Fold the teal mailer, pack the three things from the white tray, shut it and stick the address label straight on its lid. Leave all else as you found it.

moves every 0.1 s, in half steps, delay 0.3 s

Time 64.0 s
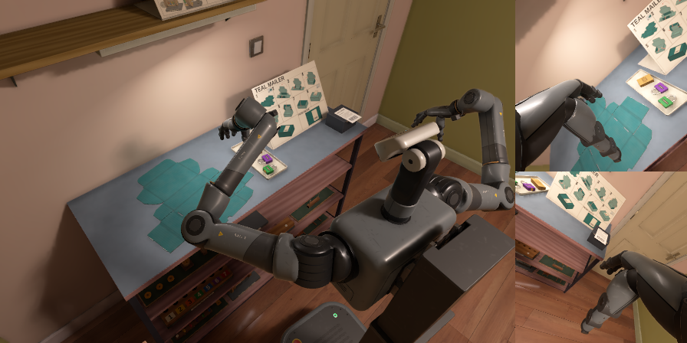C545 R674701513501600500446500584096t517487622i529606624m506607625r482607621e690696420 L482677468500600500554500416096t517513622i529394623m506393625r482393621e462674374

hold
R500496500 L500496500
R500486500e500486500 L500486500e500486500
R500470500e500470500 L500470500e500470500
R500458498e500458500 L500458498e500458500
R500448498e500454502 L500448498e500454502
R500446500e502452504 L500446500e500452502
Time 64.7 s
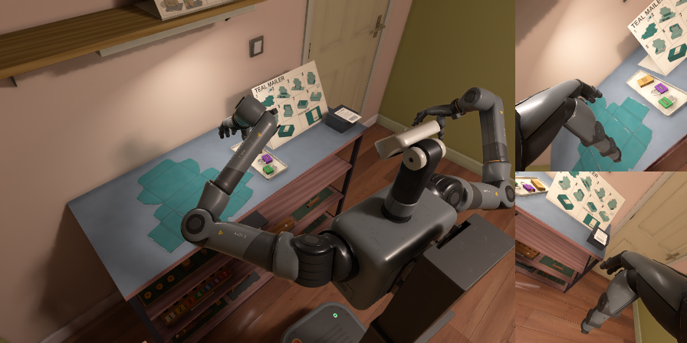C545 R674698513500600500446500584096t517487622i529606624m506607625r482607621e690695420 L483675468500600500554500416096t517513622i529394623m506393625r482393621e462672374

R500456500e502458502 L500458500e500458502
R500466500e500464500 L498466500e500466500
R500464500e498464500 L500464500e500464500
R500458500e500460500 L500458500e500458500
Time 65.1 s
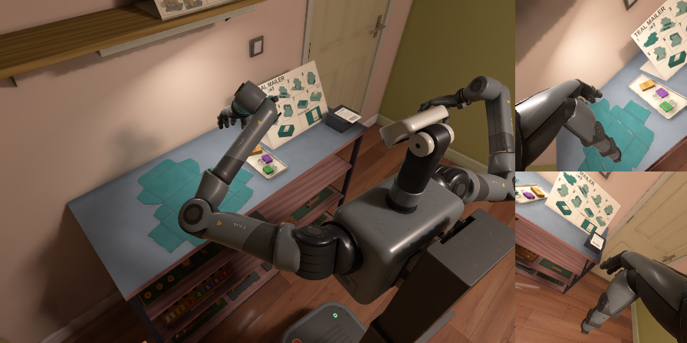C545 R674687513501600500446500584096t517487622i529606624m506607625r482607621e690685420 L483664468500600500554500416096t517513622i529394623m506393625r482393621e462663374

R500462500e500462498 L500462500e500462498
R500462500e500460500 L500462498e500462500
R500460500e500460500 L500460500e500460500
R500460500e500460500 L500462500e500460500
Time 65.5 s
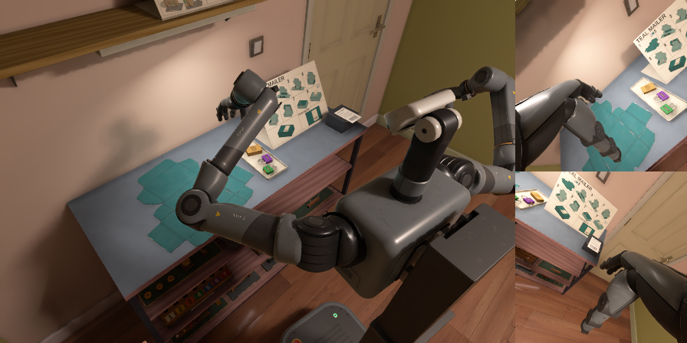C545 R674679513501600500446500584096t517487622i529606624m506607625r482607621e690677420 L482656468500600500554500416096t517513622i529394623m506393625r482393621e462654374

R500468500e498464498 L500468500e500464498
R500480498e498472496 L500478500e498472496
hold
hold
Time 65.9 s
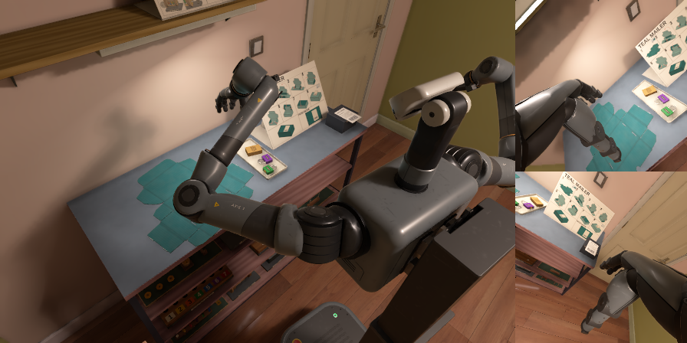C545 R674671513501600500446500584096t517487622i529606623m506607625r482607621e690668420 L483648468500600500554500416096t517513622i529394623m506393625r482393621e462646374

hold
hold
R500498500
B499500502
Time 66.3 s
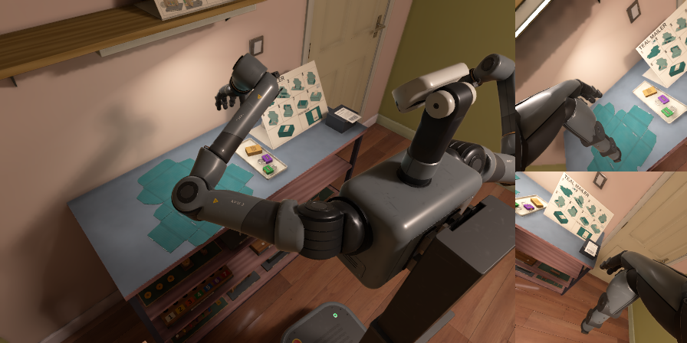C545 R674669513501600500446500584096t517487622i529606623m506607625r482607621e690665419 L483646468500600500554500416096t517513622i529394623m506393625r482393621e462642374

B494500509
B485500522
R498498498 L498498494 B475499538
B467498551
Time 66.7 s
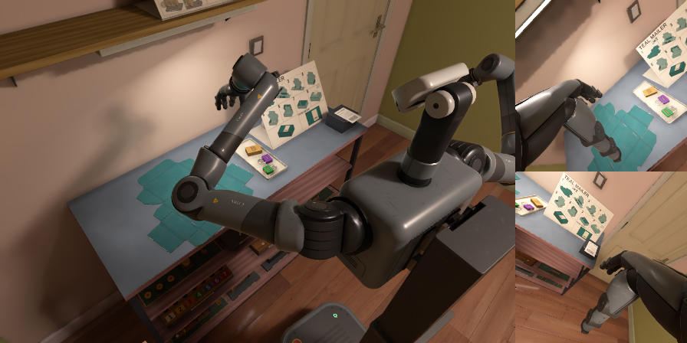C545 R674669513501600500446500584096t517487622i529606623m506607625r482607621e690665420 L482646467500600500554500416096t517513622i529394623m506393625r482393621e462642373

L501494486 B461498560
R498494494 B455497565
B452497571
B450496574
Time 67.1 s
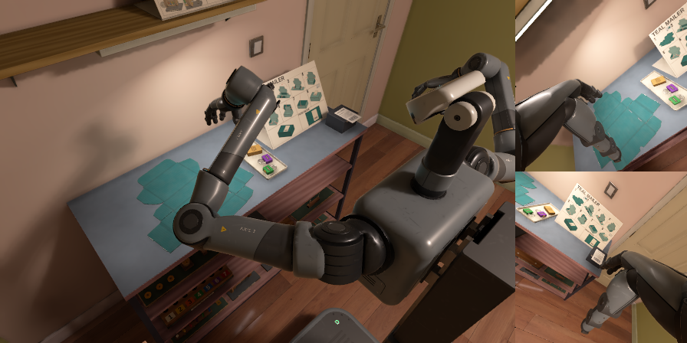C545 R661669514501600500436500577096t517487622i529606623m506607625r482607621e688665422 L476646444500600500564500423096t517513622i529394623m506393625r482393621e467642353

L502498500 B450496573
B452497569
R500500500 B457497562
B462498554
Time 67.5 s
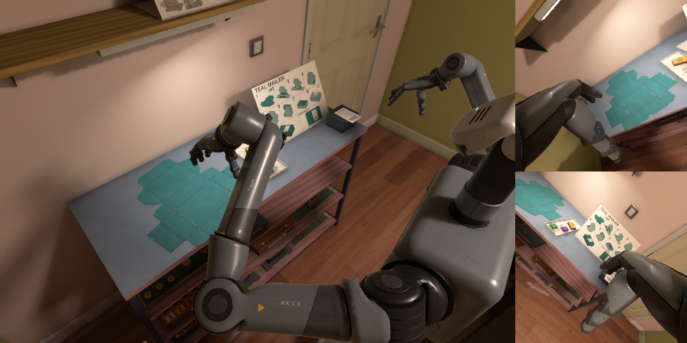C545 R638669509501600500421500561096t517487622i529606623m506607625r482607621e685665426 L473646401500600500579500439096t517513622i529394623m506393625r482393621e483642311

R500504506 B469498545
L498502506 B478499532
R500502504 L498502506 B487499519
B496499507
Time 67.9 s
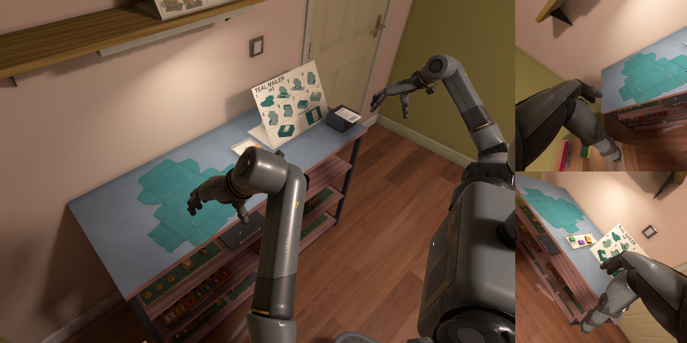C545 R620669501500600500411500545096t517487622i529606623m506607625r482607621e682665429 L479646364500600501589500455096t517513622i529394623m506393625r482393621e506642276

R500502504 L496502508 B508499506
B521500514
B532500527
R486502501 L486508499 B543501539
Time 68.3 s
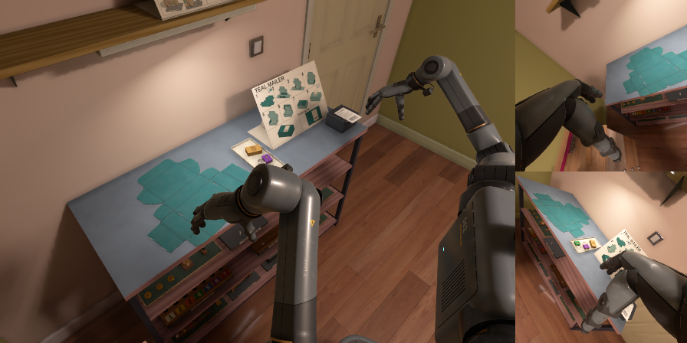C545 R617669499500600501409500541096t517487622i529606623m506607625r482607621e681665430 L481646356500600500591501459096t517513622i529394623m506393625r482393621e515642266

R484500497 B552502544
L490504495 B558503548
B562503549
B564503549
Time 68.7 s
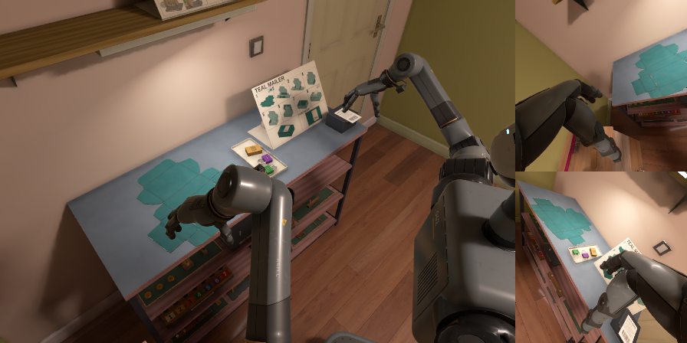C545 R590669504500600500406500534096t517487622i529606623m506607625r482607621e663665437 L465646352499600500594501466096t517513622i529394623m506393625r482393621e507642265

B564503547
B560503545
B554503541
L504498496 B546502534
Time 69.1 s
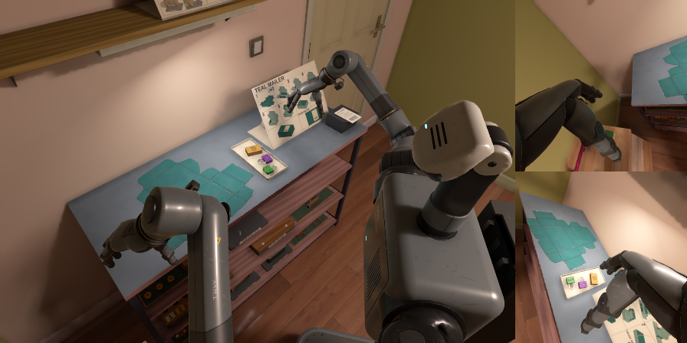C545 R538669506500600500402500521096t517487622i529606623m506607625r482607621e621665450 L436646337500600500598500480096t517513622i529394623m506393625r482393621e491642258

B537502525
L510494501 B526501516
R512498503 L510494505 B513501508
B503501497
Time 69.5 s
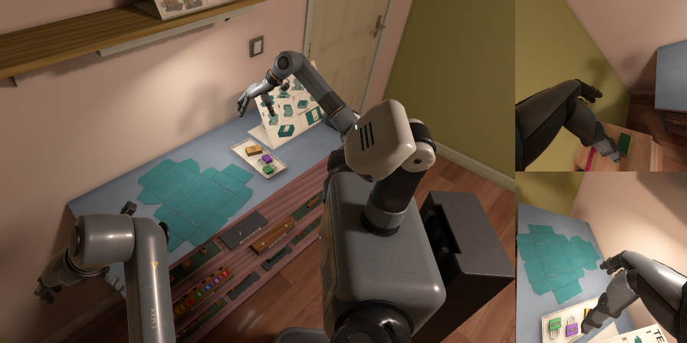C545 R494669502501600500400501509096t517487622i529606623m506607625r482607621e582665457 L414647322500600500600500491096t517513622i529394623m506393625r482393621e478642249

B500501487
B501501476
R502500502 L500500502 B502501464
B503501454
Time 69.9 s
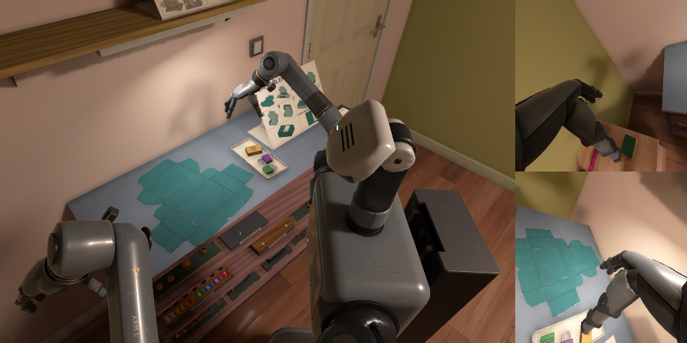C545 R487669501501600501400501507096t517487622i529606623m506607625r482607621e572665458 L409646320500600500600500493096t517513622i529394623m506393625r482393621e473642247

B503501445
R504500502 B504501438
L506496502 B504501431
B505501425
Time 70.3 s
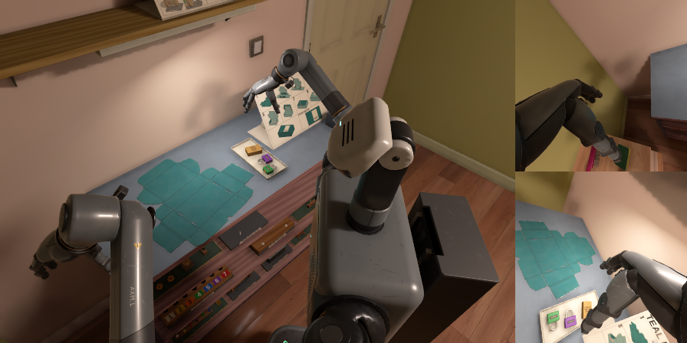C545 R506669509501600501402500518096t517487622i529606623m506607625r482607621e583665456 L408646338500600500598500482096t517513622i529394623m506393625r482393621e464642256

R502500500 B505501421
L498502502 B505501419
B505500419
B505501422
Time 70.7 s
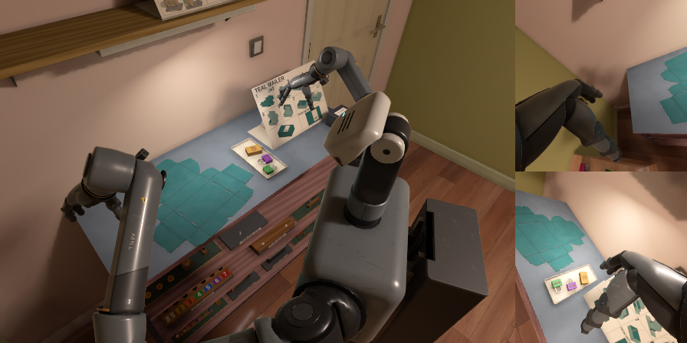C545 R542669517500600500408500538096t517487622i529606623m506607625r482607621e604665450 L410646370500600500592500462096t517513622i529394623m506393625r482393621e448642278

B505501426
B505501431
R498500498 L498500496 B504501438
B504501446
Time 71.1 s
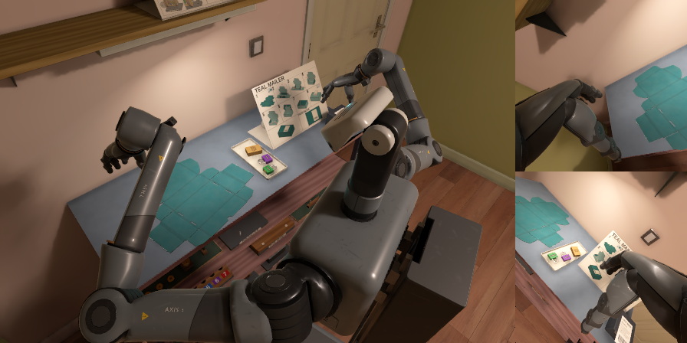C545 R582669517500600500419500559096t517487622i529606623m506607625r482607621e627665437 L420646405500600500581500441096t517513622i529394623m506393625r482393621e435642307

B503501457
R498498500 B503501468
R496498500 L498500498 B502501479
L496500498 B501501491
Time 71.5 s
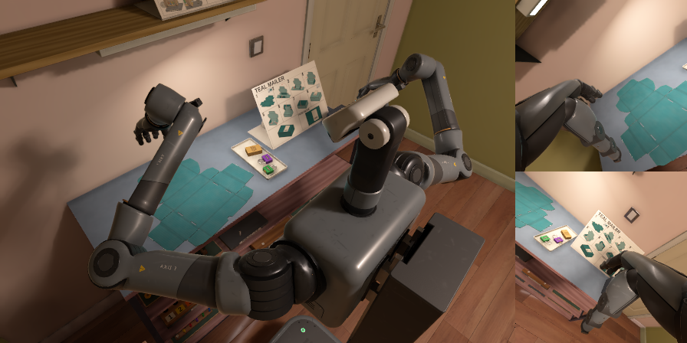C545 R612669510500600500431500572096t517487622i529606623m506607625r482607621e643665423 L432646429500600500569500428096t517513622i529394623m506393625r482393621e430642331

R494498500 L494500496
hold
L500500498
hold
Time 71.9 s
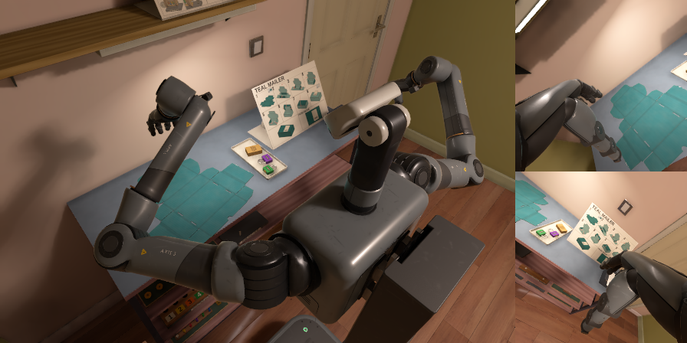C545 R620669508500600500435500576096t517487622i529606623m506607625r482607621e648665417 L437646436500600500565500424096t517513622i529394623m506393625r482393621e429642340

hold
hold
hold
hold
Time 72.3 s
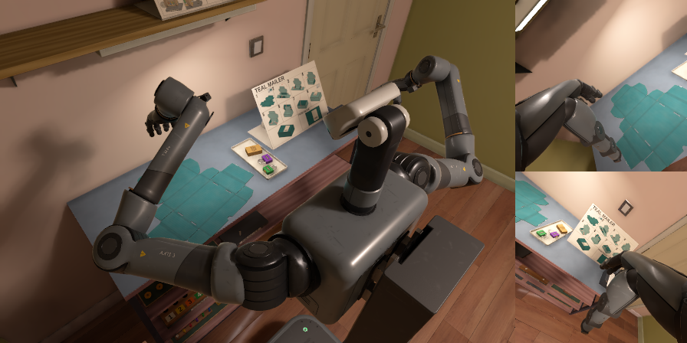C545 R619669508501600500435500576096t517487622i529606623m506607625r482607621e648665417 L436646435500600500565500424096t517513622i529394623m506393625r482393621e429642339

Li500499500 B500500500
Lt500505498i501493497m500497498r500499500
Lt500514493i502485492m500489494r499493496
Lt500520488i502480487m500483489r499487492
Lt500519487i502483488m500483488r498484489
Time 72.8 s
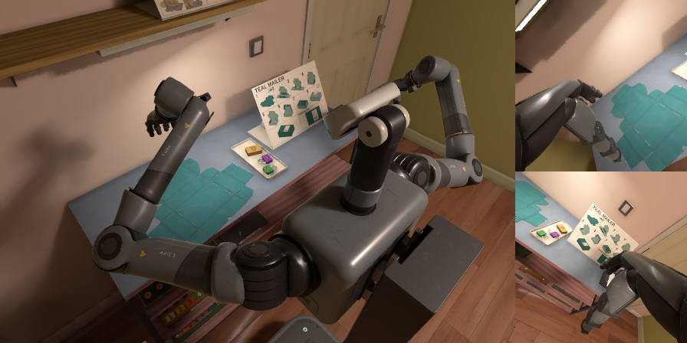C545 R619669508501600500435500576096t517487622i529606623m506607625r482607621e648665417 L436646435500600500566500424096t517513622i529394623m506393625r482393621e429642339

Lt500512490i501488489r498484488
Li501494493m500491493
Lt500504496r499493494
hold
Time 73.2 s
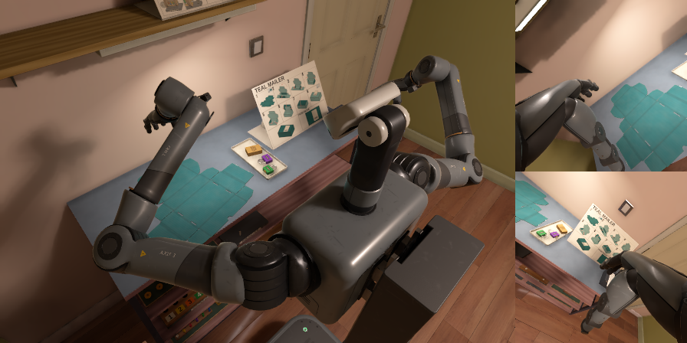C545 R619669508501600500435500576096t517487622i529606623m506607625r482607621e648665417 L436646435500600500566500424096t517531612i531375612m506376613r481379612e429642339

Lr500498498
R492500502502498500500
R480500507506492502500
R463502512512484507500e494508506
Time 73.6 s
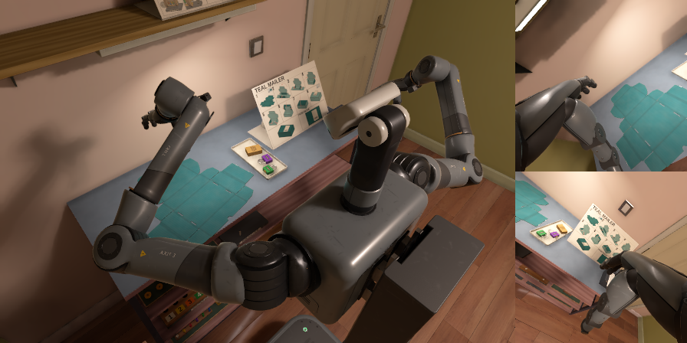C545 R619669508501600500435500576096t517487622i529606623m506607625r482607621e648665417 L436646435500600500566500424096t517537606i532371607m506369608r480370605e429642339

R445502519515478511500e494508506
R427500520521474513500e489512509
R411496523527470516500e485516511
R395492522531468520500e481520515
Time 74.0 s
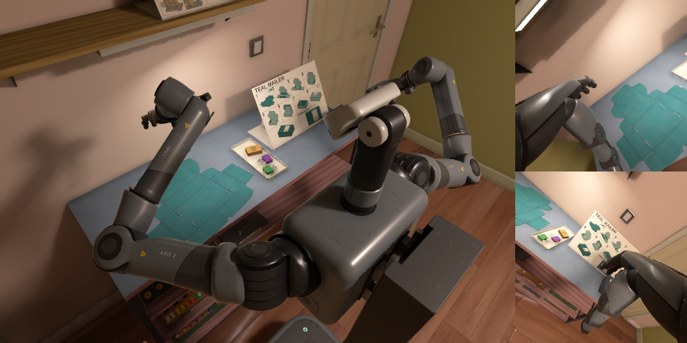C545 R613669510497600506429494570096t517487622i529606623m506607625r482607621e647666418 L436646435500600500565500424096t517537606i532371607m506369608r479369604e429642339

R379486521535466526500e479522517
R367478518538466530500e477524519
R361472514540470534500e473526520
R357464510542474540500e467528522
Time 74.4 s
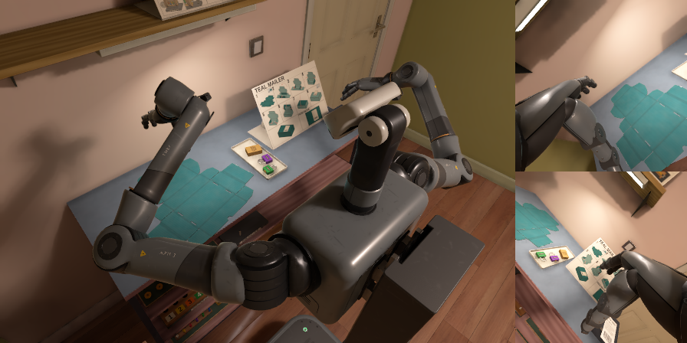C545 R592668516481595524417472548096t517487622i529606623m506607625r482607621e644669421 L436646435500600500566500424096t517537606i532371607m506369608r479369604e429642339

R355456506540480544500e465528522
R358454502536486544500e461528524
R364458500532494544500e456528526
R370466501524504541500e454528525
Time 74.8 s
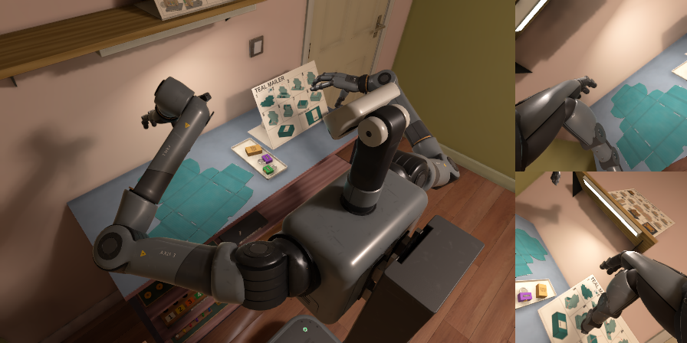C545 R561661520452576543421441517096t517487622i529606623m506607625r482607621e639673426 L436646435500600500566500424096t517537606i532371607m506369608r479369604e429642339

R378478503514512537500e452526527
R386490503506516528500e450520529
R395498506499522516500e452510531
R406506505494526506500e454500535
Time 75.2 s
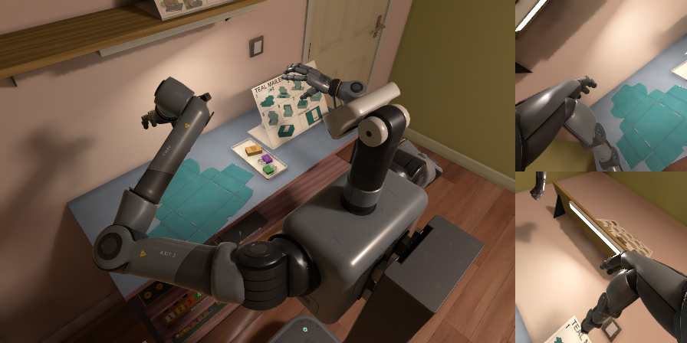C545 R531652521432549555443418501096t517487622i529606623m506607625r482607621e630678432 L436646435500600500566500424096t517537606i532371607m506369608r479369604e429642339

R416518501490526497500e458494536
R426526500482526491500e458490536
R438530500468526492500e456486538
R446530499454522493500e452486537
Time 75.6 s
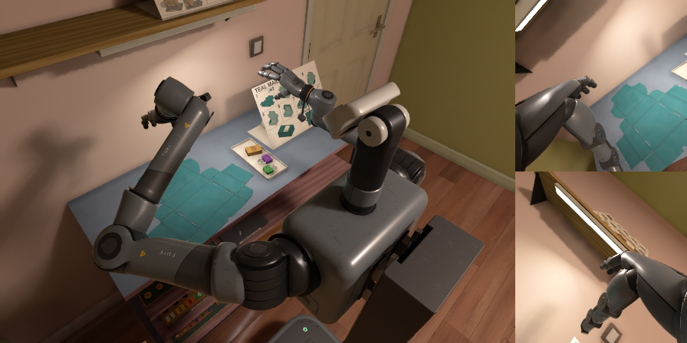C545 R509652522437543565452413511096t517487622i529606623m506607625r482607621e620680439 L436646435500600500566500424096t517537606i532371607m506369608r479369604e429642339

R448536491448518491500e450484535
R449548473447512483500e450480533
R452556455447506475500e452478531
R459558440452500469500
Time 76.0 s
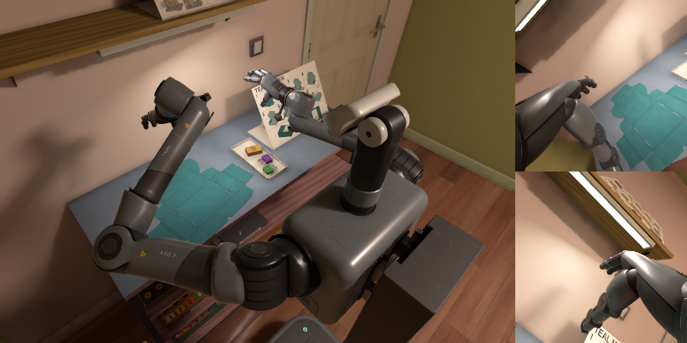C545 R497660522451563560452423542096t517487622i529606623m506607625r482607621e610678447 L436646435500600500566500424096t517537606i532371607m506369608r479369604e429642339

R468558428456496465500
R479554421462494462500
R487548419466490460500
R496540422470488460500e467474518
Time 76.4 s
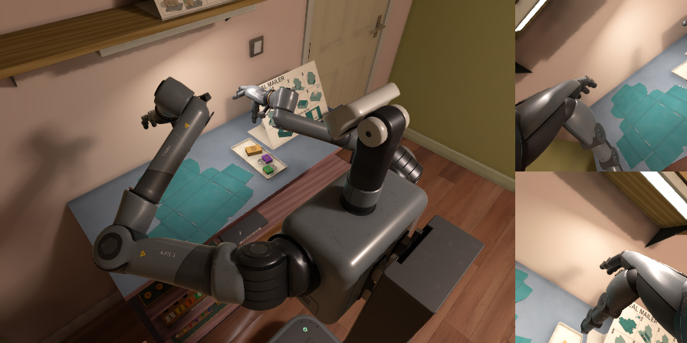C545 R488673511469589533442454567096t517487622i529606623m506607625r482607621e600673454 L436646435500600500566500424096t517537606i532371607m506369608r479369604e429642339

R504532426476486463500e473474516
R510524434480486467500e475478513
R511518445484488471500e477484509
R511512457487490475500e482486507
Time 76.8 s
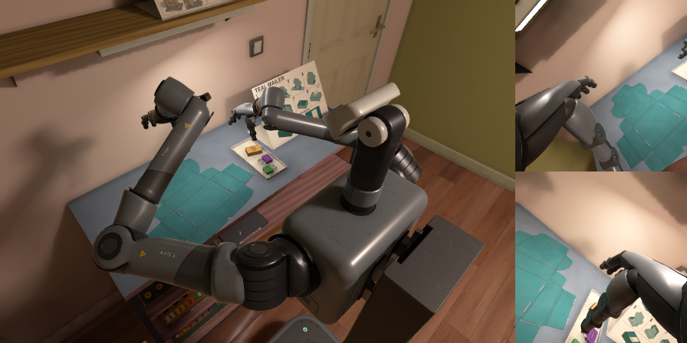C545 R486684493495599509429490570096t517487622i529606623m506607625r482607621e592668458 L436646435500600500566500424096t517537606i532371607m506369608r479369604e429642339

R510508467491492481500e488486507
R507504478495494488500e492494504
R505500490496498494500e496498502
hold
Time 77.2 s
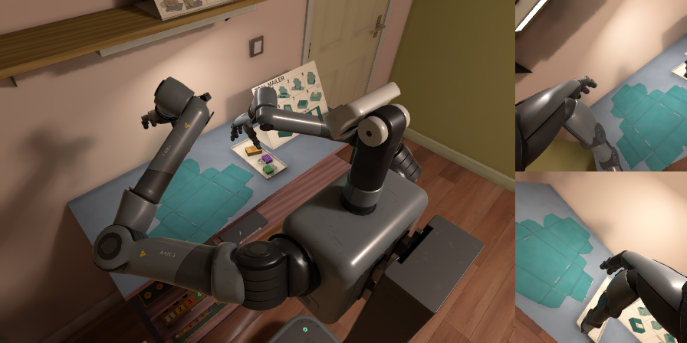C545 R489687481515599498424513563096t517487622i529606623m506607625r482607621e588665460 L436646435500600500566500424096t517537606i532371607m506369608r479369604e429642339

hold
R500500500
hold
R494508506 L494518496498500500500
R481528521 L477562485494502498500
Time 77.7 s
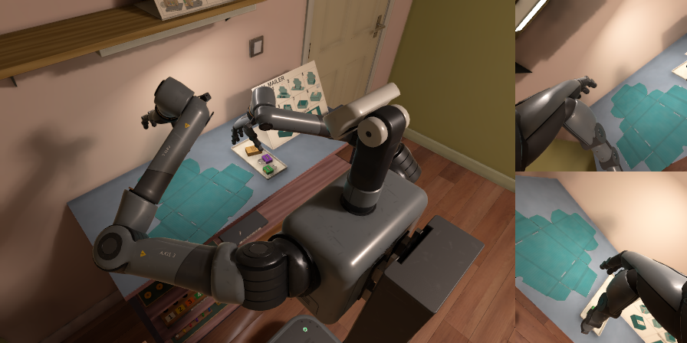C545 R490688479519598496423518562096t517487622i529606623m506607625r482607621e586663460 L436646435500600500566500424096t517537606i532371607m506369608r479369604e429642339

R468544534 L461600476492504498500
R462552540 L456614471492504498500
R462552540 L456612471490502497500
R464550540 L460612472490502497500
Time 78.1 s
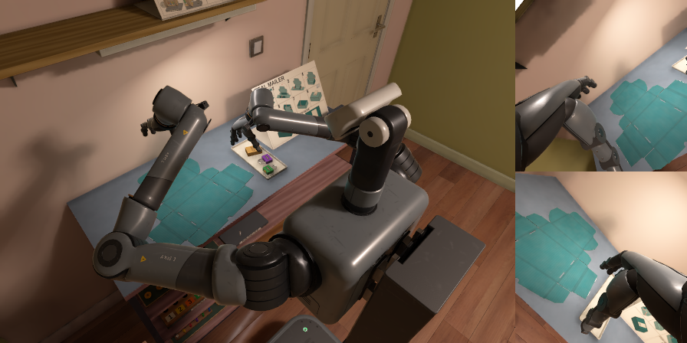C545 R488692482519598496424518562096t517487622i529606623m506607625r482607621e585664460 L433655433501600497565497424096t517537606i532371607m506369608r479369604e429645337

R466550540 L461612474490504497500e505528456
R466550540 L459612474490504497500
R464550540 L458612472490504497500
R462552540 L458612472492502496500
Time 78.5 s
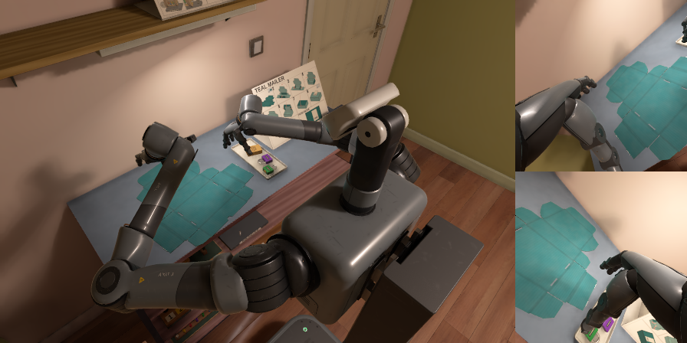C545 R480703491520598495424518562096t517487622i529606623m506607625r482607621e577666459 L424680427503599490563491423096t517537606i532371607m506369608r479369604e429654326

R464554538 L458612472492502498500
R470558532 L460612472490504497500
R478562527 L463612482492504498500
R483566521 L470614502e513532519
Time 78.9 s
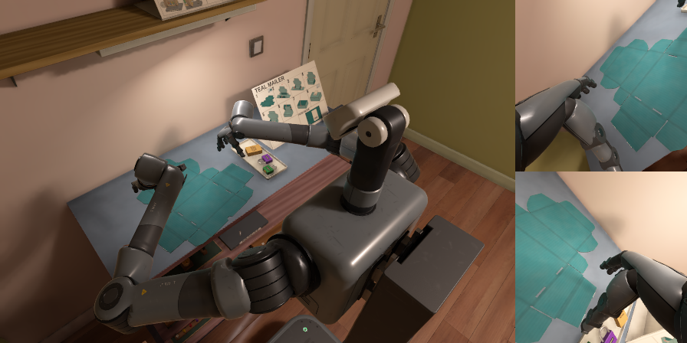C545 R472714500520598495424518562096t517487622i529606623m506607625r482607621e568667457 L415704420505598483560484422096t517537606i532371607m506369608r479369604e431660319

R487558515 L477598515
R494534506 L489552513
L498512504
hold
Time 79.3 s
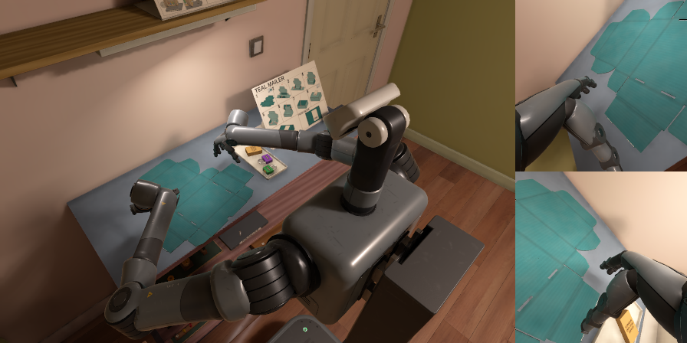C545 R468728505520598495423518562096t517487622i529606623m506607625r482607621e559669454 L407729418506597478558479422096t517537606i532371607m506369608r479369604e434667319

R502496498
hold
hold
R498502502
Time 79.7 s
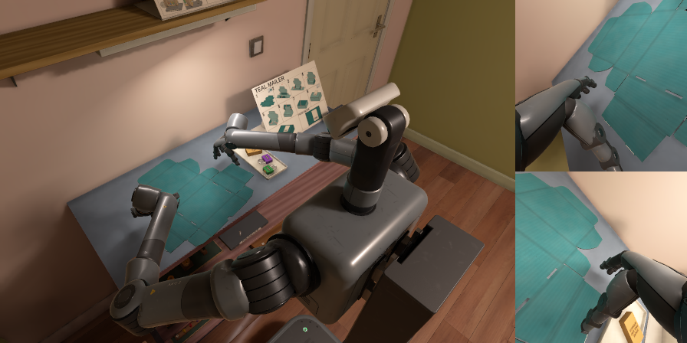C545 R468730506519598496423518562096t517487622i529606623m506607625r482607621e557670452 L406733419505597478558479421096t517537606i532371607m506369608r479369604e435669321

hold
hold
R500498500
hold
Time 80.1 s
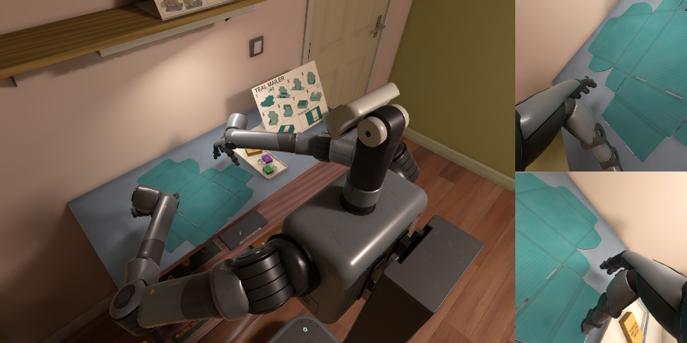C545 R467731506519598496423518562096t517487622i529606623m506607625r482607621e557670452 L406733419505597478558479421096t517537606i532371607m506369608r479369604e435669321

R500502500 L500504500
R502528500 L502530500
R504562500 L502562498
R508568498 L506566496
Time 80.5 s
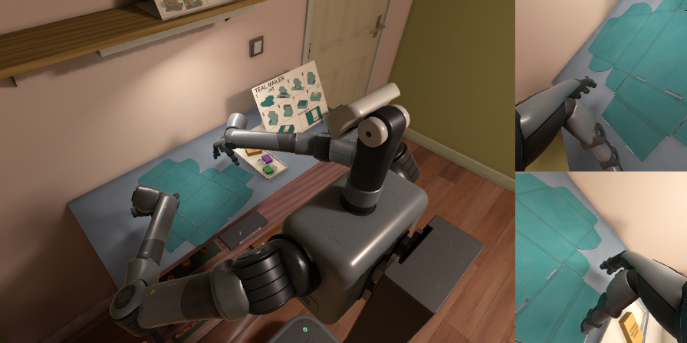C545 R467730506519598496423518562096t517487622i529606623m506607625r482607621e556670452 L406733419505598478558479421096t517537606i532371607m506369608r479369604e435669321

R508550492 L510550493500498500500
R519526483 L523526485
R530508470e551516511 L535506480
R536504458498500498500 L536504474498502500500
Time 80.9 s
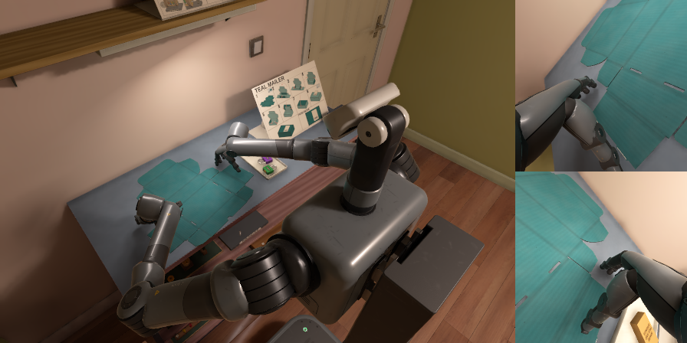C545 R468742506520598496423518562096t517487622i529606623m506607625r482607621e555673450 L407744418506597478558479422096t517537606i532371607m506369608r479369604e437673322

R533504454496500496500m500497501 L524504469498504500500m500503501
R535502452494500496500m500497501 L516504469498504498500
R543502450494500494500m500496501 L516502467498504498500m500503501
R549502449 L522502467498504498500
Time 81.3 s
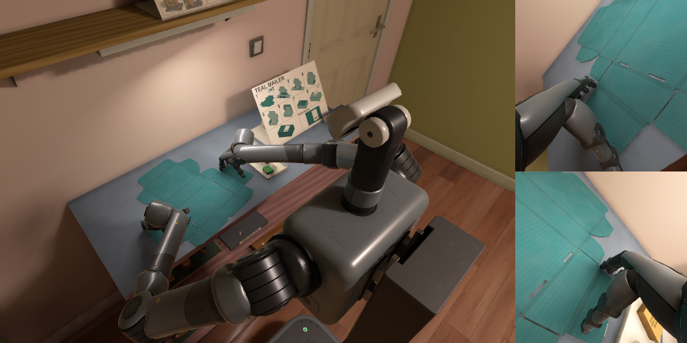C545 R474743499519598497423517562096t517487622i529606623m506609624r482607621e564676451 L414746414504598479558480421096t517537606i532370606m506367607r479369604e438675317

R549504449m500495501 L524502467498504498500m500503502
R549504451496500498500m500496501 L524502469498504498500e498486470
R549504451 L522502469498506498500
R549504451 L520502467
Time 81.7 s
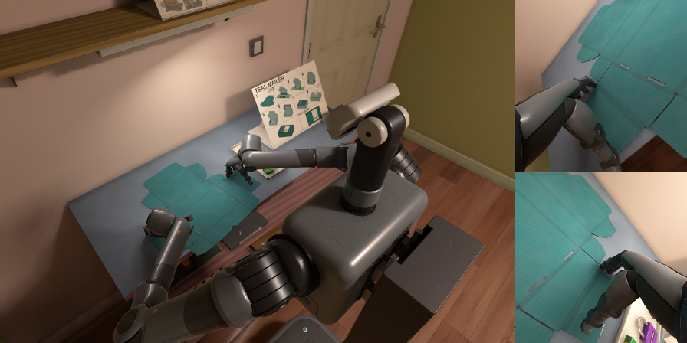C545 R482743488521598495424519562096t517487622i529606623m506608624r482607621e576680451 L417746407504598479556480419096t517537606i532370606m506368606r479369604e438674310

R549504451 L522502467498504498500
R549504451i500499500e550500495 L522504469498504500500
R547504451 L522504471498504500500m500503502
R532504466m500498501 L517502479496504498500
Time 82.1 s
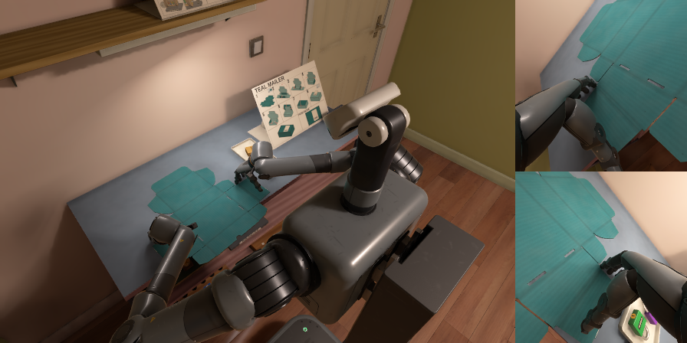C545 R492743478520598495423519561096t517487622i529606623m506607624r482607621e588682449 L422746401503598479553480418096t517537606i532370606m506369607r479369604e439672303

L507502490
R504504498
R502504500i500501500
R500502498t500501500i500496501m500497500r500498500 L498502500
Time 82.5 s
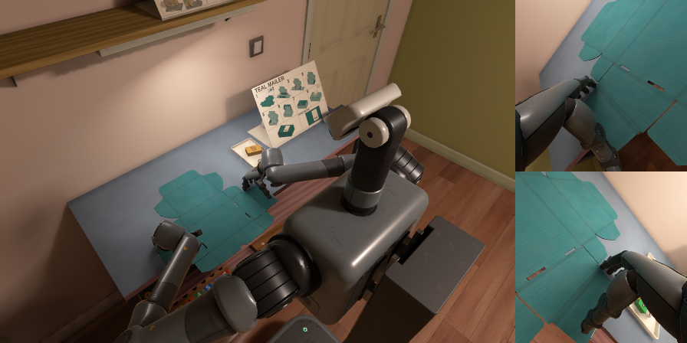C545 R500743470520598495423519561096t517487622i529606623m506607625r482607621e598683447 L426746396503598478551480416096t517537606i532370606m506369607r479369604e439671297

R487484483498500500500t500504502i499494502m500495500r500495500 L482478503500506498500m500501502
R468464462500500506500 L459450508502514498500
R447466439503498512500t500505502i500498501m500501500r500495500 L437454514504530496500m500499500
R437488418505498516500t500511503i500496501m500501500 L427482518508546494500m500498499
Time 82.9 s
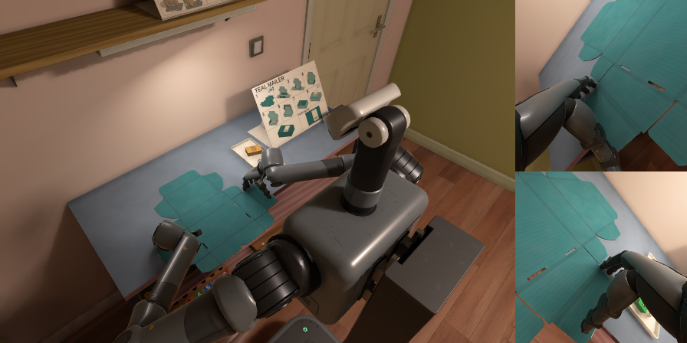C545 R499743469521598494424520561096t517488622i529604624m506605625r482606621e598683448 L426745396503598478550480416096t517537606i532370606m506370608r479369604e439670297

R433504410505498518500t500501501i500500499m500499500r500499500 L421500523512556495500m500498498
R433508410505498520500t500502500i500499500m500498500e462534468 L418504525514558495500
R437512418505498518500t500511502i500494501m500495500e460530470 L418504531514558495500
R444514427503498514500t500498500i500501500m500498500e460528470 L422502538514556495500
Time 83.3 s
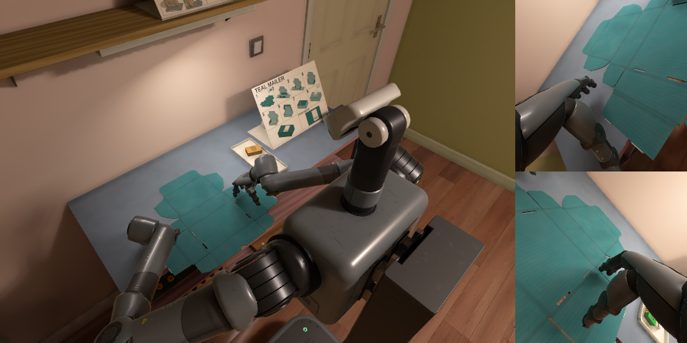C545 R487738455511599497421510561089t517496624i528599626m506604625r483600621e593687445 L412739399500598482526483405096t517537606i532370606m506370609r479369604e435663299

R459514444502498508500 L439508543514546495500
R474512466 L458518542512534497500
R481512479 L466524538510526499500
R485514481 L468522538508522498500
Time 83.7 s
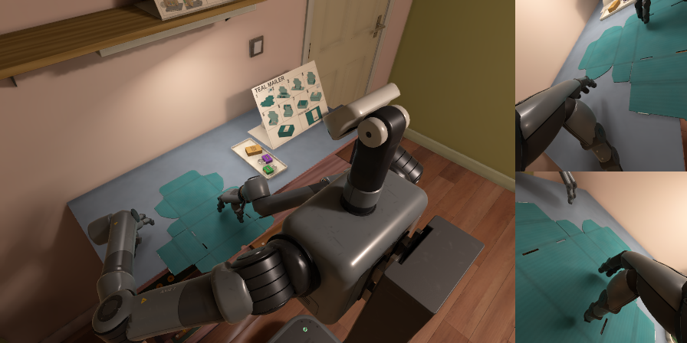C545 R473741438499600501420499560083t517499625i528597626m506600625r483600621e584694438 L394740407499600493484493402096t517537606i532370606m506369607r479369604e432662312

R491518485502500502500 L481514525504514500500
R496522494506500506500
R504516496519500517500
R510508493534502530500t500499500 L498500494
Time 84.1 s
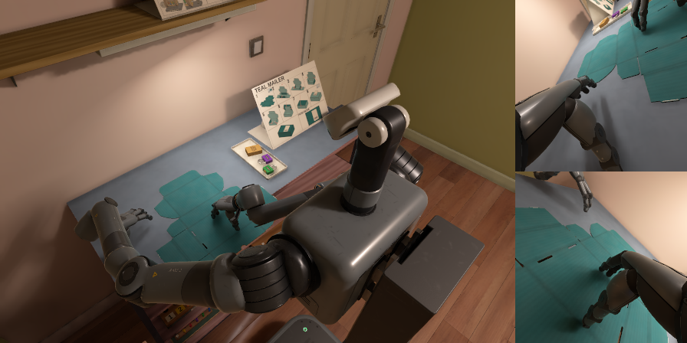C545 R469744433499600501419498559090t517494624i528600625m506600625r483600621e579696435 L387744416501600500465500406096t517537606i532370606m506369607r479369604e435666334

R513510491542502538500t500507502i500496501m500498500e544516474
R510512493542500538500t500514503i499492501m500495500e535512478
R508512496527500526500t501519503i499490501m500494500
Ri500493501 L502502506
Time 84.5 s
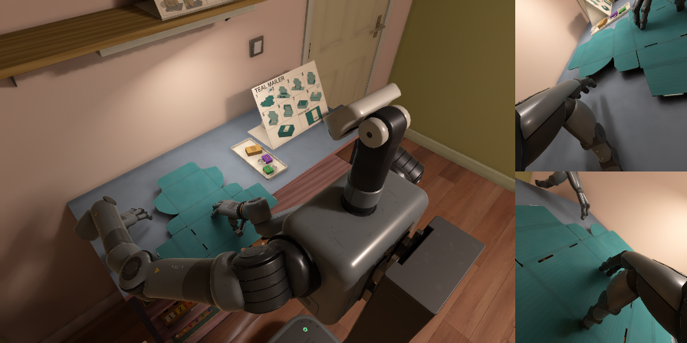C545 R469745432483597519422475557092t516492623i528600625m506601625r483600621e583699431 L387744415500600500465500406096t517537606i532370606m506369607r479369604e435666337

R498510506502500502500t501513502 L520512531
Rt501505501i500502500m500498501 L545524561
Rt501501500i501504499m500500501 L556520571
Rt501498500i501506499 L558508567500500500500
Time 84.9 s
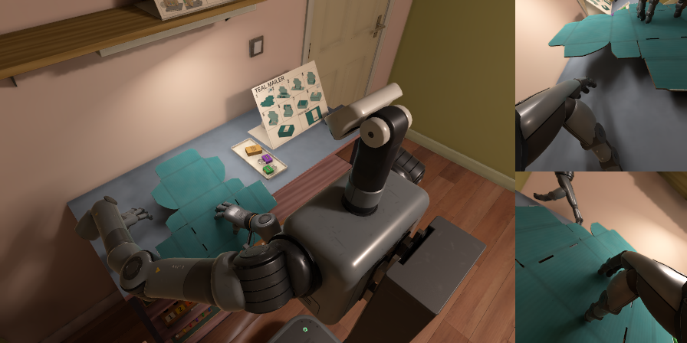C545 R470745431468588534427454551075t516502626i527590626m506598624r483600621e588701428 L388744416500600500465500406096t517537606i532370606m506369607r479369604e436666337

Rt501497499m500502500 L556502563e507502516
R500512508498502496500t501496499i500504499 L553504559e509500521
R497510512485502485500t501495499 L534502540
R493508516470500472500
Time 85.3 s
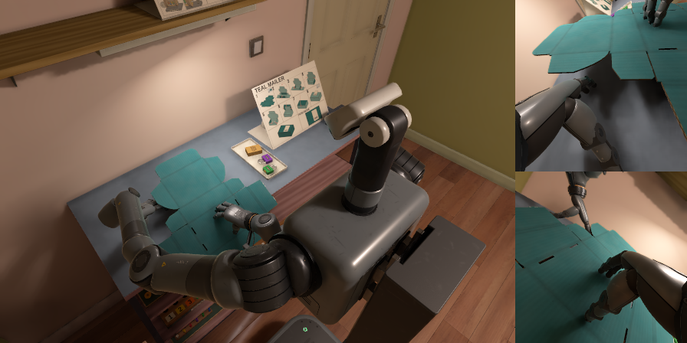C545 R470745431468588534427454550078t516501626i528595626m506596625r483600621e588701428 L400747431500600500465500406096t517537606i532370606m506369607r479369604e438669343

R491508516462498466500i500502500m500502501
R491510512460498464500t500497499 L502500500500498498500
R494512508464498464500e454482525 L523490489501494482500
R496512506468498466500 L546476475502488464500
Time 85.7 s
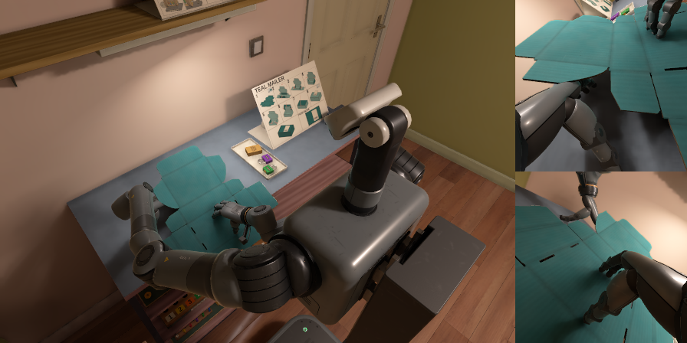C545 R469745432480596522423471556083t517498625i528598625m506597624r483600621e586700429 L406747437500600500465500406096t517537606i532370606m506369607r479369604e440669346

R498512502479498477500 L560470467505484456500
R500512498489500487500t500498500 L566468468505484454500
R502514494494500494500t500498500i500501500m500504501 L572474468507484452500i500499499
L574482470511484453500e504522430
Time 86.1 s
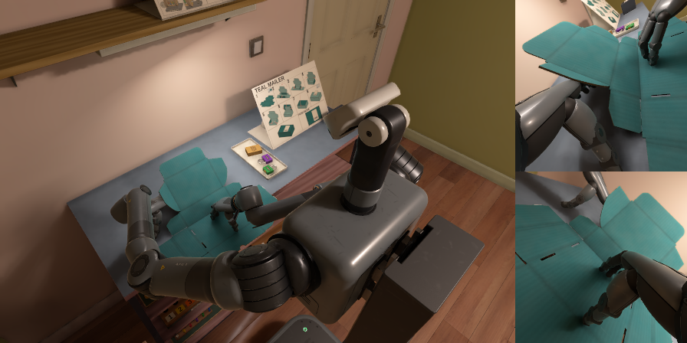C545 R469745433502600499420502560086t517496624i528599625m506597624r483600621e578697434 L413744434517598502472507404096t517537606i532371607m506369607r479369604e438670340

L567490480513486457500
Rm500504502 L558494493516486463500
L545496511520486467500
Rm500505502 L535498522520488473500
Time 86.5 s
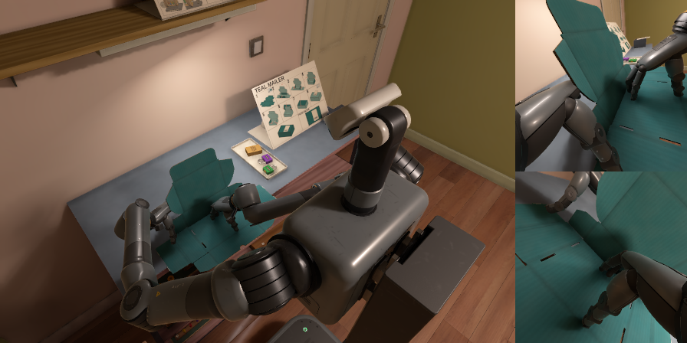C545 R469745433504600498420504560089t517494624i528600625m506598624r483600621e576696434 L430739427550586513490520403096t517537606i532370606m506369607r479369604e438674324

Rm500505501 L519502519511494483500
L506504508
hold
Rm500506501 L496504502500500502500
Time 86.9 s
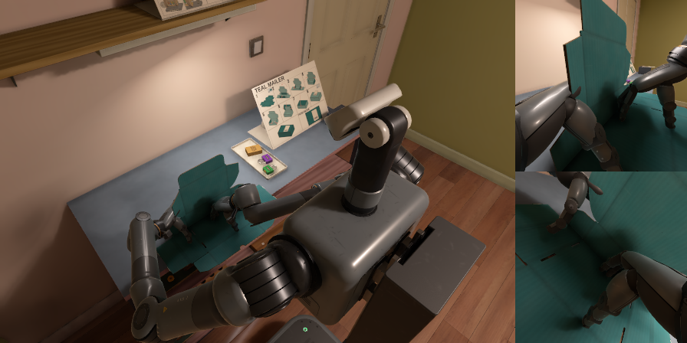C545 R469745433504600499420504560089t517494624i528600625m506599625r483600621e576696434 L440737430566569529506534406096t517537606i532370606m506369607r479369604e443682319

Lt502497504
L498504502t501491508
Lt500481512
Rm500506500 Lt497482510
Lt497484508
Lt498489505
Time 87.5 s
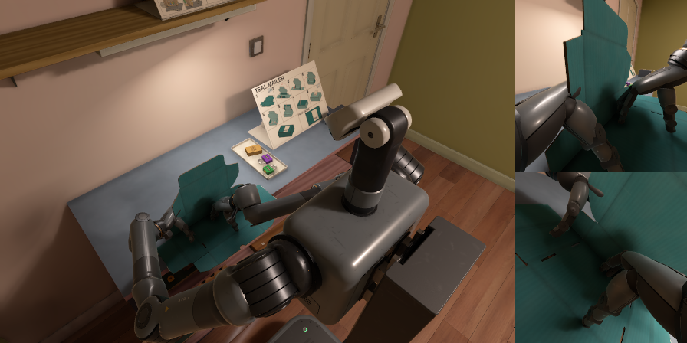C545 R469745433503600499420504560090t517494624i528600625m506599625r483600621e576696434 L440737430567568529506534406096t518534610i532370606m506369607r479369604e444683320

Lt500491503
Rm500506500 Lt501490502
hold
Lt500502499
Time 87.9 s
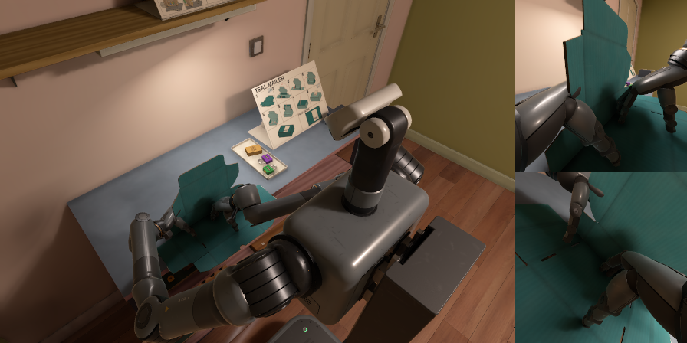C545 R469745433503600499420504560090t517494624i528600625m506599624r483600621e576696434 L440737430567568529506534406096t515514621i532370606m506369607r479369604e444683320

Rm500506501 Lt500506499
Rm500506501
hold
hold
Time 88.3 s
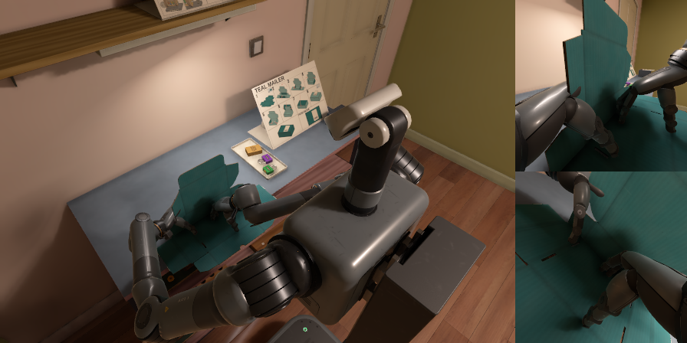C545 R469745433504600498420504560090t517494624i528600625m506600624r483600621e576696434 L440737430567568529506534406096t516506623i532370606m506369607r479369604e444683320

L498500506500502502500
L497496510500504502500
L499496510t499500500
L500496506
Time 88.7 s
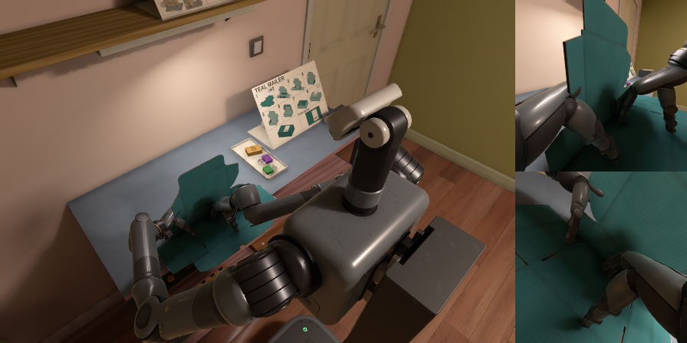C545 R469745433503600498420504560090t517494624i528600625m506600624r483600621e576696434 L440737430567568529506534406096t516512622i532370606m506369607r479369604e444683320

hold
hold
Lt501495501
hold
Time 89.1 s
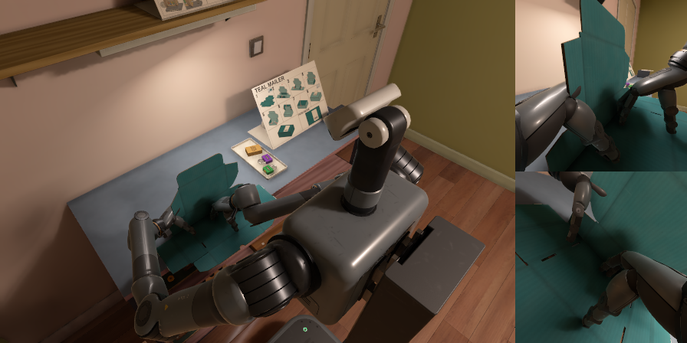C545 R469745433503600499420504560090t517494624i528600625m506600625r483600621e576697434 L440736431568568528505534406096t515513622i532370606m506369607r479369604e443683321

hold
Lt502498500
hold
hold
hold
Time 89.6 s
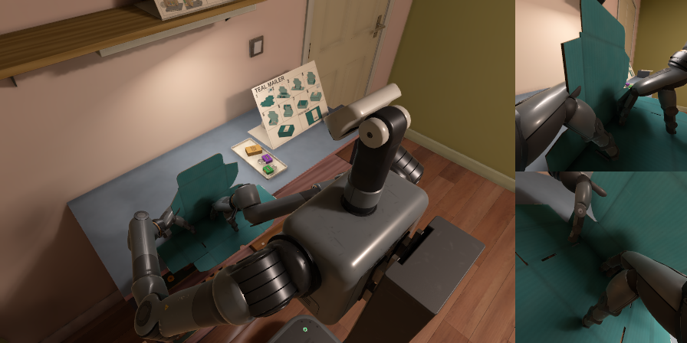C545 R469745433503600499420504560090t517494624i528600625m506600625r483600621e576696434 L440736431568568528505534406096t516509622i532370606m506369607r479369604e443683321

Lt499499501
hold
Lt497499500
hold
Lt498499500
Lt500499500
L498496502t502499500
L496492500t504500500
Lt506500501
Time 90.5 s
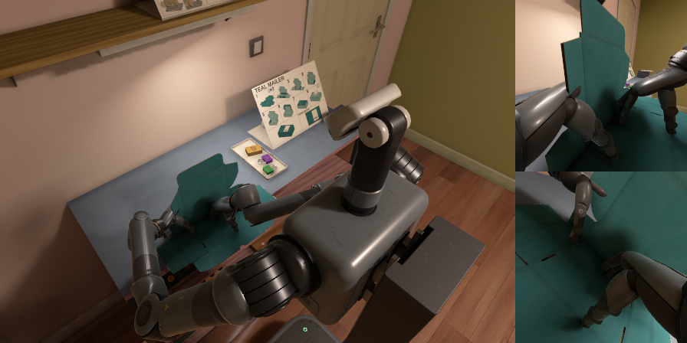C545 R469745433503600499420504560090t517494624i528600625m506600625r483600621e576696434 L440736431568568528505535406096t514508622i532370606m506369607r479369604e443683321

hold
hold
Lt502509498
Lt499501500
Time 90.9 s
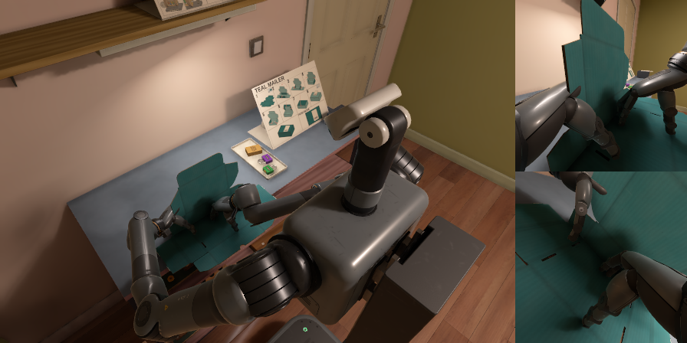C545 R469744433503600499420503560090t517494624i528600625m506600625r483600621e576696434 L440735431568568528505535406096t518509622i532370606m506369607r479369604e443682321

Lt494500499
Lt492492500
Lt494495500
hold
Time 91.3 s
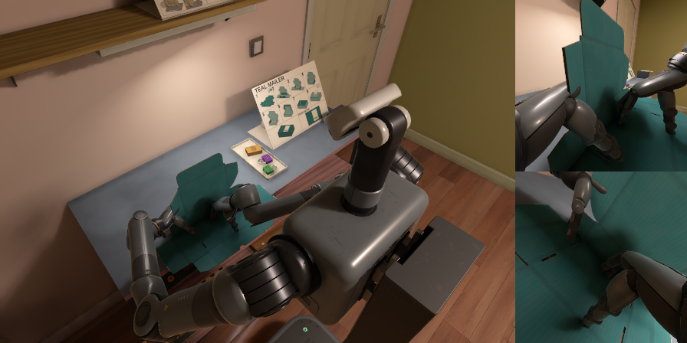C545 R469745433503600499420504560090t517494624i528600625m506600625r483600621e576696434 L439735431568568528505535406096t520513622i532370606m506369607r479369604e443682321

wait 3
L498496500
L496492500
L494492500
hold
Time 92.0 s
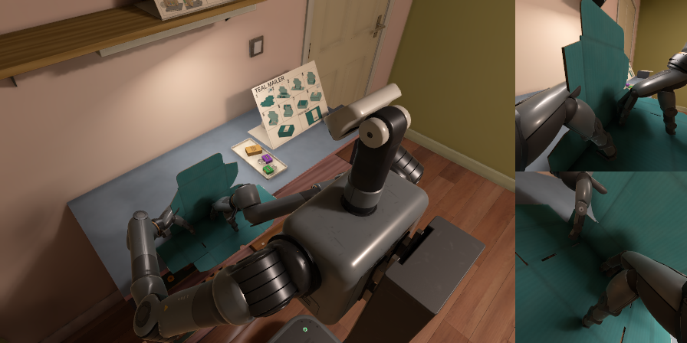C545 R469745433503600499420504560090t517494624i528600625m506600625r483600621e576696434 L439735431568568528505535406096t512508622i532370606m506369607r479369604e443682321

hold
hold
L506506508500486500500
L513512515502474496500
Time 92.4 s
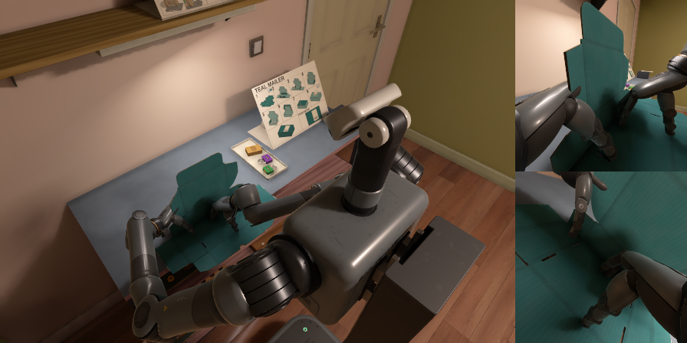C545 R469745433503600499420504560090t517494624i528600625m506600625r483600621e576696434 L439734430568568528505535406096t512508622i532370606m506369607r479369604e443682320

L519516515502470494500
L521522517500470494500e512510471
L519528515500478498500
Rm500502501 L516534509500488500500
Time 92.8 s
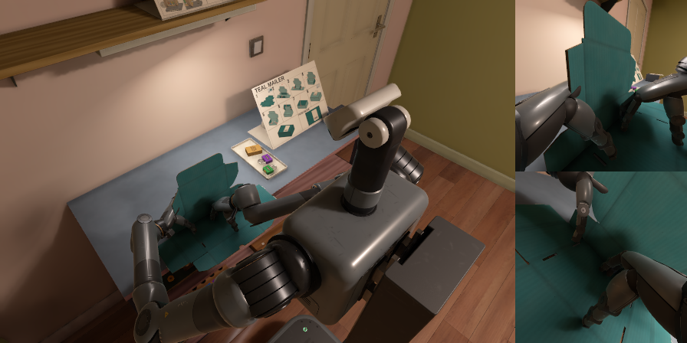C545 R469745433503600499420504560091t517494624i528600625m506602624r483600621e576696434 L440735432565565538517536408096t512508622i532370606m506369607r479369604e444684317

R504516502m500501501 L510538507
L502538502t499501500
Rm500500501 L496536496498498502500t499503500
R502516500 L494540492
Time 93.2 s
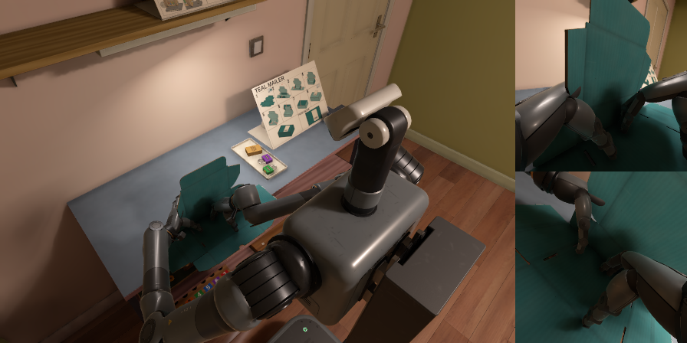C545 R468745433503600499420504560091t517494624i528600625m506603624r483600621e576696434 L442739434561563548531537412096t512507622i532370606m506369607r479369604e447686313

Rm500498501 L498540492
hold
Rm500496501
Rm500496501 L508532496
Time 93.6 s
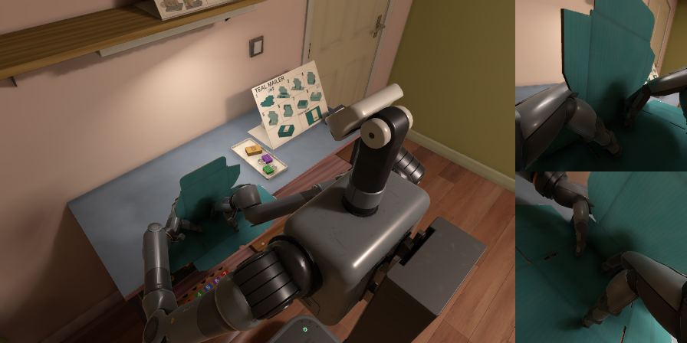C545 R469745432503600498420504560092t517494624i528600625m506604624r483600621e576696434 L441742434561563547531535412096t521506624i532370606m506369607r479369604e448688315

Rm500495501 Li499505505
hold
Rm500494501 Li499510506
Li499513507
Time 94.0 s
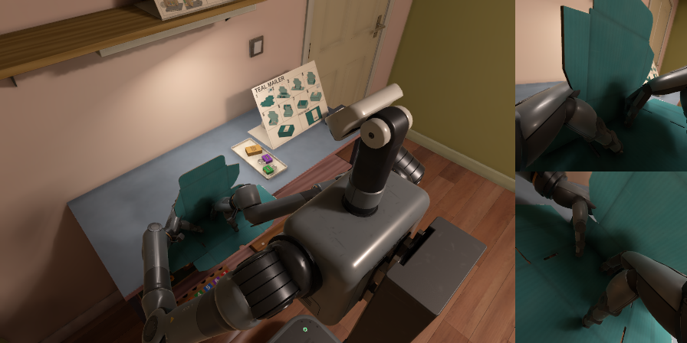C545 R469745432503600498420504560092t517494624i528600625m506604624r483600621e576696434 L441742434562564546531534411096t523506624i532370606m506369607r479369604e448687315

Rm500493501 Li499514506
Li499512505
Rm500492502 Li499511504
Li499510504
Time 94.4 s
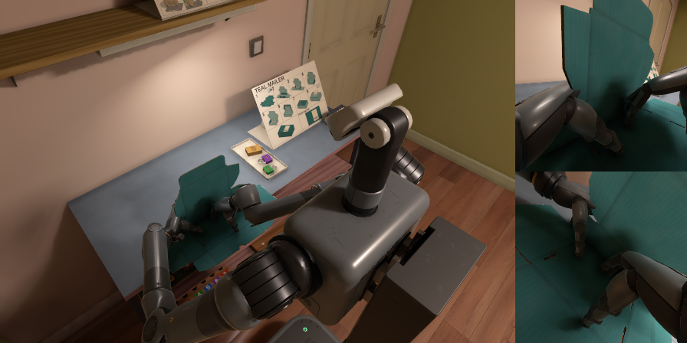C545 R469745433503600498420504560091t517494624i528600625m506603624r483600621e576696434 L441742434562564546532533411096t523506624i530382614m506369607r479369604e448687315

Rm500491502 Li499509504
Rm500491501 Li499509503
Rm500490501 Li499510503
Li499511502
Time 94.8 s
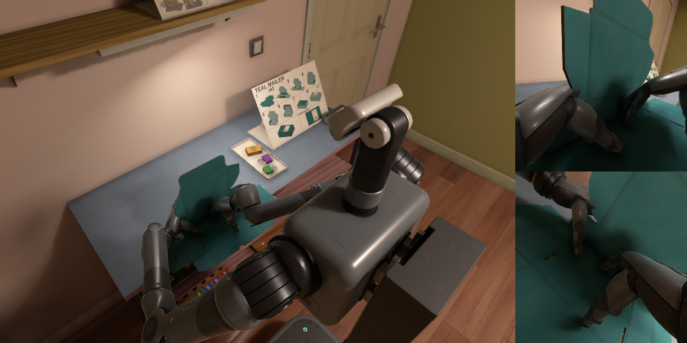C545 R469745433503600498420504560091t517494624i528600625m506603624r483600621e576696434 L441742433562564546531533411096t524506624i529396620m506369607r479369604e447687315

Li499510502
R506510496494498496500t500502500i500498500m500492501r500497500 Li499510502
R521488485500494500500t500504500i500496500m500493501r500495500 Li499510501
R540464468506490504500 Li499511501
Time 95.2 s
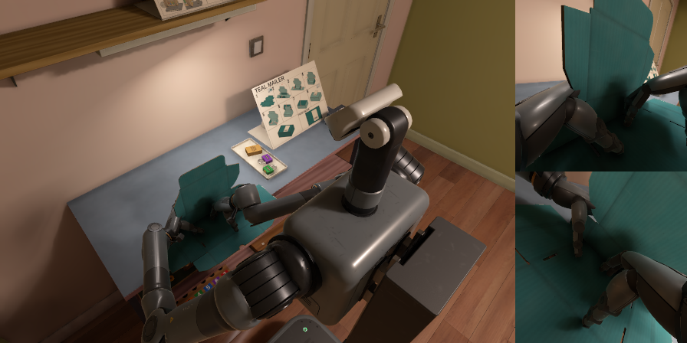C545 R468745433503600498420504560091t517494624i528600625m506602624r483600621e576696434 L441742433562564546532533411096t524506624i528408623m506369607r479369604e448687315

R557470441510486509500t500503500i500497500m500496500r500495500 Li499511500
R569494416511482511500t500503500i500497500e571506488 Li499509500
R574508404513478511500t500503500i500497500r500497500e571504482
R574512404516478509500t500503500i500499500e567504478
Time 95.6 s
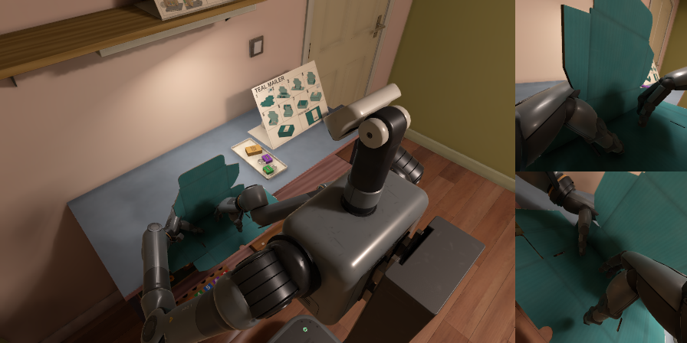C545 R474740427500600502417499555082t517498624i528596625m506595625r483596621e581697434 L440742434562563546532533411095t525506624i526421625m506369607r479369604e448687315

R570516406516480509500t500513501i500493501m500496500e562506473 Li500503500
R563526407513480511500t499500500i500501500m500499500e552506471 Li500504500
R541558420513484511500t500508500i500495500m500498499e532510468 Li499505500
R514590439514490509500t500494499i500502499m500502500e504518464 Li499506500
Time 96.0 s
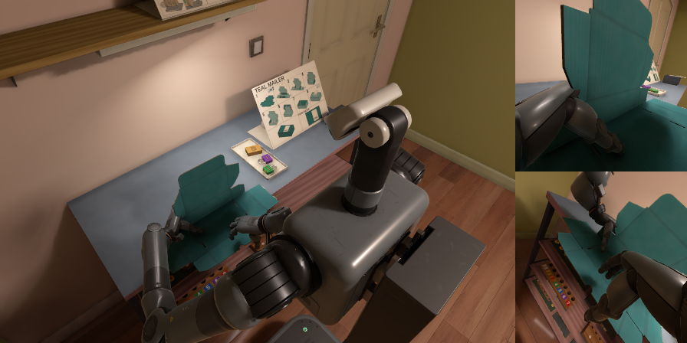C545 R490741407491599513409487540075t517501624i528593625m506592625r483593621e596698430 L440742434562563546532533411092t525507624i526427625m506369607r479369604e448687315

R486606467508494504500m500502500e478522467 Li499506499
R464602492e461520478
R447576519
R442542535
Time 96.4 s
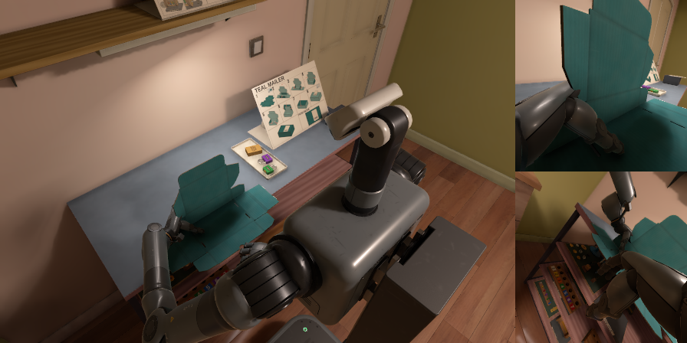C545 R497755391482596522407476529069t517505624i528590625m506591625r483593621e603701423 L440742434562563546532534411092t525507624i526429625m506369607r479369604e448687315

R460490528
R485444513
R498422508e505490520
R493418510e501490522
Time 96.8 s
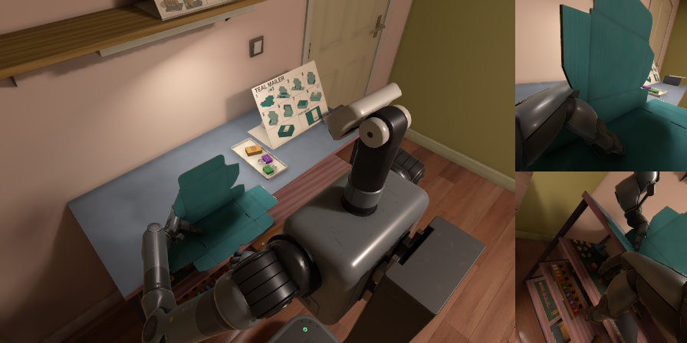C545 R487768395482596522407476528074t517501624i528592625m506592625r483593621e594704420 L440742434562563546532533411092t525507624i526430625m506369607r479369604e448687315

R481414523494500498500r500502499e491488525
R468412538488500491500r500503499e478484535
R457424554477498481500e459478544
R450444563468498472500r500505499e445474549
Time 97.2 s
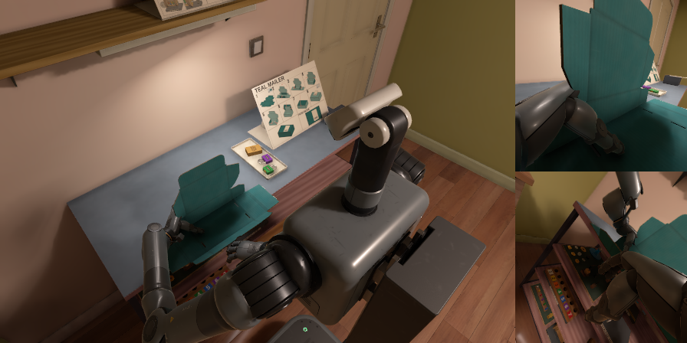C545 R485753396482596521407477528075t517501624i528592625m506592625r484590622e594702424 L440742434562563546532533411092t525507624i526430625m506369607r479369604e448687315

R453470555474498472500e438476540
R462492542485498475500r499507500
R477502525493500484500
R497500512498502496500r499508500
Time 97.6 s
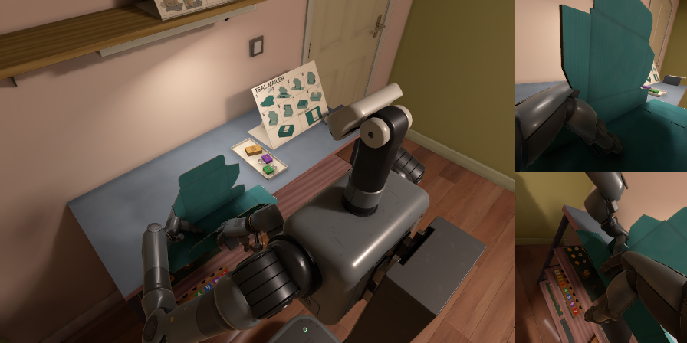C545 R477739406497600503405496531075t517501624i528592625m506592625r484589621e586698432 L440742434562563546532534411091t525507624i526430625m506369607r479369604e448687315

R544490503503504512500r499508499
R588484501509508523500
R612498508509512525500
R613518519507514520500r500502500e645476480
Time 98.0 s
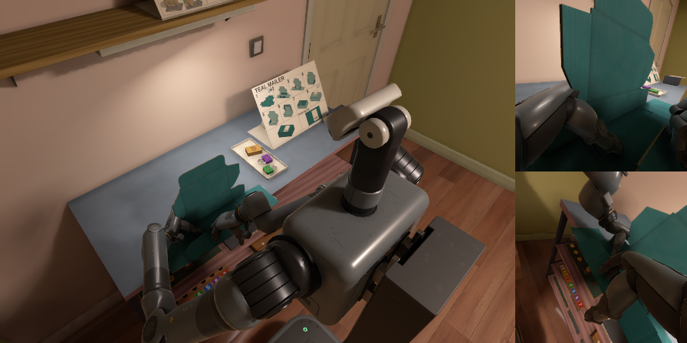C545 R475737409504600498405504531075t517501624i528592625m506592625r483592621e579696435 L440742434562563546532533411091t525507624i526430625m506369607r479369604e448687315

R604528534507514516500r500500501e635458484
R597526548507512514500r500498500e623444485
R590524565505510510500r500497500e607432490
R584522579504510508500r500497500e588426497
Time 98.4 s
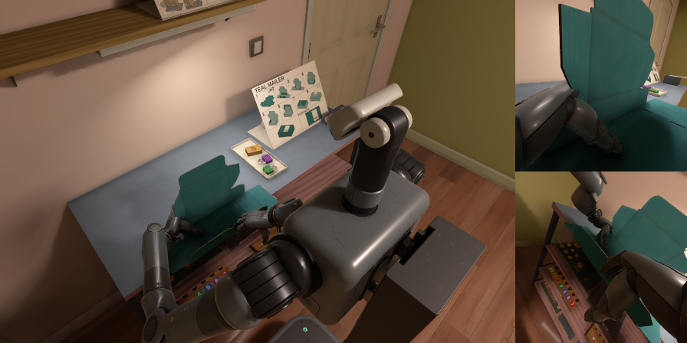C545 R497738411487599505409486538075t517501624i528592625m506592625r483598620e606694432 L440742434562563546532533411091t525507624i526430625m506369607r479369604e448687315

R577522589502508506500r500497500e572422502
R569518584502504504500e558426503
R543510553
hold
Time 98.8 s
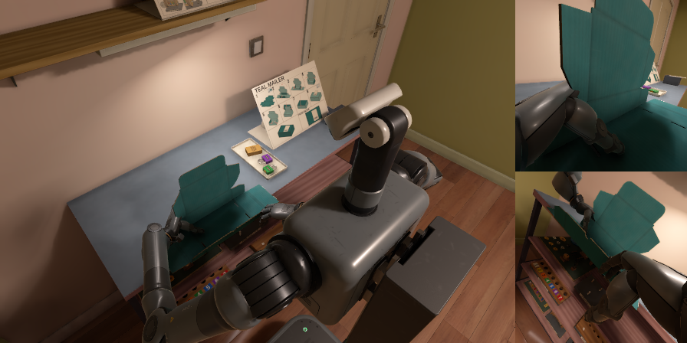C545 R516742426479597510413477544075t517501624i528592625m506592625r483594621e630680430 L440742434562563546532533411091t525507624i526430625m506369607r479369604e448687315

R498502504
hold
hold
hold
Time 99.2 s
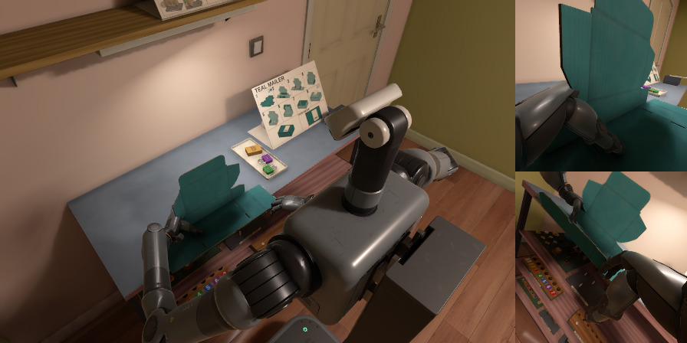C545 R524743435478597511414475545075t517501624i528592625m506592625r483593621e637670431 L440742434562563546532533411091t525507624i526430625m506369607r479369604e448687315

R473504516498508498500
R446504529498514496500
R434500526496512494500
R433498516494510492500
R432494490495512490500m500501500
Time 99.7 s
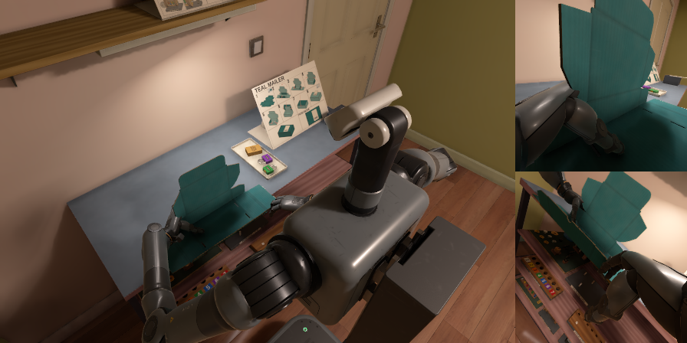C545 R521744437479597512416476549075t517501624i528592625m506592625r483593621e633675432 L440742434562563546532533411091t525507624i526430625m506369607r479369604e448687315

R432492464493512490500
R433492440493514490500e416562489
R440494432495514490500e417560479
R462496456496510494500e447538483
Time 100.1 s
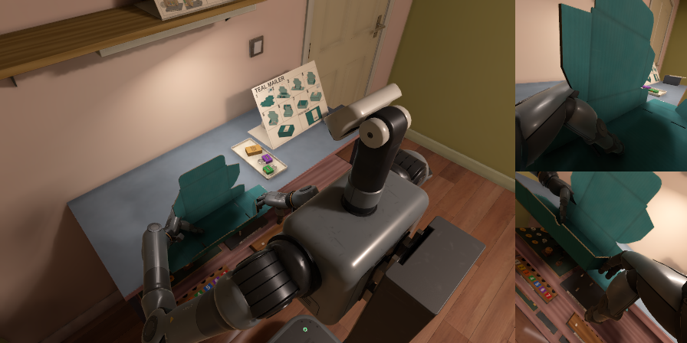C545 R509743439485598510419482556075t517501624i528592625m506592625r483593621e622683435 L440742434562563546532533411091t525507624i526430625m506369607r479369604e448687315

R492498492
R527494546492496494500
R553490589485492487500
R550480613475494491500e557412559
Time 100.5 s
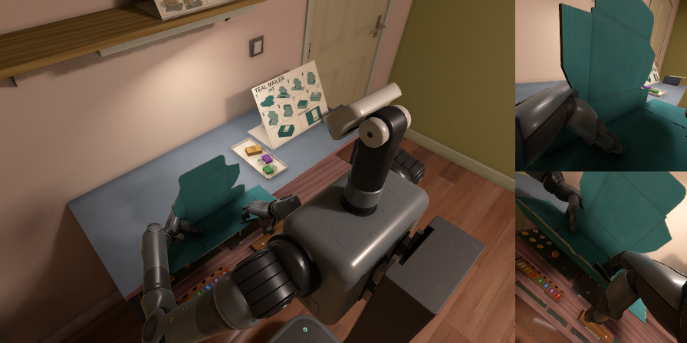C545 R497742426492599507424489564075t517501624i528593625m506593625r483593621e607694432 L440742434562563546532533411091t525507624i526430625m506369607r479369604e448687315

R531472618466496498500e545404561
R505476622462498504500e517414557
R483488623460498506500
R461502620463498508500
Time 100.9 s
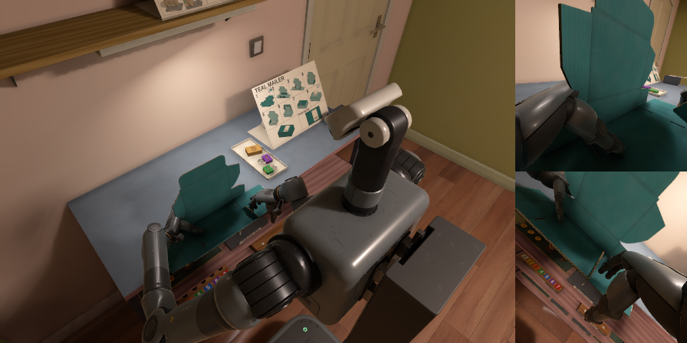C545 R506739442498600496422501562075t517501624i528593625m506593625r483593621e615682440 L440742434562563546532533411091t525507624i526430625m506369607r479369604e448687315

R444512607472498506500
R425522558482498505500
R419526507492500504500
R460520470496506500500
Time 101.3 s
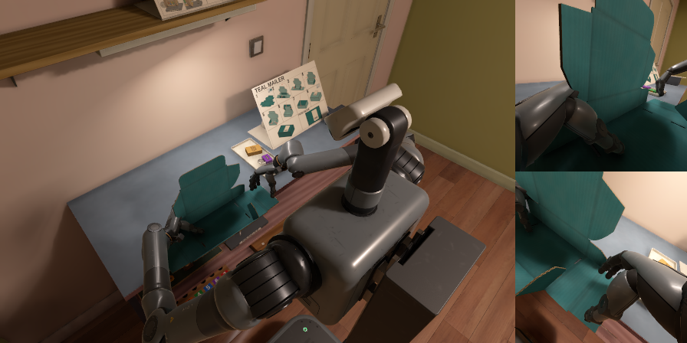C545 R504736467494595468420515559075t517501624i528592625m506593625r483593621e613668452 L440742434562563546532533411091t525507624i526430625m506369607r479369604e448687315

R507510448496510496500
R524504437496512494500
R510502434496514494500
R478502431496516498500
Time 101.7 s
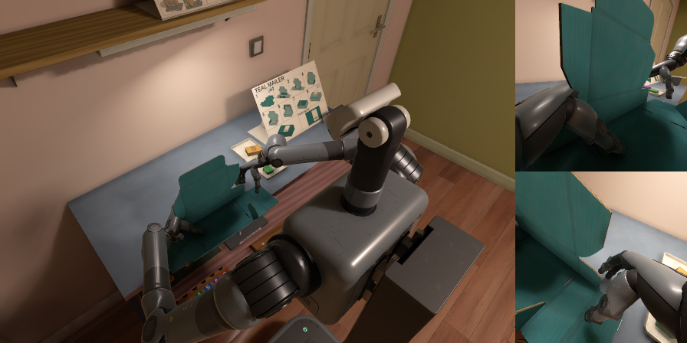C545 R490739472492591460420518558075t517501624i528592625m506593625r483593621e599673454 L440742434562563546532533411091t525507624i526431625m506369607r479369604e448687315

R450500429498520500500 Li501494500
R432498430502522504500i500499500 Li501491500
R427496438506520506500 Li501490500
R452498461504512504500 Li500498500
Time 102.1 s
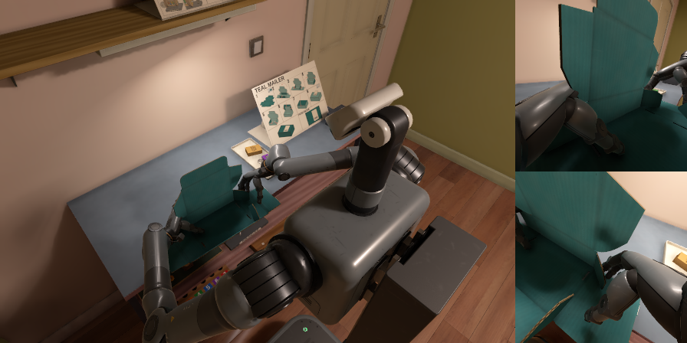C545 R492740458490591459428522566075t517501624i528593625m506593625r483593621e603677450 L441742434562564546532533411091t525508624i525432624m506369607r479369604e448687315

R486500491502502502500 Li500503500
R538502528500484498500e535466522 Li499509500
R581500557500470492500e564432540 Li499509500
R589496561505460490500 Li499509500
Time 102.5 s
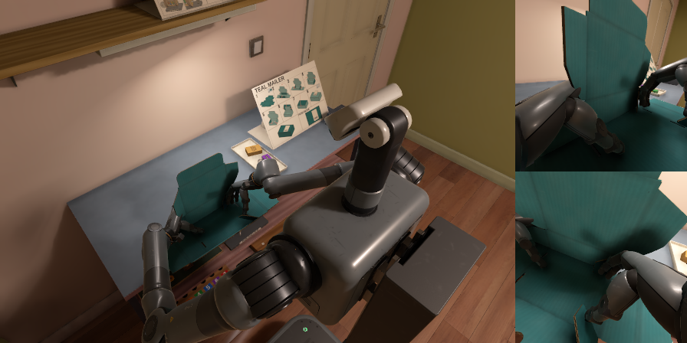C545 R479739446482591464437518576074t516501624i528592625m506592625r483593621e594687444 L441742434562563546532533411095t525507624i526423625m506369607r479369604e448687315

R575494552511452491500 Li499509499
R556494543517446491500
R544492537521442491500 Li499507498
R538490534523442491500 Li500503498
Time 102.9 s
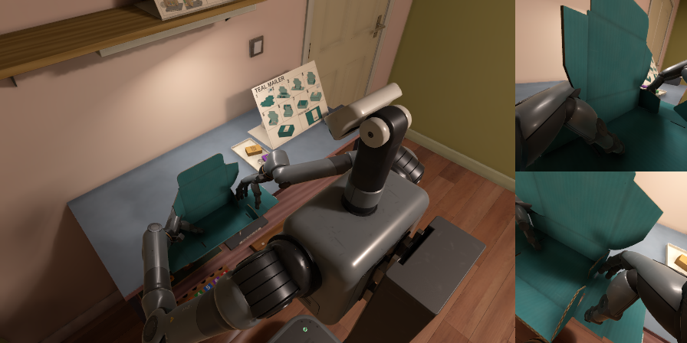C545 R493738454492593463425519563075t517501624i528592625m506593625r483593621e604676450 L440742434562563546532533411092t525507624i526428625m506369607r479369604e448687315

R540490532523442491500
R549494527520442499500
R559498517516442507500
R570504510513444515500
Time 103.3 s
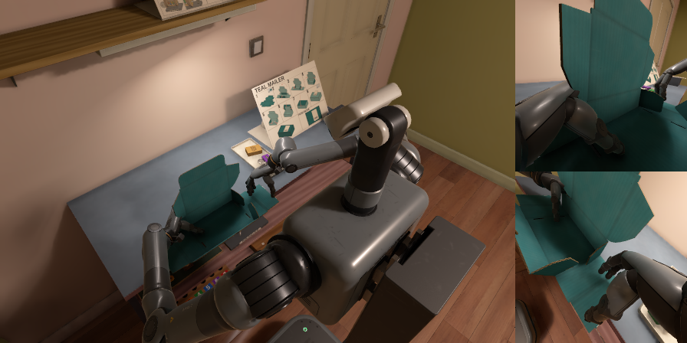C545 R505736463512597478406518530075t517501624i528592625m506593625r483593621e608663456 L440742434562563546532534411092t525508624i526431625m506369607r479369604e448687315

R576510506511446523500
R570524498502458532500
R561536489494472540500
R555546487487482545500e551532457
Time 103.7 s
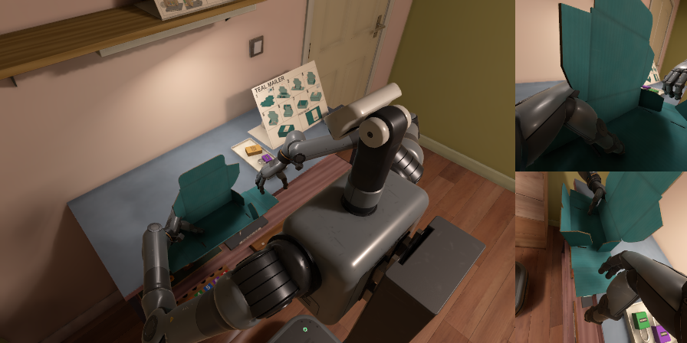C545 R518735467513599496401513490075t517501624i528592625m506593625r483593621e616653456 L440742434562563546532533411091t525507624i526430624m506369607r479369604e448687315

R549552485483488549500
R535540486486494539500
R514518495493498520500
hold
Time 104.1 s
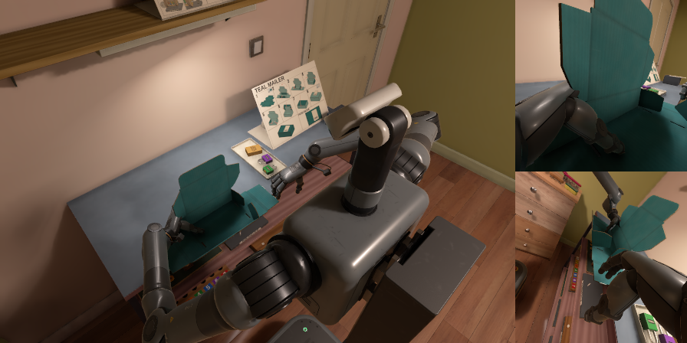C545 R531741465485599494407484467075t517501624i528592625m506593625r483593621e628651449 L440742434562563546532533411091t525507624i526430624m506369607r479369604e448687315

hold
hold
hold
hold
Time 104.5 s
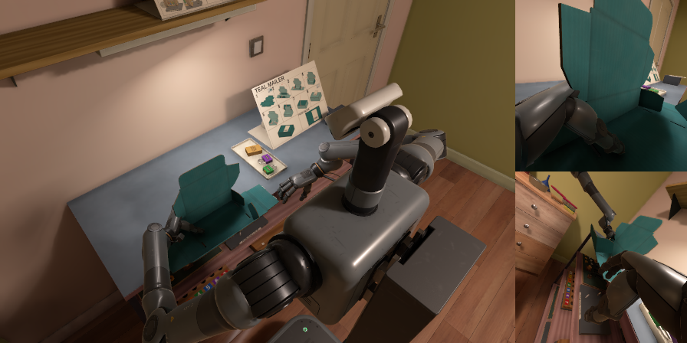C545 R535746462468594487413465465075t517501624i528592625m506593625r483593621e632660442 L440742434562563546532533411091t525507624i526430624m506369607r479369604e448687315

R498502504
hold
hold
hold
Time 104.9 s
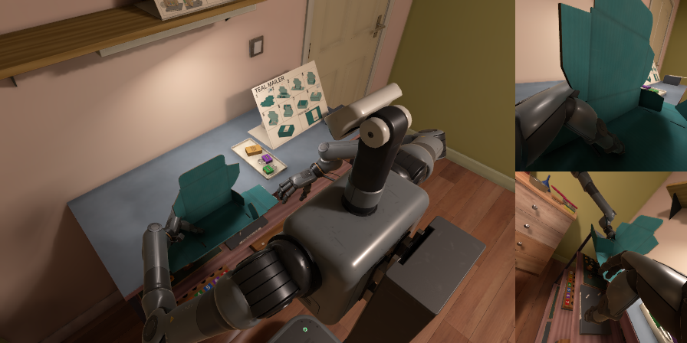C545 R535746462468594487413466465075t517501624i528592625m506593625r483593621e632660442 L440742434562563546532533411091t525507624i526430624m506369607r479369604e448687315

Re504508492
Re509528476
Re512544465
Re510552459
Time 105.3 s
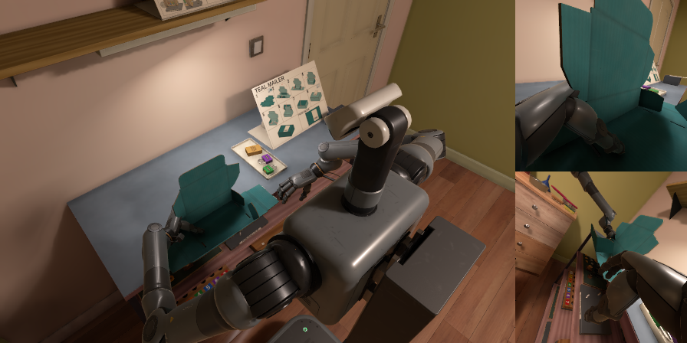C545 R535746462468594487413466465075t517501624i528592625m506593625r483593621e632660442 L440742434562563546532533411091t525507624i526430624m506369607r479369604e448687315

R498500504502500500500e507556454
R498500504e501558452
Re495558452
R500502504e494538468
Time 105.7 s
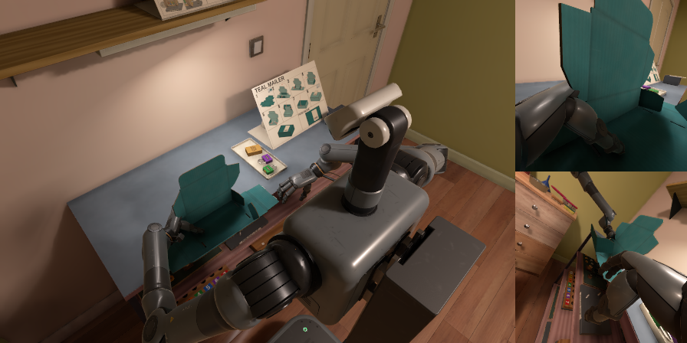C545 R535747462468594487413466465075t517501624i528592625m506593625r483593621e634669436 L440742434562563546532533411091t525507624i526430624m506369607r479369604e448687315

Re497514488
hold
hold
R498510504498500502500
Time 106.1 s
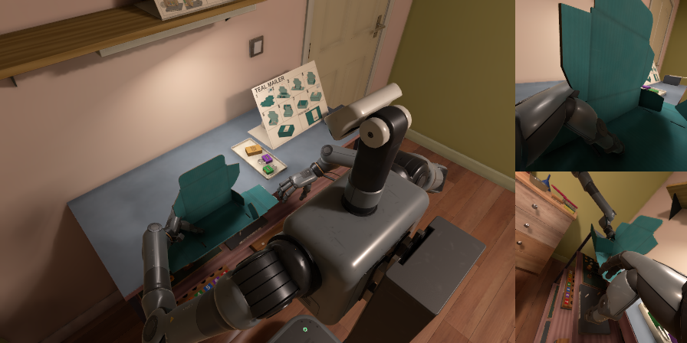C545 R535746462468594488413466465075t517501624i528592625m506593625r483593621e633680427 L440742434562563546532533411091t525507624i526430624m506369607r479369604e448687315

R499554512493494514500
R493594514489490525500
R464576500491488524500
R441532489495490512500
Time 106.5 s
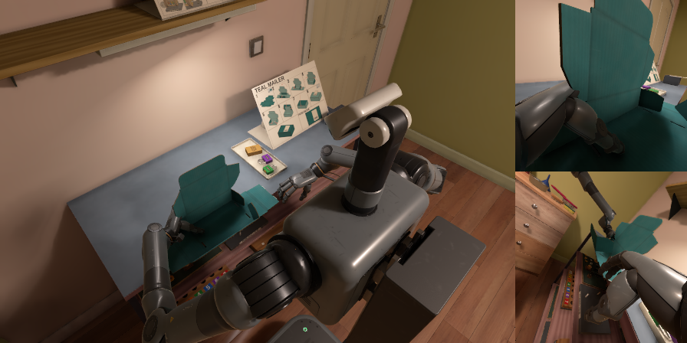C545 R535748463466593486414464465075t517501624i528592625m506593625r483593621e633680426 L441742434562563546532533411091t525507624i526430624m506369607r479369604e448687315

R451486485498494504500 Li500497501
R467456482 Li500495502
R481438487502500494500 Li500494502
R479430483502500492500e535470510 Li500497501
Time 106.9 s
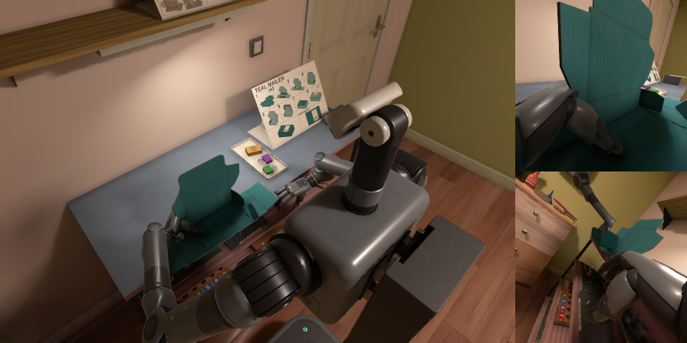C545 R528760462454586477423449462074t517501624i528592625m506591625r483593621e619692426 L440742434562563546532533411092t525508624i526431624m506369607r479369604e448687315

R469422476504500492500m500502499e533464516 Li500501499
R460418468505500490500 Li500503499
R450422459505498488500
R445432455505496490500m500501500
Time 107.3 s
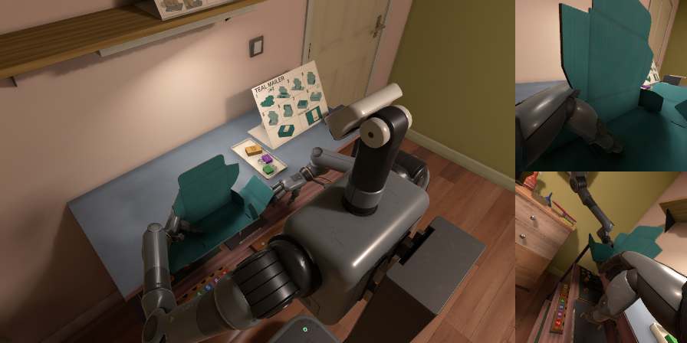C545 R523747458458588479421453460074t517501624i528592625m506592625r483593621e623688427 L441742434562563546532533411094t525507624i526425626m506369607r479369604e448687315

R444454459504494494500
R456476469502496496500 Li500502500
R506496508502500494500
R559508547502504494500 Li500503499
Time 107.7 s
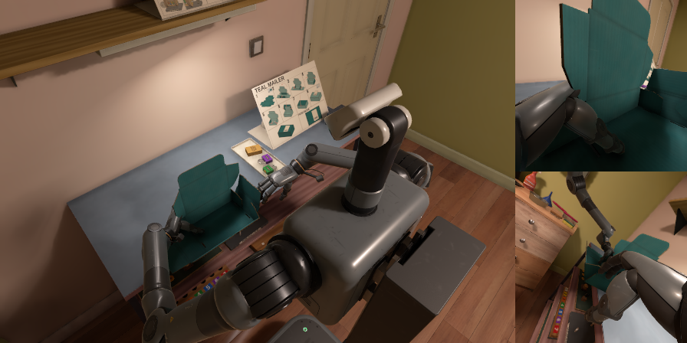C545 R512731449465592482418461457075t517501624i528592625m506593624r483593621e626682433 L441742434562563546532533411093t525507624i526427625m506369607r479369604e448687315

R587516563502508494500
R585520563502516494500
R565520554502528494500
R544518543500538494500m500499500e542474474
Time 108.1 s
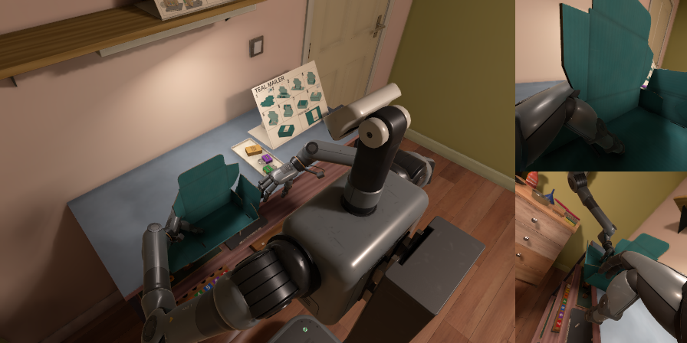C545 R517730453469594485416465457075t517501624i528592625m506593624r483593621e627679434 L441742434562563546532533411092t525507624i526429625m506369607r479369604e448687315

R524514531500546494500 Li500501500
R509510525500554496500
R497508518500558498500
R491506514498556500500e511532445
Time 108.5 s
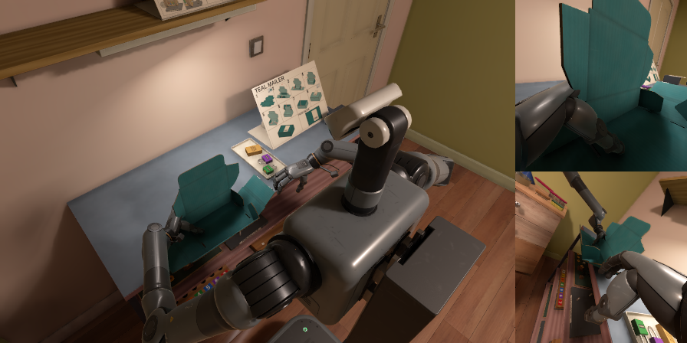C545 R531734463470595493407470477075t517501624i528592625m506593624r483593621e636674428 L441742434562563546532533411092t525507624i526429624m506369607r479369604e448687315

R486506503500552502500e491584405
R484508495502552502500
R480508491502554502500 Li500499500
R477508489502558502500
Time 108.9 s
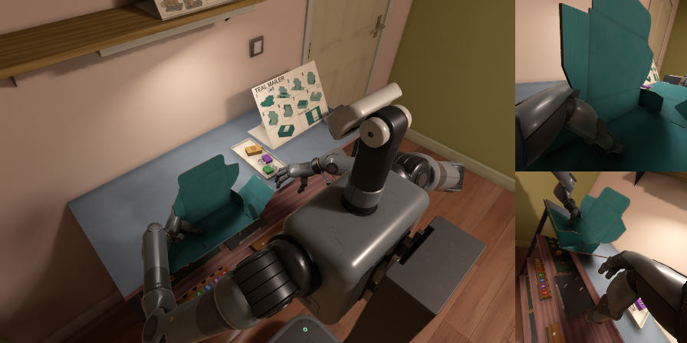C545 R531735467471596504406471517075t517501624i528592625m506592624r483593621e642673421 L441742434562563546532533411092t525507624i526428624m506369607r479369604e448687315

R480506491502546502500 Li500499501
Li500500501
Li500501500
hold
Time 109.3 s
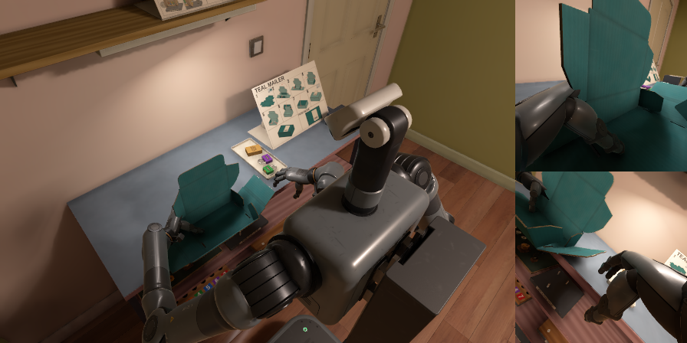C545 R527737464474595516420469551075t517501624i528592625m506592624r483593621e630696392 L441742434562563546532533411092t525507624i526427625m506369607r479369604e448687315

hold
Li500501499
R496502502
R494502502 Li500502499
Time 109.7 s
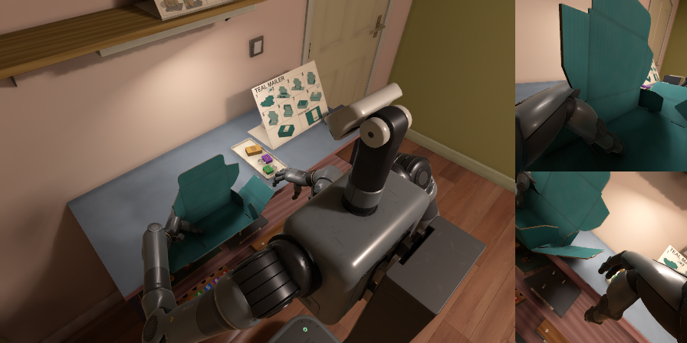C545 R527737464474595518422469555075t517501624i528592625m506592624r483593621e625700384 L441742434562563546532533411092t525507624i526428625m506369607r479369604e448687315

hold
Li500502500
Li500502501
hold
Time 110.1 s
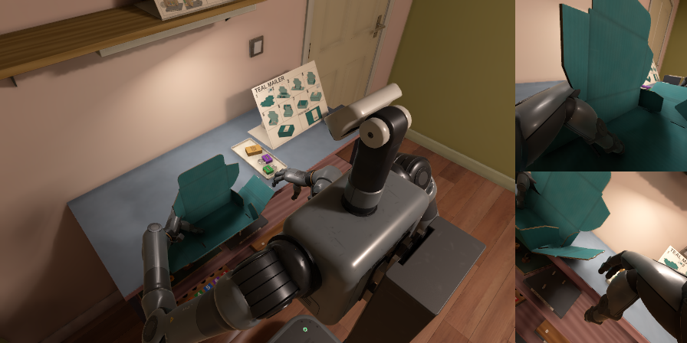C545 R526737464474595518422469555075t517501624i528592625m506592624r483593621e624700384 L441742434562563546532533411092t525507624i526428624m506369607r479369604e448687315

hold
Re521488525
R498502502e539474548
R498504502498500500500e543468559
R498504502e539466558
Re535466558
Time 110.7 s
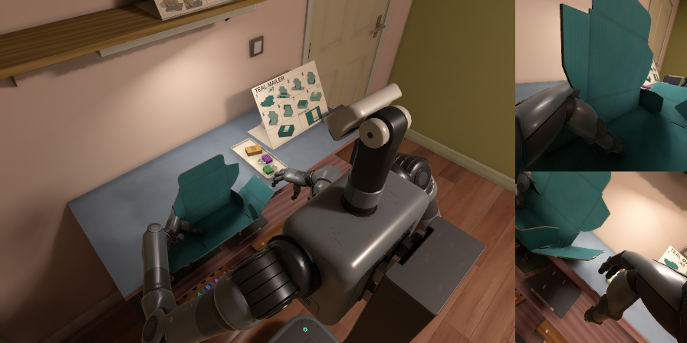C545 R526737464475595518422469555075t517501624i528592625m506592624r483593621e626699386 L440742434562563546532533411092t525507624i526428625m506369607r479369604e448687315

R496502500e529464558
Re525462556
Re521462555
R496504498e513468545
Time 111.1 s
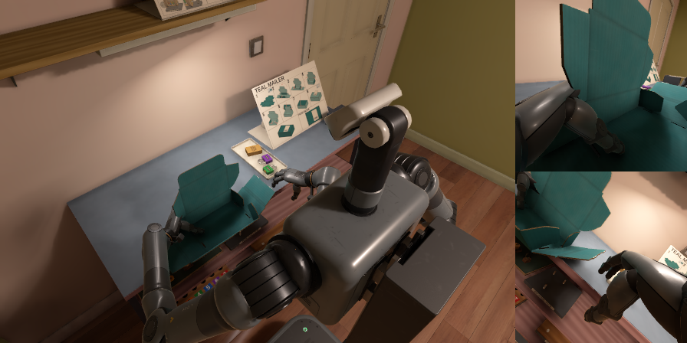C545 R526737464475595518423469555075t517501624i528592625m506592624r483593621e634692399 L440742434562563546532533411092t525507624i526429625m506369607r479369604e448687315

R476510471500512502500e485520485
R453516441502528504500e449574413
R442504429506540506500e422592367
R442488435510548507500e404576356
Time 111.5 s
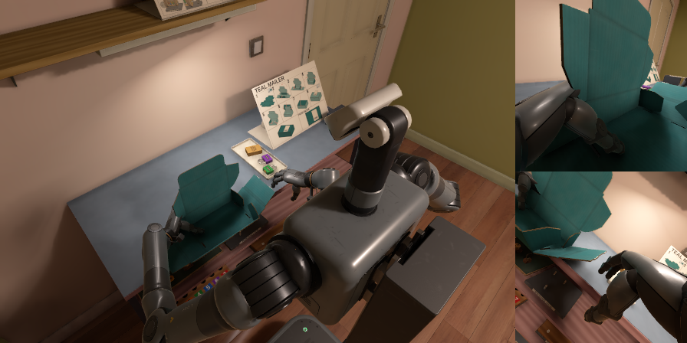C545 R525737463475595519423469556075t517501624i528592625m506592624r483593621e639684410 L441742434562563546532533411092t525507624i526429625m506369607r479369604e448687315

R439474442514554509500e393554370
R435466446517556511500e398538424
R429470446518550509500e408532491
R429478452518540507500e414530531
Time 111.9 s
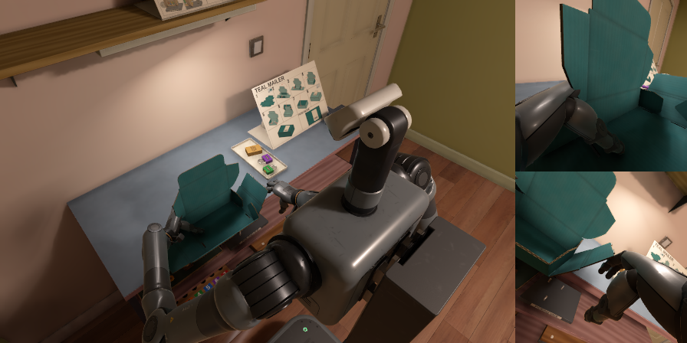C545 R514737448478592531446461575075t517501624i528592625m506592624r483593621e623700386 L441742434562563546532533411092t525507624i526429625m506369607r479369604e448687315

R447490475516524505500i500501500e438522540 L508526498510500509500
R470500500510510503500e466512536 L508524496515500513500
R481504515506502500500e482506533 L508522494519498517500
R483504519506502500500e484504531 L508522494519498517500
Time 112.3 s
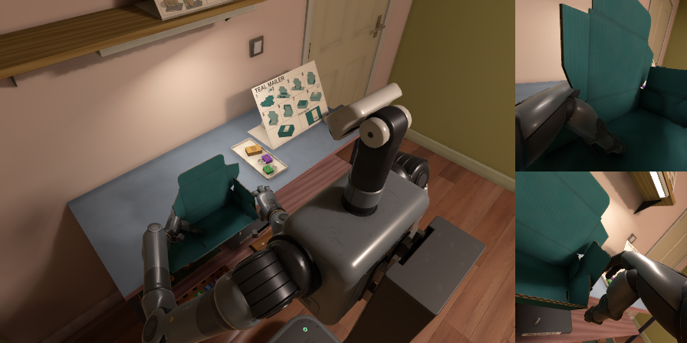C545 R499730437485585551477447582075t517501624i528592625m506592624r483593621e603708379 L441742434562563546532534411092t525507624i526429625m506369607r479369604e448687315

R481506519506502500500e483504525 L508526496513498515500
R479506517506500500500t501502500
R475506509502480500500 L506530500
R474502501498458498500i500499500
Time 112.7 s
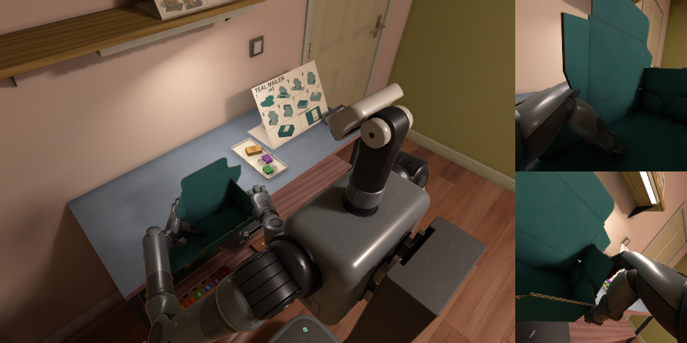C545 R496730439486581556480442579076t516500623i528593625m506592624r483593621e597710387 L441741433558563552529543415092t526507624i526429625m506369607r479369604e450690313

R474500495494446498500t502503500
R473500490494444498500
R471504488492450496500
R469510488488460491500t502504501i500499501
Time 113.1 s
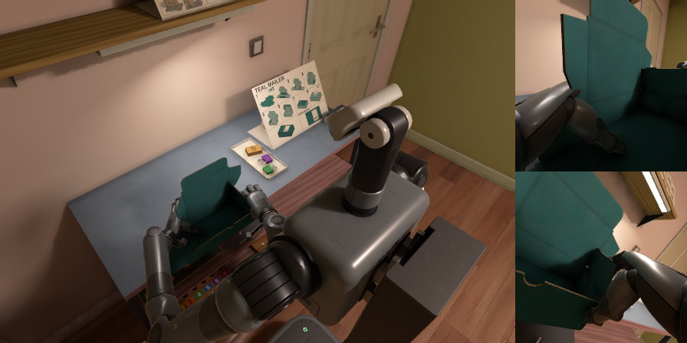C545 R491731440476581553465442573077t516499623i528593625m506592624r483593621e599709392 L441741433557564552529544415092t527507624i526429625m506369607r479369604e451690313

R469512490485470485500t502504501
R468514492483476483500
R470520498477484477500t502505501i500498500e464500540
R474526502472494466500e446502539
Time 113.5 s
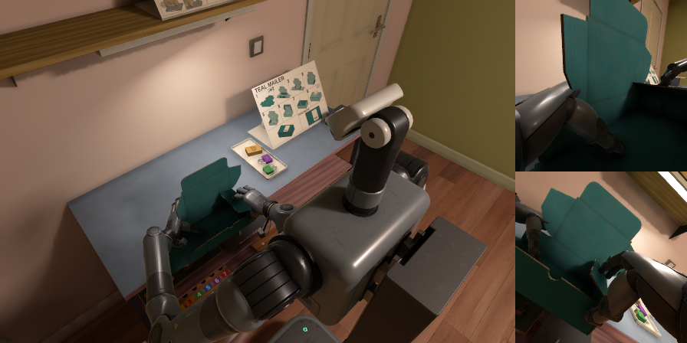C545 R486732437465586536439449561077t517499623i528593625m506592624r483593621e606707401 L441741433557564552529544415092t527507624i526429625m506369607r479369604e451690313

R478530503476500459500t501506501e430504530
R482532503484504457500i500501500
R490528503490504469500r500498501
R496520506495502486500r500496501
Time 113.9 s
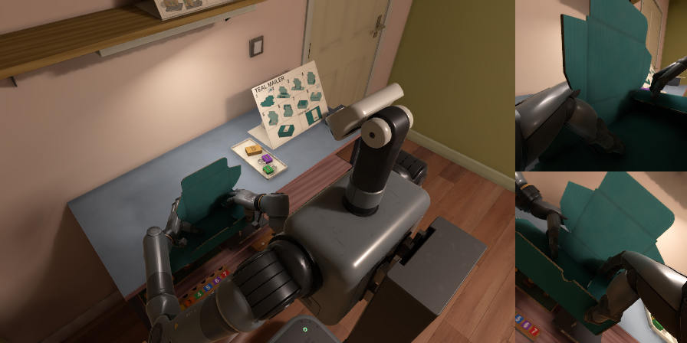C545 R481735435480596518426473562075t518500624i528591625m506592624r483594620e599707409 L441741433557564552529544415092t527507624i526429625m506369607r479369604e451690313

hold
Rt500505500r500496501
Rt499500500i500499499m500499500r500499501
Rt498487498i499486500m500488500r501486500
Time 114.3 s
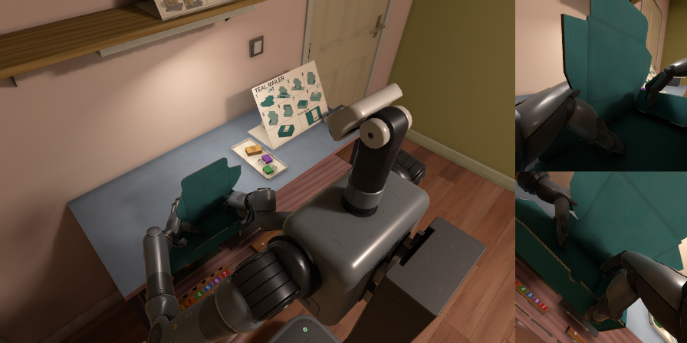C545 R480738435497599515424488564075t518501624i528592625m506592624r483595620e588707412 L441741433557563552529544415092t527507624i526429625m506369607r479369604e451690313

Rt499489499i499488501
Rt499490499i499485500m500489501
Rt499489496i499485498m500490500r501492500
Rt499493498i499485498
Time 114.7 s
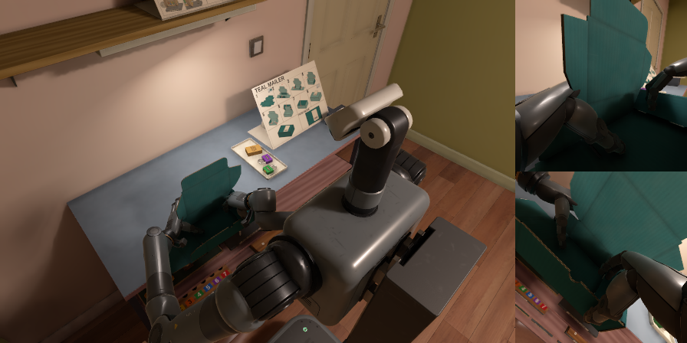C545 R480738435497599515424488564074t517495623i527585625m506586624r483592621e588707412 L441741433557563552529544415092t527507624i526429625m506369607r479369604e451690313

Ri499486497
Ri499486496m500498500
Ri499486495
Ri499487494
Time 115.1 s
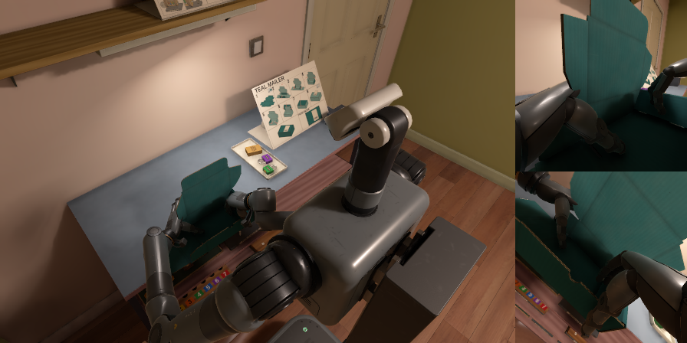C545 R480738435497599514424488564071t516483620i525567624m506575625r484585621e588707412 L441741433557563552529544415092t527507624i526429625m506369607r479369604e451690313

Ri499487493
Ri499488493
Ri499488492
Ri499489491
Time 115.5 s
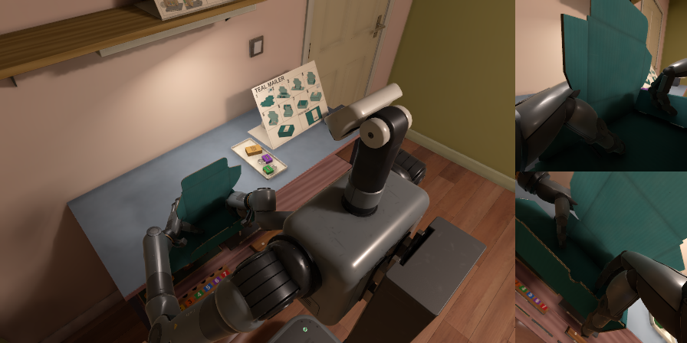C545 R480738435497599514424488564062t516483620i524550618m506573625r484585621e588707412 L441741433557563552529544415092t527507624i526429625m506369607r479369604e451690313

R504506506493492486500i499491492
R504502506484478465500i500495494
R504498508481466455500i500497495r500495500
R506496508480458457500i500498496r501493500
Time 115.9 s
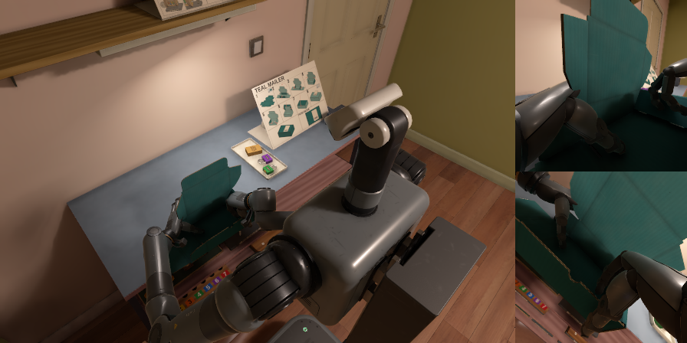C545 R480738435498599514423490563055t516483620i523536607m506573625r484584621e588707412 L441741433557563552529544415092t527507624i526429625m506369607r479369604e451690313

R507496510482452463500i500499496r501493499
R509496513486446469500t500501500i500499496r501492499
R511496515487442475500i500499496r501492499
R511496521487442481500i500499496r501492499
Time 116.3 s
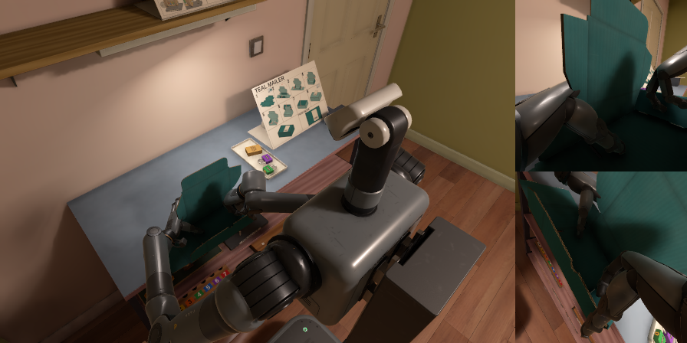C545 R482737436525597504411521539053t516483620i523531601m506573625r484580621e580704421 L441741433557563552529544415092t527507624i526429625m506369607r479369604e451690313

R511498525484440491500i500499496r501492499
R512500531482440501500i500500496r501492498
R514502535482440507500i500500496
R512502537482442507500i500500496
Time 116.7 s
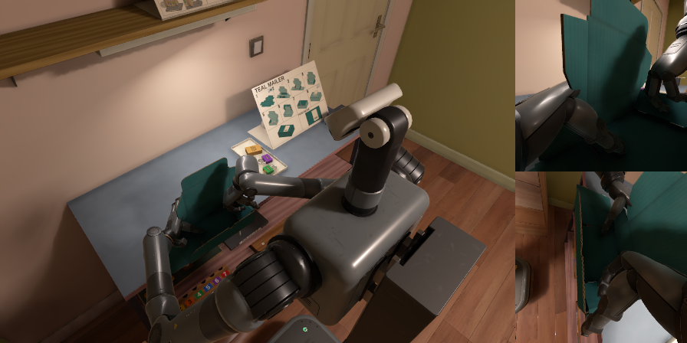C545 R485735438538592509408538496051t516484620i523530596m506573625r485573620e575698430 L441741433557563552529544415092t527507624i526429625m506369607r479369604e451690313

R512516531470460500500i500500496
R517536523457486487500i500500496
R515536515463500484500i500500496
R511524511481504489500i500500496r500497500
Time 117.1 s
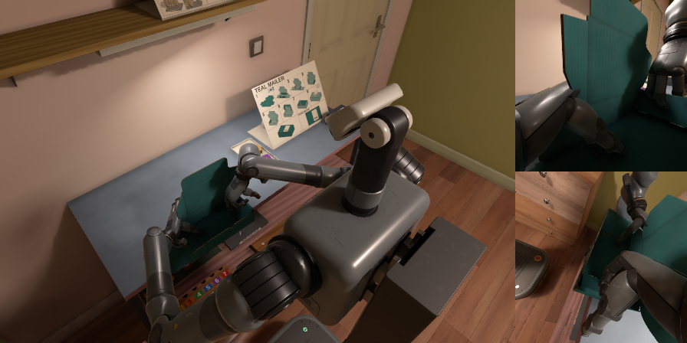C545 R487734444530595510418531451051t516484620i523530591m506573625r485568618e577694437 L441741433557563552529544415092t527507624i526429625m506369607r479369604e451690313

R509518511i500501496
L506530500506500506500
Ri500501496
Rt500502501i500503498m500499500r500497501
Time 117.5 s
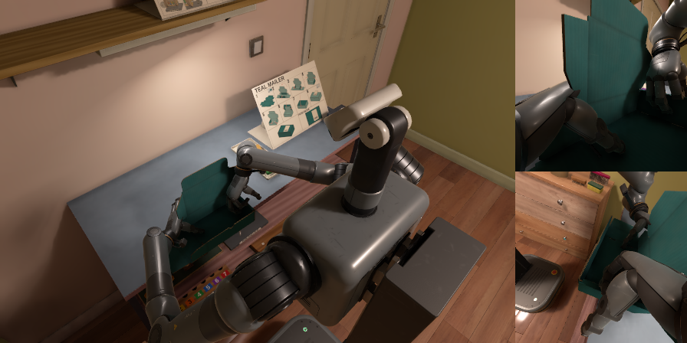C545 R488737444535593491422524443051t516484620i523530585m506573625r485570618e572692439 L441741433557563552529544415092t527507624i526428625m506369607r479369604e451690313

Rt503520504i500502500m500493501r500498502
Rt504532506i500501496m500486495r500498502
Rt504533505i500500501m500491497r500500501
Rt505535499i500501496m500498499r500497501
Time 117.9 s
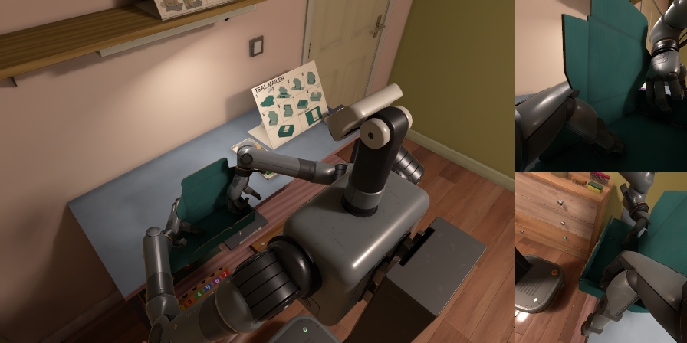C545 R489738444535593491422524443051t516485621i523532580m506573625r485572619e573692439 L441741433558563552529544415092t527507624i526428625m506369607r479369604e451690313

Rt505536494i500501496m500493502r501492501
Rt505535490m500492501r501486496
Rt505533486r501486495
Rt505533484
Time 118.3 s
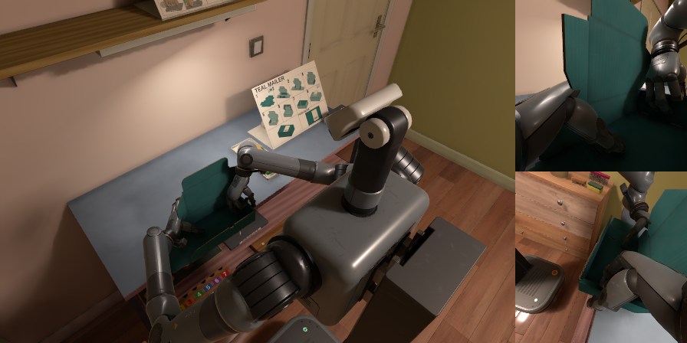C545 R489738444535593491421524443010t521525626i523533578m506570624r485572621e573692439 L441741433558563552529544415092t527507624i526428625m506369607r479369604e451690313

Rm500491498
Rm500490498
Rt504529486m500489498
hold
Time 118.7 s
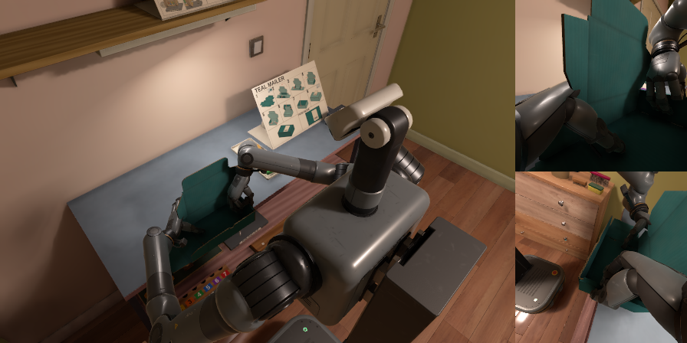C545 R489738445535593490422523442001t523535623i524534576m506571627r485572621e573692439 L441741433558563552529544415092t527507624i526428625m506369607r479369604e451690313

hold
R504512508487504513500
R505510510472504532500
R505508510466504540500
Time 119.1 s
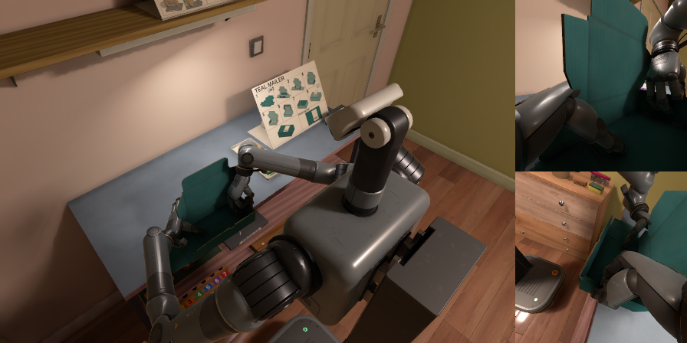C545 R489738445535593491422523442000t523536623i524534575m506570627r485571621e573692439 L441741433558563552529544415092t527507624i526428625m506369607r479369604e451690313

R502508508466504538500m500492499
R498506506479506525500m500491499
Rt503524488
Rt502523489i500499499
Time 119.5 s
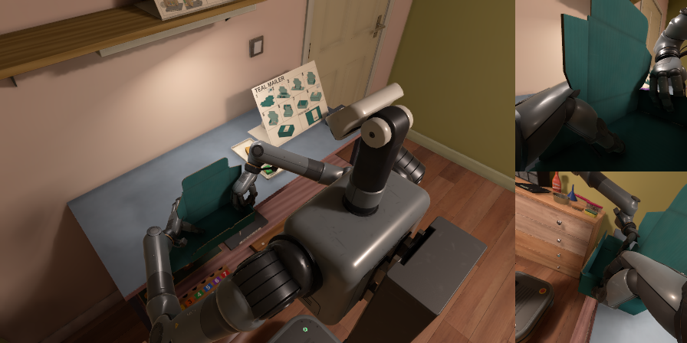C545 R490738445512595472420492440000t524540622i524535575m506568627r485569620e579695436 L441741433558563552528544415092t527507624i526428625m506369607r479369604e451690313

Rm500492499
Rt500507499i500501496m500497497r501493501
Rt501517494m500486495r501489497
Rr501489497
Ri500502496m500488496r501491497
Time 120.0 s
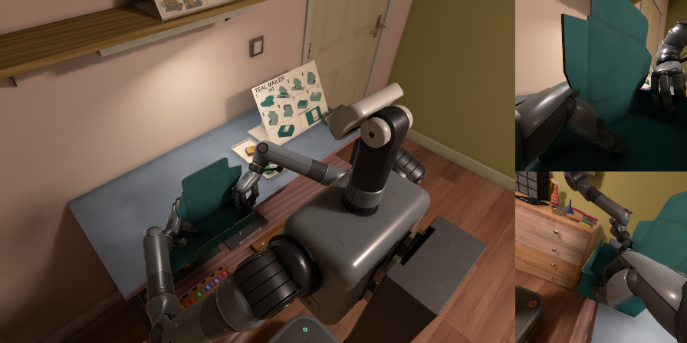C545 R490738445505594466421482442000t524541621i524535575m506567629r486568620e581696434 L441741433558563552529544415092t527507624i526428625m506369607r479369604e451690313

Rm500490496r501492498
Ri500502496r501493499
Ri500502497m500491497
hold
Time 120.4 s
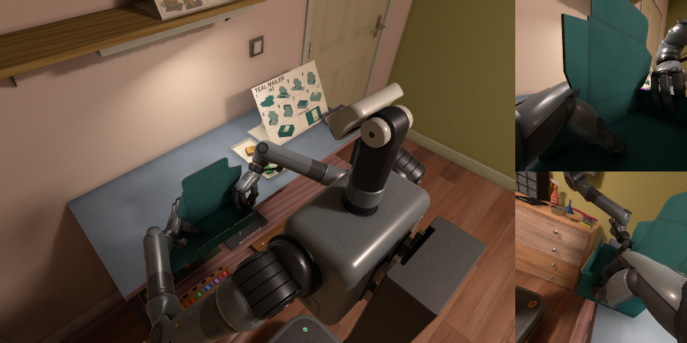C545 R490738445505594466421482442000t524539623i524537571m506564628r486565621e580696434 L441741433558563552529544415092t527507624i526428625m506369607r479369604e451690313

hold
hold
R492506500505502486500
R490506499511502475500
R490506497514504471500
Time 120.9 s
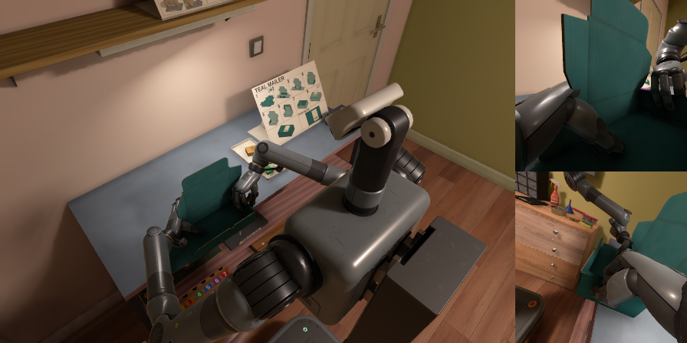C545 R490738445504594466421482442000t524540623i524540566m506564628r486565622e581696434 L441741433558563552529544415092t527507624i526428625m506369607r479369604e451690313

R492506498516504471500
R492508500516504469500
R492508500514504469500
R494508500514504469500
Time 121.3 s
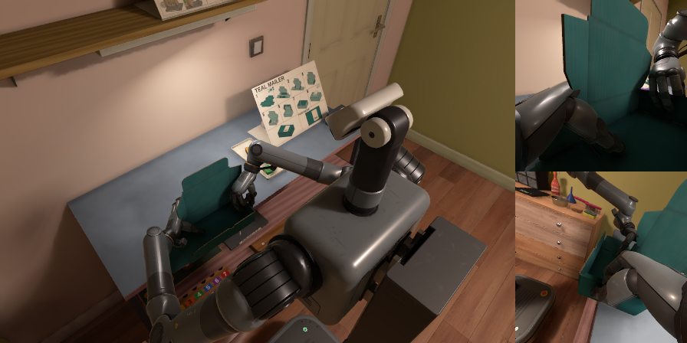C545 R490738445519594473419500441000t523538623i524540566m506564627r486565621e578694437 L441741433558563552529544415092t527507624i526428625m506369607r479369604e451690313

R494510502514504469500i500502498
R496510504509504478500t503523491m500492498
R500508504m500493498
hold
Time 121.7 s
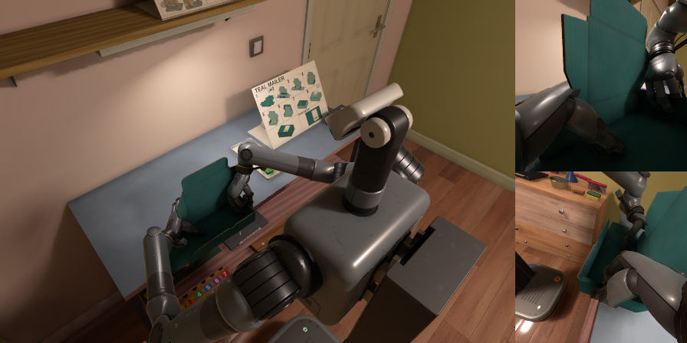C545 R489737445537591484421522442000t522535624i524540566m506563627r486564621e572691439 L441741433558563552529544415092t527507624i526428625m506369607r479369604e451690313

hold
Rt501514496m500497498r500497500
Rt503525490m500486494r501486495
hold
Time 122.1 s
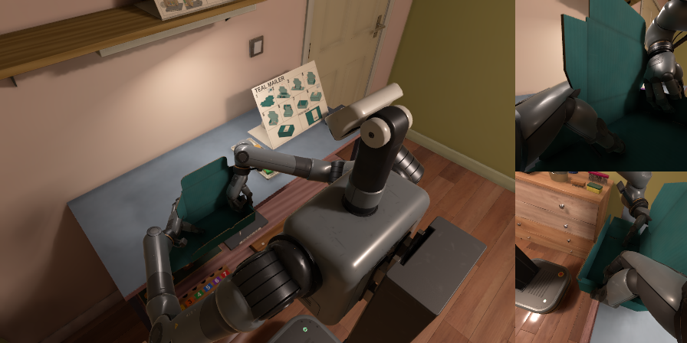C545 R489737445541590486422527443001t522535624i525542565m506563627r486564621e569690440 L441741433558563552529544415092t527507624i526428625m506369607r479369604e451690313

R500508506500504494500t504524490
R498506504r501490496
Rm500490495
Rt503523490
hold
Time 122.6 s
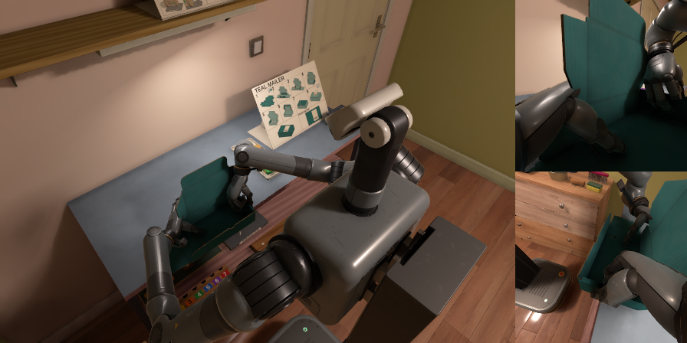C545 R489738445542589486422528443000t522536624i525542565m506560625r486561620e569690440 L441741433558563552529544415092t527507624i526428625m506369607r479369604e451690313

hold
Rt512496500m500499500r500499500
Rt513495500
Rt513495500
Rt513498498m500499500r500499500
Rt513502497
Rt513505496
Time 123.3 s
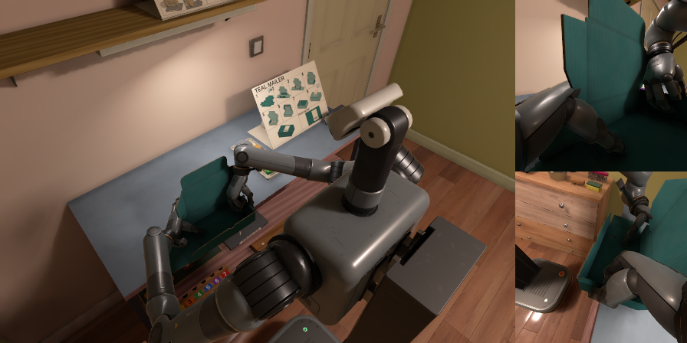C545 R489738445543589486422528444002t530532624i525542565m506560625r486562620e569690440 L441741433558563552529544415092t527507624i526428625m506369607r479369604e451690313

Rt512509495
Rt511512495
Rt511516494
Rt510518493
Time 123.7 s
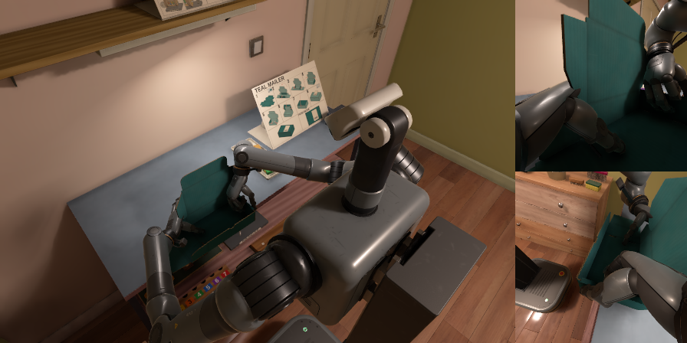C545 R489738445543589486422529444005t545530622i525542565m506561625r486562620e569690440 L441741433558563552529544415092t527507624i526428625m506369607r479369604e451690313

Rt508520492
hold
L502530498
R494502502502504506500
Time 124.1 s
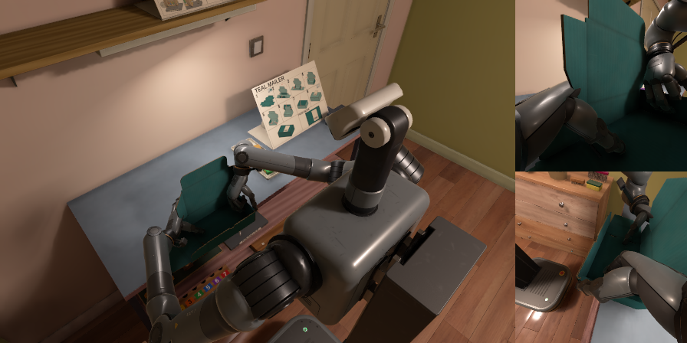C545 R490738445543589486423529444003t556532620i525542565m506563626r486564621e569690440 L441741433558563552529544415092t527507624i526428625m506369607r479369604e451690313

R496500502505504522500
R498498502508504537500 Li500499499
R500500502510502543500t511501492
R500502502511502545500t511498491
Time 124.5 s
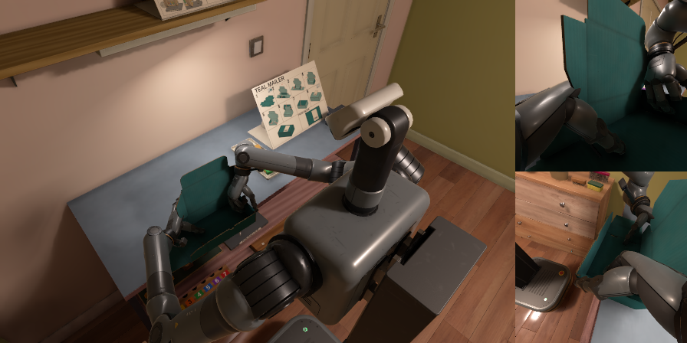C545 R490738445541590487422527443002t560534618i525542565m506564627r486565621e571691440 L441741433558563551528543415092t527508624i526429625m506369607r479369604e451690313

R500504500511502545500t511494491
R504502502511502545500t511497490
R504502504511500545500t511501492
R504506506508500537500t511506494
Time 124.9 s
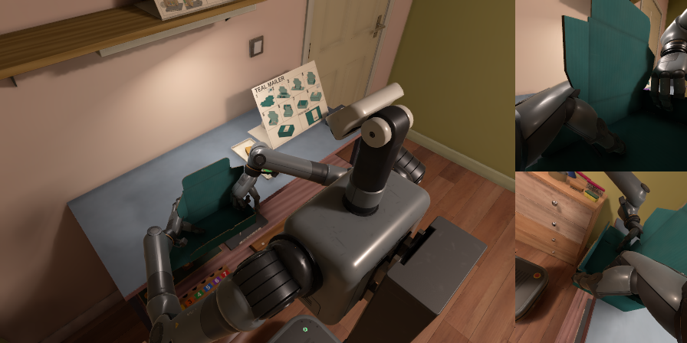C545 R490738445512599493418506443000t570535612i525542565m506562626r486563621e584696435 L441741433558563552528544415093t528507624i526428624m506369607r479369604e451690313

R500510506503500518500t510508494
R498510506t509508493
Rt508507491i500501500
Ri500501500
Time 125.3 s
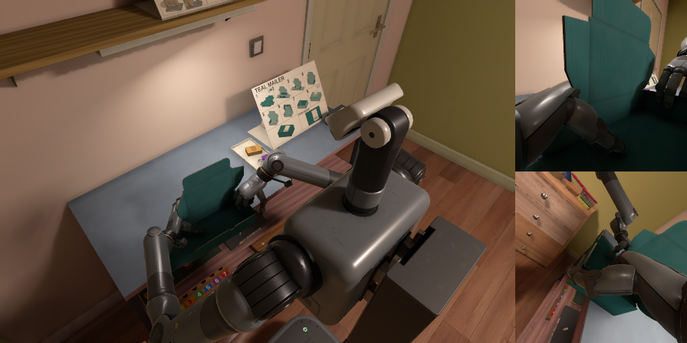C545 R490739445480598501420484442000t584534602i525542565m506561626r486562621e597700427 L441741433558563552529544415092t528507624i526428624m506369607r479369604e451690313

hold
R498508504
Rt483513508
Rt478520505i500499501
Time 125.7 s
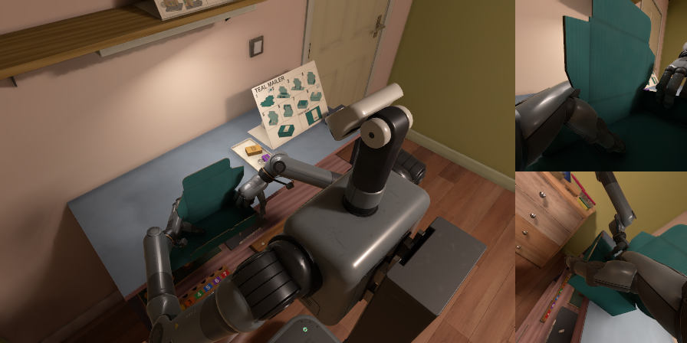C545 R490739445478597501420483442000t594543593i525542564m506561626r486562621e598700427 L441741433558563552529544415092t528507624i526428624m506369607r479369604e451690313

Rt479518504i500498501
Rt484510503i500498502
Rt484511500
Rt483514499
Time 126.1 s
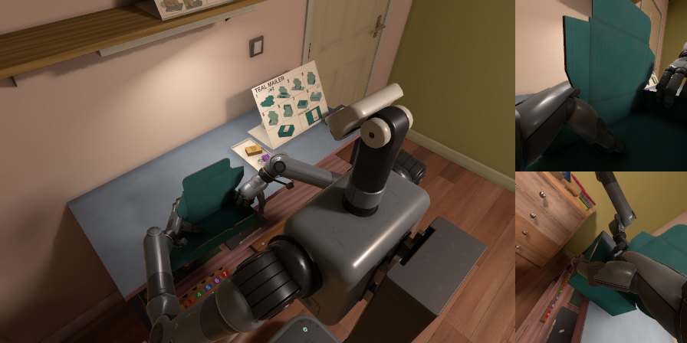C545 R490739445478597501420482442000t583553598i525542564m506561626r486562621e598700427 L441741433558563552529544415092t528507624i526428624m506369607r479369604e451690313

Rt482516496i500501499
Rt482518494i500502498 Li500500501
Rt482519492i500503497 Li500501501
Rt483519492 Li500502501
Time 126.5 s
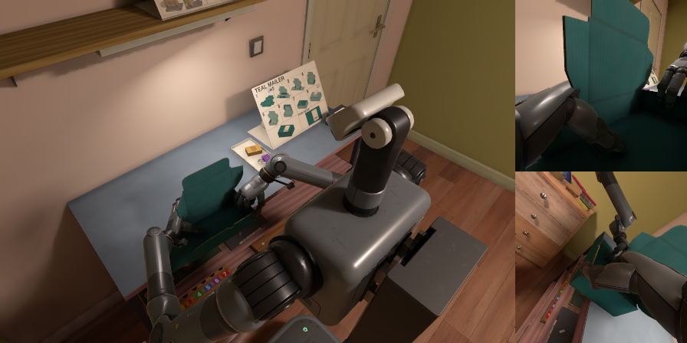C545 R490739445478597501421482442000t571560601i525541565m506561626r486563621e598700427 L441741433558563552529544415092t528506624i526428624m506369607r479369604e451690313

Li500504501
R492508508500504498500t512487504i500497503 Li499506500
Rt520477506i500498504
Rt521476505i500498504
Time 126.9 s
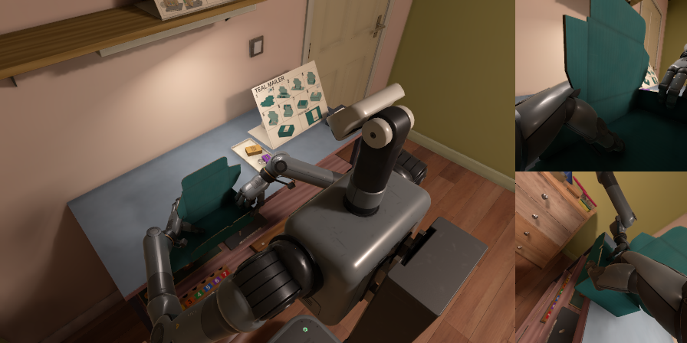C545 R490739445477597501421482441000t557571599i525544562m506561626r486563621e599700427 L441741433557563552529544415091t527505624i526426625m506369607r479369604e451690313

R496512504t511487501i500499504
R496520504t497502500
R496528504t492509499i500500503e495508490
R498536504t492509499i500502502
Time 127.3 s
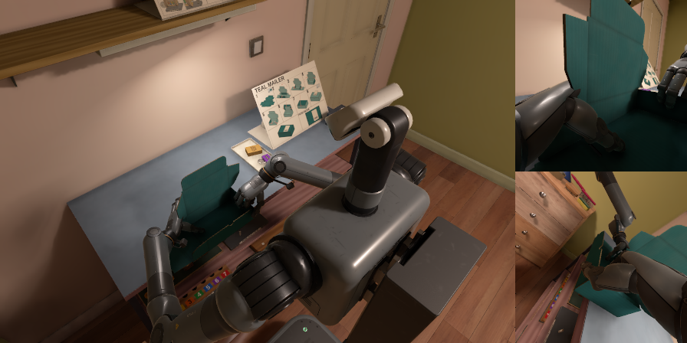C545 R490739445477597502420482442000t571556603i525541564m506560625r486562621e598700427 L441741433557563553529545415091t527505624i526426626m506369607r479369604e451690313

R498538504t495506499i500503502
Ri500503503
R500528506i500501505
R500508506i500500507
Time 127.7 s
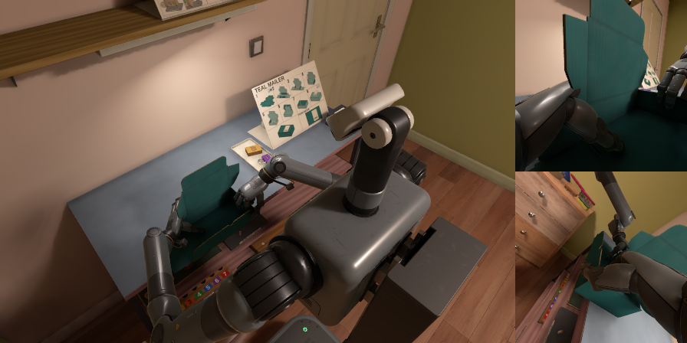C545 R489740445476597502420481442000t568560602i525541563m506560625r486561620e598701425 L441741433557563553529545416091t527505624i526426626m506369607r479369604e451691313

R498490504
R494472502i500499505
R494458500i500498500
R496454500i500499497
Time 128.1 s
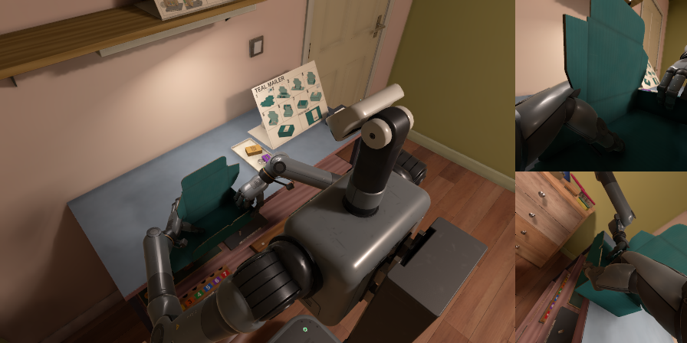C545 R490739445477597501420482443000t565562602i525543564m506560625r486562621e598700426 L441741433557563553529545415091t527505624i526426626m506369607r479369604e451691313

R496464500i500500496
R496484502
hold
R498502502
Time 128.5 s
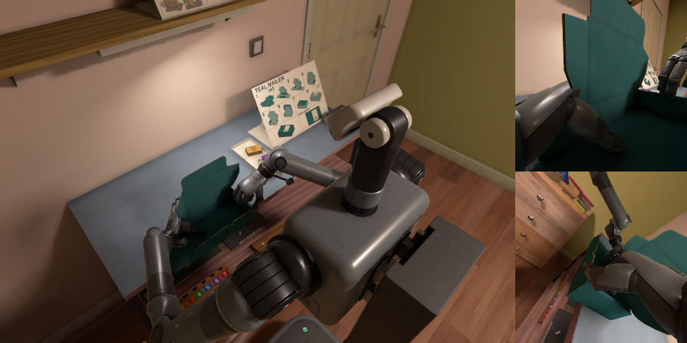C545 R489731445478597502420483443000t565562602i525542567m506560625r486561620e598699428 L441741433557563553529544415091t527506624i526427626m506369607r479369604e451691313

hold
R494496508500498494500t486484513i499494520m500509499r499508501 Lt490504499i499507499m500505505r501505505
R487482517501494484500t460463521i499510549m500513499r499513501 Lt490499499m500511509r501511509
R479476515500500472500t456460520i502533556m500515500r499513501 Lt490498500m500512510r501512510
R472480502500516462500t466460510i503545539m500519500r499514500 Lt489496499m500513509r501513509
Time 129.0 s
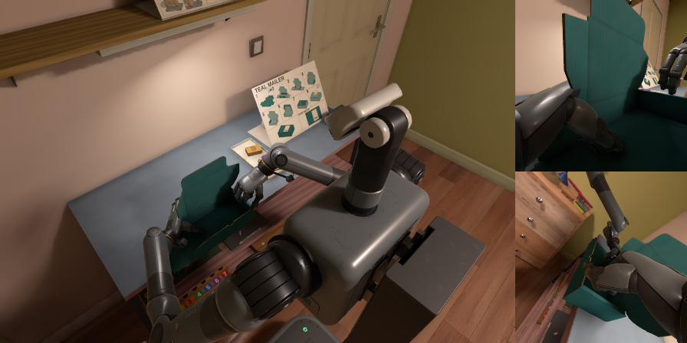C545 R489729444478597502420483443000t565562602i525542565m506560625r486561620e598699428 L441741433557563553529544415092t527506624i526427626m506369607r479369604e451691313

R467488488500534466500t483470502i503536514m500518500r498517500 Lt488499500m500513508r501513508
R463498482499550482500t493478500i502526503m500517500r498517500 Lt488499500m500513507r501513507
R461510482498560492500 Lt488497500m500512504r501512504
R459516484498562496500e474528456 Lt488494500m500512502r501511502
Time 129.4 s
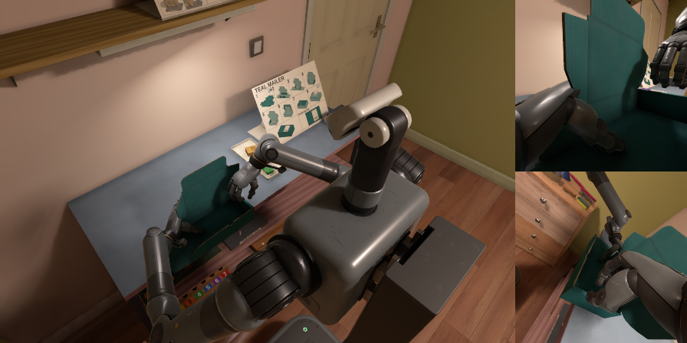C545 R486725446497600502416499445032t524523624i525567622m506576625r485575621e588695436 L441741433557563552529544415085t529505624i526427626m506381618r481381614e451690313

R461538486500556496500 Lm500510501r501511500
R467578490500540492500 Lt488496500i499508498m500505500r501511500
R478596495500524492500 Lt489489501i499513497m500501500r501513500
R492580500 Lt490481501i498518495m500502500r501515500
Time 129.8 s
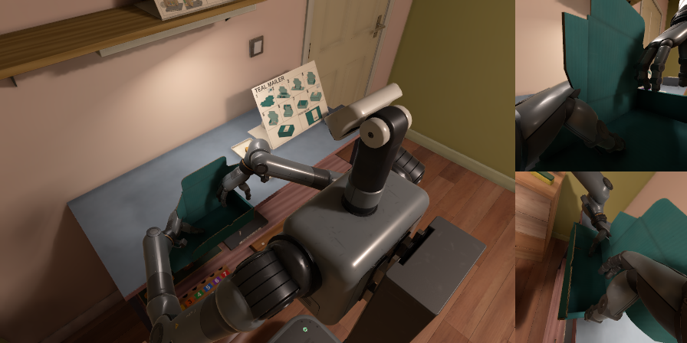C545 R478725442508600501402508484075t517501624i528592625m506592625r483592621e581699431 L441742433557563552529544415077t529505623i526426626m506396624r482397621e451690313

R502556502 L506516500t490486502i499516497m500501501r501514500
R508542500 L506498498502500502500t491497501i499512498m500499501
R510530499 L498482496496502498500t494507500i499507499m500497500
R512528501r500502499 L483478489486506491500t497509499i500504499
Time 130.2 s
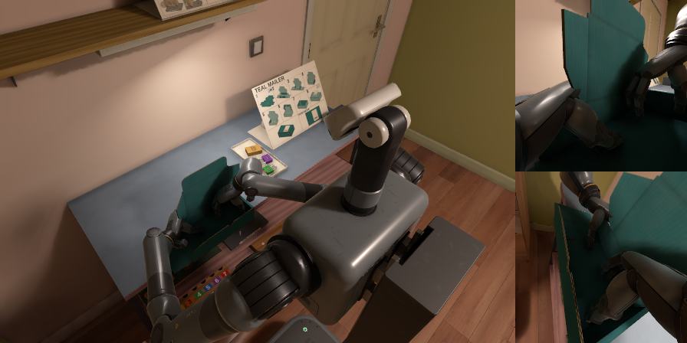C545 R474742440513599500401513505076t517500624i528592625m506593625r483592621e578702424 L441742434557563553529545415062t526493624i526428625m506402624r484413621e452691313

L463480480480510491500t499509498i503471499m500507499r499487500
L446484465482514501500t499507499i503465499m500507500r499486500e460454496
L435486454479510515500m500506500
Rr500499500 L429492452471502524500i501492499
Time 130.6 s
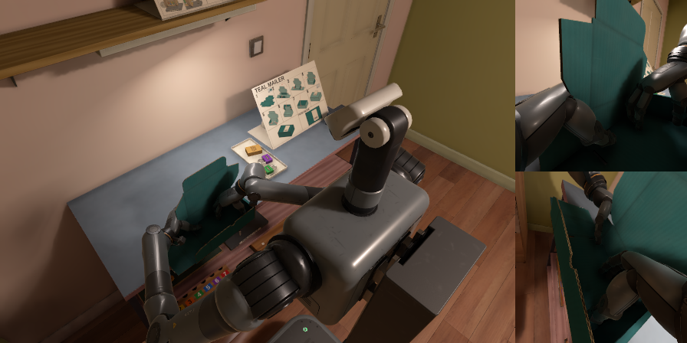C545 R474745440509600500400509504076t517500624i528593625m506593624r483592621e580703423 L440739433560563549528541413058t518492625i525435625m506400625r485421621e449688313

Ri500500499 L432498460464496532500i500503500
L439506472462490540500i499505501
Rm500501502 L453510481464486542500
L475508491470486538500i500502500e472430496
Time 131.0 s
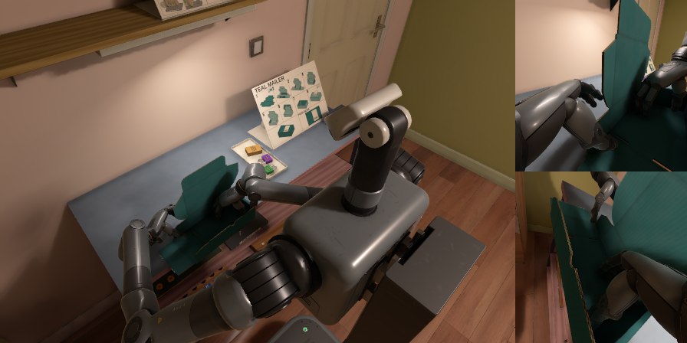C545 R474745440508600500400508504075t517500624i528592625m506592624r483593621e581703423 L427736423556576534520527406078t517499624i528402624m506407625r483408621e440677310

L492508498474486537500i500501500e484456501
Ri500500501 L508508502476486535500e498496500
L522508507478486535500
Rm500502503 L523508511482486533500
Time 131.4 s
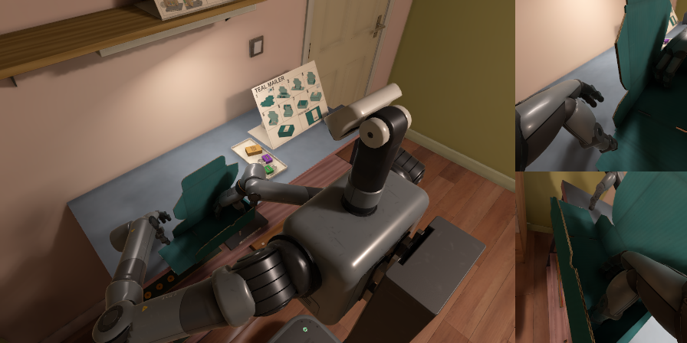C545 R474745440508600501400508504075t517500624i528592624m506592624r483592621e580703423 L416737417529595515523508403076t517499624i528407625m506407625r483408621e433661307

L511504511491490522500
hold
hold
hold
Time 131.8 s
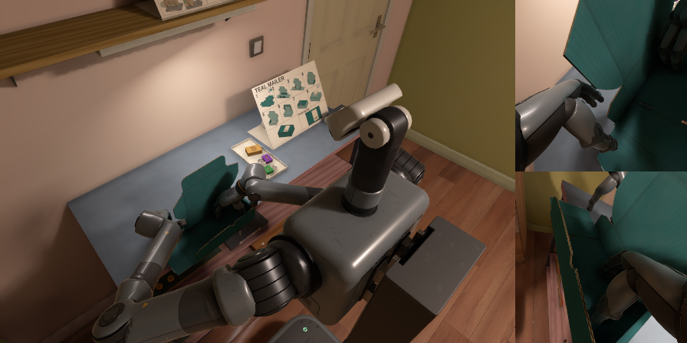C545 R474745440508600501400508504075t517500624i528592625m506592624r483592621e580703423 L419738417503600501532500405076t517499624i528408625m506407625r483408621e433663308

Rm500503502
hold
L496504504
L496504506
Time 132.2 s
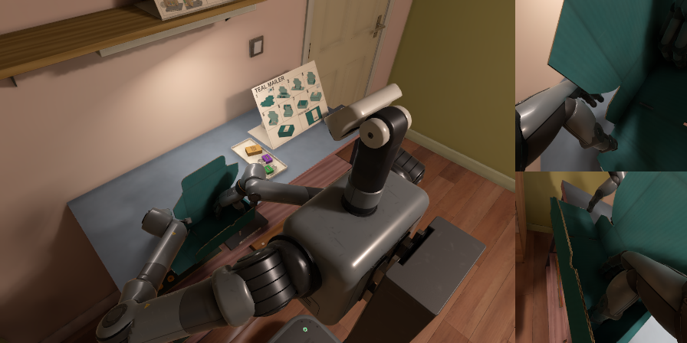C545 R474745440508600501400508504075t517500624i528592625m506592624r483592621e580703423 L420738417500600500533500406076t517499624i528408625m506407625r483408621e434665308

Rm500503502
Rm500504502
hold
L500502500
L517502485498494500500
L540502468496486498500
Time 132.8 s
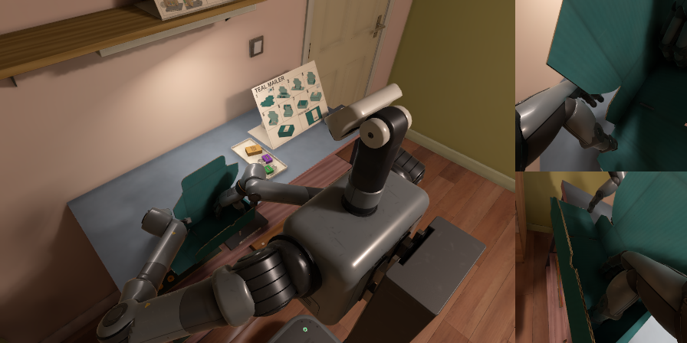C545 R474745440508600501400508504075t517500624i528592625m506592624r483592621e581703423 L419739418500600500533500406076t517499624i528408625m506407625r483408621e434665308

L554502461496482498500
Rm500505502 L558502465496480498500
L563502482494476498500
L572502502494474498500
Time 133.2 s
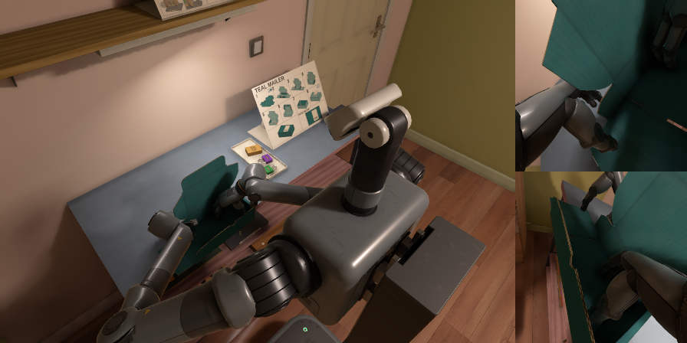C545 R474745440508600501400508504075t517500624i528592625m506592624r483592621e581703423 L426738413501600498540498408076t517499624i528408625m506407625r483408621e435666305

L574502530498472500500
Rm500506502 L571502552500472502500i500501500
L558502563504476504500e524552571
L546502565508484504500e520540565
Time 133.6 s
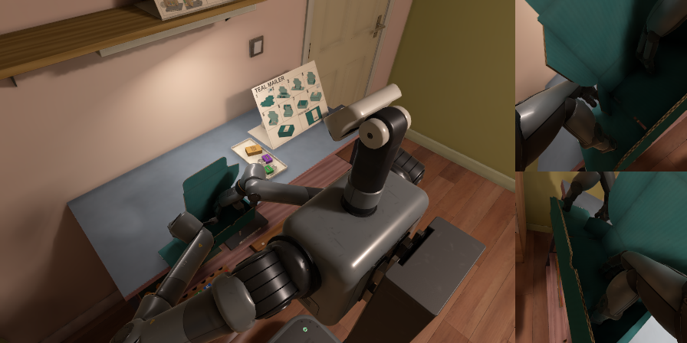C545 R474745440508600501400508504075t517500624i528592625m506591624r483592621e580703423 L439738409503600496556495418076t517499624i528407625m506407625r483408621e438671301

Rm500506502 L511498519508498500500e506508506
L486492467508516492500e487470439
L473468452513522489500i500498500e479446419
L480446469517518485500e482442431
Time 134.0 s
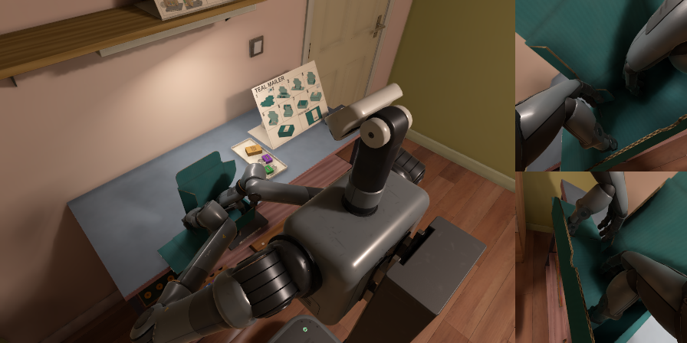C545 R474745440508600501400508504076t517500624i528592625m506593624r483592621e581703423 L451738419502600501569500428074t517499624i528409625m506408625r483408621e444682312

L492442496517508489500i500499500e488460459
L501452520514500497500
L508472543513490513500
L511486559512478527500
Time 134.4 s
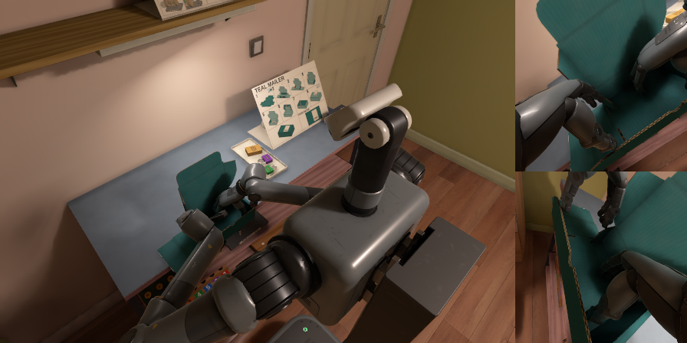C545 R474745440508600501400508505076t517500624i528592625m506593625r483592621e581703423 L447729412510599511560503420075t517498624i528407625m506407625r483408621e440673300

L508494565511472525500
Rm500504502 L504492562511474515500
L504492542510484507500m500494500
Rm500501502 L503492520i500501500m500494499
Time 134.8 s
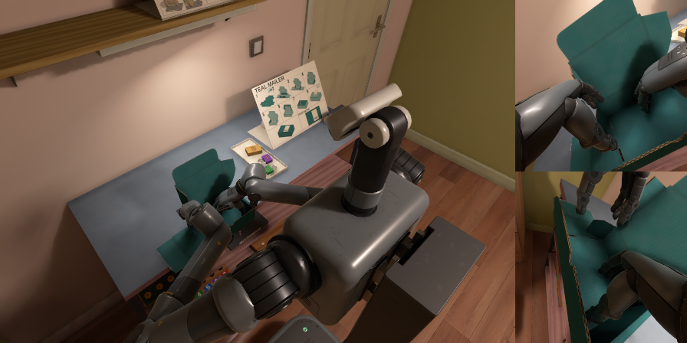C545 R474745441508600502400508505076t517500624i528592625m506594625r483592621e581703423 L448725421497598519568516429073t517499624i528407625m506412625r483408621e442678303

Lm500494499
Rm500499502 L502492502m500494499
Rm500498502 L504492472494518506500
Rm500497502 L506492436483534509500m500494500
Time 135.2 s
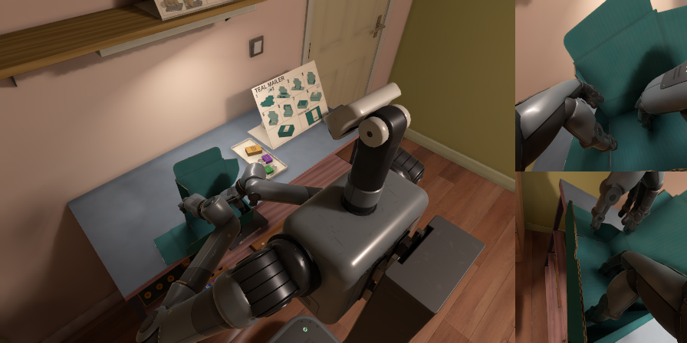C545 R474745441508600501400507505078t517500624i528592625m506597625r483592621e581703423 L448724427491597522575521437074t517499624i528408625m506410625r483408621e446685313

Rm500496502 L503494408474540501500m500497500e463420418
Rm500495502 L500494394469536490500i500499500m500499500e463400416
Rm500494502 L488506391473530488500m500503500
Rm500494502 L480522391482524491500m500504500
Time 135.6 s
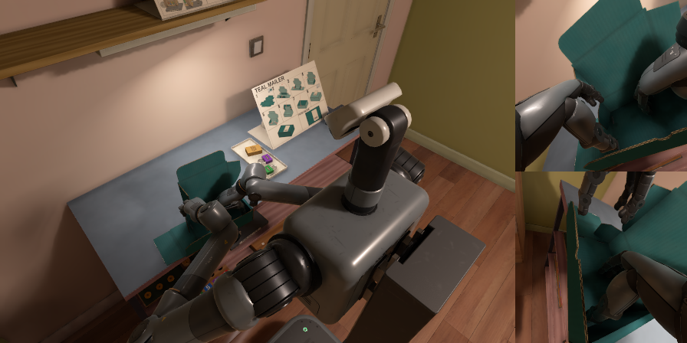C545 R474745441507600501400507505078t517500624i528592625m506597625r483592621e581703423 L449723418491598516563518424076t517499624i528408625m506404624r483408621e443681306

Rm500493502 L476536390494518496500
Rm500493501 L476546394504514500500
Rm500492501 L493556411514512505500
Rm500491501 L512562429522508509500
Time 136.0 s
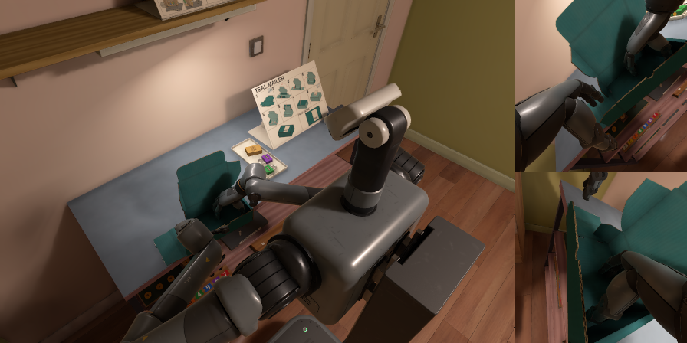C545 R474745441507600501400507505077t517500624i528592625m506596625r483592621e581703423 L447725393499600501546502411076t517499624i528408625m506406624r483408621e439659286

L527564449523504511500
Rm500491502 L544560499520500509500
Rm500490502 L544548545516496507500
L512524567506492502500e506580536
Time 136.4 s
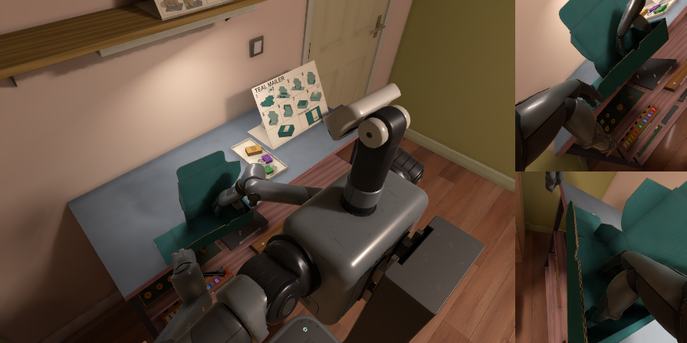C545 R474745441507600501400507505077t517500624i528592625m506595624r483592621e580703423 L447737374495599513538514409075t517499624i528408625m506407624r483408621e448649269

Rm500489501 L482506565498490498500e473542553
Rm500488501 L478498563492490496500
Rm500488501 L498496562490488495500
Rm500488501 L527492562490488495500
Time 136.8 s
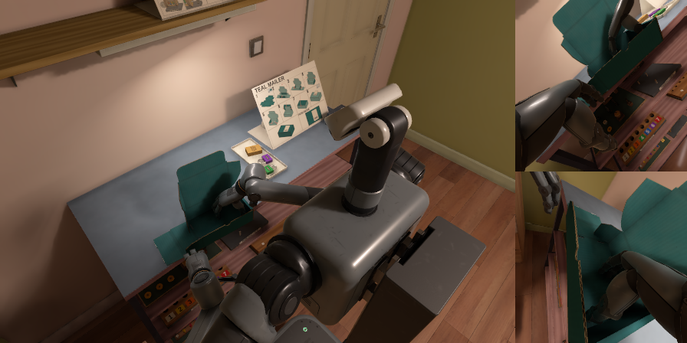C545 R474745440507600501400507505077t517500624i528592625m506596625r483592621e580703423 L452744383490597521541523412075t517499624i528408625m506407624r483408621e458668268

L553492559490486493500
Rm500490501 L569490562492486494500
Rm500496501 L567492558492488496500i501492499e514558571
Rm500500501 L540494538i501492499e505530546
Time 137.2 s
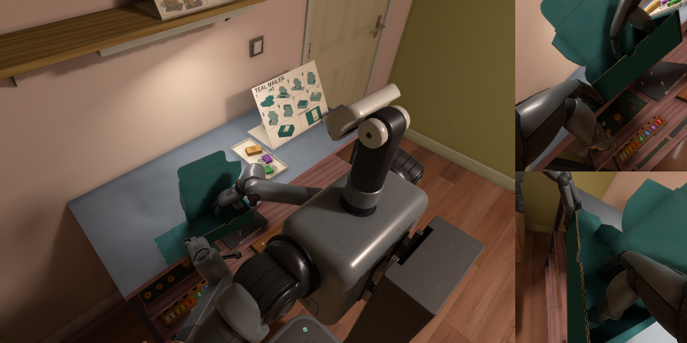C545 R474745441508600501400508505073t517500624i528592625m506589624r483592621e580703423 L454743395492599513550516415072t517499624i527413626m506408624r483408621e453677280

Rm500505501 L501494514494504496500i501490499
Ri500503500m500507501 L445486487485514489500i501490498m500499500
Ri500503500m500509501 L400478468475526487500i501490498
Rm500508501 L386476463473538488500i501491498
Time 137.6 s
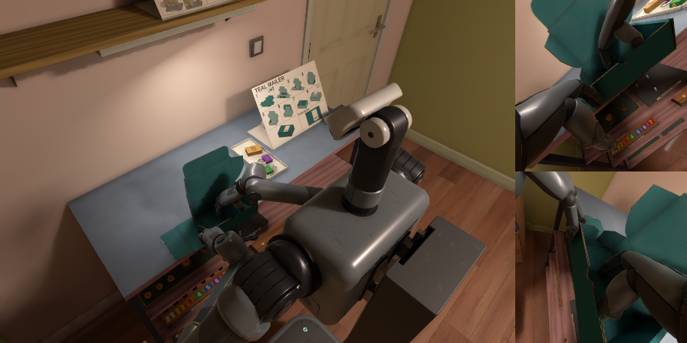C545 R474745441508600501400508505069t517501624i528590625m506581625r483592621e581703423 L464742403494599508557510419072t517499624i527413626m506408624r483408621e456688292

Ri500499500m500509501 L396478468476548491500i500497499e430374494
R504526496m500510501 L405480473480556493500i500503501e446386507
Rm500512501 L413482473484558493500i499505501
Ri500498500m500513501 L428488466492560494500
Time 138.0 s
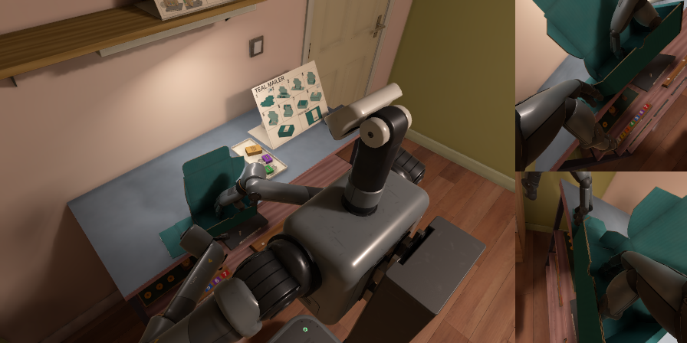C545 R475745441508600501400508505072t517501624i528594625m506585624r483592621e581703423 L446738396502600491538491408078t517499624i528402624m506407624r483408621e444672290

Rm500514501 L445496453502560494500
Ri500497500m500515501 L461504440512556495500
Rm500517501 L476510436520552493500
Ri500496501m500518501 L492524437531542490500
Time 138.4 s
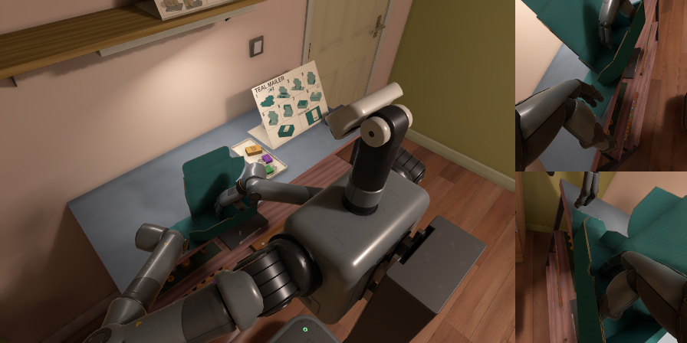C545 R475745441508600501400508505073t517501624i528594624m506586624r483592621e581703423 L429735389499598483495483402076t517499624i528407625m506407624r483408621e435651291

Rm500519501 L503538444539530484500e526522457
R502524496i500495501m500520501 L511548447545520479500e541568448
Rt501500499m500519500 L515554447550514475500
Rm500519500 L510540465539508482500
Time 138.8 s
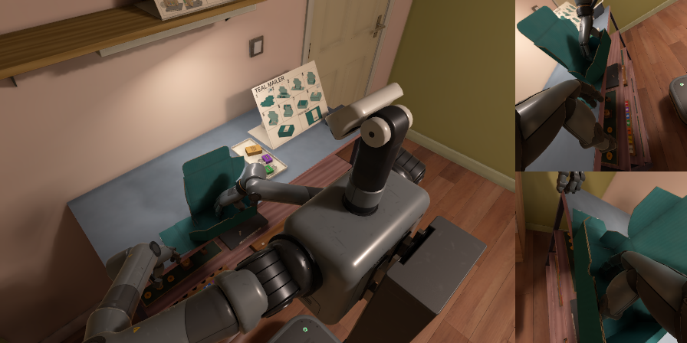C545 R475745441508600501400508505074t516501624i528594624m506588624r483592621e581703423 L425738375501600502462502408075t517499624i528407625m506407624r483408621e437641285

Rm500518500 L505520488519502491500
Ri500496500m500515500 L500506500
hold
Ri500498500m500514501
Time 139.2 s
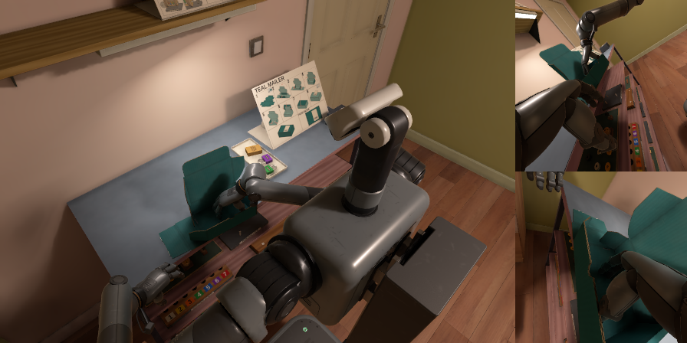C545 R474745440508600501400508505075t516502623i528592625m506595624r483592621e581703423 L428746367515594530457534417075t517499624i528407625m506407624r483408621e445656275

Ri499486500
Ri499491502m500513501
Ri499494502
hold
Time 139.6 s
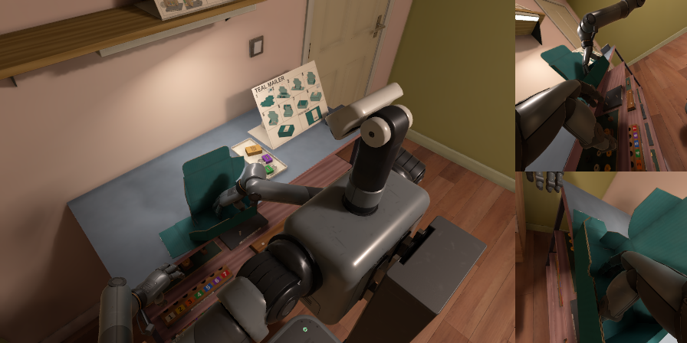C545 R475745440508600501400508505074t517502623i528591625m506595624r483592621e581703423 L429746367516594531457534417075t517499624i528407625m506407624r483408621e446657275

R504528498497500490500
hold
hold
hold
hold
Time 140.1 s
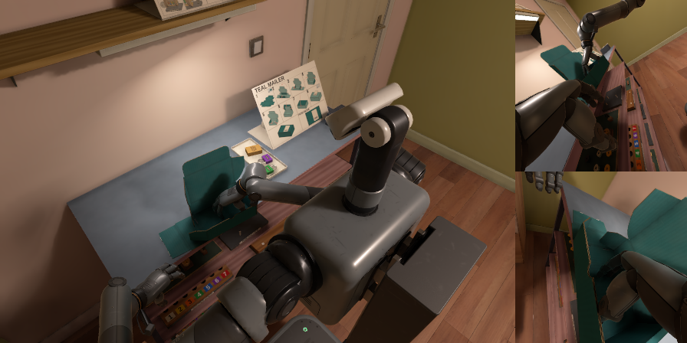C545 R474744440508600500400508505072t517502623i527583626m506599625r483592621e581703423 L429746367516594530457534417075t517499624i528407625m506407624r483408621e446657275

R500508502
R496482506499498490500
R497442512498490496500i500499500m500507500
R507406518500478504500m500502500
R526412528500468508500
R538438538497458512500
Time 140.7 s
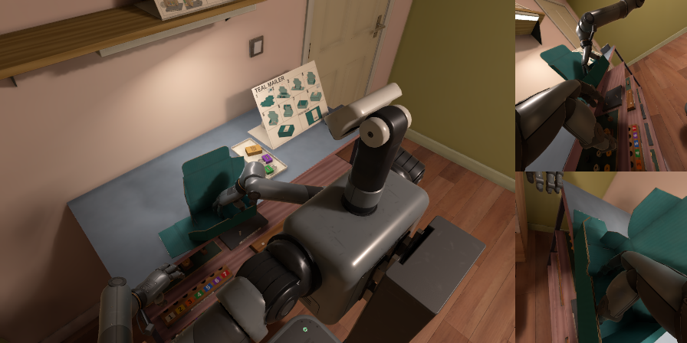C545 R474743441510599500401510504076t517502623i527583627m506606625r483592621e580703424 L428747367516594530457534416075t517499624i528407625m506407624r483408621e446657275

R547470549497450514500
R549494555495446518500e538478530
R541522556491454524500e531488514
R529542552486468527500
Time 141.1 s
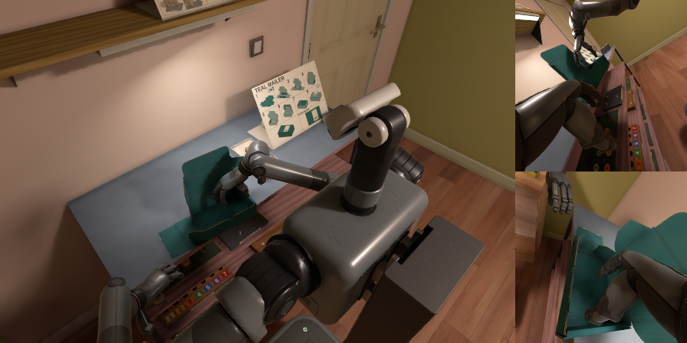C545 R478726446504600501402504482078t517501623i527583627m506608625r483592621e583698432 L428747367516594530457534417075t517499624i528407625m506407624r483408621e446657275

R516556533491484520500
R505560512
R500548500
R498534498500500500500
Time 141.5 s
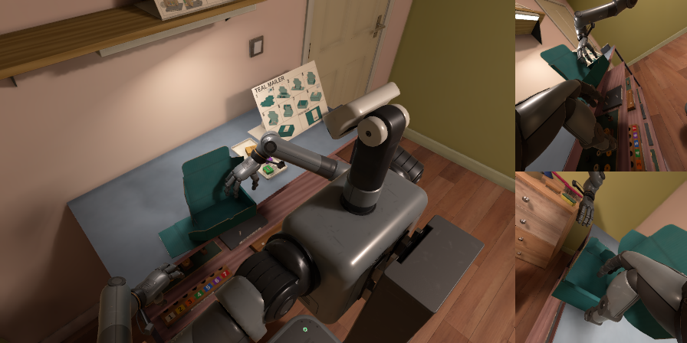C545 R486729458488599493414486451078t517501623i527582627m506608625r483592621e589695436 L428747367516594530457534416075t517499624i528407625m506407624r483408621e446657275

R500526500
R502524500
R502516500
R500506500
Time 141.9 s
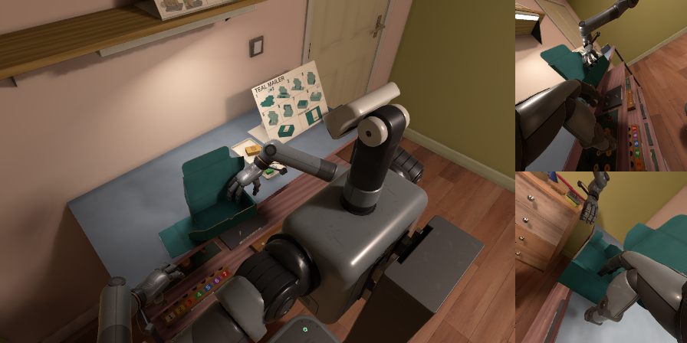C545 R487739459485598491416482449078t517501623i527582627m506608625r483592621e589696434 L428747367516594530457534416075t517499624i528407625m506407624r483408621e446657275

hold
hold
hold
hold
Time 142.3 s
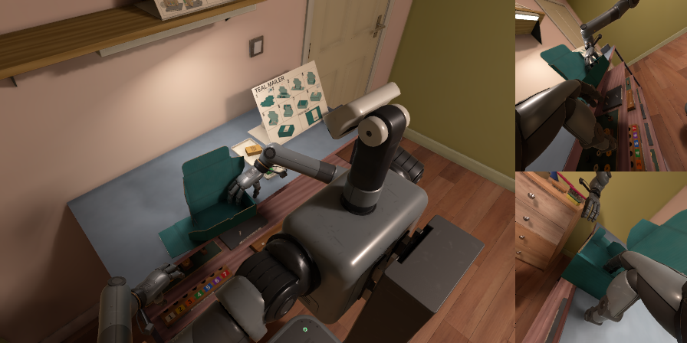C545 R487743459485598491416482449078t517501623i527582627m506608625r483592621e589697434 L428747367516594530457534416075t517499624i528407625m506407624r483408621e446657275

R502498500
R504498500
hold
hold
hold
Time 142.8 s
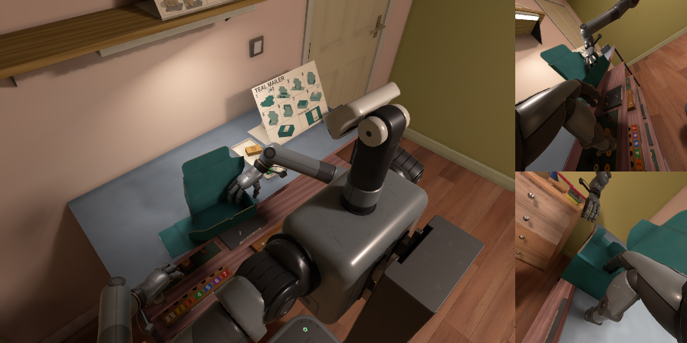C545 R487743459485598491416482449078t517501623i527582627m506608625r483592621e589697434 L428747367516594530457534416075t517499624i528407625m506407624r483408621e446657275

R500506500
R500512500
R500514500
R500512500
hold
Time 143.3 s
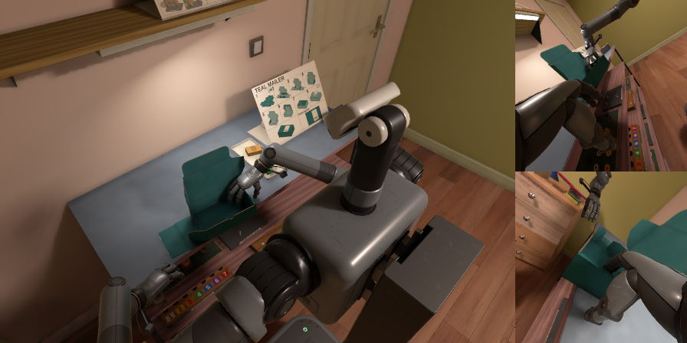C545 R487743459485598491416482449078t517501623i527582627m506608625r483592621e589697434 L428747367516594530457534416075t517499624i528407625m506407624r483408621e446657275

R502510500
R502492500
R502472498
R500450498
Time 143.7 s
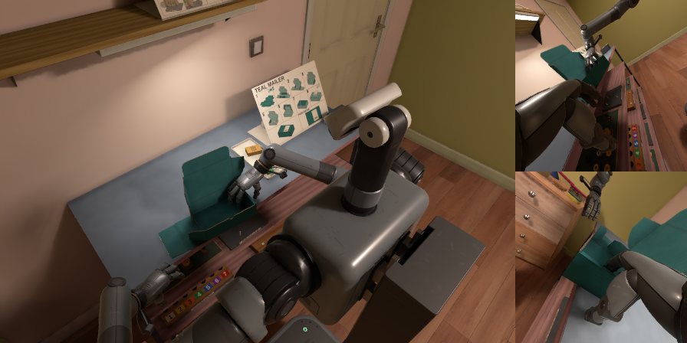C545 R487744459485599492416483449078t517501623i527582627m506608625r483592621e589697434 L428747367516594530457534417075t517499624i528407625m506407624r483408621e446657275

R502438498
R500430500
R500434500
R500458502
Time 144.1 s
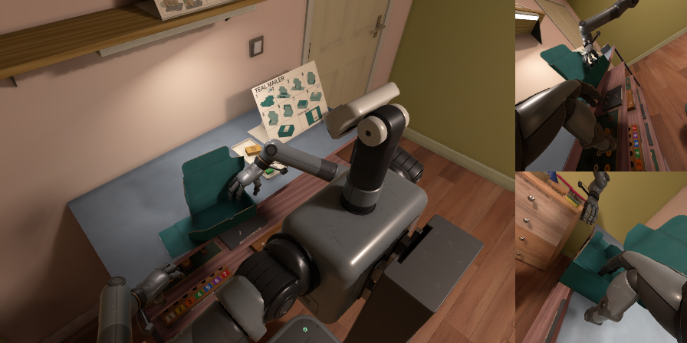C545 R488737459485598491416483449078t517501623i527582627m506608625r483592621e590696434 L428747367516594530457534416075t517499624i528407625m506407624r483408621e446657275

R500486500
hold
hold
hold
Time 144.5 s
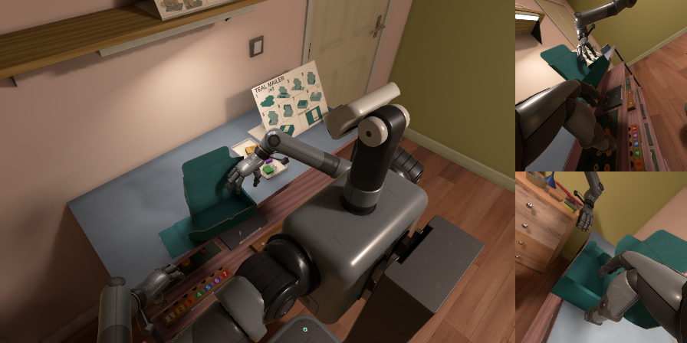C545 R487725459485598491416483449078t517501623i527582627m506608625r483592621e591694437 L428747367516594530457534416075t517499624i528407625m506407624r483408621e446657275

Rt501510501i500497499m500493500r501493500
Rt502511501i499486499m500484502r501489500
Ri499485498m500484501
Ri499485498m500485500
Ri499485496m500487499
Ri499486496m500490499
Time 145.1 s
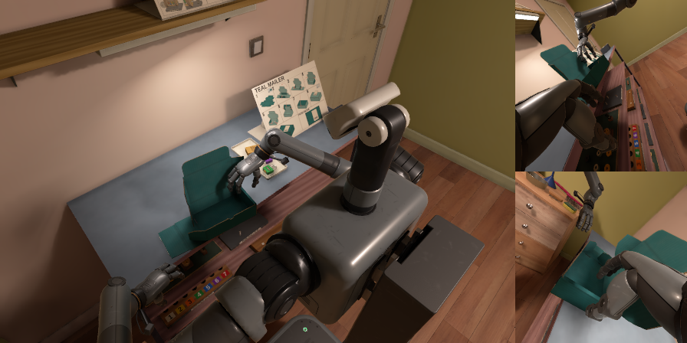C545 R487726459485598491416482449061t519509624i526575626m506598626r484584621e591694437 L428747367516594530457534416075t517499624i528407625m506407624r483408621e446657275

Ri499486495m500494499
Ri499487494
Ri499487493
Ri499488493
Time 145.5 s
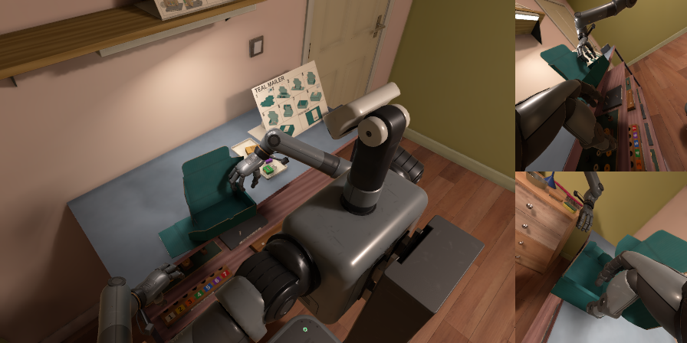C545 R487726459485598491416482449041t519512624i524556622m506583625r484582621e591694437 L428747367516594530457534416075t517499624i528407625m506407624r483408621e446657275

Ri499489492
Ri499492493
Ri500495495
R502508500i500497495
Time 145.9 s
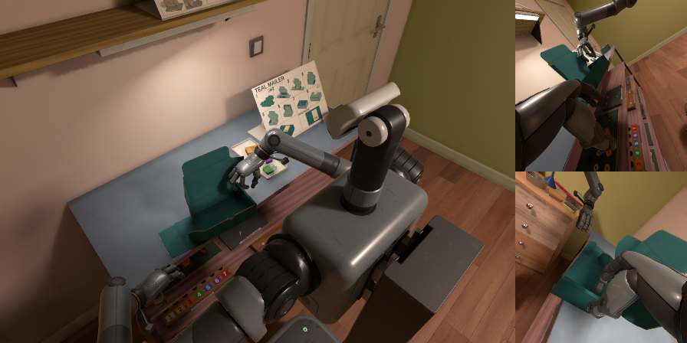C545 R487726459485598491416482449032t519512624i523540613m506581625r484582621e591694437 L428747367516594530457534416075t517499624i528407625m506407624r483408621e446657275

R502518500i500498496
R502524500500502500500i500498496
R500524500i500498496
R500528500500502500500i500498496
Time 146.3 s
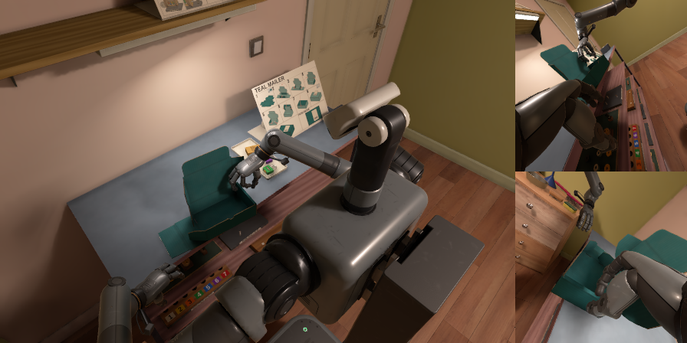C545 R488727459485598491416482449029t519512624i523533606m506581625r484582621e591694437 L428747367516594530457534416075t517499624i528407625m506407624r483408621e446657275

R502530502i500499496
R502530502i500499496
R500530500i500499496
R500528500i500499496
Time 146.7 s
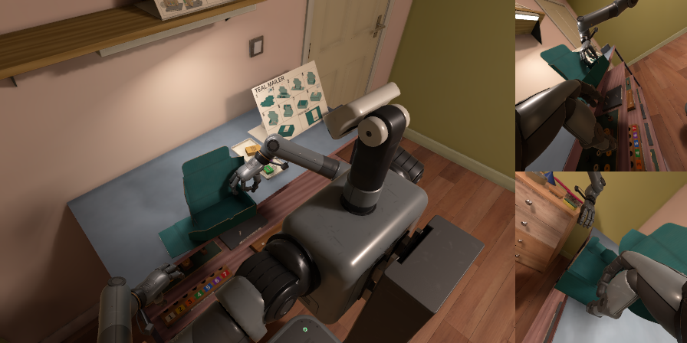C545 R488733459485598491415482450027t519512624i523531601m506581625r484582621e591695436 L428747367516594530457534416075t517499624i528407625m506407624r483408621e446657275

R500530498i500501498
R500534498i500504500
R500540498i501507502
Ri501507502 L498502504
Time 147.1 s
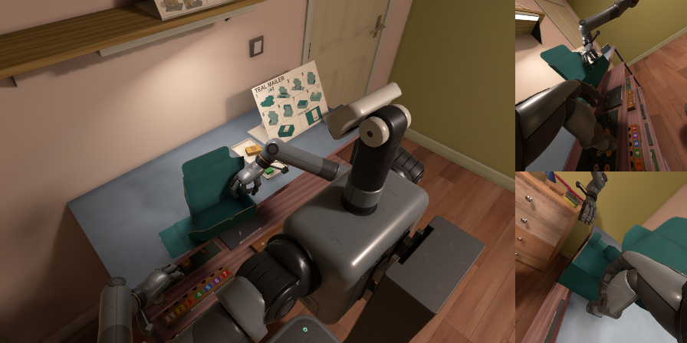C545 R488737459484598491415482450025t519512624i523527592m506581625r484582621e591696435 L428747367516594530457534417075t517499624i528407625m506407624r483408621e446657275

R502538500i501507502
Ri501507502
Ri501507502
Ri501507502
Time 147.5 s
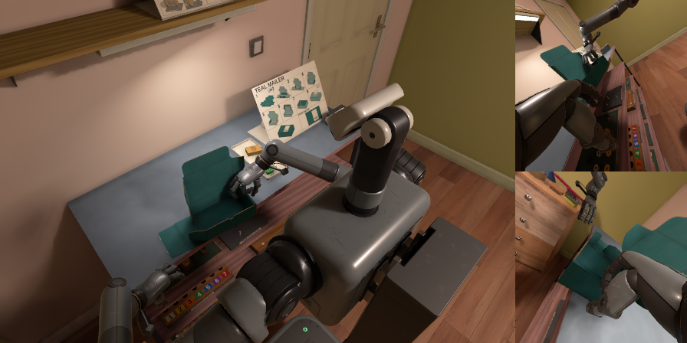C545 R488738459483598492415481450026t519512624i523528583m506581625r484582621e590696434 L429747367516594531457534417075t517499624i528407625m506407624r483408621e446657275

R502536500i501507502
R502538500i501506502
Ri500506501
Ri500505500
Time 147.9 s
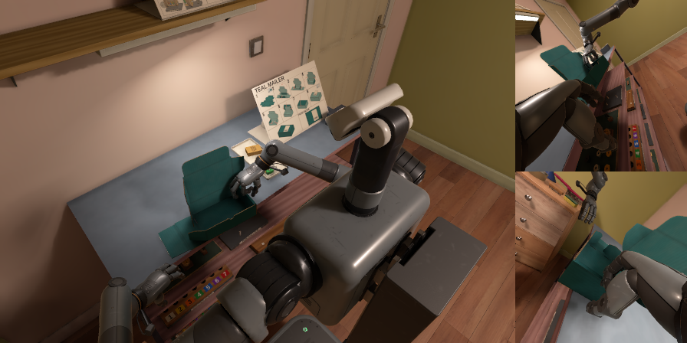C545 R488739459483598491415481450028t519512624i524533575m506581625r484582621e590696434 L429747367516594531457534417075t517499624i528407625m506407624r483408621e446657275

Ri500504499
Ri500503498
Ri500503497
Ri500502497
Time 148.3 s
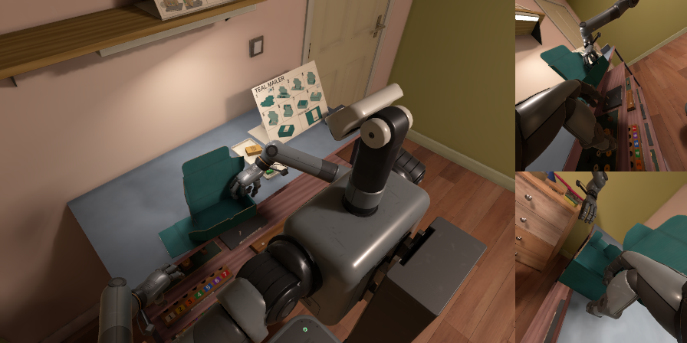C545 R487739459483598491415481450031t519512624i524539568m506581625r484582621e590696434 L429747367516594531457534417075t517499624i528407625m506407624r483408621e446657275

Ri500502498
R506528502
R508532502500502496500i500499502
R510524503i500498504
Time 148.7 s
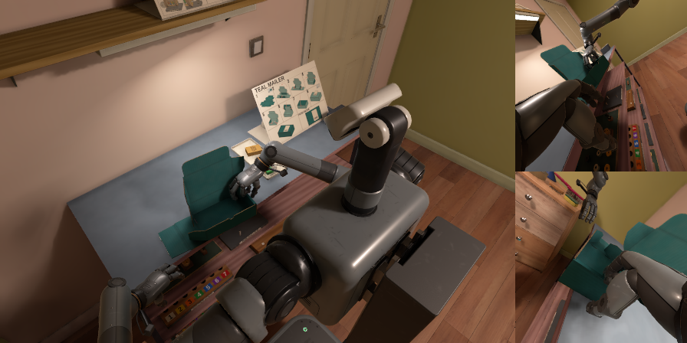C545 R487740459484598491415481450034t519512624i525543562m506581625r484582621e590696434 L428747367516594531457534417075t517499624i528407625m506407624r483408621e446657275

R510502503i500499506
R508474502i500500507
R504442500i500500506
R500434498i500499502
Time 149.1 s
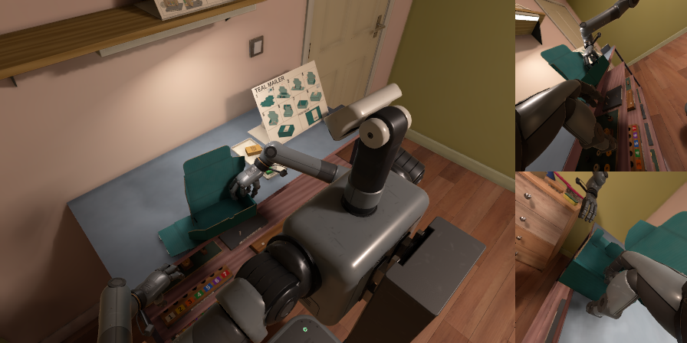C545 R487740459485598491415483451034t519512624i525543562m506581625r484582621e590696434 L428747367516594531457534417075t517499624i528407625m506407624r483408621e446657275

R500462496i500499498
R500490500i500499496
hold
hold
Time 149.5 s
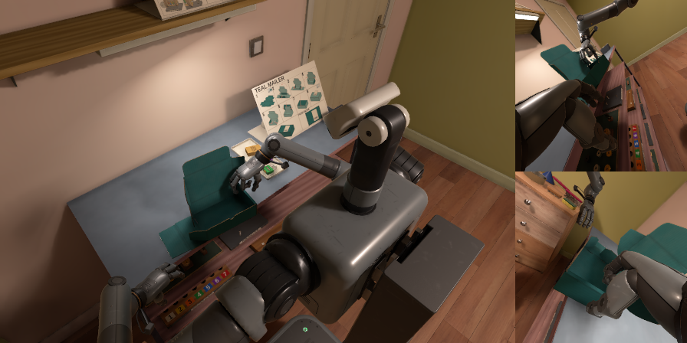C545 R488730459485599492414483451033t519512624i525543568m506581625r484581621e591695436 L428747367516594530457534417075t517499624i528407625m506407624r483408621e446657275

hold
R498484494506500496500t498502500i499497509m500499500r500499500
R495472490513502489500t498496500i499504539m500504500r500504500
R491472481513510481500t498490500i502538558m500510500r499510500e485496509
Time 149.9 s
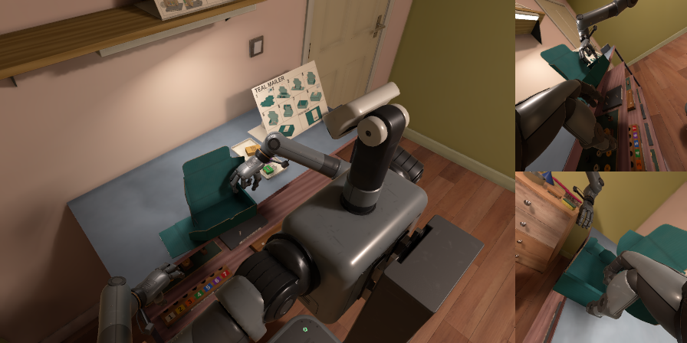C545 R488730459485599491414483451033t519512624i525542565m506581625r484581621e592695436 L428747367516594530457534416075t517499624i528407625m506407624r483408621e446657275

R488478473509518476500t499489500i503547548m500511500r499511500
R480488467505532480500i504546523
R474496466501544486500i502523504
R468506468498554492500i501511500
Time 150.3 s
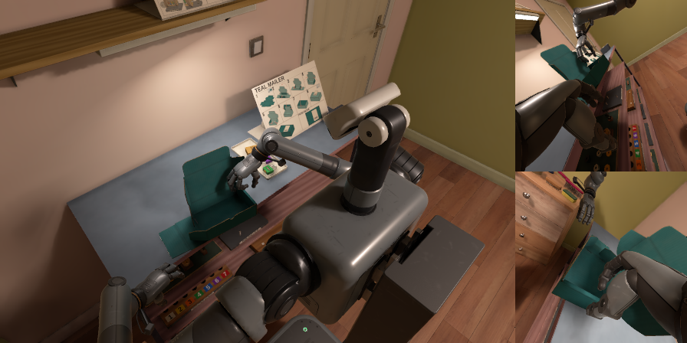C545 R487725457495600500411496455048t517507624i525556615m506587625r484588621e590694438 L428747367516594530457534417075t517499624i528407625m506407624r483408621e446657275

R464514472498558496500
R467526480496546500500
R477538489492532504500
R486546497490520503500
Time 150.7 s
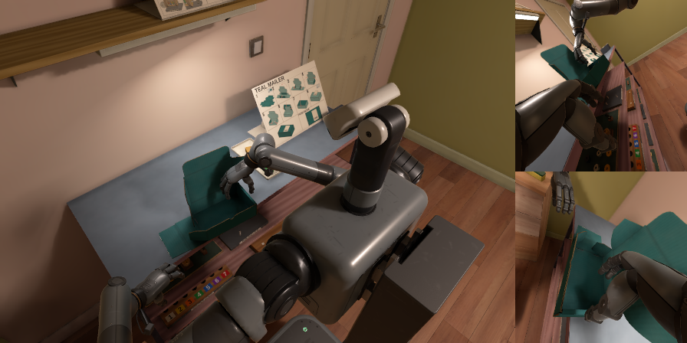C545 R481724450505600500401505488074t517501624i528591625m506592625r483592621e586696435 L428747367516594530457534416075t517499624i528407625m506407624r483408621e446657275

R492548500492512504500
R496548500
R498544500
R500538500
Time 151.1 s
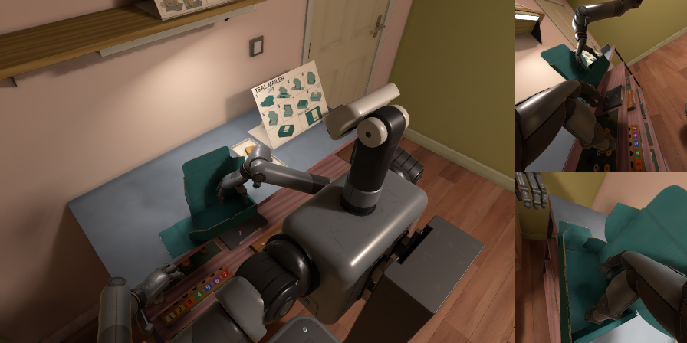C545 R476733448504600494401504510075t517501624i528593625m506592625r483592621e583701428 L428747367516594530457534416075t517499624i528407625m506407624r483408621e446657275

R500534500
R504530500
R506524496
R505514490500494500500
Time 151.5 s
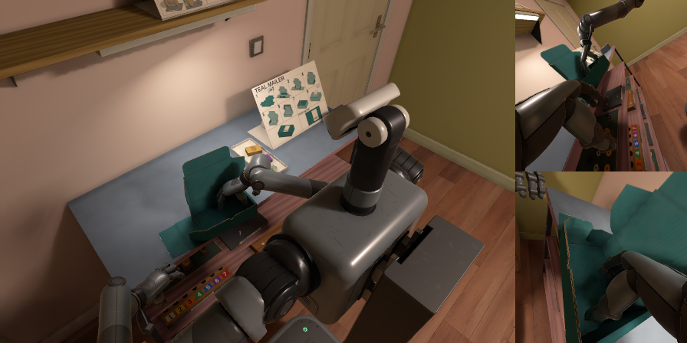C545 R476742447503600493401504511075t517501624i528593625m506592625r483592621e583702425 L428747367516594530457534416075t517499624i528407625m506407624r483408621e446657275

R501510484500488500500
R499508480498486498500
R499508478498486496500
R499508478498486496500
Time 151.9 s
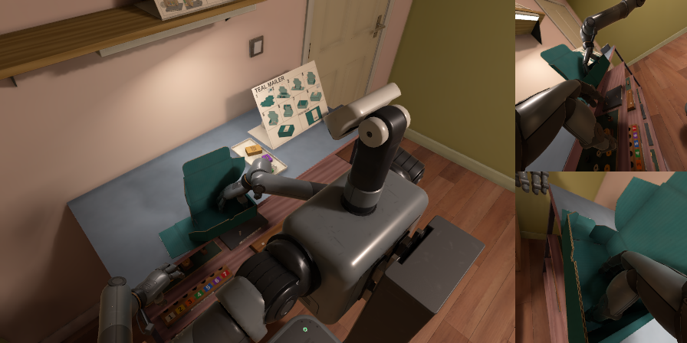C545 R477745446502600494400502508075t517501624i528593625m506593624r483592621e584703424 L428747367516594530457534417075t517499624i528407625m506407624r483408621e446657275

R501508480498486498500
R505516486
R508524492m500501502
hold
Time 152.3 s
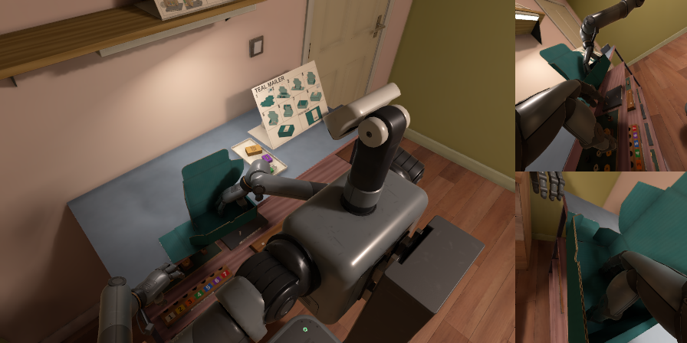C545 R476745442502600494400502499074t517501624i528593625m506592624r483592621e584702425 L428747367516594530457534417075t517499624i528407625m506407624r483408621e446657275

R508524494
hold
Rt500498499
hold
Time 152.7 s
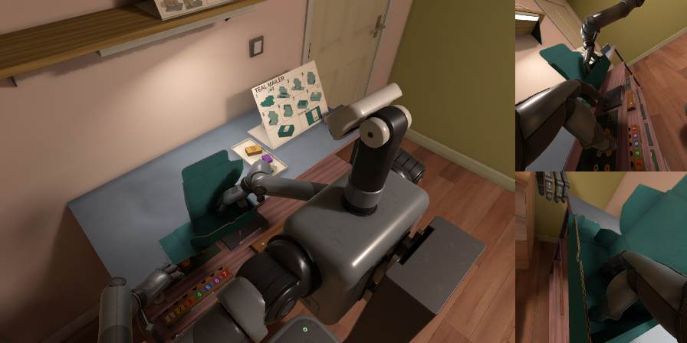C545 R476745442501600494400501497074t517502624i528593625m506593624r483592621e585702425 L429747367516594530457534417075t517499624i528407625m506407624r483408621e446657275

Le512516493
R506524496 Le525536487
Le533546486
Rt501498500 Le537550488
Rm500501502 Le539554492
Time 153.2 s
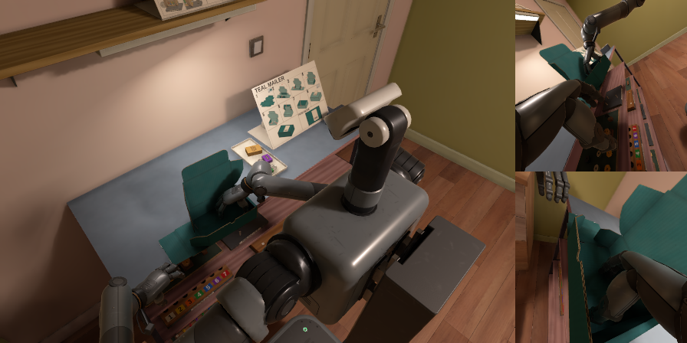C545 R476745441500600495400500497075t517502623i528593625m506593624r483592621e586702425 L429747367516594530457534417075t517499624i528407625m506407624r483408621e447659274

L498502502500500502500e540556496
L498502500e544558501
L496500500e546560509
Le547560515
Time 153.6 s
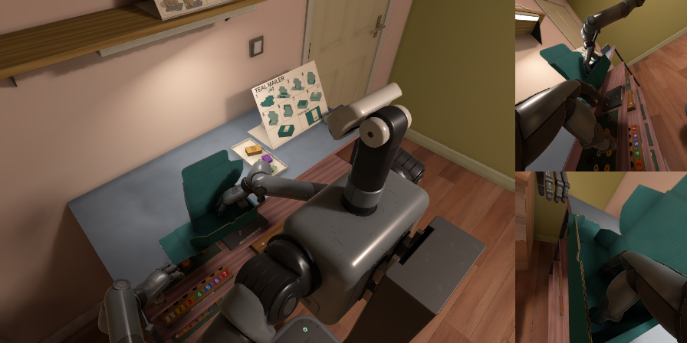C545 R476745442500600495400500497075t517501623i528593625m506592624r483592621e586702425 L429747367516594531457535417075t517499624i528407625m506407624r483408621e455669272

R508524494496494492500m500501502 L502492508490486501500e542536498
R510524493496488492500t500498501 L507476522478462505500e530496472
R511524491496488492500 L510464535471446508500e514472463
R510524493496492492500m500500502 L514462543471440508500e507478474
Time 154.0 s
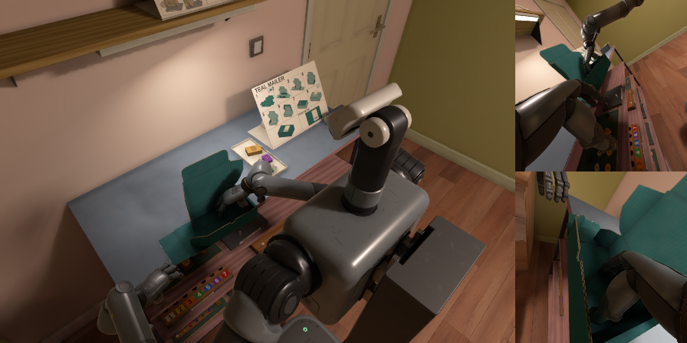C545 R476745442500600495400500496075t517501623i528593625m506593624r483592621e586702425 L428746367515594530458534416075t517499624i528407625m506407624r483408621e465682273

Rt500498500 L511470559476438505500e510516509
Rt500504500i500497500m500498500 L502482578480438501500e513558551
Rt500514501i499492501m500495500 L497492594482438499500e515584585
Rt501524500i499487501m500492500 L496498600484436497500
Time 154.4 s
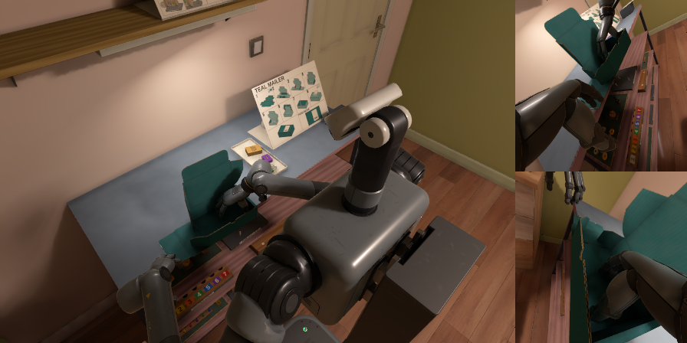C545 R477745441501600495400500490076t517501624i528593625m506595625r483592621e586702426 L430739374502599513494513401075t517499624i528407625m506407624r483408621e469680268

Ri499489500 L504502600486438497500
Rt501519500i500494500 L516506601486444495500
Rt501513499i500501500 L518506577490460495500
Rt501505499i501505500m500494500 L510504539
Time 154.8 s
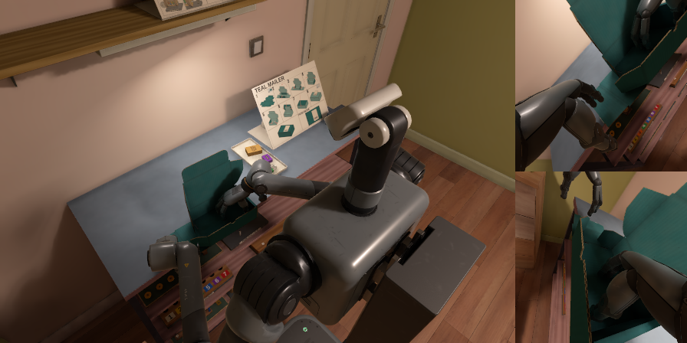C545 R477745441502600494400501490067t516505625i527583626m506595624r483592621e586702427 L430737393501600501539500408075t517499624i528407625m506407624r483408621e472695284

R504526498t501500500i501507500m500496501 L501504510
Rt501497500i501507500
Rt501495500m500498501
R506518500i500503500 L473504522494506500500
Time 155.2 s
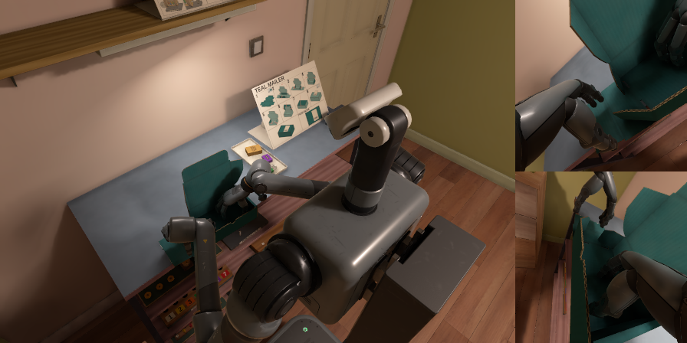C545 R477745441502600494401502490060t516512624i527583625m506594624r483592621e585701427 L434737405503600496559494420075t517499624i528407625m506407624r483408621e473703303

R504508500t501493500i500504500m500500501r500501500 L435504552482516499500
R498498502t500491500i500505500m500501501 L422510562476518499500
R494488504t500493499i500504499r500502500 L439518551478514499500
R496486502r500501500 L468526526486508499500
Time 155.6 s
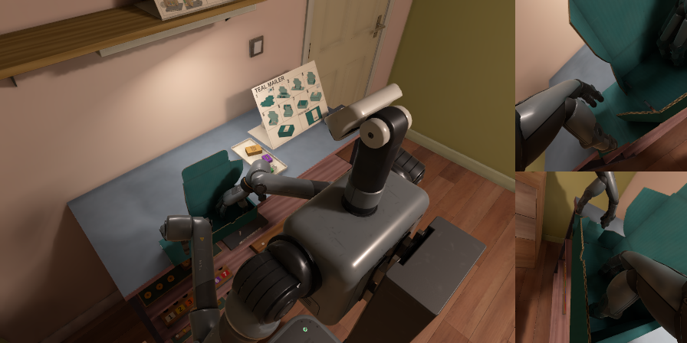C545 R477745441502600494401502490066t517508624i527589626m506593624r483592621e585701427 L430738408503600492556492418075t517499624i528407625m506407624r483408621e471703305

L492526506494502500500
Rt500499500i500501500 L509520488
L517514477
R498500502 L519514475498498500500i500502501
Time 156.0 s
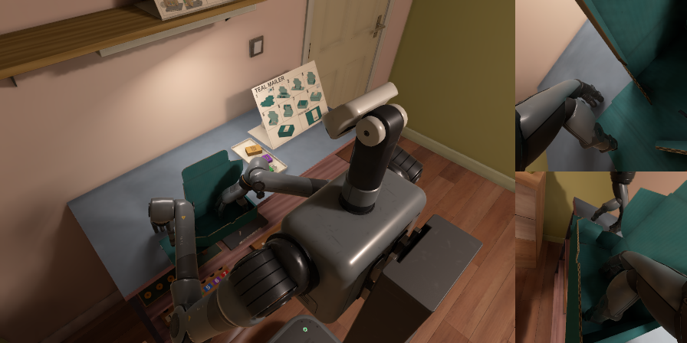C545 R476744441504600493401503490076t517500623i528593625m506594625r483594621e584701428 L419743416503597478549479415075t517499624i528407625m506407624r483408621e459698322

L515512475496494498500i500505501
L515512475496492498500i499507501
L515512475496490498500i499509501
R500502504500504500500 L515502479498490498500i499509501
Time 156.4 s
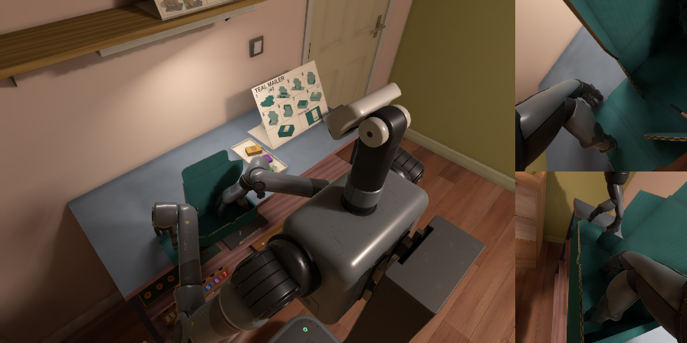C545 R476743441504600493401503490078t517500624i528594625m506594625r483594621e584701428 L421743413502598480550481416078t517499624i528402624m506407624r483408621e461699319

R499506512500512500500 L515484485504492500500i499509501
R501512512500512500500 L531474484514490501500i499506501
R504516504 L556474475524488503500i500499500
R508518498 L553482477522490503500i500496500
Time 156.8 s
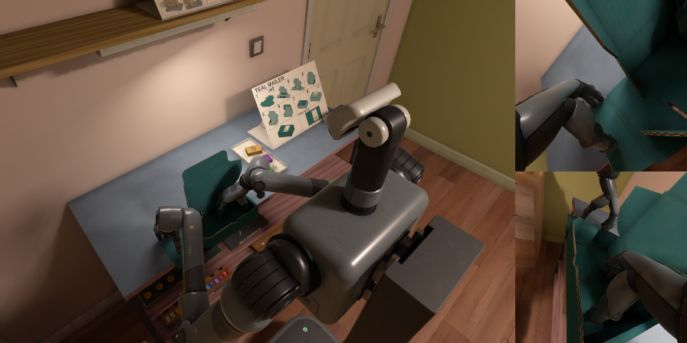C545 R476743442504600493400503492078t517500624i528594625m506594625r483594621e584701428 L424743409504598481556482419075t517499624i528409625m506407624r483408621e464700315

R512524497 L529492488512496501500
R508526498
R504524498
Rm500497501
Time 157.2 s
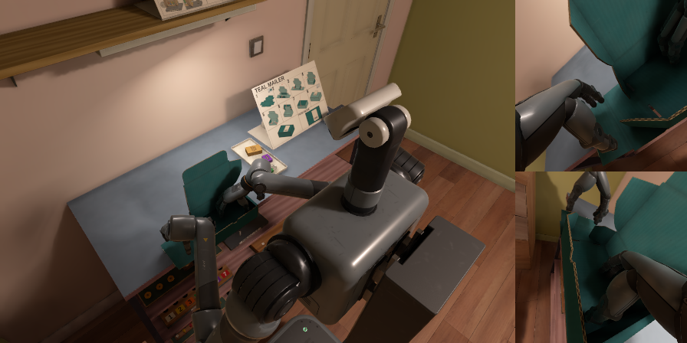C545 R477745443502600494400502496079t517500624i528594625m506596624r483594621e585702426 L433737405503600496562495421074t517499624i528409625m506407624r483408621e473703305

Rm500497502
Rm500497502
hold
Rm500496502
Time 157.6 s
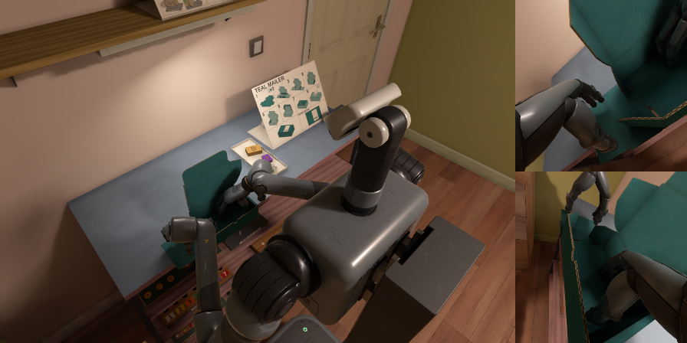C545 R477746443501600494400501496080t517499623i528594625m506596623r483594621e586702426 L434738405503600496561495421075t517499624i528408625m506407624r483408621e474704304

L498500502
Rt500502500
Rm500496502
Rm500495503
hold
L502502508
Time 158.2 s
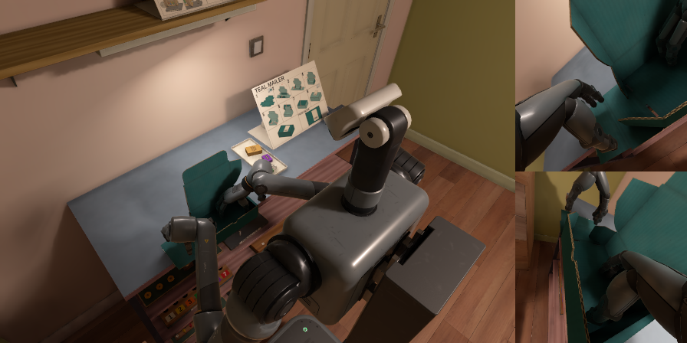C545 R477746443500600494400500496080t517499623i528594625m506596624r483594621e586702426 L434737405503600496561495421075t517499624i528408625m506407624r483408621e474704304

Rt499502501m500495502 L518502527500496500500
L535504546
L547504553500494500500
Rm500495501 L549506551502494502500
Rt500503500i500498500m500498500 L545504547502496502500
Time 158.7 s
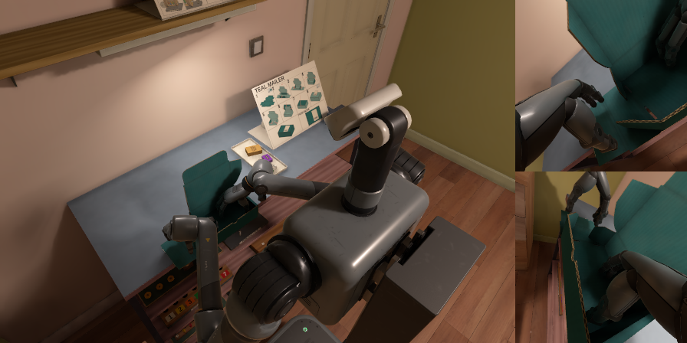C545 R477745443500600495400499496078t517499623i528594625m506595625r483594621e586702426 L435738408503600496562495422075t517499624i528408625m506407624r483408621e474704306

Rt500508501i500495501 L544502545504496502500
Rt500514501i499492501m500496500 L544502545504498504500t502500500
L540502540504500504500
Rt501511501i500497500m500496501 L525500525t503500500i500498499
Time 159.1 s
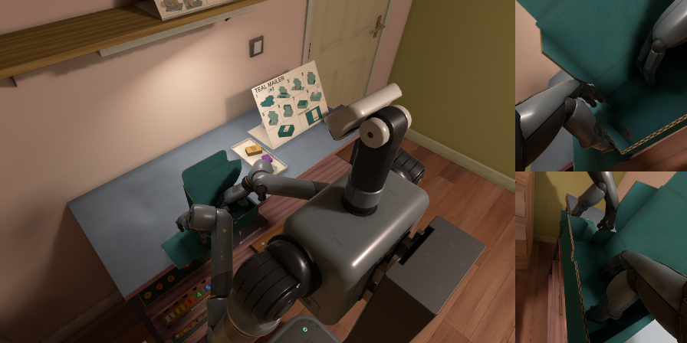C545 R477745443500600494400500496078t517500624i528594625m506595625r483594621e586702426 L445738418502600497565497424075t515499624i528408625m506407624r483408621e478707314

L509500513
Rt500505500i500502500 L502502506t502501499
Rt500503500i500503500m500497501
Rt500501500i500504500m500498501 Lt501502499
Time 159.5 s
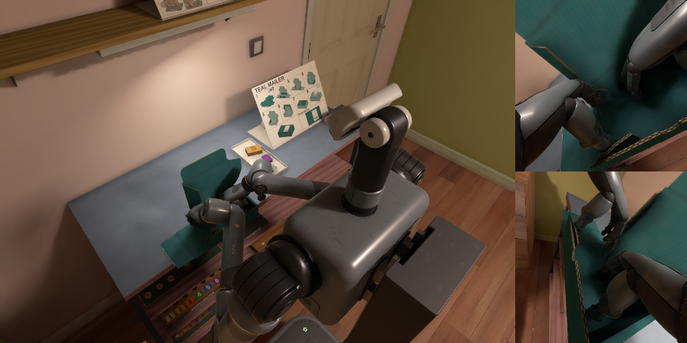C545 R477745443502600494400501497070t517504625i527586626m506595624r483594621e586702426 L453738424500600500567500426073t517498624i528409625m506408624r483408621e481708318

Li500498500
Rt500499500i500503499 L500494504502504500500t500503500
L498468502506508498500
Rm500499501 L496444502514510499500t499503500
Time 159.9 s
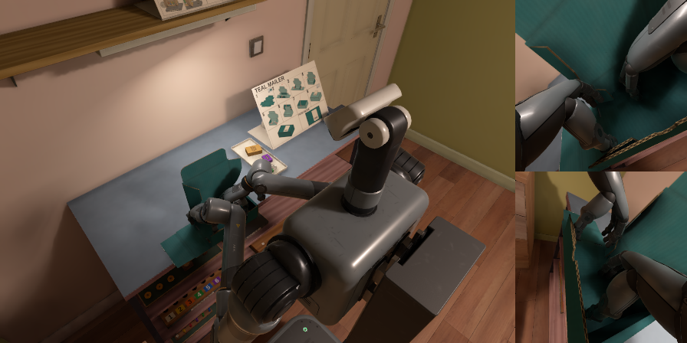C545 R477745443502600494400502497072t517504624i527589626m506595624r483594621e586702426 L453738425500600500567500426073t518498623i528408624m506408624r483408621e481708319

Rt500498499i500501500 L496440508524506503500t499501500
Ri500501500 L495448518530500508500
L492462532525494509500
Ri500501500 L490478537518490507500m500498500
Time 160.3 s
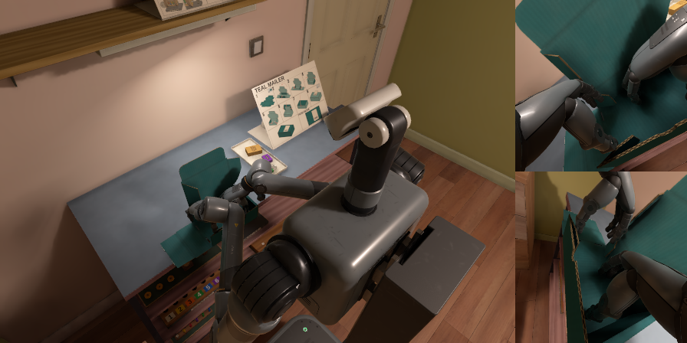C545 R477745443502600494400501497073t517503624i528592625m506594624r483594621e585702426 L453732425501600506564504423075t518499623i528408625m506408625r483408621e481708317

L490490527510494505500t500499500
Rt500497500 L494498500500502504500
L494498462490516507500e472490460
L492496429480530507500i500497499m500497500
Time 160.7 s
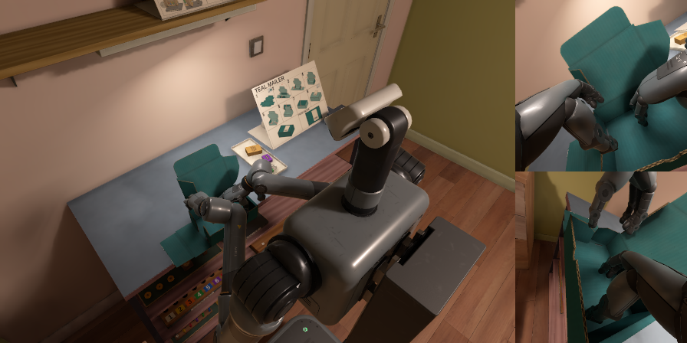C545 R477745443501600494400501497074t517503624i528593625m506595623r483594621e586702426 L452723430495597523566521428074t517500623i528409625m506409624r483408621e483708316

L487494407470534498500m500499500
L482494403467536490500i500499500
L465502414474544493500i500501500m500501500
L448510427484552495500
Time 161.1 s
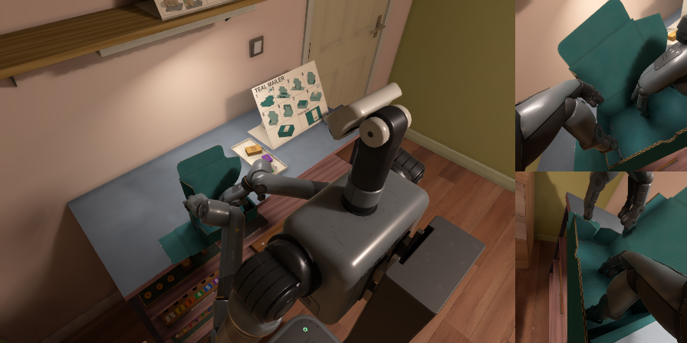C545 R477745443501600494400501497075t517503624i528593625m506595623r483594621e586702426 L451723423493598518557519420076t517499623i528407625m506407625r483408621e478706309

L438518434492556498500i500502500
L433522442498558498500
L437526446500558498500
L443530449502558498500e465454474
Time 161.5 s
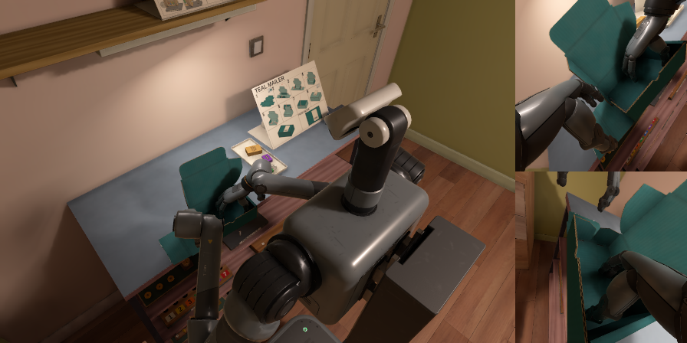C545 R477745443501600494400501497075t517502624i528593625m506595623r483594621e585702426 L444723404499600501529501404076t517499623i528407624m506407624r483408621e467698295

L449536451502558498500
L459542452506554496500
L473546446516548493500
L494552438527538488500
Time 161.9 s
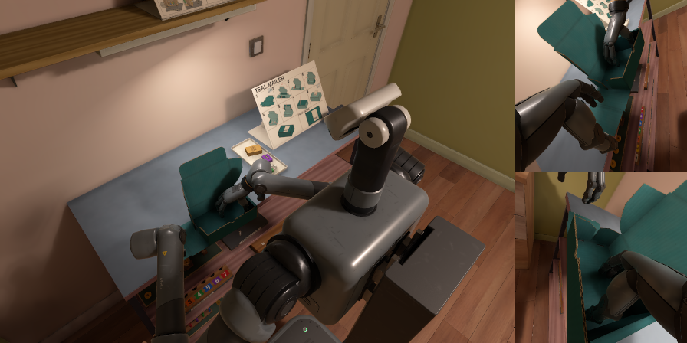C545 R477745443501600494400501497075t517502624i528593625m506595623r483594621e586702426 L431729391500600501486501401075t517499623i528408624m506407625r483408621e458686285

L514560431537526480500
L524558435539514478500
L516534465525506487500
L506510492508502496500
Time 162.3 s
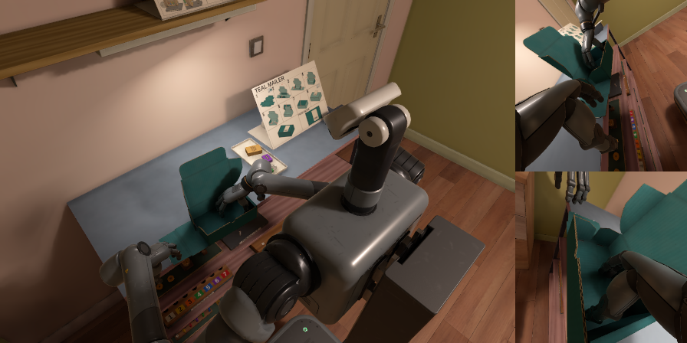C545 R477745443501600494400501497075t517502624i528593625m506594623r483594621e586702426 L425739379507599512453514413075t517499623i528408624m506407625r483408621e458683282

hold
hold
hold
L487478523477498513500
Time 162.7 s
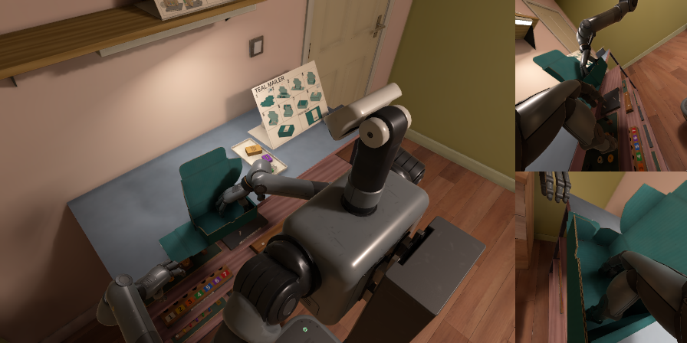C545 R477745443501600494400501497075t517502624i528593625m506595623r483594621e586702426 L429746370518594530450535420075t517499623i528408624m506407625r483408621e465687279

L473456549457494524500
L462458572459490524500
L455476586469488516500
L448488595477486513500
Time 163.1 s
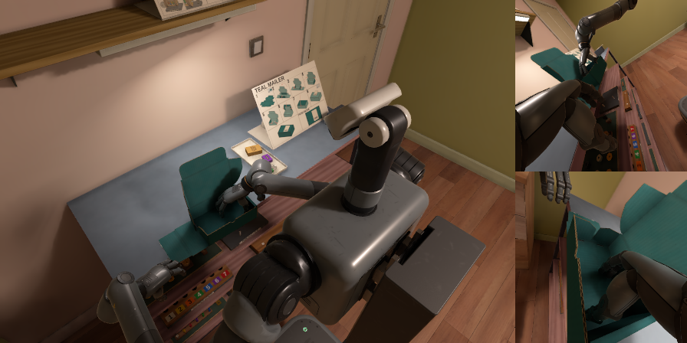C545 R477745443501600495400501497075t517502624i528593625m506594623r483594621e586702426 L428745372514596523450527418075t517499623i528408624m506407625r483408621e463686279

L446494599483484511500
L450500601487484513500
L454504600491486518500
L463514590495486518500
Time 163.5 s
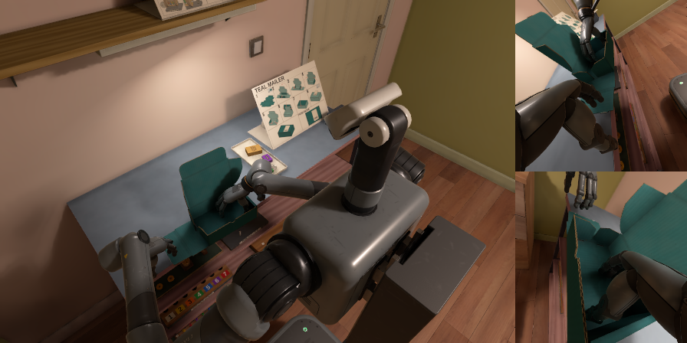C545 R477745443501600494400501497075t517502624i528593625m506595623r483594621e586702426 L418738388500600499455499411075t517499623i528408624m506407625r483408621e449682293

L470522572497488516500
L484530541497494510500
L497534514
L509524490
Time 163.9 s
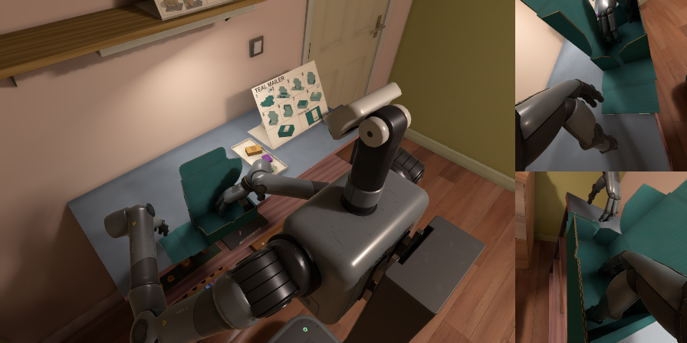C545 R477745443501600494400501497075t517502624i528593625m506595623r483594621e586702426 L408739409490599490466487407075t517499623i528408624m506407625r483408621e444682314

L517510477
L520508467500494500500
R508522496 L520508465498488500500i500500501
R504514498 L522508463498486500500i500501501
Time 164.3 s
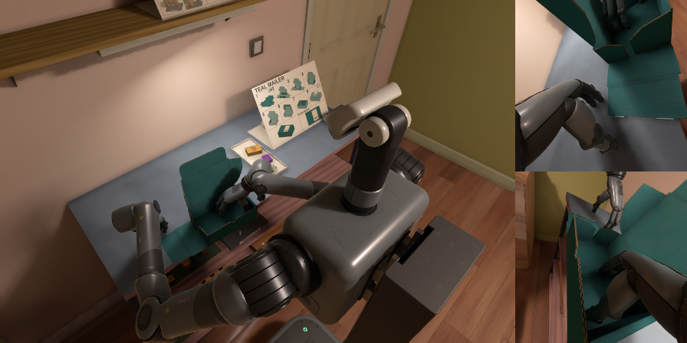C545 R477745443501600494400501497075t517502624i528593625m506595623r483594621e586701426 L407744413485598489469485406075t517499623i528408624m506407625r483408621e444683319

R500502502 L522506463498486500500i500503501
R498492506 L516494469498494498500
R496486506t500499500m500501501e488500501 L510480473500504494500i500505501
R496494502500496498500 L515472455505510490500
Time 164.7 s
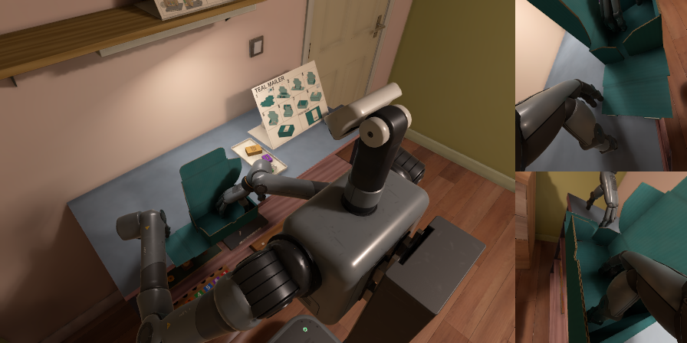C545 R477745443502600494400501496076t516500624i528593625m506593623r483594621e586702426 L411744407486598489476485404077t517499623i528405624m506407625r483408621e447685310

R500508498500494498500 L530476432509516486500i500501500
R506516498500496500500 L545486414513518485500i500499499e529488414
R508518498500498500500 L555496407517520485500e541488406
R510524497 L553508411521520483500e551490411
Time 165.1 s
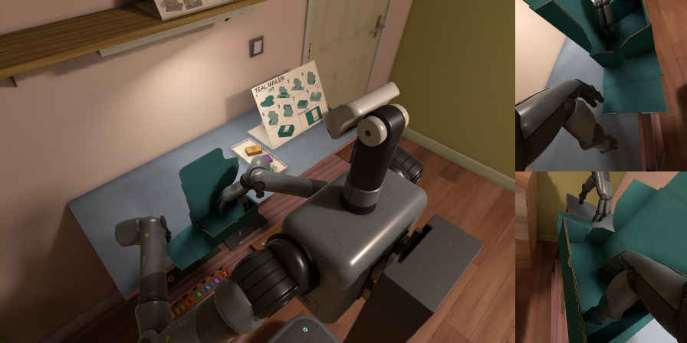C545 R476744444504600493400503495077t517500624i528593625m506594625r483594621e584701427 L414740399490599490476488404075t517499623i528409625m506407625r483408621e448684301

R510528497 L545522420529518482500i500499500
R508528496m500498501 L534540434539516476500
Rm500497502 L523550447544514474500
L510534473531508484500
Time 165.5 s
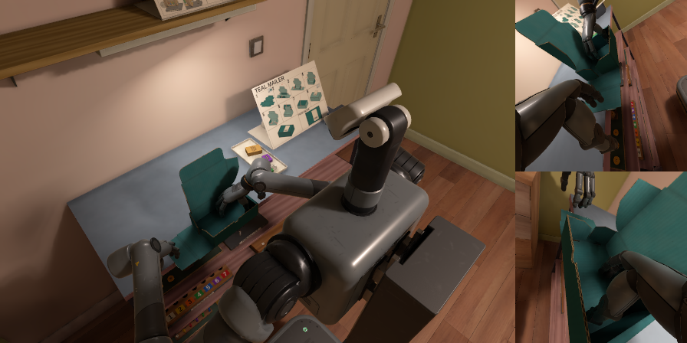C545 R477745443502600494400501493079t517499624i528593625m506596624r483594621e585701426 L425738381500600504462503408075t517499623i528408624m506407625r483408621e456681281

Rm500496502
hold
Rm500496502
Li499508500
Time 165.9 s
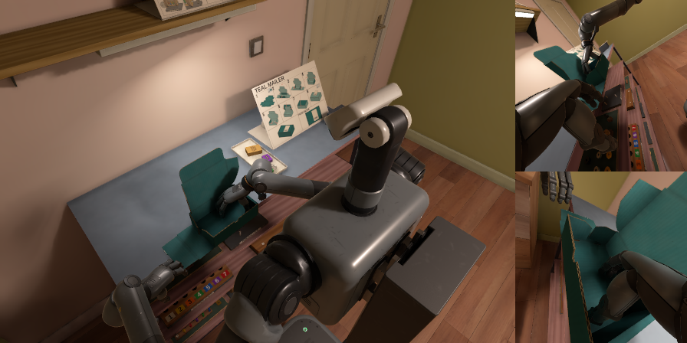C545 R477746443501600495400501493079t517499623i528593625m506596623r483594621e585702426 L431746370515594530456534417075t517499623i528407625m506407625r483408621e467686275

Rm500495503 L498502502i499515500
Li499508502
Rt500501501m500495503 Li499515499
Li499515498
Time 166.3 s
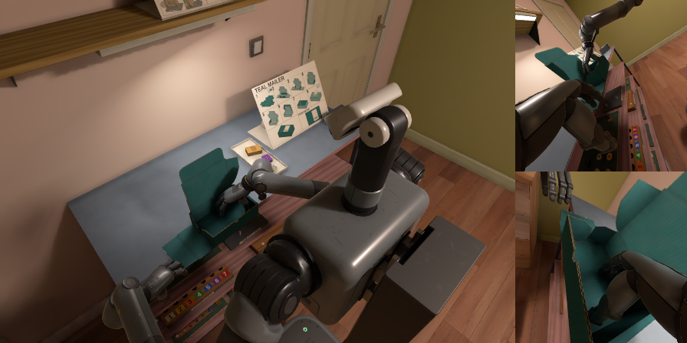C545 R477746443501600495400501493079t517499623i528593625m506596624r483594621e585702426 L431746370516594530456534417075t517499623i528409625m506407625r483408621e467686275

Rm500494502 Li499515498
Rt500501500 Li499514496
Li499514495
Li499514495
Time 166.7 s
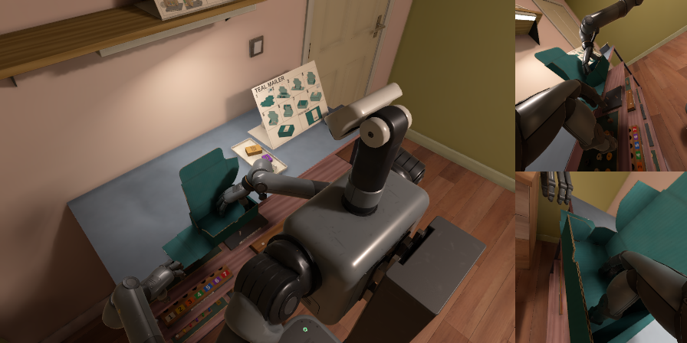C545 R477745443500600495400500493079t517499624i528593625m506595625r483594621e586702426 L431746370516594530456534417065t517499623i526427624m506407625r483408621e467686275

Li499513494
Li499513493
Rt501502499m500493501 Li499512492
Li499511492
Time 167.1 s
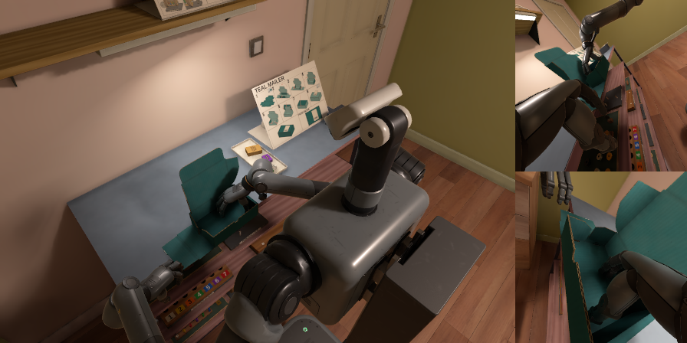C545 R477745443500600495400500493079t517499624i528593625m506595625r483594621e586702426 L431746370516594530456534417056t517499623i524445619m506407625r483408621e467686275

L498510502502502498500i499511491
L494552504515506491500i499508492
L491592510525510485500i500505493
Rm500492502 L502576530521510489500i500503495
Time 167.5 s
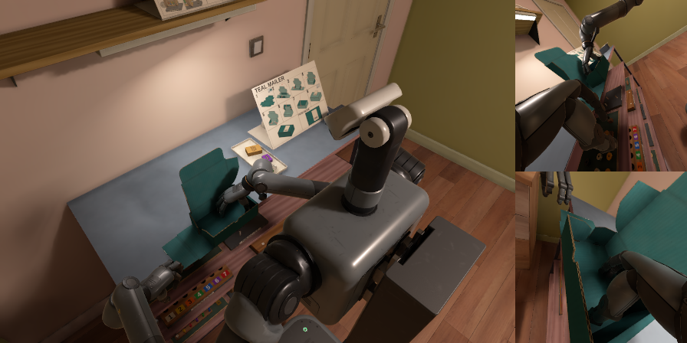C545 R477745443500600495400500493079t517499623i528593625m506595624r483594621e586702426 L431746370516594530456534417049t517499623i523460610m506407625r483408621e467686275

Rt500502501m500492502 L506530528i500502495
R500502502500500500500m500492502 L494482492494496502500i500501495
Li500501496m500499500r500498500
Li500501496m500499500
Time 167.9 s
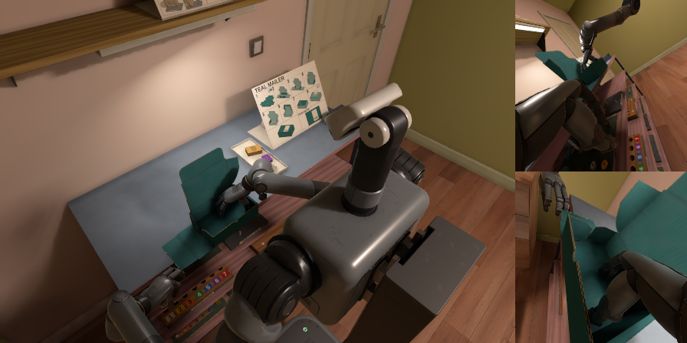C545 R477745444500600495400500493078t518500623i528593625m506595624r483594621e586702426 L431760372525588541454548425044t517499623i523468601m506410625r483408621e467693286

Rt499500500m500500499 Li500501495
Rt499499500m500501499
R504510500498500496500t499498500m500502499 L505508514502502500500i500500496
R508520496496498492500m500503500 L516520541506506496500i500500496
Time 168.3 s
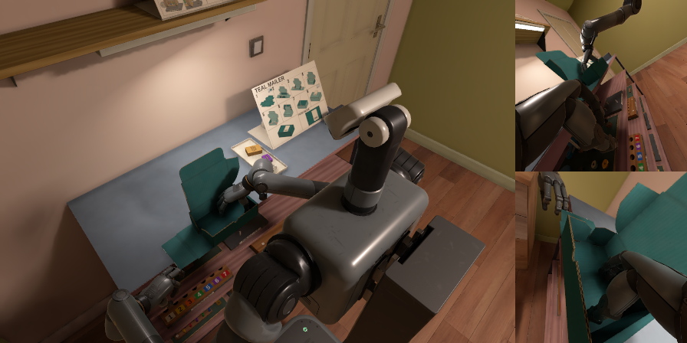C545 R477745444499600496400499493073t517501624i528593625m506589626r483594621e586702426 L431758371524589539455546423044t517499623i523470596m506408625r483407621e467692284

R510528497496498492500m500504500 L521512551508508496500i500500496
Rt500499500 L520480541i500499496
R508526496496500494500m500505502 L516450527i500499496
Rm500504502 L517436521494500502500i500499496
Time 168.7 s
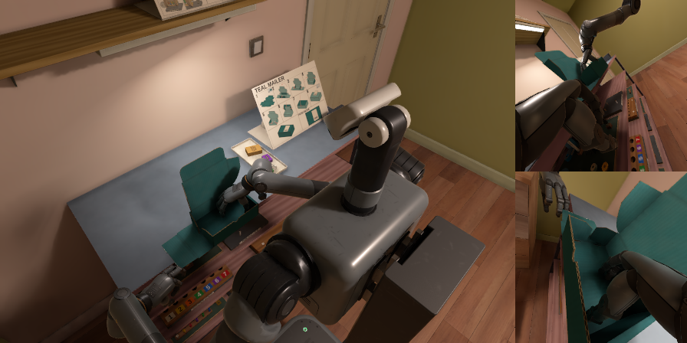C545 R477745444501600495400501493075t516500624i528593625m506590624r483594621e585701426 L432760374525588541455548425043t517499623i523470590m506408625r484410621e467694287

Rt501499500m500504502 L523428525492500504500i500499496
Rm500504502 L532422534490500505500i500499496
Rt502498499m500504502 L540420542488502505500i500499496
L545426551490504505500i500499496e476478493
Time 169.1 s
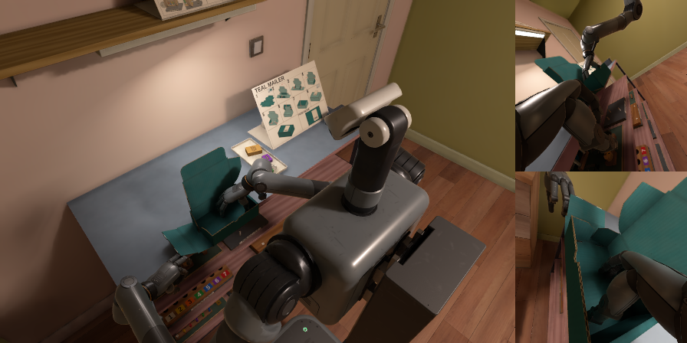C545 R477745444501600495400501493076t516500624i528593625m506593623r483594621e586701426 L436751381526587541453549427044t517499623i523469585m506408625r483408621e467693286

Rm500505502 L547444553492504506500i500499496
L541466548494506504500i500499496
L530484538496508500500i500498496
L513494521i500498496
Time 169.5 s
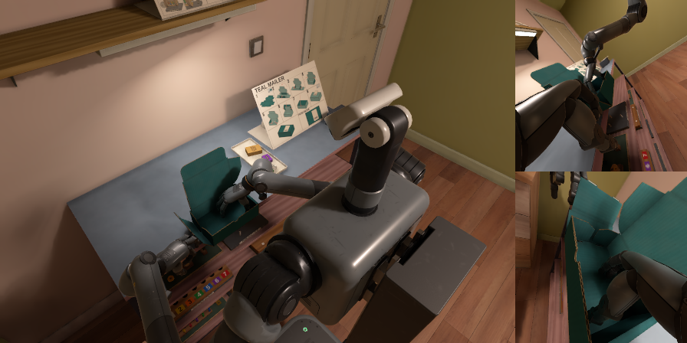C545 R478746444501600495400501493077t516500623i528593625m506593624r483594621e586701426 L445734389522591534449541424044t517499623i523468580m506408625r483407621e464689282

Rm500505503 Li500498497
Rt501499501 L498502502i500498497
Li500498497
Rt500500501m500506502 Li500498497
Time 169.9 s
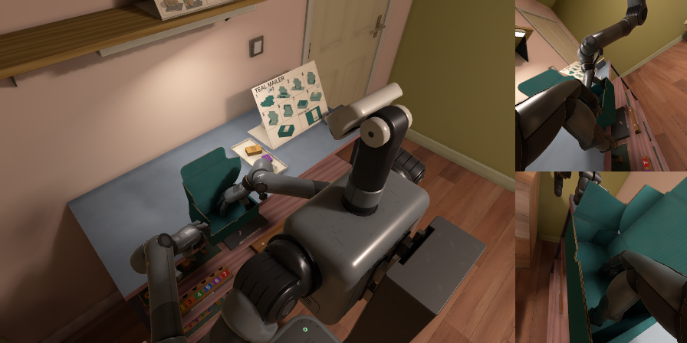C545 R478746444501600495400500493078t517499623i528593625m506593624r483594621e586701426 L451729396522593530446537425045t517499623i524466574m506409625r483407621e461688285

Rt500501500 Li500498497
L496504504i500498497
Li500498497
L496504504i500497497
Rm500506501
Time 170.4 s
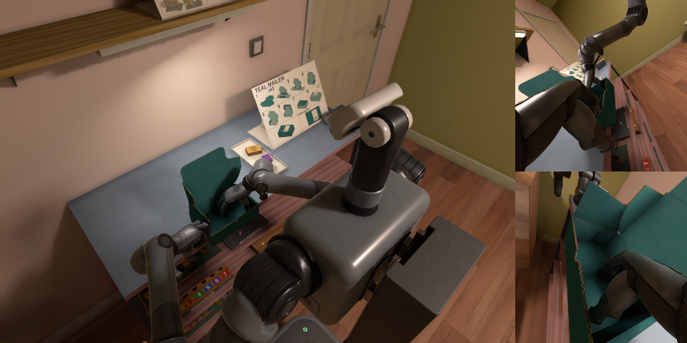C545 R478745444500600495400500493078t517499624i528593625m506593625r483594621e586702426 L452729396522593531446538425047t517499623i524462569m506408625r483407621e461688285

Rt499501500 Li500497497
L496502506498500502500
L501498522494506506500i500499499
Rm500506502 L506494542485512511500
L513492551473512518500
L517496551464508526500
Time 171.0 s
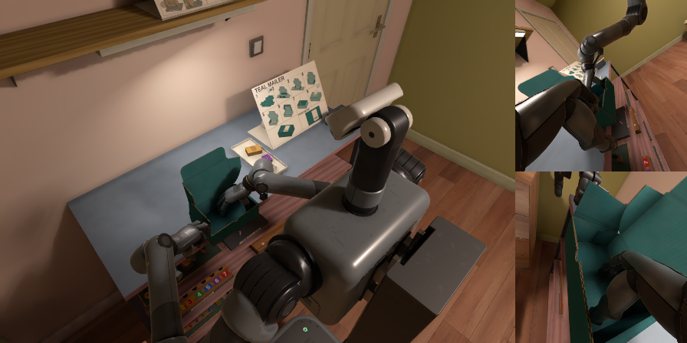C545 R478745444500600495400500493078t517499624i528593625m506594624r483594621e586702426 L451729396521593530445537425049t517499623i525458564m506409625r483407621e461688285

L513508553460506532500
Rm500508501 L503522554458508530500r500498500
Rt500501500 L497536548455508517500r500499500
L498546534452504505500
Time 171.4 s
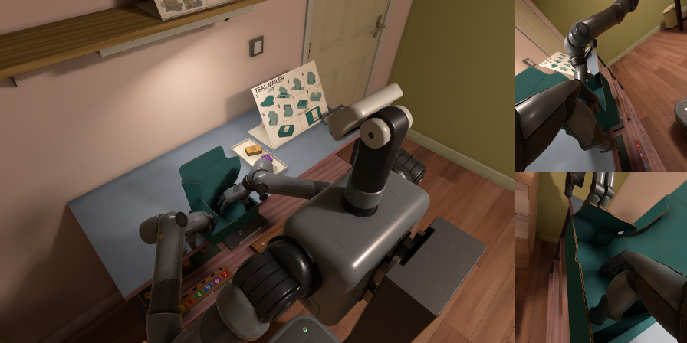C545 R478745444500600495400500494078t517499623i528593625m506593625r483594621e586702426 L454727405508599510435512425046t517499623i525458564m506415624r483409621e451686296

L501550518454498495500
L502550506461494490500
L498534500475494491500
Rt500499500 L496516500
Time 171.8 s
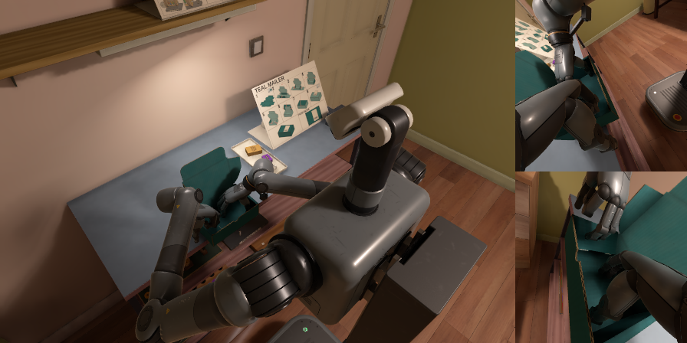C545 R478745444500600495400500494077t517500624i528593625m506595624r483594621e586702426 L455734412498597476431481430050t517499623i525458564m506407624r483407621e444683318

Rm500506502
hold
Lm500505500r501506500
Lm500512500r501514500
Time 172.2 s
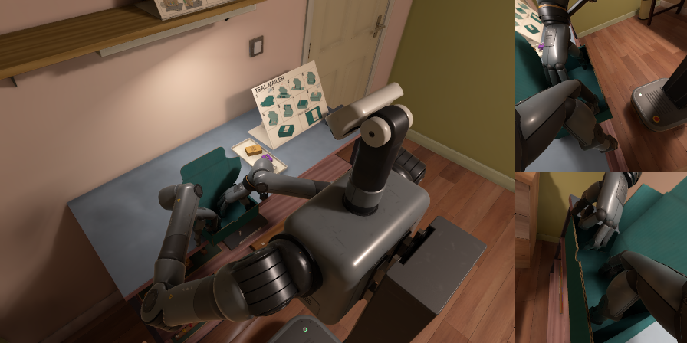C545 R478745444500600495400500493077t517500623i528593625m506595624r483594621e586702426 L455739411503592462432474431050t517499623i525458564m506407624r483406621e445684327

L498502504m500512500r501514500
Lm500511500
Rt499499500 Lm500511500
Lm500511500
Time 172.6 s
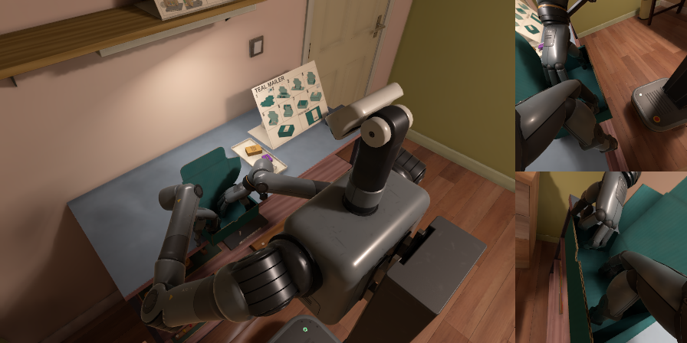C545 R478745444500600495400500493077t517500624i528593625m506594625r483594621e586702426 L455739411503593462432474431046t517499623i525458564m506414625r484412621e445684327

Lm500511499
Rm500507501 L492504500m500513498r501506500
Lr501507499
Lr501508499
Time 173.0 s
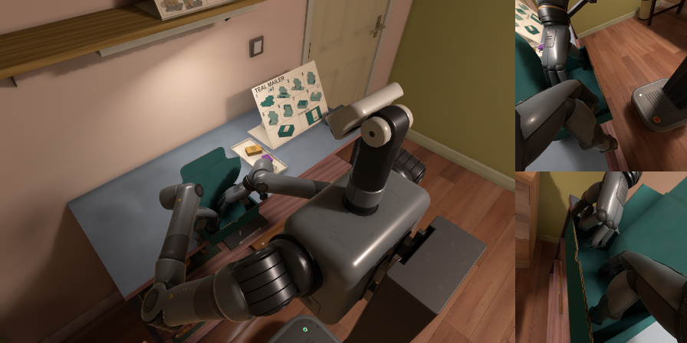C545 R478745444500600495400500493077t517500624i528593625m506594625r483594621e586702426 L456739412503593462432475431043t517499623i525458564m506421626r484418621e445684327

Rm500505501 Lm500509498r501507499
Rm500503501 Lm500507498r500506499
Rm500502502 Lr500506499
Rm500501502 Lt501491500r500499501
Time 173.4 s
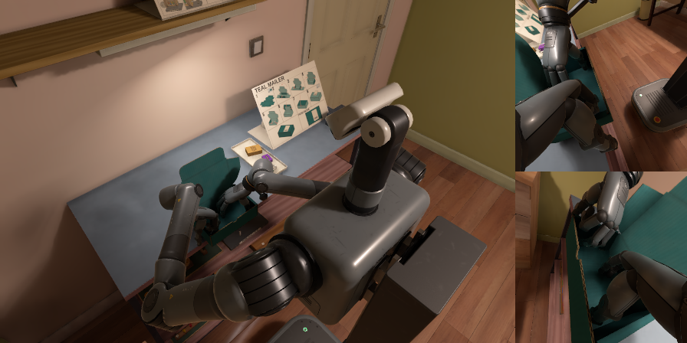C545 R478745443500600495400500493080t516499624i528593625m506597624r483594621e586702426 L456739412504593463432475431040t517499623i525458564m506426625r485424620e445684327

Rm500500502 Lt503476501m500501499
Rm500499502 Lm500499499
Lt504468495
Rm500498502 Lt505469492m500508501r501509501
Rt501501501 Lt504471491m500508502
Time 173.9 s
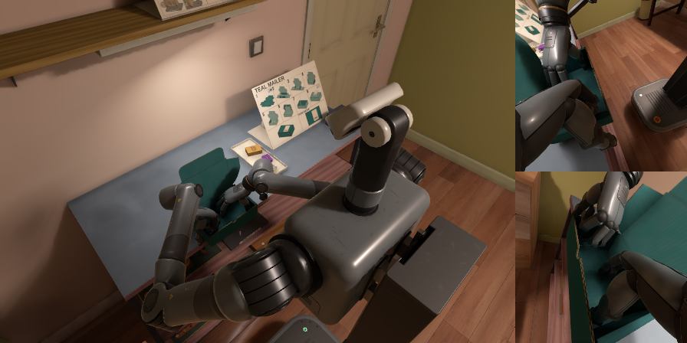C545 R478745443500600495400500493080t516499624i528593625m506598624r483594621e586702426 L456739412503593463432475431032t518491624i525458564m506427625r485424621e445684327

Rm500497502 Lt504473489
Rm500497501 Lt505471485
Rt501502500m500496501 Lt505472486m500509499
Lm500510498r501510498
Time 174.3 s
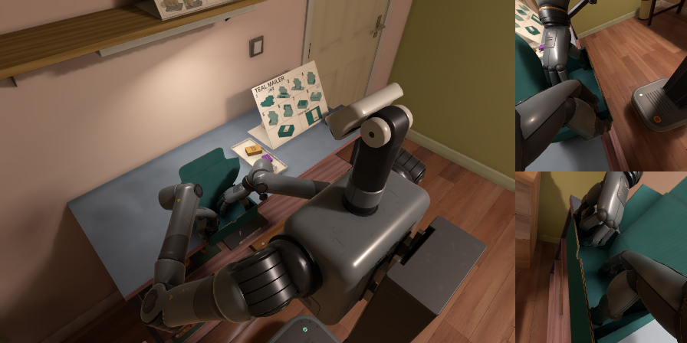C545 R478745443500600495400500493080t516498624i528593625m506597625r483594621e586701426 L455738412503593463432475431007t522466622i525458564m506425627r485423623e445684327

hold
Rt501503500m500495502
hold
Rt501504500
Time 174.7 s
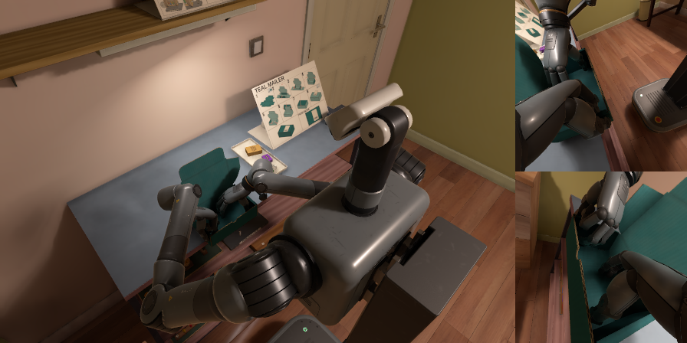C545 R477745443500600495400500493080t516498624i528593625m506596624r483594621e586701426 L455738411504593464431476431006t522464622i525458564m506424628r485423623e445684327

Rm500494502 L498506504502498494500
L496504500517498479500
Rt501504501m500493502 L492502498530498464500
Rt501504501 L492500500536498458500m500509498
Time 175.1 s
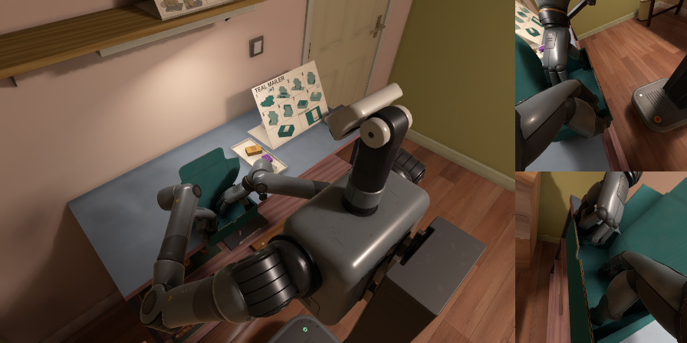C545 R477745443500600495400500493080t517498623i528593625m506596624r483594621e586702426 L455739411504593464431476431004t523463621i525458564m506426627r485424623e445684327

L492500502534496464500
Rm500493501 L496500504519496481500
Rt501505500 L500500508506498494500
hold
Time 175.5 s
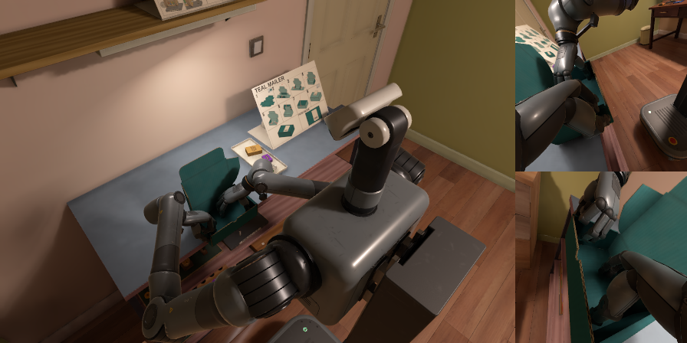C545 R477745443500600495400500493079t517499623i528593625m506595625r483594621e586702426 L454739410525595482429505430000t524458620i525458564m506428627r485427622e447687321

Li500501499
Lt500494500m500509497r501511499
Rt501504501 Lt501487496i500501498m500511498r501510500
Rm500492502 Lr501509500
Lt502484495m500508499r501506499
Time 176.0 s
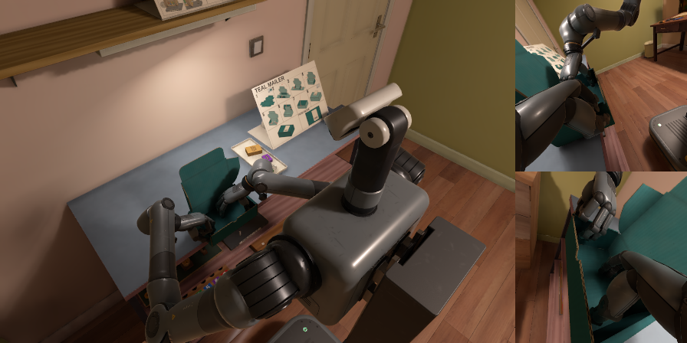C545 R477745443500600495400500493078t517500623i528593625m506595624r483594621e586701426 L454739410533594490430517431000t524457619i525458565m506429627r485428622e448688319

L500502506i500499501
hold
Rt500503501 Lt501485494r501507498
Rm500492501
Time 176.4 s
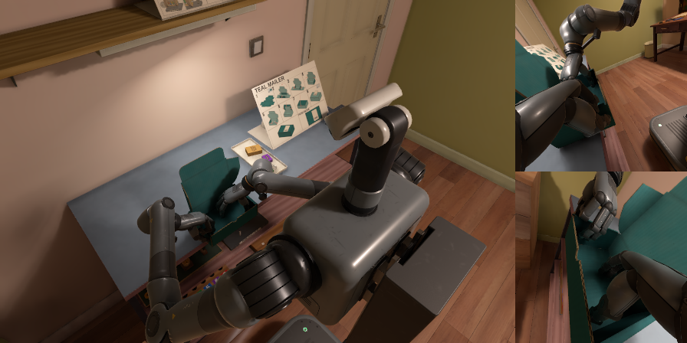C545 R477745443500600495400500493077t517500624i528593625m506595624r483594621e586701426 L454739411533594490430517431000t524459622i525459563m506431628r485430624e448688319

hold
Rt500502500m500491501
hold
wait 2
L502502508490498507500
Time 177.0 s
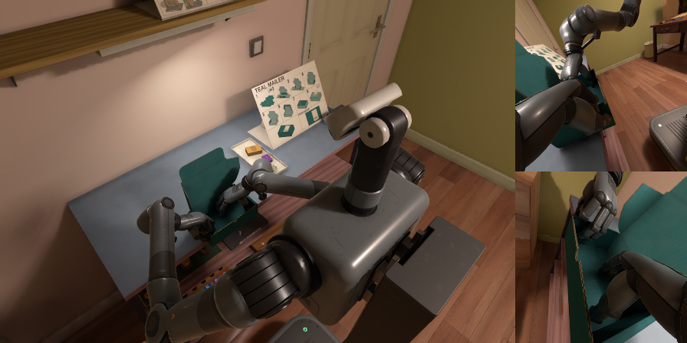C545 R477745443500600495400500493077t517500624i528593625m506595625r483594621e586701426 L454739411533594490430518431000t524458622i525458564m506431628r485430624e448688319

Rt500502500 L504502508477498515500
L503502510473496520500
L502502508473496520500
L502504508473498520500
L500506508473498518500
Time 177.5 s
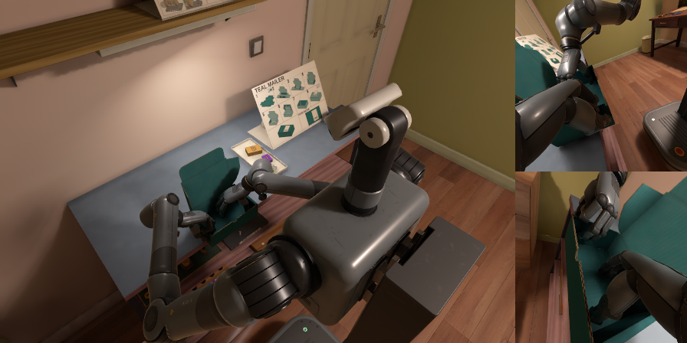C545 R477745443500600495400500493078t517500624i528593625m506595624r483594621e586701426 L454738411527594481429506430000t524459623i525458564m506431628r485430624e447687321

L498506506471496518500
Rt500501500m500490501 L498506504473496518500m500507499
L496508502481496513500
Lm500507499r501507499
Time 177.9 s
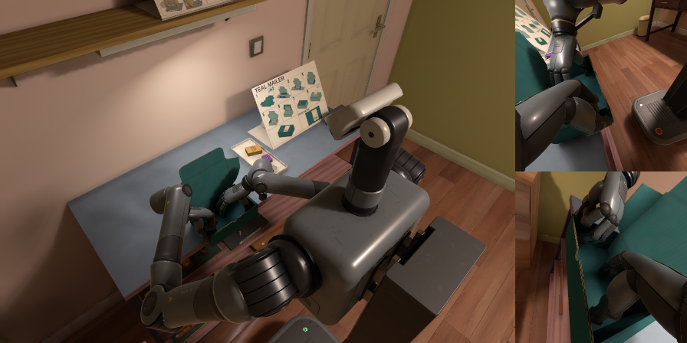C545 R477745443500600495400500493077t517500624i528593625m506595625r483594621e586701426 L455738412514592464430484431001t523463624i525458564m506432627r485430623e445684327

hold
hold
Rm500489501 Lt502487496m500506497r501507498
Rt500500501 Lt504476489m500512497r501511498
hold
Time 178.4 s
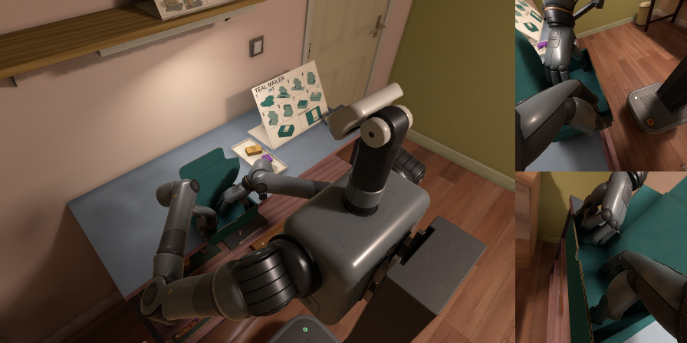C545 R477745443500600495400500493077t517500623i528593625m506595625r483594621e586701426 L455737412508590457431474432003t522464624i525458564m506431628r485429623e444682331

Rm500489500 Lt504477490
hold
L498504504m500509497r501508499
Rt500501499 L498504504496498502500m500510497r501509498
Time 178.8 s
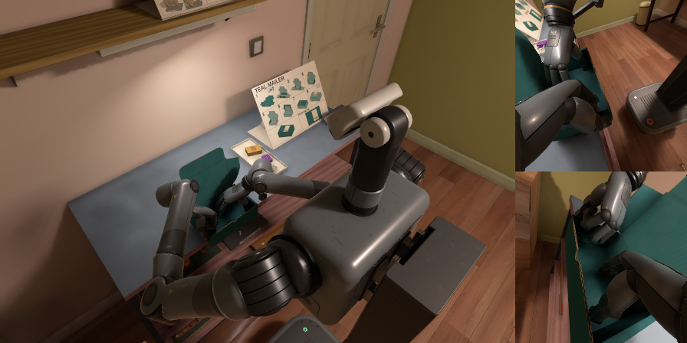C545 R477745443500600495400500493077t517500624i528593625m506594625r483594621e586701426 L455738411508590456432473432000t523461623i525458564m506434627r486432623e444682331

hold
hold
hold
Rm500490502
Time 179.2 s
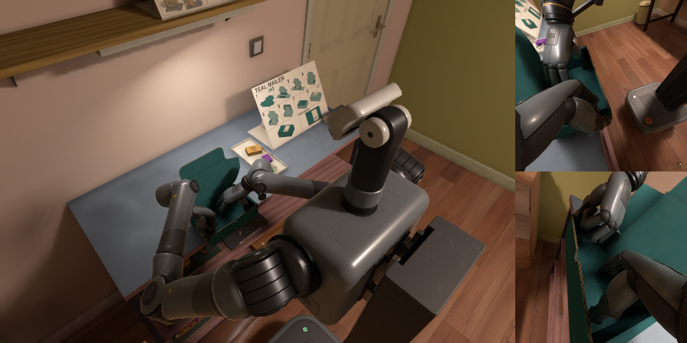C545 R477745443501600495400500493078t517499624i528593625m506594624r483594621e585701426 L455738411507589455432472433000t524460623i525458564m506435627r486433623e444682331

hold
L498504502500496500500
Rt500502501 L496504500516498495500
Rm500490501 L494504498533498490500
L494504498543498488500
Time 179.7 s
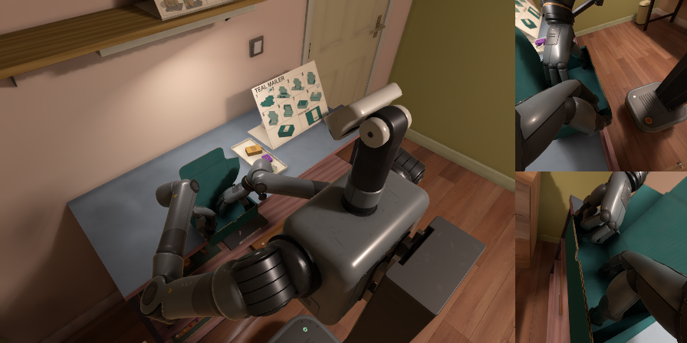C545 R477745443500600495400500493078t517499623i528593625m506594624r483594621e586701426 L455738411507589455432472433000t524461623i525458564m506435627r486434623e444682331

L494504500545498489500
L496504502545500487500
L496506504543500488500
L498512506529498492500
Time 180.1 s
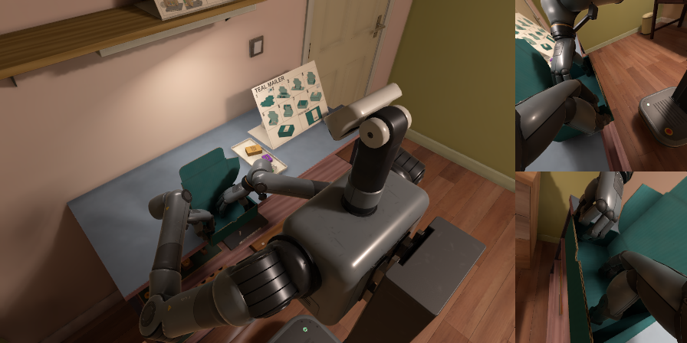C545 R477745443500600495400500493078t517499624i528593625m506594625r483594621e586701426 L454738411515597479430495429000t524458622i525458564m506435628r486434623e445685322

Rt500502500m500491501 L500520508r501508498
L500526508i500501500m500510496r501509498
L500532508m500511496
L500534508i500502499r501510497
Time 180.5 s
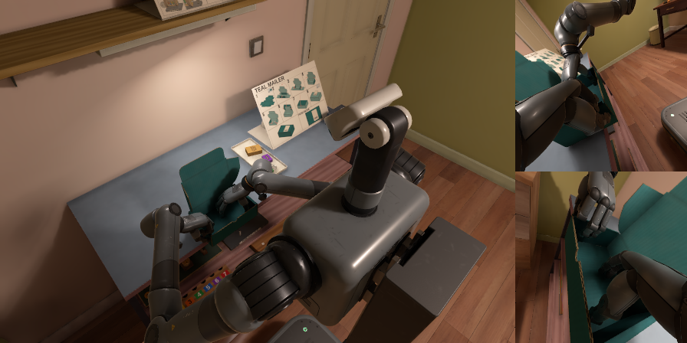C545 R477745443500600495400500493078t517499624i528593625m506594625r483594621e586701426 L454739411522597502430517431000t526456621i525458564m506436628r486435623e449688312

Li500503499m500511496
Lm500511496r501510497
hold
Rt501500500
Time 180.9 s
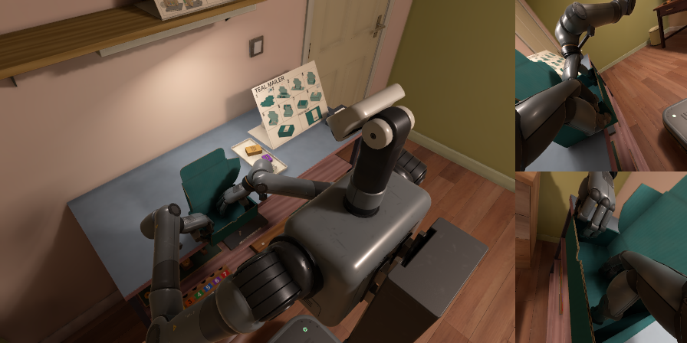C545 R477745443500600495400500493077t516501624i528593625m506594625r483594621e586701426 L454739411523597503430518431000t526457621i525458564m506437627r486436623e450689312

L498534506
L498540506
Rt502499500 L498542506
L498542506
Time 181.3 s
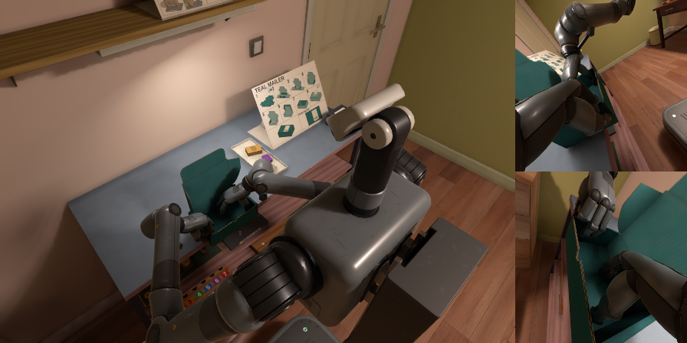C545 R477745443500600495400500493077t516501624i528593625m506594625r483594621e586701426 L454739411522597503430518431000t526458621i525459564m506438627r486437623e450689313

L498532506
L498514506i500499500
Rt501499500 L498502506i500497500m500510496r501509497
Rm500491501 L498500506i500496500m500511496r501510497
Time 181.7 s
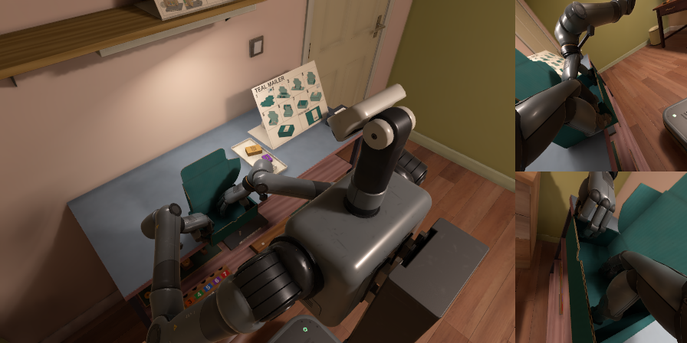C545 R478745443500600495400500493077t517500624i528593625m506594625r483594621e586701426 L454739411522597503429518431000t526458622i525459564m506438627r486438623e450689313

Lr501511497
Li500500501m500512495
Rm500493502 Li500502500
L498494506t500491497i500501500m500507498r501506498
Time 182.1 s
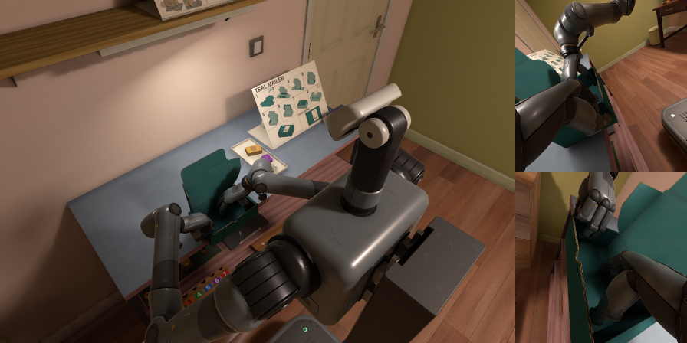C545 R477745443500600495400500492078t517498623i528593625m506592624r483594621e586702426 L454739411522597502430517431000t525458621i525456564m506438628r486437624e449689312

L500478506t500499500i500499500m500501500r500501500
Rt500502501m500494502 L500462508t500501500m500499500r500499500
L500454508t501500499m500498499r500498500
R508520504497504490500 L506458508t501500499i500499501m500497500r500497499
R501504510496508492500t500502500m500495501 L511466513t501500499i500499501m500497500r500497499
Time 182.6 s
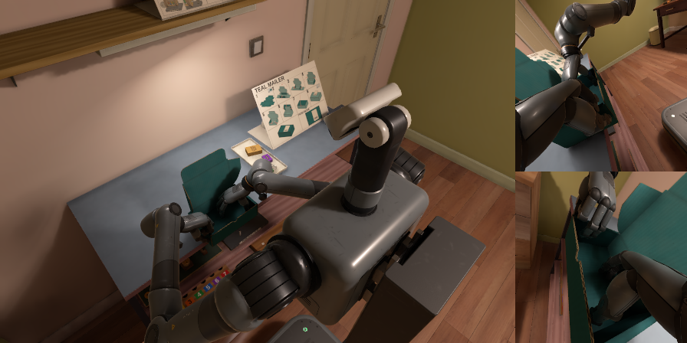C545 R477745443500600495400500492078t517498623i528593625m506592624r483594621e586702426 L454738411522597502430517431000t525460623i525457564m506438628r486437624e449688312

R495494510502516496500m500495501 L511472515498496506500t496512500i499501526m500490498r499490498
R486494497514526503500t500499500 L508478508493488520500t494519501i500483550m500488497r499489498
R477494481523536511500t499499500m500501500 L506480500490482531500t493517502i501474551r499492498
R475498475529542516500m500505499 L506480496490480533500t495511501i502469533m500496499
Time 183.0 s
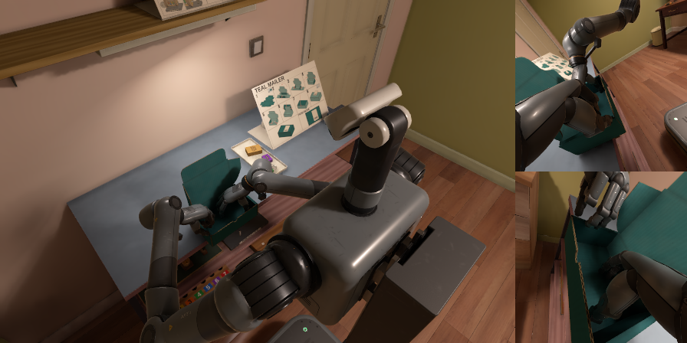C545 R477745443501600494400501495076t517500624i528593625m506591625r483594621e585702426 L455728413522597503431518430000t526461622i525455565m506435628r486434623e448686311

R475500483527534516500m500506499 L500484504493480526500i502477513
R472502504516516509500 L487496519497482512500t498502500i501487505
R471504524 L480504533502484502500
R470504536t501501500 L480506539504486498500i500499501
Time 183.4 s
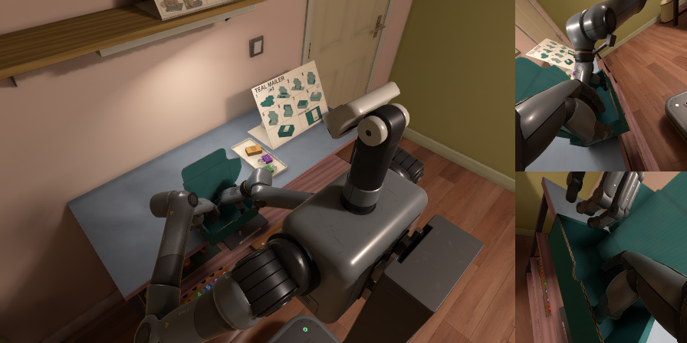C545 R473744442495599509402493519075t517500624i528593625m506590626r483594621e585706415 L456723414503600498437500422034t519479624i525434619m506424625r485424621e445684310

R472506534 L480504537504486498500i500501500
R474504531t501502500 L480504533504484498500i500503500
R488488529492498496500 L485504525504486498500i500503500
R516454527477494485500t501503500r500501500 L493502514502494498500
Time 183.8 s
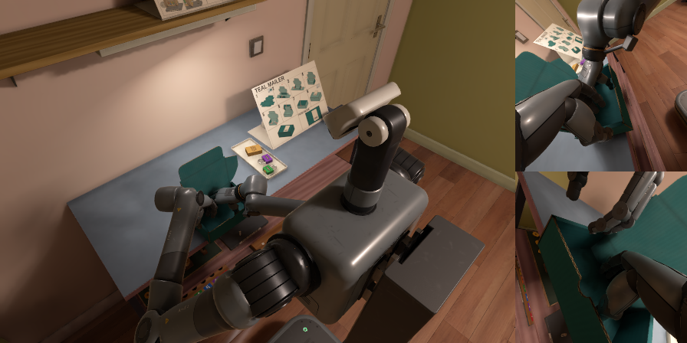C545 R466744445492598517404488525079t516498624i528593625m506594625r483593621e580707413 L452723419499600498448497415042t517481624i526422625m506424625r485424621e445684313

R535420516471498480500t500501500
R538406502479508485500
R544418505486518491500t500499500
R557448525488522497500 L500500498
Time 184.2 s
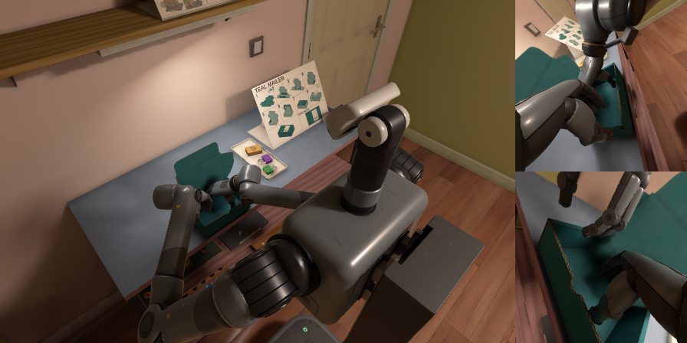C545 R465740451497600509403495524077t517500624i528593625m506594625r483594621e575704420 L449723425500600500455500410040t517481624i526425625m506424625r485424621e446685316

R567474546488522501500 L501506516500490500500
R573486558486520501500 L507518552500468500500
R572494564484520505500 L511526579500452500500
R570502568479524509500 L513530587500446500500
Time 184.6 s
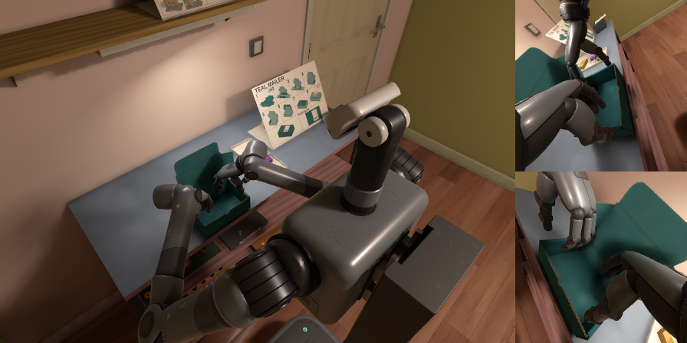C545 R475723454504600496406505534077t517500624i528593625m506594625r483594621e577702424 L449723424500600500455500411040t517481624i526425625m506424625r485424621e446685316

R564506572477526511500 L510544571500456502500
R550510573477526513500 L506574536502478502500
R524510575477522515500 L502586508
R483512581477514517500 L498568498
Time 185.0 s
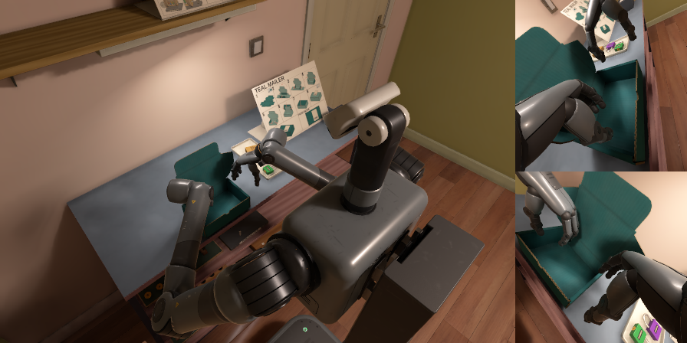C545 R490722467498599483413506549077t517500624i528593625m506594625r483594621e586703423 L451728439501600499484500401040t517481624i526425625m506424625r485424621e451690327

R464508568483508513500 L496546496
R474504537492504506500 L496536496500498500500
R493502510 L498530492
hold
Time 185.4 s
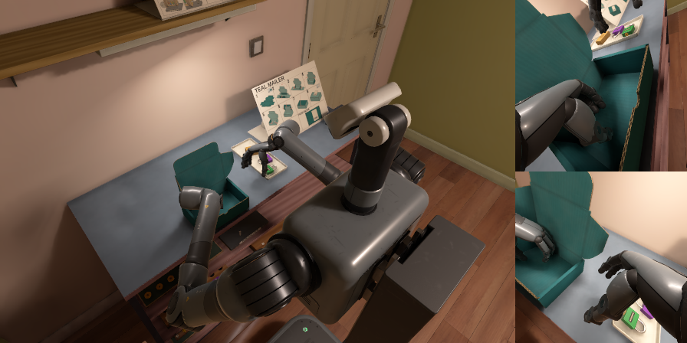C545 R495723483483593467421507561077t517500624i528593625m506594625r483594621e585702426 L452743443500600500493500400040t517481624i526425625m506424625r485424621e457694330

hold
L496532494m500501500
hold
hold
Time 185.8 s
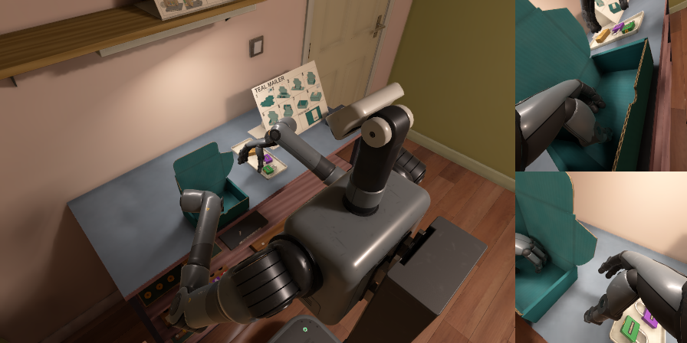C545 R492723487480591464422507562077t517500624i528593625m506594625r483594621e582700428 L452744443499600501494501400041t517481623i526424625m506424625r485424621e457695330

Lm500501500
R494504504
R492506506 Li500501500
Lt501499501
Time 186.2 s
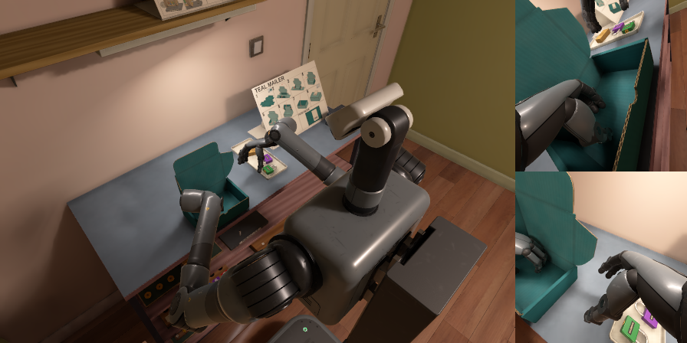C545 R492724487480591464422507562077t517500624i528593625m506594625r483594621e582700428 L452744443499600501494501400041t517482623i526425625m506425625r485424621e457695330

hold
hold
R473508514487508511500t500502500r500499500
R451512521477516519500t500507501i500497501m500498500
R440510497477512519500t500503500i500499500m500499500
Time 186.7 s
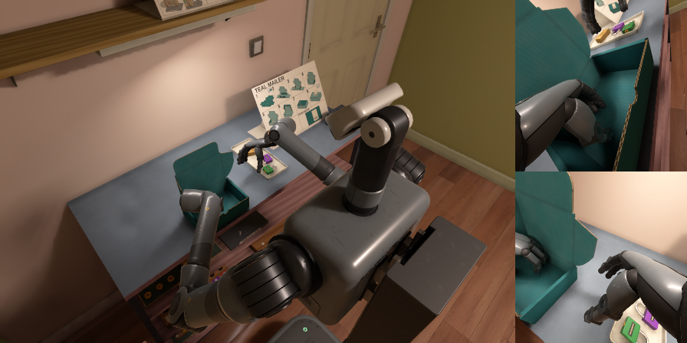C545 R492724487480591464422507562077t517500624i528593625m506594625r483594621e581700429 L452744443500600501494501400040t517482623i526425625m506425625r485424621e457695330

R446506465483506513500t500507500i500496500m500497499r500499500 Lt501500501
R479502455t500510500i500494500m500496500
R515502455498500502500t500496500i500501500m500501500
R533504454500500500500m500502501 L498532494m500499500
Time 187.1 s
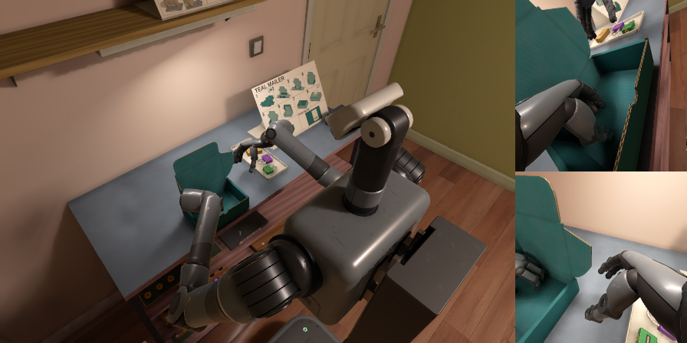C545 R483725488468583455426507567072t517504624i528592625m506593625r483593621e575700428 L452744443500600500494500400040t517481624i526425625m506426624r485424621e457695331

R531504452502500496500i500504499m500502500 Li500502500
R517502447506498492500
R501498442513498489500e535508482 Lt501501500r500499500
R481496447525498483500i499493501e522502495
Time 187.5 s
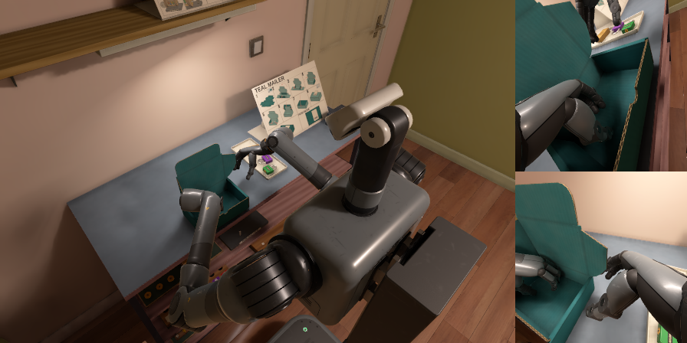C545 R484725477464581453426507567072t517504624i528594625m506592625r483593621e579704420 L452744443499600500494500400039t517481624i526425625m506426625r485425621e457694331

R464496456537498480500i499493501 Lt501502500
R448496469549504481500i499493501
R437498482555512487500 Lr500498500
R432498494546518495500e472498504 Li500500501
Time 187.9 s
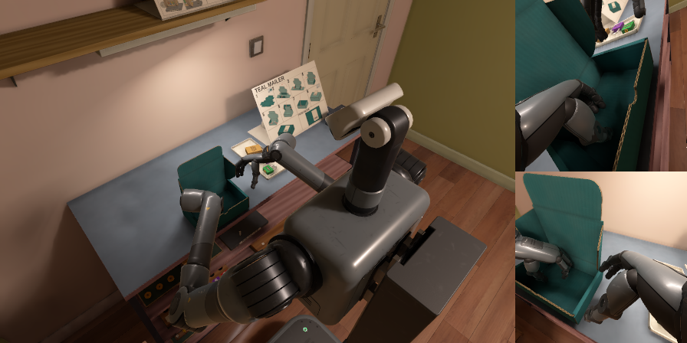C545 R486724466472589463427505568077t517501624i528596624m506592625r483593621e586706415 L452744443499600500494500400039t516481624i526426625m506425625r485426621e457695330

R440498501534518500500i500502500e475494515
R488496501524500493500i500504500 Li500499500
R544496495515480483500i500505500 Lr500501500
R584492495496470472500i500505500 Lt502500501i500498500
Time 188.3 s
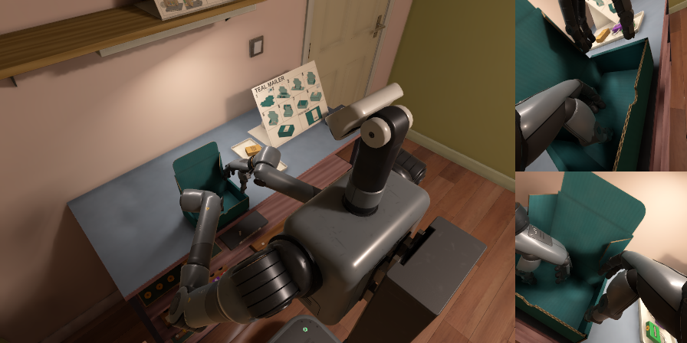C545 R475724462480598499433487573072t517501624i527587625m506592625r483593621e581707414 L452744443500600501494501400040t516482623i526426625m506425624r485424621e457695331

R590486497482470467500
R556488499483480477500
hold
Li500498500
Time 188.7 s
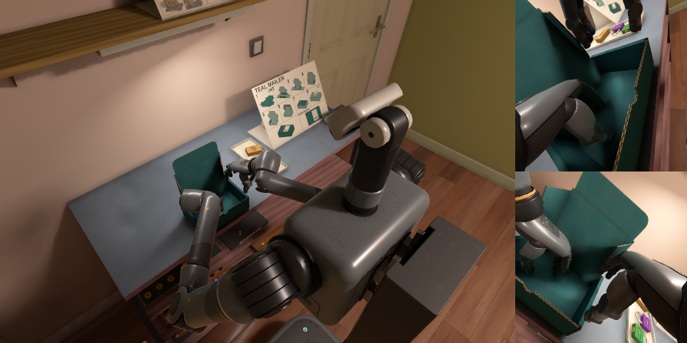C545 R483722461490599508425488565075t517501624i528591625m506592625r483593621e587705418 L452744443500600501494501400040t517481623i526426625m506424624r485425621e457695331

hold
R498504504
hold
R496490500504500504500t500495500i500505500m500506500r500505500 Lt501502500
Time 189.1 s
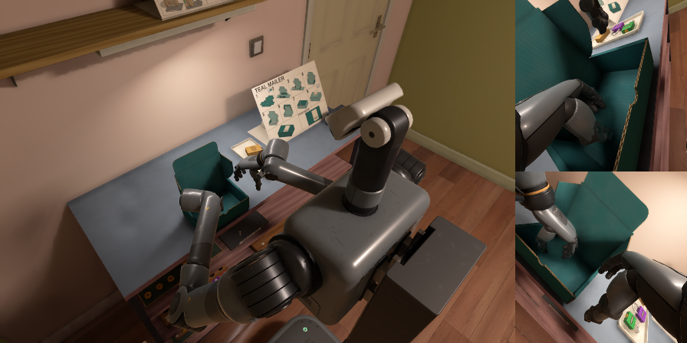C545 R490720460500600500419500559075t517501624i528593625m506592625r483593621e590704421 L452744443500600500494500400040t517481624i526426625m506425624r485425621e457695331

R493454484513500517500t500489499i501508500m500511500r499511500
R490422469520498529500t500487498i501509499m500514500r499514500 Li500498501
R484410467522498533500i501508499
R471410476522498533500i501506499
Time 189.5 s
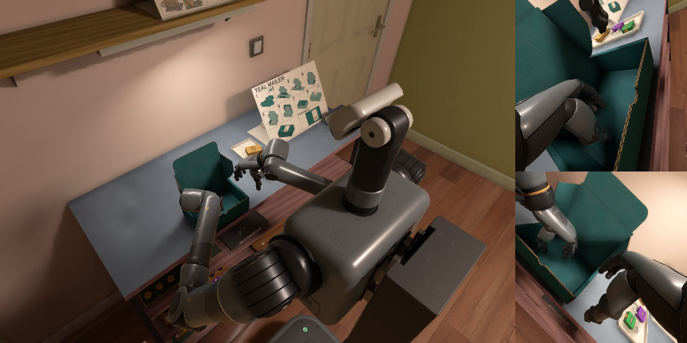C545 R490719460498600501419498559077t517500624i528594625m506593625r483593621e590704421 L452744443499600500494500400040t517481624i526425624m506425624r485425621e457694331

R449414489522498533500r500501500
R430424502522500531500
R417440513518500527500
R413458523513500521500 Lt501501501
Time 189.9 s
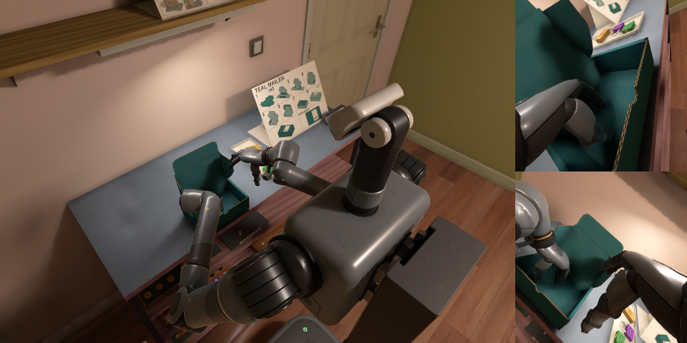C545 R486700454475595517422470555096t517488622i529605624m506607625r482607621e593705417 L452744443500600501494501400040t517481623i526426625m506425624r485425621e457695330

R410482535507500512500e434486526 Li500497500
R407500543504500506500
R405506549504500504500 Li500497500
R409514547502500504500e440472531 Lt501502501
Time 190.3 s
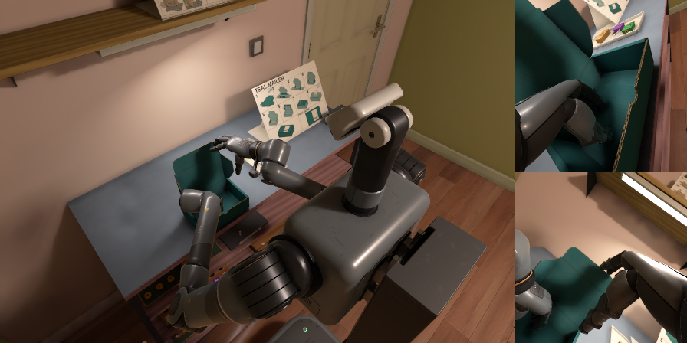C545 R469686456457585530430447549096t517487622i529605624m506607625r482607621e582705418 L452744443500600501494501400040t517482623i526426625m506425624r485425621e457695330

R425536544e464474536
R446554541500500502500e481482523
R466558534 Li500497501
R483554521
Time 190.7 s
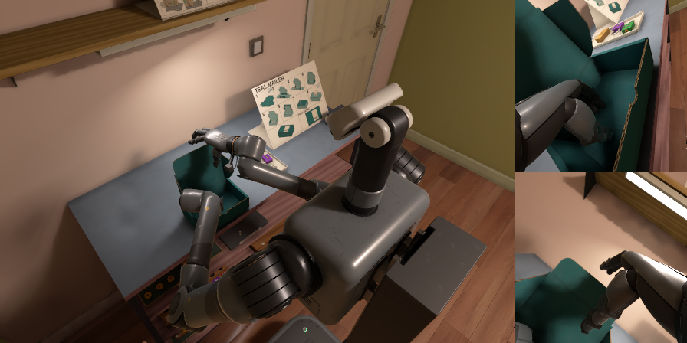C545 R450686465454582533432443547096t517487622i529605624m506607625r482607621e567700425 L452744443500600500494500400040t517481623i526425625m506425624r485425621e457695331

R498542506
R506530492
R515522485 Lt500503501
R517520483
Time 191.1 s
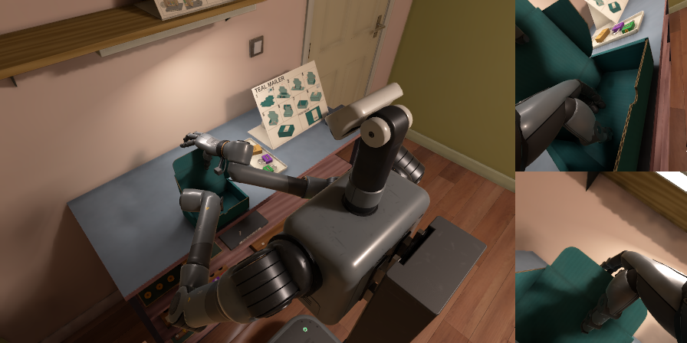C545 R442696471453582533433443547096t517487622i529605624m506607625r482607621e564698427 L452744443500600500494500400040t517481624i526426625m506425624r485425621e457695331

R515526487
R511532489500500500500
R507532490504500504500
R506540492506502506500i500502499e521516475
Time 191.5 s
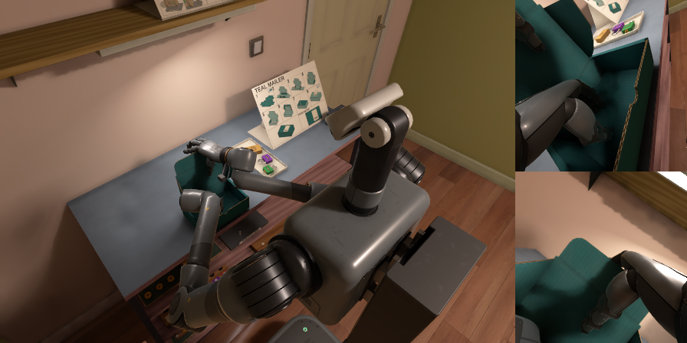C545 R446700467452582533433442547096t517487622i529605624m506607625r482607621e568701423 L452744443500600500494500400039t517481624i526425625m506425624r485425621e457695331

R508546494506502508500e526516473 Li500497500
R506550496506500508500e526516471 Lt501505500
R500546502
hold
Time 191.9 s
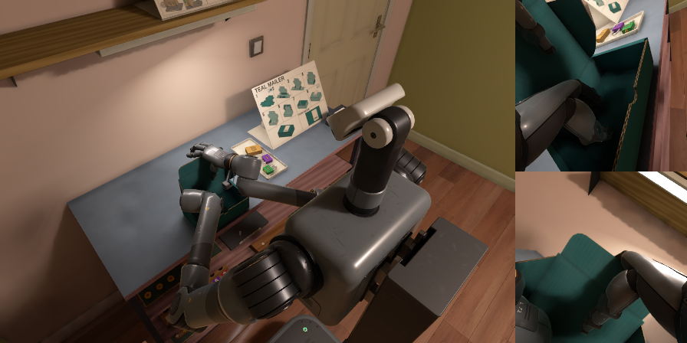C545 R449702463449578536436438545096t517487622i529606624m506607625r482607621e572703419 L452744443499600501494501400039t517480624i526424625m506425624r485425621e457695331

Lt502505501i500498500
Ri500504499
hold
Ri500504498 Li500498500
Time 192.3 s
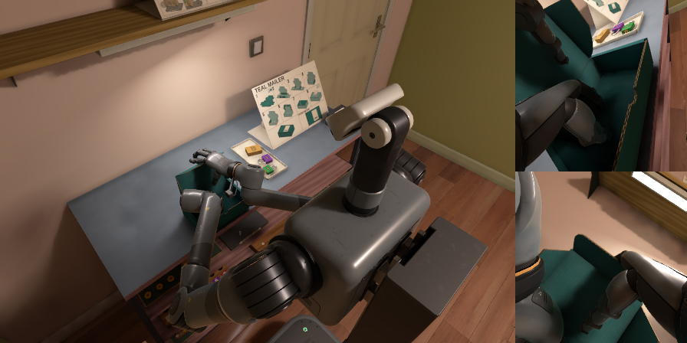C545 R450707461446575538438434543096t517487622i529604624m506607625r482607621e575706416 L452744443500600501494501400040t516482623i526425625m506425624r485425621e457695331

Ri500502499 Li500499500
R496512508
hold
Rt500496499i501508496m500512497r499512495
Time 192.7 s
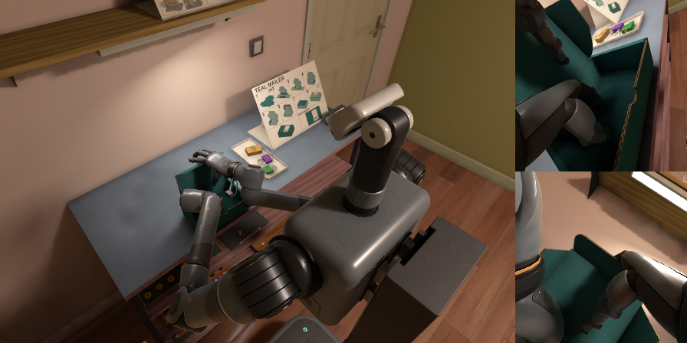C545 R450707461446575538438434543096t517487622i529608623m506607625r482607621e575706416 L452744443499600500494500400040t516481623i526424624m506425624r485425621e457695331

Rt498487494i501506496m500515495r499515494 Lt502505501
Rt498485493i501506497m500515495r499515493 Li500500501
Ri501506496m500513495r499514492
Ri501506496
Ri501506496m500507498
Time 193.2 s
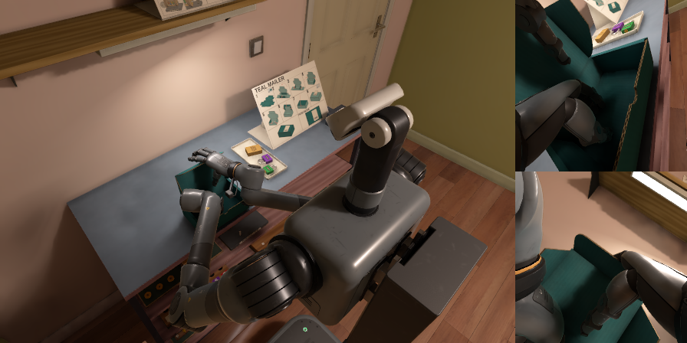C545 R450707461446575538438434543096t517483620i530614619m506616622r481617618e575706416 L452744443499600500494500400040t516481623i526424624m506425624r485425621e457695331

Ri501507495m500506498 Li500499500
Ri501509493m500505498
Ri501510493m500505498
Ri501507495 Lt503504501
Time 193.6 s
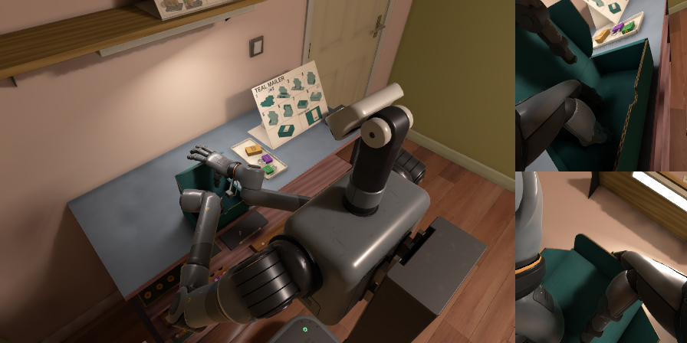C545 R450707462446575538438434543096t516475617i531621615m506629618r480630610e575706416 L452744443500600501494501400041t516482624i526425625m506425624r485425621e457695331

Ri500501500
Ri500499502
Ri500498502
R495512510500500502500
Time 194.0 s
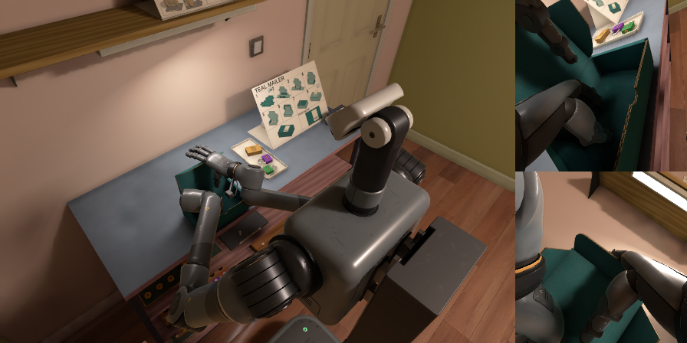C545 R450707462446575538438434543096t515475616i532632607m506636615r480630610e575706416 L452744443500600500494500400040t517482624i526425625m506425624r485425621e457695331

R491524516504500506500e502500500
R485536519503500510500e500500502 Lt502504500
R481540525504500508500e492498506
R476538529504500506500e487494509
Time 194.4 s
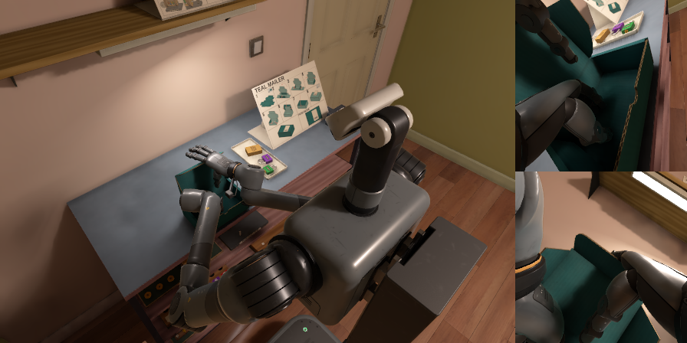C545 R450707462446575539438434542096t515474616i532630610m506637615r480630610e575706415 L452744443499600500494500400040t517482624i526425625m506425624r485425621e457695331

R474534529502500506500e485490517
R476534527e487488523
R479536525500498502500e487488525 Lt502504501
R481534521e487490517 Lt501498501i500502500m500501500
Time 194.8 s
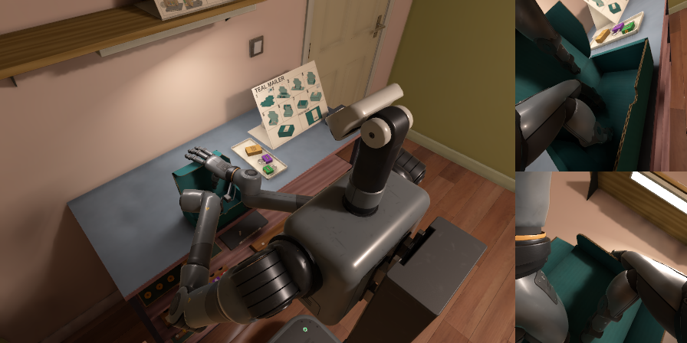C545 R446712465442570542443428539096t515474616i532630609m506637615r480630610e574705417 L452744443500600501494501400041t517482623i526425625m506425624r485425621e457695330

R487522515e491494510 Lt501493500i500504500m500502500
R496506506 Lt501491499i500506499m500503499
R511486491496500496500 Lt501492499i500505499
R521470481492500494500 Lt500494500i500504500m500501500
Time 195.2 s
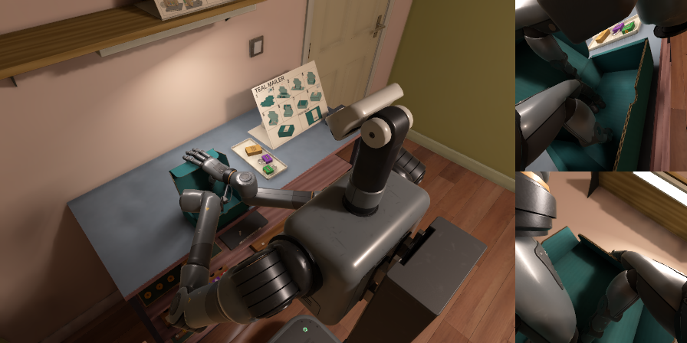C545 R443718470440568542444427538096t515474616i532630609m506637615r480630610e571703421 L452744443500600501494501400041t517482623i526425625m506425624r485425621e457695330

R521462479491500489500 Lt500497500i500501500m500499501
R519458483489500483500 Lt500498500
R517452485485500479500 Lt500499500i500499500
R519450481483500475500 Lm500498500
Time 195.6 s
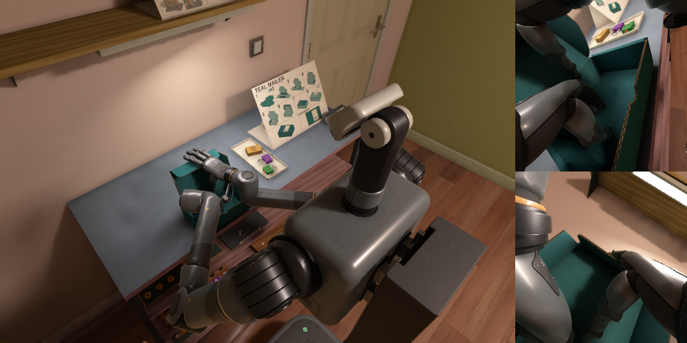C545 R445715467441570541442429540096t515474616i532630609m506637615r480630610e574703421 L452744443500600500494500400036t517480623i526427624m506428624r485425621e457695330

R530448474483498475500 Lt500499500
R544452466483498477500
R560464459487500483500
R571474456493500488500e542502502 Lt500500501
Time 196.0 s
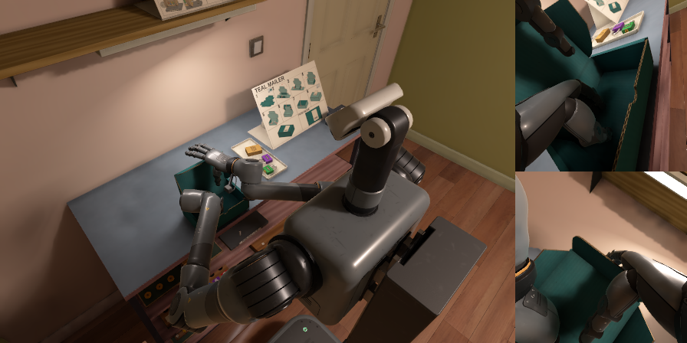C545 R451704462452581534434442547096t515474616i532630609m506637615r480630610e577699430 L452744443500600500494500400037t517481623i526427624m506428624r485425621e457695330

R577478454495500490500e548502497
R566482462494500492500e542502494
R535492482
R506500498
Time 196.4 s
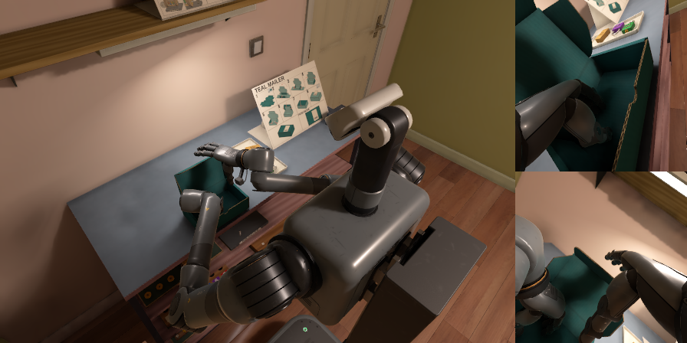C545 R464695452463589526426455551096t515474616i532630609m506637615r480630610e583697433 L452744443500600501494501400038t517481623i526427624m506426624r485425621e457695330

hold
hold
hold
hold
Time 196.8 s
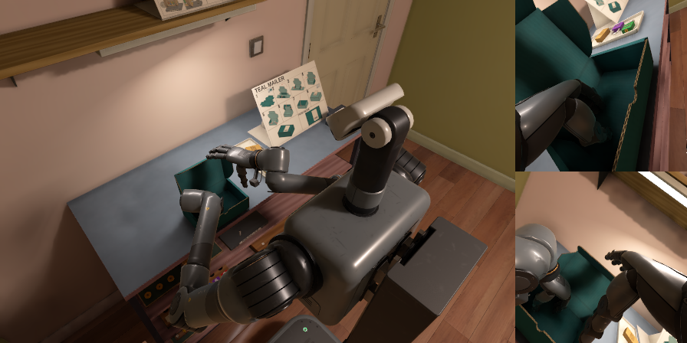C545 R474692446466591524425459552096t515473616i532630609m506637615r480630610e589698432 L452744443500600500494500400038t517481623i526427624m506426624r485425621e457695331

R496504506
hold
R496504506
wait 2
R501486510490502501500t502517507i497468515m500467509r503473511 L498518496500504500500
R509468517480502505500t502523508i496460515m500461509r503467511 L498502498t500502500i500496500m500498500r500498500
R513460519476500505500t501524507i496462511m500465506r503469509 L498478496500504500500t500505500i500495500m500496500r500496500
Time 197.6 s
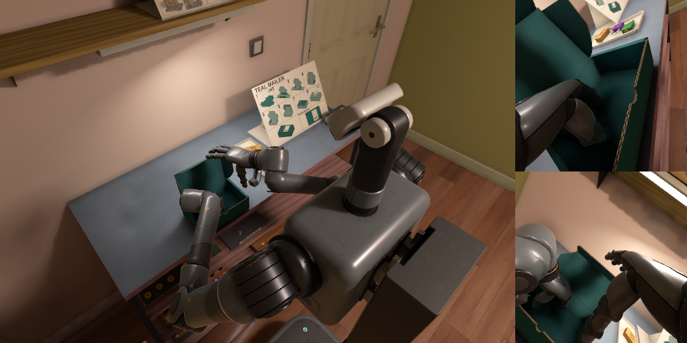C545 R474692446466591524425459552096t515473616i532630609m506637615r480630610e589698432 L452744443500600500494500400038t517481623i526427624m506426624r485425621e457695331

R515460517476500505500t500517503i498479503r502483502 L500450492500502500500t500507500i501494500m500495500r500495500
R517466523475502509500t500510501i499487501m500489501r501487500 L505430484498498500500
R516474531475502511500i499494500m500487500r501488500 L507426476496494500500
R514480539473502510500t500505498i500495500m500488500r501488500 L506434464498492496500
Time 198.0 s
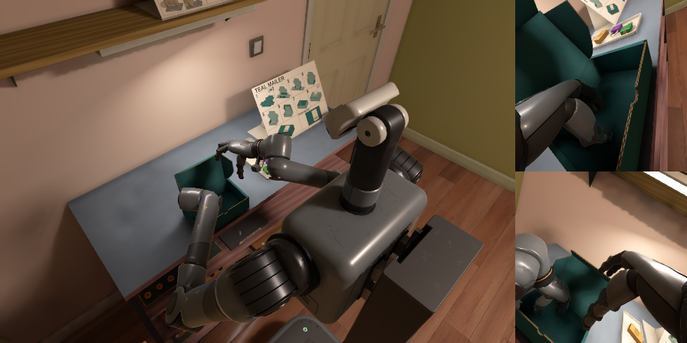C545 R475686449464593511427465558083t517495623i528590624m506598624r483598621e588697433 L452741443500600499492499400044t517483623i526423624m506423624r485423621e456694330

R512486541473502510500t500508499m500490500r500495500 L501448454500490492500
R509498545473500510500t500510500m500495500r500496500 L495466442503488484500
R505508546475500511500t500503500i500497500m500498500r500498500 L492480435507486476500
R505512548475500513500t501513499i499491499m500495499 L484480435512484473500
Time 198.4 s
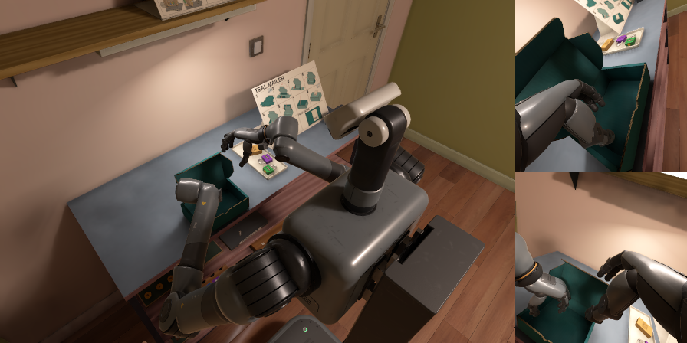C545 R479680456457590493430472566062t517504624i527581625m506584624r484583621e589697433 L453726436502600499497499400050t517487623i527420624m506420624r484420621e453692326

R503516548475500513500t500503500i500501500m500499500 L473474440512482471500
R501526548475502515500t500510500i500497500m500497500 L463466452512482469500e515502449
R499534548475502515500t499497501i500505501m500502501 L452458465512482467500
R497538548477500513500m500501500 L443454479512480465500
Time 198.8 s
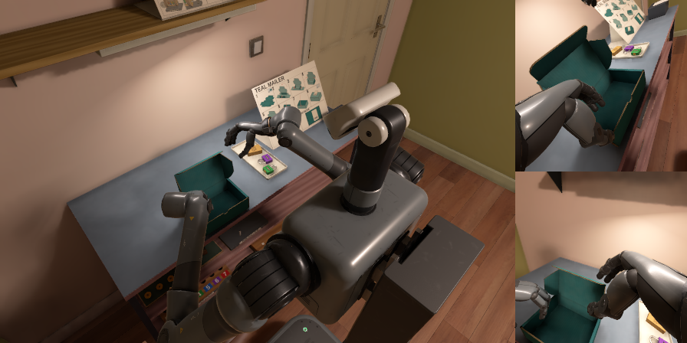C545 R480681465449583476432479570046t517515623i526575624m506579624r484581621e591698432 L451721423519598506509505400050t517487623i527420624m506420624r484420621e455693311

R495540546477500513500t500495500i500503500 L436456490512478463500
R494544540477500515500 L432460504512476461500
R494548534477500513500 L431464518514476461500
R494550532477500513500 L432474530514476461500
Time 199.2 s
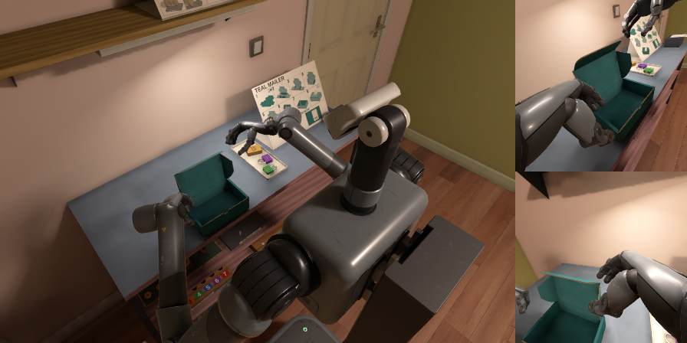C545 R479688475441571461434485574048t517515624i526579625m506580625r484580621e591699431 L440711417541589520525510404050t517487623i527420624m506420624r484420621e457693302

R494548530477500513500 L436488538514474459500
R495550524477500513500 L445504549517474457500
R495550520477502513500 L457520556516476459500
R495550516479502511500 L473536557516478461500
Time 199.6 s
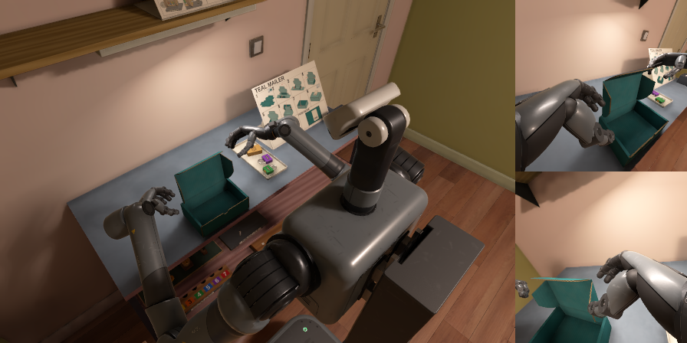C545 R477698482435557450435492575050t517513624i527580625m506580624r484580621e589700429 L426704422561570538545508411050t517487623i527420624m506420624r484420621e456694308

R495544514481500511500 L489544553516480465500
R496528508488500507500 L498530534509488478500
hold
L500500498500498500500
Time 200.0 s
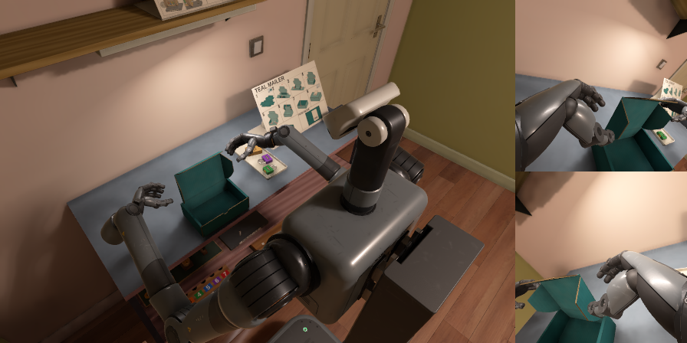C545 R476708485430541442436498577050t517513624i527580625m506580624r484580621e586701428 L418708434571544556561502421050t517487623i527420624m506420624r484420621e457696319

L502500496
hold
hold
hold
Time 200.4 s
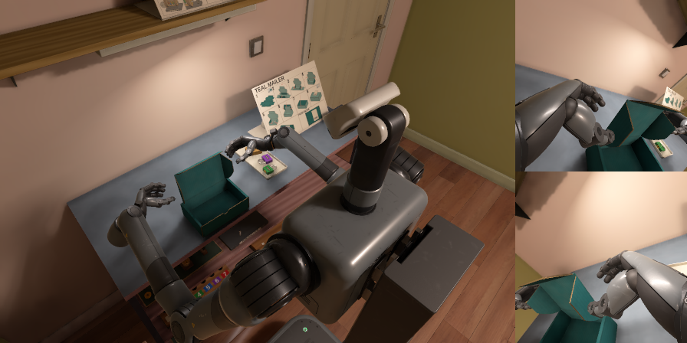C545 R476710486429537440436500577050t517513624i527580625m506580624r484580621e584701428 L418710437571537559564499423050t517487623i527420624m506420624r484420621e460697323

R502500500
R506498496 L502496496
hold
hold
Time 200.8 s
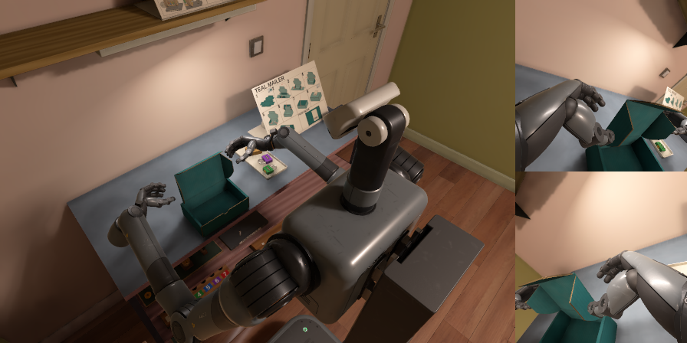C545 R476710486429538441436500577050t517513624i527580625m506580624r484580621e584701428 L418710437571538559564499423050t517487623i527420624m506420624r484420621e460698323

hold
R494500500 L502502504
R477500489 L515502521
R459500476 L530502538
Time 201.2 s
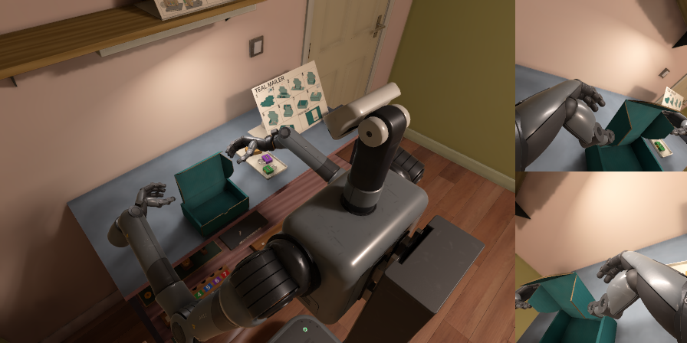C545 R477710486429538441436500577050t517513624i527580625m506580624r484580621e585701427 L419710437571538559564500423050t517487623i527420624m506420624r484420621e460698323

R456500469 L538500540
R462500470 L538500534
R464500472 L532500532
R461500478 L528500534t500499500
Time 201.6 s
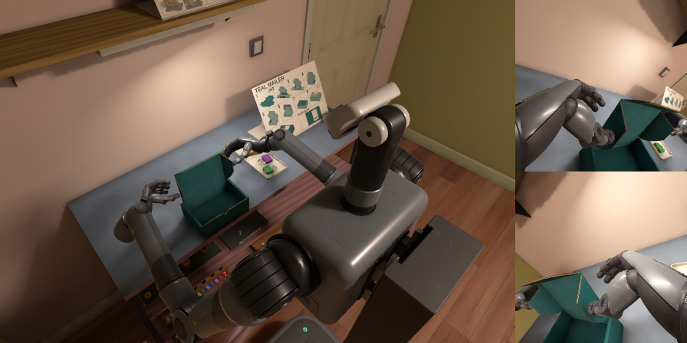C545 R469710482429538440436500577050t517513624i527580625m506580624r484580621e581701427 L424710443571538559564500423050t517487623i527420624m506420624r484420621e462698326

R461500484 L524502537
R463502488t500501500 L520502535
R476502493 L511502521
L504500506
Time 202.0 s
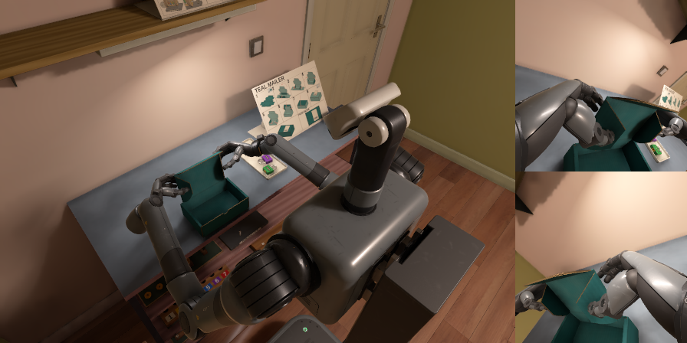C545 R462710477429538440436500577050t517513624i527580625m506580624r484580621e578702426 L430710450571538559564500423050t517487623i527420624m506420624r484420621e463699328

hold
hold
hold
Li500500501
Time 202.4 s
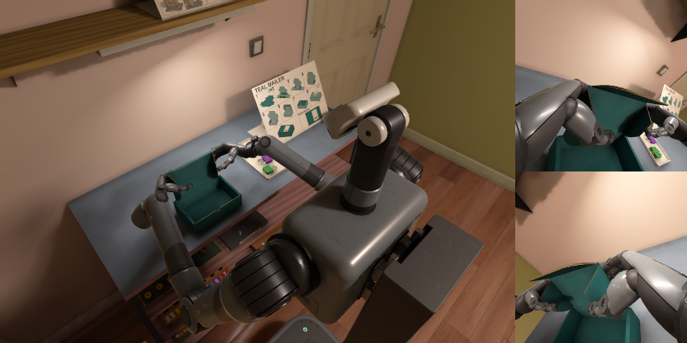C545 R458711476429538440436500577050t516513624i527580625m506580624r484580621e575701426 L432711453571538559564500423050t517486623i527420624m506420624r484420621e464699331

R500500498
hold
Rt501501500
Li500501500
R500498500
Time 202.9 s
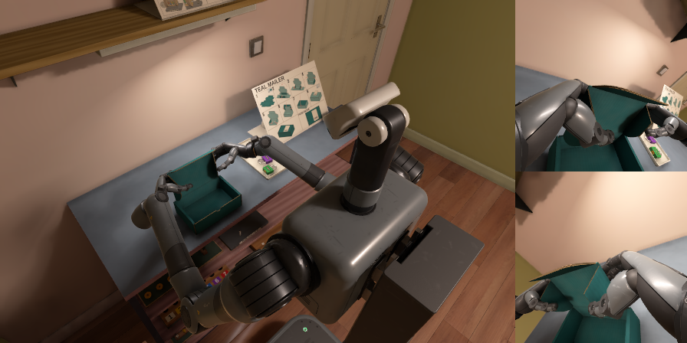C545 R458711476429538441436500577050t516513624i527580625m506580624r484580621e575701425 L432711453571538559564500423050t517486623i527420625m506420624r484420621e464699331

Rm500498500r500497500 Lm500502500r500503500
Rm500492500r501492500 Lm500508500r501508500
R502500498m500488500r501488500 L502500500m500512500r501512500
R502500496m500492500r501488500 L504500498m500512500r501512500
Rt500508500i500496500m500502500r500499500 Lt500492499i500504499m500499499r500501500
R500498498t500511499i499493500m500503500r500502500 L504498498t501477496i499512498m500500498r500497500
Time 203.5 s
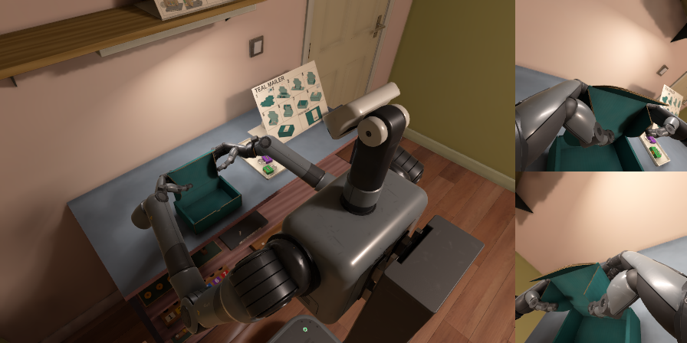C545 R458711476429538441436500577048t517513624i527580625m506576625r485576621e575701425 L432711453571538559564500423048t517486623i527420625m506424624r485425621e464699331

R500498498t500509500i500495500m500503500 Lt502464491i499519496m500503497
R500500496t501507499i500496499m500499499r500499500 Lt502469491i499518496m500509497r500503499
Rt501506499i500496499m500497499r500497500 L504500498t502475493i498520496m500514497r501509498
R500498498m500497500 Lt502480494
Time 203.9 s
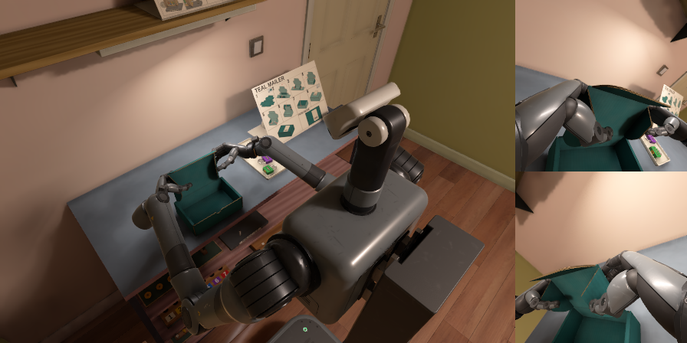C545 R459711475429538441436500577038t517519623i526575625m506574625r485571621e575702425 L432710453571538560564500423035t518477622i526424624m506426624r485427621e464699331

Ri500498500r500498500 Lt502482495r501509498
Ri500499500r500498500 Li499515497r501508498
R500500500t500506499i500499500m500499500 L500500500500500500500
Rm500499500
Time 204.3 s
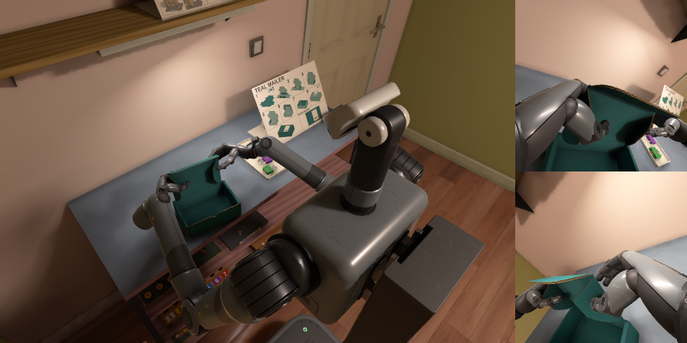C545 R459710474429538440436500577033t517521623i526571624m506571624r485569621e576702425 L432710453570538560565500424021t517468620i526430623m506431623r485430621e465699330

Rm500499500r500499500 Lt501481495r501508498
Ri500499501m500499500
Rt501506500m500499500r500499500
Ri500499500m500499500
Rt501507500i500498500m500498500r500498500
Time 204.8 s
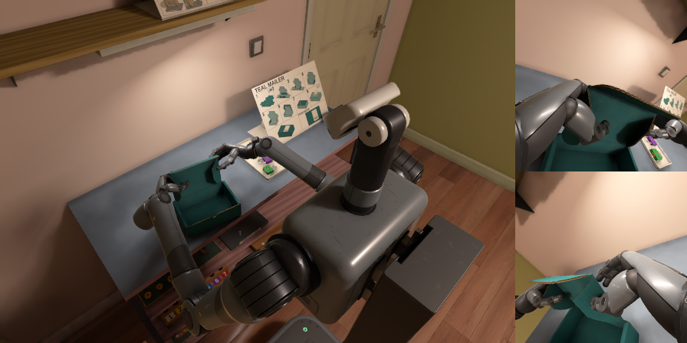C545 R459710474429538440436500577031t517522623i526570624m506569624r486567621e576702424 L432710453570537561566500425021t518469620i526431623m506432623r486432621e465700330

Rt501507499i500497499m500498500r500498500
Rt500507499m500498500r500498500 L504500498500504500500
Rt500508499i500498500m500498500r500498500 L504500496500506500500
hold
Ri500499500
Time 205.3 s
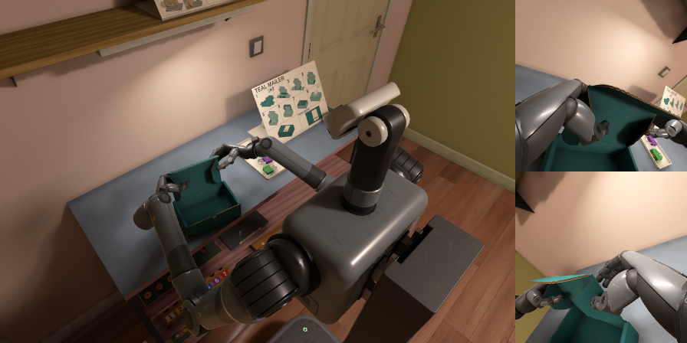C545 R459710474429538440436500577028t517524624i525568624m506568624r486565621e576702424 L432710453570537561566500425021t518469620i526431623m506432623r486432621e465700330

hold
Lt500481496m500508497r501509497
hold
hold
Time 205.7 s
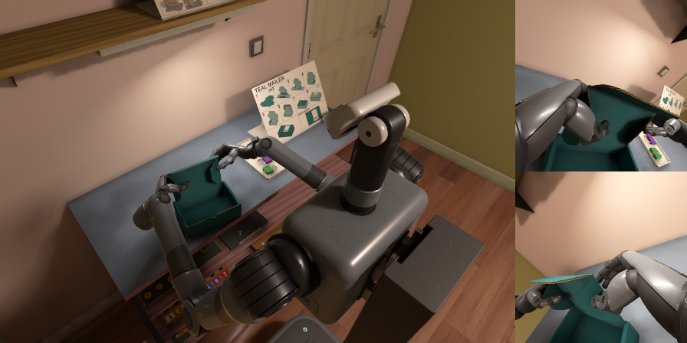C545 R459710474429538440436500577024t517525624i525566624m506566624r486563621e576702424 L432710453570537561565500424021t518469620i526431623m506432623r486432621e465700330

hold
hold
hold
hold
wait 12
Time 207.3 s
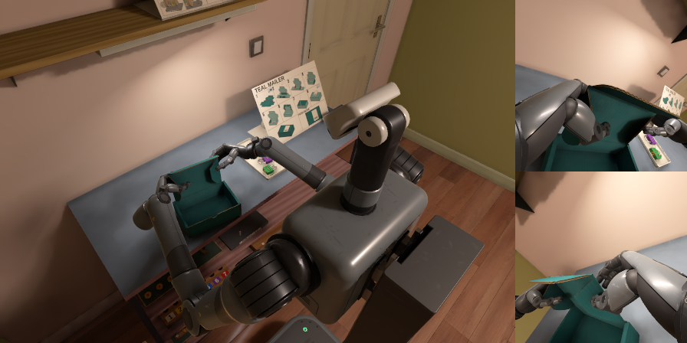C545 R459710474429538440436500577024t517525624i525565624m506566624r486563621e576702424 L432710453570537561565500424023t517471621i526431623m506432623r486432621e465700330

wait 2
Li500512497
hold
Lt500480495i500512497r500508497
L502500498500506500500t500491498i500506499m500504498r500504499
L500498496500512500500t500501500i500499500m500500501r500500501
Rt501508498i500498500m500498500r500498500 L498498494500516500500m500499500r500499500
Rt501509498i500497500m500497500 L496498496500516500500t500501500i500499500m500499500r500499500
Rr500498500 L496498496500516500500m500500499r500499499
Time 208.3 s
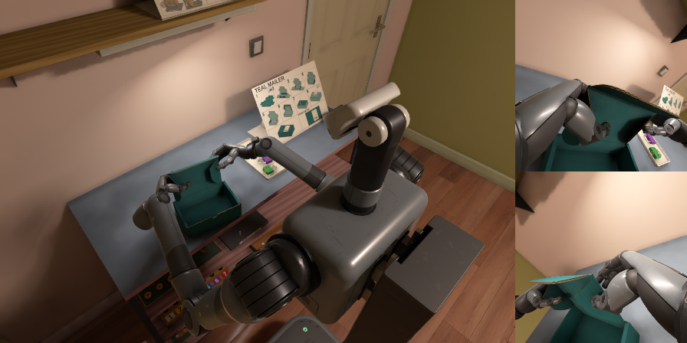C545 R459710474429538440436500577023t516526624i525565624m506566624r486563621e576702424 L433711453571537560564500423025t517472621i526431623m506431623r485431621e465700330

Rt500505499i500499500r500498500 L498496494500516500500t499500500i500501500m500500499r500498499
Ri500499500m500499500r500498500 L491496489500512500500t499509501i501494500m500492499r499490499
Rm500499500 L479496481t499515502i501489500m500488499r499486499
Rt501504500i500499500m500499500r500499500 L469498474t499516502i501489500m500488500r499487500
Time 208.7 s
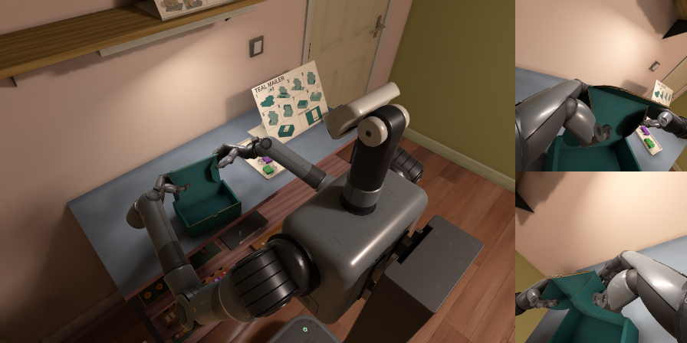C545 R459711474429538441436500577016t517531623i525563624m506563624r486561621e576702424 L432710452577537552556500417036t518477621i526424624m506426624r485427621e461697333

Ri500498500m500499500r500499500 L467500474m500494500r500494500
Rm500499500 L465498476t500502501i500500501m500500501r500500501
Rt500504499i500496499m500498500r500498500 L463500476i500503500
Rt500505499i500496499m500497500r500498500 L459500476i500504500
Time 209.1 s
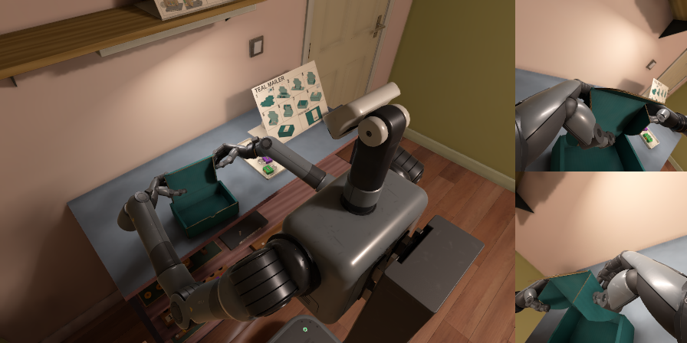C545 R459711474429538441436500577013t517533623i525563624m506562624r486559621e576702424 L427710447579537549553500415063t516492623i527413624m506413624r484413621e458695333

Rt500506498i500495499m500497499r500498500 L459498476i500502500
Rt501506498m500497499r500502500 L459500488
Rt501506498i500496499m500497499 L462502506
Ri500497499 L479502523
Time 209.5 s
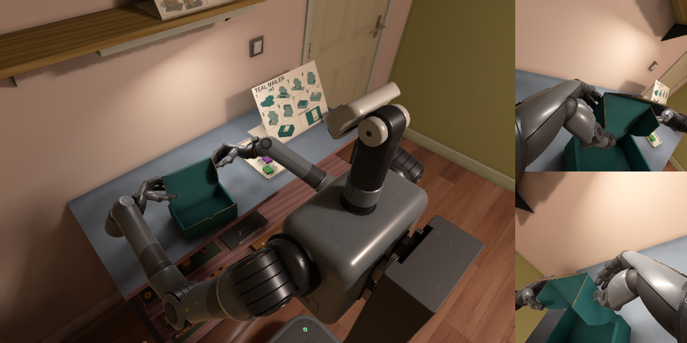C545 R459710474429538441436500577005t517538622i525559624m506559624r487557621e576702424 L418710441579537549553499415061t516492624i527415624m506415625r484415621e454692332

R500500502t500504499i500497499m500498500 L504502532
Rt499492502i500504501m500502501 L524502531
Rt500501500i500499500m500500501 L533500526
Rt499492503i500503502m500503501 L535500522
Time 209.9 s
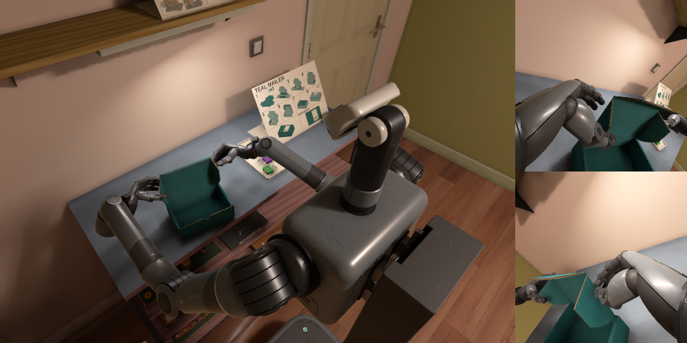C545 R459711474429538441436500577000t518543620i524556623m506556623r486559621e576702424 L413710444579537549553499415061t516492624i527415625m506415625r484415621e451688336

Rt500500501i500501500m500499500 L533500522
Rt501506498i500497499m500498499 L531502526
Rt500496501i500501500m500501500 L532500528t500499499
L525500519
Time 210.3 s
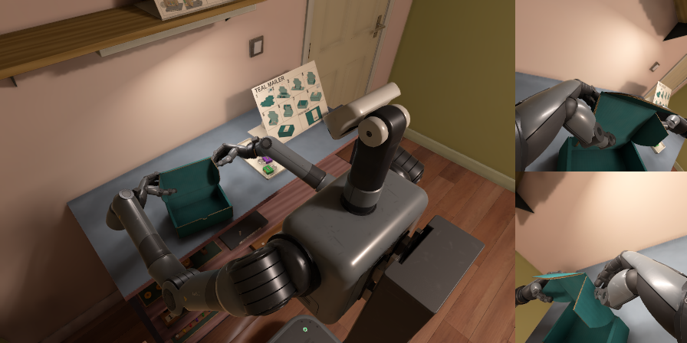C545 R459710474429538441436500577002t517539622i524558624m506558624r486559621e576702424 L420710450579537549553500415061t516492624i527415625m506415625r484415621e453689339

hold
Ri500501501
L498498500
hold
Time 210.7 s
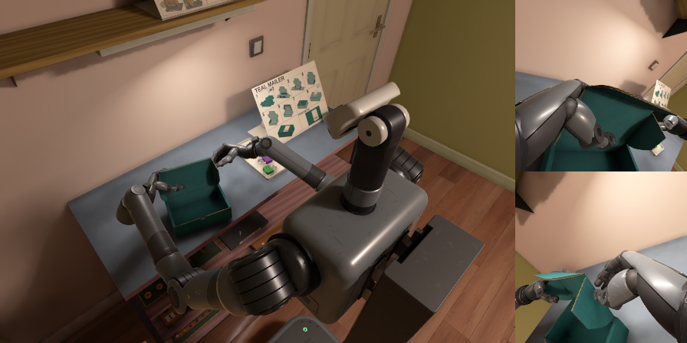C545 R459710475429538441436500577006t517536623i525559624m506558624r486559621e576702424 L425711454579538549553499415060t517491623i527415625m506415625r484415621e456691340

hold
R498500506500488500500 L511502491500488500500t500505500i500495500m500495500r500495500
R495502510500478500500 L519502481500476500500t500510500i501490500m500490500r499490500
R495500512500474500500 L523502475500472500500i501490500
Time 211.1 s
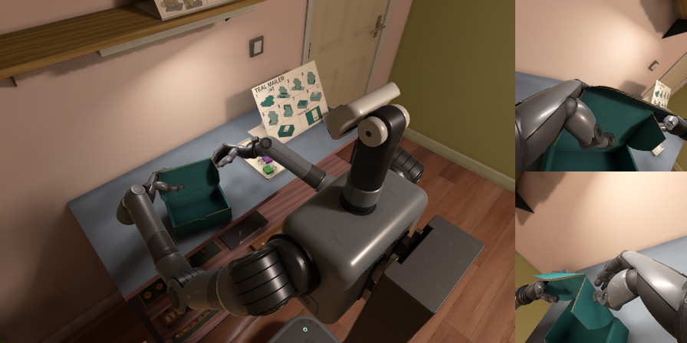C545 R459710474429538441436500577008t517534623i525559625m506559624r486559621e576702424 L425711454579538549553500415060t517491623i527415625m506415625r484415621e456691340

R493500512500472500500 L523500477500474500500i501492500
R493498510500472500500 L523502479500474500500
R494500508500476500500 L519502479500478500500i500499500
R496500506502484500500 L507498478500498500500i500502500e502504472
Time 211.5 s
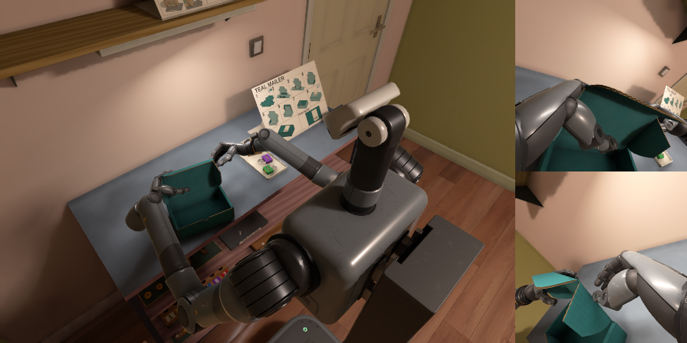C545 R458711476439537430424500566008t517534623i525559625m506559624r486559621e572698431 L428711451570538561566500425078t517500623i528405625m506406625r483406621e462698331

L493494476500518500500
R498500500500500498500 L480494471502518500500
L472496468502510500500i500501500
R502500498 L472498470
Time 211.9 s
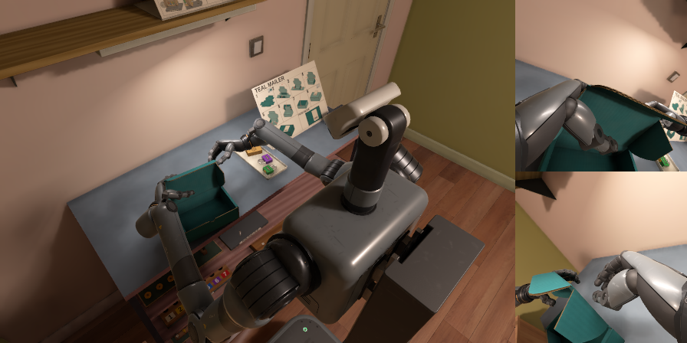C545 R458710477450537422415499553008t517534623i525559625m506559624r486559621e565690438 L431710446564538566572500430080t516501623i528404625m506405625r483405621e469703323

L472498472
L470500470
L464500468
L460500468
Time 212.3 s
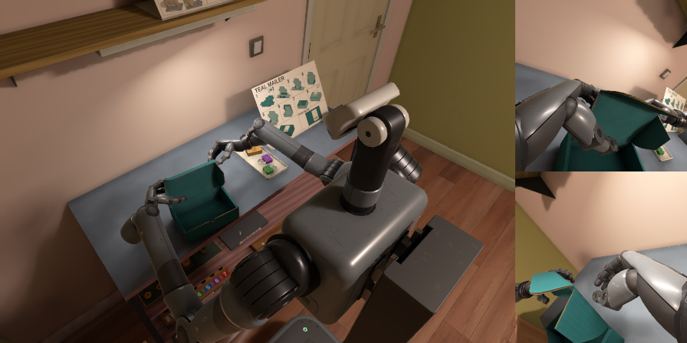C545 R458711477450538422416500554008t517534623i525559625m506559624r486559621e565690439 L425710440569537562567500426080t516501623i528405625m506405625r483405621e463700320

L457500474
L458500496
L461500516
R500500502 L475502517
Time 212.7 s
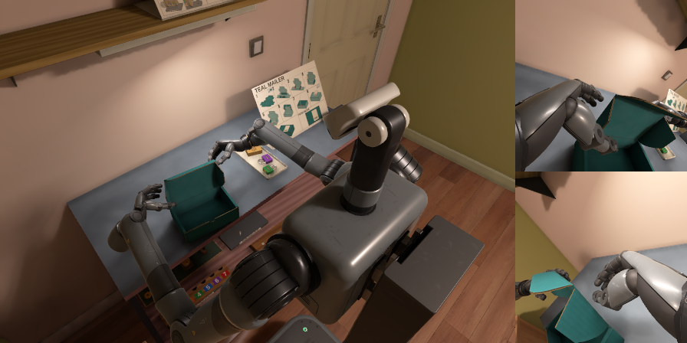C545 R458711477450538422416500554008t517534623i525559625m506559624r486559621e565690438 L417710433569537562567500426080t516501623i528405625m506405625r483405621e461698318

L492502508
hold
hold
hold
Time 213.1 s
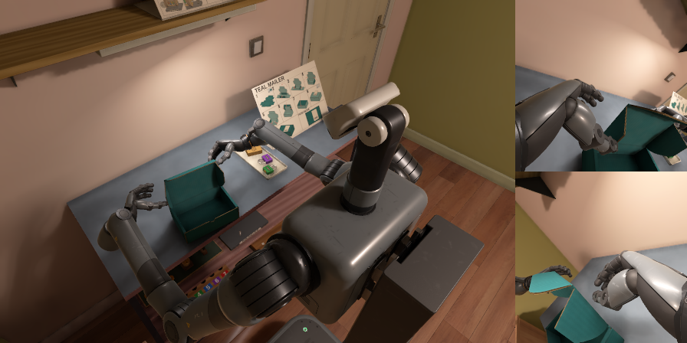C545 R457711477450537422416500554008t517534623i525559625m506559624r486559621e565690438 L410710435569537562567500426080t516501623i528405625m506405625r483405621e456695322

hold
R506500500500508500500t500494500i501506500m500506500r499506500 L496500502500504500500t500492501i499505500m500506500r500504500
R512500497500516500500t500488500i501512500m500512500r499509500 L494500504500508500500t500486501i499511500m500511500r501510500
R516500495500520500500t500488500i501512500m500512500r499510500 L494498502500508500500t500486500i499512500m500512500r501511500
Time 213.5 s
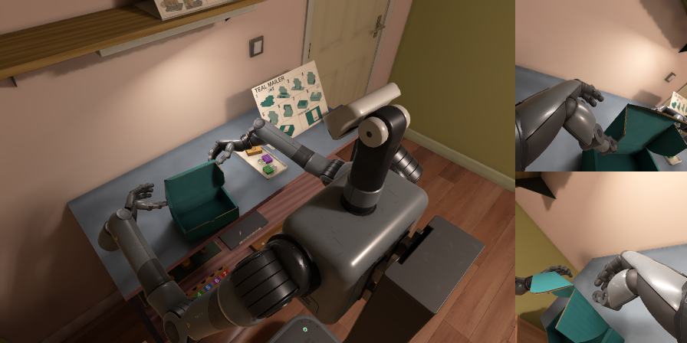C545 R458710477450538422416500554008t517534623i525559625m506559624r486559621e565690439 L410710435569538562567500426080t516501623i528405625m506405625r483405621e456695323

R514498497500520502500r499508500 L494498502500508500500t500490500i499511500m500512500r501511500
R514498497500520502500 L494498502500508500500t500491500i499512500m500512500r501511500
R514500497498520500500 L494500504500508500500t500495500i499507500m500507500
R514502497498520500500 L494500504500508500500t501493499m500502499r501507500
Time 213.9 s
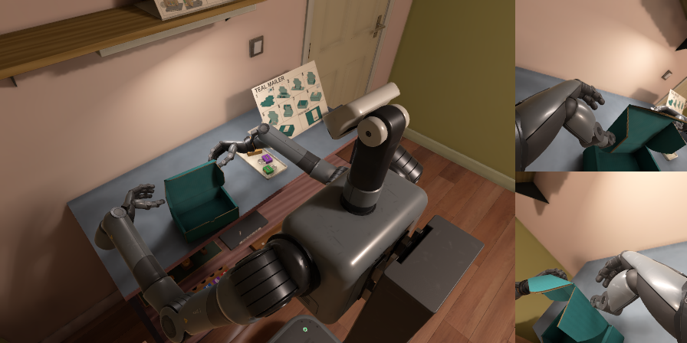C545 R460711477442538428422500563030t517524623i526570625m506570624r485569621e570695435 L409711435572538559563500422056t517489624i527416625m506416625r484415621e454693325

R512500497500520500500 L494498502500508500500t500501500i500502500m500502500r500502500
R512500495500520500500 L494498502500508500500t500497500i500503500m500503500r500504500
R514500495500520500500 L494500502500508500500t500494499i500505499m500502500
R514500493500518500500 L500498500500506500500t502479495i499512497m500506498
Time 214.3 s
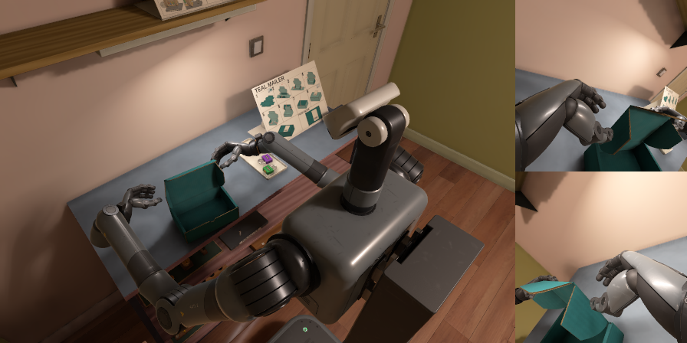C545 R462711477431537438433500574034t517522623i526572625m506572624r485572621e577700428 L408711436576537554558500419040t517481623i526425625m506424624r485425621e452691329

R515498491500514500500 L508498496t500499500i500501500m500501500
R517498481500508502500 L514500495t500493499i500504500m500503500
R518498473 L516500497t499510502i501494501m500499501
R501498474 L524500505
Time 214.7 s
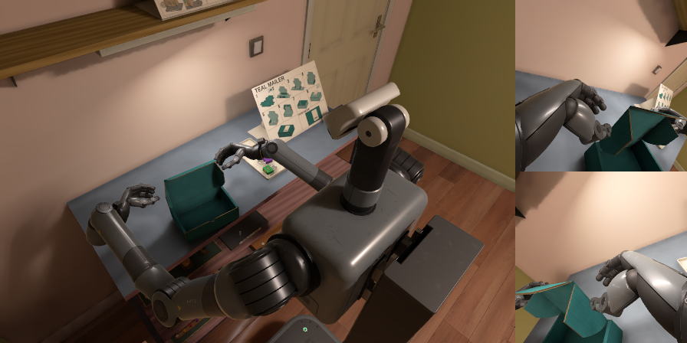C545 R465711476423538448444500583034t517522623i526572625m506572624r485572621e581704421 L408710436578537550554500416023t518470621i525433623m506429623r485428621e449688332

R483498479 L529500514
R475500483 L531500520t500503501
R473500482e492498504 L531502520
R473500482e499494514 L533500520
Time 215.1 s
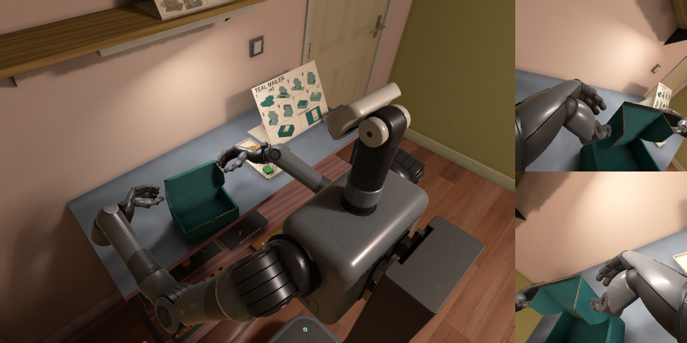C545 R466710471422537450446500584034t517522623i526572625m506572624r485572621e584706415 L412710436578537550554500416032t517477623i526429624m506429624r485428621e451690329

R473500484e493496510 L533498522
R473500484e486500501 L533500522
R471500482e488498503 L533502522
R471500482t500500501e491494512 L531500524
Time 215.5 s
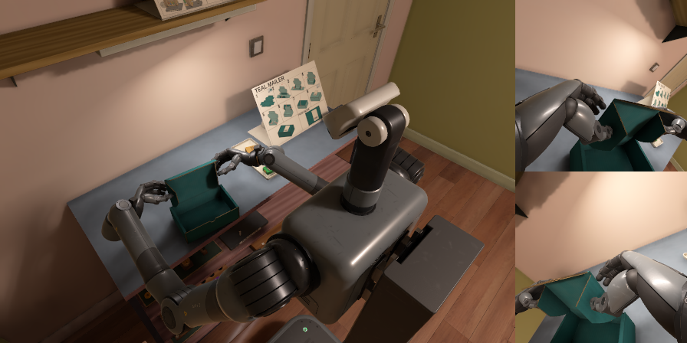C545 R460710467422538450446500584034t517522623i526572625m506572624r485572621e582706416 L419710440578537550554500416034t517478624i526428624m506429624r485428621e454692329

R473500486e489494513 L529500522
R480502503500490500500e490484535 L521502513500490500500i500500501
R485502519500478500500e492470564 L514502505500478500500
R489500525500474498500 L512502501500472500500
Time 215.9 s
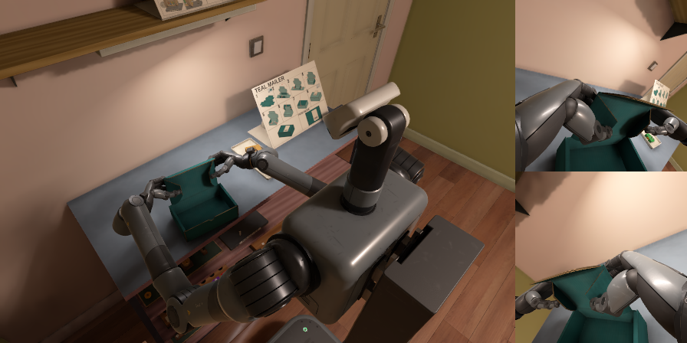C545 R454710464422538450446500584035t517521624i526572625m506572624r485572621e580705417 L425710445578537550554500416034t517479624i526428624m506429624r485428621e457694330

R489500525500476498500 L510500501500474500500i500502500
R493498516500484500500t500502499 L506500500500484500500
R498498506
Lt500498499i500502499
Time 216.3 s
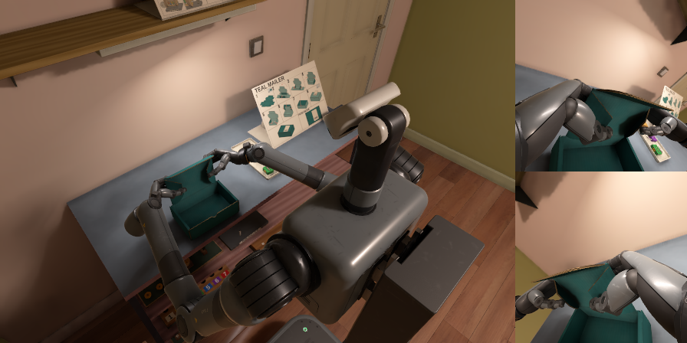C545 R451711467431538439434500575035t517520624i526572625m506572624r485572621e577700428 L428710447569537562567500425036t517479624i526426625m506428624r485428621e462699326

Li500503499
hold
Ri500499500
Rt501502500 Lt500499500i500501500m500505500r501507500
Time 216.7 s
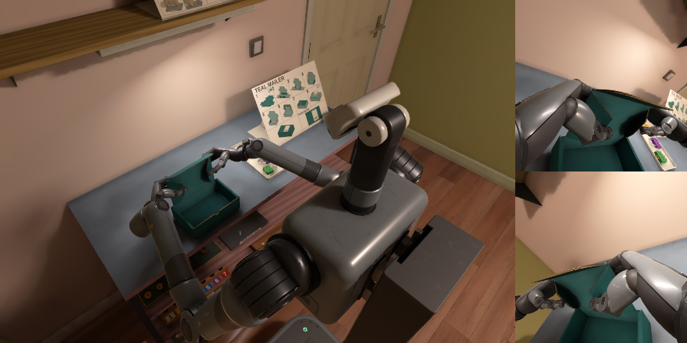C545 R451710468434538435430500572035t516521624i526573625m506572624r485572621e575697433 L429710447566537565570500428036t517480624i526427625m506428624r485428621e465700324

L498500500t500500501i500499500m500511500r501512500
L498498502t500494500i500503500m500501500r500504499
Ri500498499 L498498504t502478495i499510498m500502498
L498500504t503464488i499517495m500502497r500496500
L498500502t503465487i499518495m500507497r500505499
L498498502t502477490i499518494m500509497
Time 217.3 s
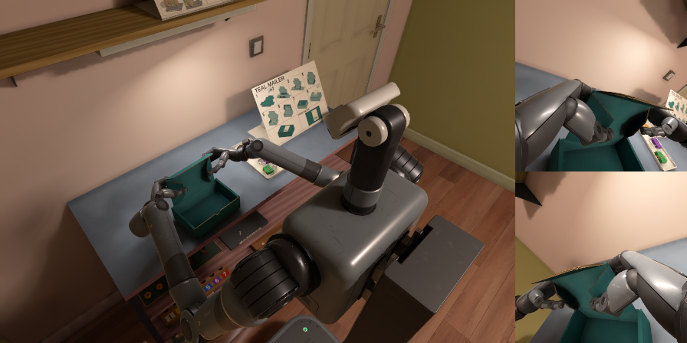C545 R451710468434538435430500572034t517521624i526573625m506572624r485572621e575697433 L428710447566537565570500428035t517482624i526428625m506433625r486435622e465700324

Ri500501500 L498498502t501487496i499517495m500508499
L498500504t502486495i498518494m500508499r500504499
L498500504t502483493m500507499r500503499
Rt500502499 L498500502t502480491i499516494m500507498r500503499
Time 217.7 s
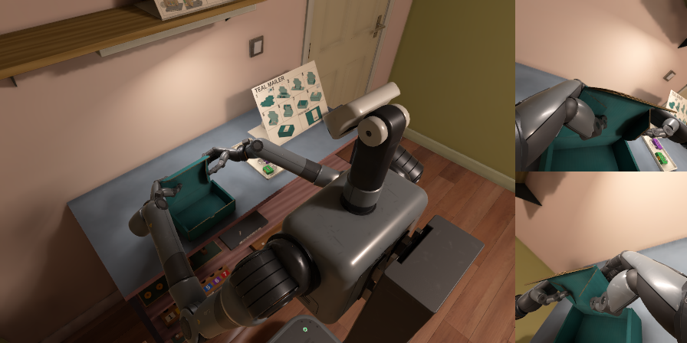C545 R451710468434538435430500572033t517522624i526571624m506572624r485572621e575697433 L428710448566537565570500428004t518458618i525437622m506436622r486436621e464700325

L498500502t502479490
Lm500506498
Ri500500501 Lt502478490i499516495m500507498r500502500
hold
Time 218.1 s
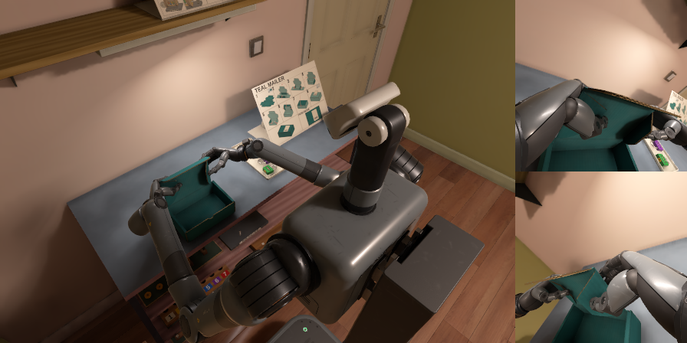C545 R451710468434538435430500572034t517521624i526572624m506572624r485572621e575697433 L427710449566537565570500429001t518459620i525442622m506441622r486440619e464700326

Rt500503500
hold
Lt501479491m500508497r500502499
Rt500504500 Lt501481492i499515494m500507497
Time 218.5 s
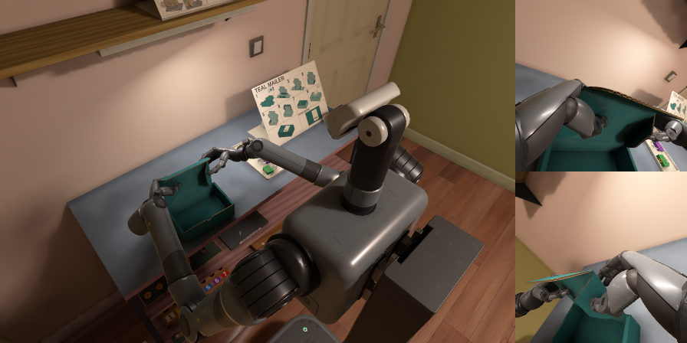C545 R451710468434538435430500572035t517521623i526572625m506572624r485572621e575697433 L427710449566537565570500429000t518459620i524443623m506442623r486440620e464700326

R506500504500504500500t500499500i500505500m500505500r500505500 L500500498500504500500t500488496i499509497m500504499r500501500
R519500511500512500500t500492500i501510500m500511500r499510500 L498498496500506500500t500498499i500501500m500501500r500500501
R537500520500516500500t501484500i501515500m500515501r499514500 L496498494500508500500t500500499i500499500m500499500r500499500
R552498529500512500500t501484499m500511500r499511500 L496498494500508500500t500500499i500498500m500498500r500498500
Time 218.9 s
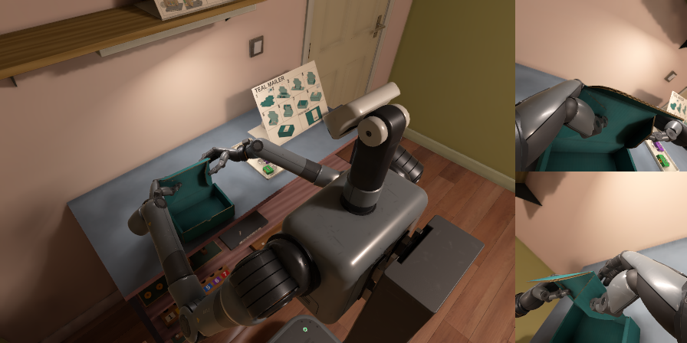C545 R451710468434538435430500572035t516520624i526572625m506572624r485572621e575697433 L427710449566537565570500429000t517459621i524443623m506442623r486441619e464700326

R560500540502508498500t500490500 L496496494500508500500t500501500i500498500m500497500r500497500
R557506549507506490500t500498500 L496498496500508500500t500502500i500497500m500497500r500496500
R547512555511506479500 L494500494500506500500t500510501i501491500m500492500r499492500
R536516562518506467500t500502500 L494500494500506500500t500520502i502483501m500487501r499489501
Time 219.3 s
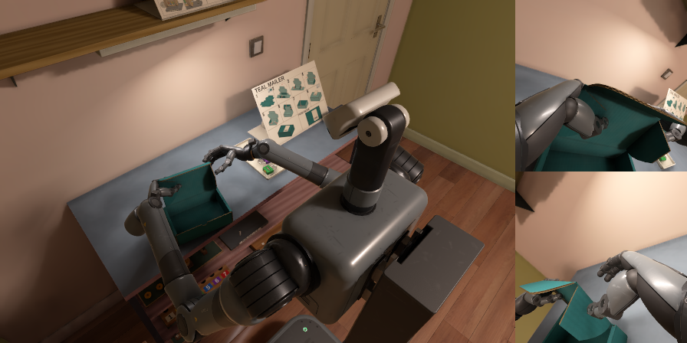C545 R458710473428538442437500578061t517508624i527586625m506586625r484585621e582699430 L426710448569537562567500426003t517461621i525442624m506441623r486440620e462698327

R528518564522508459500 L494498492500506500500t500528501i502476500m500484501r499488501
R524520566524508457500 L494498492t500533499i503471498m500483501r499485501
R526522566524510457500 L497500490t501532497i502475498m500481500r499484501
R526522566524510457500 L499500488t500516500i501488500m500483500r498483501
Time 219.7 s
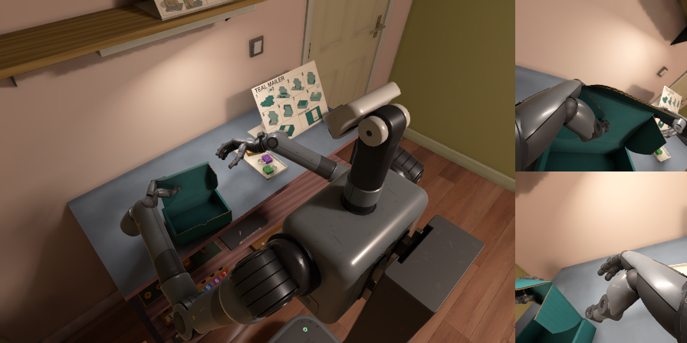C545 R469713485432553449441502581066t517505624i527587625m506587624r484587621e587696435 L425710446572537558563500422022t517471622i525432624m506433624r486432620e460697327

R526522566524510457500 L499500488t500503501i500498502r499487500
R524524566524508457500 L497500490t499495502i500503502r499492499
R522524565524508457500 L491500487t499499500i500504501
R522524565524510457500 L481500479t500492503i499510501m500504500
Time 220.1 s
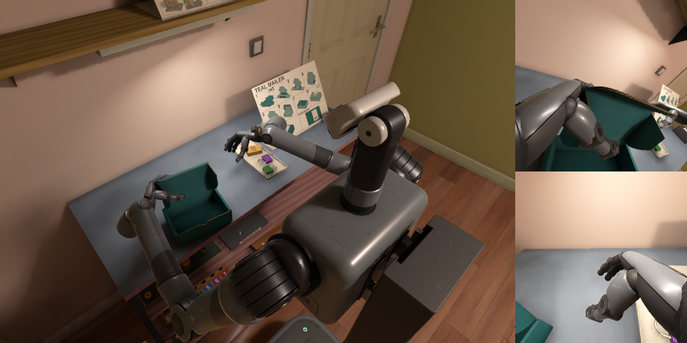C545 R476718500451580465449505586065t517506624i527587625m506587624r484587621e585689443 L425710444573537557562500421084t518507622i528402623m506411625r484413622e459697326

R522526565524510457500 L473500474t500499500i500501500m500499500
R522528563524508457500 L472500472t500498500
R522528563524508457500 L468498470
R522528565524510457500 L460498466m500499500
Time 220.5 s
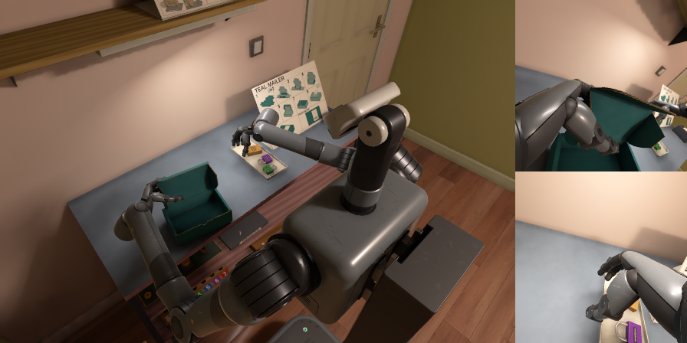C545 R482724516478596484456505590065t517506624i527587625m506587624r484587621e577683449 L422710441573537557562500421080t517503624i528407625m506406624r483405621e459697324

R519524555522508465500 L450498463i500499500
R508512529513504481500 L446500461
R502504506 L452498459498504508500
L476496461488512527500
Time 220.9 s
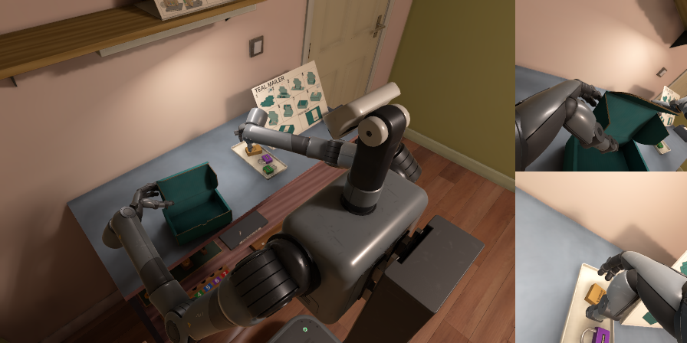C545 R489730531509600501464502593065t517506624i527587625m506587624r484587621e564676451 L415710435573537557562500422079t517501624i528406625m506405624r483405621e457695322

L498498462481518543500
L506500464479520549500
L506502464479520549500e480480461
L506500464479520549500
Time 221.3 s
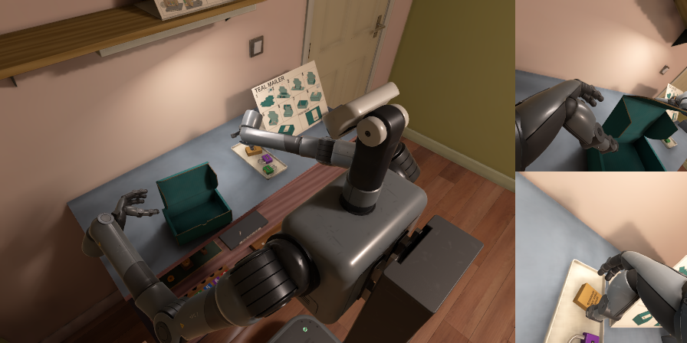C545 R491731535518598507466500594065t517506624i527587625m506587624r484587621e560674451 L405710426571546553559502419080t517501624i528405625m506405624r483405621e452691320

L506500464479520549500
L506502464479520549500
L508502464479522547500
L508504464477522547500
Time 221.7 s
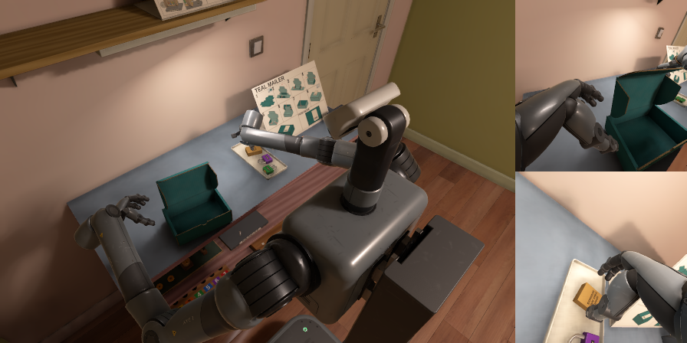C545 R491731535518598507466500594065t517506624i527587625m506587624r484587621e560674451 L406711417555576534544508410080t517501624i528405625m506405624r483405621e448687312

L506504464479520549500
L508504462479520549500
L508504468482516539500
L505502482491508522500
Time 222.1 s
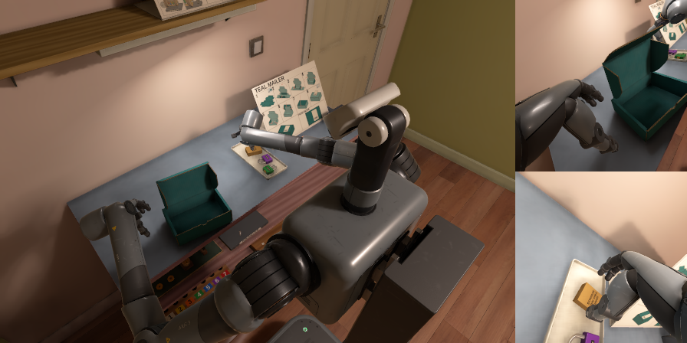C545 R491731535518598507466500594065t517506624i527587625m506587624r484587621e560674451 L406713408527595513526506404080t517501624i528405625m506405624r483405621e446683304

L500500496498504506500
hold
hold
R504518502500502500500
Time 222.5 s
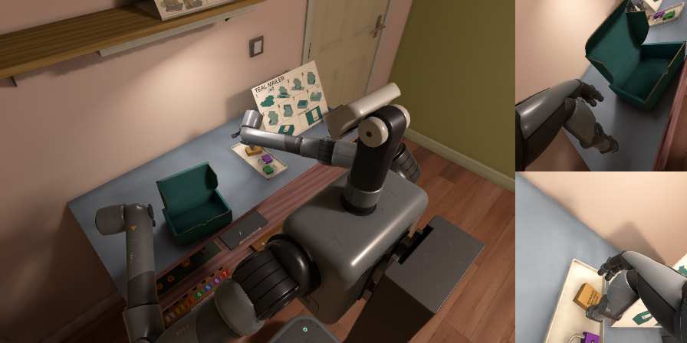C545 R491731535518598507466500594065t517506624i527587625m506587624r484587621e560674451 L406713402500600500514500401080t517501624i528405625m506405624r483405621e446680298

R506534502500504500500
R504540502
R500538502
R500536500
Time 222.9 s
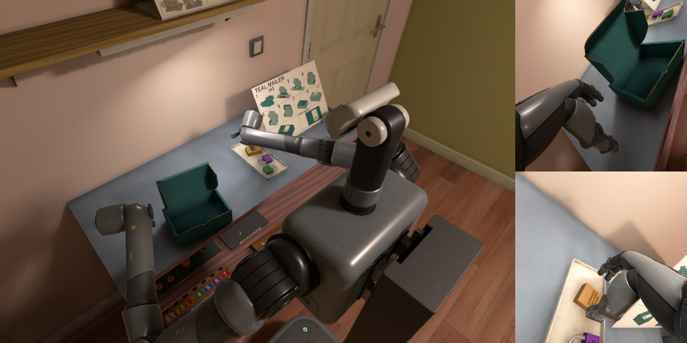C545 R491732535518598507466500594065t517506624i527587625m506587624r484587621e559674451 L406713402500600500514500401080t517501624i528405625m506405624r483405621e445680298

R500532498
R500528500
R500526500
R500522498498500500500
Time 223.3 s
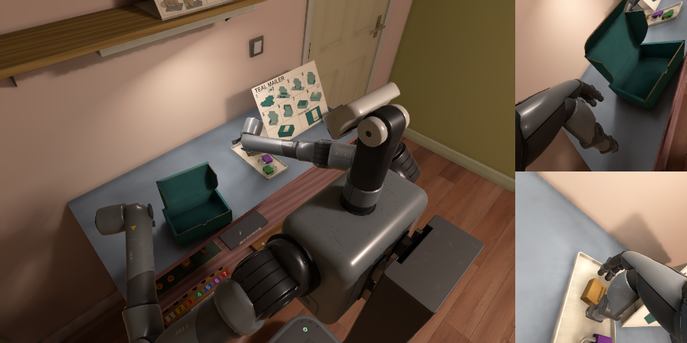C545 R491741535518598506467500595065t517506624i527587625m506587624r484587621e555675448 L406713402500600500514500401080t517501624i528405625m506405624r483405621e445680298

hold
Ri500501500 L498504506
hold
R502518496t500504500i500498500m500497500r500497500
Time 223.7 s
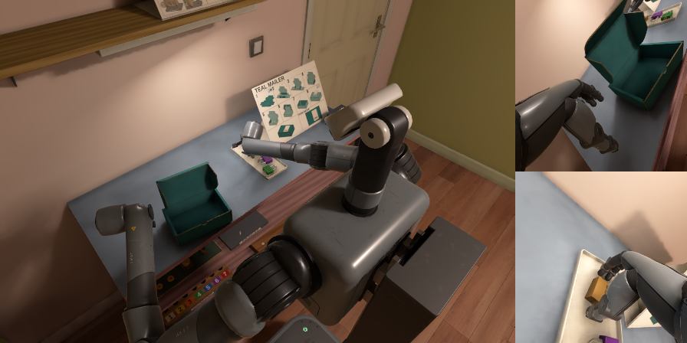C545 R492743536517598508468498595065t517506624i527587625m506587624r484587621e552674447 L407713401500600501514501401080t517501624i528405625m506405624r483405621e445680298

R502510496t500510500i499493500m500492500r501492500
R502500498t500513500i499488500m500488500r501488500
R502498498t500512500m500488500r501488500
Rt500511500i499488500m500490500r501493500
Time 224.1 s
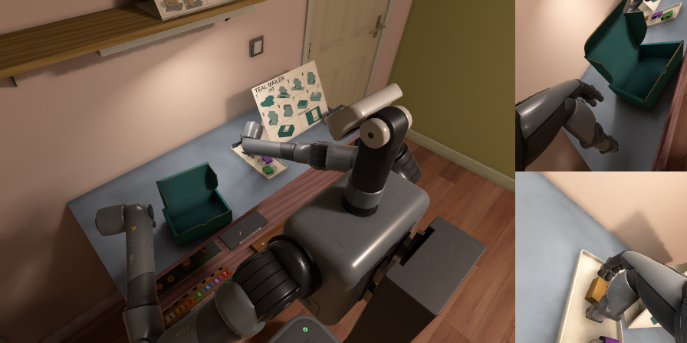C545 R491743536517598508468498595065t517505623i527586625m506587624r484587621e552675447 L407713401500600500514500401080t517501624i528405625m506405624r483405621e446680298

Rt500501500i500499500m500500499r500496500
Rt500505499i500498499m500500499
Rt501511498i500497499m500500499r500499500
Ri500496499m500498500r500498499
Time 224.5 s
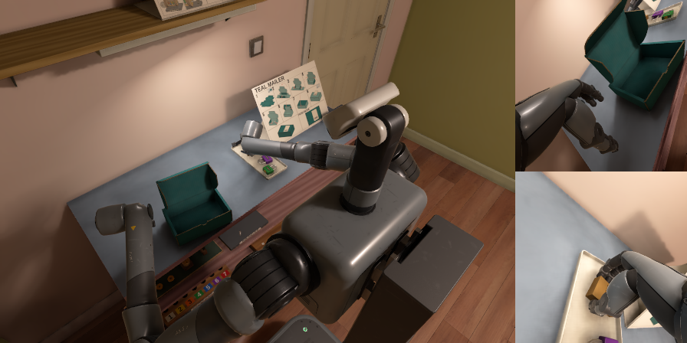C545 R491743536518598507467500595042t517517624i526576625m506575625r485574621e554675448 L406714402500600500514500401080t517501624i528405625m506405624r483405621e446680298

Rt501511499i500493500m500496500
R500500500m500495500
R500498500t500511498
R500486500r500499500
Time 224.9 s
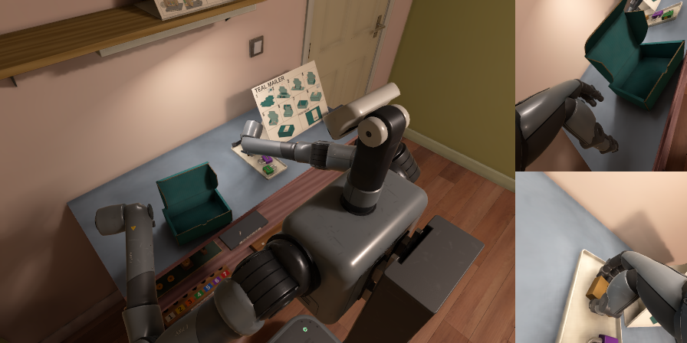C545 R491743535518598506467500595041t517518623i526576624m506576624r485574621e554675447 L406713402500600500514500401080t517501624i528405625m506405624r483405621e446680298

R502470500e523494513
R502452500e529492520
R500440494500498500500e533498516
R496436464504492502500e554524503
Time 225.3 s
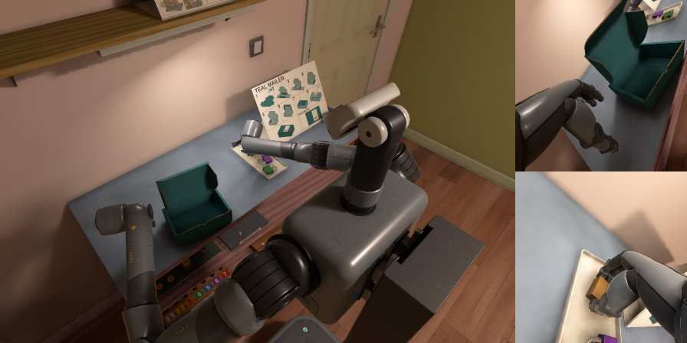C545 R491742535518598506467500595040t517518623i526575625m506574625r485573621e554675448 L406713402500600500514500401080t517501624i528405625m506405624r483405621e446680298

R492434431508484504500e574540494
R492446403508480504500
R491470383506478504500
R489494371504478502500
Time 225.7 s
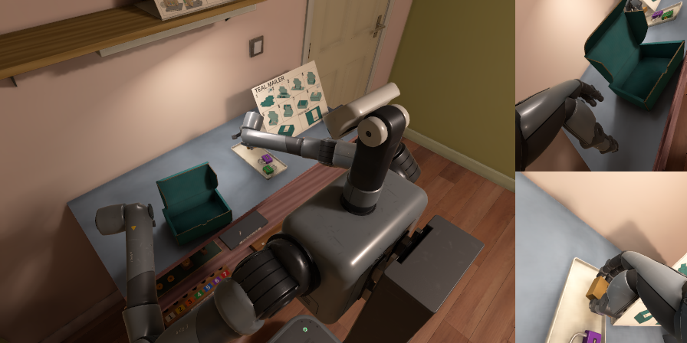C545 R491731532517598508465499594040t517518623i526575625m506575625r485574621e563676451 L406713402500600500514500401080t517501624i528405625m506405624r483405621e445680298

R490506367502478498500
R492510367500478496500
R492510367500480496500
R492504369498482496500e517522477
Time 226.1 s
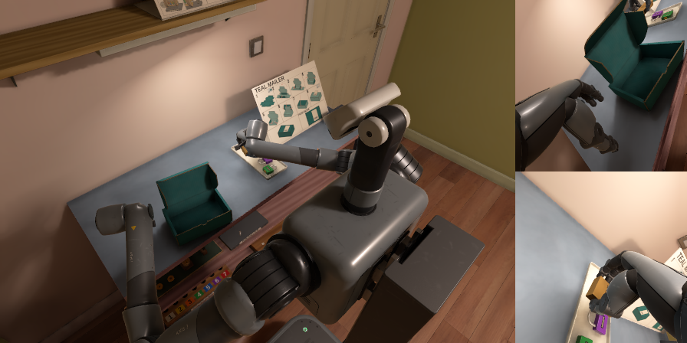C545 R488723509512598516451492587040t517518623i526575625m506575625r485574621e578685447 L406713402500600500514500401080t517501624i528405625m506405624r483405621e445680298

R493496371496484496500e509516480
R491492379496484496500
R488490391496484496500
R484484401498486496500
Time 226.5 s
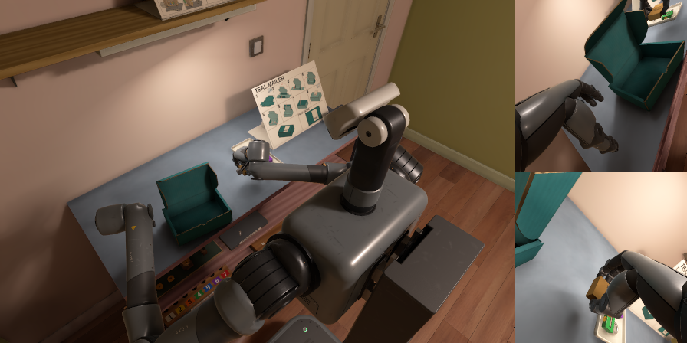C545 R486725481512598518438493578040t517518623i526575625m506575625r485574621e584692440 L406713402500600500514500401080t517501624i528405625m506405624r483405621e445680298

R479480407496488496500
R471478412496488496500
R463478418496486496500
R448484429496486498500
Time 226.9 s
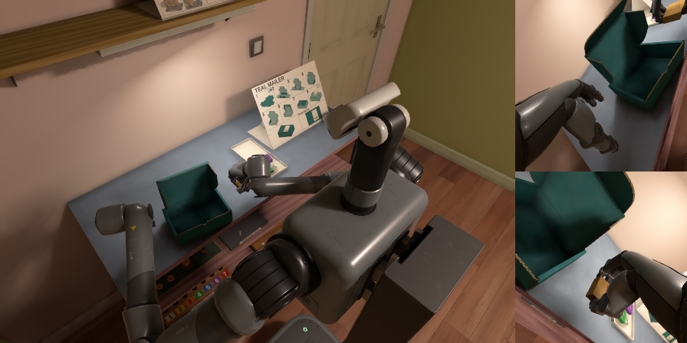C545 R484722457513598518430496571040t517518623i526575625m506575625r485574621e583695436 L406713402500600500514500401080t517501624i528405625m506405624r483405621e446680298

R433490444496486498500e432492494
R422498465496488500500e432484498
R416510489498490502500
R417518509498492502500
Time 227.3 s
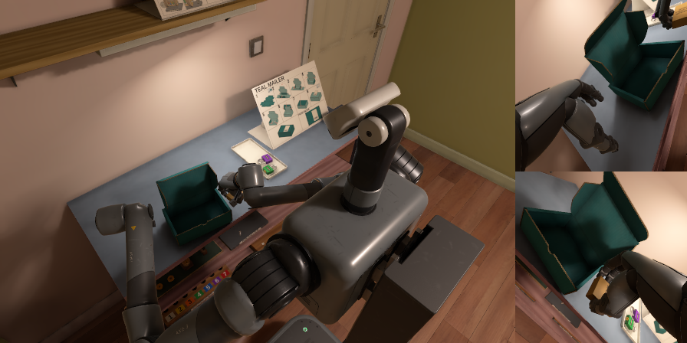C545 R475718439513598517423499564040t517518623i526575625m506575625r485574621e573696433 L406713402500600500514500401080t517501624i528405625m506405624r483405621e446680298

R421526519498492502500e448472505
R443520519e465476510
R475510511500498504500
R496502504
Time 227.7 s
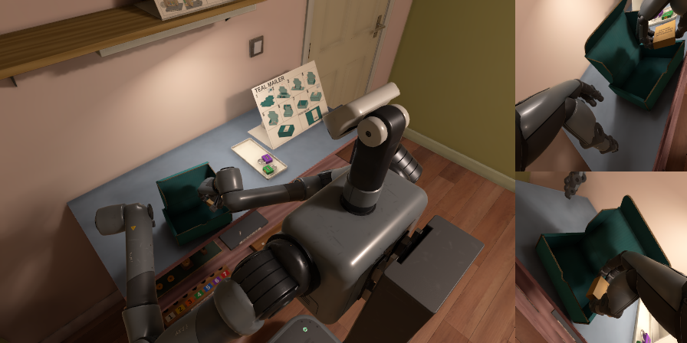C545 R458720436513598516418501558040t517518623i526575625m506575625r485574621e558692432 L406713402500600500514500401080t517501624i528405625m506405624r483405621e446680298

hold
Rt502511499i500494499m500496499
hold
R500506502
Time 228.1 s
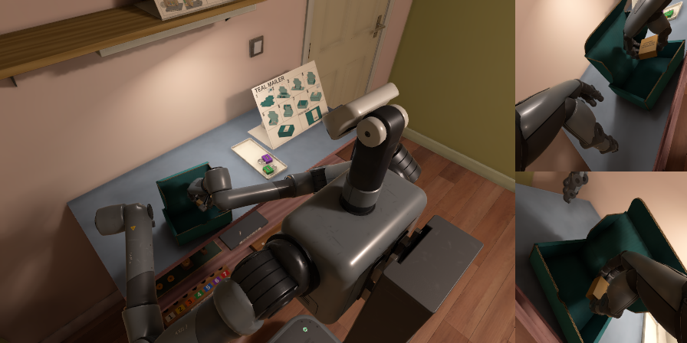C545 R450723438511598516417500556040t517518623i526575625m506575625r485574621e553689433 L406714402500600500514500401080t517501624i528405625m506405624r483405621e446680298

R497526510
R497548516
R499560512
R500562504
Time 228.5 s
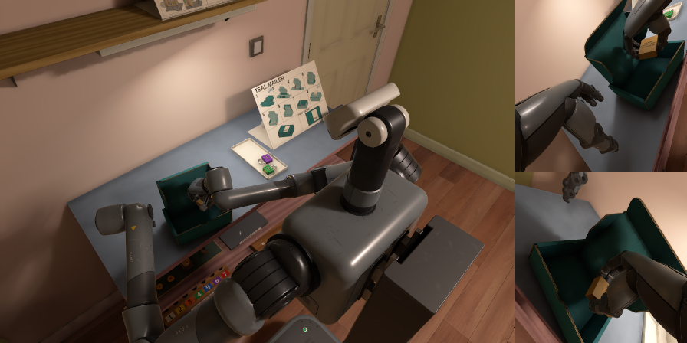C545 R450723439510598516417500556040t517518624i526575625m506574625r485574621e554690433 L406713402500600500514500401080t517501624i528405625m506405624r483405621e445680298

R500558498
R500548498
R500538500
R500528500
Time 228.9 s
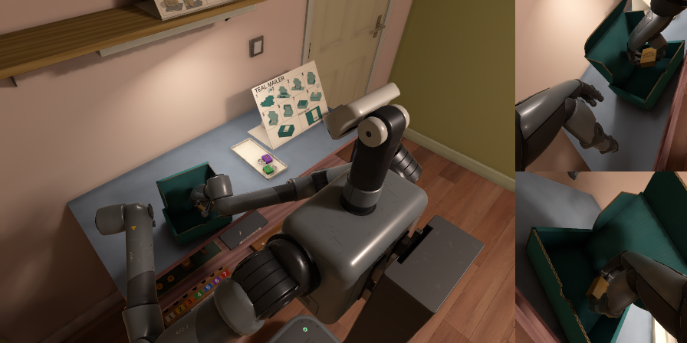C545 R450735441511598516417500556040t517518624i526575625m506574625r485574621e555691431 L406713402500600500514500401080t517501624i528405625m506405624r483405621e445680298

R500514500
Rt500511498
hold
hold
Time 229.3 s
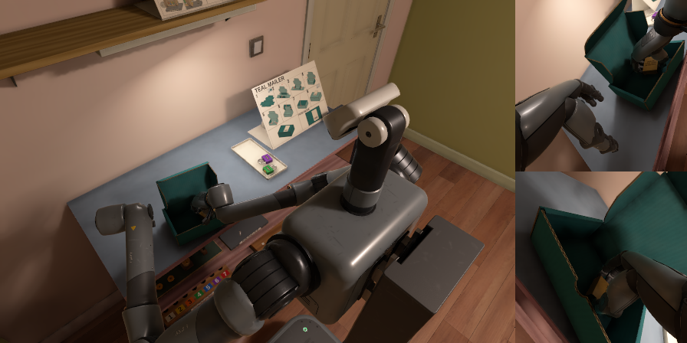C545 R450744441510598516417500556040t517518624i526575625m506574625r485574621e555693429 L406713402500600500514500401080t517501624i528405625m506405624r483405621e445680298

Rt500508499i500496499m500497499r500499500
Rt500502500i500499500m500499500
Rt500499500i500501500m500501500r500501500
Rt500499500i500502500m500502500r500502500
Rt500498500i500502500m500502500r500503500
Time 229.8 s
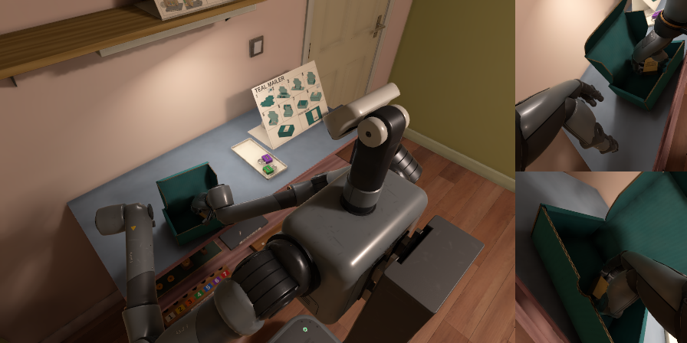C545 R450744441510598516417500556040t517518624i526575625m506574625r485574621e555693429 L406713402500600500514500401080t517501624i528405625m506405624r483405621e445680298

Rt500498500i500503500m500503500r500503500
Rt500494500i501505500m500506500r499507500
Rt500495500
hold
Rt500499500
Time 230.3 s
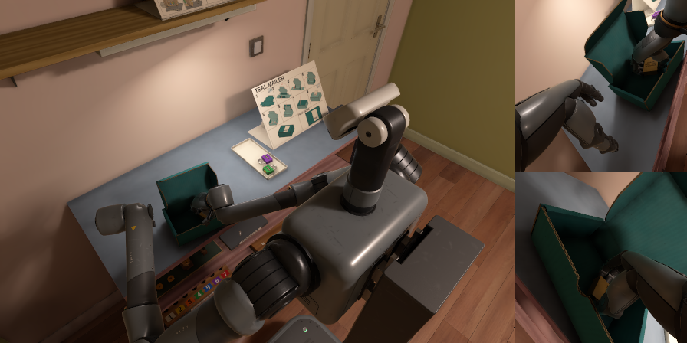C545 R450744441510598516417500556046t517515624i526578625m506577625r485576621e555693429 L406713402500600500514500401080t517501624i528405625m506405624r483405621e445680298

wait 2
R500494500
R502468500e499490512
R502442500
R502432500
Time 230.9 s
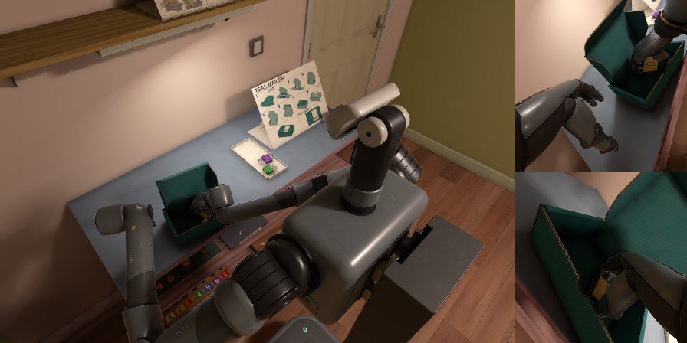C545 R450744441510598516417500556055t517511624i527582625m506582625r484582621e555693429 L406713402500600500514500401080t517501624i528405625m506405624r483405621e445680298

R502432498
R507432490
R519440479
R548460475504502506500
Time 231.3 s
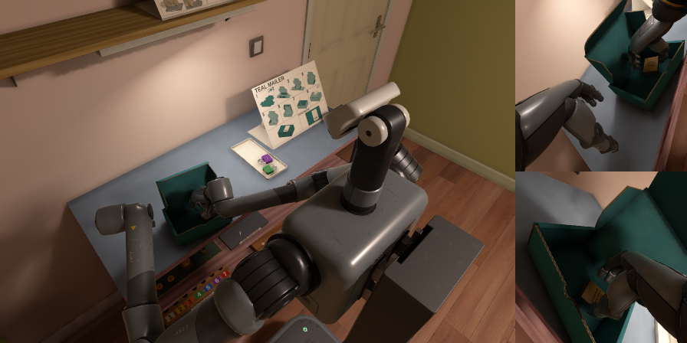C545 R450734441510598516417500556055t517511624i527582625m506582625r484582621e555691432 L406713402500600500514500401080t517501624i528405625m506405624r483405621e446680298

R575478476509504515500e574526510
R589484487509508517500e590526509
R590488505505510514500e592520505
R580494531501514512500e586510505
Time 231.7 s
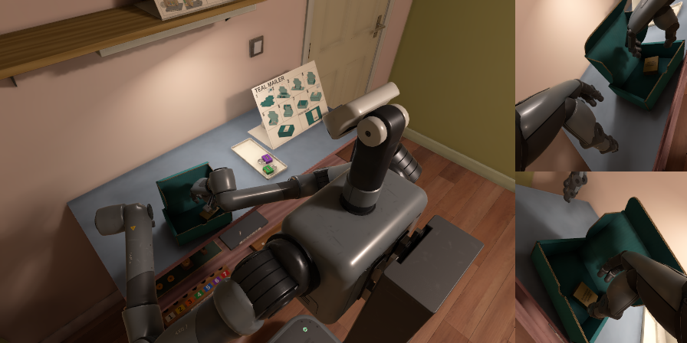C545 R454722437508598517417497556055t517511624i527582625m506582625r484582621e558692433 L406714402500600500514500401080t517501624i528405625m506405624r483405621e446680298

R569500554500518508500e576502506
R556506569496520504500e562498508
R548510579494520500500e548494509
R543514587494518498500e537490512
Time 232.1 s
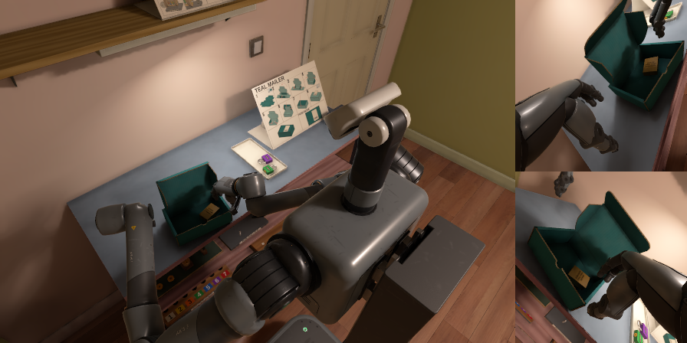C545 R473719438498598521422485561055t517511624i527582625m506582625r484582621e578696435 L406713402500600500514500401080t517501624i528405625m506405624r483405621e445680298

R541518592494518496500e531486514
R540522602492518492500e523484517
R542522613493518490500e517480521
R543522619495516490500
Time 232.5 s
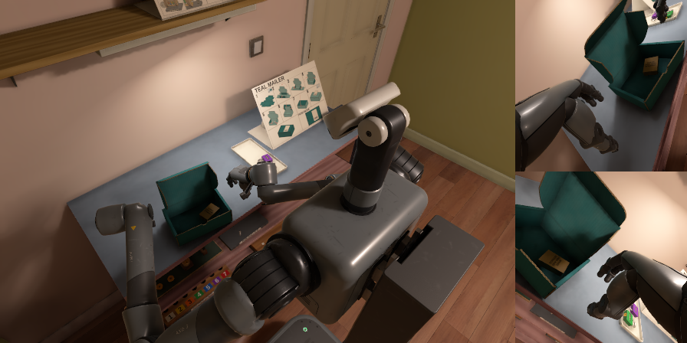C545 R484720454500598518432487572055t517511624i527582625m506582625r484582621e589695437 L406713402500600500514500401080t517501624i528405625m506405624r483405621e446680298

R545524621497514488500
R545522617499512488500
R544518613501510488500
R542514611503508488500
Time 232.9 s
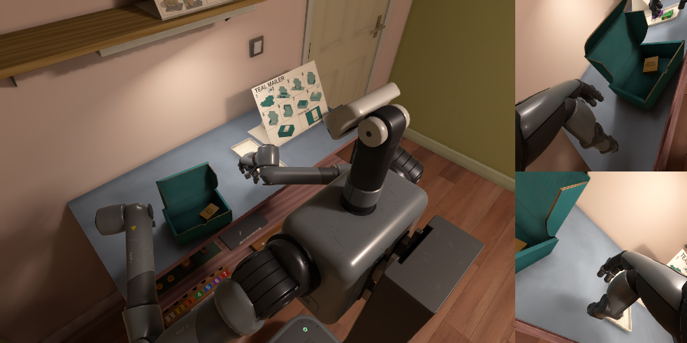C545 R494725478508599512442495581055t517511624i527582625m506582625r484582621e593691441 L406713402500600500514500401080t517501624i528405625m506405624r483405621e446680298

R540510608505504488500e494470528
R538504608509500488500e492468528
R532500598511500491500e489474521
R519500557
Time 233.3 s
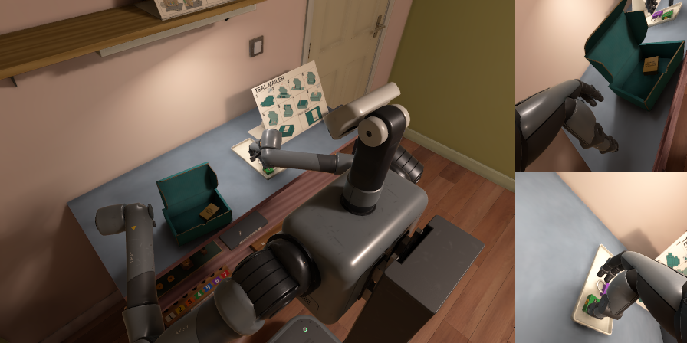C545 R504729503518598510448501586055t517511624i527582625m506582625r484582621e593686446 L406713402500600500514500401080t517501624i528405625m506405624r483405621e446680298

hold
hold
hold
hold
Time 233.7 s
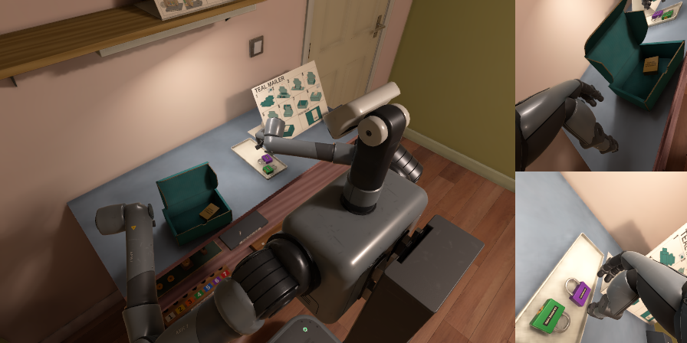C545 R511730523525596514449501586055t517511624i527582625m506582625r484582621e590680450 L406713402500600500514500401080t517501624i528405625m506405624r483405621e446680298

R500504500r500501500
R496518500500502500500m500501500
R492532498500504500500
R494538496
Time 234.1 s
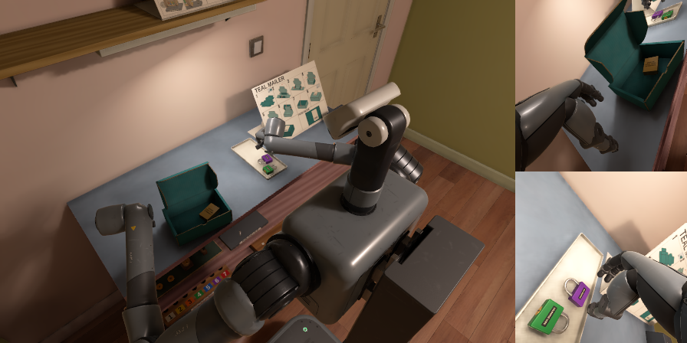C545 R511730522525596515449500586055t517511624i527582625m506582625r484582621e591680450 L406713402500600500514500401080t517501624i528405625m506405624r483405621e446680298

R498536498
R500534498
R500528500
R500526500
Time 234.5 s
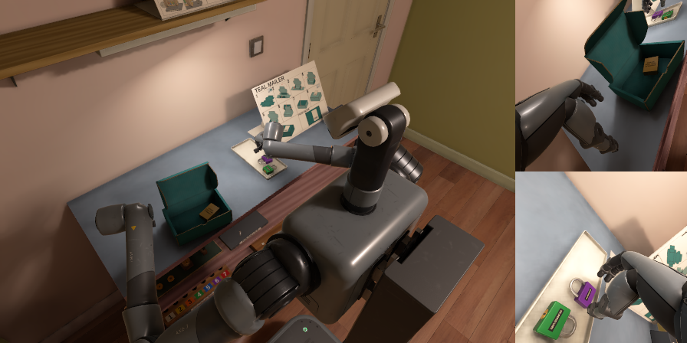C545 R510735522525596515450500587055t517511624i527582625m506583625r484583621e588682449 L406713402500600500514500401080t517501624i528405625m506405624r483405621e446680298

R500524500
hold
R500506498
Ri500501500
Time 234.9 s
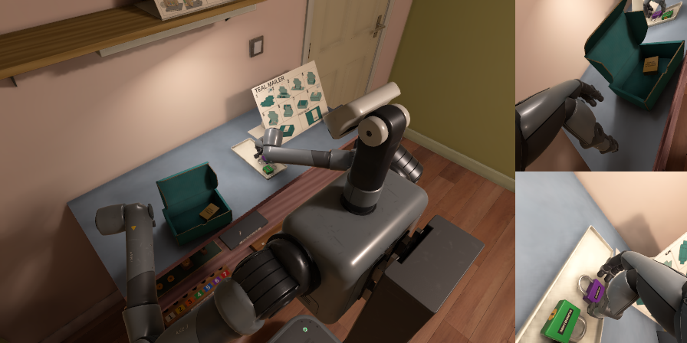C545 R510742522525596515450500587055t517511624i527582625m506583625r484583621e587684448 L406713402500600500514500401080t517501624i528405625m506405624r483405621e446680298

hold
Rt500503500i500497500m500497500r500497500
R500502500t500508500i499492500m500491500r501492500
R500500498m500491500r501491500
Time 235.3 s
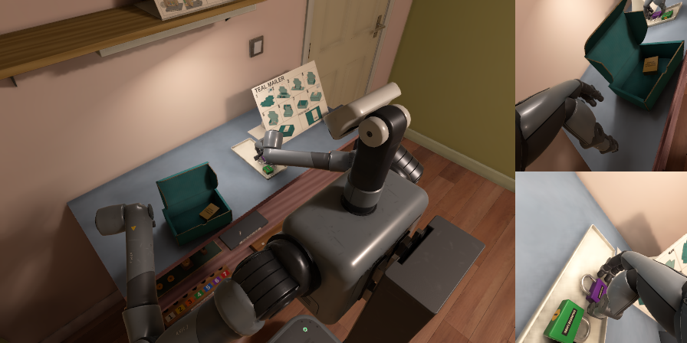C545 R510743522525596515450499587055t517511624i527582625m506583625r484583621e587684447 L406713402500600500514500401080t517501624i528405625m506405624r483405621e446680298

R502498498t500503500i500498500m500500499r500496500
Rt501510498i500495499m500499499r500496500
Rt501516497i499492499m500497499
hold
Rt501514498i499490499m500494499r500497500
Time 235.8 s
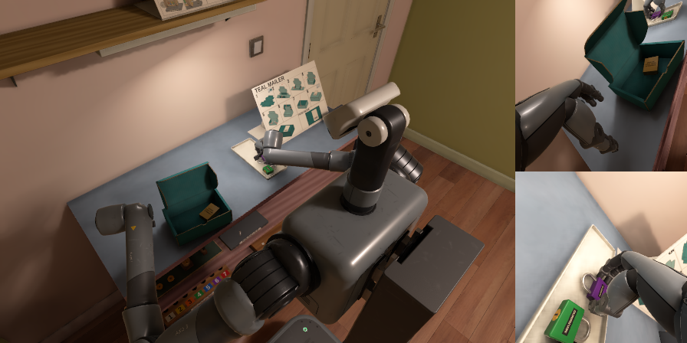C545 R510743522525596515450500587044t517516624i526577625m506577625r485575621e587684447 L406714402500600500514500401080t517501624i528405625m506405624r483405621e446680298

Ri499489499
R500498500i499489498
R500486500
R500468500
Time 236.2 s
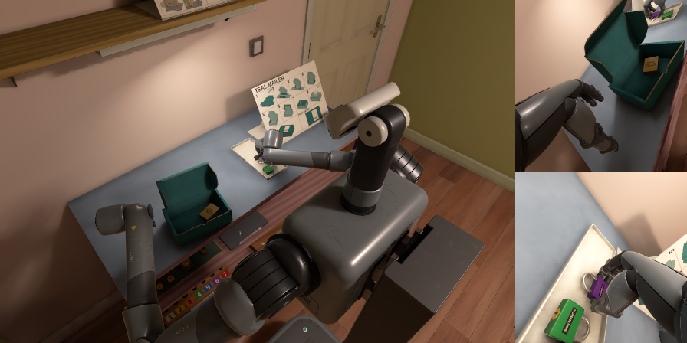C545 R510743522525596515450500587041t516519623i526577625m506577624r485572621e587684447 L406713402500600500514500401080t517501624i528405625m506405624r483405621e446680298

R500450500
R498440494
R486448459496490508500e528490506
R473460420491480516500
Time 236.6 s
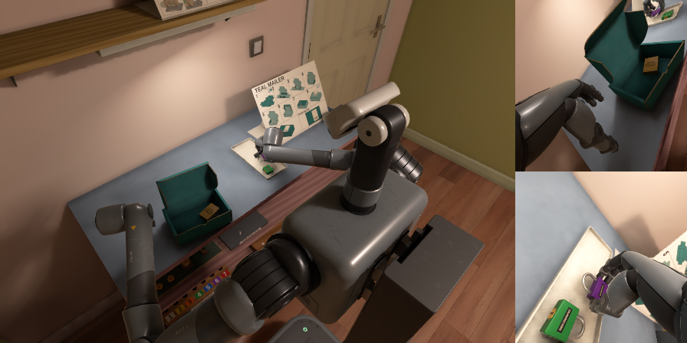C545 R510739522525596515450500587041t516518623i526576625m506576624r485571621e588684448 L406713402500600500514500401080t517501624i528405625m506405624r483405621e446680298

R464470402489478517500
R458472399491480516500
R452474395491480514500
R450476389491480512500
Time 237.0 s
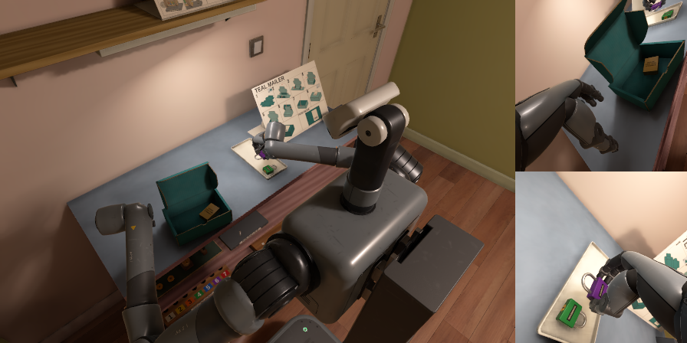C545 R505729511516598513442499582041t516518623i526576625m506576624r485571621e594682448 L406714402500600500514500401080t517501624i528405625m506405624r483405621e446680298

R450478387494482508500e495514488
R453480385496482506500e487514489
R457480383496484504500e481516489
R461482386496484502500
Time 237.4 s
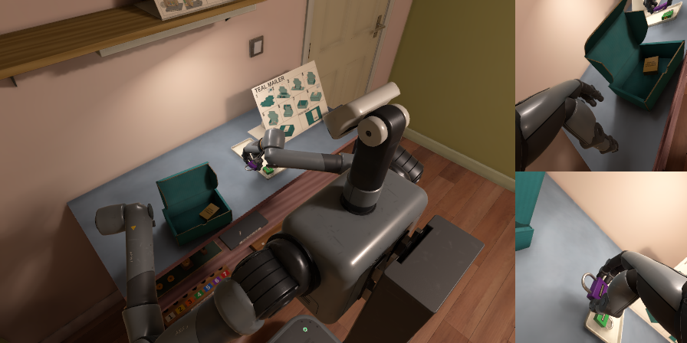C545 R495724487505599509431498572041t516518623i526576625m506576624r485571621e597686445 L406713402500600500514500401080t517501624i528405625m506405624r483405621e446680298

R466484396498484500500t502516497i499491499
R473490406500486500500
R475494414500488498500
R473496420502486496500
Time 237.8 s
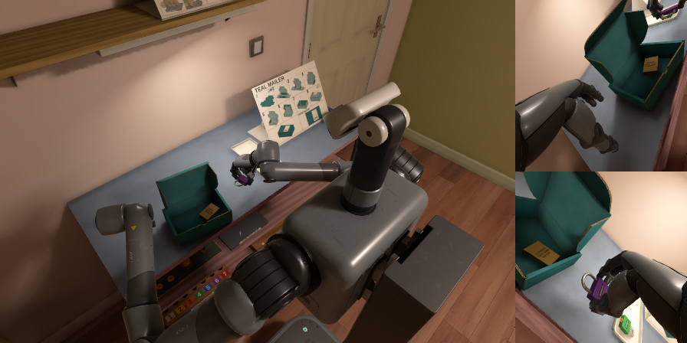C545 R485720462502600507422497563041t516518623i526576625m506576624r485571621e592689442 L406713402500600500514500401080t517501624i528405625m506405624r483405621e446680298

R462498426502486494500
R452500435504486494500
R439504446504488494500
R430506456504490496500
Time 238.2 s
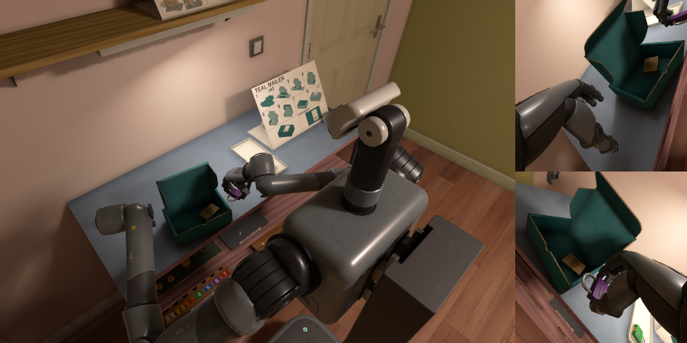C545 R479719444503600509416498555041t516519623i526576625m506577624r485571621e586693439 L406713402500600500514500401080t517501624i528405625m506405624r483405621e446680298

R426506466504490496500e424488494
R425506474504490498500e426482494
R425506480504492498500e429482488
R425508482504494498500e431480484
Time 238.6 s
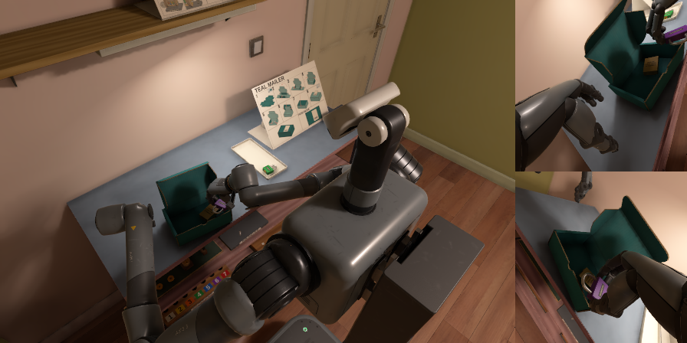C545 R465720433507599512412500548041t516519623i526576625m506577624r485571621e571693437 L406713402500600500514500401080t517501624i528405625m506405624r483405621e446680298

R423508484504494500500
R427506486502494500500
R456502491
R486500497
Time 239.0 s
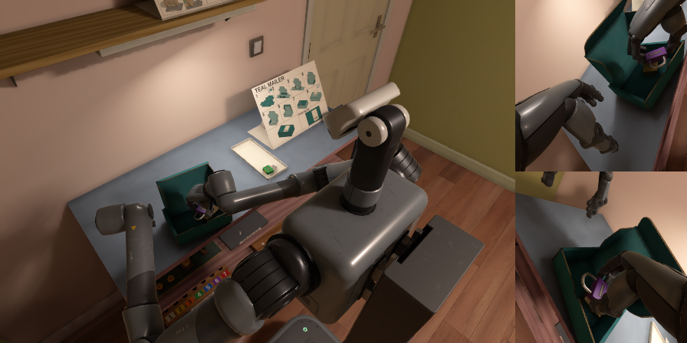C545 R446722429508598517409500542041t516519623i526576625m506577624r485571621e551687434 L406713402500600500514500401080t517501624i528405625m506405624r483405621e446680298

Rt503515497
hold
hold
hold
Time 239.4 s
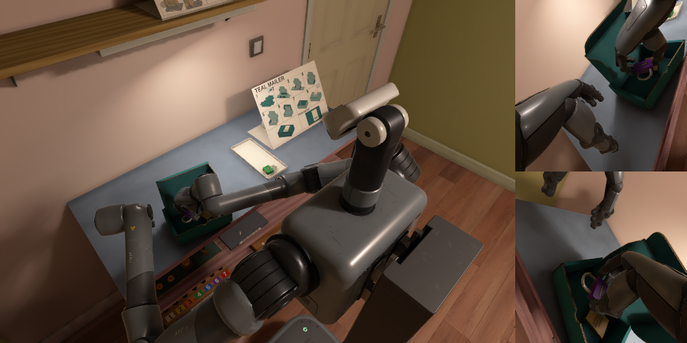C545 R440723428508598517409501541041t516519623i526576625m506577624r485571621e546685431 L406714402500600500514500401080t517501624i528405625m506405624r483405621e446680298

R487518517
R478540533
R479554525
R484562507
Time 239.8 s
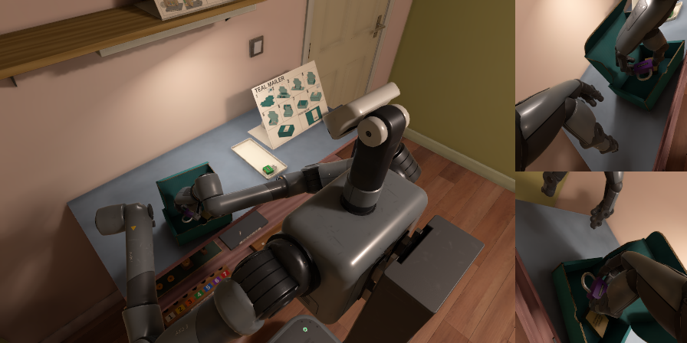C545 R440723428508598517409500541041t517519623i526576625m506577624r485571621e546686432 L406713402500600500514500401080t517501624i528405625m506405624r483405621e446680298

R492562498
R498556496
R500544498
R502532500
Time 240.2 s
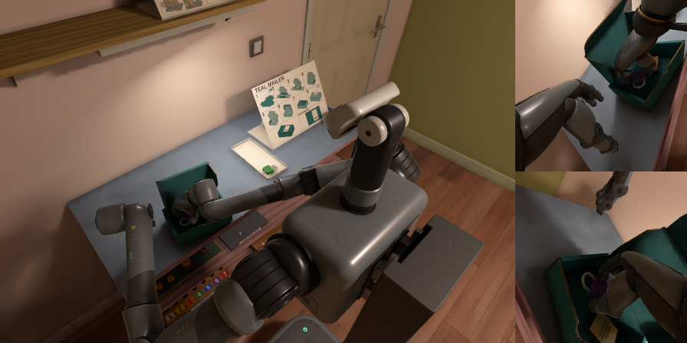C545 R436735432508598517409501541041t517519623i526576625m506577624r485571621e544686429 L406714402500600500514500401080t517501624i528405625m506405624r483405621e446680298

R502518500
hold
hold
Rt501515497m500495499
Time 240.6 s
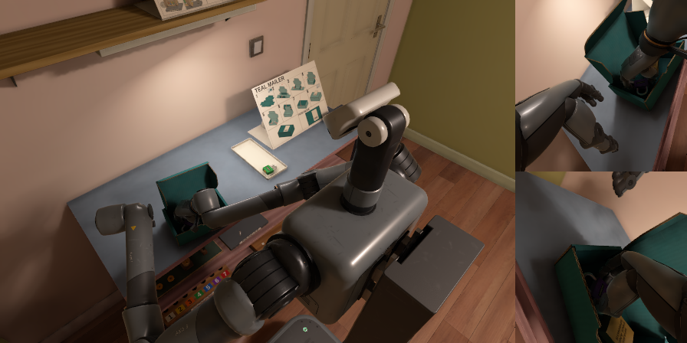C545 R436744432508598517409500541041t517519623i526576625m506576624r485571621e543688426 L406713402500600500514500401080t517501624i528405625m506405624r483405621e446680298

Rt500511498i500493498m500496499
Rt500504500i500498500m500499500
R500500502t501500500i500501500m500501500r500501500
Rt501499500i500501500m500501500r500502500
Rt501498500i500502500m500502500r500503500
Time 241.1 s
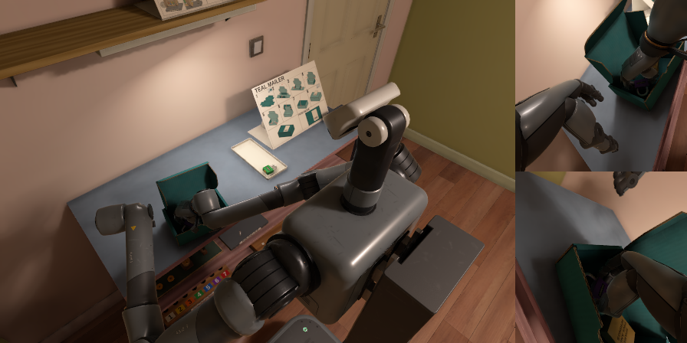C545 R436744432508598517409500540041t517519623i526576625m506576624r485571621e543688426 L406713402500600500514500401080t517501624i528405625m506405624r483405621e446680298

Rt500498500i500503500m500503500r500503500
R500498500t500494500i501505500m500506500r499507500
Rm500504500r499510500
hold
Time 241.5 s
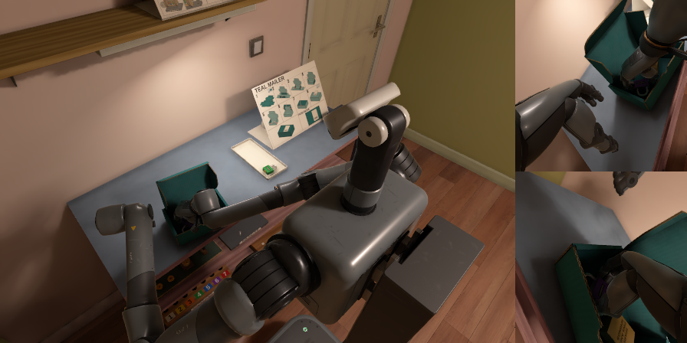C545 R436744432508598517409500541045t517516623i526578625m506578624r485572621e543688426 L406713402500600500514500401080t517501624i528405625m506405624r483405621e446680298

hold
hold
hold
R500496500
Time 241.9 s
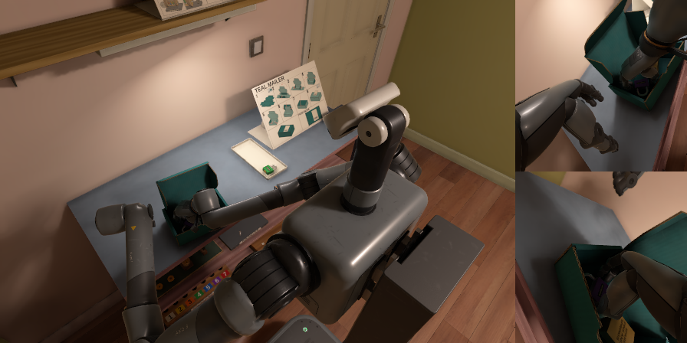C545 R436744432508598517409500541055t517511624i527583625m506583624r484582621e543688426 L406713402500600500514500401080t517501624i528405625m506405624r483405621e446680298

R502476500e501492512
R502454500e501488518
R504444502
R504442500
R510446497502500500500
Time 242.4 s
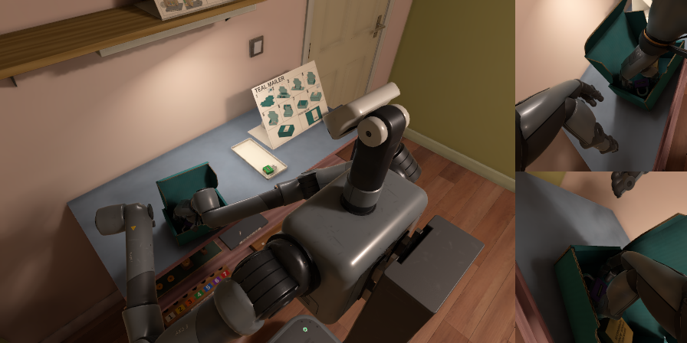C545 R436742432508598517409500541056t517511624i527583625m506583624r484583621e544687427 L406713402500600500514500401080t517501624i528405625m506405624r483405621e446680298

R517450491
R521458477
R530464472
R559476485500504502500
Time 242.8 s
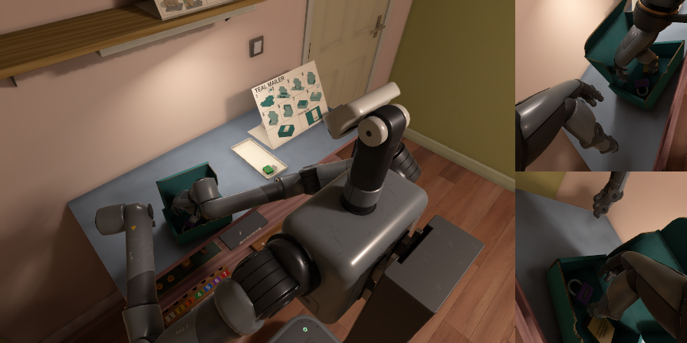C545 R437730432507598517409500541056t517511624i527583625m506583624r484583621e544685430 L406713402500600500514500401080t517501624i528405625m506405624r483405621e446680298

R590486505500508506500e579528527
R599494520498510506500
R595496525498510504500
R586498531498512504500
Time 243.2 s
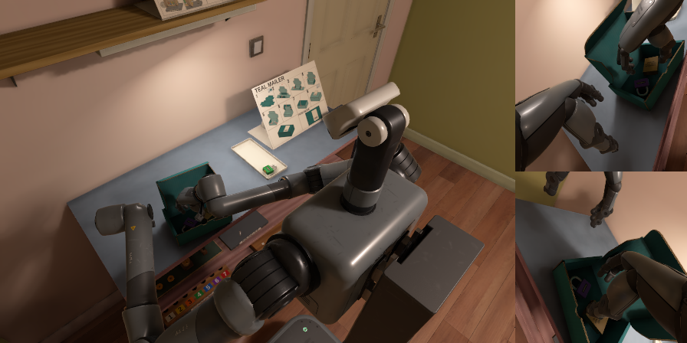C545 R447722428506598518409498542056t517511624i527583625m506583624r484583621e555690434 L406714402500600500514500401080t517501624i528405625m506405624r483405621e446680298

R578502535498512504500
R572504544498510502500
R567504554498510500500e569494516
R558506563496512498500e559488517
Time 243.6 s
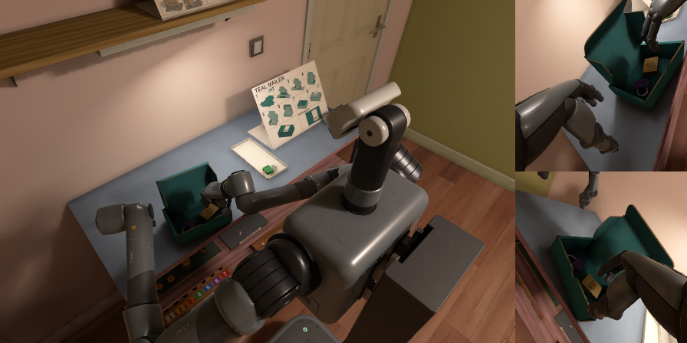C545 R465721432503599516413495548056t517511624i527583625m506583624r484583621e570693437 L406713402500600500514500401080t517501624i528405625m506405624r483405621e446680298

R548508571494512496500
R538510578494512494500
R531512586494512494500
R530514598495514490500
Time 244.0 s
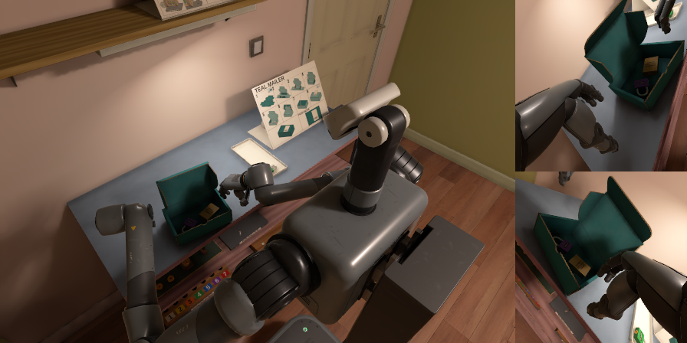C545 R479722443503599514417495555056t517511624i527583625m506583624r484583621e585693439 L406713402500600500514500401080t517501624i528405625m506405624r483405621e446680298

R534516608495514488500
R541516615495516486500e508472527
R547514615495518486500e508470527
R558512610497518486500
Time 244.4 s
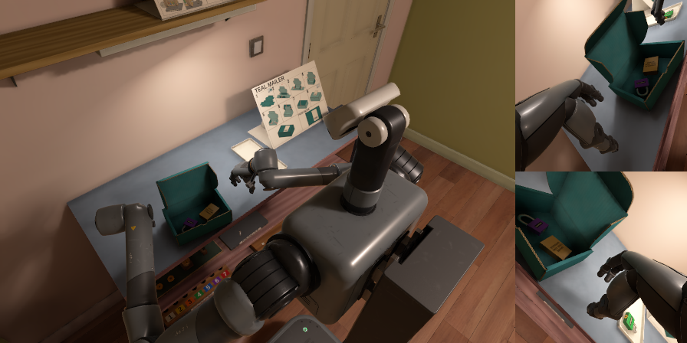C545 R487724462510599508423502563056t517511624i527583625m506583624r484583621e591689442 L406713402500600500514500401080t517501624i528405625m506405624r483405621e446680298

R564510604499520488500
R566510598500524494500
R561508592502526498500
R537506556502518500500
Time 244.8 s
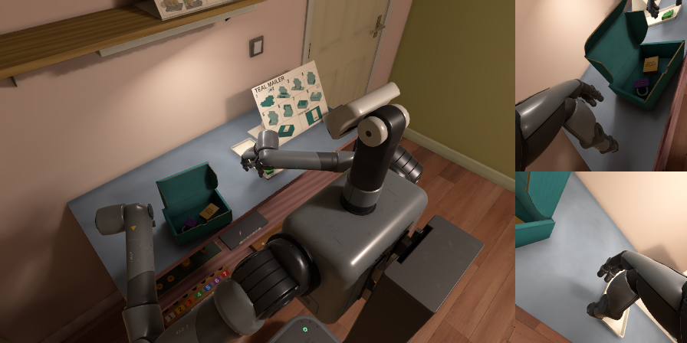C545 R498727486521598502432513572056t517511624i527583625m506583624r484583621e593683448 L406713402500600500514500401080t517501624i528405625m506405624r483405621e446680298

hold
hold
hold
R500500498
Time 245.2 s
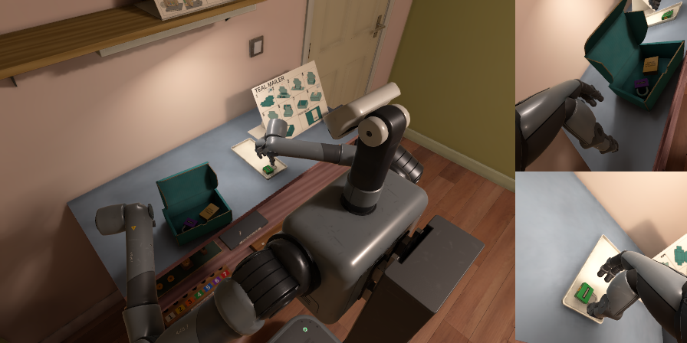C545 R511729504524597498445515582056t517511624i527583625m506583624r484583621e596681449 L406713402500600500514500401080t517501624i528405625m506405624r483405621e446680298

R500504500t499499500i500501500m500501500r500501500
R500518500500496500500
R498532498500492500500
R498538498
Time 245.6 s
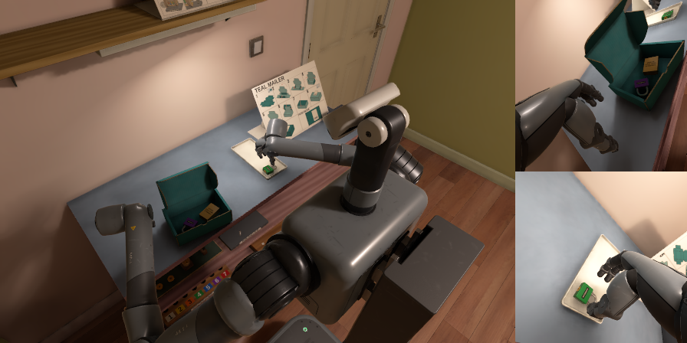C545 R511729504524597499445514583056t517511624i527583625m506583624r484583621e596681449 L406713402500600500514500401080t517501624i528405625m506405624r483405621e446680298

R500536500
R500532500
R500528500
R500526500
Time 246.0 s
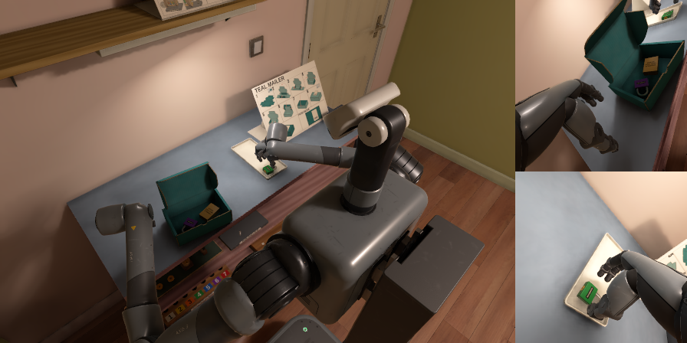C545 R510735504524597500443514581057t516510624i527584625m506583624r484584621e596683448 L406713402500600500514500401080t517501624i528405625m506405624r483405621e446680298

R500524500
R500514498
hold
hold
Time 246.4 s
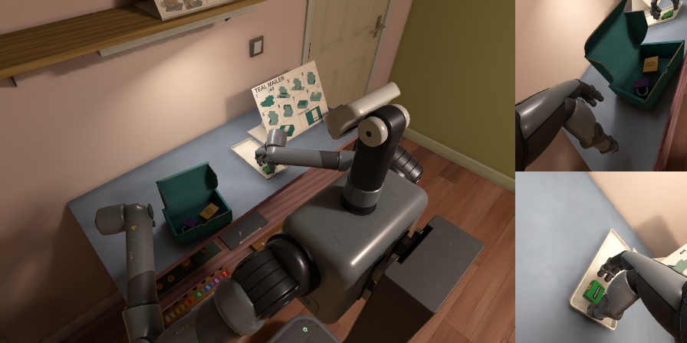C545 R511741504524597500443514581057t516510624i527584625m506584624r484584621e595684447 L406713402500600500514500401080t517501624i528405625m506405624r483405621e446680298

hold
R500502500
R500500502
R496500508500500500500
R491500514i500501500
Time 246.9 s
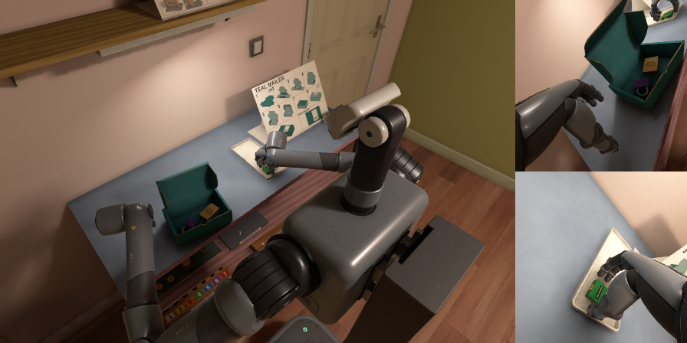C545 R510742504523597500443514581057t516510624i527584625m506584624r484584621e595685446 L406713402500600500514500401080t517501624i528405625m506405624r483405621e446680298

R487502517502500502500e488492507
R487502517504500502500
hold
R498500502502500502500t501500500
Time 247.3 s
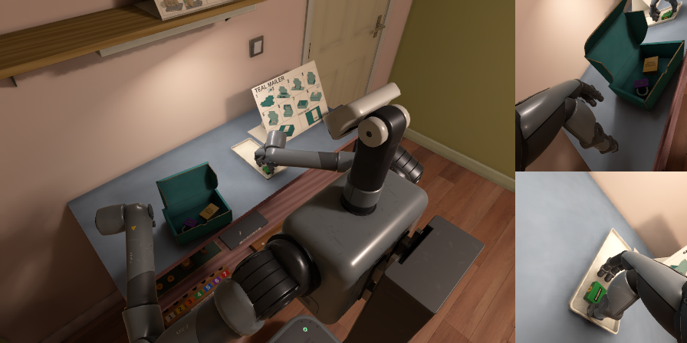C545 R510742505523597500443514581057t516510624i527583625m506584624r484584621e594685447 L406713402500600500514500401080t517501624i528405625m506405624r483405621e446680298

R504502496508500506500
R508504492515500511500t501501500
R506504492
hold
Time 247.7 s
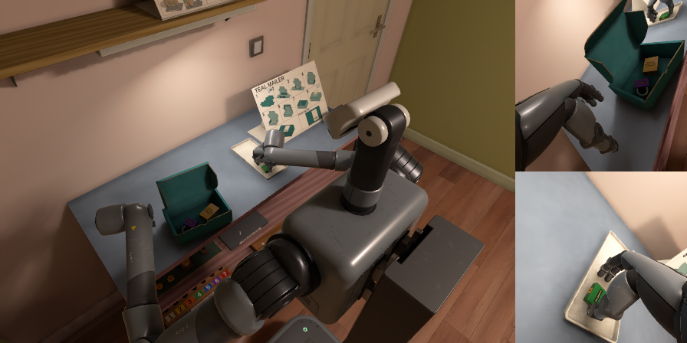C545 R508743508522598502442511581058t516509624i527584625m506584624r484584621e592684447 L406713402500600500514500401080t517501624i528405625m506405624r483405621e446680298

hold
R500500500500500500500
R500500500
Rt500503500i500497500m500498500r500497500
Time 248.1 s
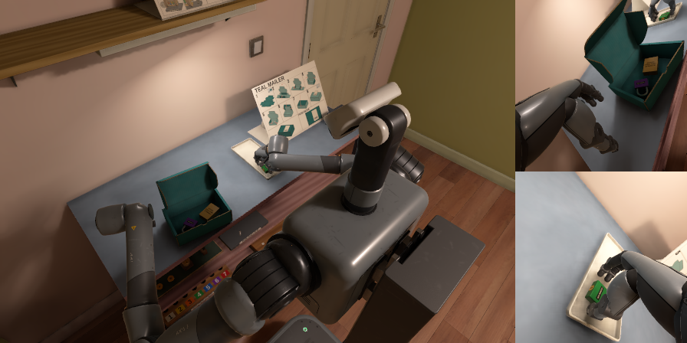C545 R509743507517598509442503581058t517510623i527584625m506584624r484584621e596686445 L406713402500600500514500401080t517501624i528405625m506405624r483405621e446680298

R502500496502500502500t500509500i499492500m500492500r501492500
R504500494504500502500t500512500i499488500m500488500r501488500
R504500496504500502500t500511500i499488500m500488500r501488500
Rt500506500i499493500m500494500r500495500
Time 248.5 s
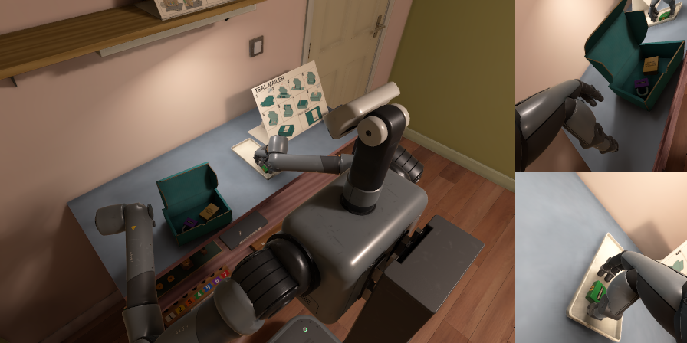C545 R509743507517598509442503581057t517510624i527584625m506583624r484584621e596686445 L406713402500600500514500401080t517501624i528405625m506405624r483405621e446680298

R500500500t500502499i500499499m500502500r500497500
Rt501509498i500497499m500501499
Rt501515497i500494498m500499499
Rt501513498i499493499
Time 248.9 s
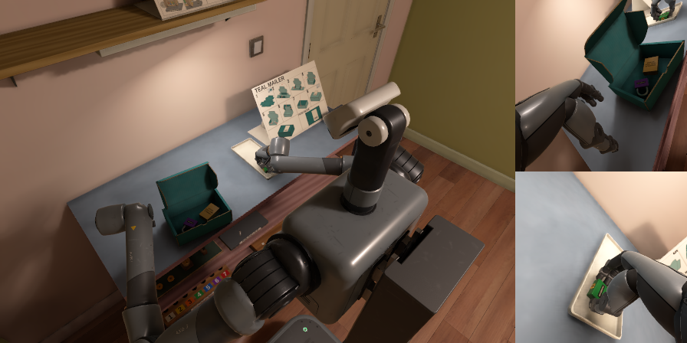C545 R509743506515598511442500581037t517519624i526573625m506572625r485571621e598686444 L406713402500600500514500401080t517501624i528405625m506405624r483405621e446680298

Rt501514497i499490498m500495499r500497500
Ri499489498m500494499
R500498500
R500486500
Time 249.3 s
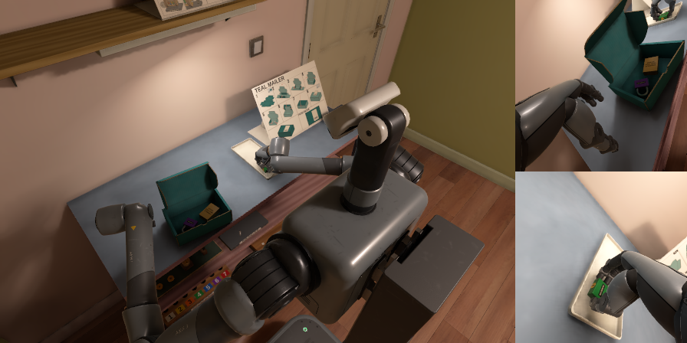C545 R509743506516598511442500581036t517522623i526574624m506574624r485570621e598686444 L406713402500600500514500401080t517501624i528405625m506405624r483405621e446680298

R500468500
R500450500
R498444494
R478454461500496502500
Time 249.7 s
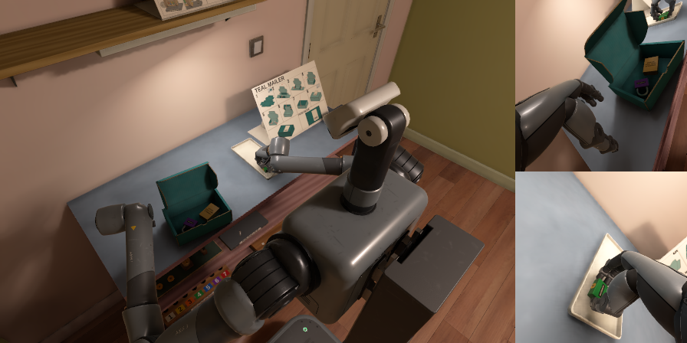C545 R509743506516598511442500581035t516521623i526573624m506573624r486567621e598686444 L406713402500600500514500401080t517501624i528405625m506405624r483405621e446680298

R456468425500492502500
R447480405500490504500e486514493
R448482401500488504500t503514498
R454482395500484504500
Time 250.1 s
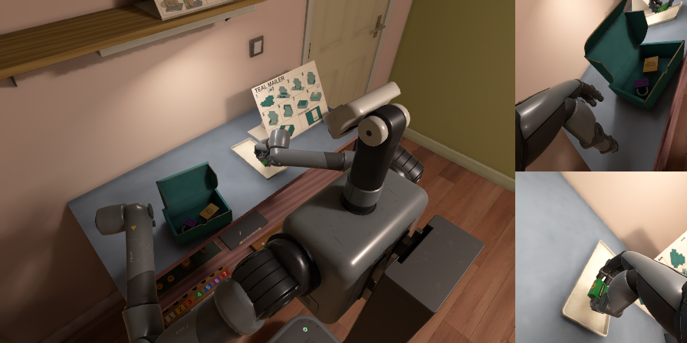C545 R507732503514598511441499581035t516521623i526573624m506573624r486567621e599684445 L406713402500600500514500401080t517501624i528405625m506405624r483405621e446680298

R454482389502482504500
R457480385502480504500
R459478383502478502500
R460476392502478500500e470510492
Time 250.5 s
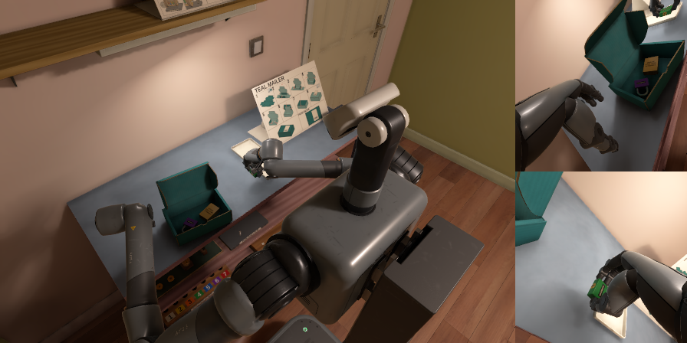C545 R496728482511599513433497575035t517521623i526573624m506573624r486567621e596688443 L406714402500600500514500401080t517501624i528405625m506405624r483405621e445680298

R459476404500478500500e466506498
R457476415500478500500e458504498
R454480425500476498500e452504497
R444482435500474498500e444498501
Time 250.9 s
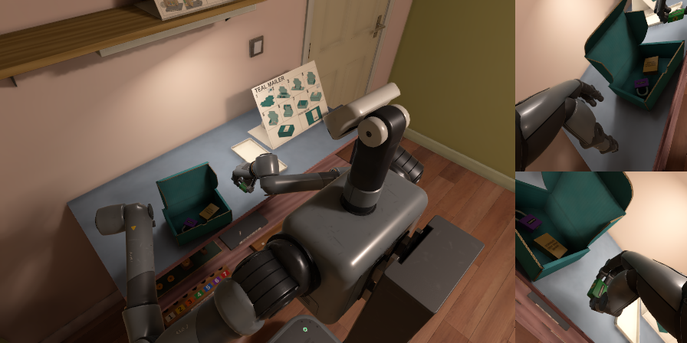C545 R486724457507598516423495563035t517521624i526573624m506572624r486567621e591692440 L406713402500600500514500401080t517501624i528405625m506405624r483405621e445680298

R435486446500474498500
R426494464500474496500
R421506483500472496500
R418516503500474496500
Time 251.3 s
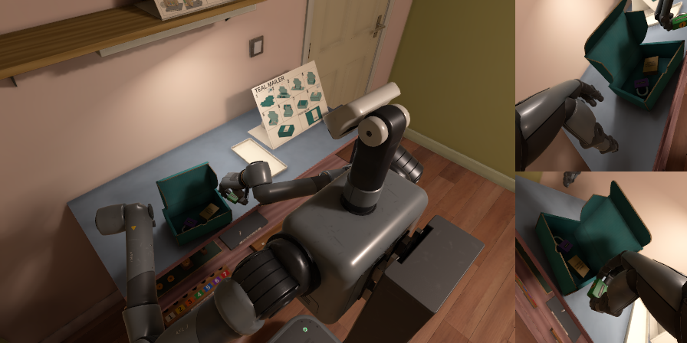C545 R475719440505598518413495548035t517521624i526573624m506572624r486567621e580692440 L406713402500600500514500401080t517501624i528405625m506405624r483405621e446680298

R425522516498478496500
R455514513498486498500
R486504507
hold
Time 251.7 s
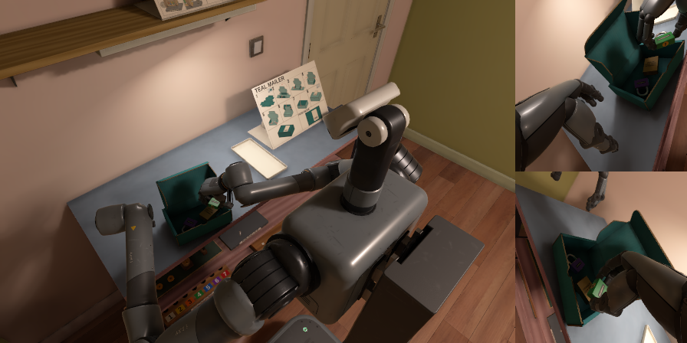C545 R458720436505598519405499530035t517521624i526573624m506572624r486567621e566689440 L406713402500600500514500401080t517501624i528405625m506405624r483405621e446680298

hold
hold
hold
R495524516
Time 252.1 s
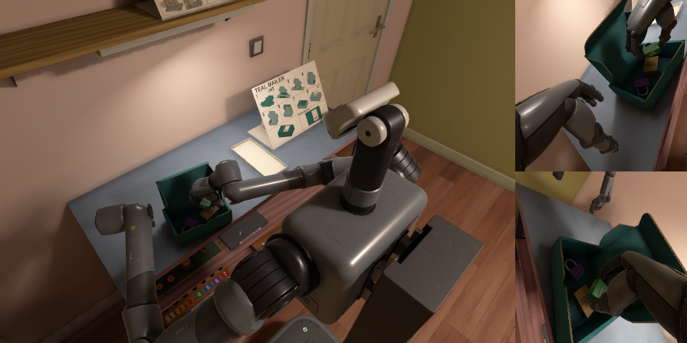C545 R452723438505598518403500524035t517521624i526573624m506572624r486567621e561687440 L406714402500600500514500401080t517501624i528405625m506405624r483405621e446680298

R494548530
R497560522
R500558508
R500548500
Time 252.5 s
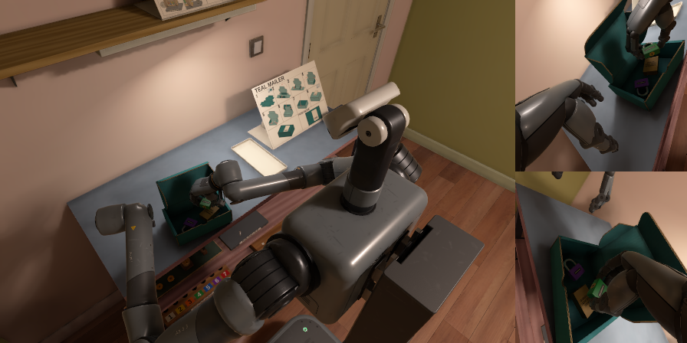C545 R452724439505598518403500524035t517521624i526573624m506572624r486567621e561687440 L406713402500600500514500401080t517501624i528405625m506405624r483405621e446680298

R500532500
R500516498
hold
R502500500
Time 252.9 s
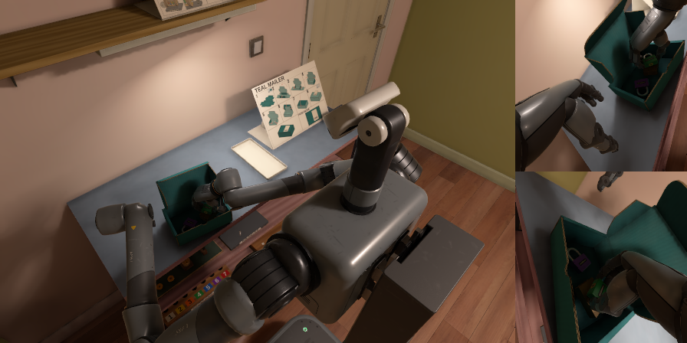C545 R451737442505598518403500524035t517521624i526573624m506572624r486567621e562689438 L406713402500600500514500401080t517501624i528405625m506405624r483405621e446680298

hold
Rt501511498i499493499m500497499 Lt500498500i500502500m500503500r500503500
Rt500504500i500498500m500499500 Lt500492500i499508500m500509500r501508500
Rt500499500i500501500m500501500r500501500 Lt500489500i499511500m500512500r501512500
R500498500t500499500i500501500m500501500r500502500 Lt500489500i499511500m500512500r501512500
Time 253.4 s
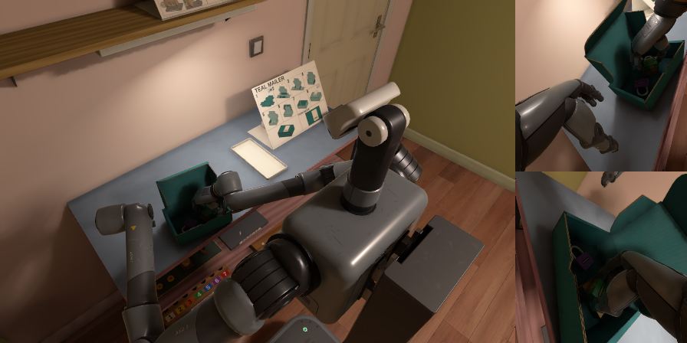C545 R451739442505598518403500524035t517521624i526573624m506572624r486567621e562690437 L406713402500600500514500401080t517501624i528405625m506405624r483405621e446680298

R500496500t500498500i500502500m500502500r500503500e500494508 Lt500489500i499511500m500512500r501512500
R500478500t500498500i500502500m500502500r500503500 Lt500490500i499510500m500505500r500505500
R502458500t500494500i500505500m500505500r499507500 Lt500497500i500505500m500505500r500505500
R502448500r499510500 Lt500498500i500503500
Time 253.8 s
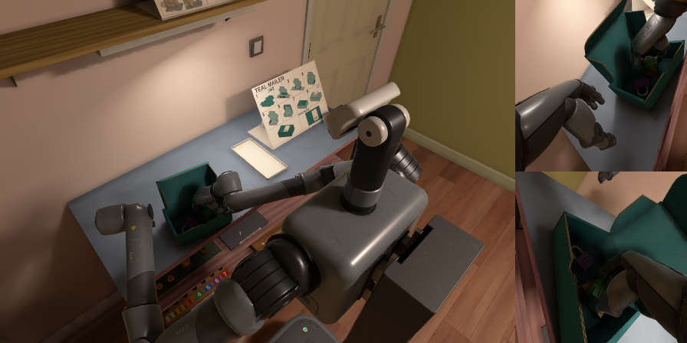C545 R451739442505598518403500524038t517519624i526575625m506574624r486568621e562690437 L406713402500600500514500401059t517492624i527416625m506416625r484416621e446680298

R502448496t500496500i500502500 Lt500501500m500501500
R507450490t500499500 Lt500493499i500505499m500502500
R517456483 L500494504500498500500t500498500i500501500m500501500
R541470478498506502500 L502460530500494500500t500495500i500503500m500502500
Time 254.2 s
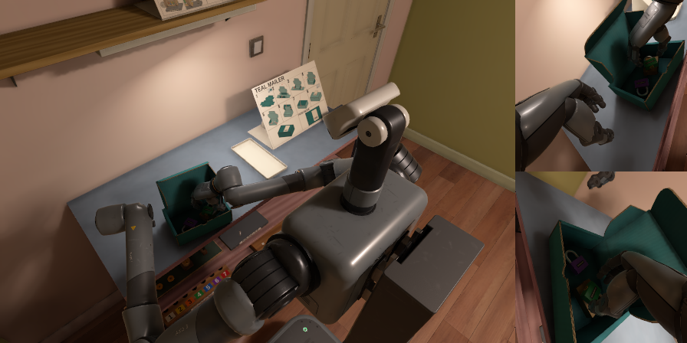C545 R452731442504598518403500524047t517515624i526579625m506578624r485575621e562688440 L406713402500600500514500401044t517484624i526424625m506424625r485423621e446680298

R567482478496512506500 L505424558500490498500t500501500i500498500m500500501
R581490487492514504500 L506412568502488498500m500499500
R582494501492512500500 L510420567504486496500m500499500
R575498518492508496500e568498510 L513430561504486496500
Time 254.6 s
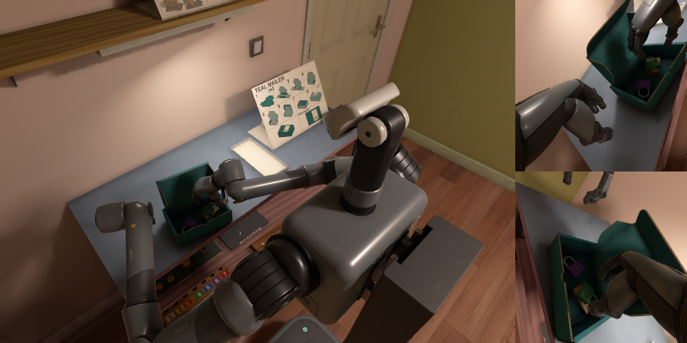C545 R456722439504598518403499526049t517514624i526579625m506579624r484580621e565688441 L406710404500600500516500401039t517481624i526427625m506425625r485424621e444680300

R566500534490504493500e563488516 L511438557504486496500
R553504553488504491500e549484517 L517446559504486494500
R538508568489504489500e533480520 L526452564506486494500
R519508579488504491500 L534464566506486496500
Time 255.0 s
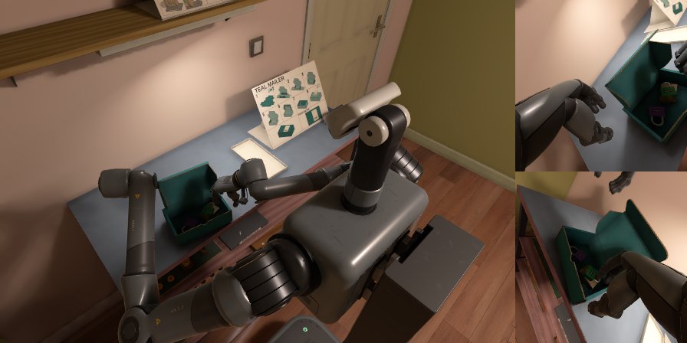C545 R473720438504599512406500534049t517514624i526579625m506579624r484580621e581691442 L408693419503600502525502403040t517481623i526425625m506425625r485424621e439676314

R503510582488504493500 L538474568504486498500
R487510583486506495500 L542484569500490498500
R480508575488508497500 L546492567498492500500
R485504545494506500500 L550498569496494502500
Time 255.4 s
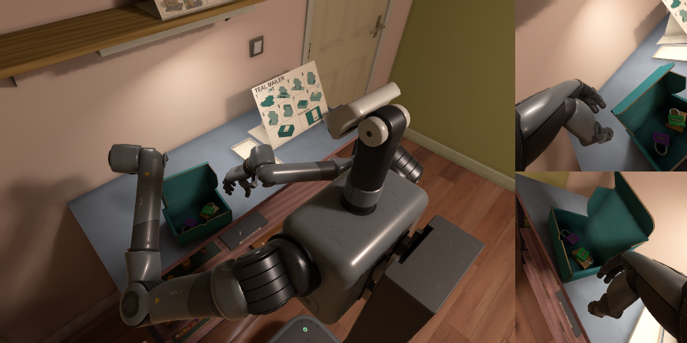C545 R482722451510599503407508536049t517514624i526579625m506579624r484580621e588687446 L414682433506600506535504407040t517482623i526425624m506425625r485424621e437673327

R495502516 L552500571494496504500
L558504571492498508500
R502498498500500500500 L560508568489498509500
L538506542
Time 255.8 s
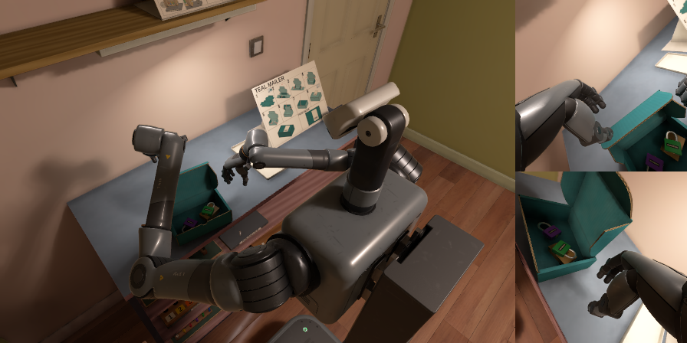C545 R479723466513599494409514540049t517514624i526579625m506579624r484580621e584683448 L424680448506600505542502409040t517482623i526425624m506425625r485424621e439671341

L511502515498500502500
hold
hold
hold
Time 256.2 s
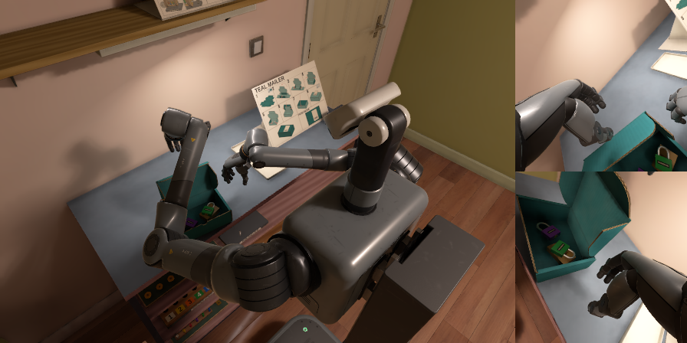C545 R480723466513599494409514540049t517514624i526579625m506579624r484580621e584683448 L435681461501600498543498410040t517482623i526425624m506425625r485424621e444667355

hold
hold
L502498500
hold
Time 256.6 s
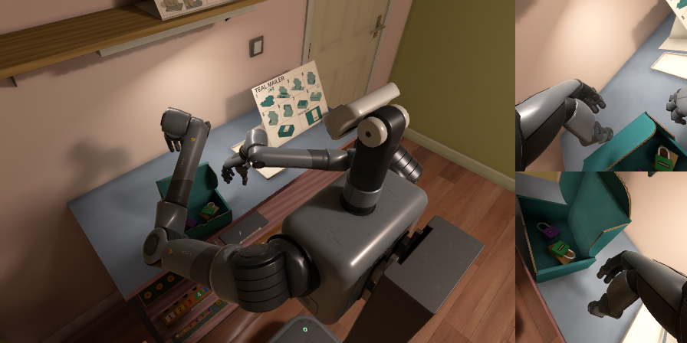C545 R479723466513599494409514540049t517514624i526579625m506579624r484580621e584683448 L435681461501600499543498410040t517482623i526425624m506425625r485424621e444667355

hold
R500500500 L500500500
hold
Rt500495500i500505500m500505500r500505500 L502506498
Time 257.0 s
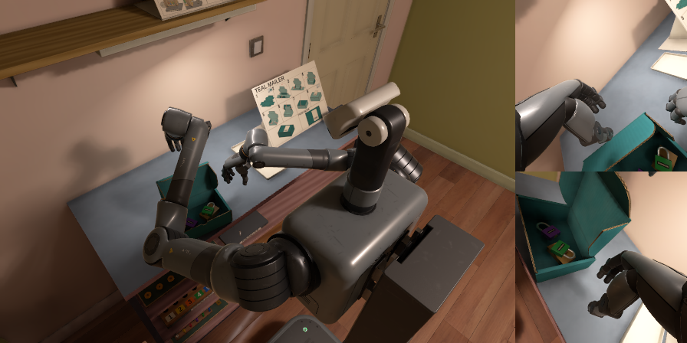C545 R479723466513599494409514540049t517514624i526579625m506579624r484580621e584683448 L435681461501600499543498410040t517482623i526425624m506425625r485424621e444667355

Rt500489500i501511500m500511500r499510500 L505518490498500500500
Rt500488500i501512500m500513500r499512500 L507526486
Rm500509500 L507528484498500498500
R488506503500498500500 L509524480500502500500
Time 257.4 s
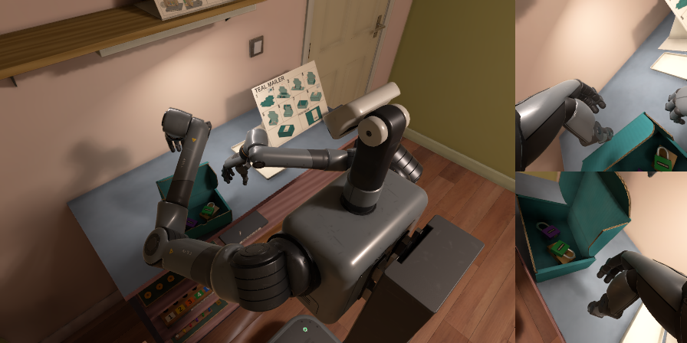C545 R479723466513599494409514540053t517512624i527582625m506582624r484582621e584683448 L435682461501600498543498410040t517482623i526425624m506425625r485424621e444667355

R463516510500492500500 L513518475502502502500
R445522515500486500500 L518514469506500502500
R441522517502484500500 L518514467506500502500
R445524511500482502500 L518516467504500502500
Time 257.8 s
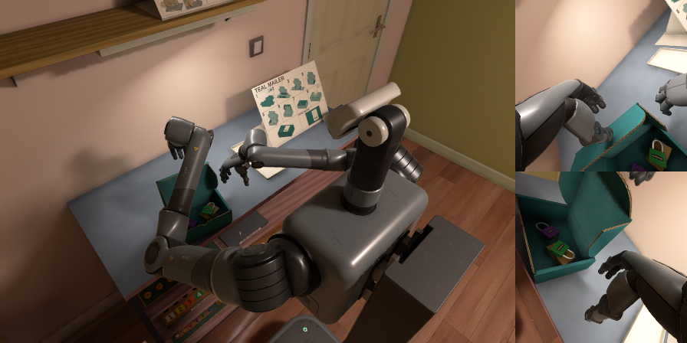C545 R477725467513599494409514538074t517501624i528592625m506592625r483592621e583683448 L437687457501600498542498409040t517482623i526425624m506425625r485424621e444671351

R452524499496480502500 L520516467504500502500
R458524492494480502500 L520518469504500502500
R461522490494478504500 L520518469504500502500
R467518488496480504500 L518520469508500504500
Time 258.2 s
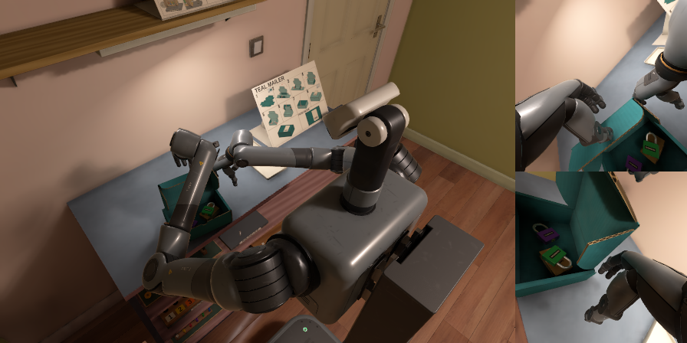C545 R465730470514599495405514526074t517501624i528592625m506592625r483593621e571681449 L441690450499600502542502409040t517481623i526425624m506425625r485424621e444677344

R477512485496486502500 L516522471512500505500t500501501
R485508483496488502500 L518524471514500507500
R489506483496488502500 L518524471514500507500t500502501
R491504485496492500500 L513526477520500509500
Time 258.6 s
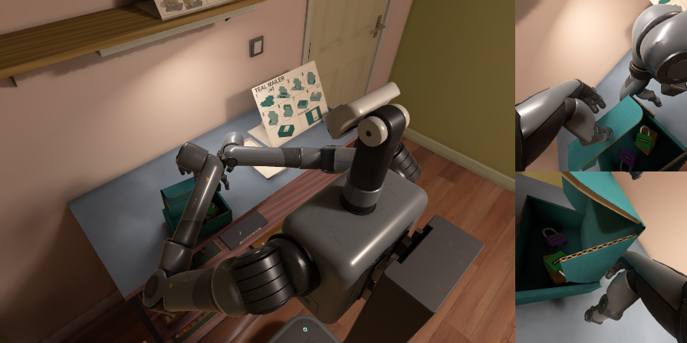C545 R457734467513599493402514511074t517501624i528592625m506592625r483593621e562680447 L445694443496600508542508410039t517481623i526425624m506425625r485424621e445682335

L509528484529500514500m500501500
R498502500500500500500 L500534496
R500502502 L491540514488500493500t500500499
L487550523463500482500
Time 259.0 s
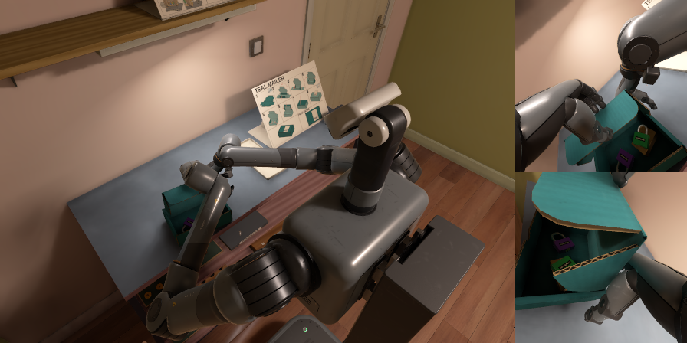C545 R455735464514599491401514503074t517501624i528592625m506592625r483593621e558679446 L448698438490597522541524412041t517482624i526425624m506425624r485424621e448687324

L487564519455500477500m500492505
L492568508467500484500m500483509
L496560496488500493500t500498500m500476512
L503528490504500500500t500496500m500496501e503506478
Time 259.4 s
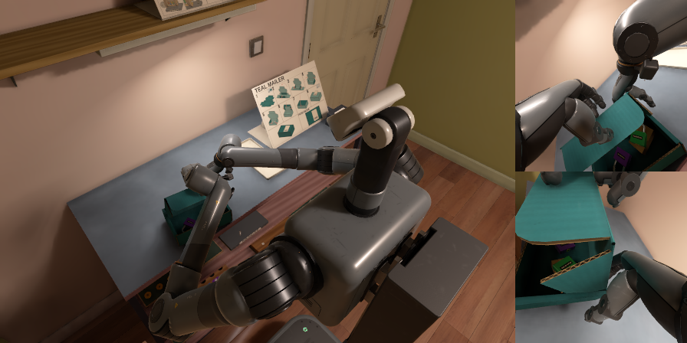C545 R456735464513599491401513504076t517501624i528594624m506592625r483593621e558679446 L448703439493599514541515410033t517483624i526425624m506443614r485424621e449688324

L505510490t500495500m500501499
Ri500499500 Lt500496500r500502500
Lt500494500i500504500m500503499r501506500
Ri500498500 Lt501493499i500505499
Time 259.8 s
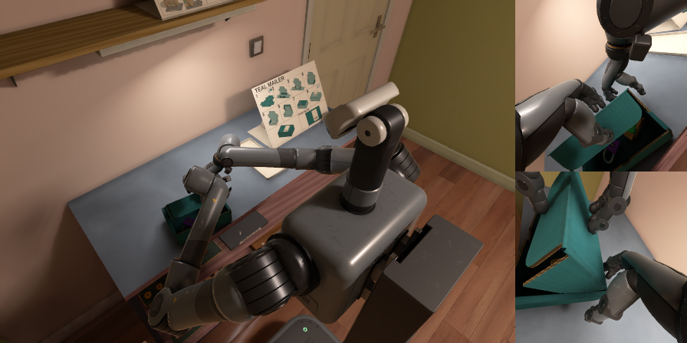C545 R455736464513599491401514504075t517501624i528593625m506592625r483593621e558679446 L448712438498600506542507409045t517485623i526425625m506422626r485424621e449688326

L500510498506500504500
L507524488518500509500
L511534481525500511500i500503500m500501500
Ri500499501 L511538477525500511500
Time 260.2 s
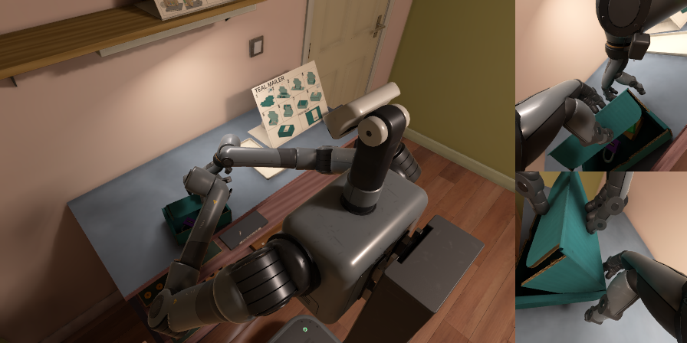C545 R455736464513599491401514504075t517501624i528592625m506592625r483593621e558679446 L448712438497600507542507409041t517483623i526426624m506426624r485430621e449688325

L511540477523500511500r500501500
L511542479521500511500i500502500
Ri500498500 L507540480508500502500t500494500
L501534482483504487500t500495500
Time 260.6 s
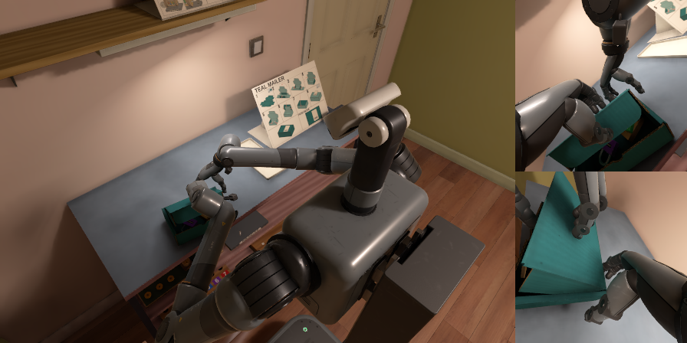C545 R455736464513599491401514504075t517501624i528593625m506592625r483593621e558679446 L451718434489596524540527412041t517483623i526426624m506425625r485430621e454693314

R506496508502504500500 L497528486461504476500
R517488521504514498500 L496522492450502469500i500501500m500502499
R534474528506524500500i500500499 L500516496453502473500i500501500m500504499r500501500e458470562
R551458521508528502500i500501500 L504512498465502482500t500502500i500497500m500501500r499494500e473478551
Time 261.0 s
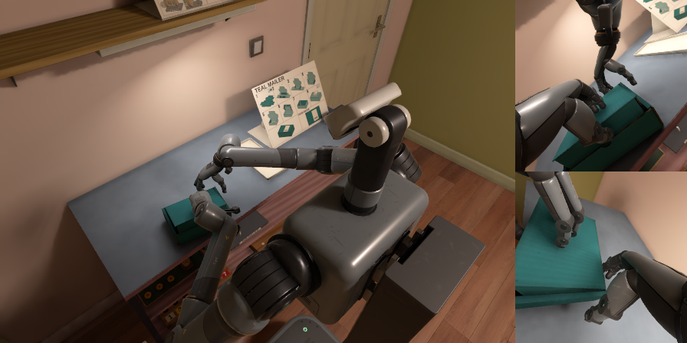C545 R455735464513599491401514504074t517501624i528592625m506592625r483593621e558679446 L452725430492597523539524411040t517482624i526427624m506423625r485431621e458695307

R568446510508530502500 L506510498478500491500
R576438500508530504500 L504504498492500496500m500499501
R581444489508528506500 L496490494500510500500m500498501
R586456473506524508500 L484464491508526502500
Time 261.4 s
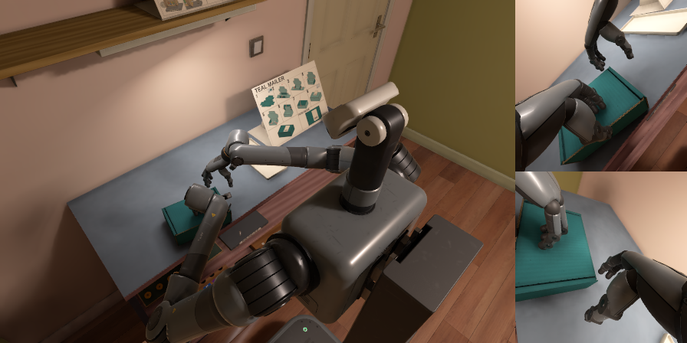C545 R466727469511599494404512525075t517501624i528592625m506592625r483593621e572681449 L453728428509599492540489409037t517480623i526426624m506426624r485427621e449688320

R589464459506520508500 L469450490510540503500
R591466453504518508500 L455464485506548500500t500501500
R570476462502514506500e575500480 L443478485502552500500
R533490482 L439482486500552500500
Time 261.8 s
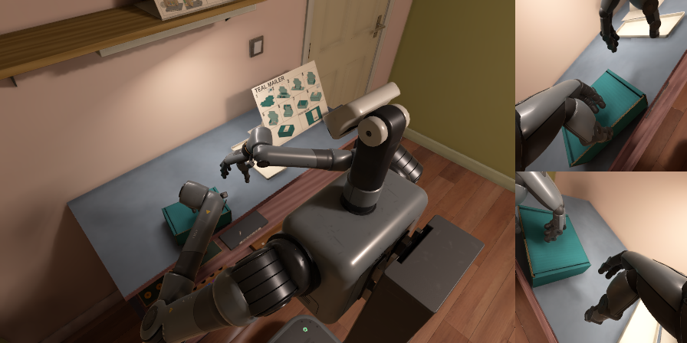C545 R481717465504600498409504542075t517501624i528592625m506592625r483593621e587684448 L450724427507600493528492404040t517481623i526425624m506425625r485425621e447686318

R504500498500502500500 L436484490500552498500
L436486492500554498500
L442486495498552500500
L452490501496548500500m500501500
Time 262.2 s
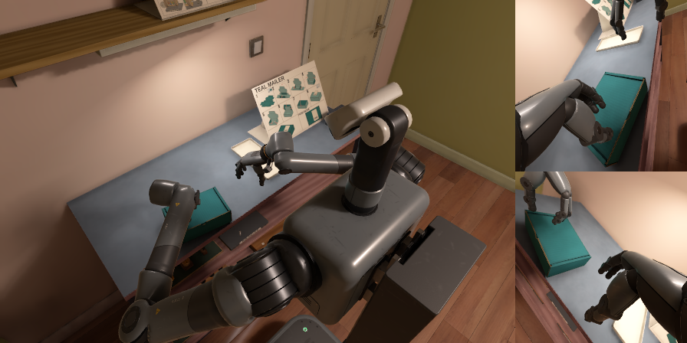C545 R493713459500600500413500549075t517501624i528592625m506592625r483593621e603684444 L438719424504600492490493401040t517481623i526425624m506424625r485425621e439676314

L459494510496546502500
R502500500 L459496514496546502500
L459496516494546502500
L459496514494546504500
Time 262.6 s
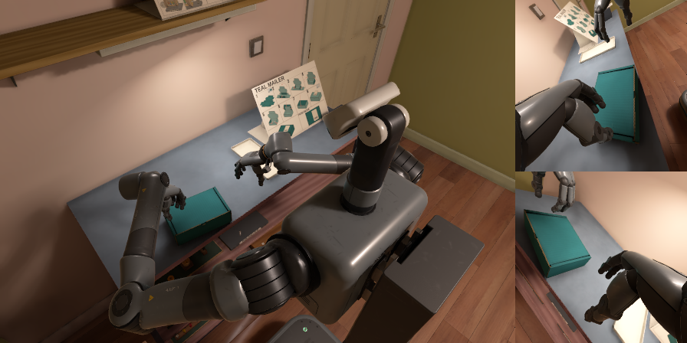C545 R492713459500600500413500549075t517501624i528592625m506592625r483593621e602685444 L426716423501599489454491411040t517482623i526425624m506425625r485425621e435669321

L469498510496536502500
L486498505498518502500
hold
hold
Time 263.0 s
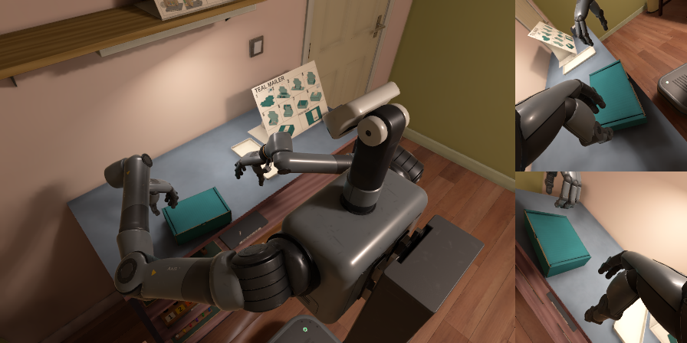C545 R492713459500600500413500549075t517501624i528592625m506592625r483593621e602685444 L417716426495599486428487432040t517482623i526425624m506425625r485425621e434664336

hold
hold
hold
L498502500
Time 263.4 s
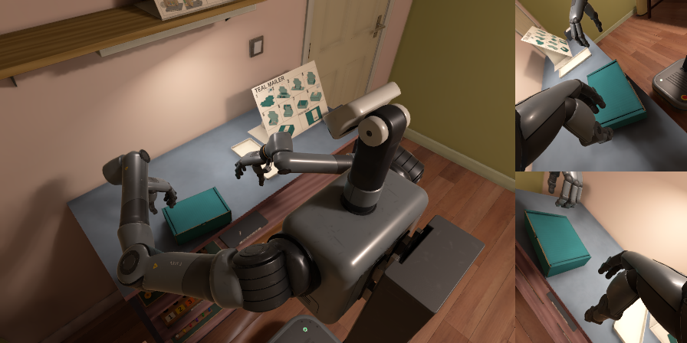C545 R493713459500600500413500549075t517501624i528592625m506592625r483593621e602685444 L416715426494599486425486436040t517482623i526425624m506425625r485425621e435662340

hold
L500500498
hold
hold
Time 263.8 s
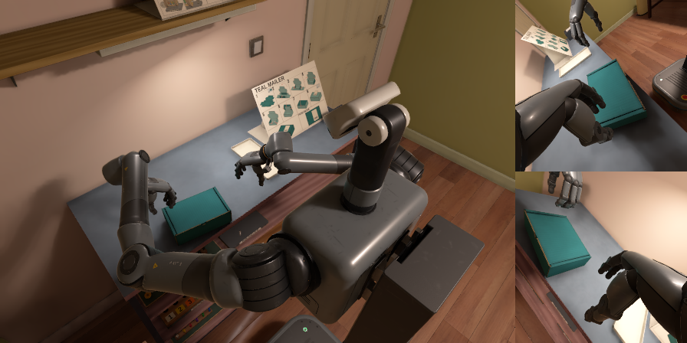C545 R493713459500600500413500549075t517501624i528592625m506592625r483593621e602685444 L415716426494599486425486435040t517482623i526425624m506425625r485425621e435662340

R504456502500502500500 L484468491502476500500
R508412506500504500500 L471438480506452502500
R510394505500504500500 L465426474508442502500
R510396503500504498500 L467428474508442502500
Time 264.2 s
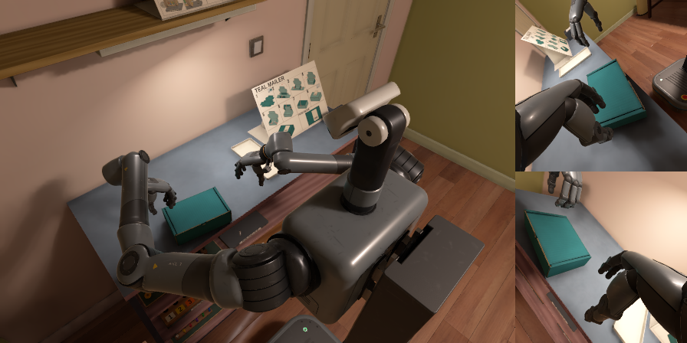C545 R493713459500600500413500549075t517501624i528592625m506592625r483593621e602685444 L415715426494599486426486434040t517482623i526425624m506425625r485425621e435662340

R510396505500504498500 L467428476508442500500
R510398509500506500500 L467428478506442500500
R508400508500506500500 L467428480506444502500e491468447
R508406506500504498500 L467428478506444502500e493468454
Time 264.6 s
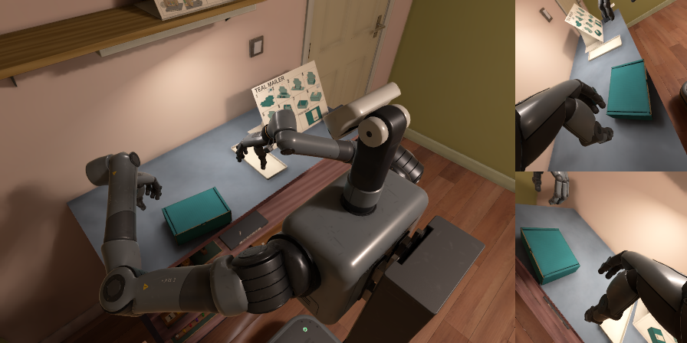C545 R494690460500600500415500552075t517501624i528592625m506592625r483593621e599679450 L408699421498599490461490409040t517482623i526425624m506425625r485425621e431660326

R506440502 L467428476508442502500
R502478500 L467428476508442500500
L467430478506442500500
L469434480506446502500
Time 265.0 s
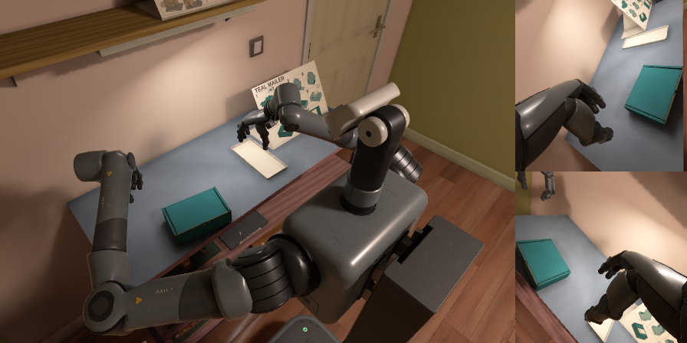C545 R496669462500600500417500555075t517501624i528592625m506592625r483593621e592672456 L400684417500600494503494400040t517482623i526425624m506425625r485425621e429654314

L481458489504466502500
L494486496
hold
hold
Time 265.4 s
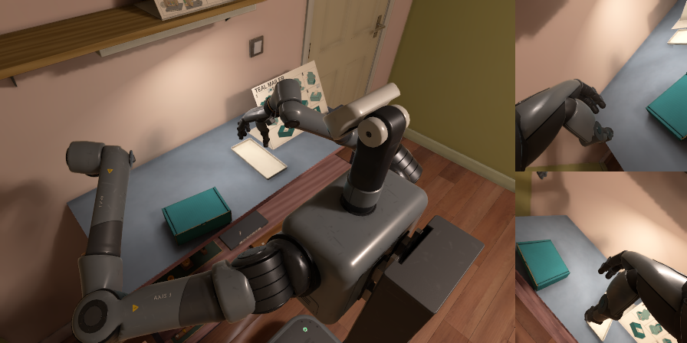C545 R496668462500600500417500556075t517501624i528592625m506592625r483593621e591671457 L394669412500600500542500409040t517482623i526425624m506425625r485425621e429649308

B499500500
B490500499
B476500497
B466500495
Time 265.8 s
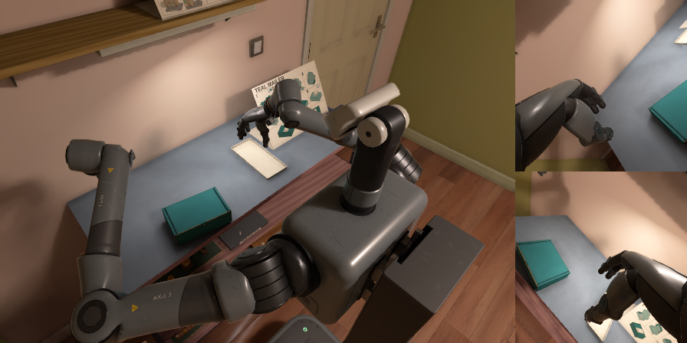C545 R496668462500600500417500556075t517501624i528592625m506592625r483593621e591671457 L393668412500600500544500410040t517482623i526425624m506425625r485425621e429648308

B466500495
B475500496
hold
hold
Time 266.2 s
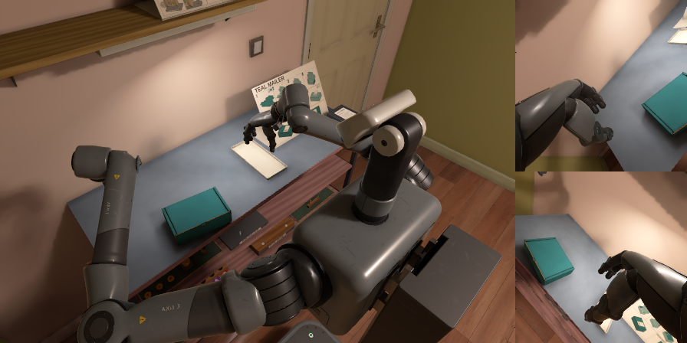C545 R503668455501600499417501556075t517501624i528592625m506592625r483593621e597671450 L400669406500600500543500410040t517482623i526425624m506425625r485425621e435648302

hold
hold
hold
hold
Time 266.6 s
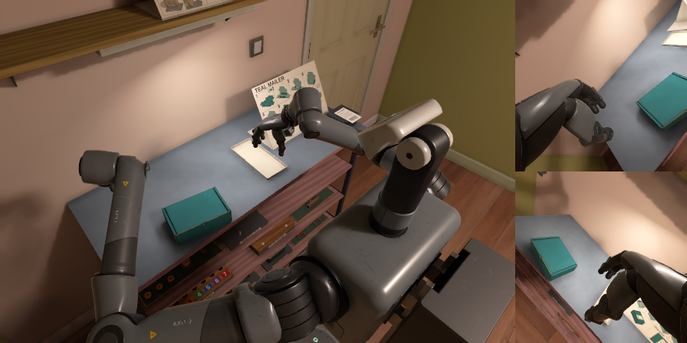C545 R508668451500600500418500557075t517501624i528592625m506592625r483593621e603671445 L404669403500600500543500410040t517482623i526425624m506425625r485425621e439648298

hold
hold
hold
hold
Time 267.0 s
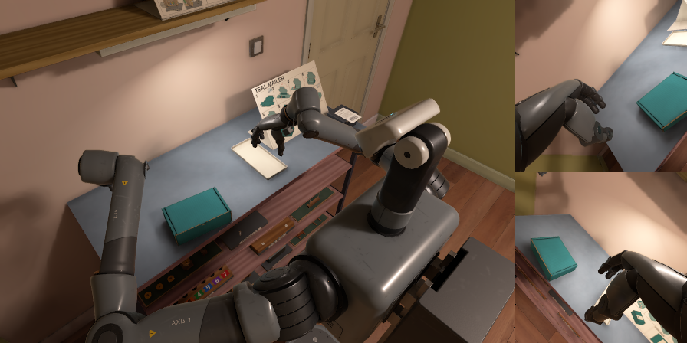C545 R508668451500600500418500557075t517501624i528592625m506592625r483593621e602671445 L405668402500600500543500410040t517482623i526425624m506425625r485425621e438648298

hold
R504506496e500508500 L504504496e500508500
R502518498e500520500 L502518498e500520500
R498530502e500530500 L498532502e500530500
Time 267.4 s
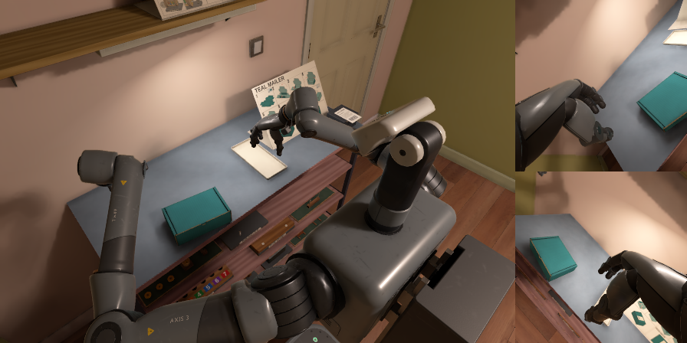C545 R507668452500600500418501557075t517501624i528592625m506592625r483593621e602671445 L404669403500600500543500410040t517482623i526425624m506425625r485425621e438648298

R498540502e500538500 L498540502e500536500
R500548500e502544498 L500548500e500544500
R500552500e504546496 L500552498e502548498
R500544500e502540498 L502542500e500540500
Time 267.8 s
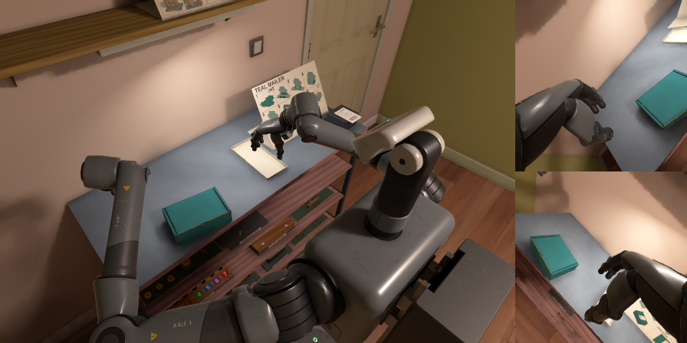C545 R507673451500600500418500557075t517501624i528592625m506592625r483593621e602675445 L404674403500600500543500410040t517482623i526425624m506425625r485425621e438652298

R500538500e500538500 L502538500e500538500
R500534500e500538502 L500536500e500538500
R500538500e500540500 L500538500e500540500
R502538500e500540500 L500536500e500538500
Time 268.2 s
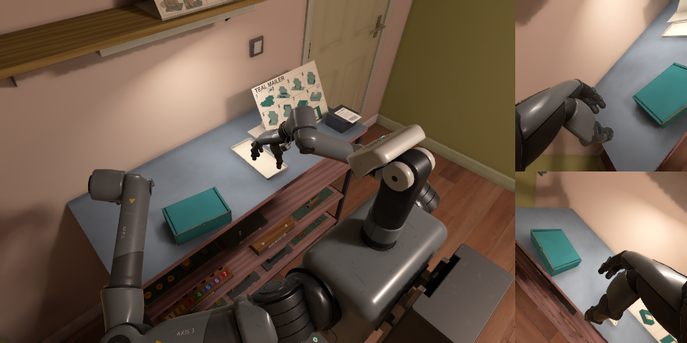C545 R507684451500600500417500556075t517501624i528592625m506592625r483593621e603684444 L404684403500600500543500410040t517482623i526425624m506425625r485425621e439661298

R502540500e500540500 L500538500e500540500
R500540500e500540500 L500542500e500540500
R500538500e500538500 L500540500e500540500
R500536500e500538500 L500536500e500538500
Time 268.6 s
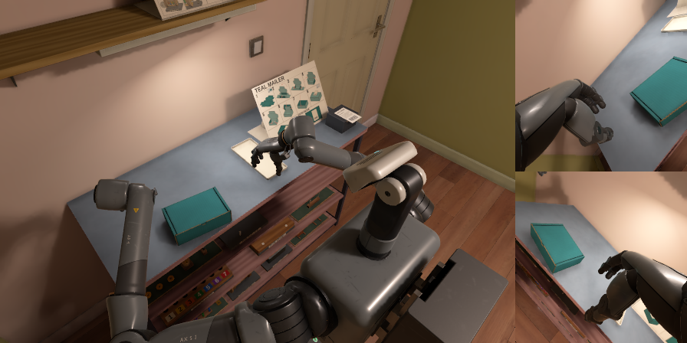C545 R507692451500600500418500557075t517501624i528592625m506592625r483593621e603693444 L404692403500600500543500410040t517482623i526425624m506425625r485425621e439670298

R500538500e500538500 L500536500e500538500
R500540498e500538500 L500538500e500538500
R500538500e500538500 L500540500e500538500
R500536500e500538500 L500538500e500538500
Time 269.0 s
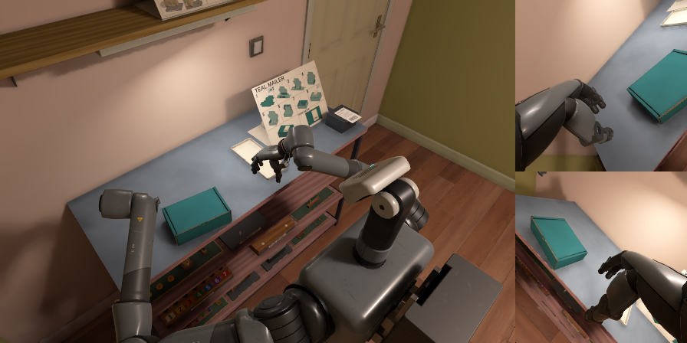C545 R507701451500600500418500557075t517501624i528592625m506592625r483593621e603701444 L404701403500600500543500410040t517482623i526425624m506425625r485425621e439679298

R500536500e500538500 L500536500e500538500
R500536500e500538502 L502534500e500536500
R500538500e500540502 L502536500e500538500
R502534500e498540502 L500536500e500540500
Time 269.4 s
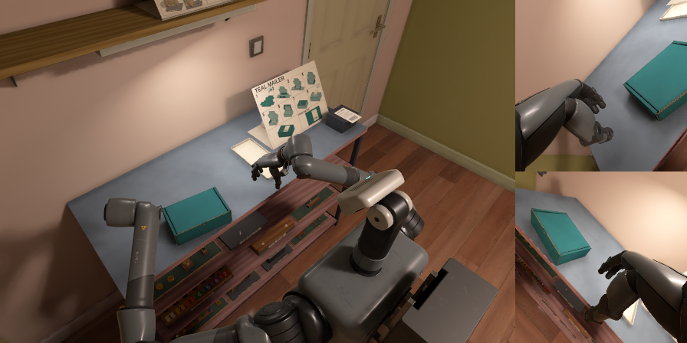C545 R507710451500600500418500557075t517501624i528592625m506592625r483593621e603712444 L404710403500600500543500410040t517482623i526425624m506425625r485425621e439689298

R500526500e494536504 L500528500e500536502
R500516498e496522502 L500516498e500522502
hold
hold
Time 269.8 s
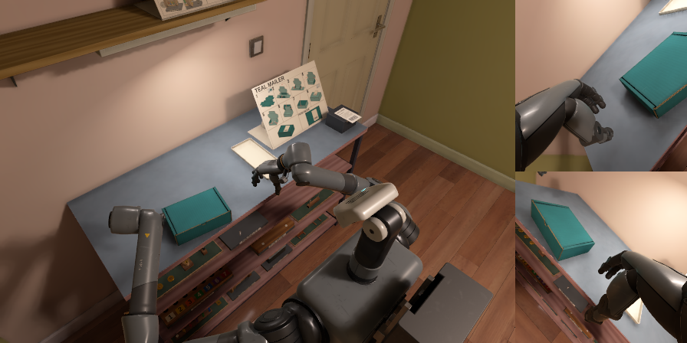C545 R507717451500600500418500557075t517501624i528592625m506592625r483593621e603718445 L404717403500600500543500410040t517482623i526425624m506425625r485425621e439695298

hold
hold
L463506478500504500500
L427510452500506500500
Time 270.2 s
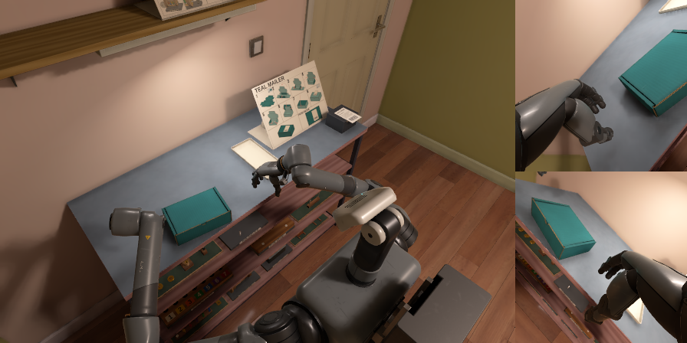C545 R507718451500600500418500557075t517501624i528592625m506592625r483593621e602721445 L404718403500600500543500410040t517482623i526425624m506425625r485425621e438698298

L411512439500506500500
L417512445502508500500
L448508467
hold
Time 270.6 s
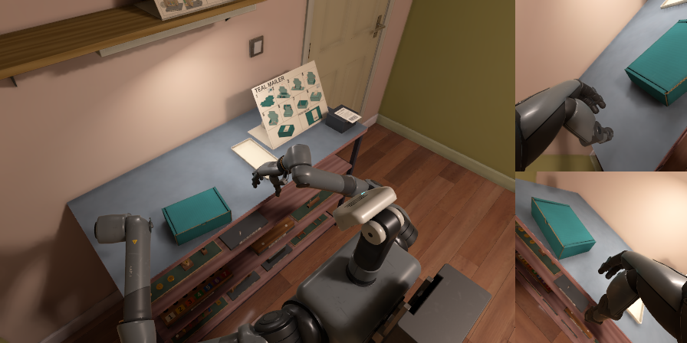C545 R507718451500600500418500557075t517501624i528592625m506592625r483593621e602721445 L394720396500600500540500408040t517482623i526425624m506425625r485425621e439698296

hold
L502498500
R500500500
hold
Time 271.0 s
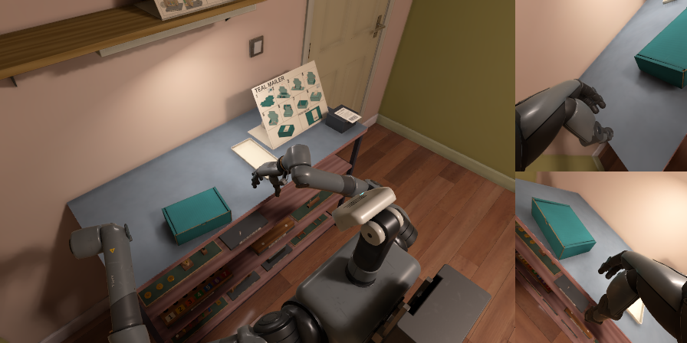C545 R507718451500600500418500557075t517501624i528592625m506592625r483593621e602721445 L385721390500600501537501407040t517482623i526425624m506425625r485425621e439697294

hold
R496502500502496500500e502494504
R488506499504490498500e505482510
R482510499506484496500e509468515
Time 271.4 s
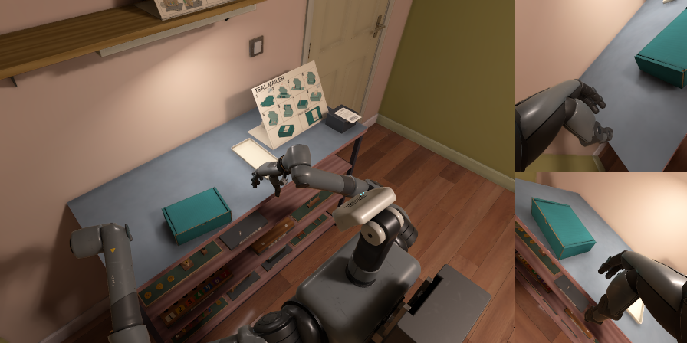C545 R507718451500600500418500557075t517501624i528592625m506592625r483593621e602721445 L385721390500600500538501407040t517482623i526425624m506425625r485425621e439697294

R478514501506478496500e513458517
R478520507508474496500e519448517
R479524515508472496500e525432519
R485528525508472496500e529420518
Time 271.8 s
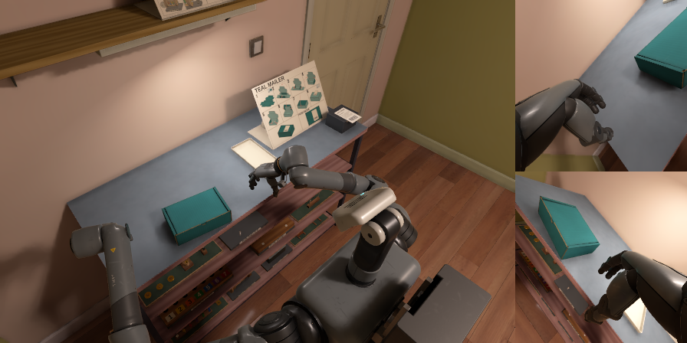C545 R504720451502600503413500549075t517501624i528592625m506592625r483593621e603717447 L385721390500600500538501407040t517482623i526425624m506425625r485425621e439697294

R496530540506474496500e539418510
R509526559506480500500e546410503
R523520579506486506500e552404495
R540508602505492512500e559406481
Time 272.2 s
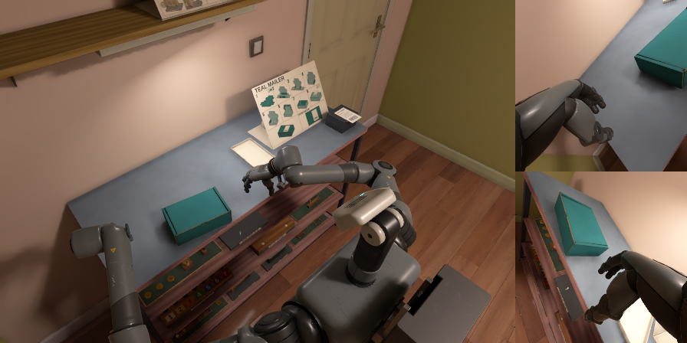C545 R501725456505599510405501530075t517501624i528592625m506593625r483593621e608703451 L385721390500600500538501407040t517482623i526425624m506425625r485425621e439698294

R557488623507500518500e562408472
R578470639511508525500e566416460
R600450648514516533500e573424446
R622432651520522539500e574438438
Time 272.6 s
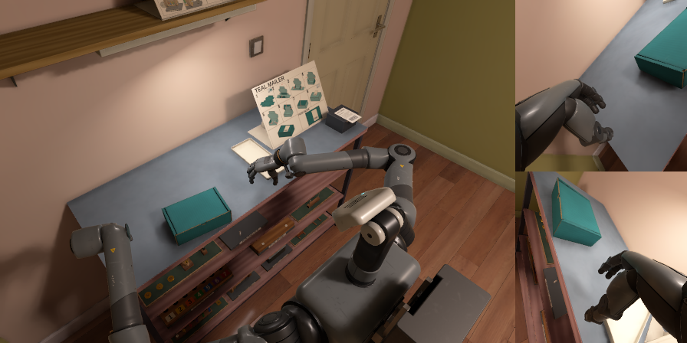C545 R507728475498599515402495521075t517501624i528592625m506593625r483593621e619683450 L385721390500600500538501407040t517482623i526425624m506425625r485425621e439697294

R646418649524528541500e572454432
R666412638528534544500
R681408623534538544500
R691414601534540540500e560492427
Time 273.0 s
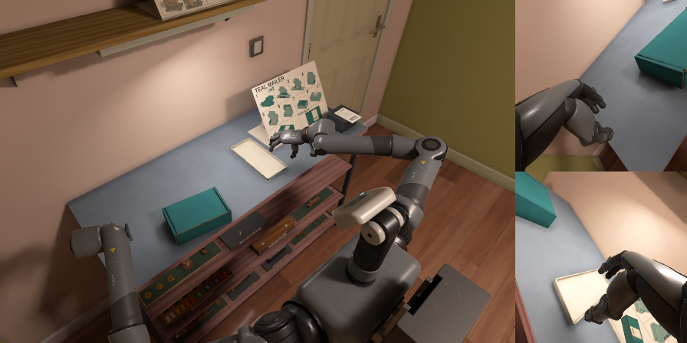C545 R530716507476593529410468531075t517501624i528592625m506593625r483593621e634667439 L385721390500600500538501407040t517482623i526425624m506425625r485425621e439697294

R694426577534540536500e552506433
R689438557532540534500e546516437
R676458538526536528500e535516446
R649472523523532521500e527516455
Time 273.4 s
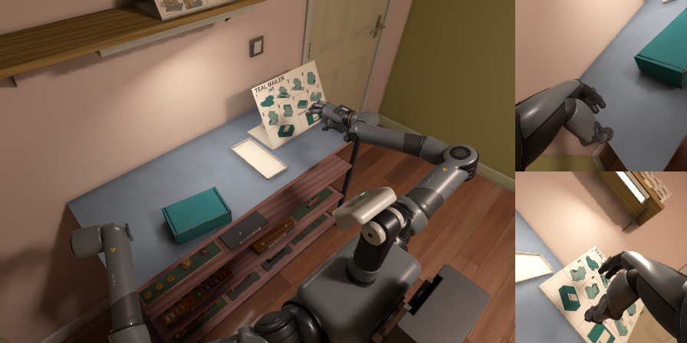C545 R570696532462572558436434540075t517501624i528592625m506593625r483593621e648662423 L385721390500600500537501407040t517482623i526425624m506425625r485425621e439697294

R615482513517526515500e518514469
R578490504511518511500e511508479
R542496500506510504500e507506488
R516498501502504502500
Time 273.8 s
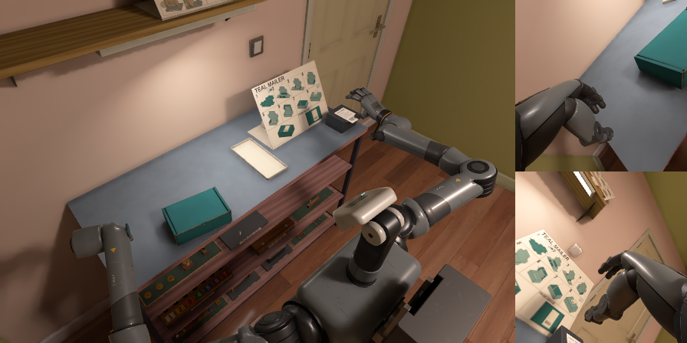C545 R606687540468552580461416539075t517501624i528592625m506593625r483593621e656665411 L385721390500600500537501407040t517482623i526425624m506425625r485425621e439697294

R502500500500502500500
hold
hold
R520536531t500502500i500498500m500497500r500497500
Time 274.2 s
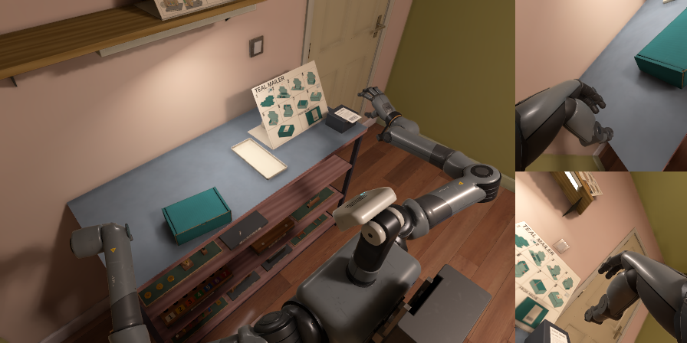C545 R615685540472547584467413538075t517501624i528592625m506593625r483593621e658667407 L385721390500600500538501407040t517482623i526425624m506425625r485425621e439697294

R541574560t500508500i499492500m500491500r501492500
R546594575t500511500i499489500m500488500r501488500
R548596575t500511500i499490500m500488500r501488500
R550592573500502502500t500510500i499489500m500488500r501488500e420522608
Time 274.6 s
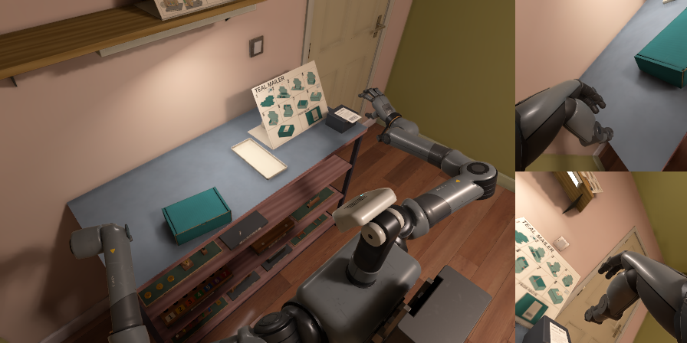C545 R618690544472547584467414538073t517502624i528591625m506591625r483591621e657666410 L385721390500600501538501407040t517482623i526425624m506425625r485425621e439697294

R546584565t500510500i499488500m500488500r501488500e418550599
R528560538t500509500i499488500m500488500r501488500e447544559
R509518515t500509500i499493500m500495500r500494500
Rt500502500i500498500m500499500r500496500
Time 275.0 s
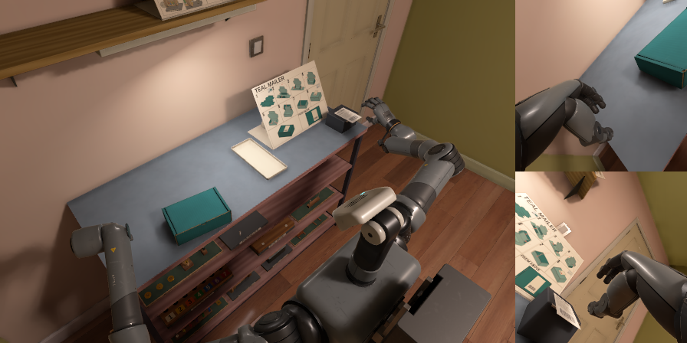C545 R629712561471547583467413538042t517516624i526575625m506574625r485574621e638671437 L385721390500600501538501407040t517482623i526425624m506425625r485425621e439697294

Rt501508498i499493498m500497499
Rt500502500i500498500m500498500
Rt500504499i500497499
R500504502t501514497i499493498m500497499
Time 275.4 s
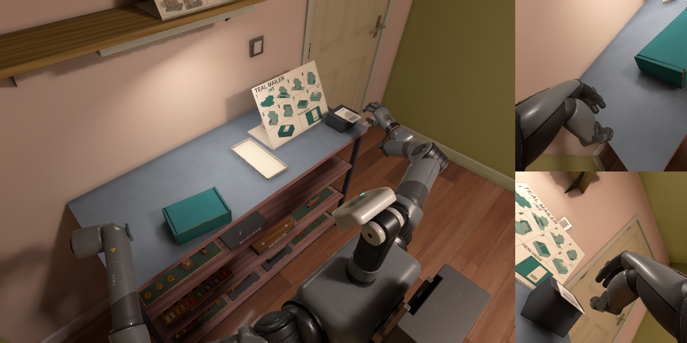C545 R630714563472547584467413537029t517523624i525569625m506569625r486568621e636673439 L385721390500600500538501407040t517482623i526425624m506425625r485425621e439697294

Rt500501500i500499500m500499500
R500500500t501508498i500496499m500497499
Rt499494502i500505502m500501501
Ri500504501
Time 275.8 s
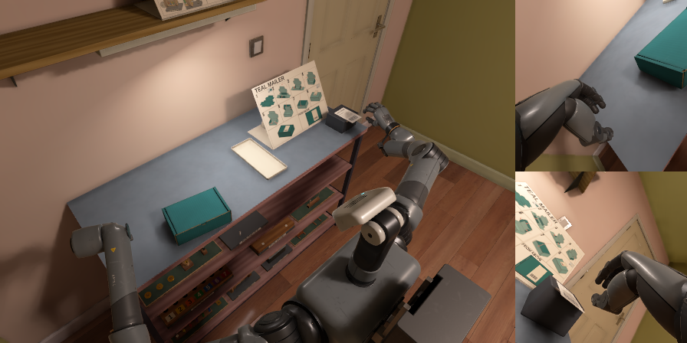C545 R630714563472547584467413538015t518532622i525562623m506565624r486567621e636673439 L385721390500600500538500407040t517482623i526425624m506425625r485425621e439697294

hold
R502518504m500501500
R501554512e474546527
R495572522
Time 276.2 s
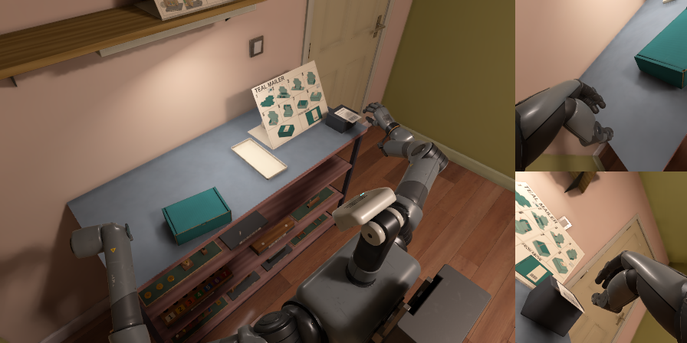C545 R630714563472547584467413538020t517529623i525565625m506565625r486567621e635673439 L385721390500600500538500407040t517482623i526425624m506425625r485425621e439697294

R486564529
R478538531
R477516525
R479504523
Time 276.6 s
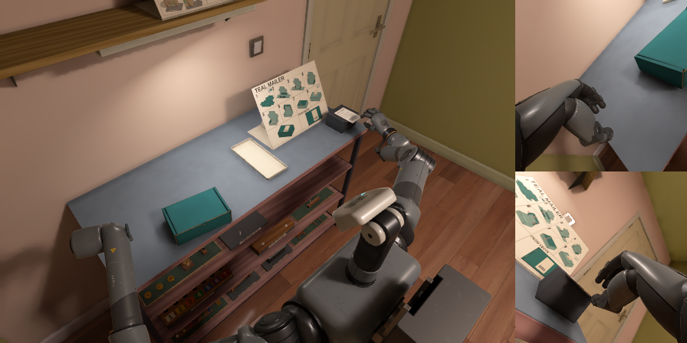C545 R629725567472547584467413538022t517528624i525566625m506566625r486567621e630681444 L385721390500600500538501407040t517482623i526425624m506425625r485425621e439697294

R481502525
R485502519
R491502510
hold
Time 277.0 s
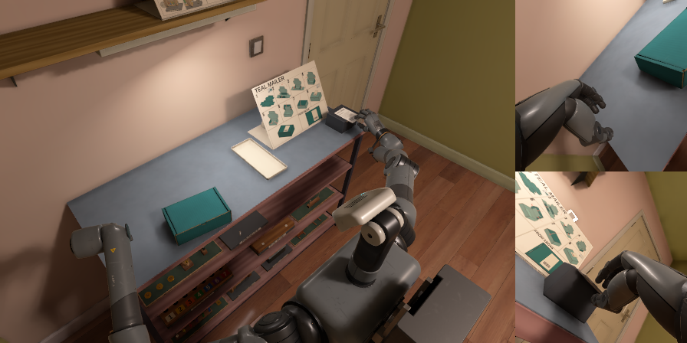C545 R624728573472547584467413537022t517528624i525566625m506566625r486567621e623693448 L385721390500600500538501407040t517482623i526425624m506425625r485425621e439697294

hold
hold
hold
hold
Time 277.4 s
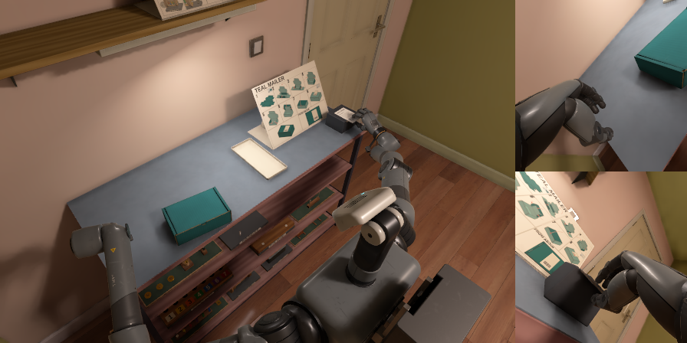C545 R623729575472547584467413537022t517528624i525566625m506566625r486567621e619698448 L385721390500600500538501407040t517482623i526425624m506425625r485425621e439697294

R500498498
hold
hold
R500498500
hold
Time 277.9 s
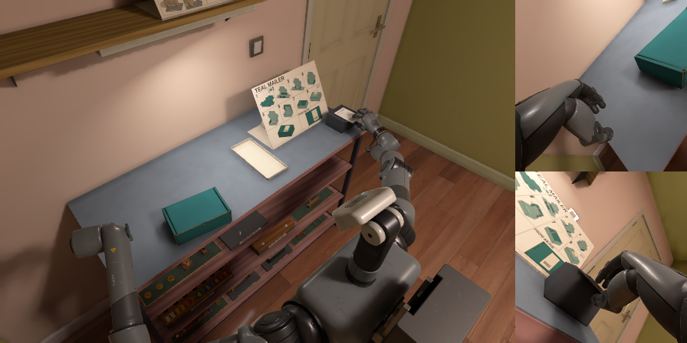C545 R623728574472547584467413537022t517528624i525566625m506566625r486567621e619697448 L385721390500600500538501407040t517482623i526425624m506425625r485425621e439697294

Rt500504500i500497500m500497500r500497500
Rt500506500i499495500m500495500r501494500
Ri499495500m500495500
Rt500505500i499494500m500495500r501494500
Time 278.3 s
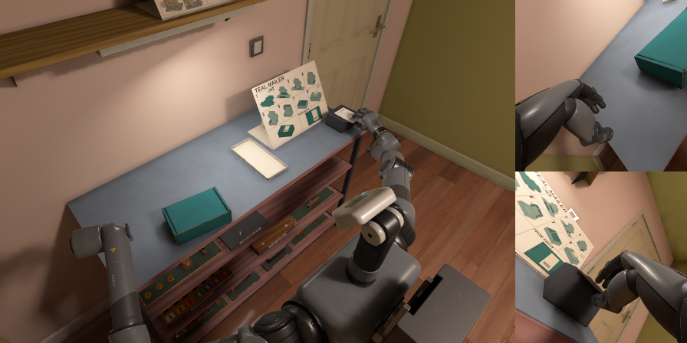C545 R623728574472547584467413537022t517528624i525566625m506566625r486567621e620697448 L385721390500600500538501407040t517482623i526425624m506425625r485425621e439697294

Rt500505500i499494500m500495500r501494500
Rt500505500i500496500m500495500r501494500
Rt500505500i500500499m500495500r501494500
Rt500505500m500495500r500495499
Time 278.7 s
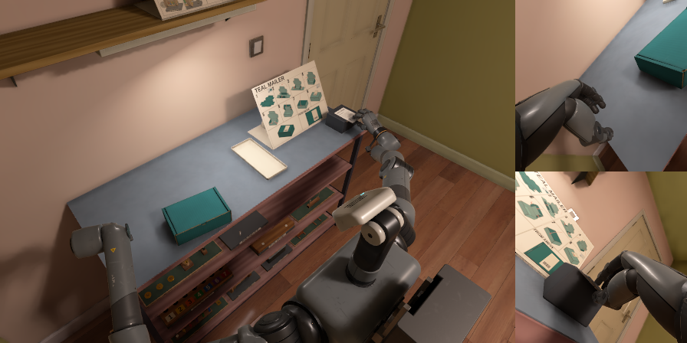C545 R623728574472547584467413537009t517534624i525560625m506560625r486560621e620697448 L385721390500600500538501407040t517482623i526425624m506425625r485425621e439697294

Ri500498499m500497500r500496499
Rt500504498i500494499m500499499
Rt501507497i499492499m500497498
Ri499494499
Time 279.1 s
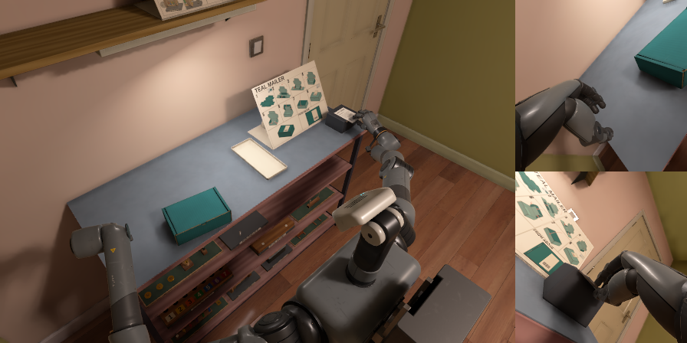C545 R623728574472547584467413537002t517539624i525560625m506556626r487553621e620696448 L385721390500600500538501407040t517482623i526425624m506425625r485425621e439697294

Rm500497498
hold
hold
hold
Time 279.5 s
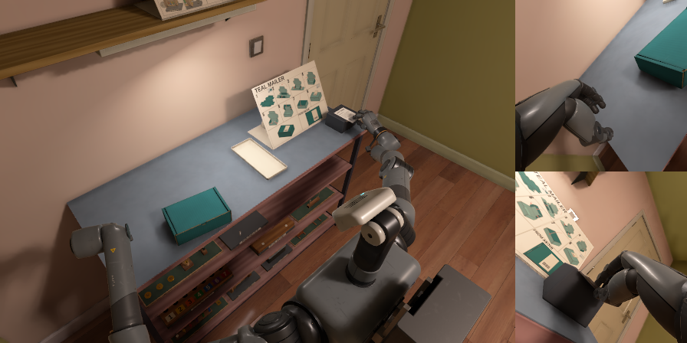C545 R623728574472546584467413537000t517540623i524557625m506556625r487551620e620697448 L385721390500600500538501407040t517482623i526425624m506425625r485425621e439697294

R498490502
R498478502
R496470504
R496466504t501504499m500499500
R498462502t501503499i500498499
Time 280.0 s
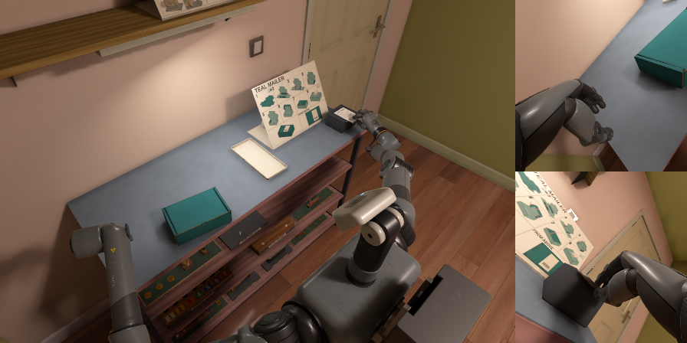C545 R623727574472546584467413537000t517541623i524557625m506555624r487551620e620695448 L385721390500600500538501407040t517482623i526425624m506425625r485425621e439697294

R498460502t501502499i500499499
R498458502
R498456502t500502499
R496454504e504468496
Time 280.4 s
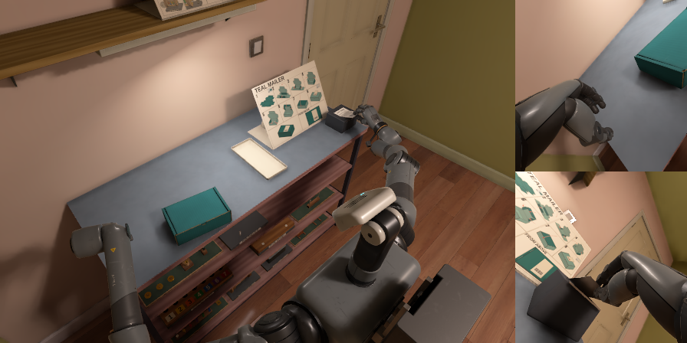C545 R622720575472547584467413537000t517541623i524555624m506555624r487551621e622689448 L385721390500600500538500407040t517482623i526425624m506425625r485425621e439697294

R494452508
R487452513
R487456515
R491472510
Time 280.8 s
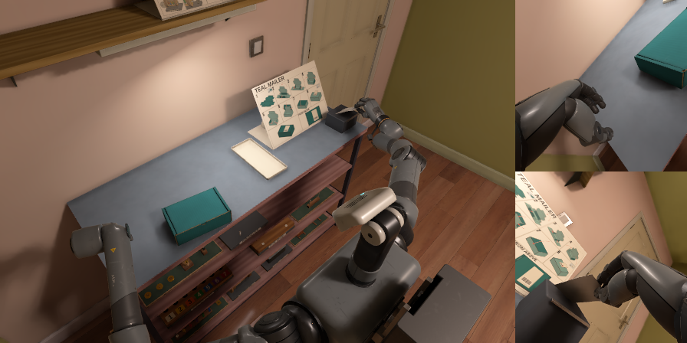C545 R621711576472547584467413538000t517541623i524555624m506555624r487551621e625682447 L385721390500600500538501407040t517482623i526425624m506425625r485425621e439697294

hold
hold
R500500500
R496498498 Lt500502500i500498500m500497500r500497500
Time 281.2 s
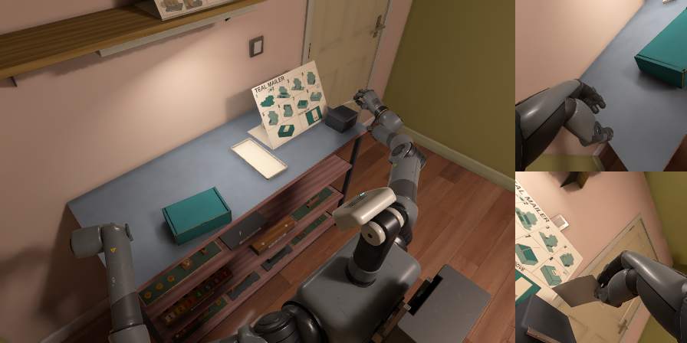C545 R619703578472547584467413538000t517541623i524555624m506555624r487551621e624679447 L385721390500600500538501407040t517482623i526425624m506425625r485425621e439697294

R471490480506500500500
R444478461512502503500 Lt500502500
R431472450514502503500i500498500
R429474448514500503500t500503499
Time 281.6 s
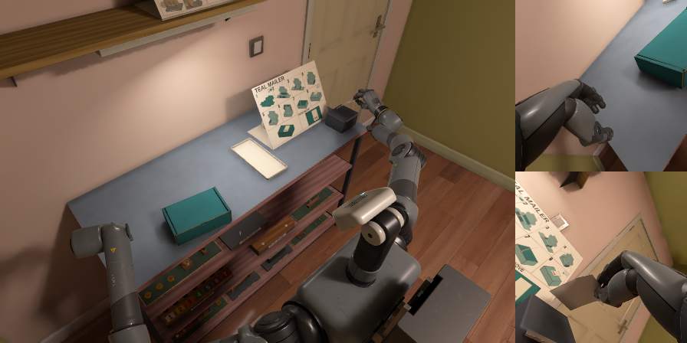C545 R619702578472547584467413538000t517541623i524555624m506555624r487551621e624679447 L385721390500600500538500407041t517482623i526425624m506425625r485424621e439697294

R429480452512500503500i500497499
R429484452512500503500t501504499
R427486448512500501500
R423486443512500503500
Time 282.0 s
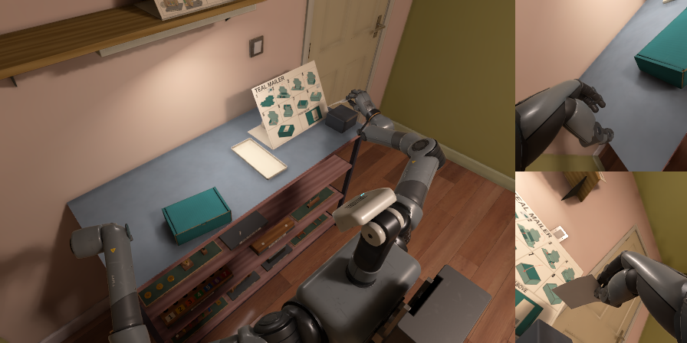C545 R606698569473538588470409529000t517541623i524555624m506555624r487551621e634669439 L385721390500600500538501407044t517483623i526423624m506422625r485422621e439697294

R413490437514500503500t500503499
R404494430514500503500
R398494426512500505500t500504499i500497499m500498499e494490502
R396498422512500505500
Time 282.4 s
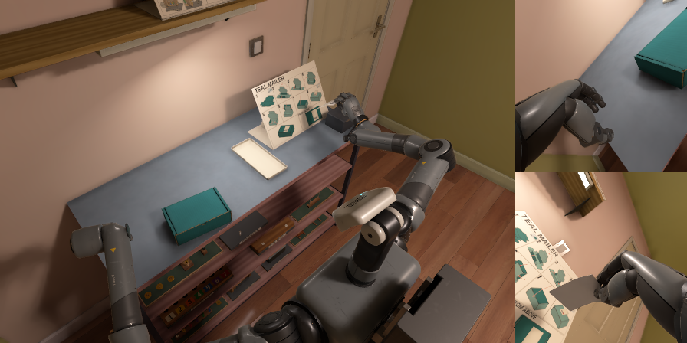C545 R589694558472529592472406521000t517541623i524555624m506555624r487551621e639666435 L385721390500600500538500407044t517484623i526423624m506422625r485422621e439697294

R396500420512500503500
R398508420508498502500
R398508422506498502500t501503499
R400510420506498502500t501502499i500498499m500499499
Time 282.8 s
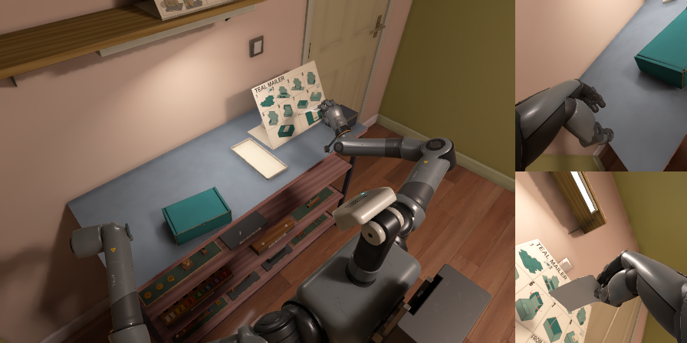C545 R567693542472519594475404512000t517541623i524555624m506555624r487551621e638664435 L385721390500600500538500407044t517484623i526423624m506422625r485422621e439697294

R401510418506498502500e448498533
R401512418504498502500e440496535
R401512418m500499500e434498534
R403512416500498502500e426506534
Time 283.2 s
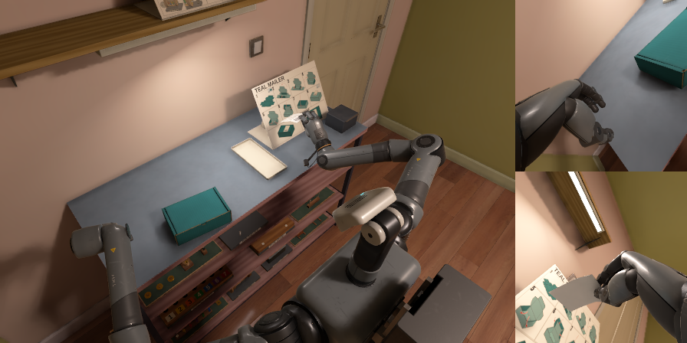C545 R545694525471513595477403506000t517541623i524555624m506555624r487551621e631665440 L385721390500600500538500407044t517484623i526423624m506422625r485422621e439697294

R403512416e420506531
R405512414498498500500i500498500e414508527
R405510414498496500500t500503499m500498499e417514521
R405508412496496500500t500502500e425542520
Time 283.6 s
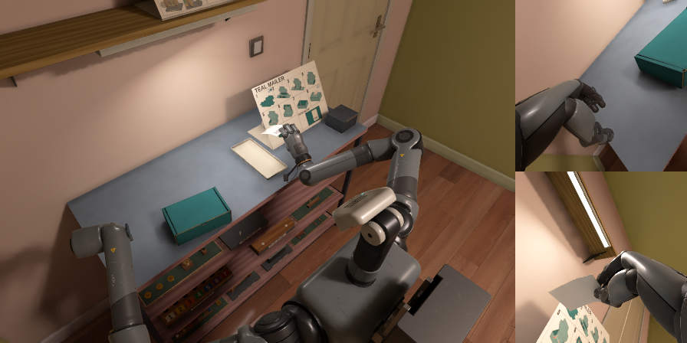C545 R523697507470511595478402504000t517541623i524555624m506555624r487551621e616665448 L385721390500600500538500407044t517484623i526423624m506422625r485422621e439697294

R407508411494498500500m500499500e435568518
R409506411494498500500t500503499e435580512
R409504411492498500500t500504499e432590504
R409500409490498499500t500505499m500498499e426598494 L506500504500504500500
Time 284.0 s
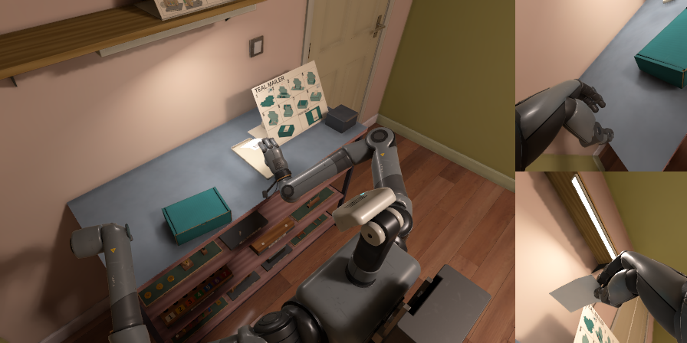C545 R501699488468512594478403506000t517540623i524555624m506555624r487551621e598670453 L385721390500600500538500407044t517484623i526423624m506422625r485422621e439697294

R411498407490500499500i500497499e419600481 L531500522500526498500
R413498405490500497500m500497499e414606465 L560494540498550496500
R417496407488502497500t501505498i500496499e409606447 L560452536494558494500
R421496409486502497500e410600431 L549408523488556491500
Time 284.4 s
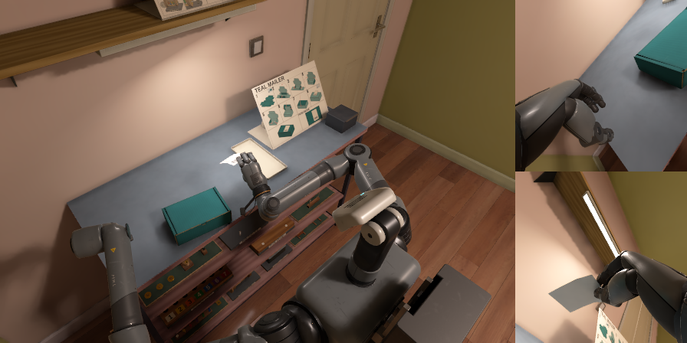C545 R481701469468519593478403512000t516541623i524555624m506555625r487551621e583689454 L385721390500600500537501407044t517484623i526423624m506422625r485422621e439698294

R427496410484504497500t501506498e409586415 L535380510485550489500
R435498414484508495500e413572405 L528374502481546485500
R446504427484510495500e423548407 L524382495477546483500
R459512440484512493500 L524396493475546481500e524392610
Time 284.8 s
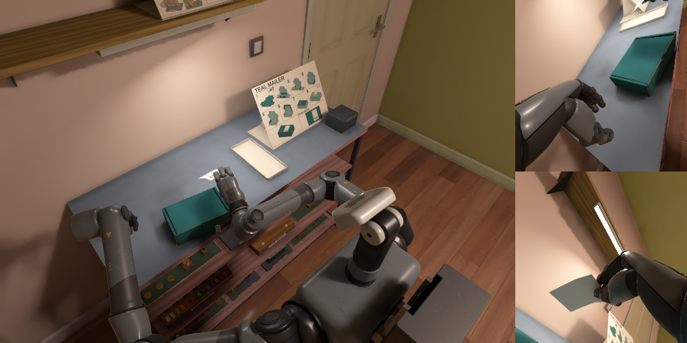C545 R462701448471528591476405522000t516541623i524554625m506554625r487551621e563712443 L397712397503600495498495400044t517484623i526423624m506422625r485422621e437694305

R476518459486512495500 L526436499481540483500e529412580
R491520477490510495500 L526480505487532487500e527440548
R499522486494508496500t501505499 L524510509489528489500e524448535
R499520488494508496500t501504499i500497499m500498499 L519518511493526490500e524452533
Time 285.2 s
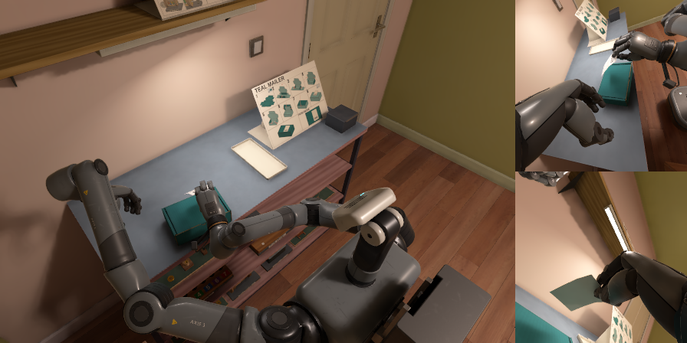C545 R451702432480541589474410535000t516541623i524554625m506554625r487551621e546722424 L403687396511597477462482409044t517484623i526423624m506422625r485422621e439675328

R500512494496506498500 L521536521498522494500e513484525
L520556533502520498500e505516516
L518560535504516500500
L514552535506512502500
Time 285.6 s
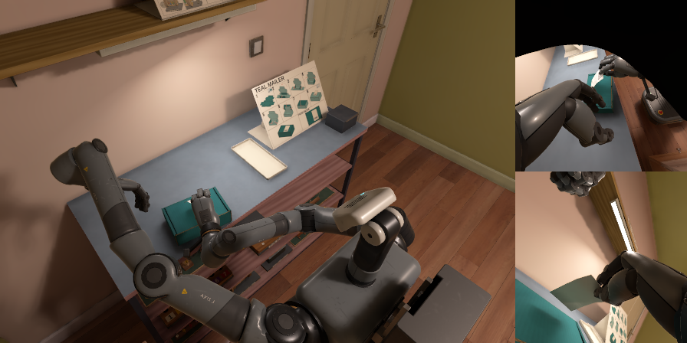C545 R450707428488547588475413543000t517541623i524554625m506554625r487551621e541722418 L408685397513593466441480422044t517484623i526423624m506422625r485422621e444663337

R500500500 L510546533508510502500
L510540533510508503500
L510538535510506505500
L508536537510506507500
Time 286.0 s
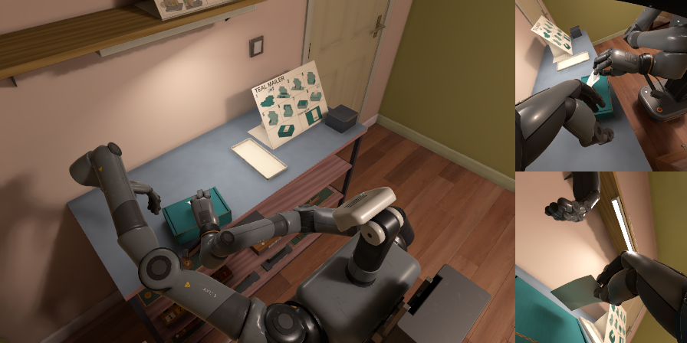C545 R450708428489547588475413543000t517541623i524554625m506554625r487551621e541722418 L412697405509594467432482429044t517484623i526423624m506422625r485422621e444667340

L508534537510508507500
L508530539510508505500
L506528540510506507500
L506528542512506509500
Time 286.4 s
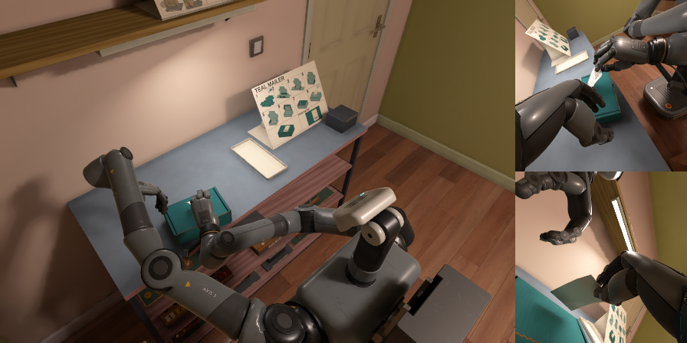C545 R450707428489547588475413543000t517541623i524554625m506554625r487551621e541722418 L413706412504596473428484432044t517484623i526423624m506422625r485422621e444671342

L506528542512506509500
L504524538512504507500
L503514524508502504500
hold
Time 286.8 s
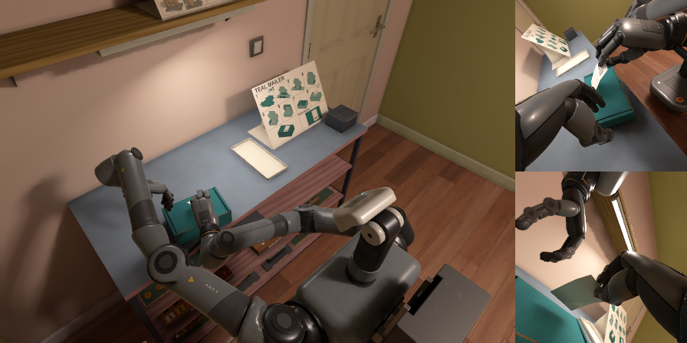C545 R450707428489547588475413543000t517541623i524554625m506554625r487551621e541722418 L415713422497598482425485435044t517484623i526423624m506422625r485422621e447674348

hold
hold
hold
hold
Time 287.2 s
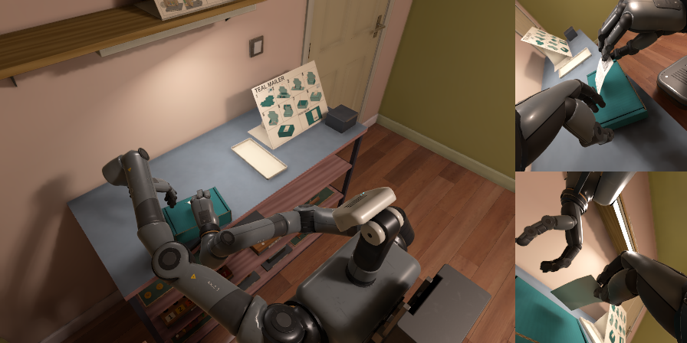C545 R450707428489547588475413543000t517541623i524554625m506554625r487551621e541722418 L415716427494599486425486436044t517484623i526423624m506422625r485422621e448675349

L502498500
hold
hold
R500502500
R500518500
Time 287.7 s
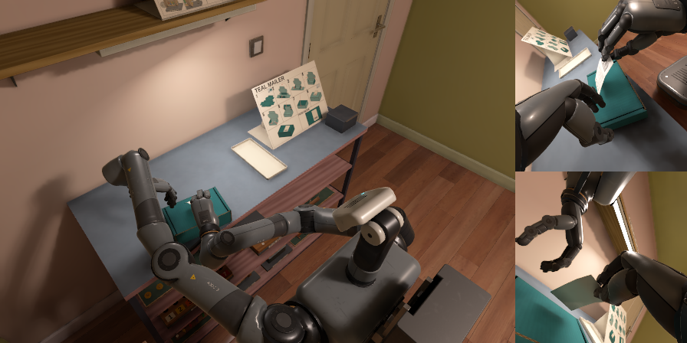C545 R450707428489547588475413543000t517541623i524554625m506554625r487551621e541722418 L415716427494599486425486436044t517484623i526423624m506422625r485422621e447675349

R498534500
R498542502
R498542502 L506500502
R500538502 L533508518e494500492
R500534502 L562516534
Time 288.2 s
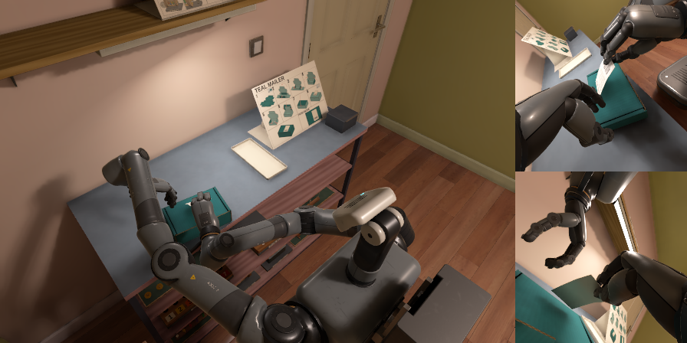C545 R449711428489547588475413543000t517541623i524554625m506554625r487551621e541723417 L415716427494599486425486436044t517484623i526423624m506422625r485422621e447675349

R500532502 L576518542
R500532500 L574522542
R500520500 L556532531
L535538518
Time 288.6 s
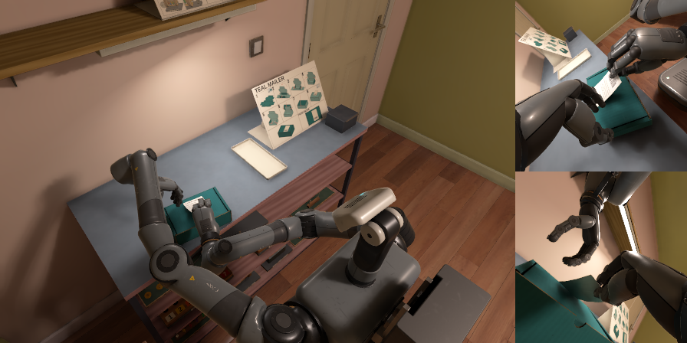C545 R449720429489547588475413543000t517541623i524554625m506554625r487551621e543726416 L422718431494599486424486436044t517484623i526423624m506422625r485422621e446676348

L518534507
L506528502
L500522500
L500522500
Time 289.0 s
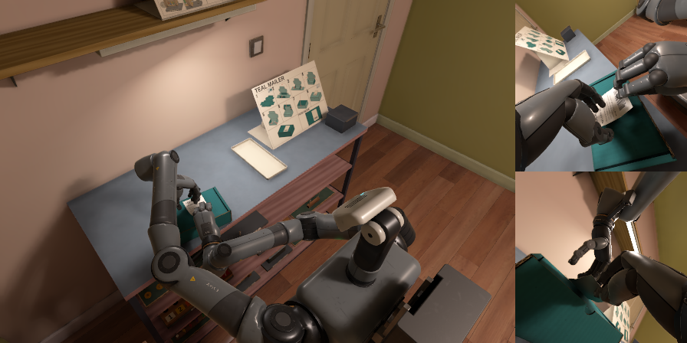C545 R449724429489547588475413543000t517541623i524554625m506554625r487551621e544728415 L434724438494599486424486436044t517484623i526423624m506422625r485422621e446679348

Li500498501
Rt500507498
Rt499508497 L496518498496500502500m500497501
Li500496501e502496502
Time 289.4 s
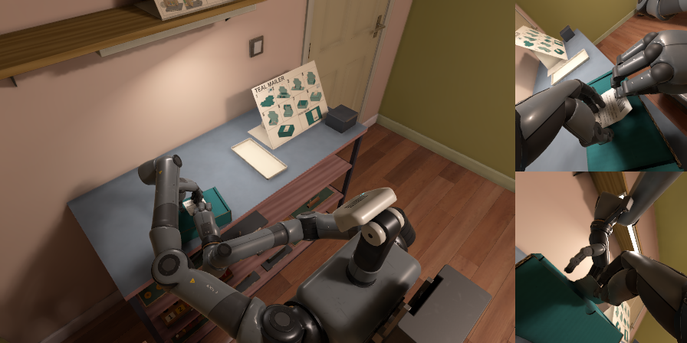C545 R449724429489547588475413543000t517540624i524553624m506555625r487551621e544728415 L435728438494599487424487436043t517484623i526425624m506424624r485422621e446682348

Ri500497499m500497499 Li500495501m500497502
Lm500496502
Rt500506498i500498499m500498499
Rt500502500i500499500m500499500 Li501494501m500496502
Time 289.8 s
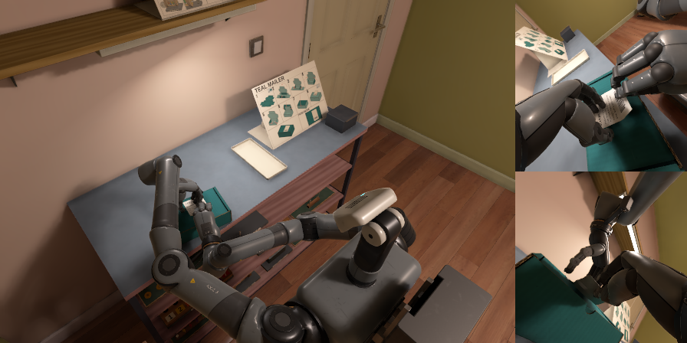C545 R449724429489547588475413543000t517540624i524553624m506555625r487551621e544728415 L436728438495599487424488436043t517484623i526425624m506424624r485422621e446681348

Rt500499500i500501500m500501500r500501500
Rt500499500i500502500m500502500r500502500 Lm500495502
Rt500498500i500503500m500503500r500503500 Li501494501
Rt500498499i500503500m500503500r500503500
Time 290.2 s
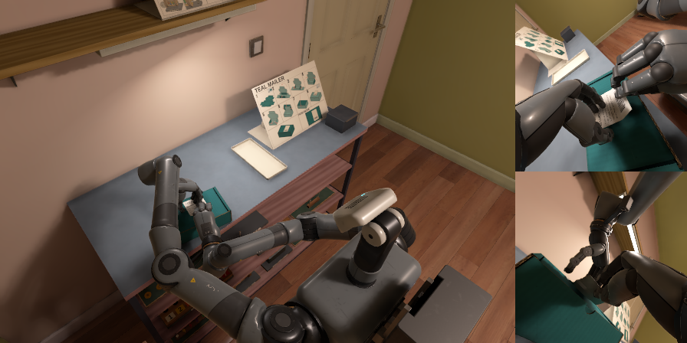C545 R449724429489547588475413543000t517540624i524553624m506555625r487551621e544728415 L435728438495599487424488436043t517484623i526425625m506424624r485422621e446681348

Rt500495499i501506500m500506500r499507500 Li501494500
Rt500494499i501507500m500506499r499509500 Lm500494503
Rt499495499
R498502500t499496499m500502500
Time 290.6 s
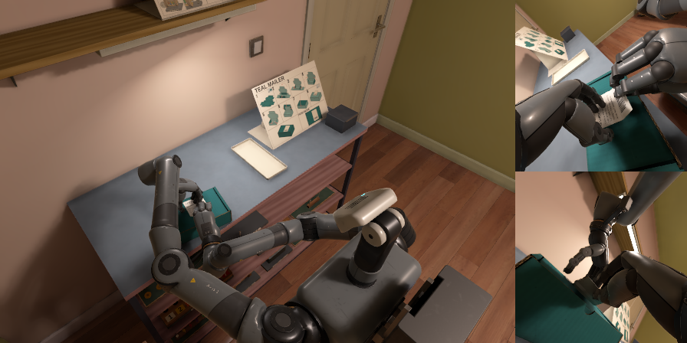C545 R449724429489547588475413543005t517535624i524556624m506557625r487554620e544728415 L435728438494599488424488436044t517484623i526423625m506424624r485422621e446681348

Li500498500m500493503
Rt499500499 Li500499500
Lm500492503
R502502496t500502500 Li500500501
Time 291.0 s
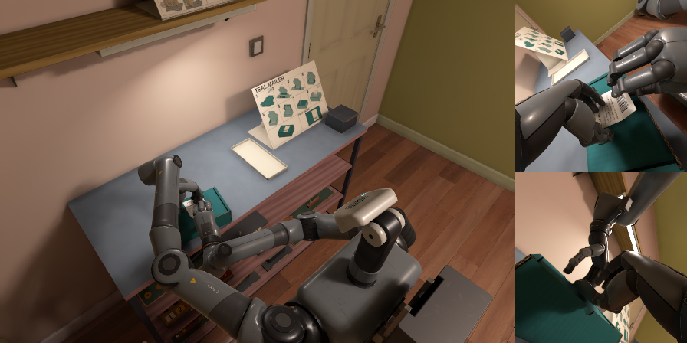C545 R449724429489547588475413543018t517528623i525563624m506563624r486562620e544728415 L435728438494599488424488436045t517484623i527420625m506424624r485422621e446681348

R507502488t500503500e500498502 Li500501500m500491503
R507502484t499504500
R507498482t498504500 Li500501500
R509498478t497504500 Li500502500m500490503
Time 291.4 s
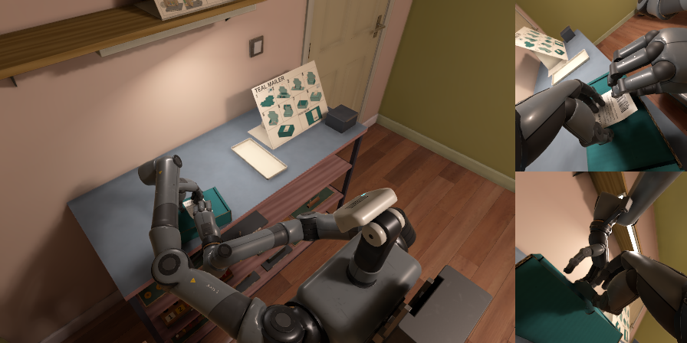C545 R450724428489547588475413543019t517527623i525563624m506563625r486563620e544728415 L435728438494599488424488436045t517484623i527420625m506424624r485422621e446681348

R509498476
R511500479t498501500 Li500502500m500490503
R511502483t500499500e507512490
R515498477t501499500
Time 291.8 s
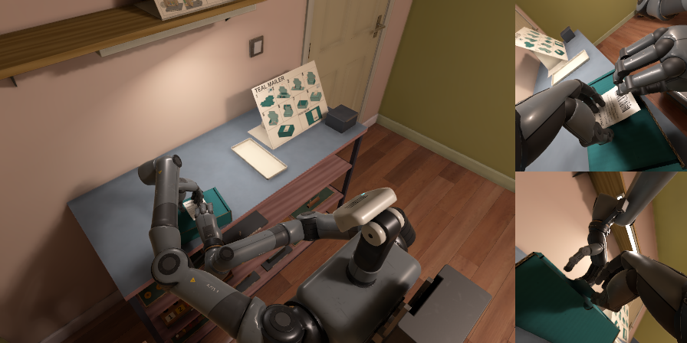C545 R451725426489547588475413543016t517530624i525563624m506563625r486563620e544728415 L436728438495599487424488436045t517484623i526421625m506424624r485422621e446681348

R518494471t501499500
R511498481
Lm500490502
hold
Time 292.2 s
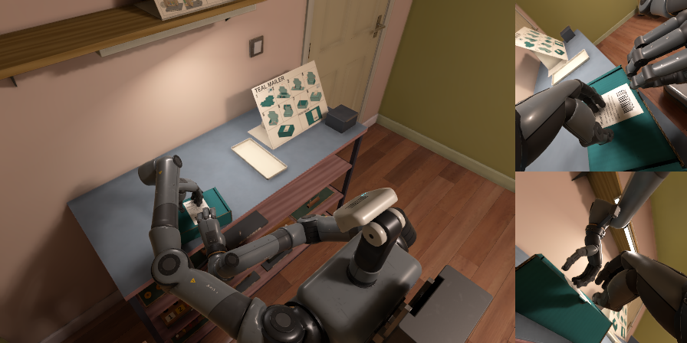C545 R454724420488547588475413543015t516531624i525563624m506563625r486563620e545730413 L435728438494599488424488436045t517484623i526423625m506423625r485422621e446680348

hold
hold
hold
R496502506 Lm500491503
R496504506
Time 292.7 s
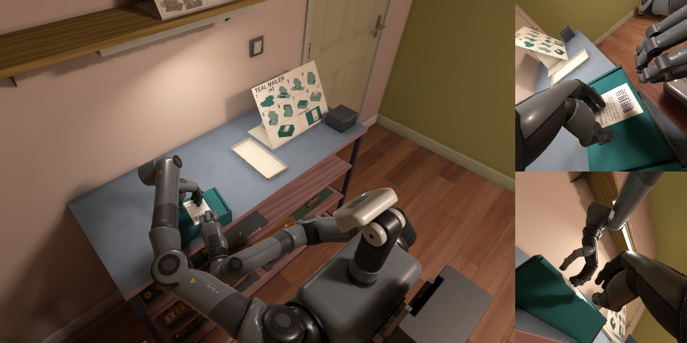C545 R456723417489547588475413543016t517531624i525563624m506563625r486563620e545731412 L435728438494599488424487436045t517484623i526423625m506422624r485422621e446681348

hold
hold
hold
R537478520t500495500i500505500m500505500r500505500e538532508 L498500498
R578456537t500489500i501510500m500510500r499511501e576566504 L500484492m500491504
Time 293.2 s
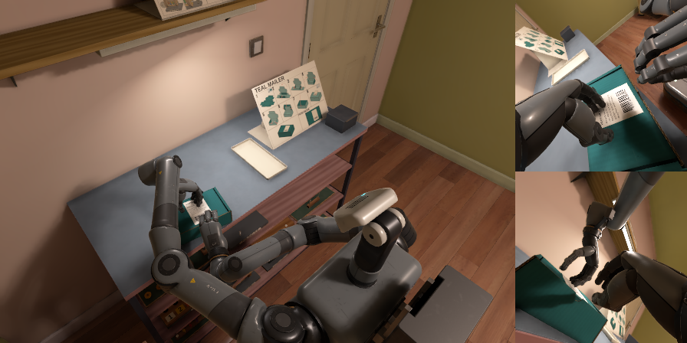C545 R456723417489547588475413543016t517531624i525563624m506563625r486563620e545731412 L435728438494599488424487436045t517484623i526423625m506422624r485422621e446681348

R600446546t500484500i501515500m500515500r499511501e586560511 L518484473
R598446542t500482500i502517500m500516500r499517500 L531492454m500500501
R561464522i501513501m500513500 L520506461m500507498
Ri501508500r499510500 L505518484m500508497
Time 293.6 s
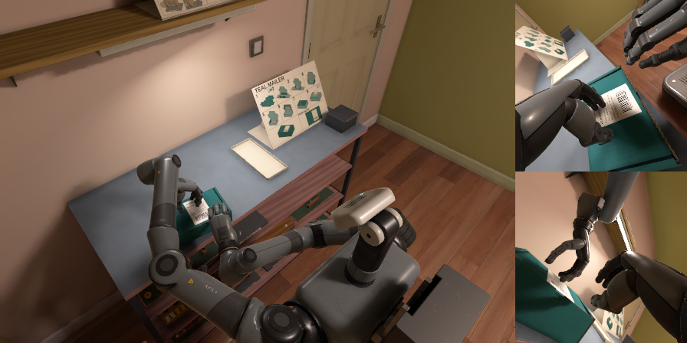C545 R466718422488548587474414544029t517524624i526569624m506570625r485570621e553738413 L436726437494599486424487436049t517484623i526423625m506414627r485422621e446680347

Ri500503500 L496524500m500506497
L498524502
L498518500m500501500
R500500500
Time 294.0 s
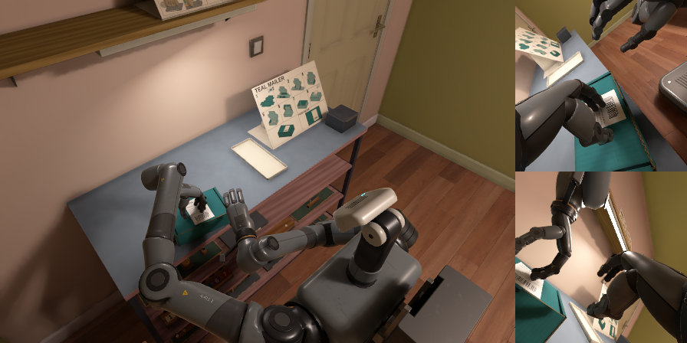C545 R477712426488547587474414543059t516509624i527585625m506584625r484584621e563742417 L439727431494599486424486436046t517484623i526423625m506421625r485422621e441680338

Lm500499502
L496512498i500499500
L496496496m500498502
L498482492
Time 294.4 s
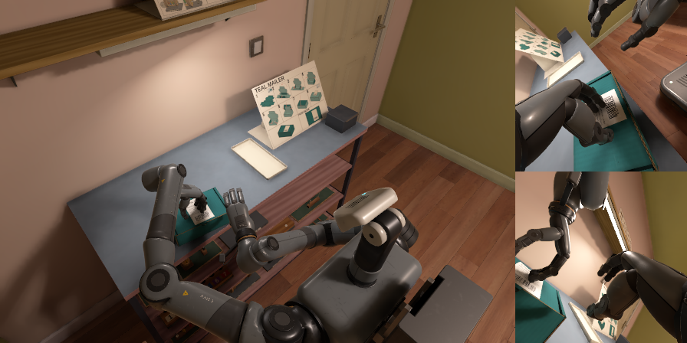C545 R477711426489547588475413543060t516509624i527585625m506585625r484585621e562742417 L440728431494599487424487436044t517484623i526423625m506424623r485423621e441681338

L511482475
L524492459
L518506469m500501499
L507516488
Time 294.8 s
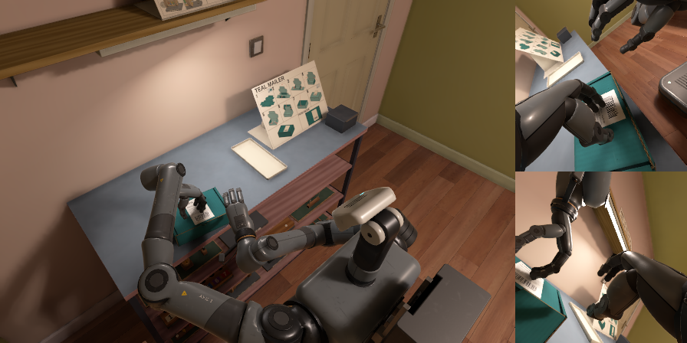C545 R476712426489547588474414543060t516509624i527585625m506585625r484585621e562742417 L440726430494599486424487436045t517484623i526422625m506422625r485422621e441680337

L500522502
L500520504
L500514500
Lm500497501
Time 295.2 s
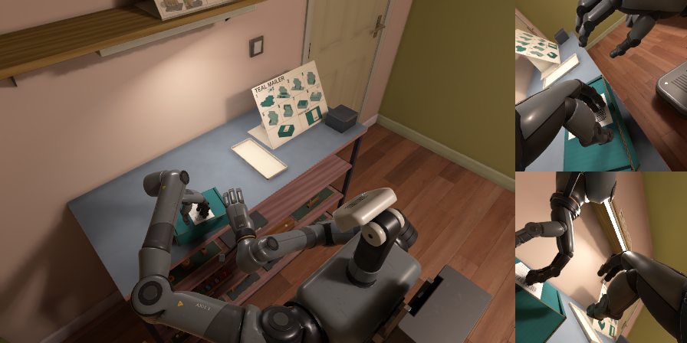C545 R477712426489547588474413543060t516509624i527585625m506585625r484585621e562742417 L443728424494599486424486436045t517484623i526422625m506423624r485422621e439681331

Lm500496502
L498508500
L498488500m500495502
L490464497m500495502e502480506
L453446489m500498500e504470502
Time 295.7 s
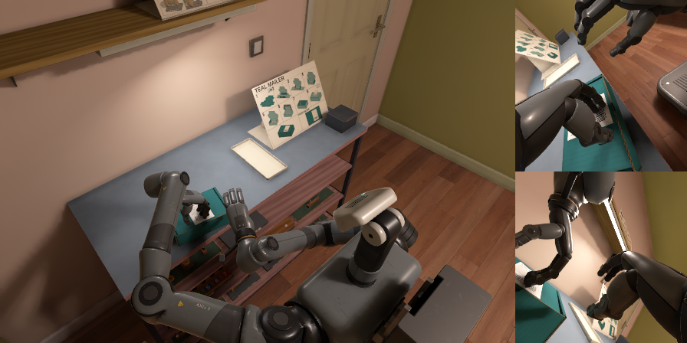C545 R477712426489547588474413543060t516509624i527585625m506585625r484585621e562742417 L443728425494599487424487436044t517484623i526423625m506425623r485423621e439681330

L415442477m500501499
L393450472m500502499
L387460471
L395472472
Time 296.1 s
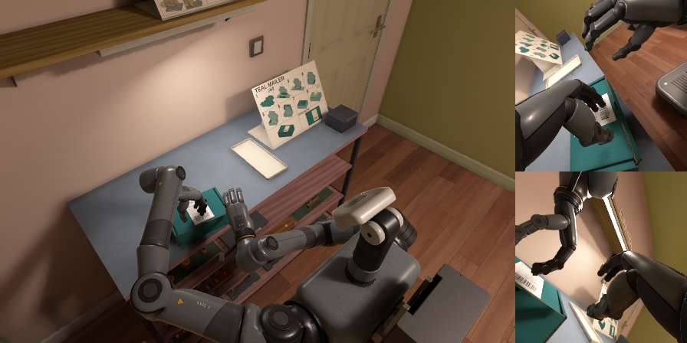C545 R477712426489547588474413543060t516509624i527585625m506585625r484585621e562742417 L438722424494599486424486436046t517484623i526422625m506420625r485422621e439678331

L403480474
L429488480500502502500
L467494490
hold
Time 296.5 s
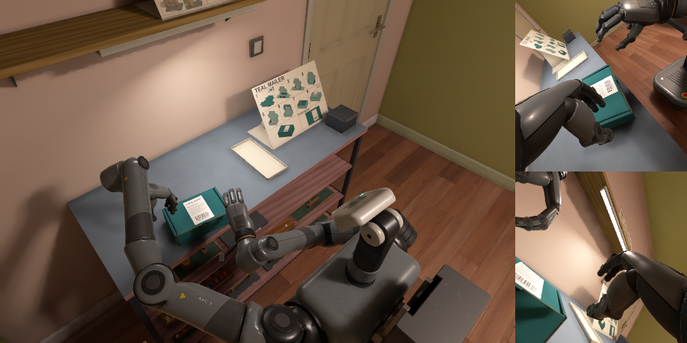C545 R476712426489547588474413543060t516509624i527585625m506585625r484585621e562742417 L415713417495599486425487436045t517484623i526422625m506422624r485422621e441675336

hold
hold
hold
hold
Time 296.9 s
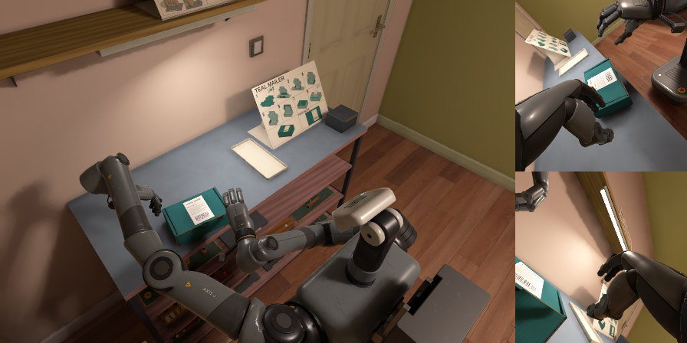C545 R476712426489547588474413543060t516509624i527585625m506585625r484585621e562742417 L405711415494599486424486436045t517484623i526422625m506422624r485422621e444673343

R502498498
hold
hold
hold
hold
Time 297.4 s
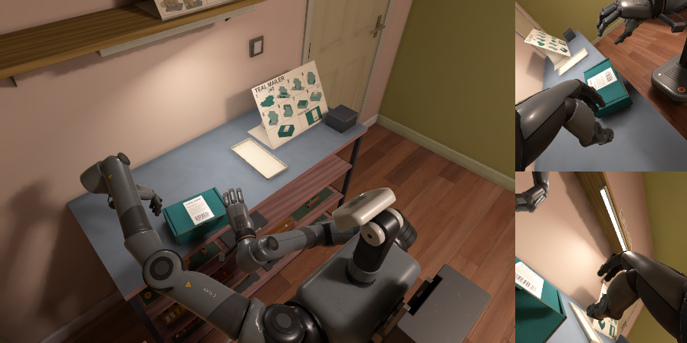C545 R477712426489547588474413543060t516509624i527585625m506585625r484585621e562742417 L406711415494599486424486436045t517484623i526422625m506422624r485422621e444673343

hold
hold
hold
hold
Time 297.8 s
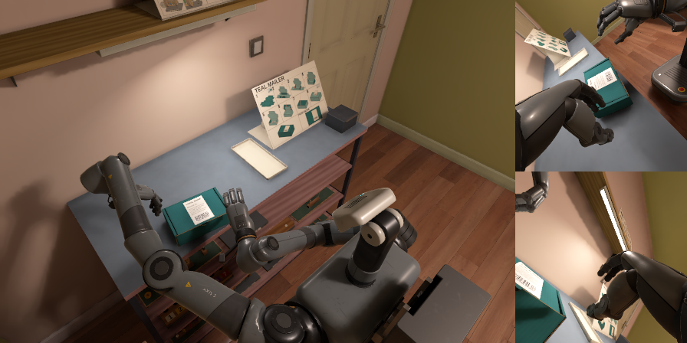C545 R477711426489547588474413543060t516509624i527585625m506585625r484585621e562742417 L406711415493599486424486436045t517484623i526422625m506422624r485422621e444673343

hold
hold
hold
hold
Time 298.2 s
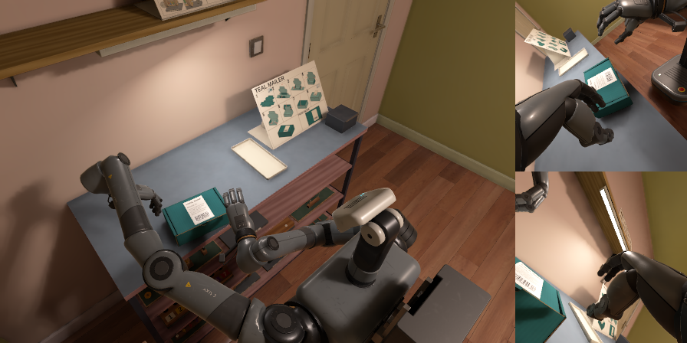C545 R477711426489547588474413543060t516509624i527585625m506585625r484585621e562742417 L406711415493599486424486436045t517484623i526422625m506422624r485422621e444673343

done
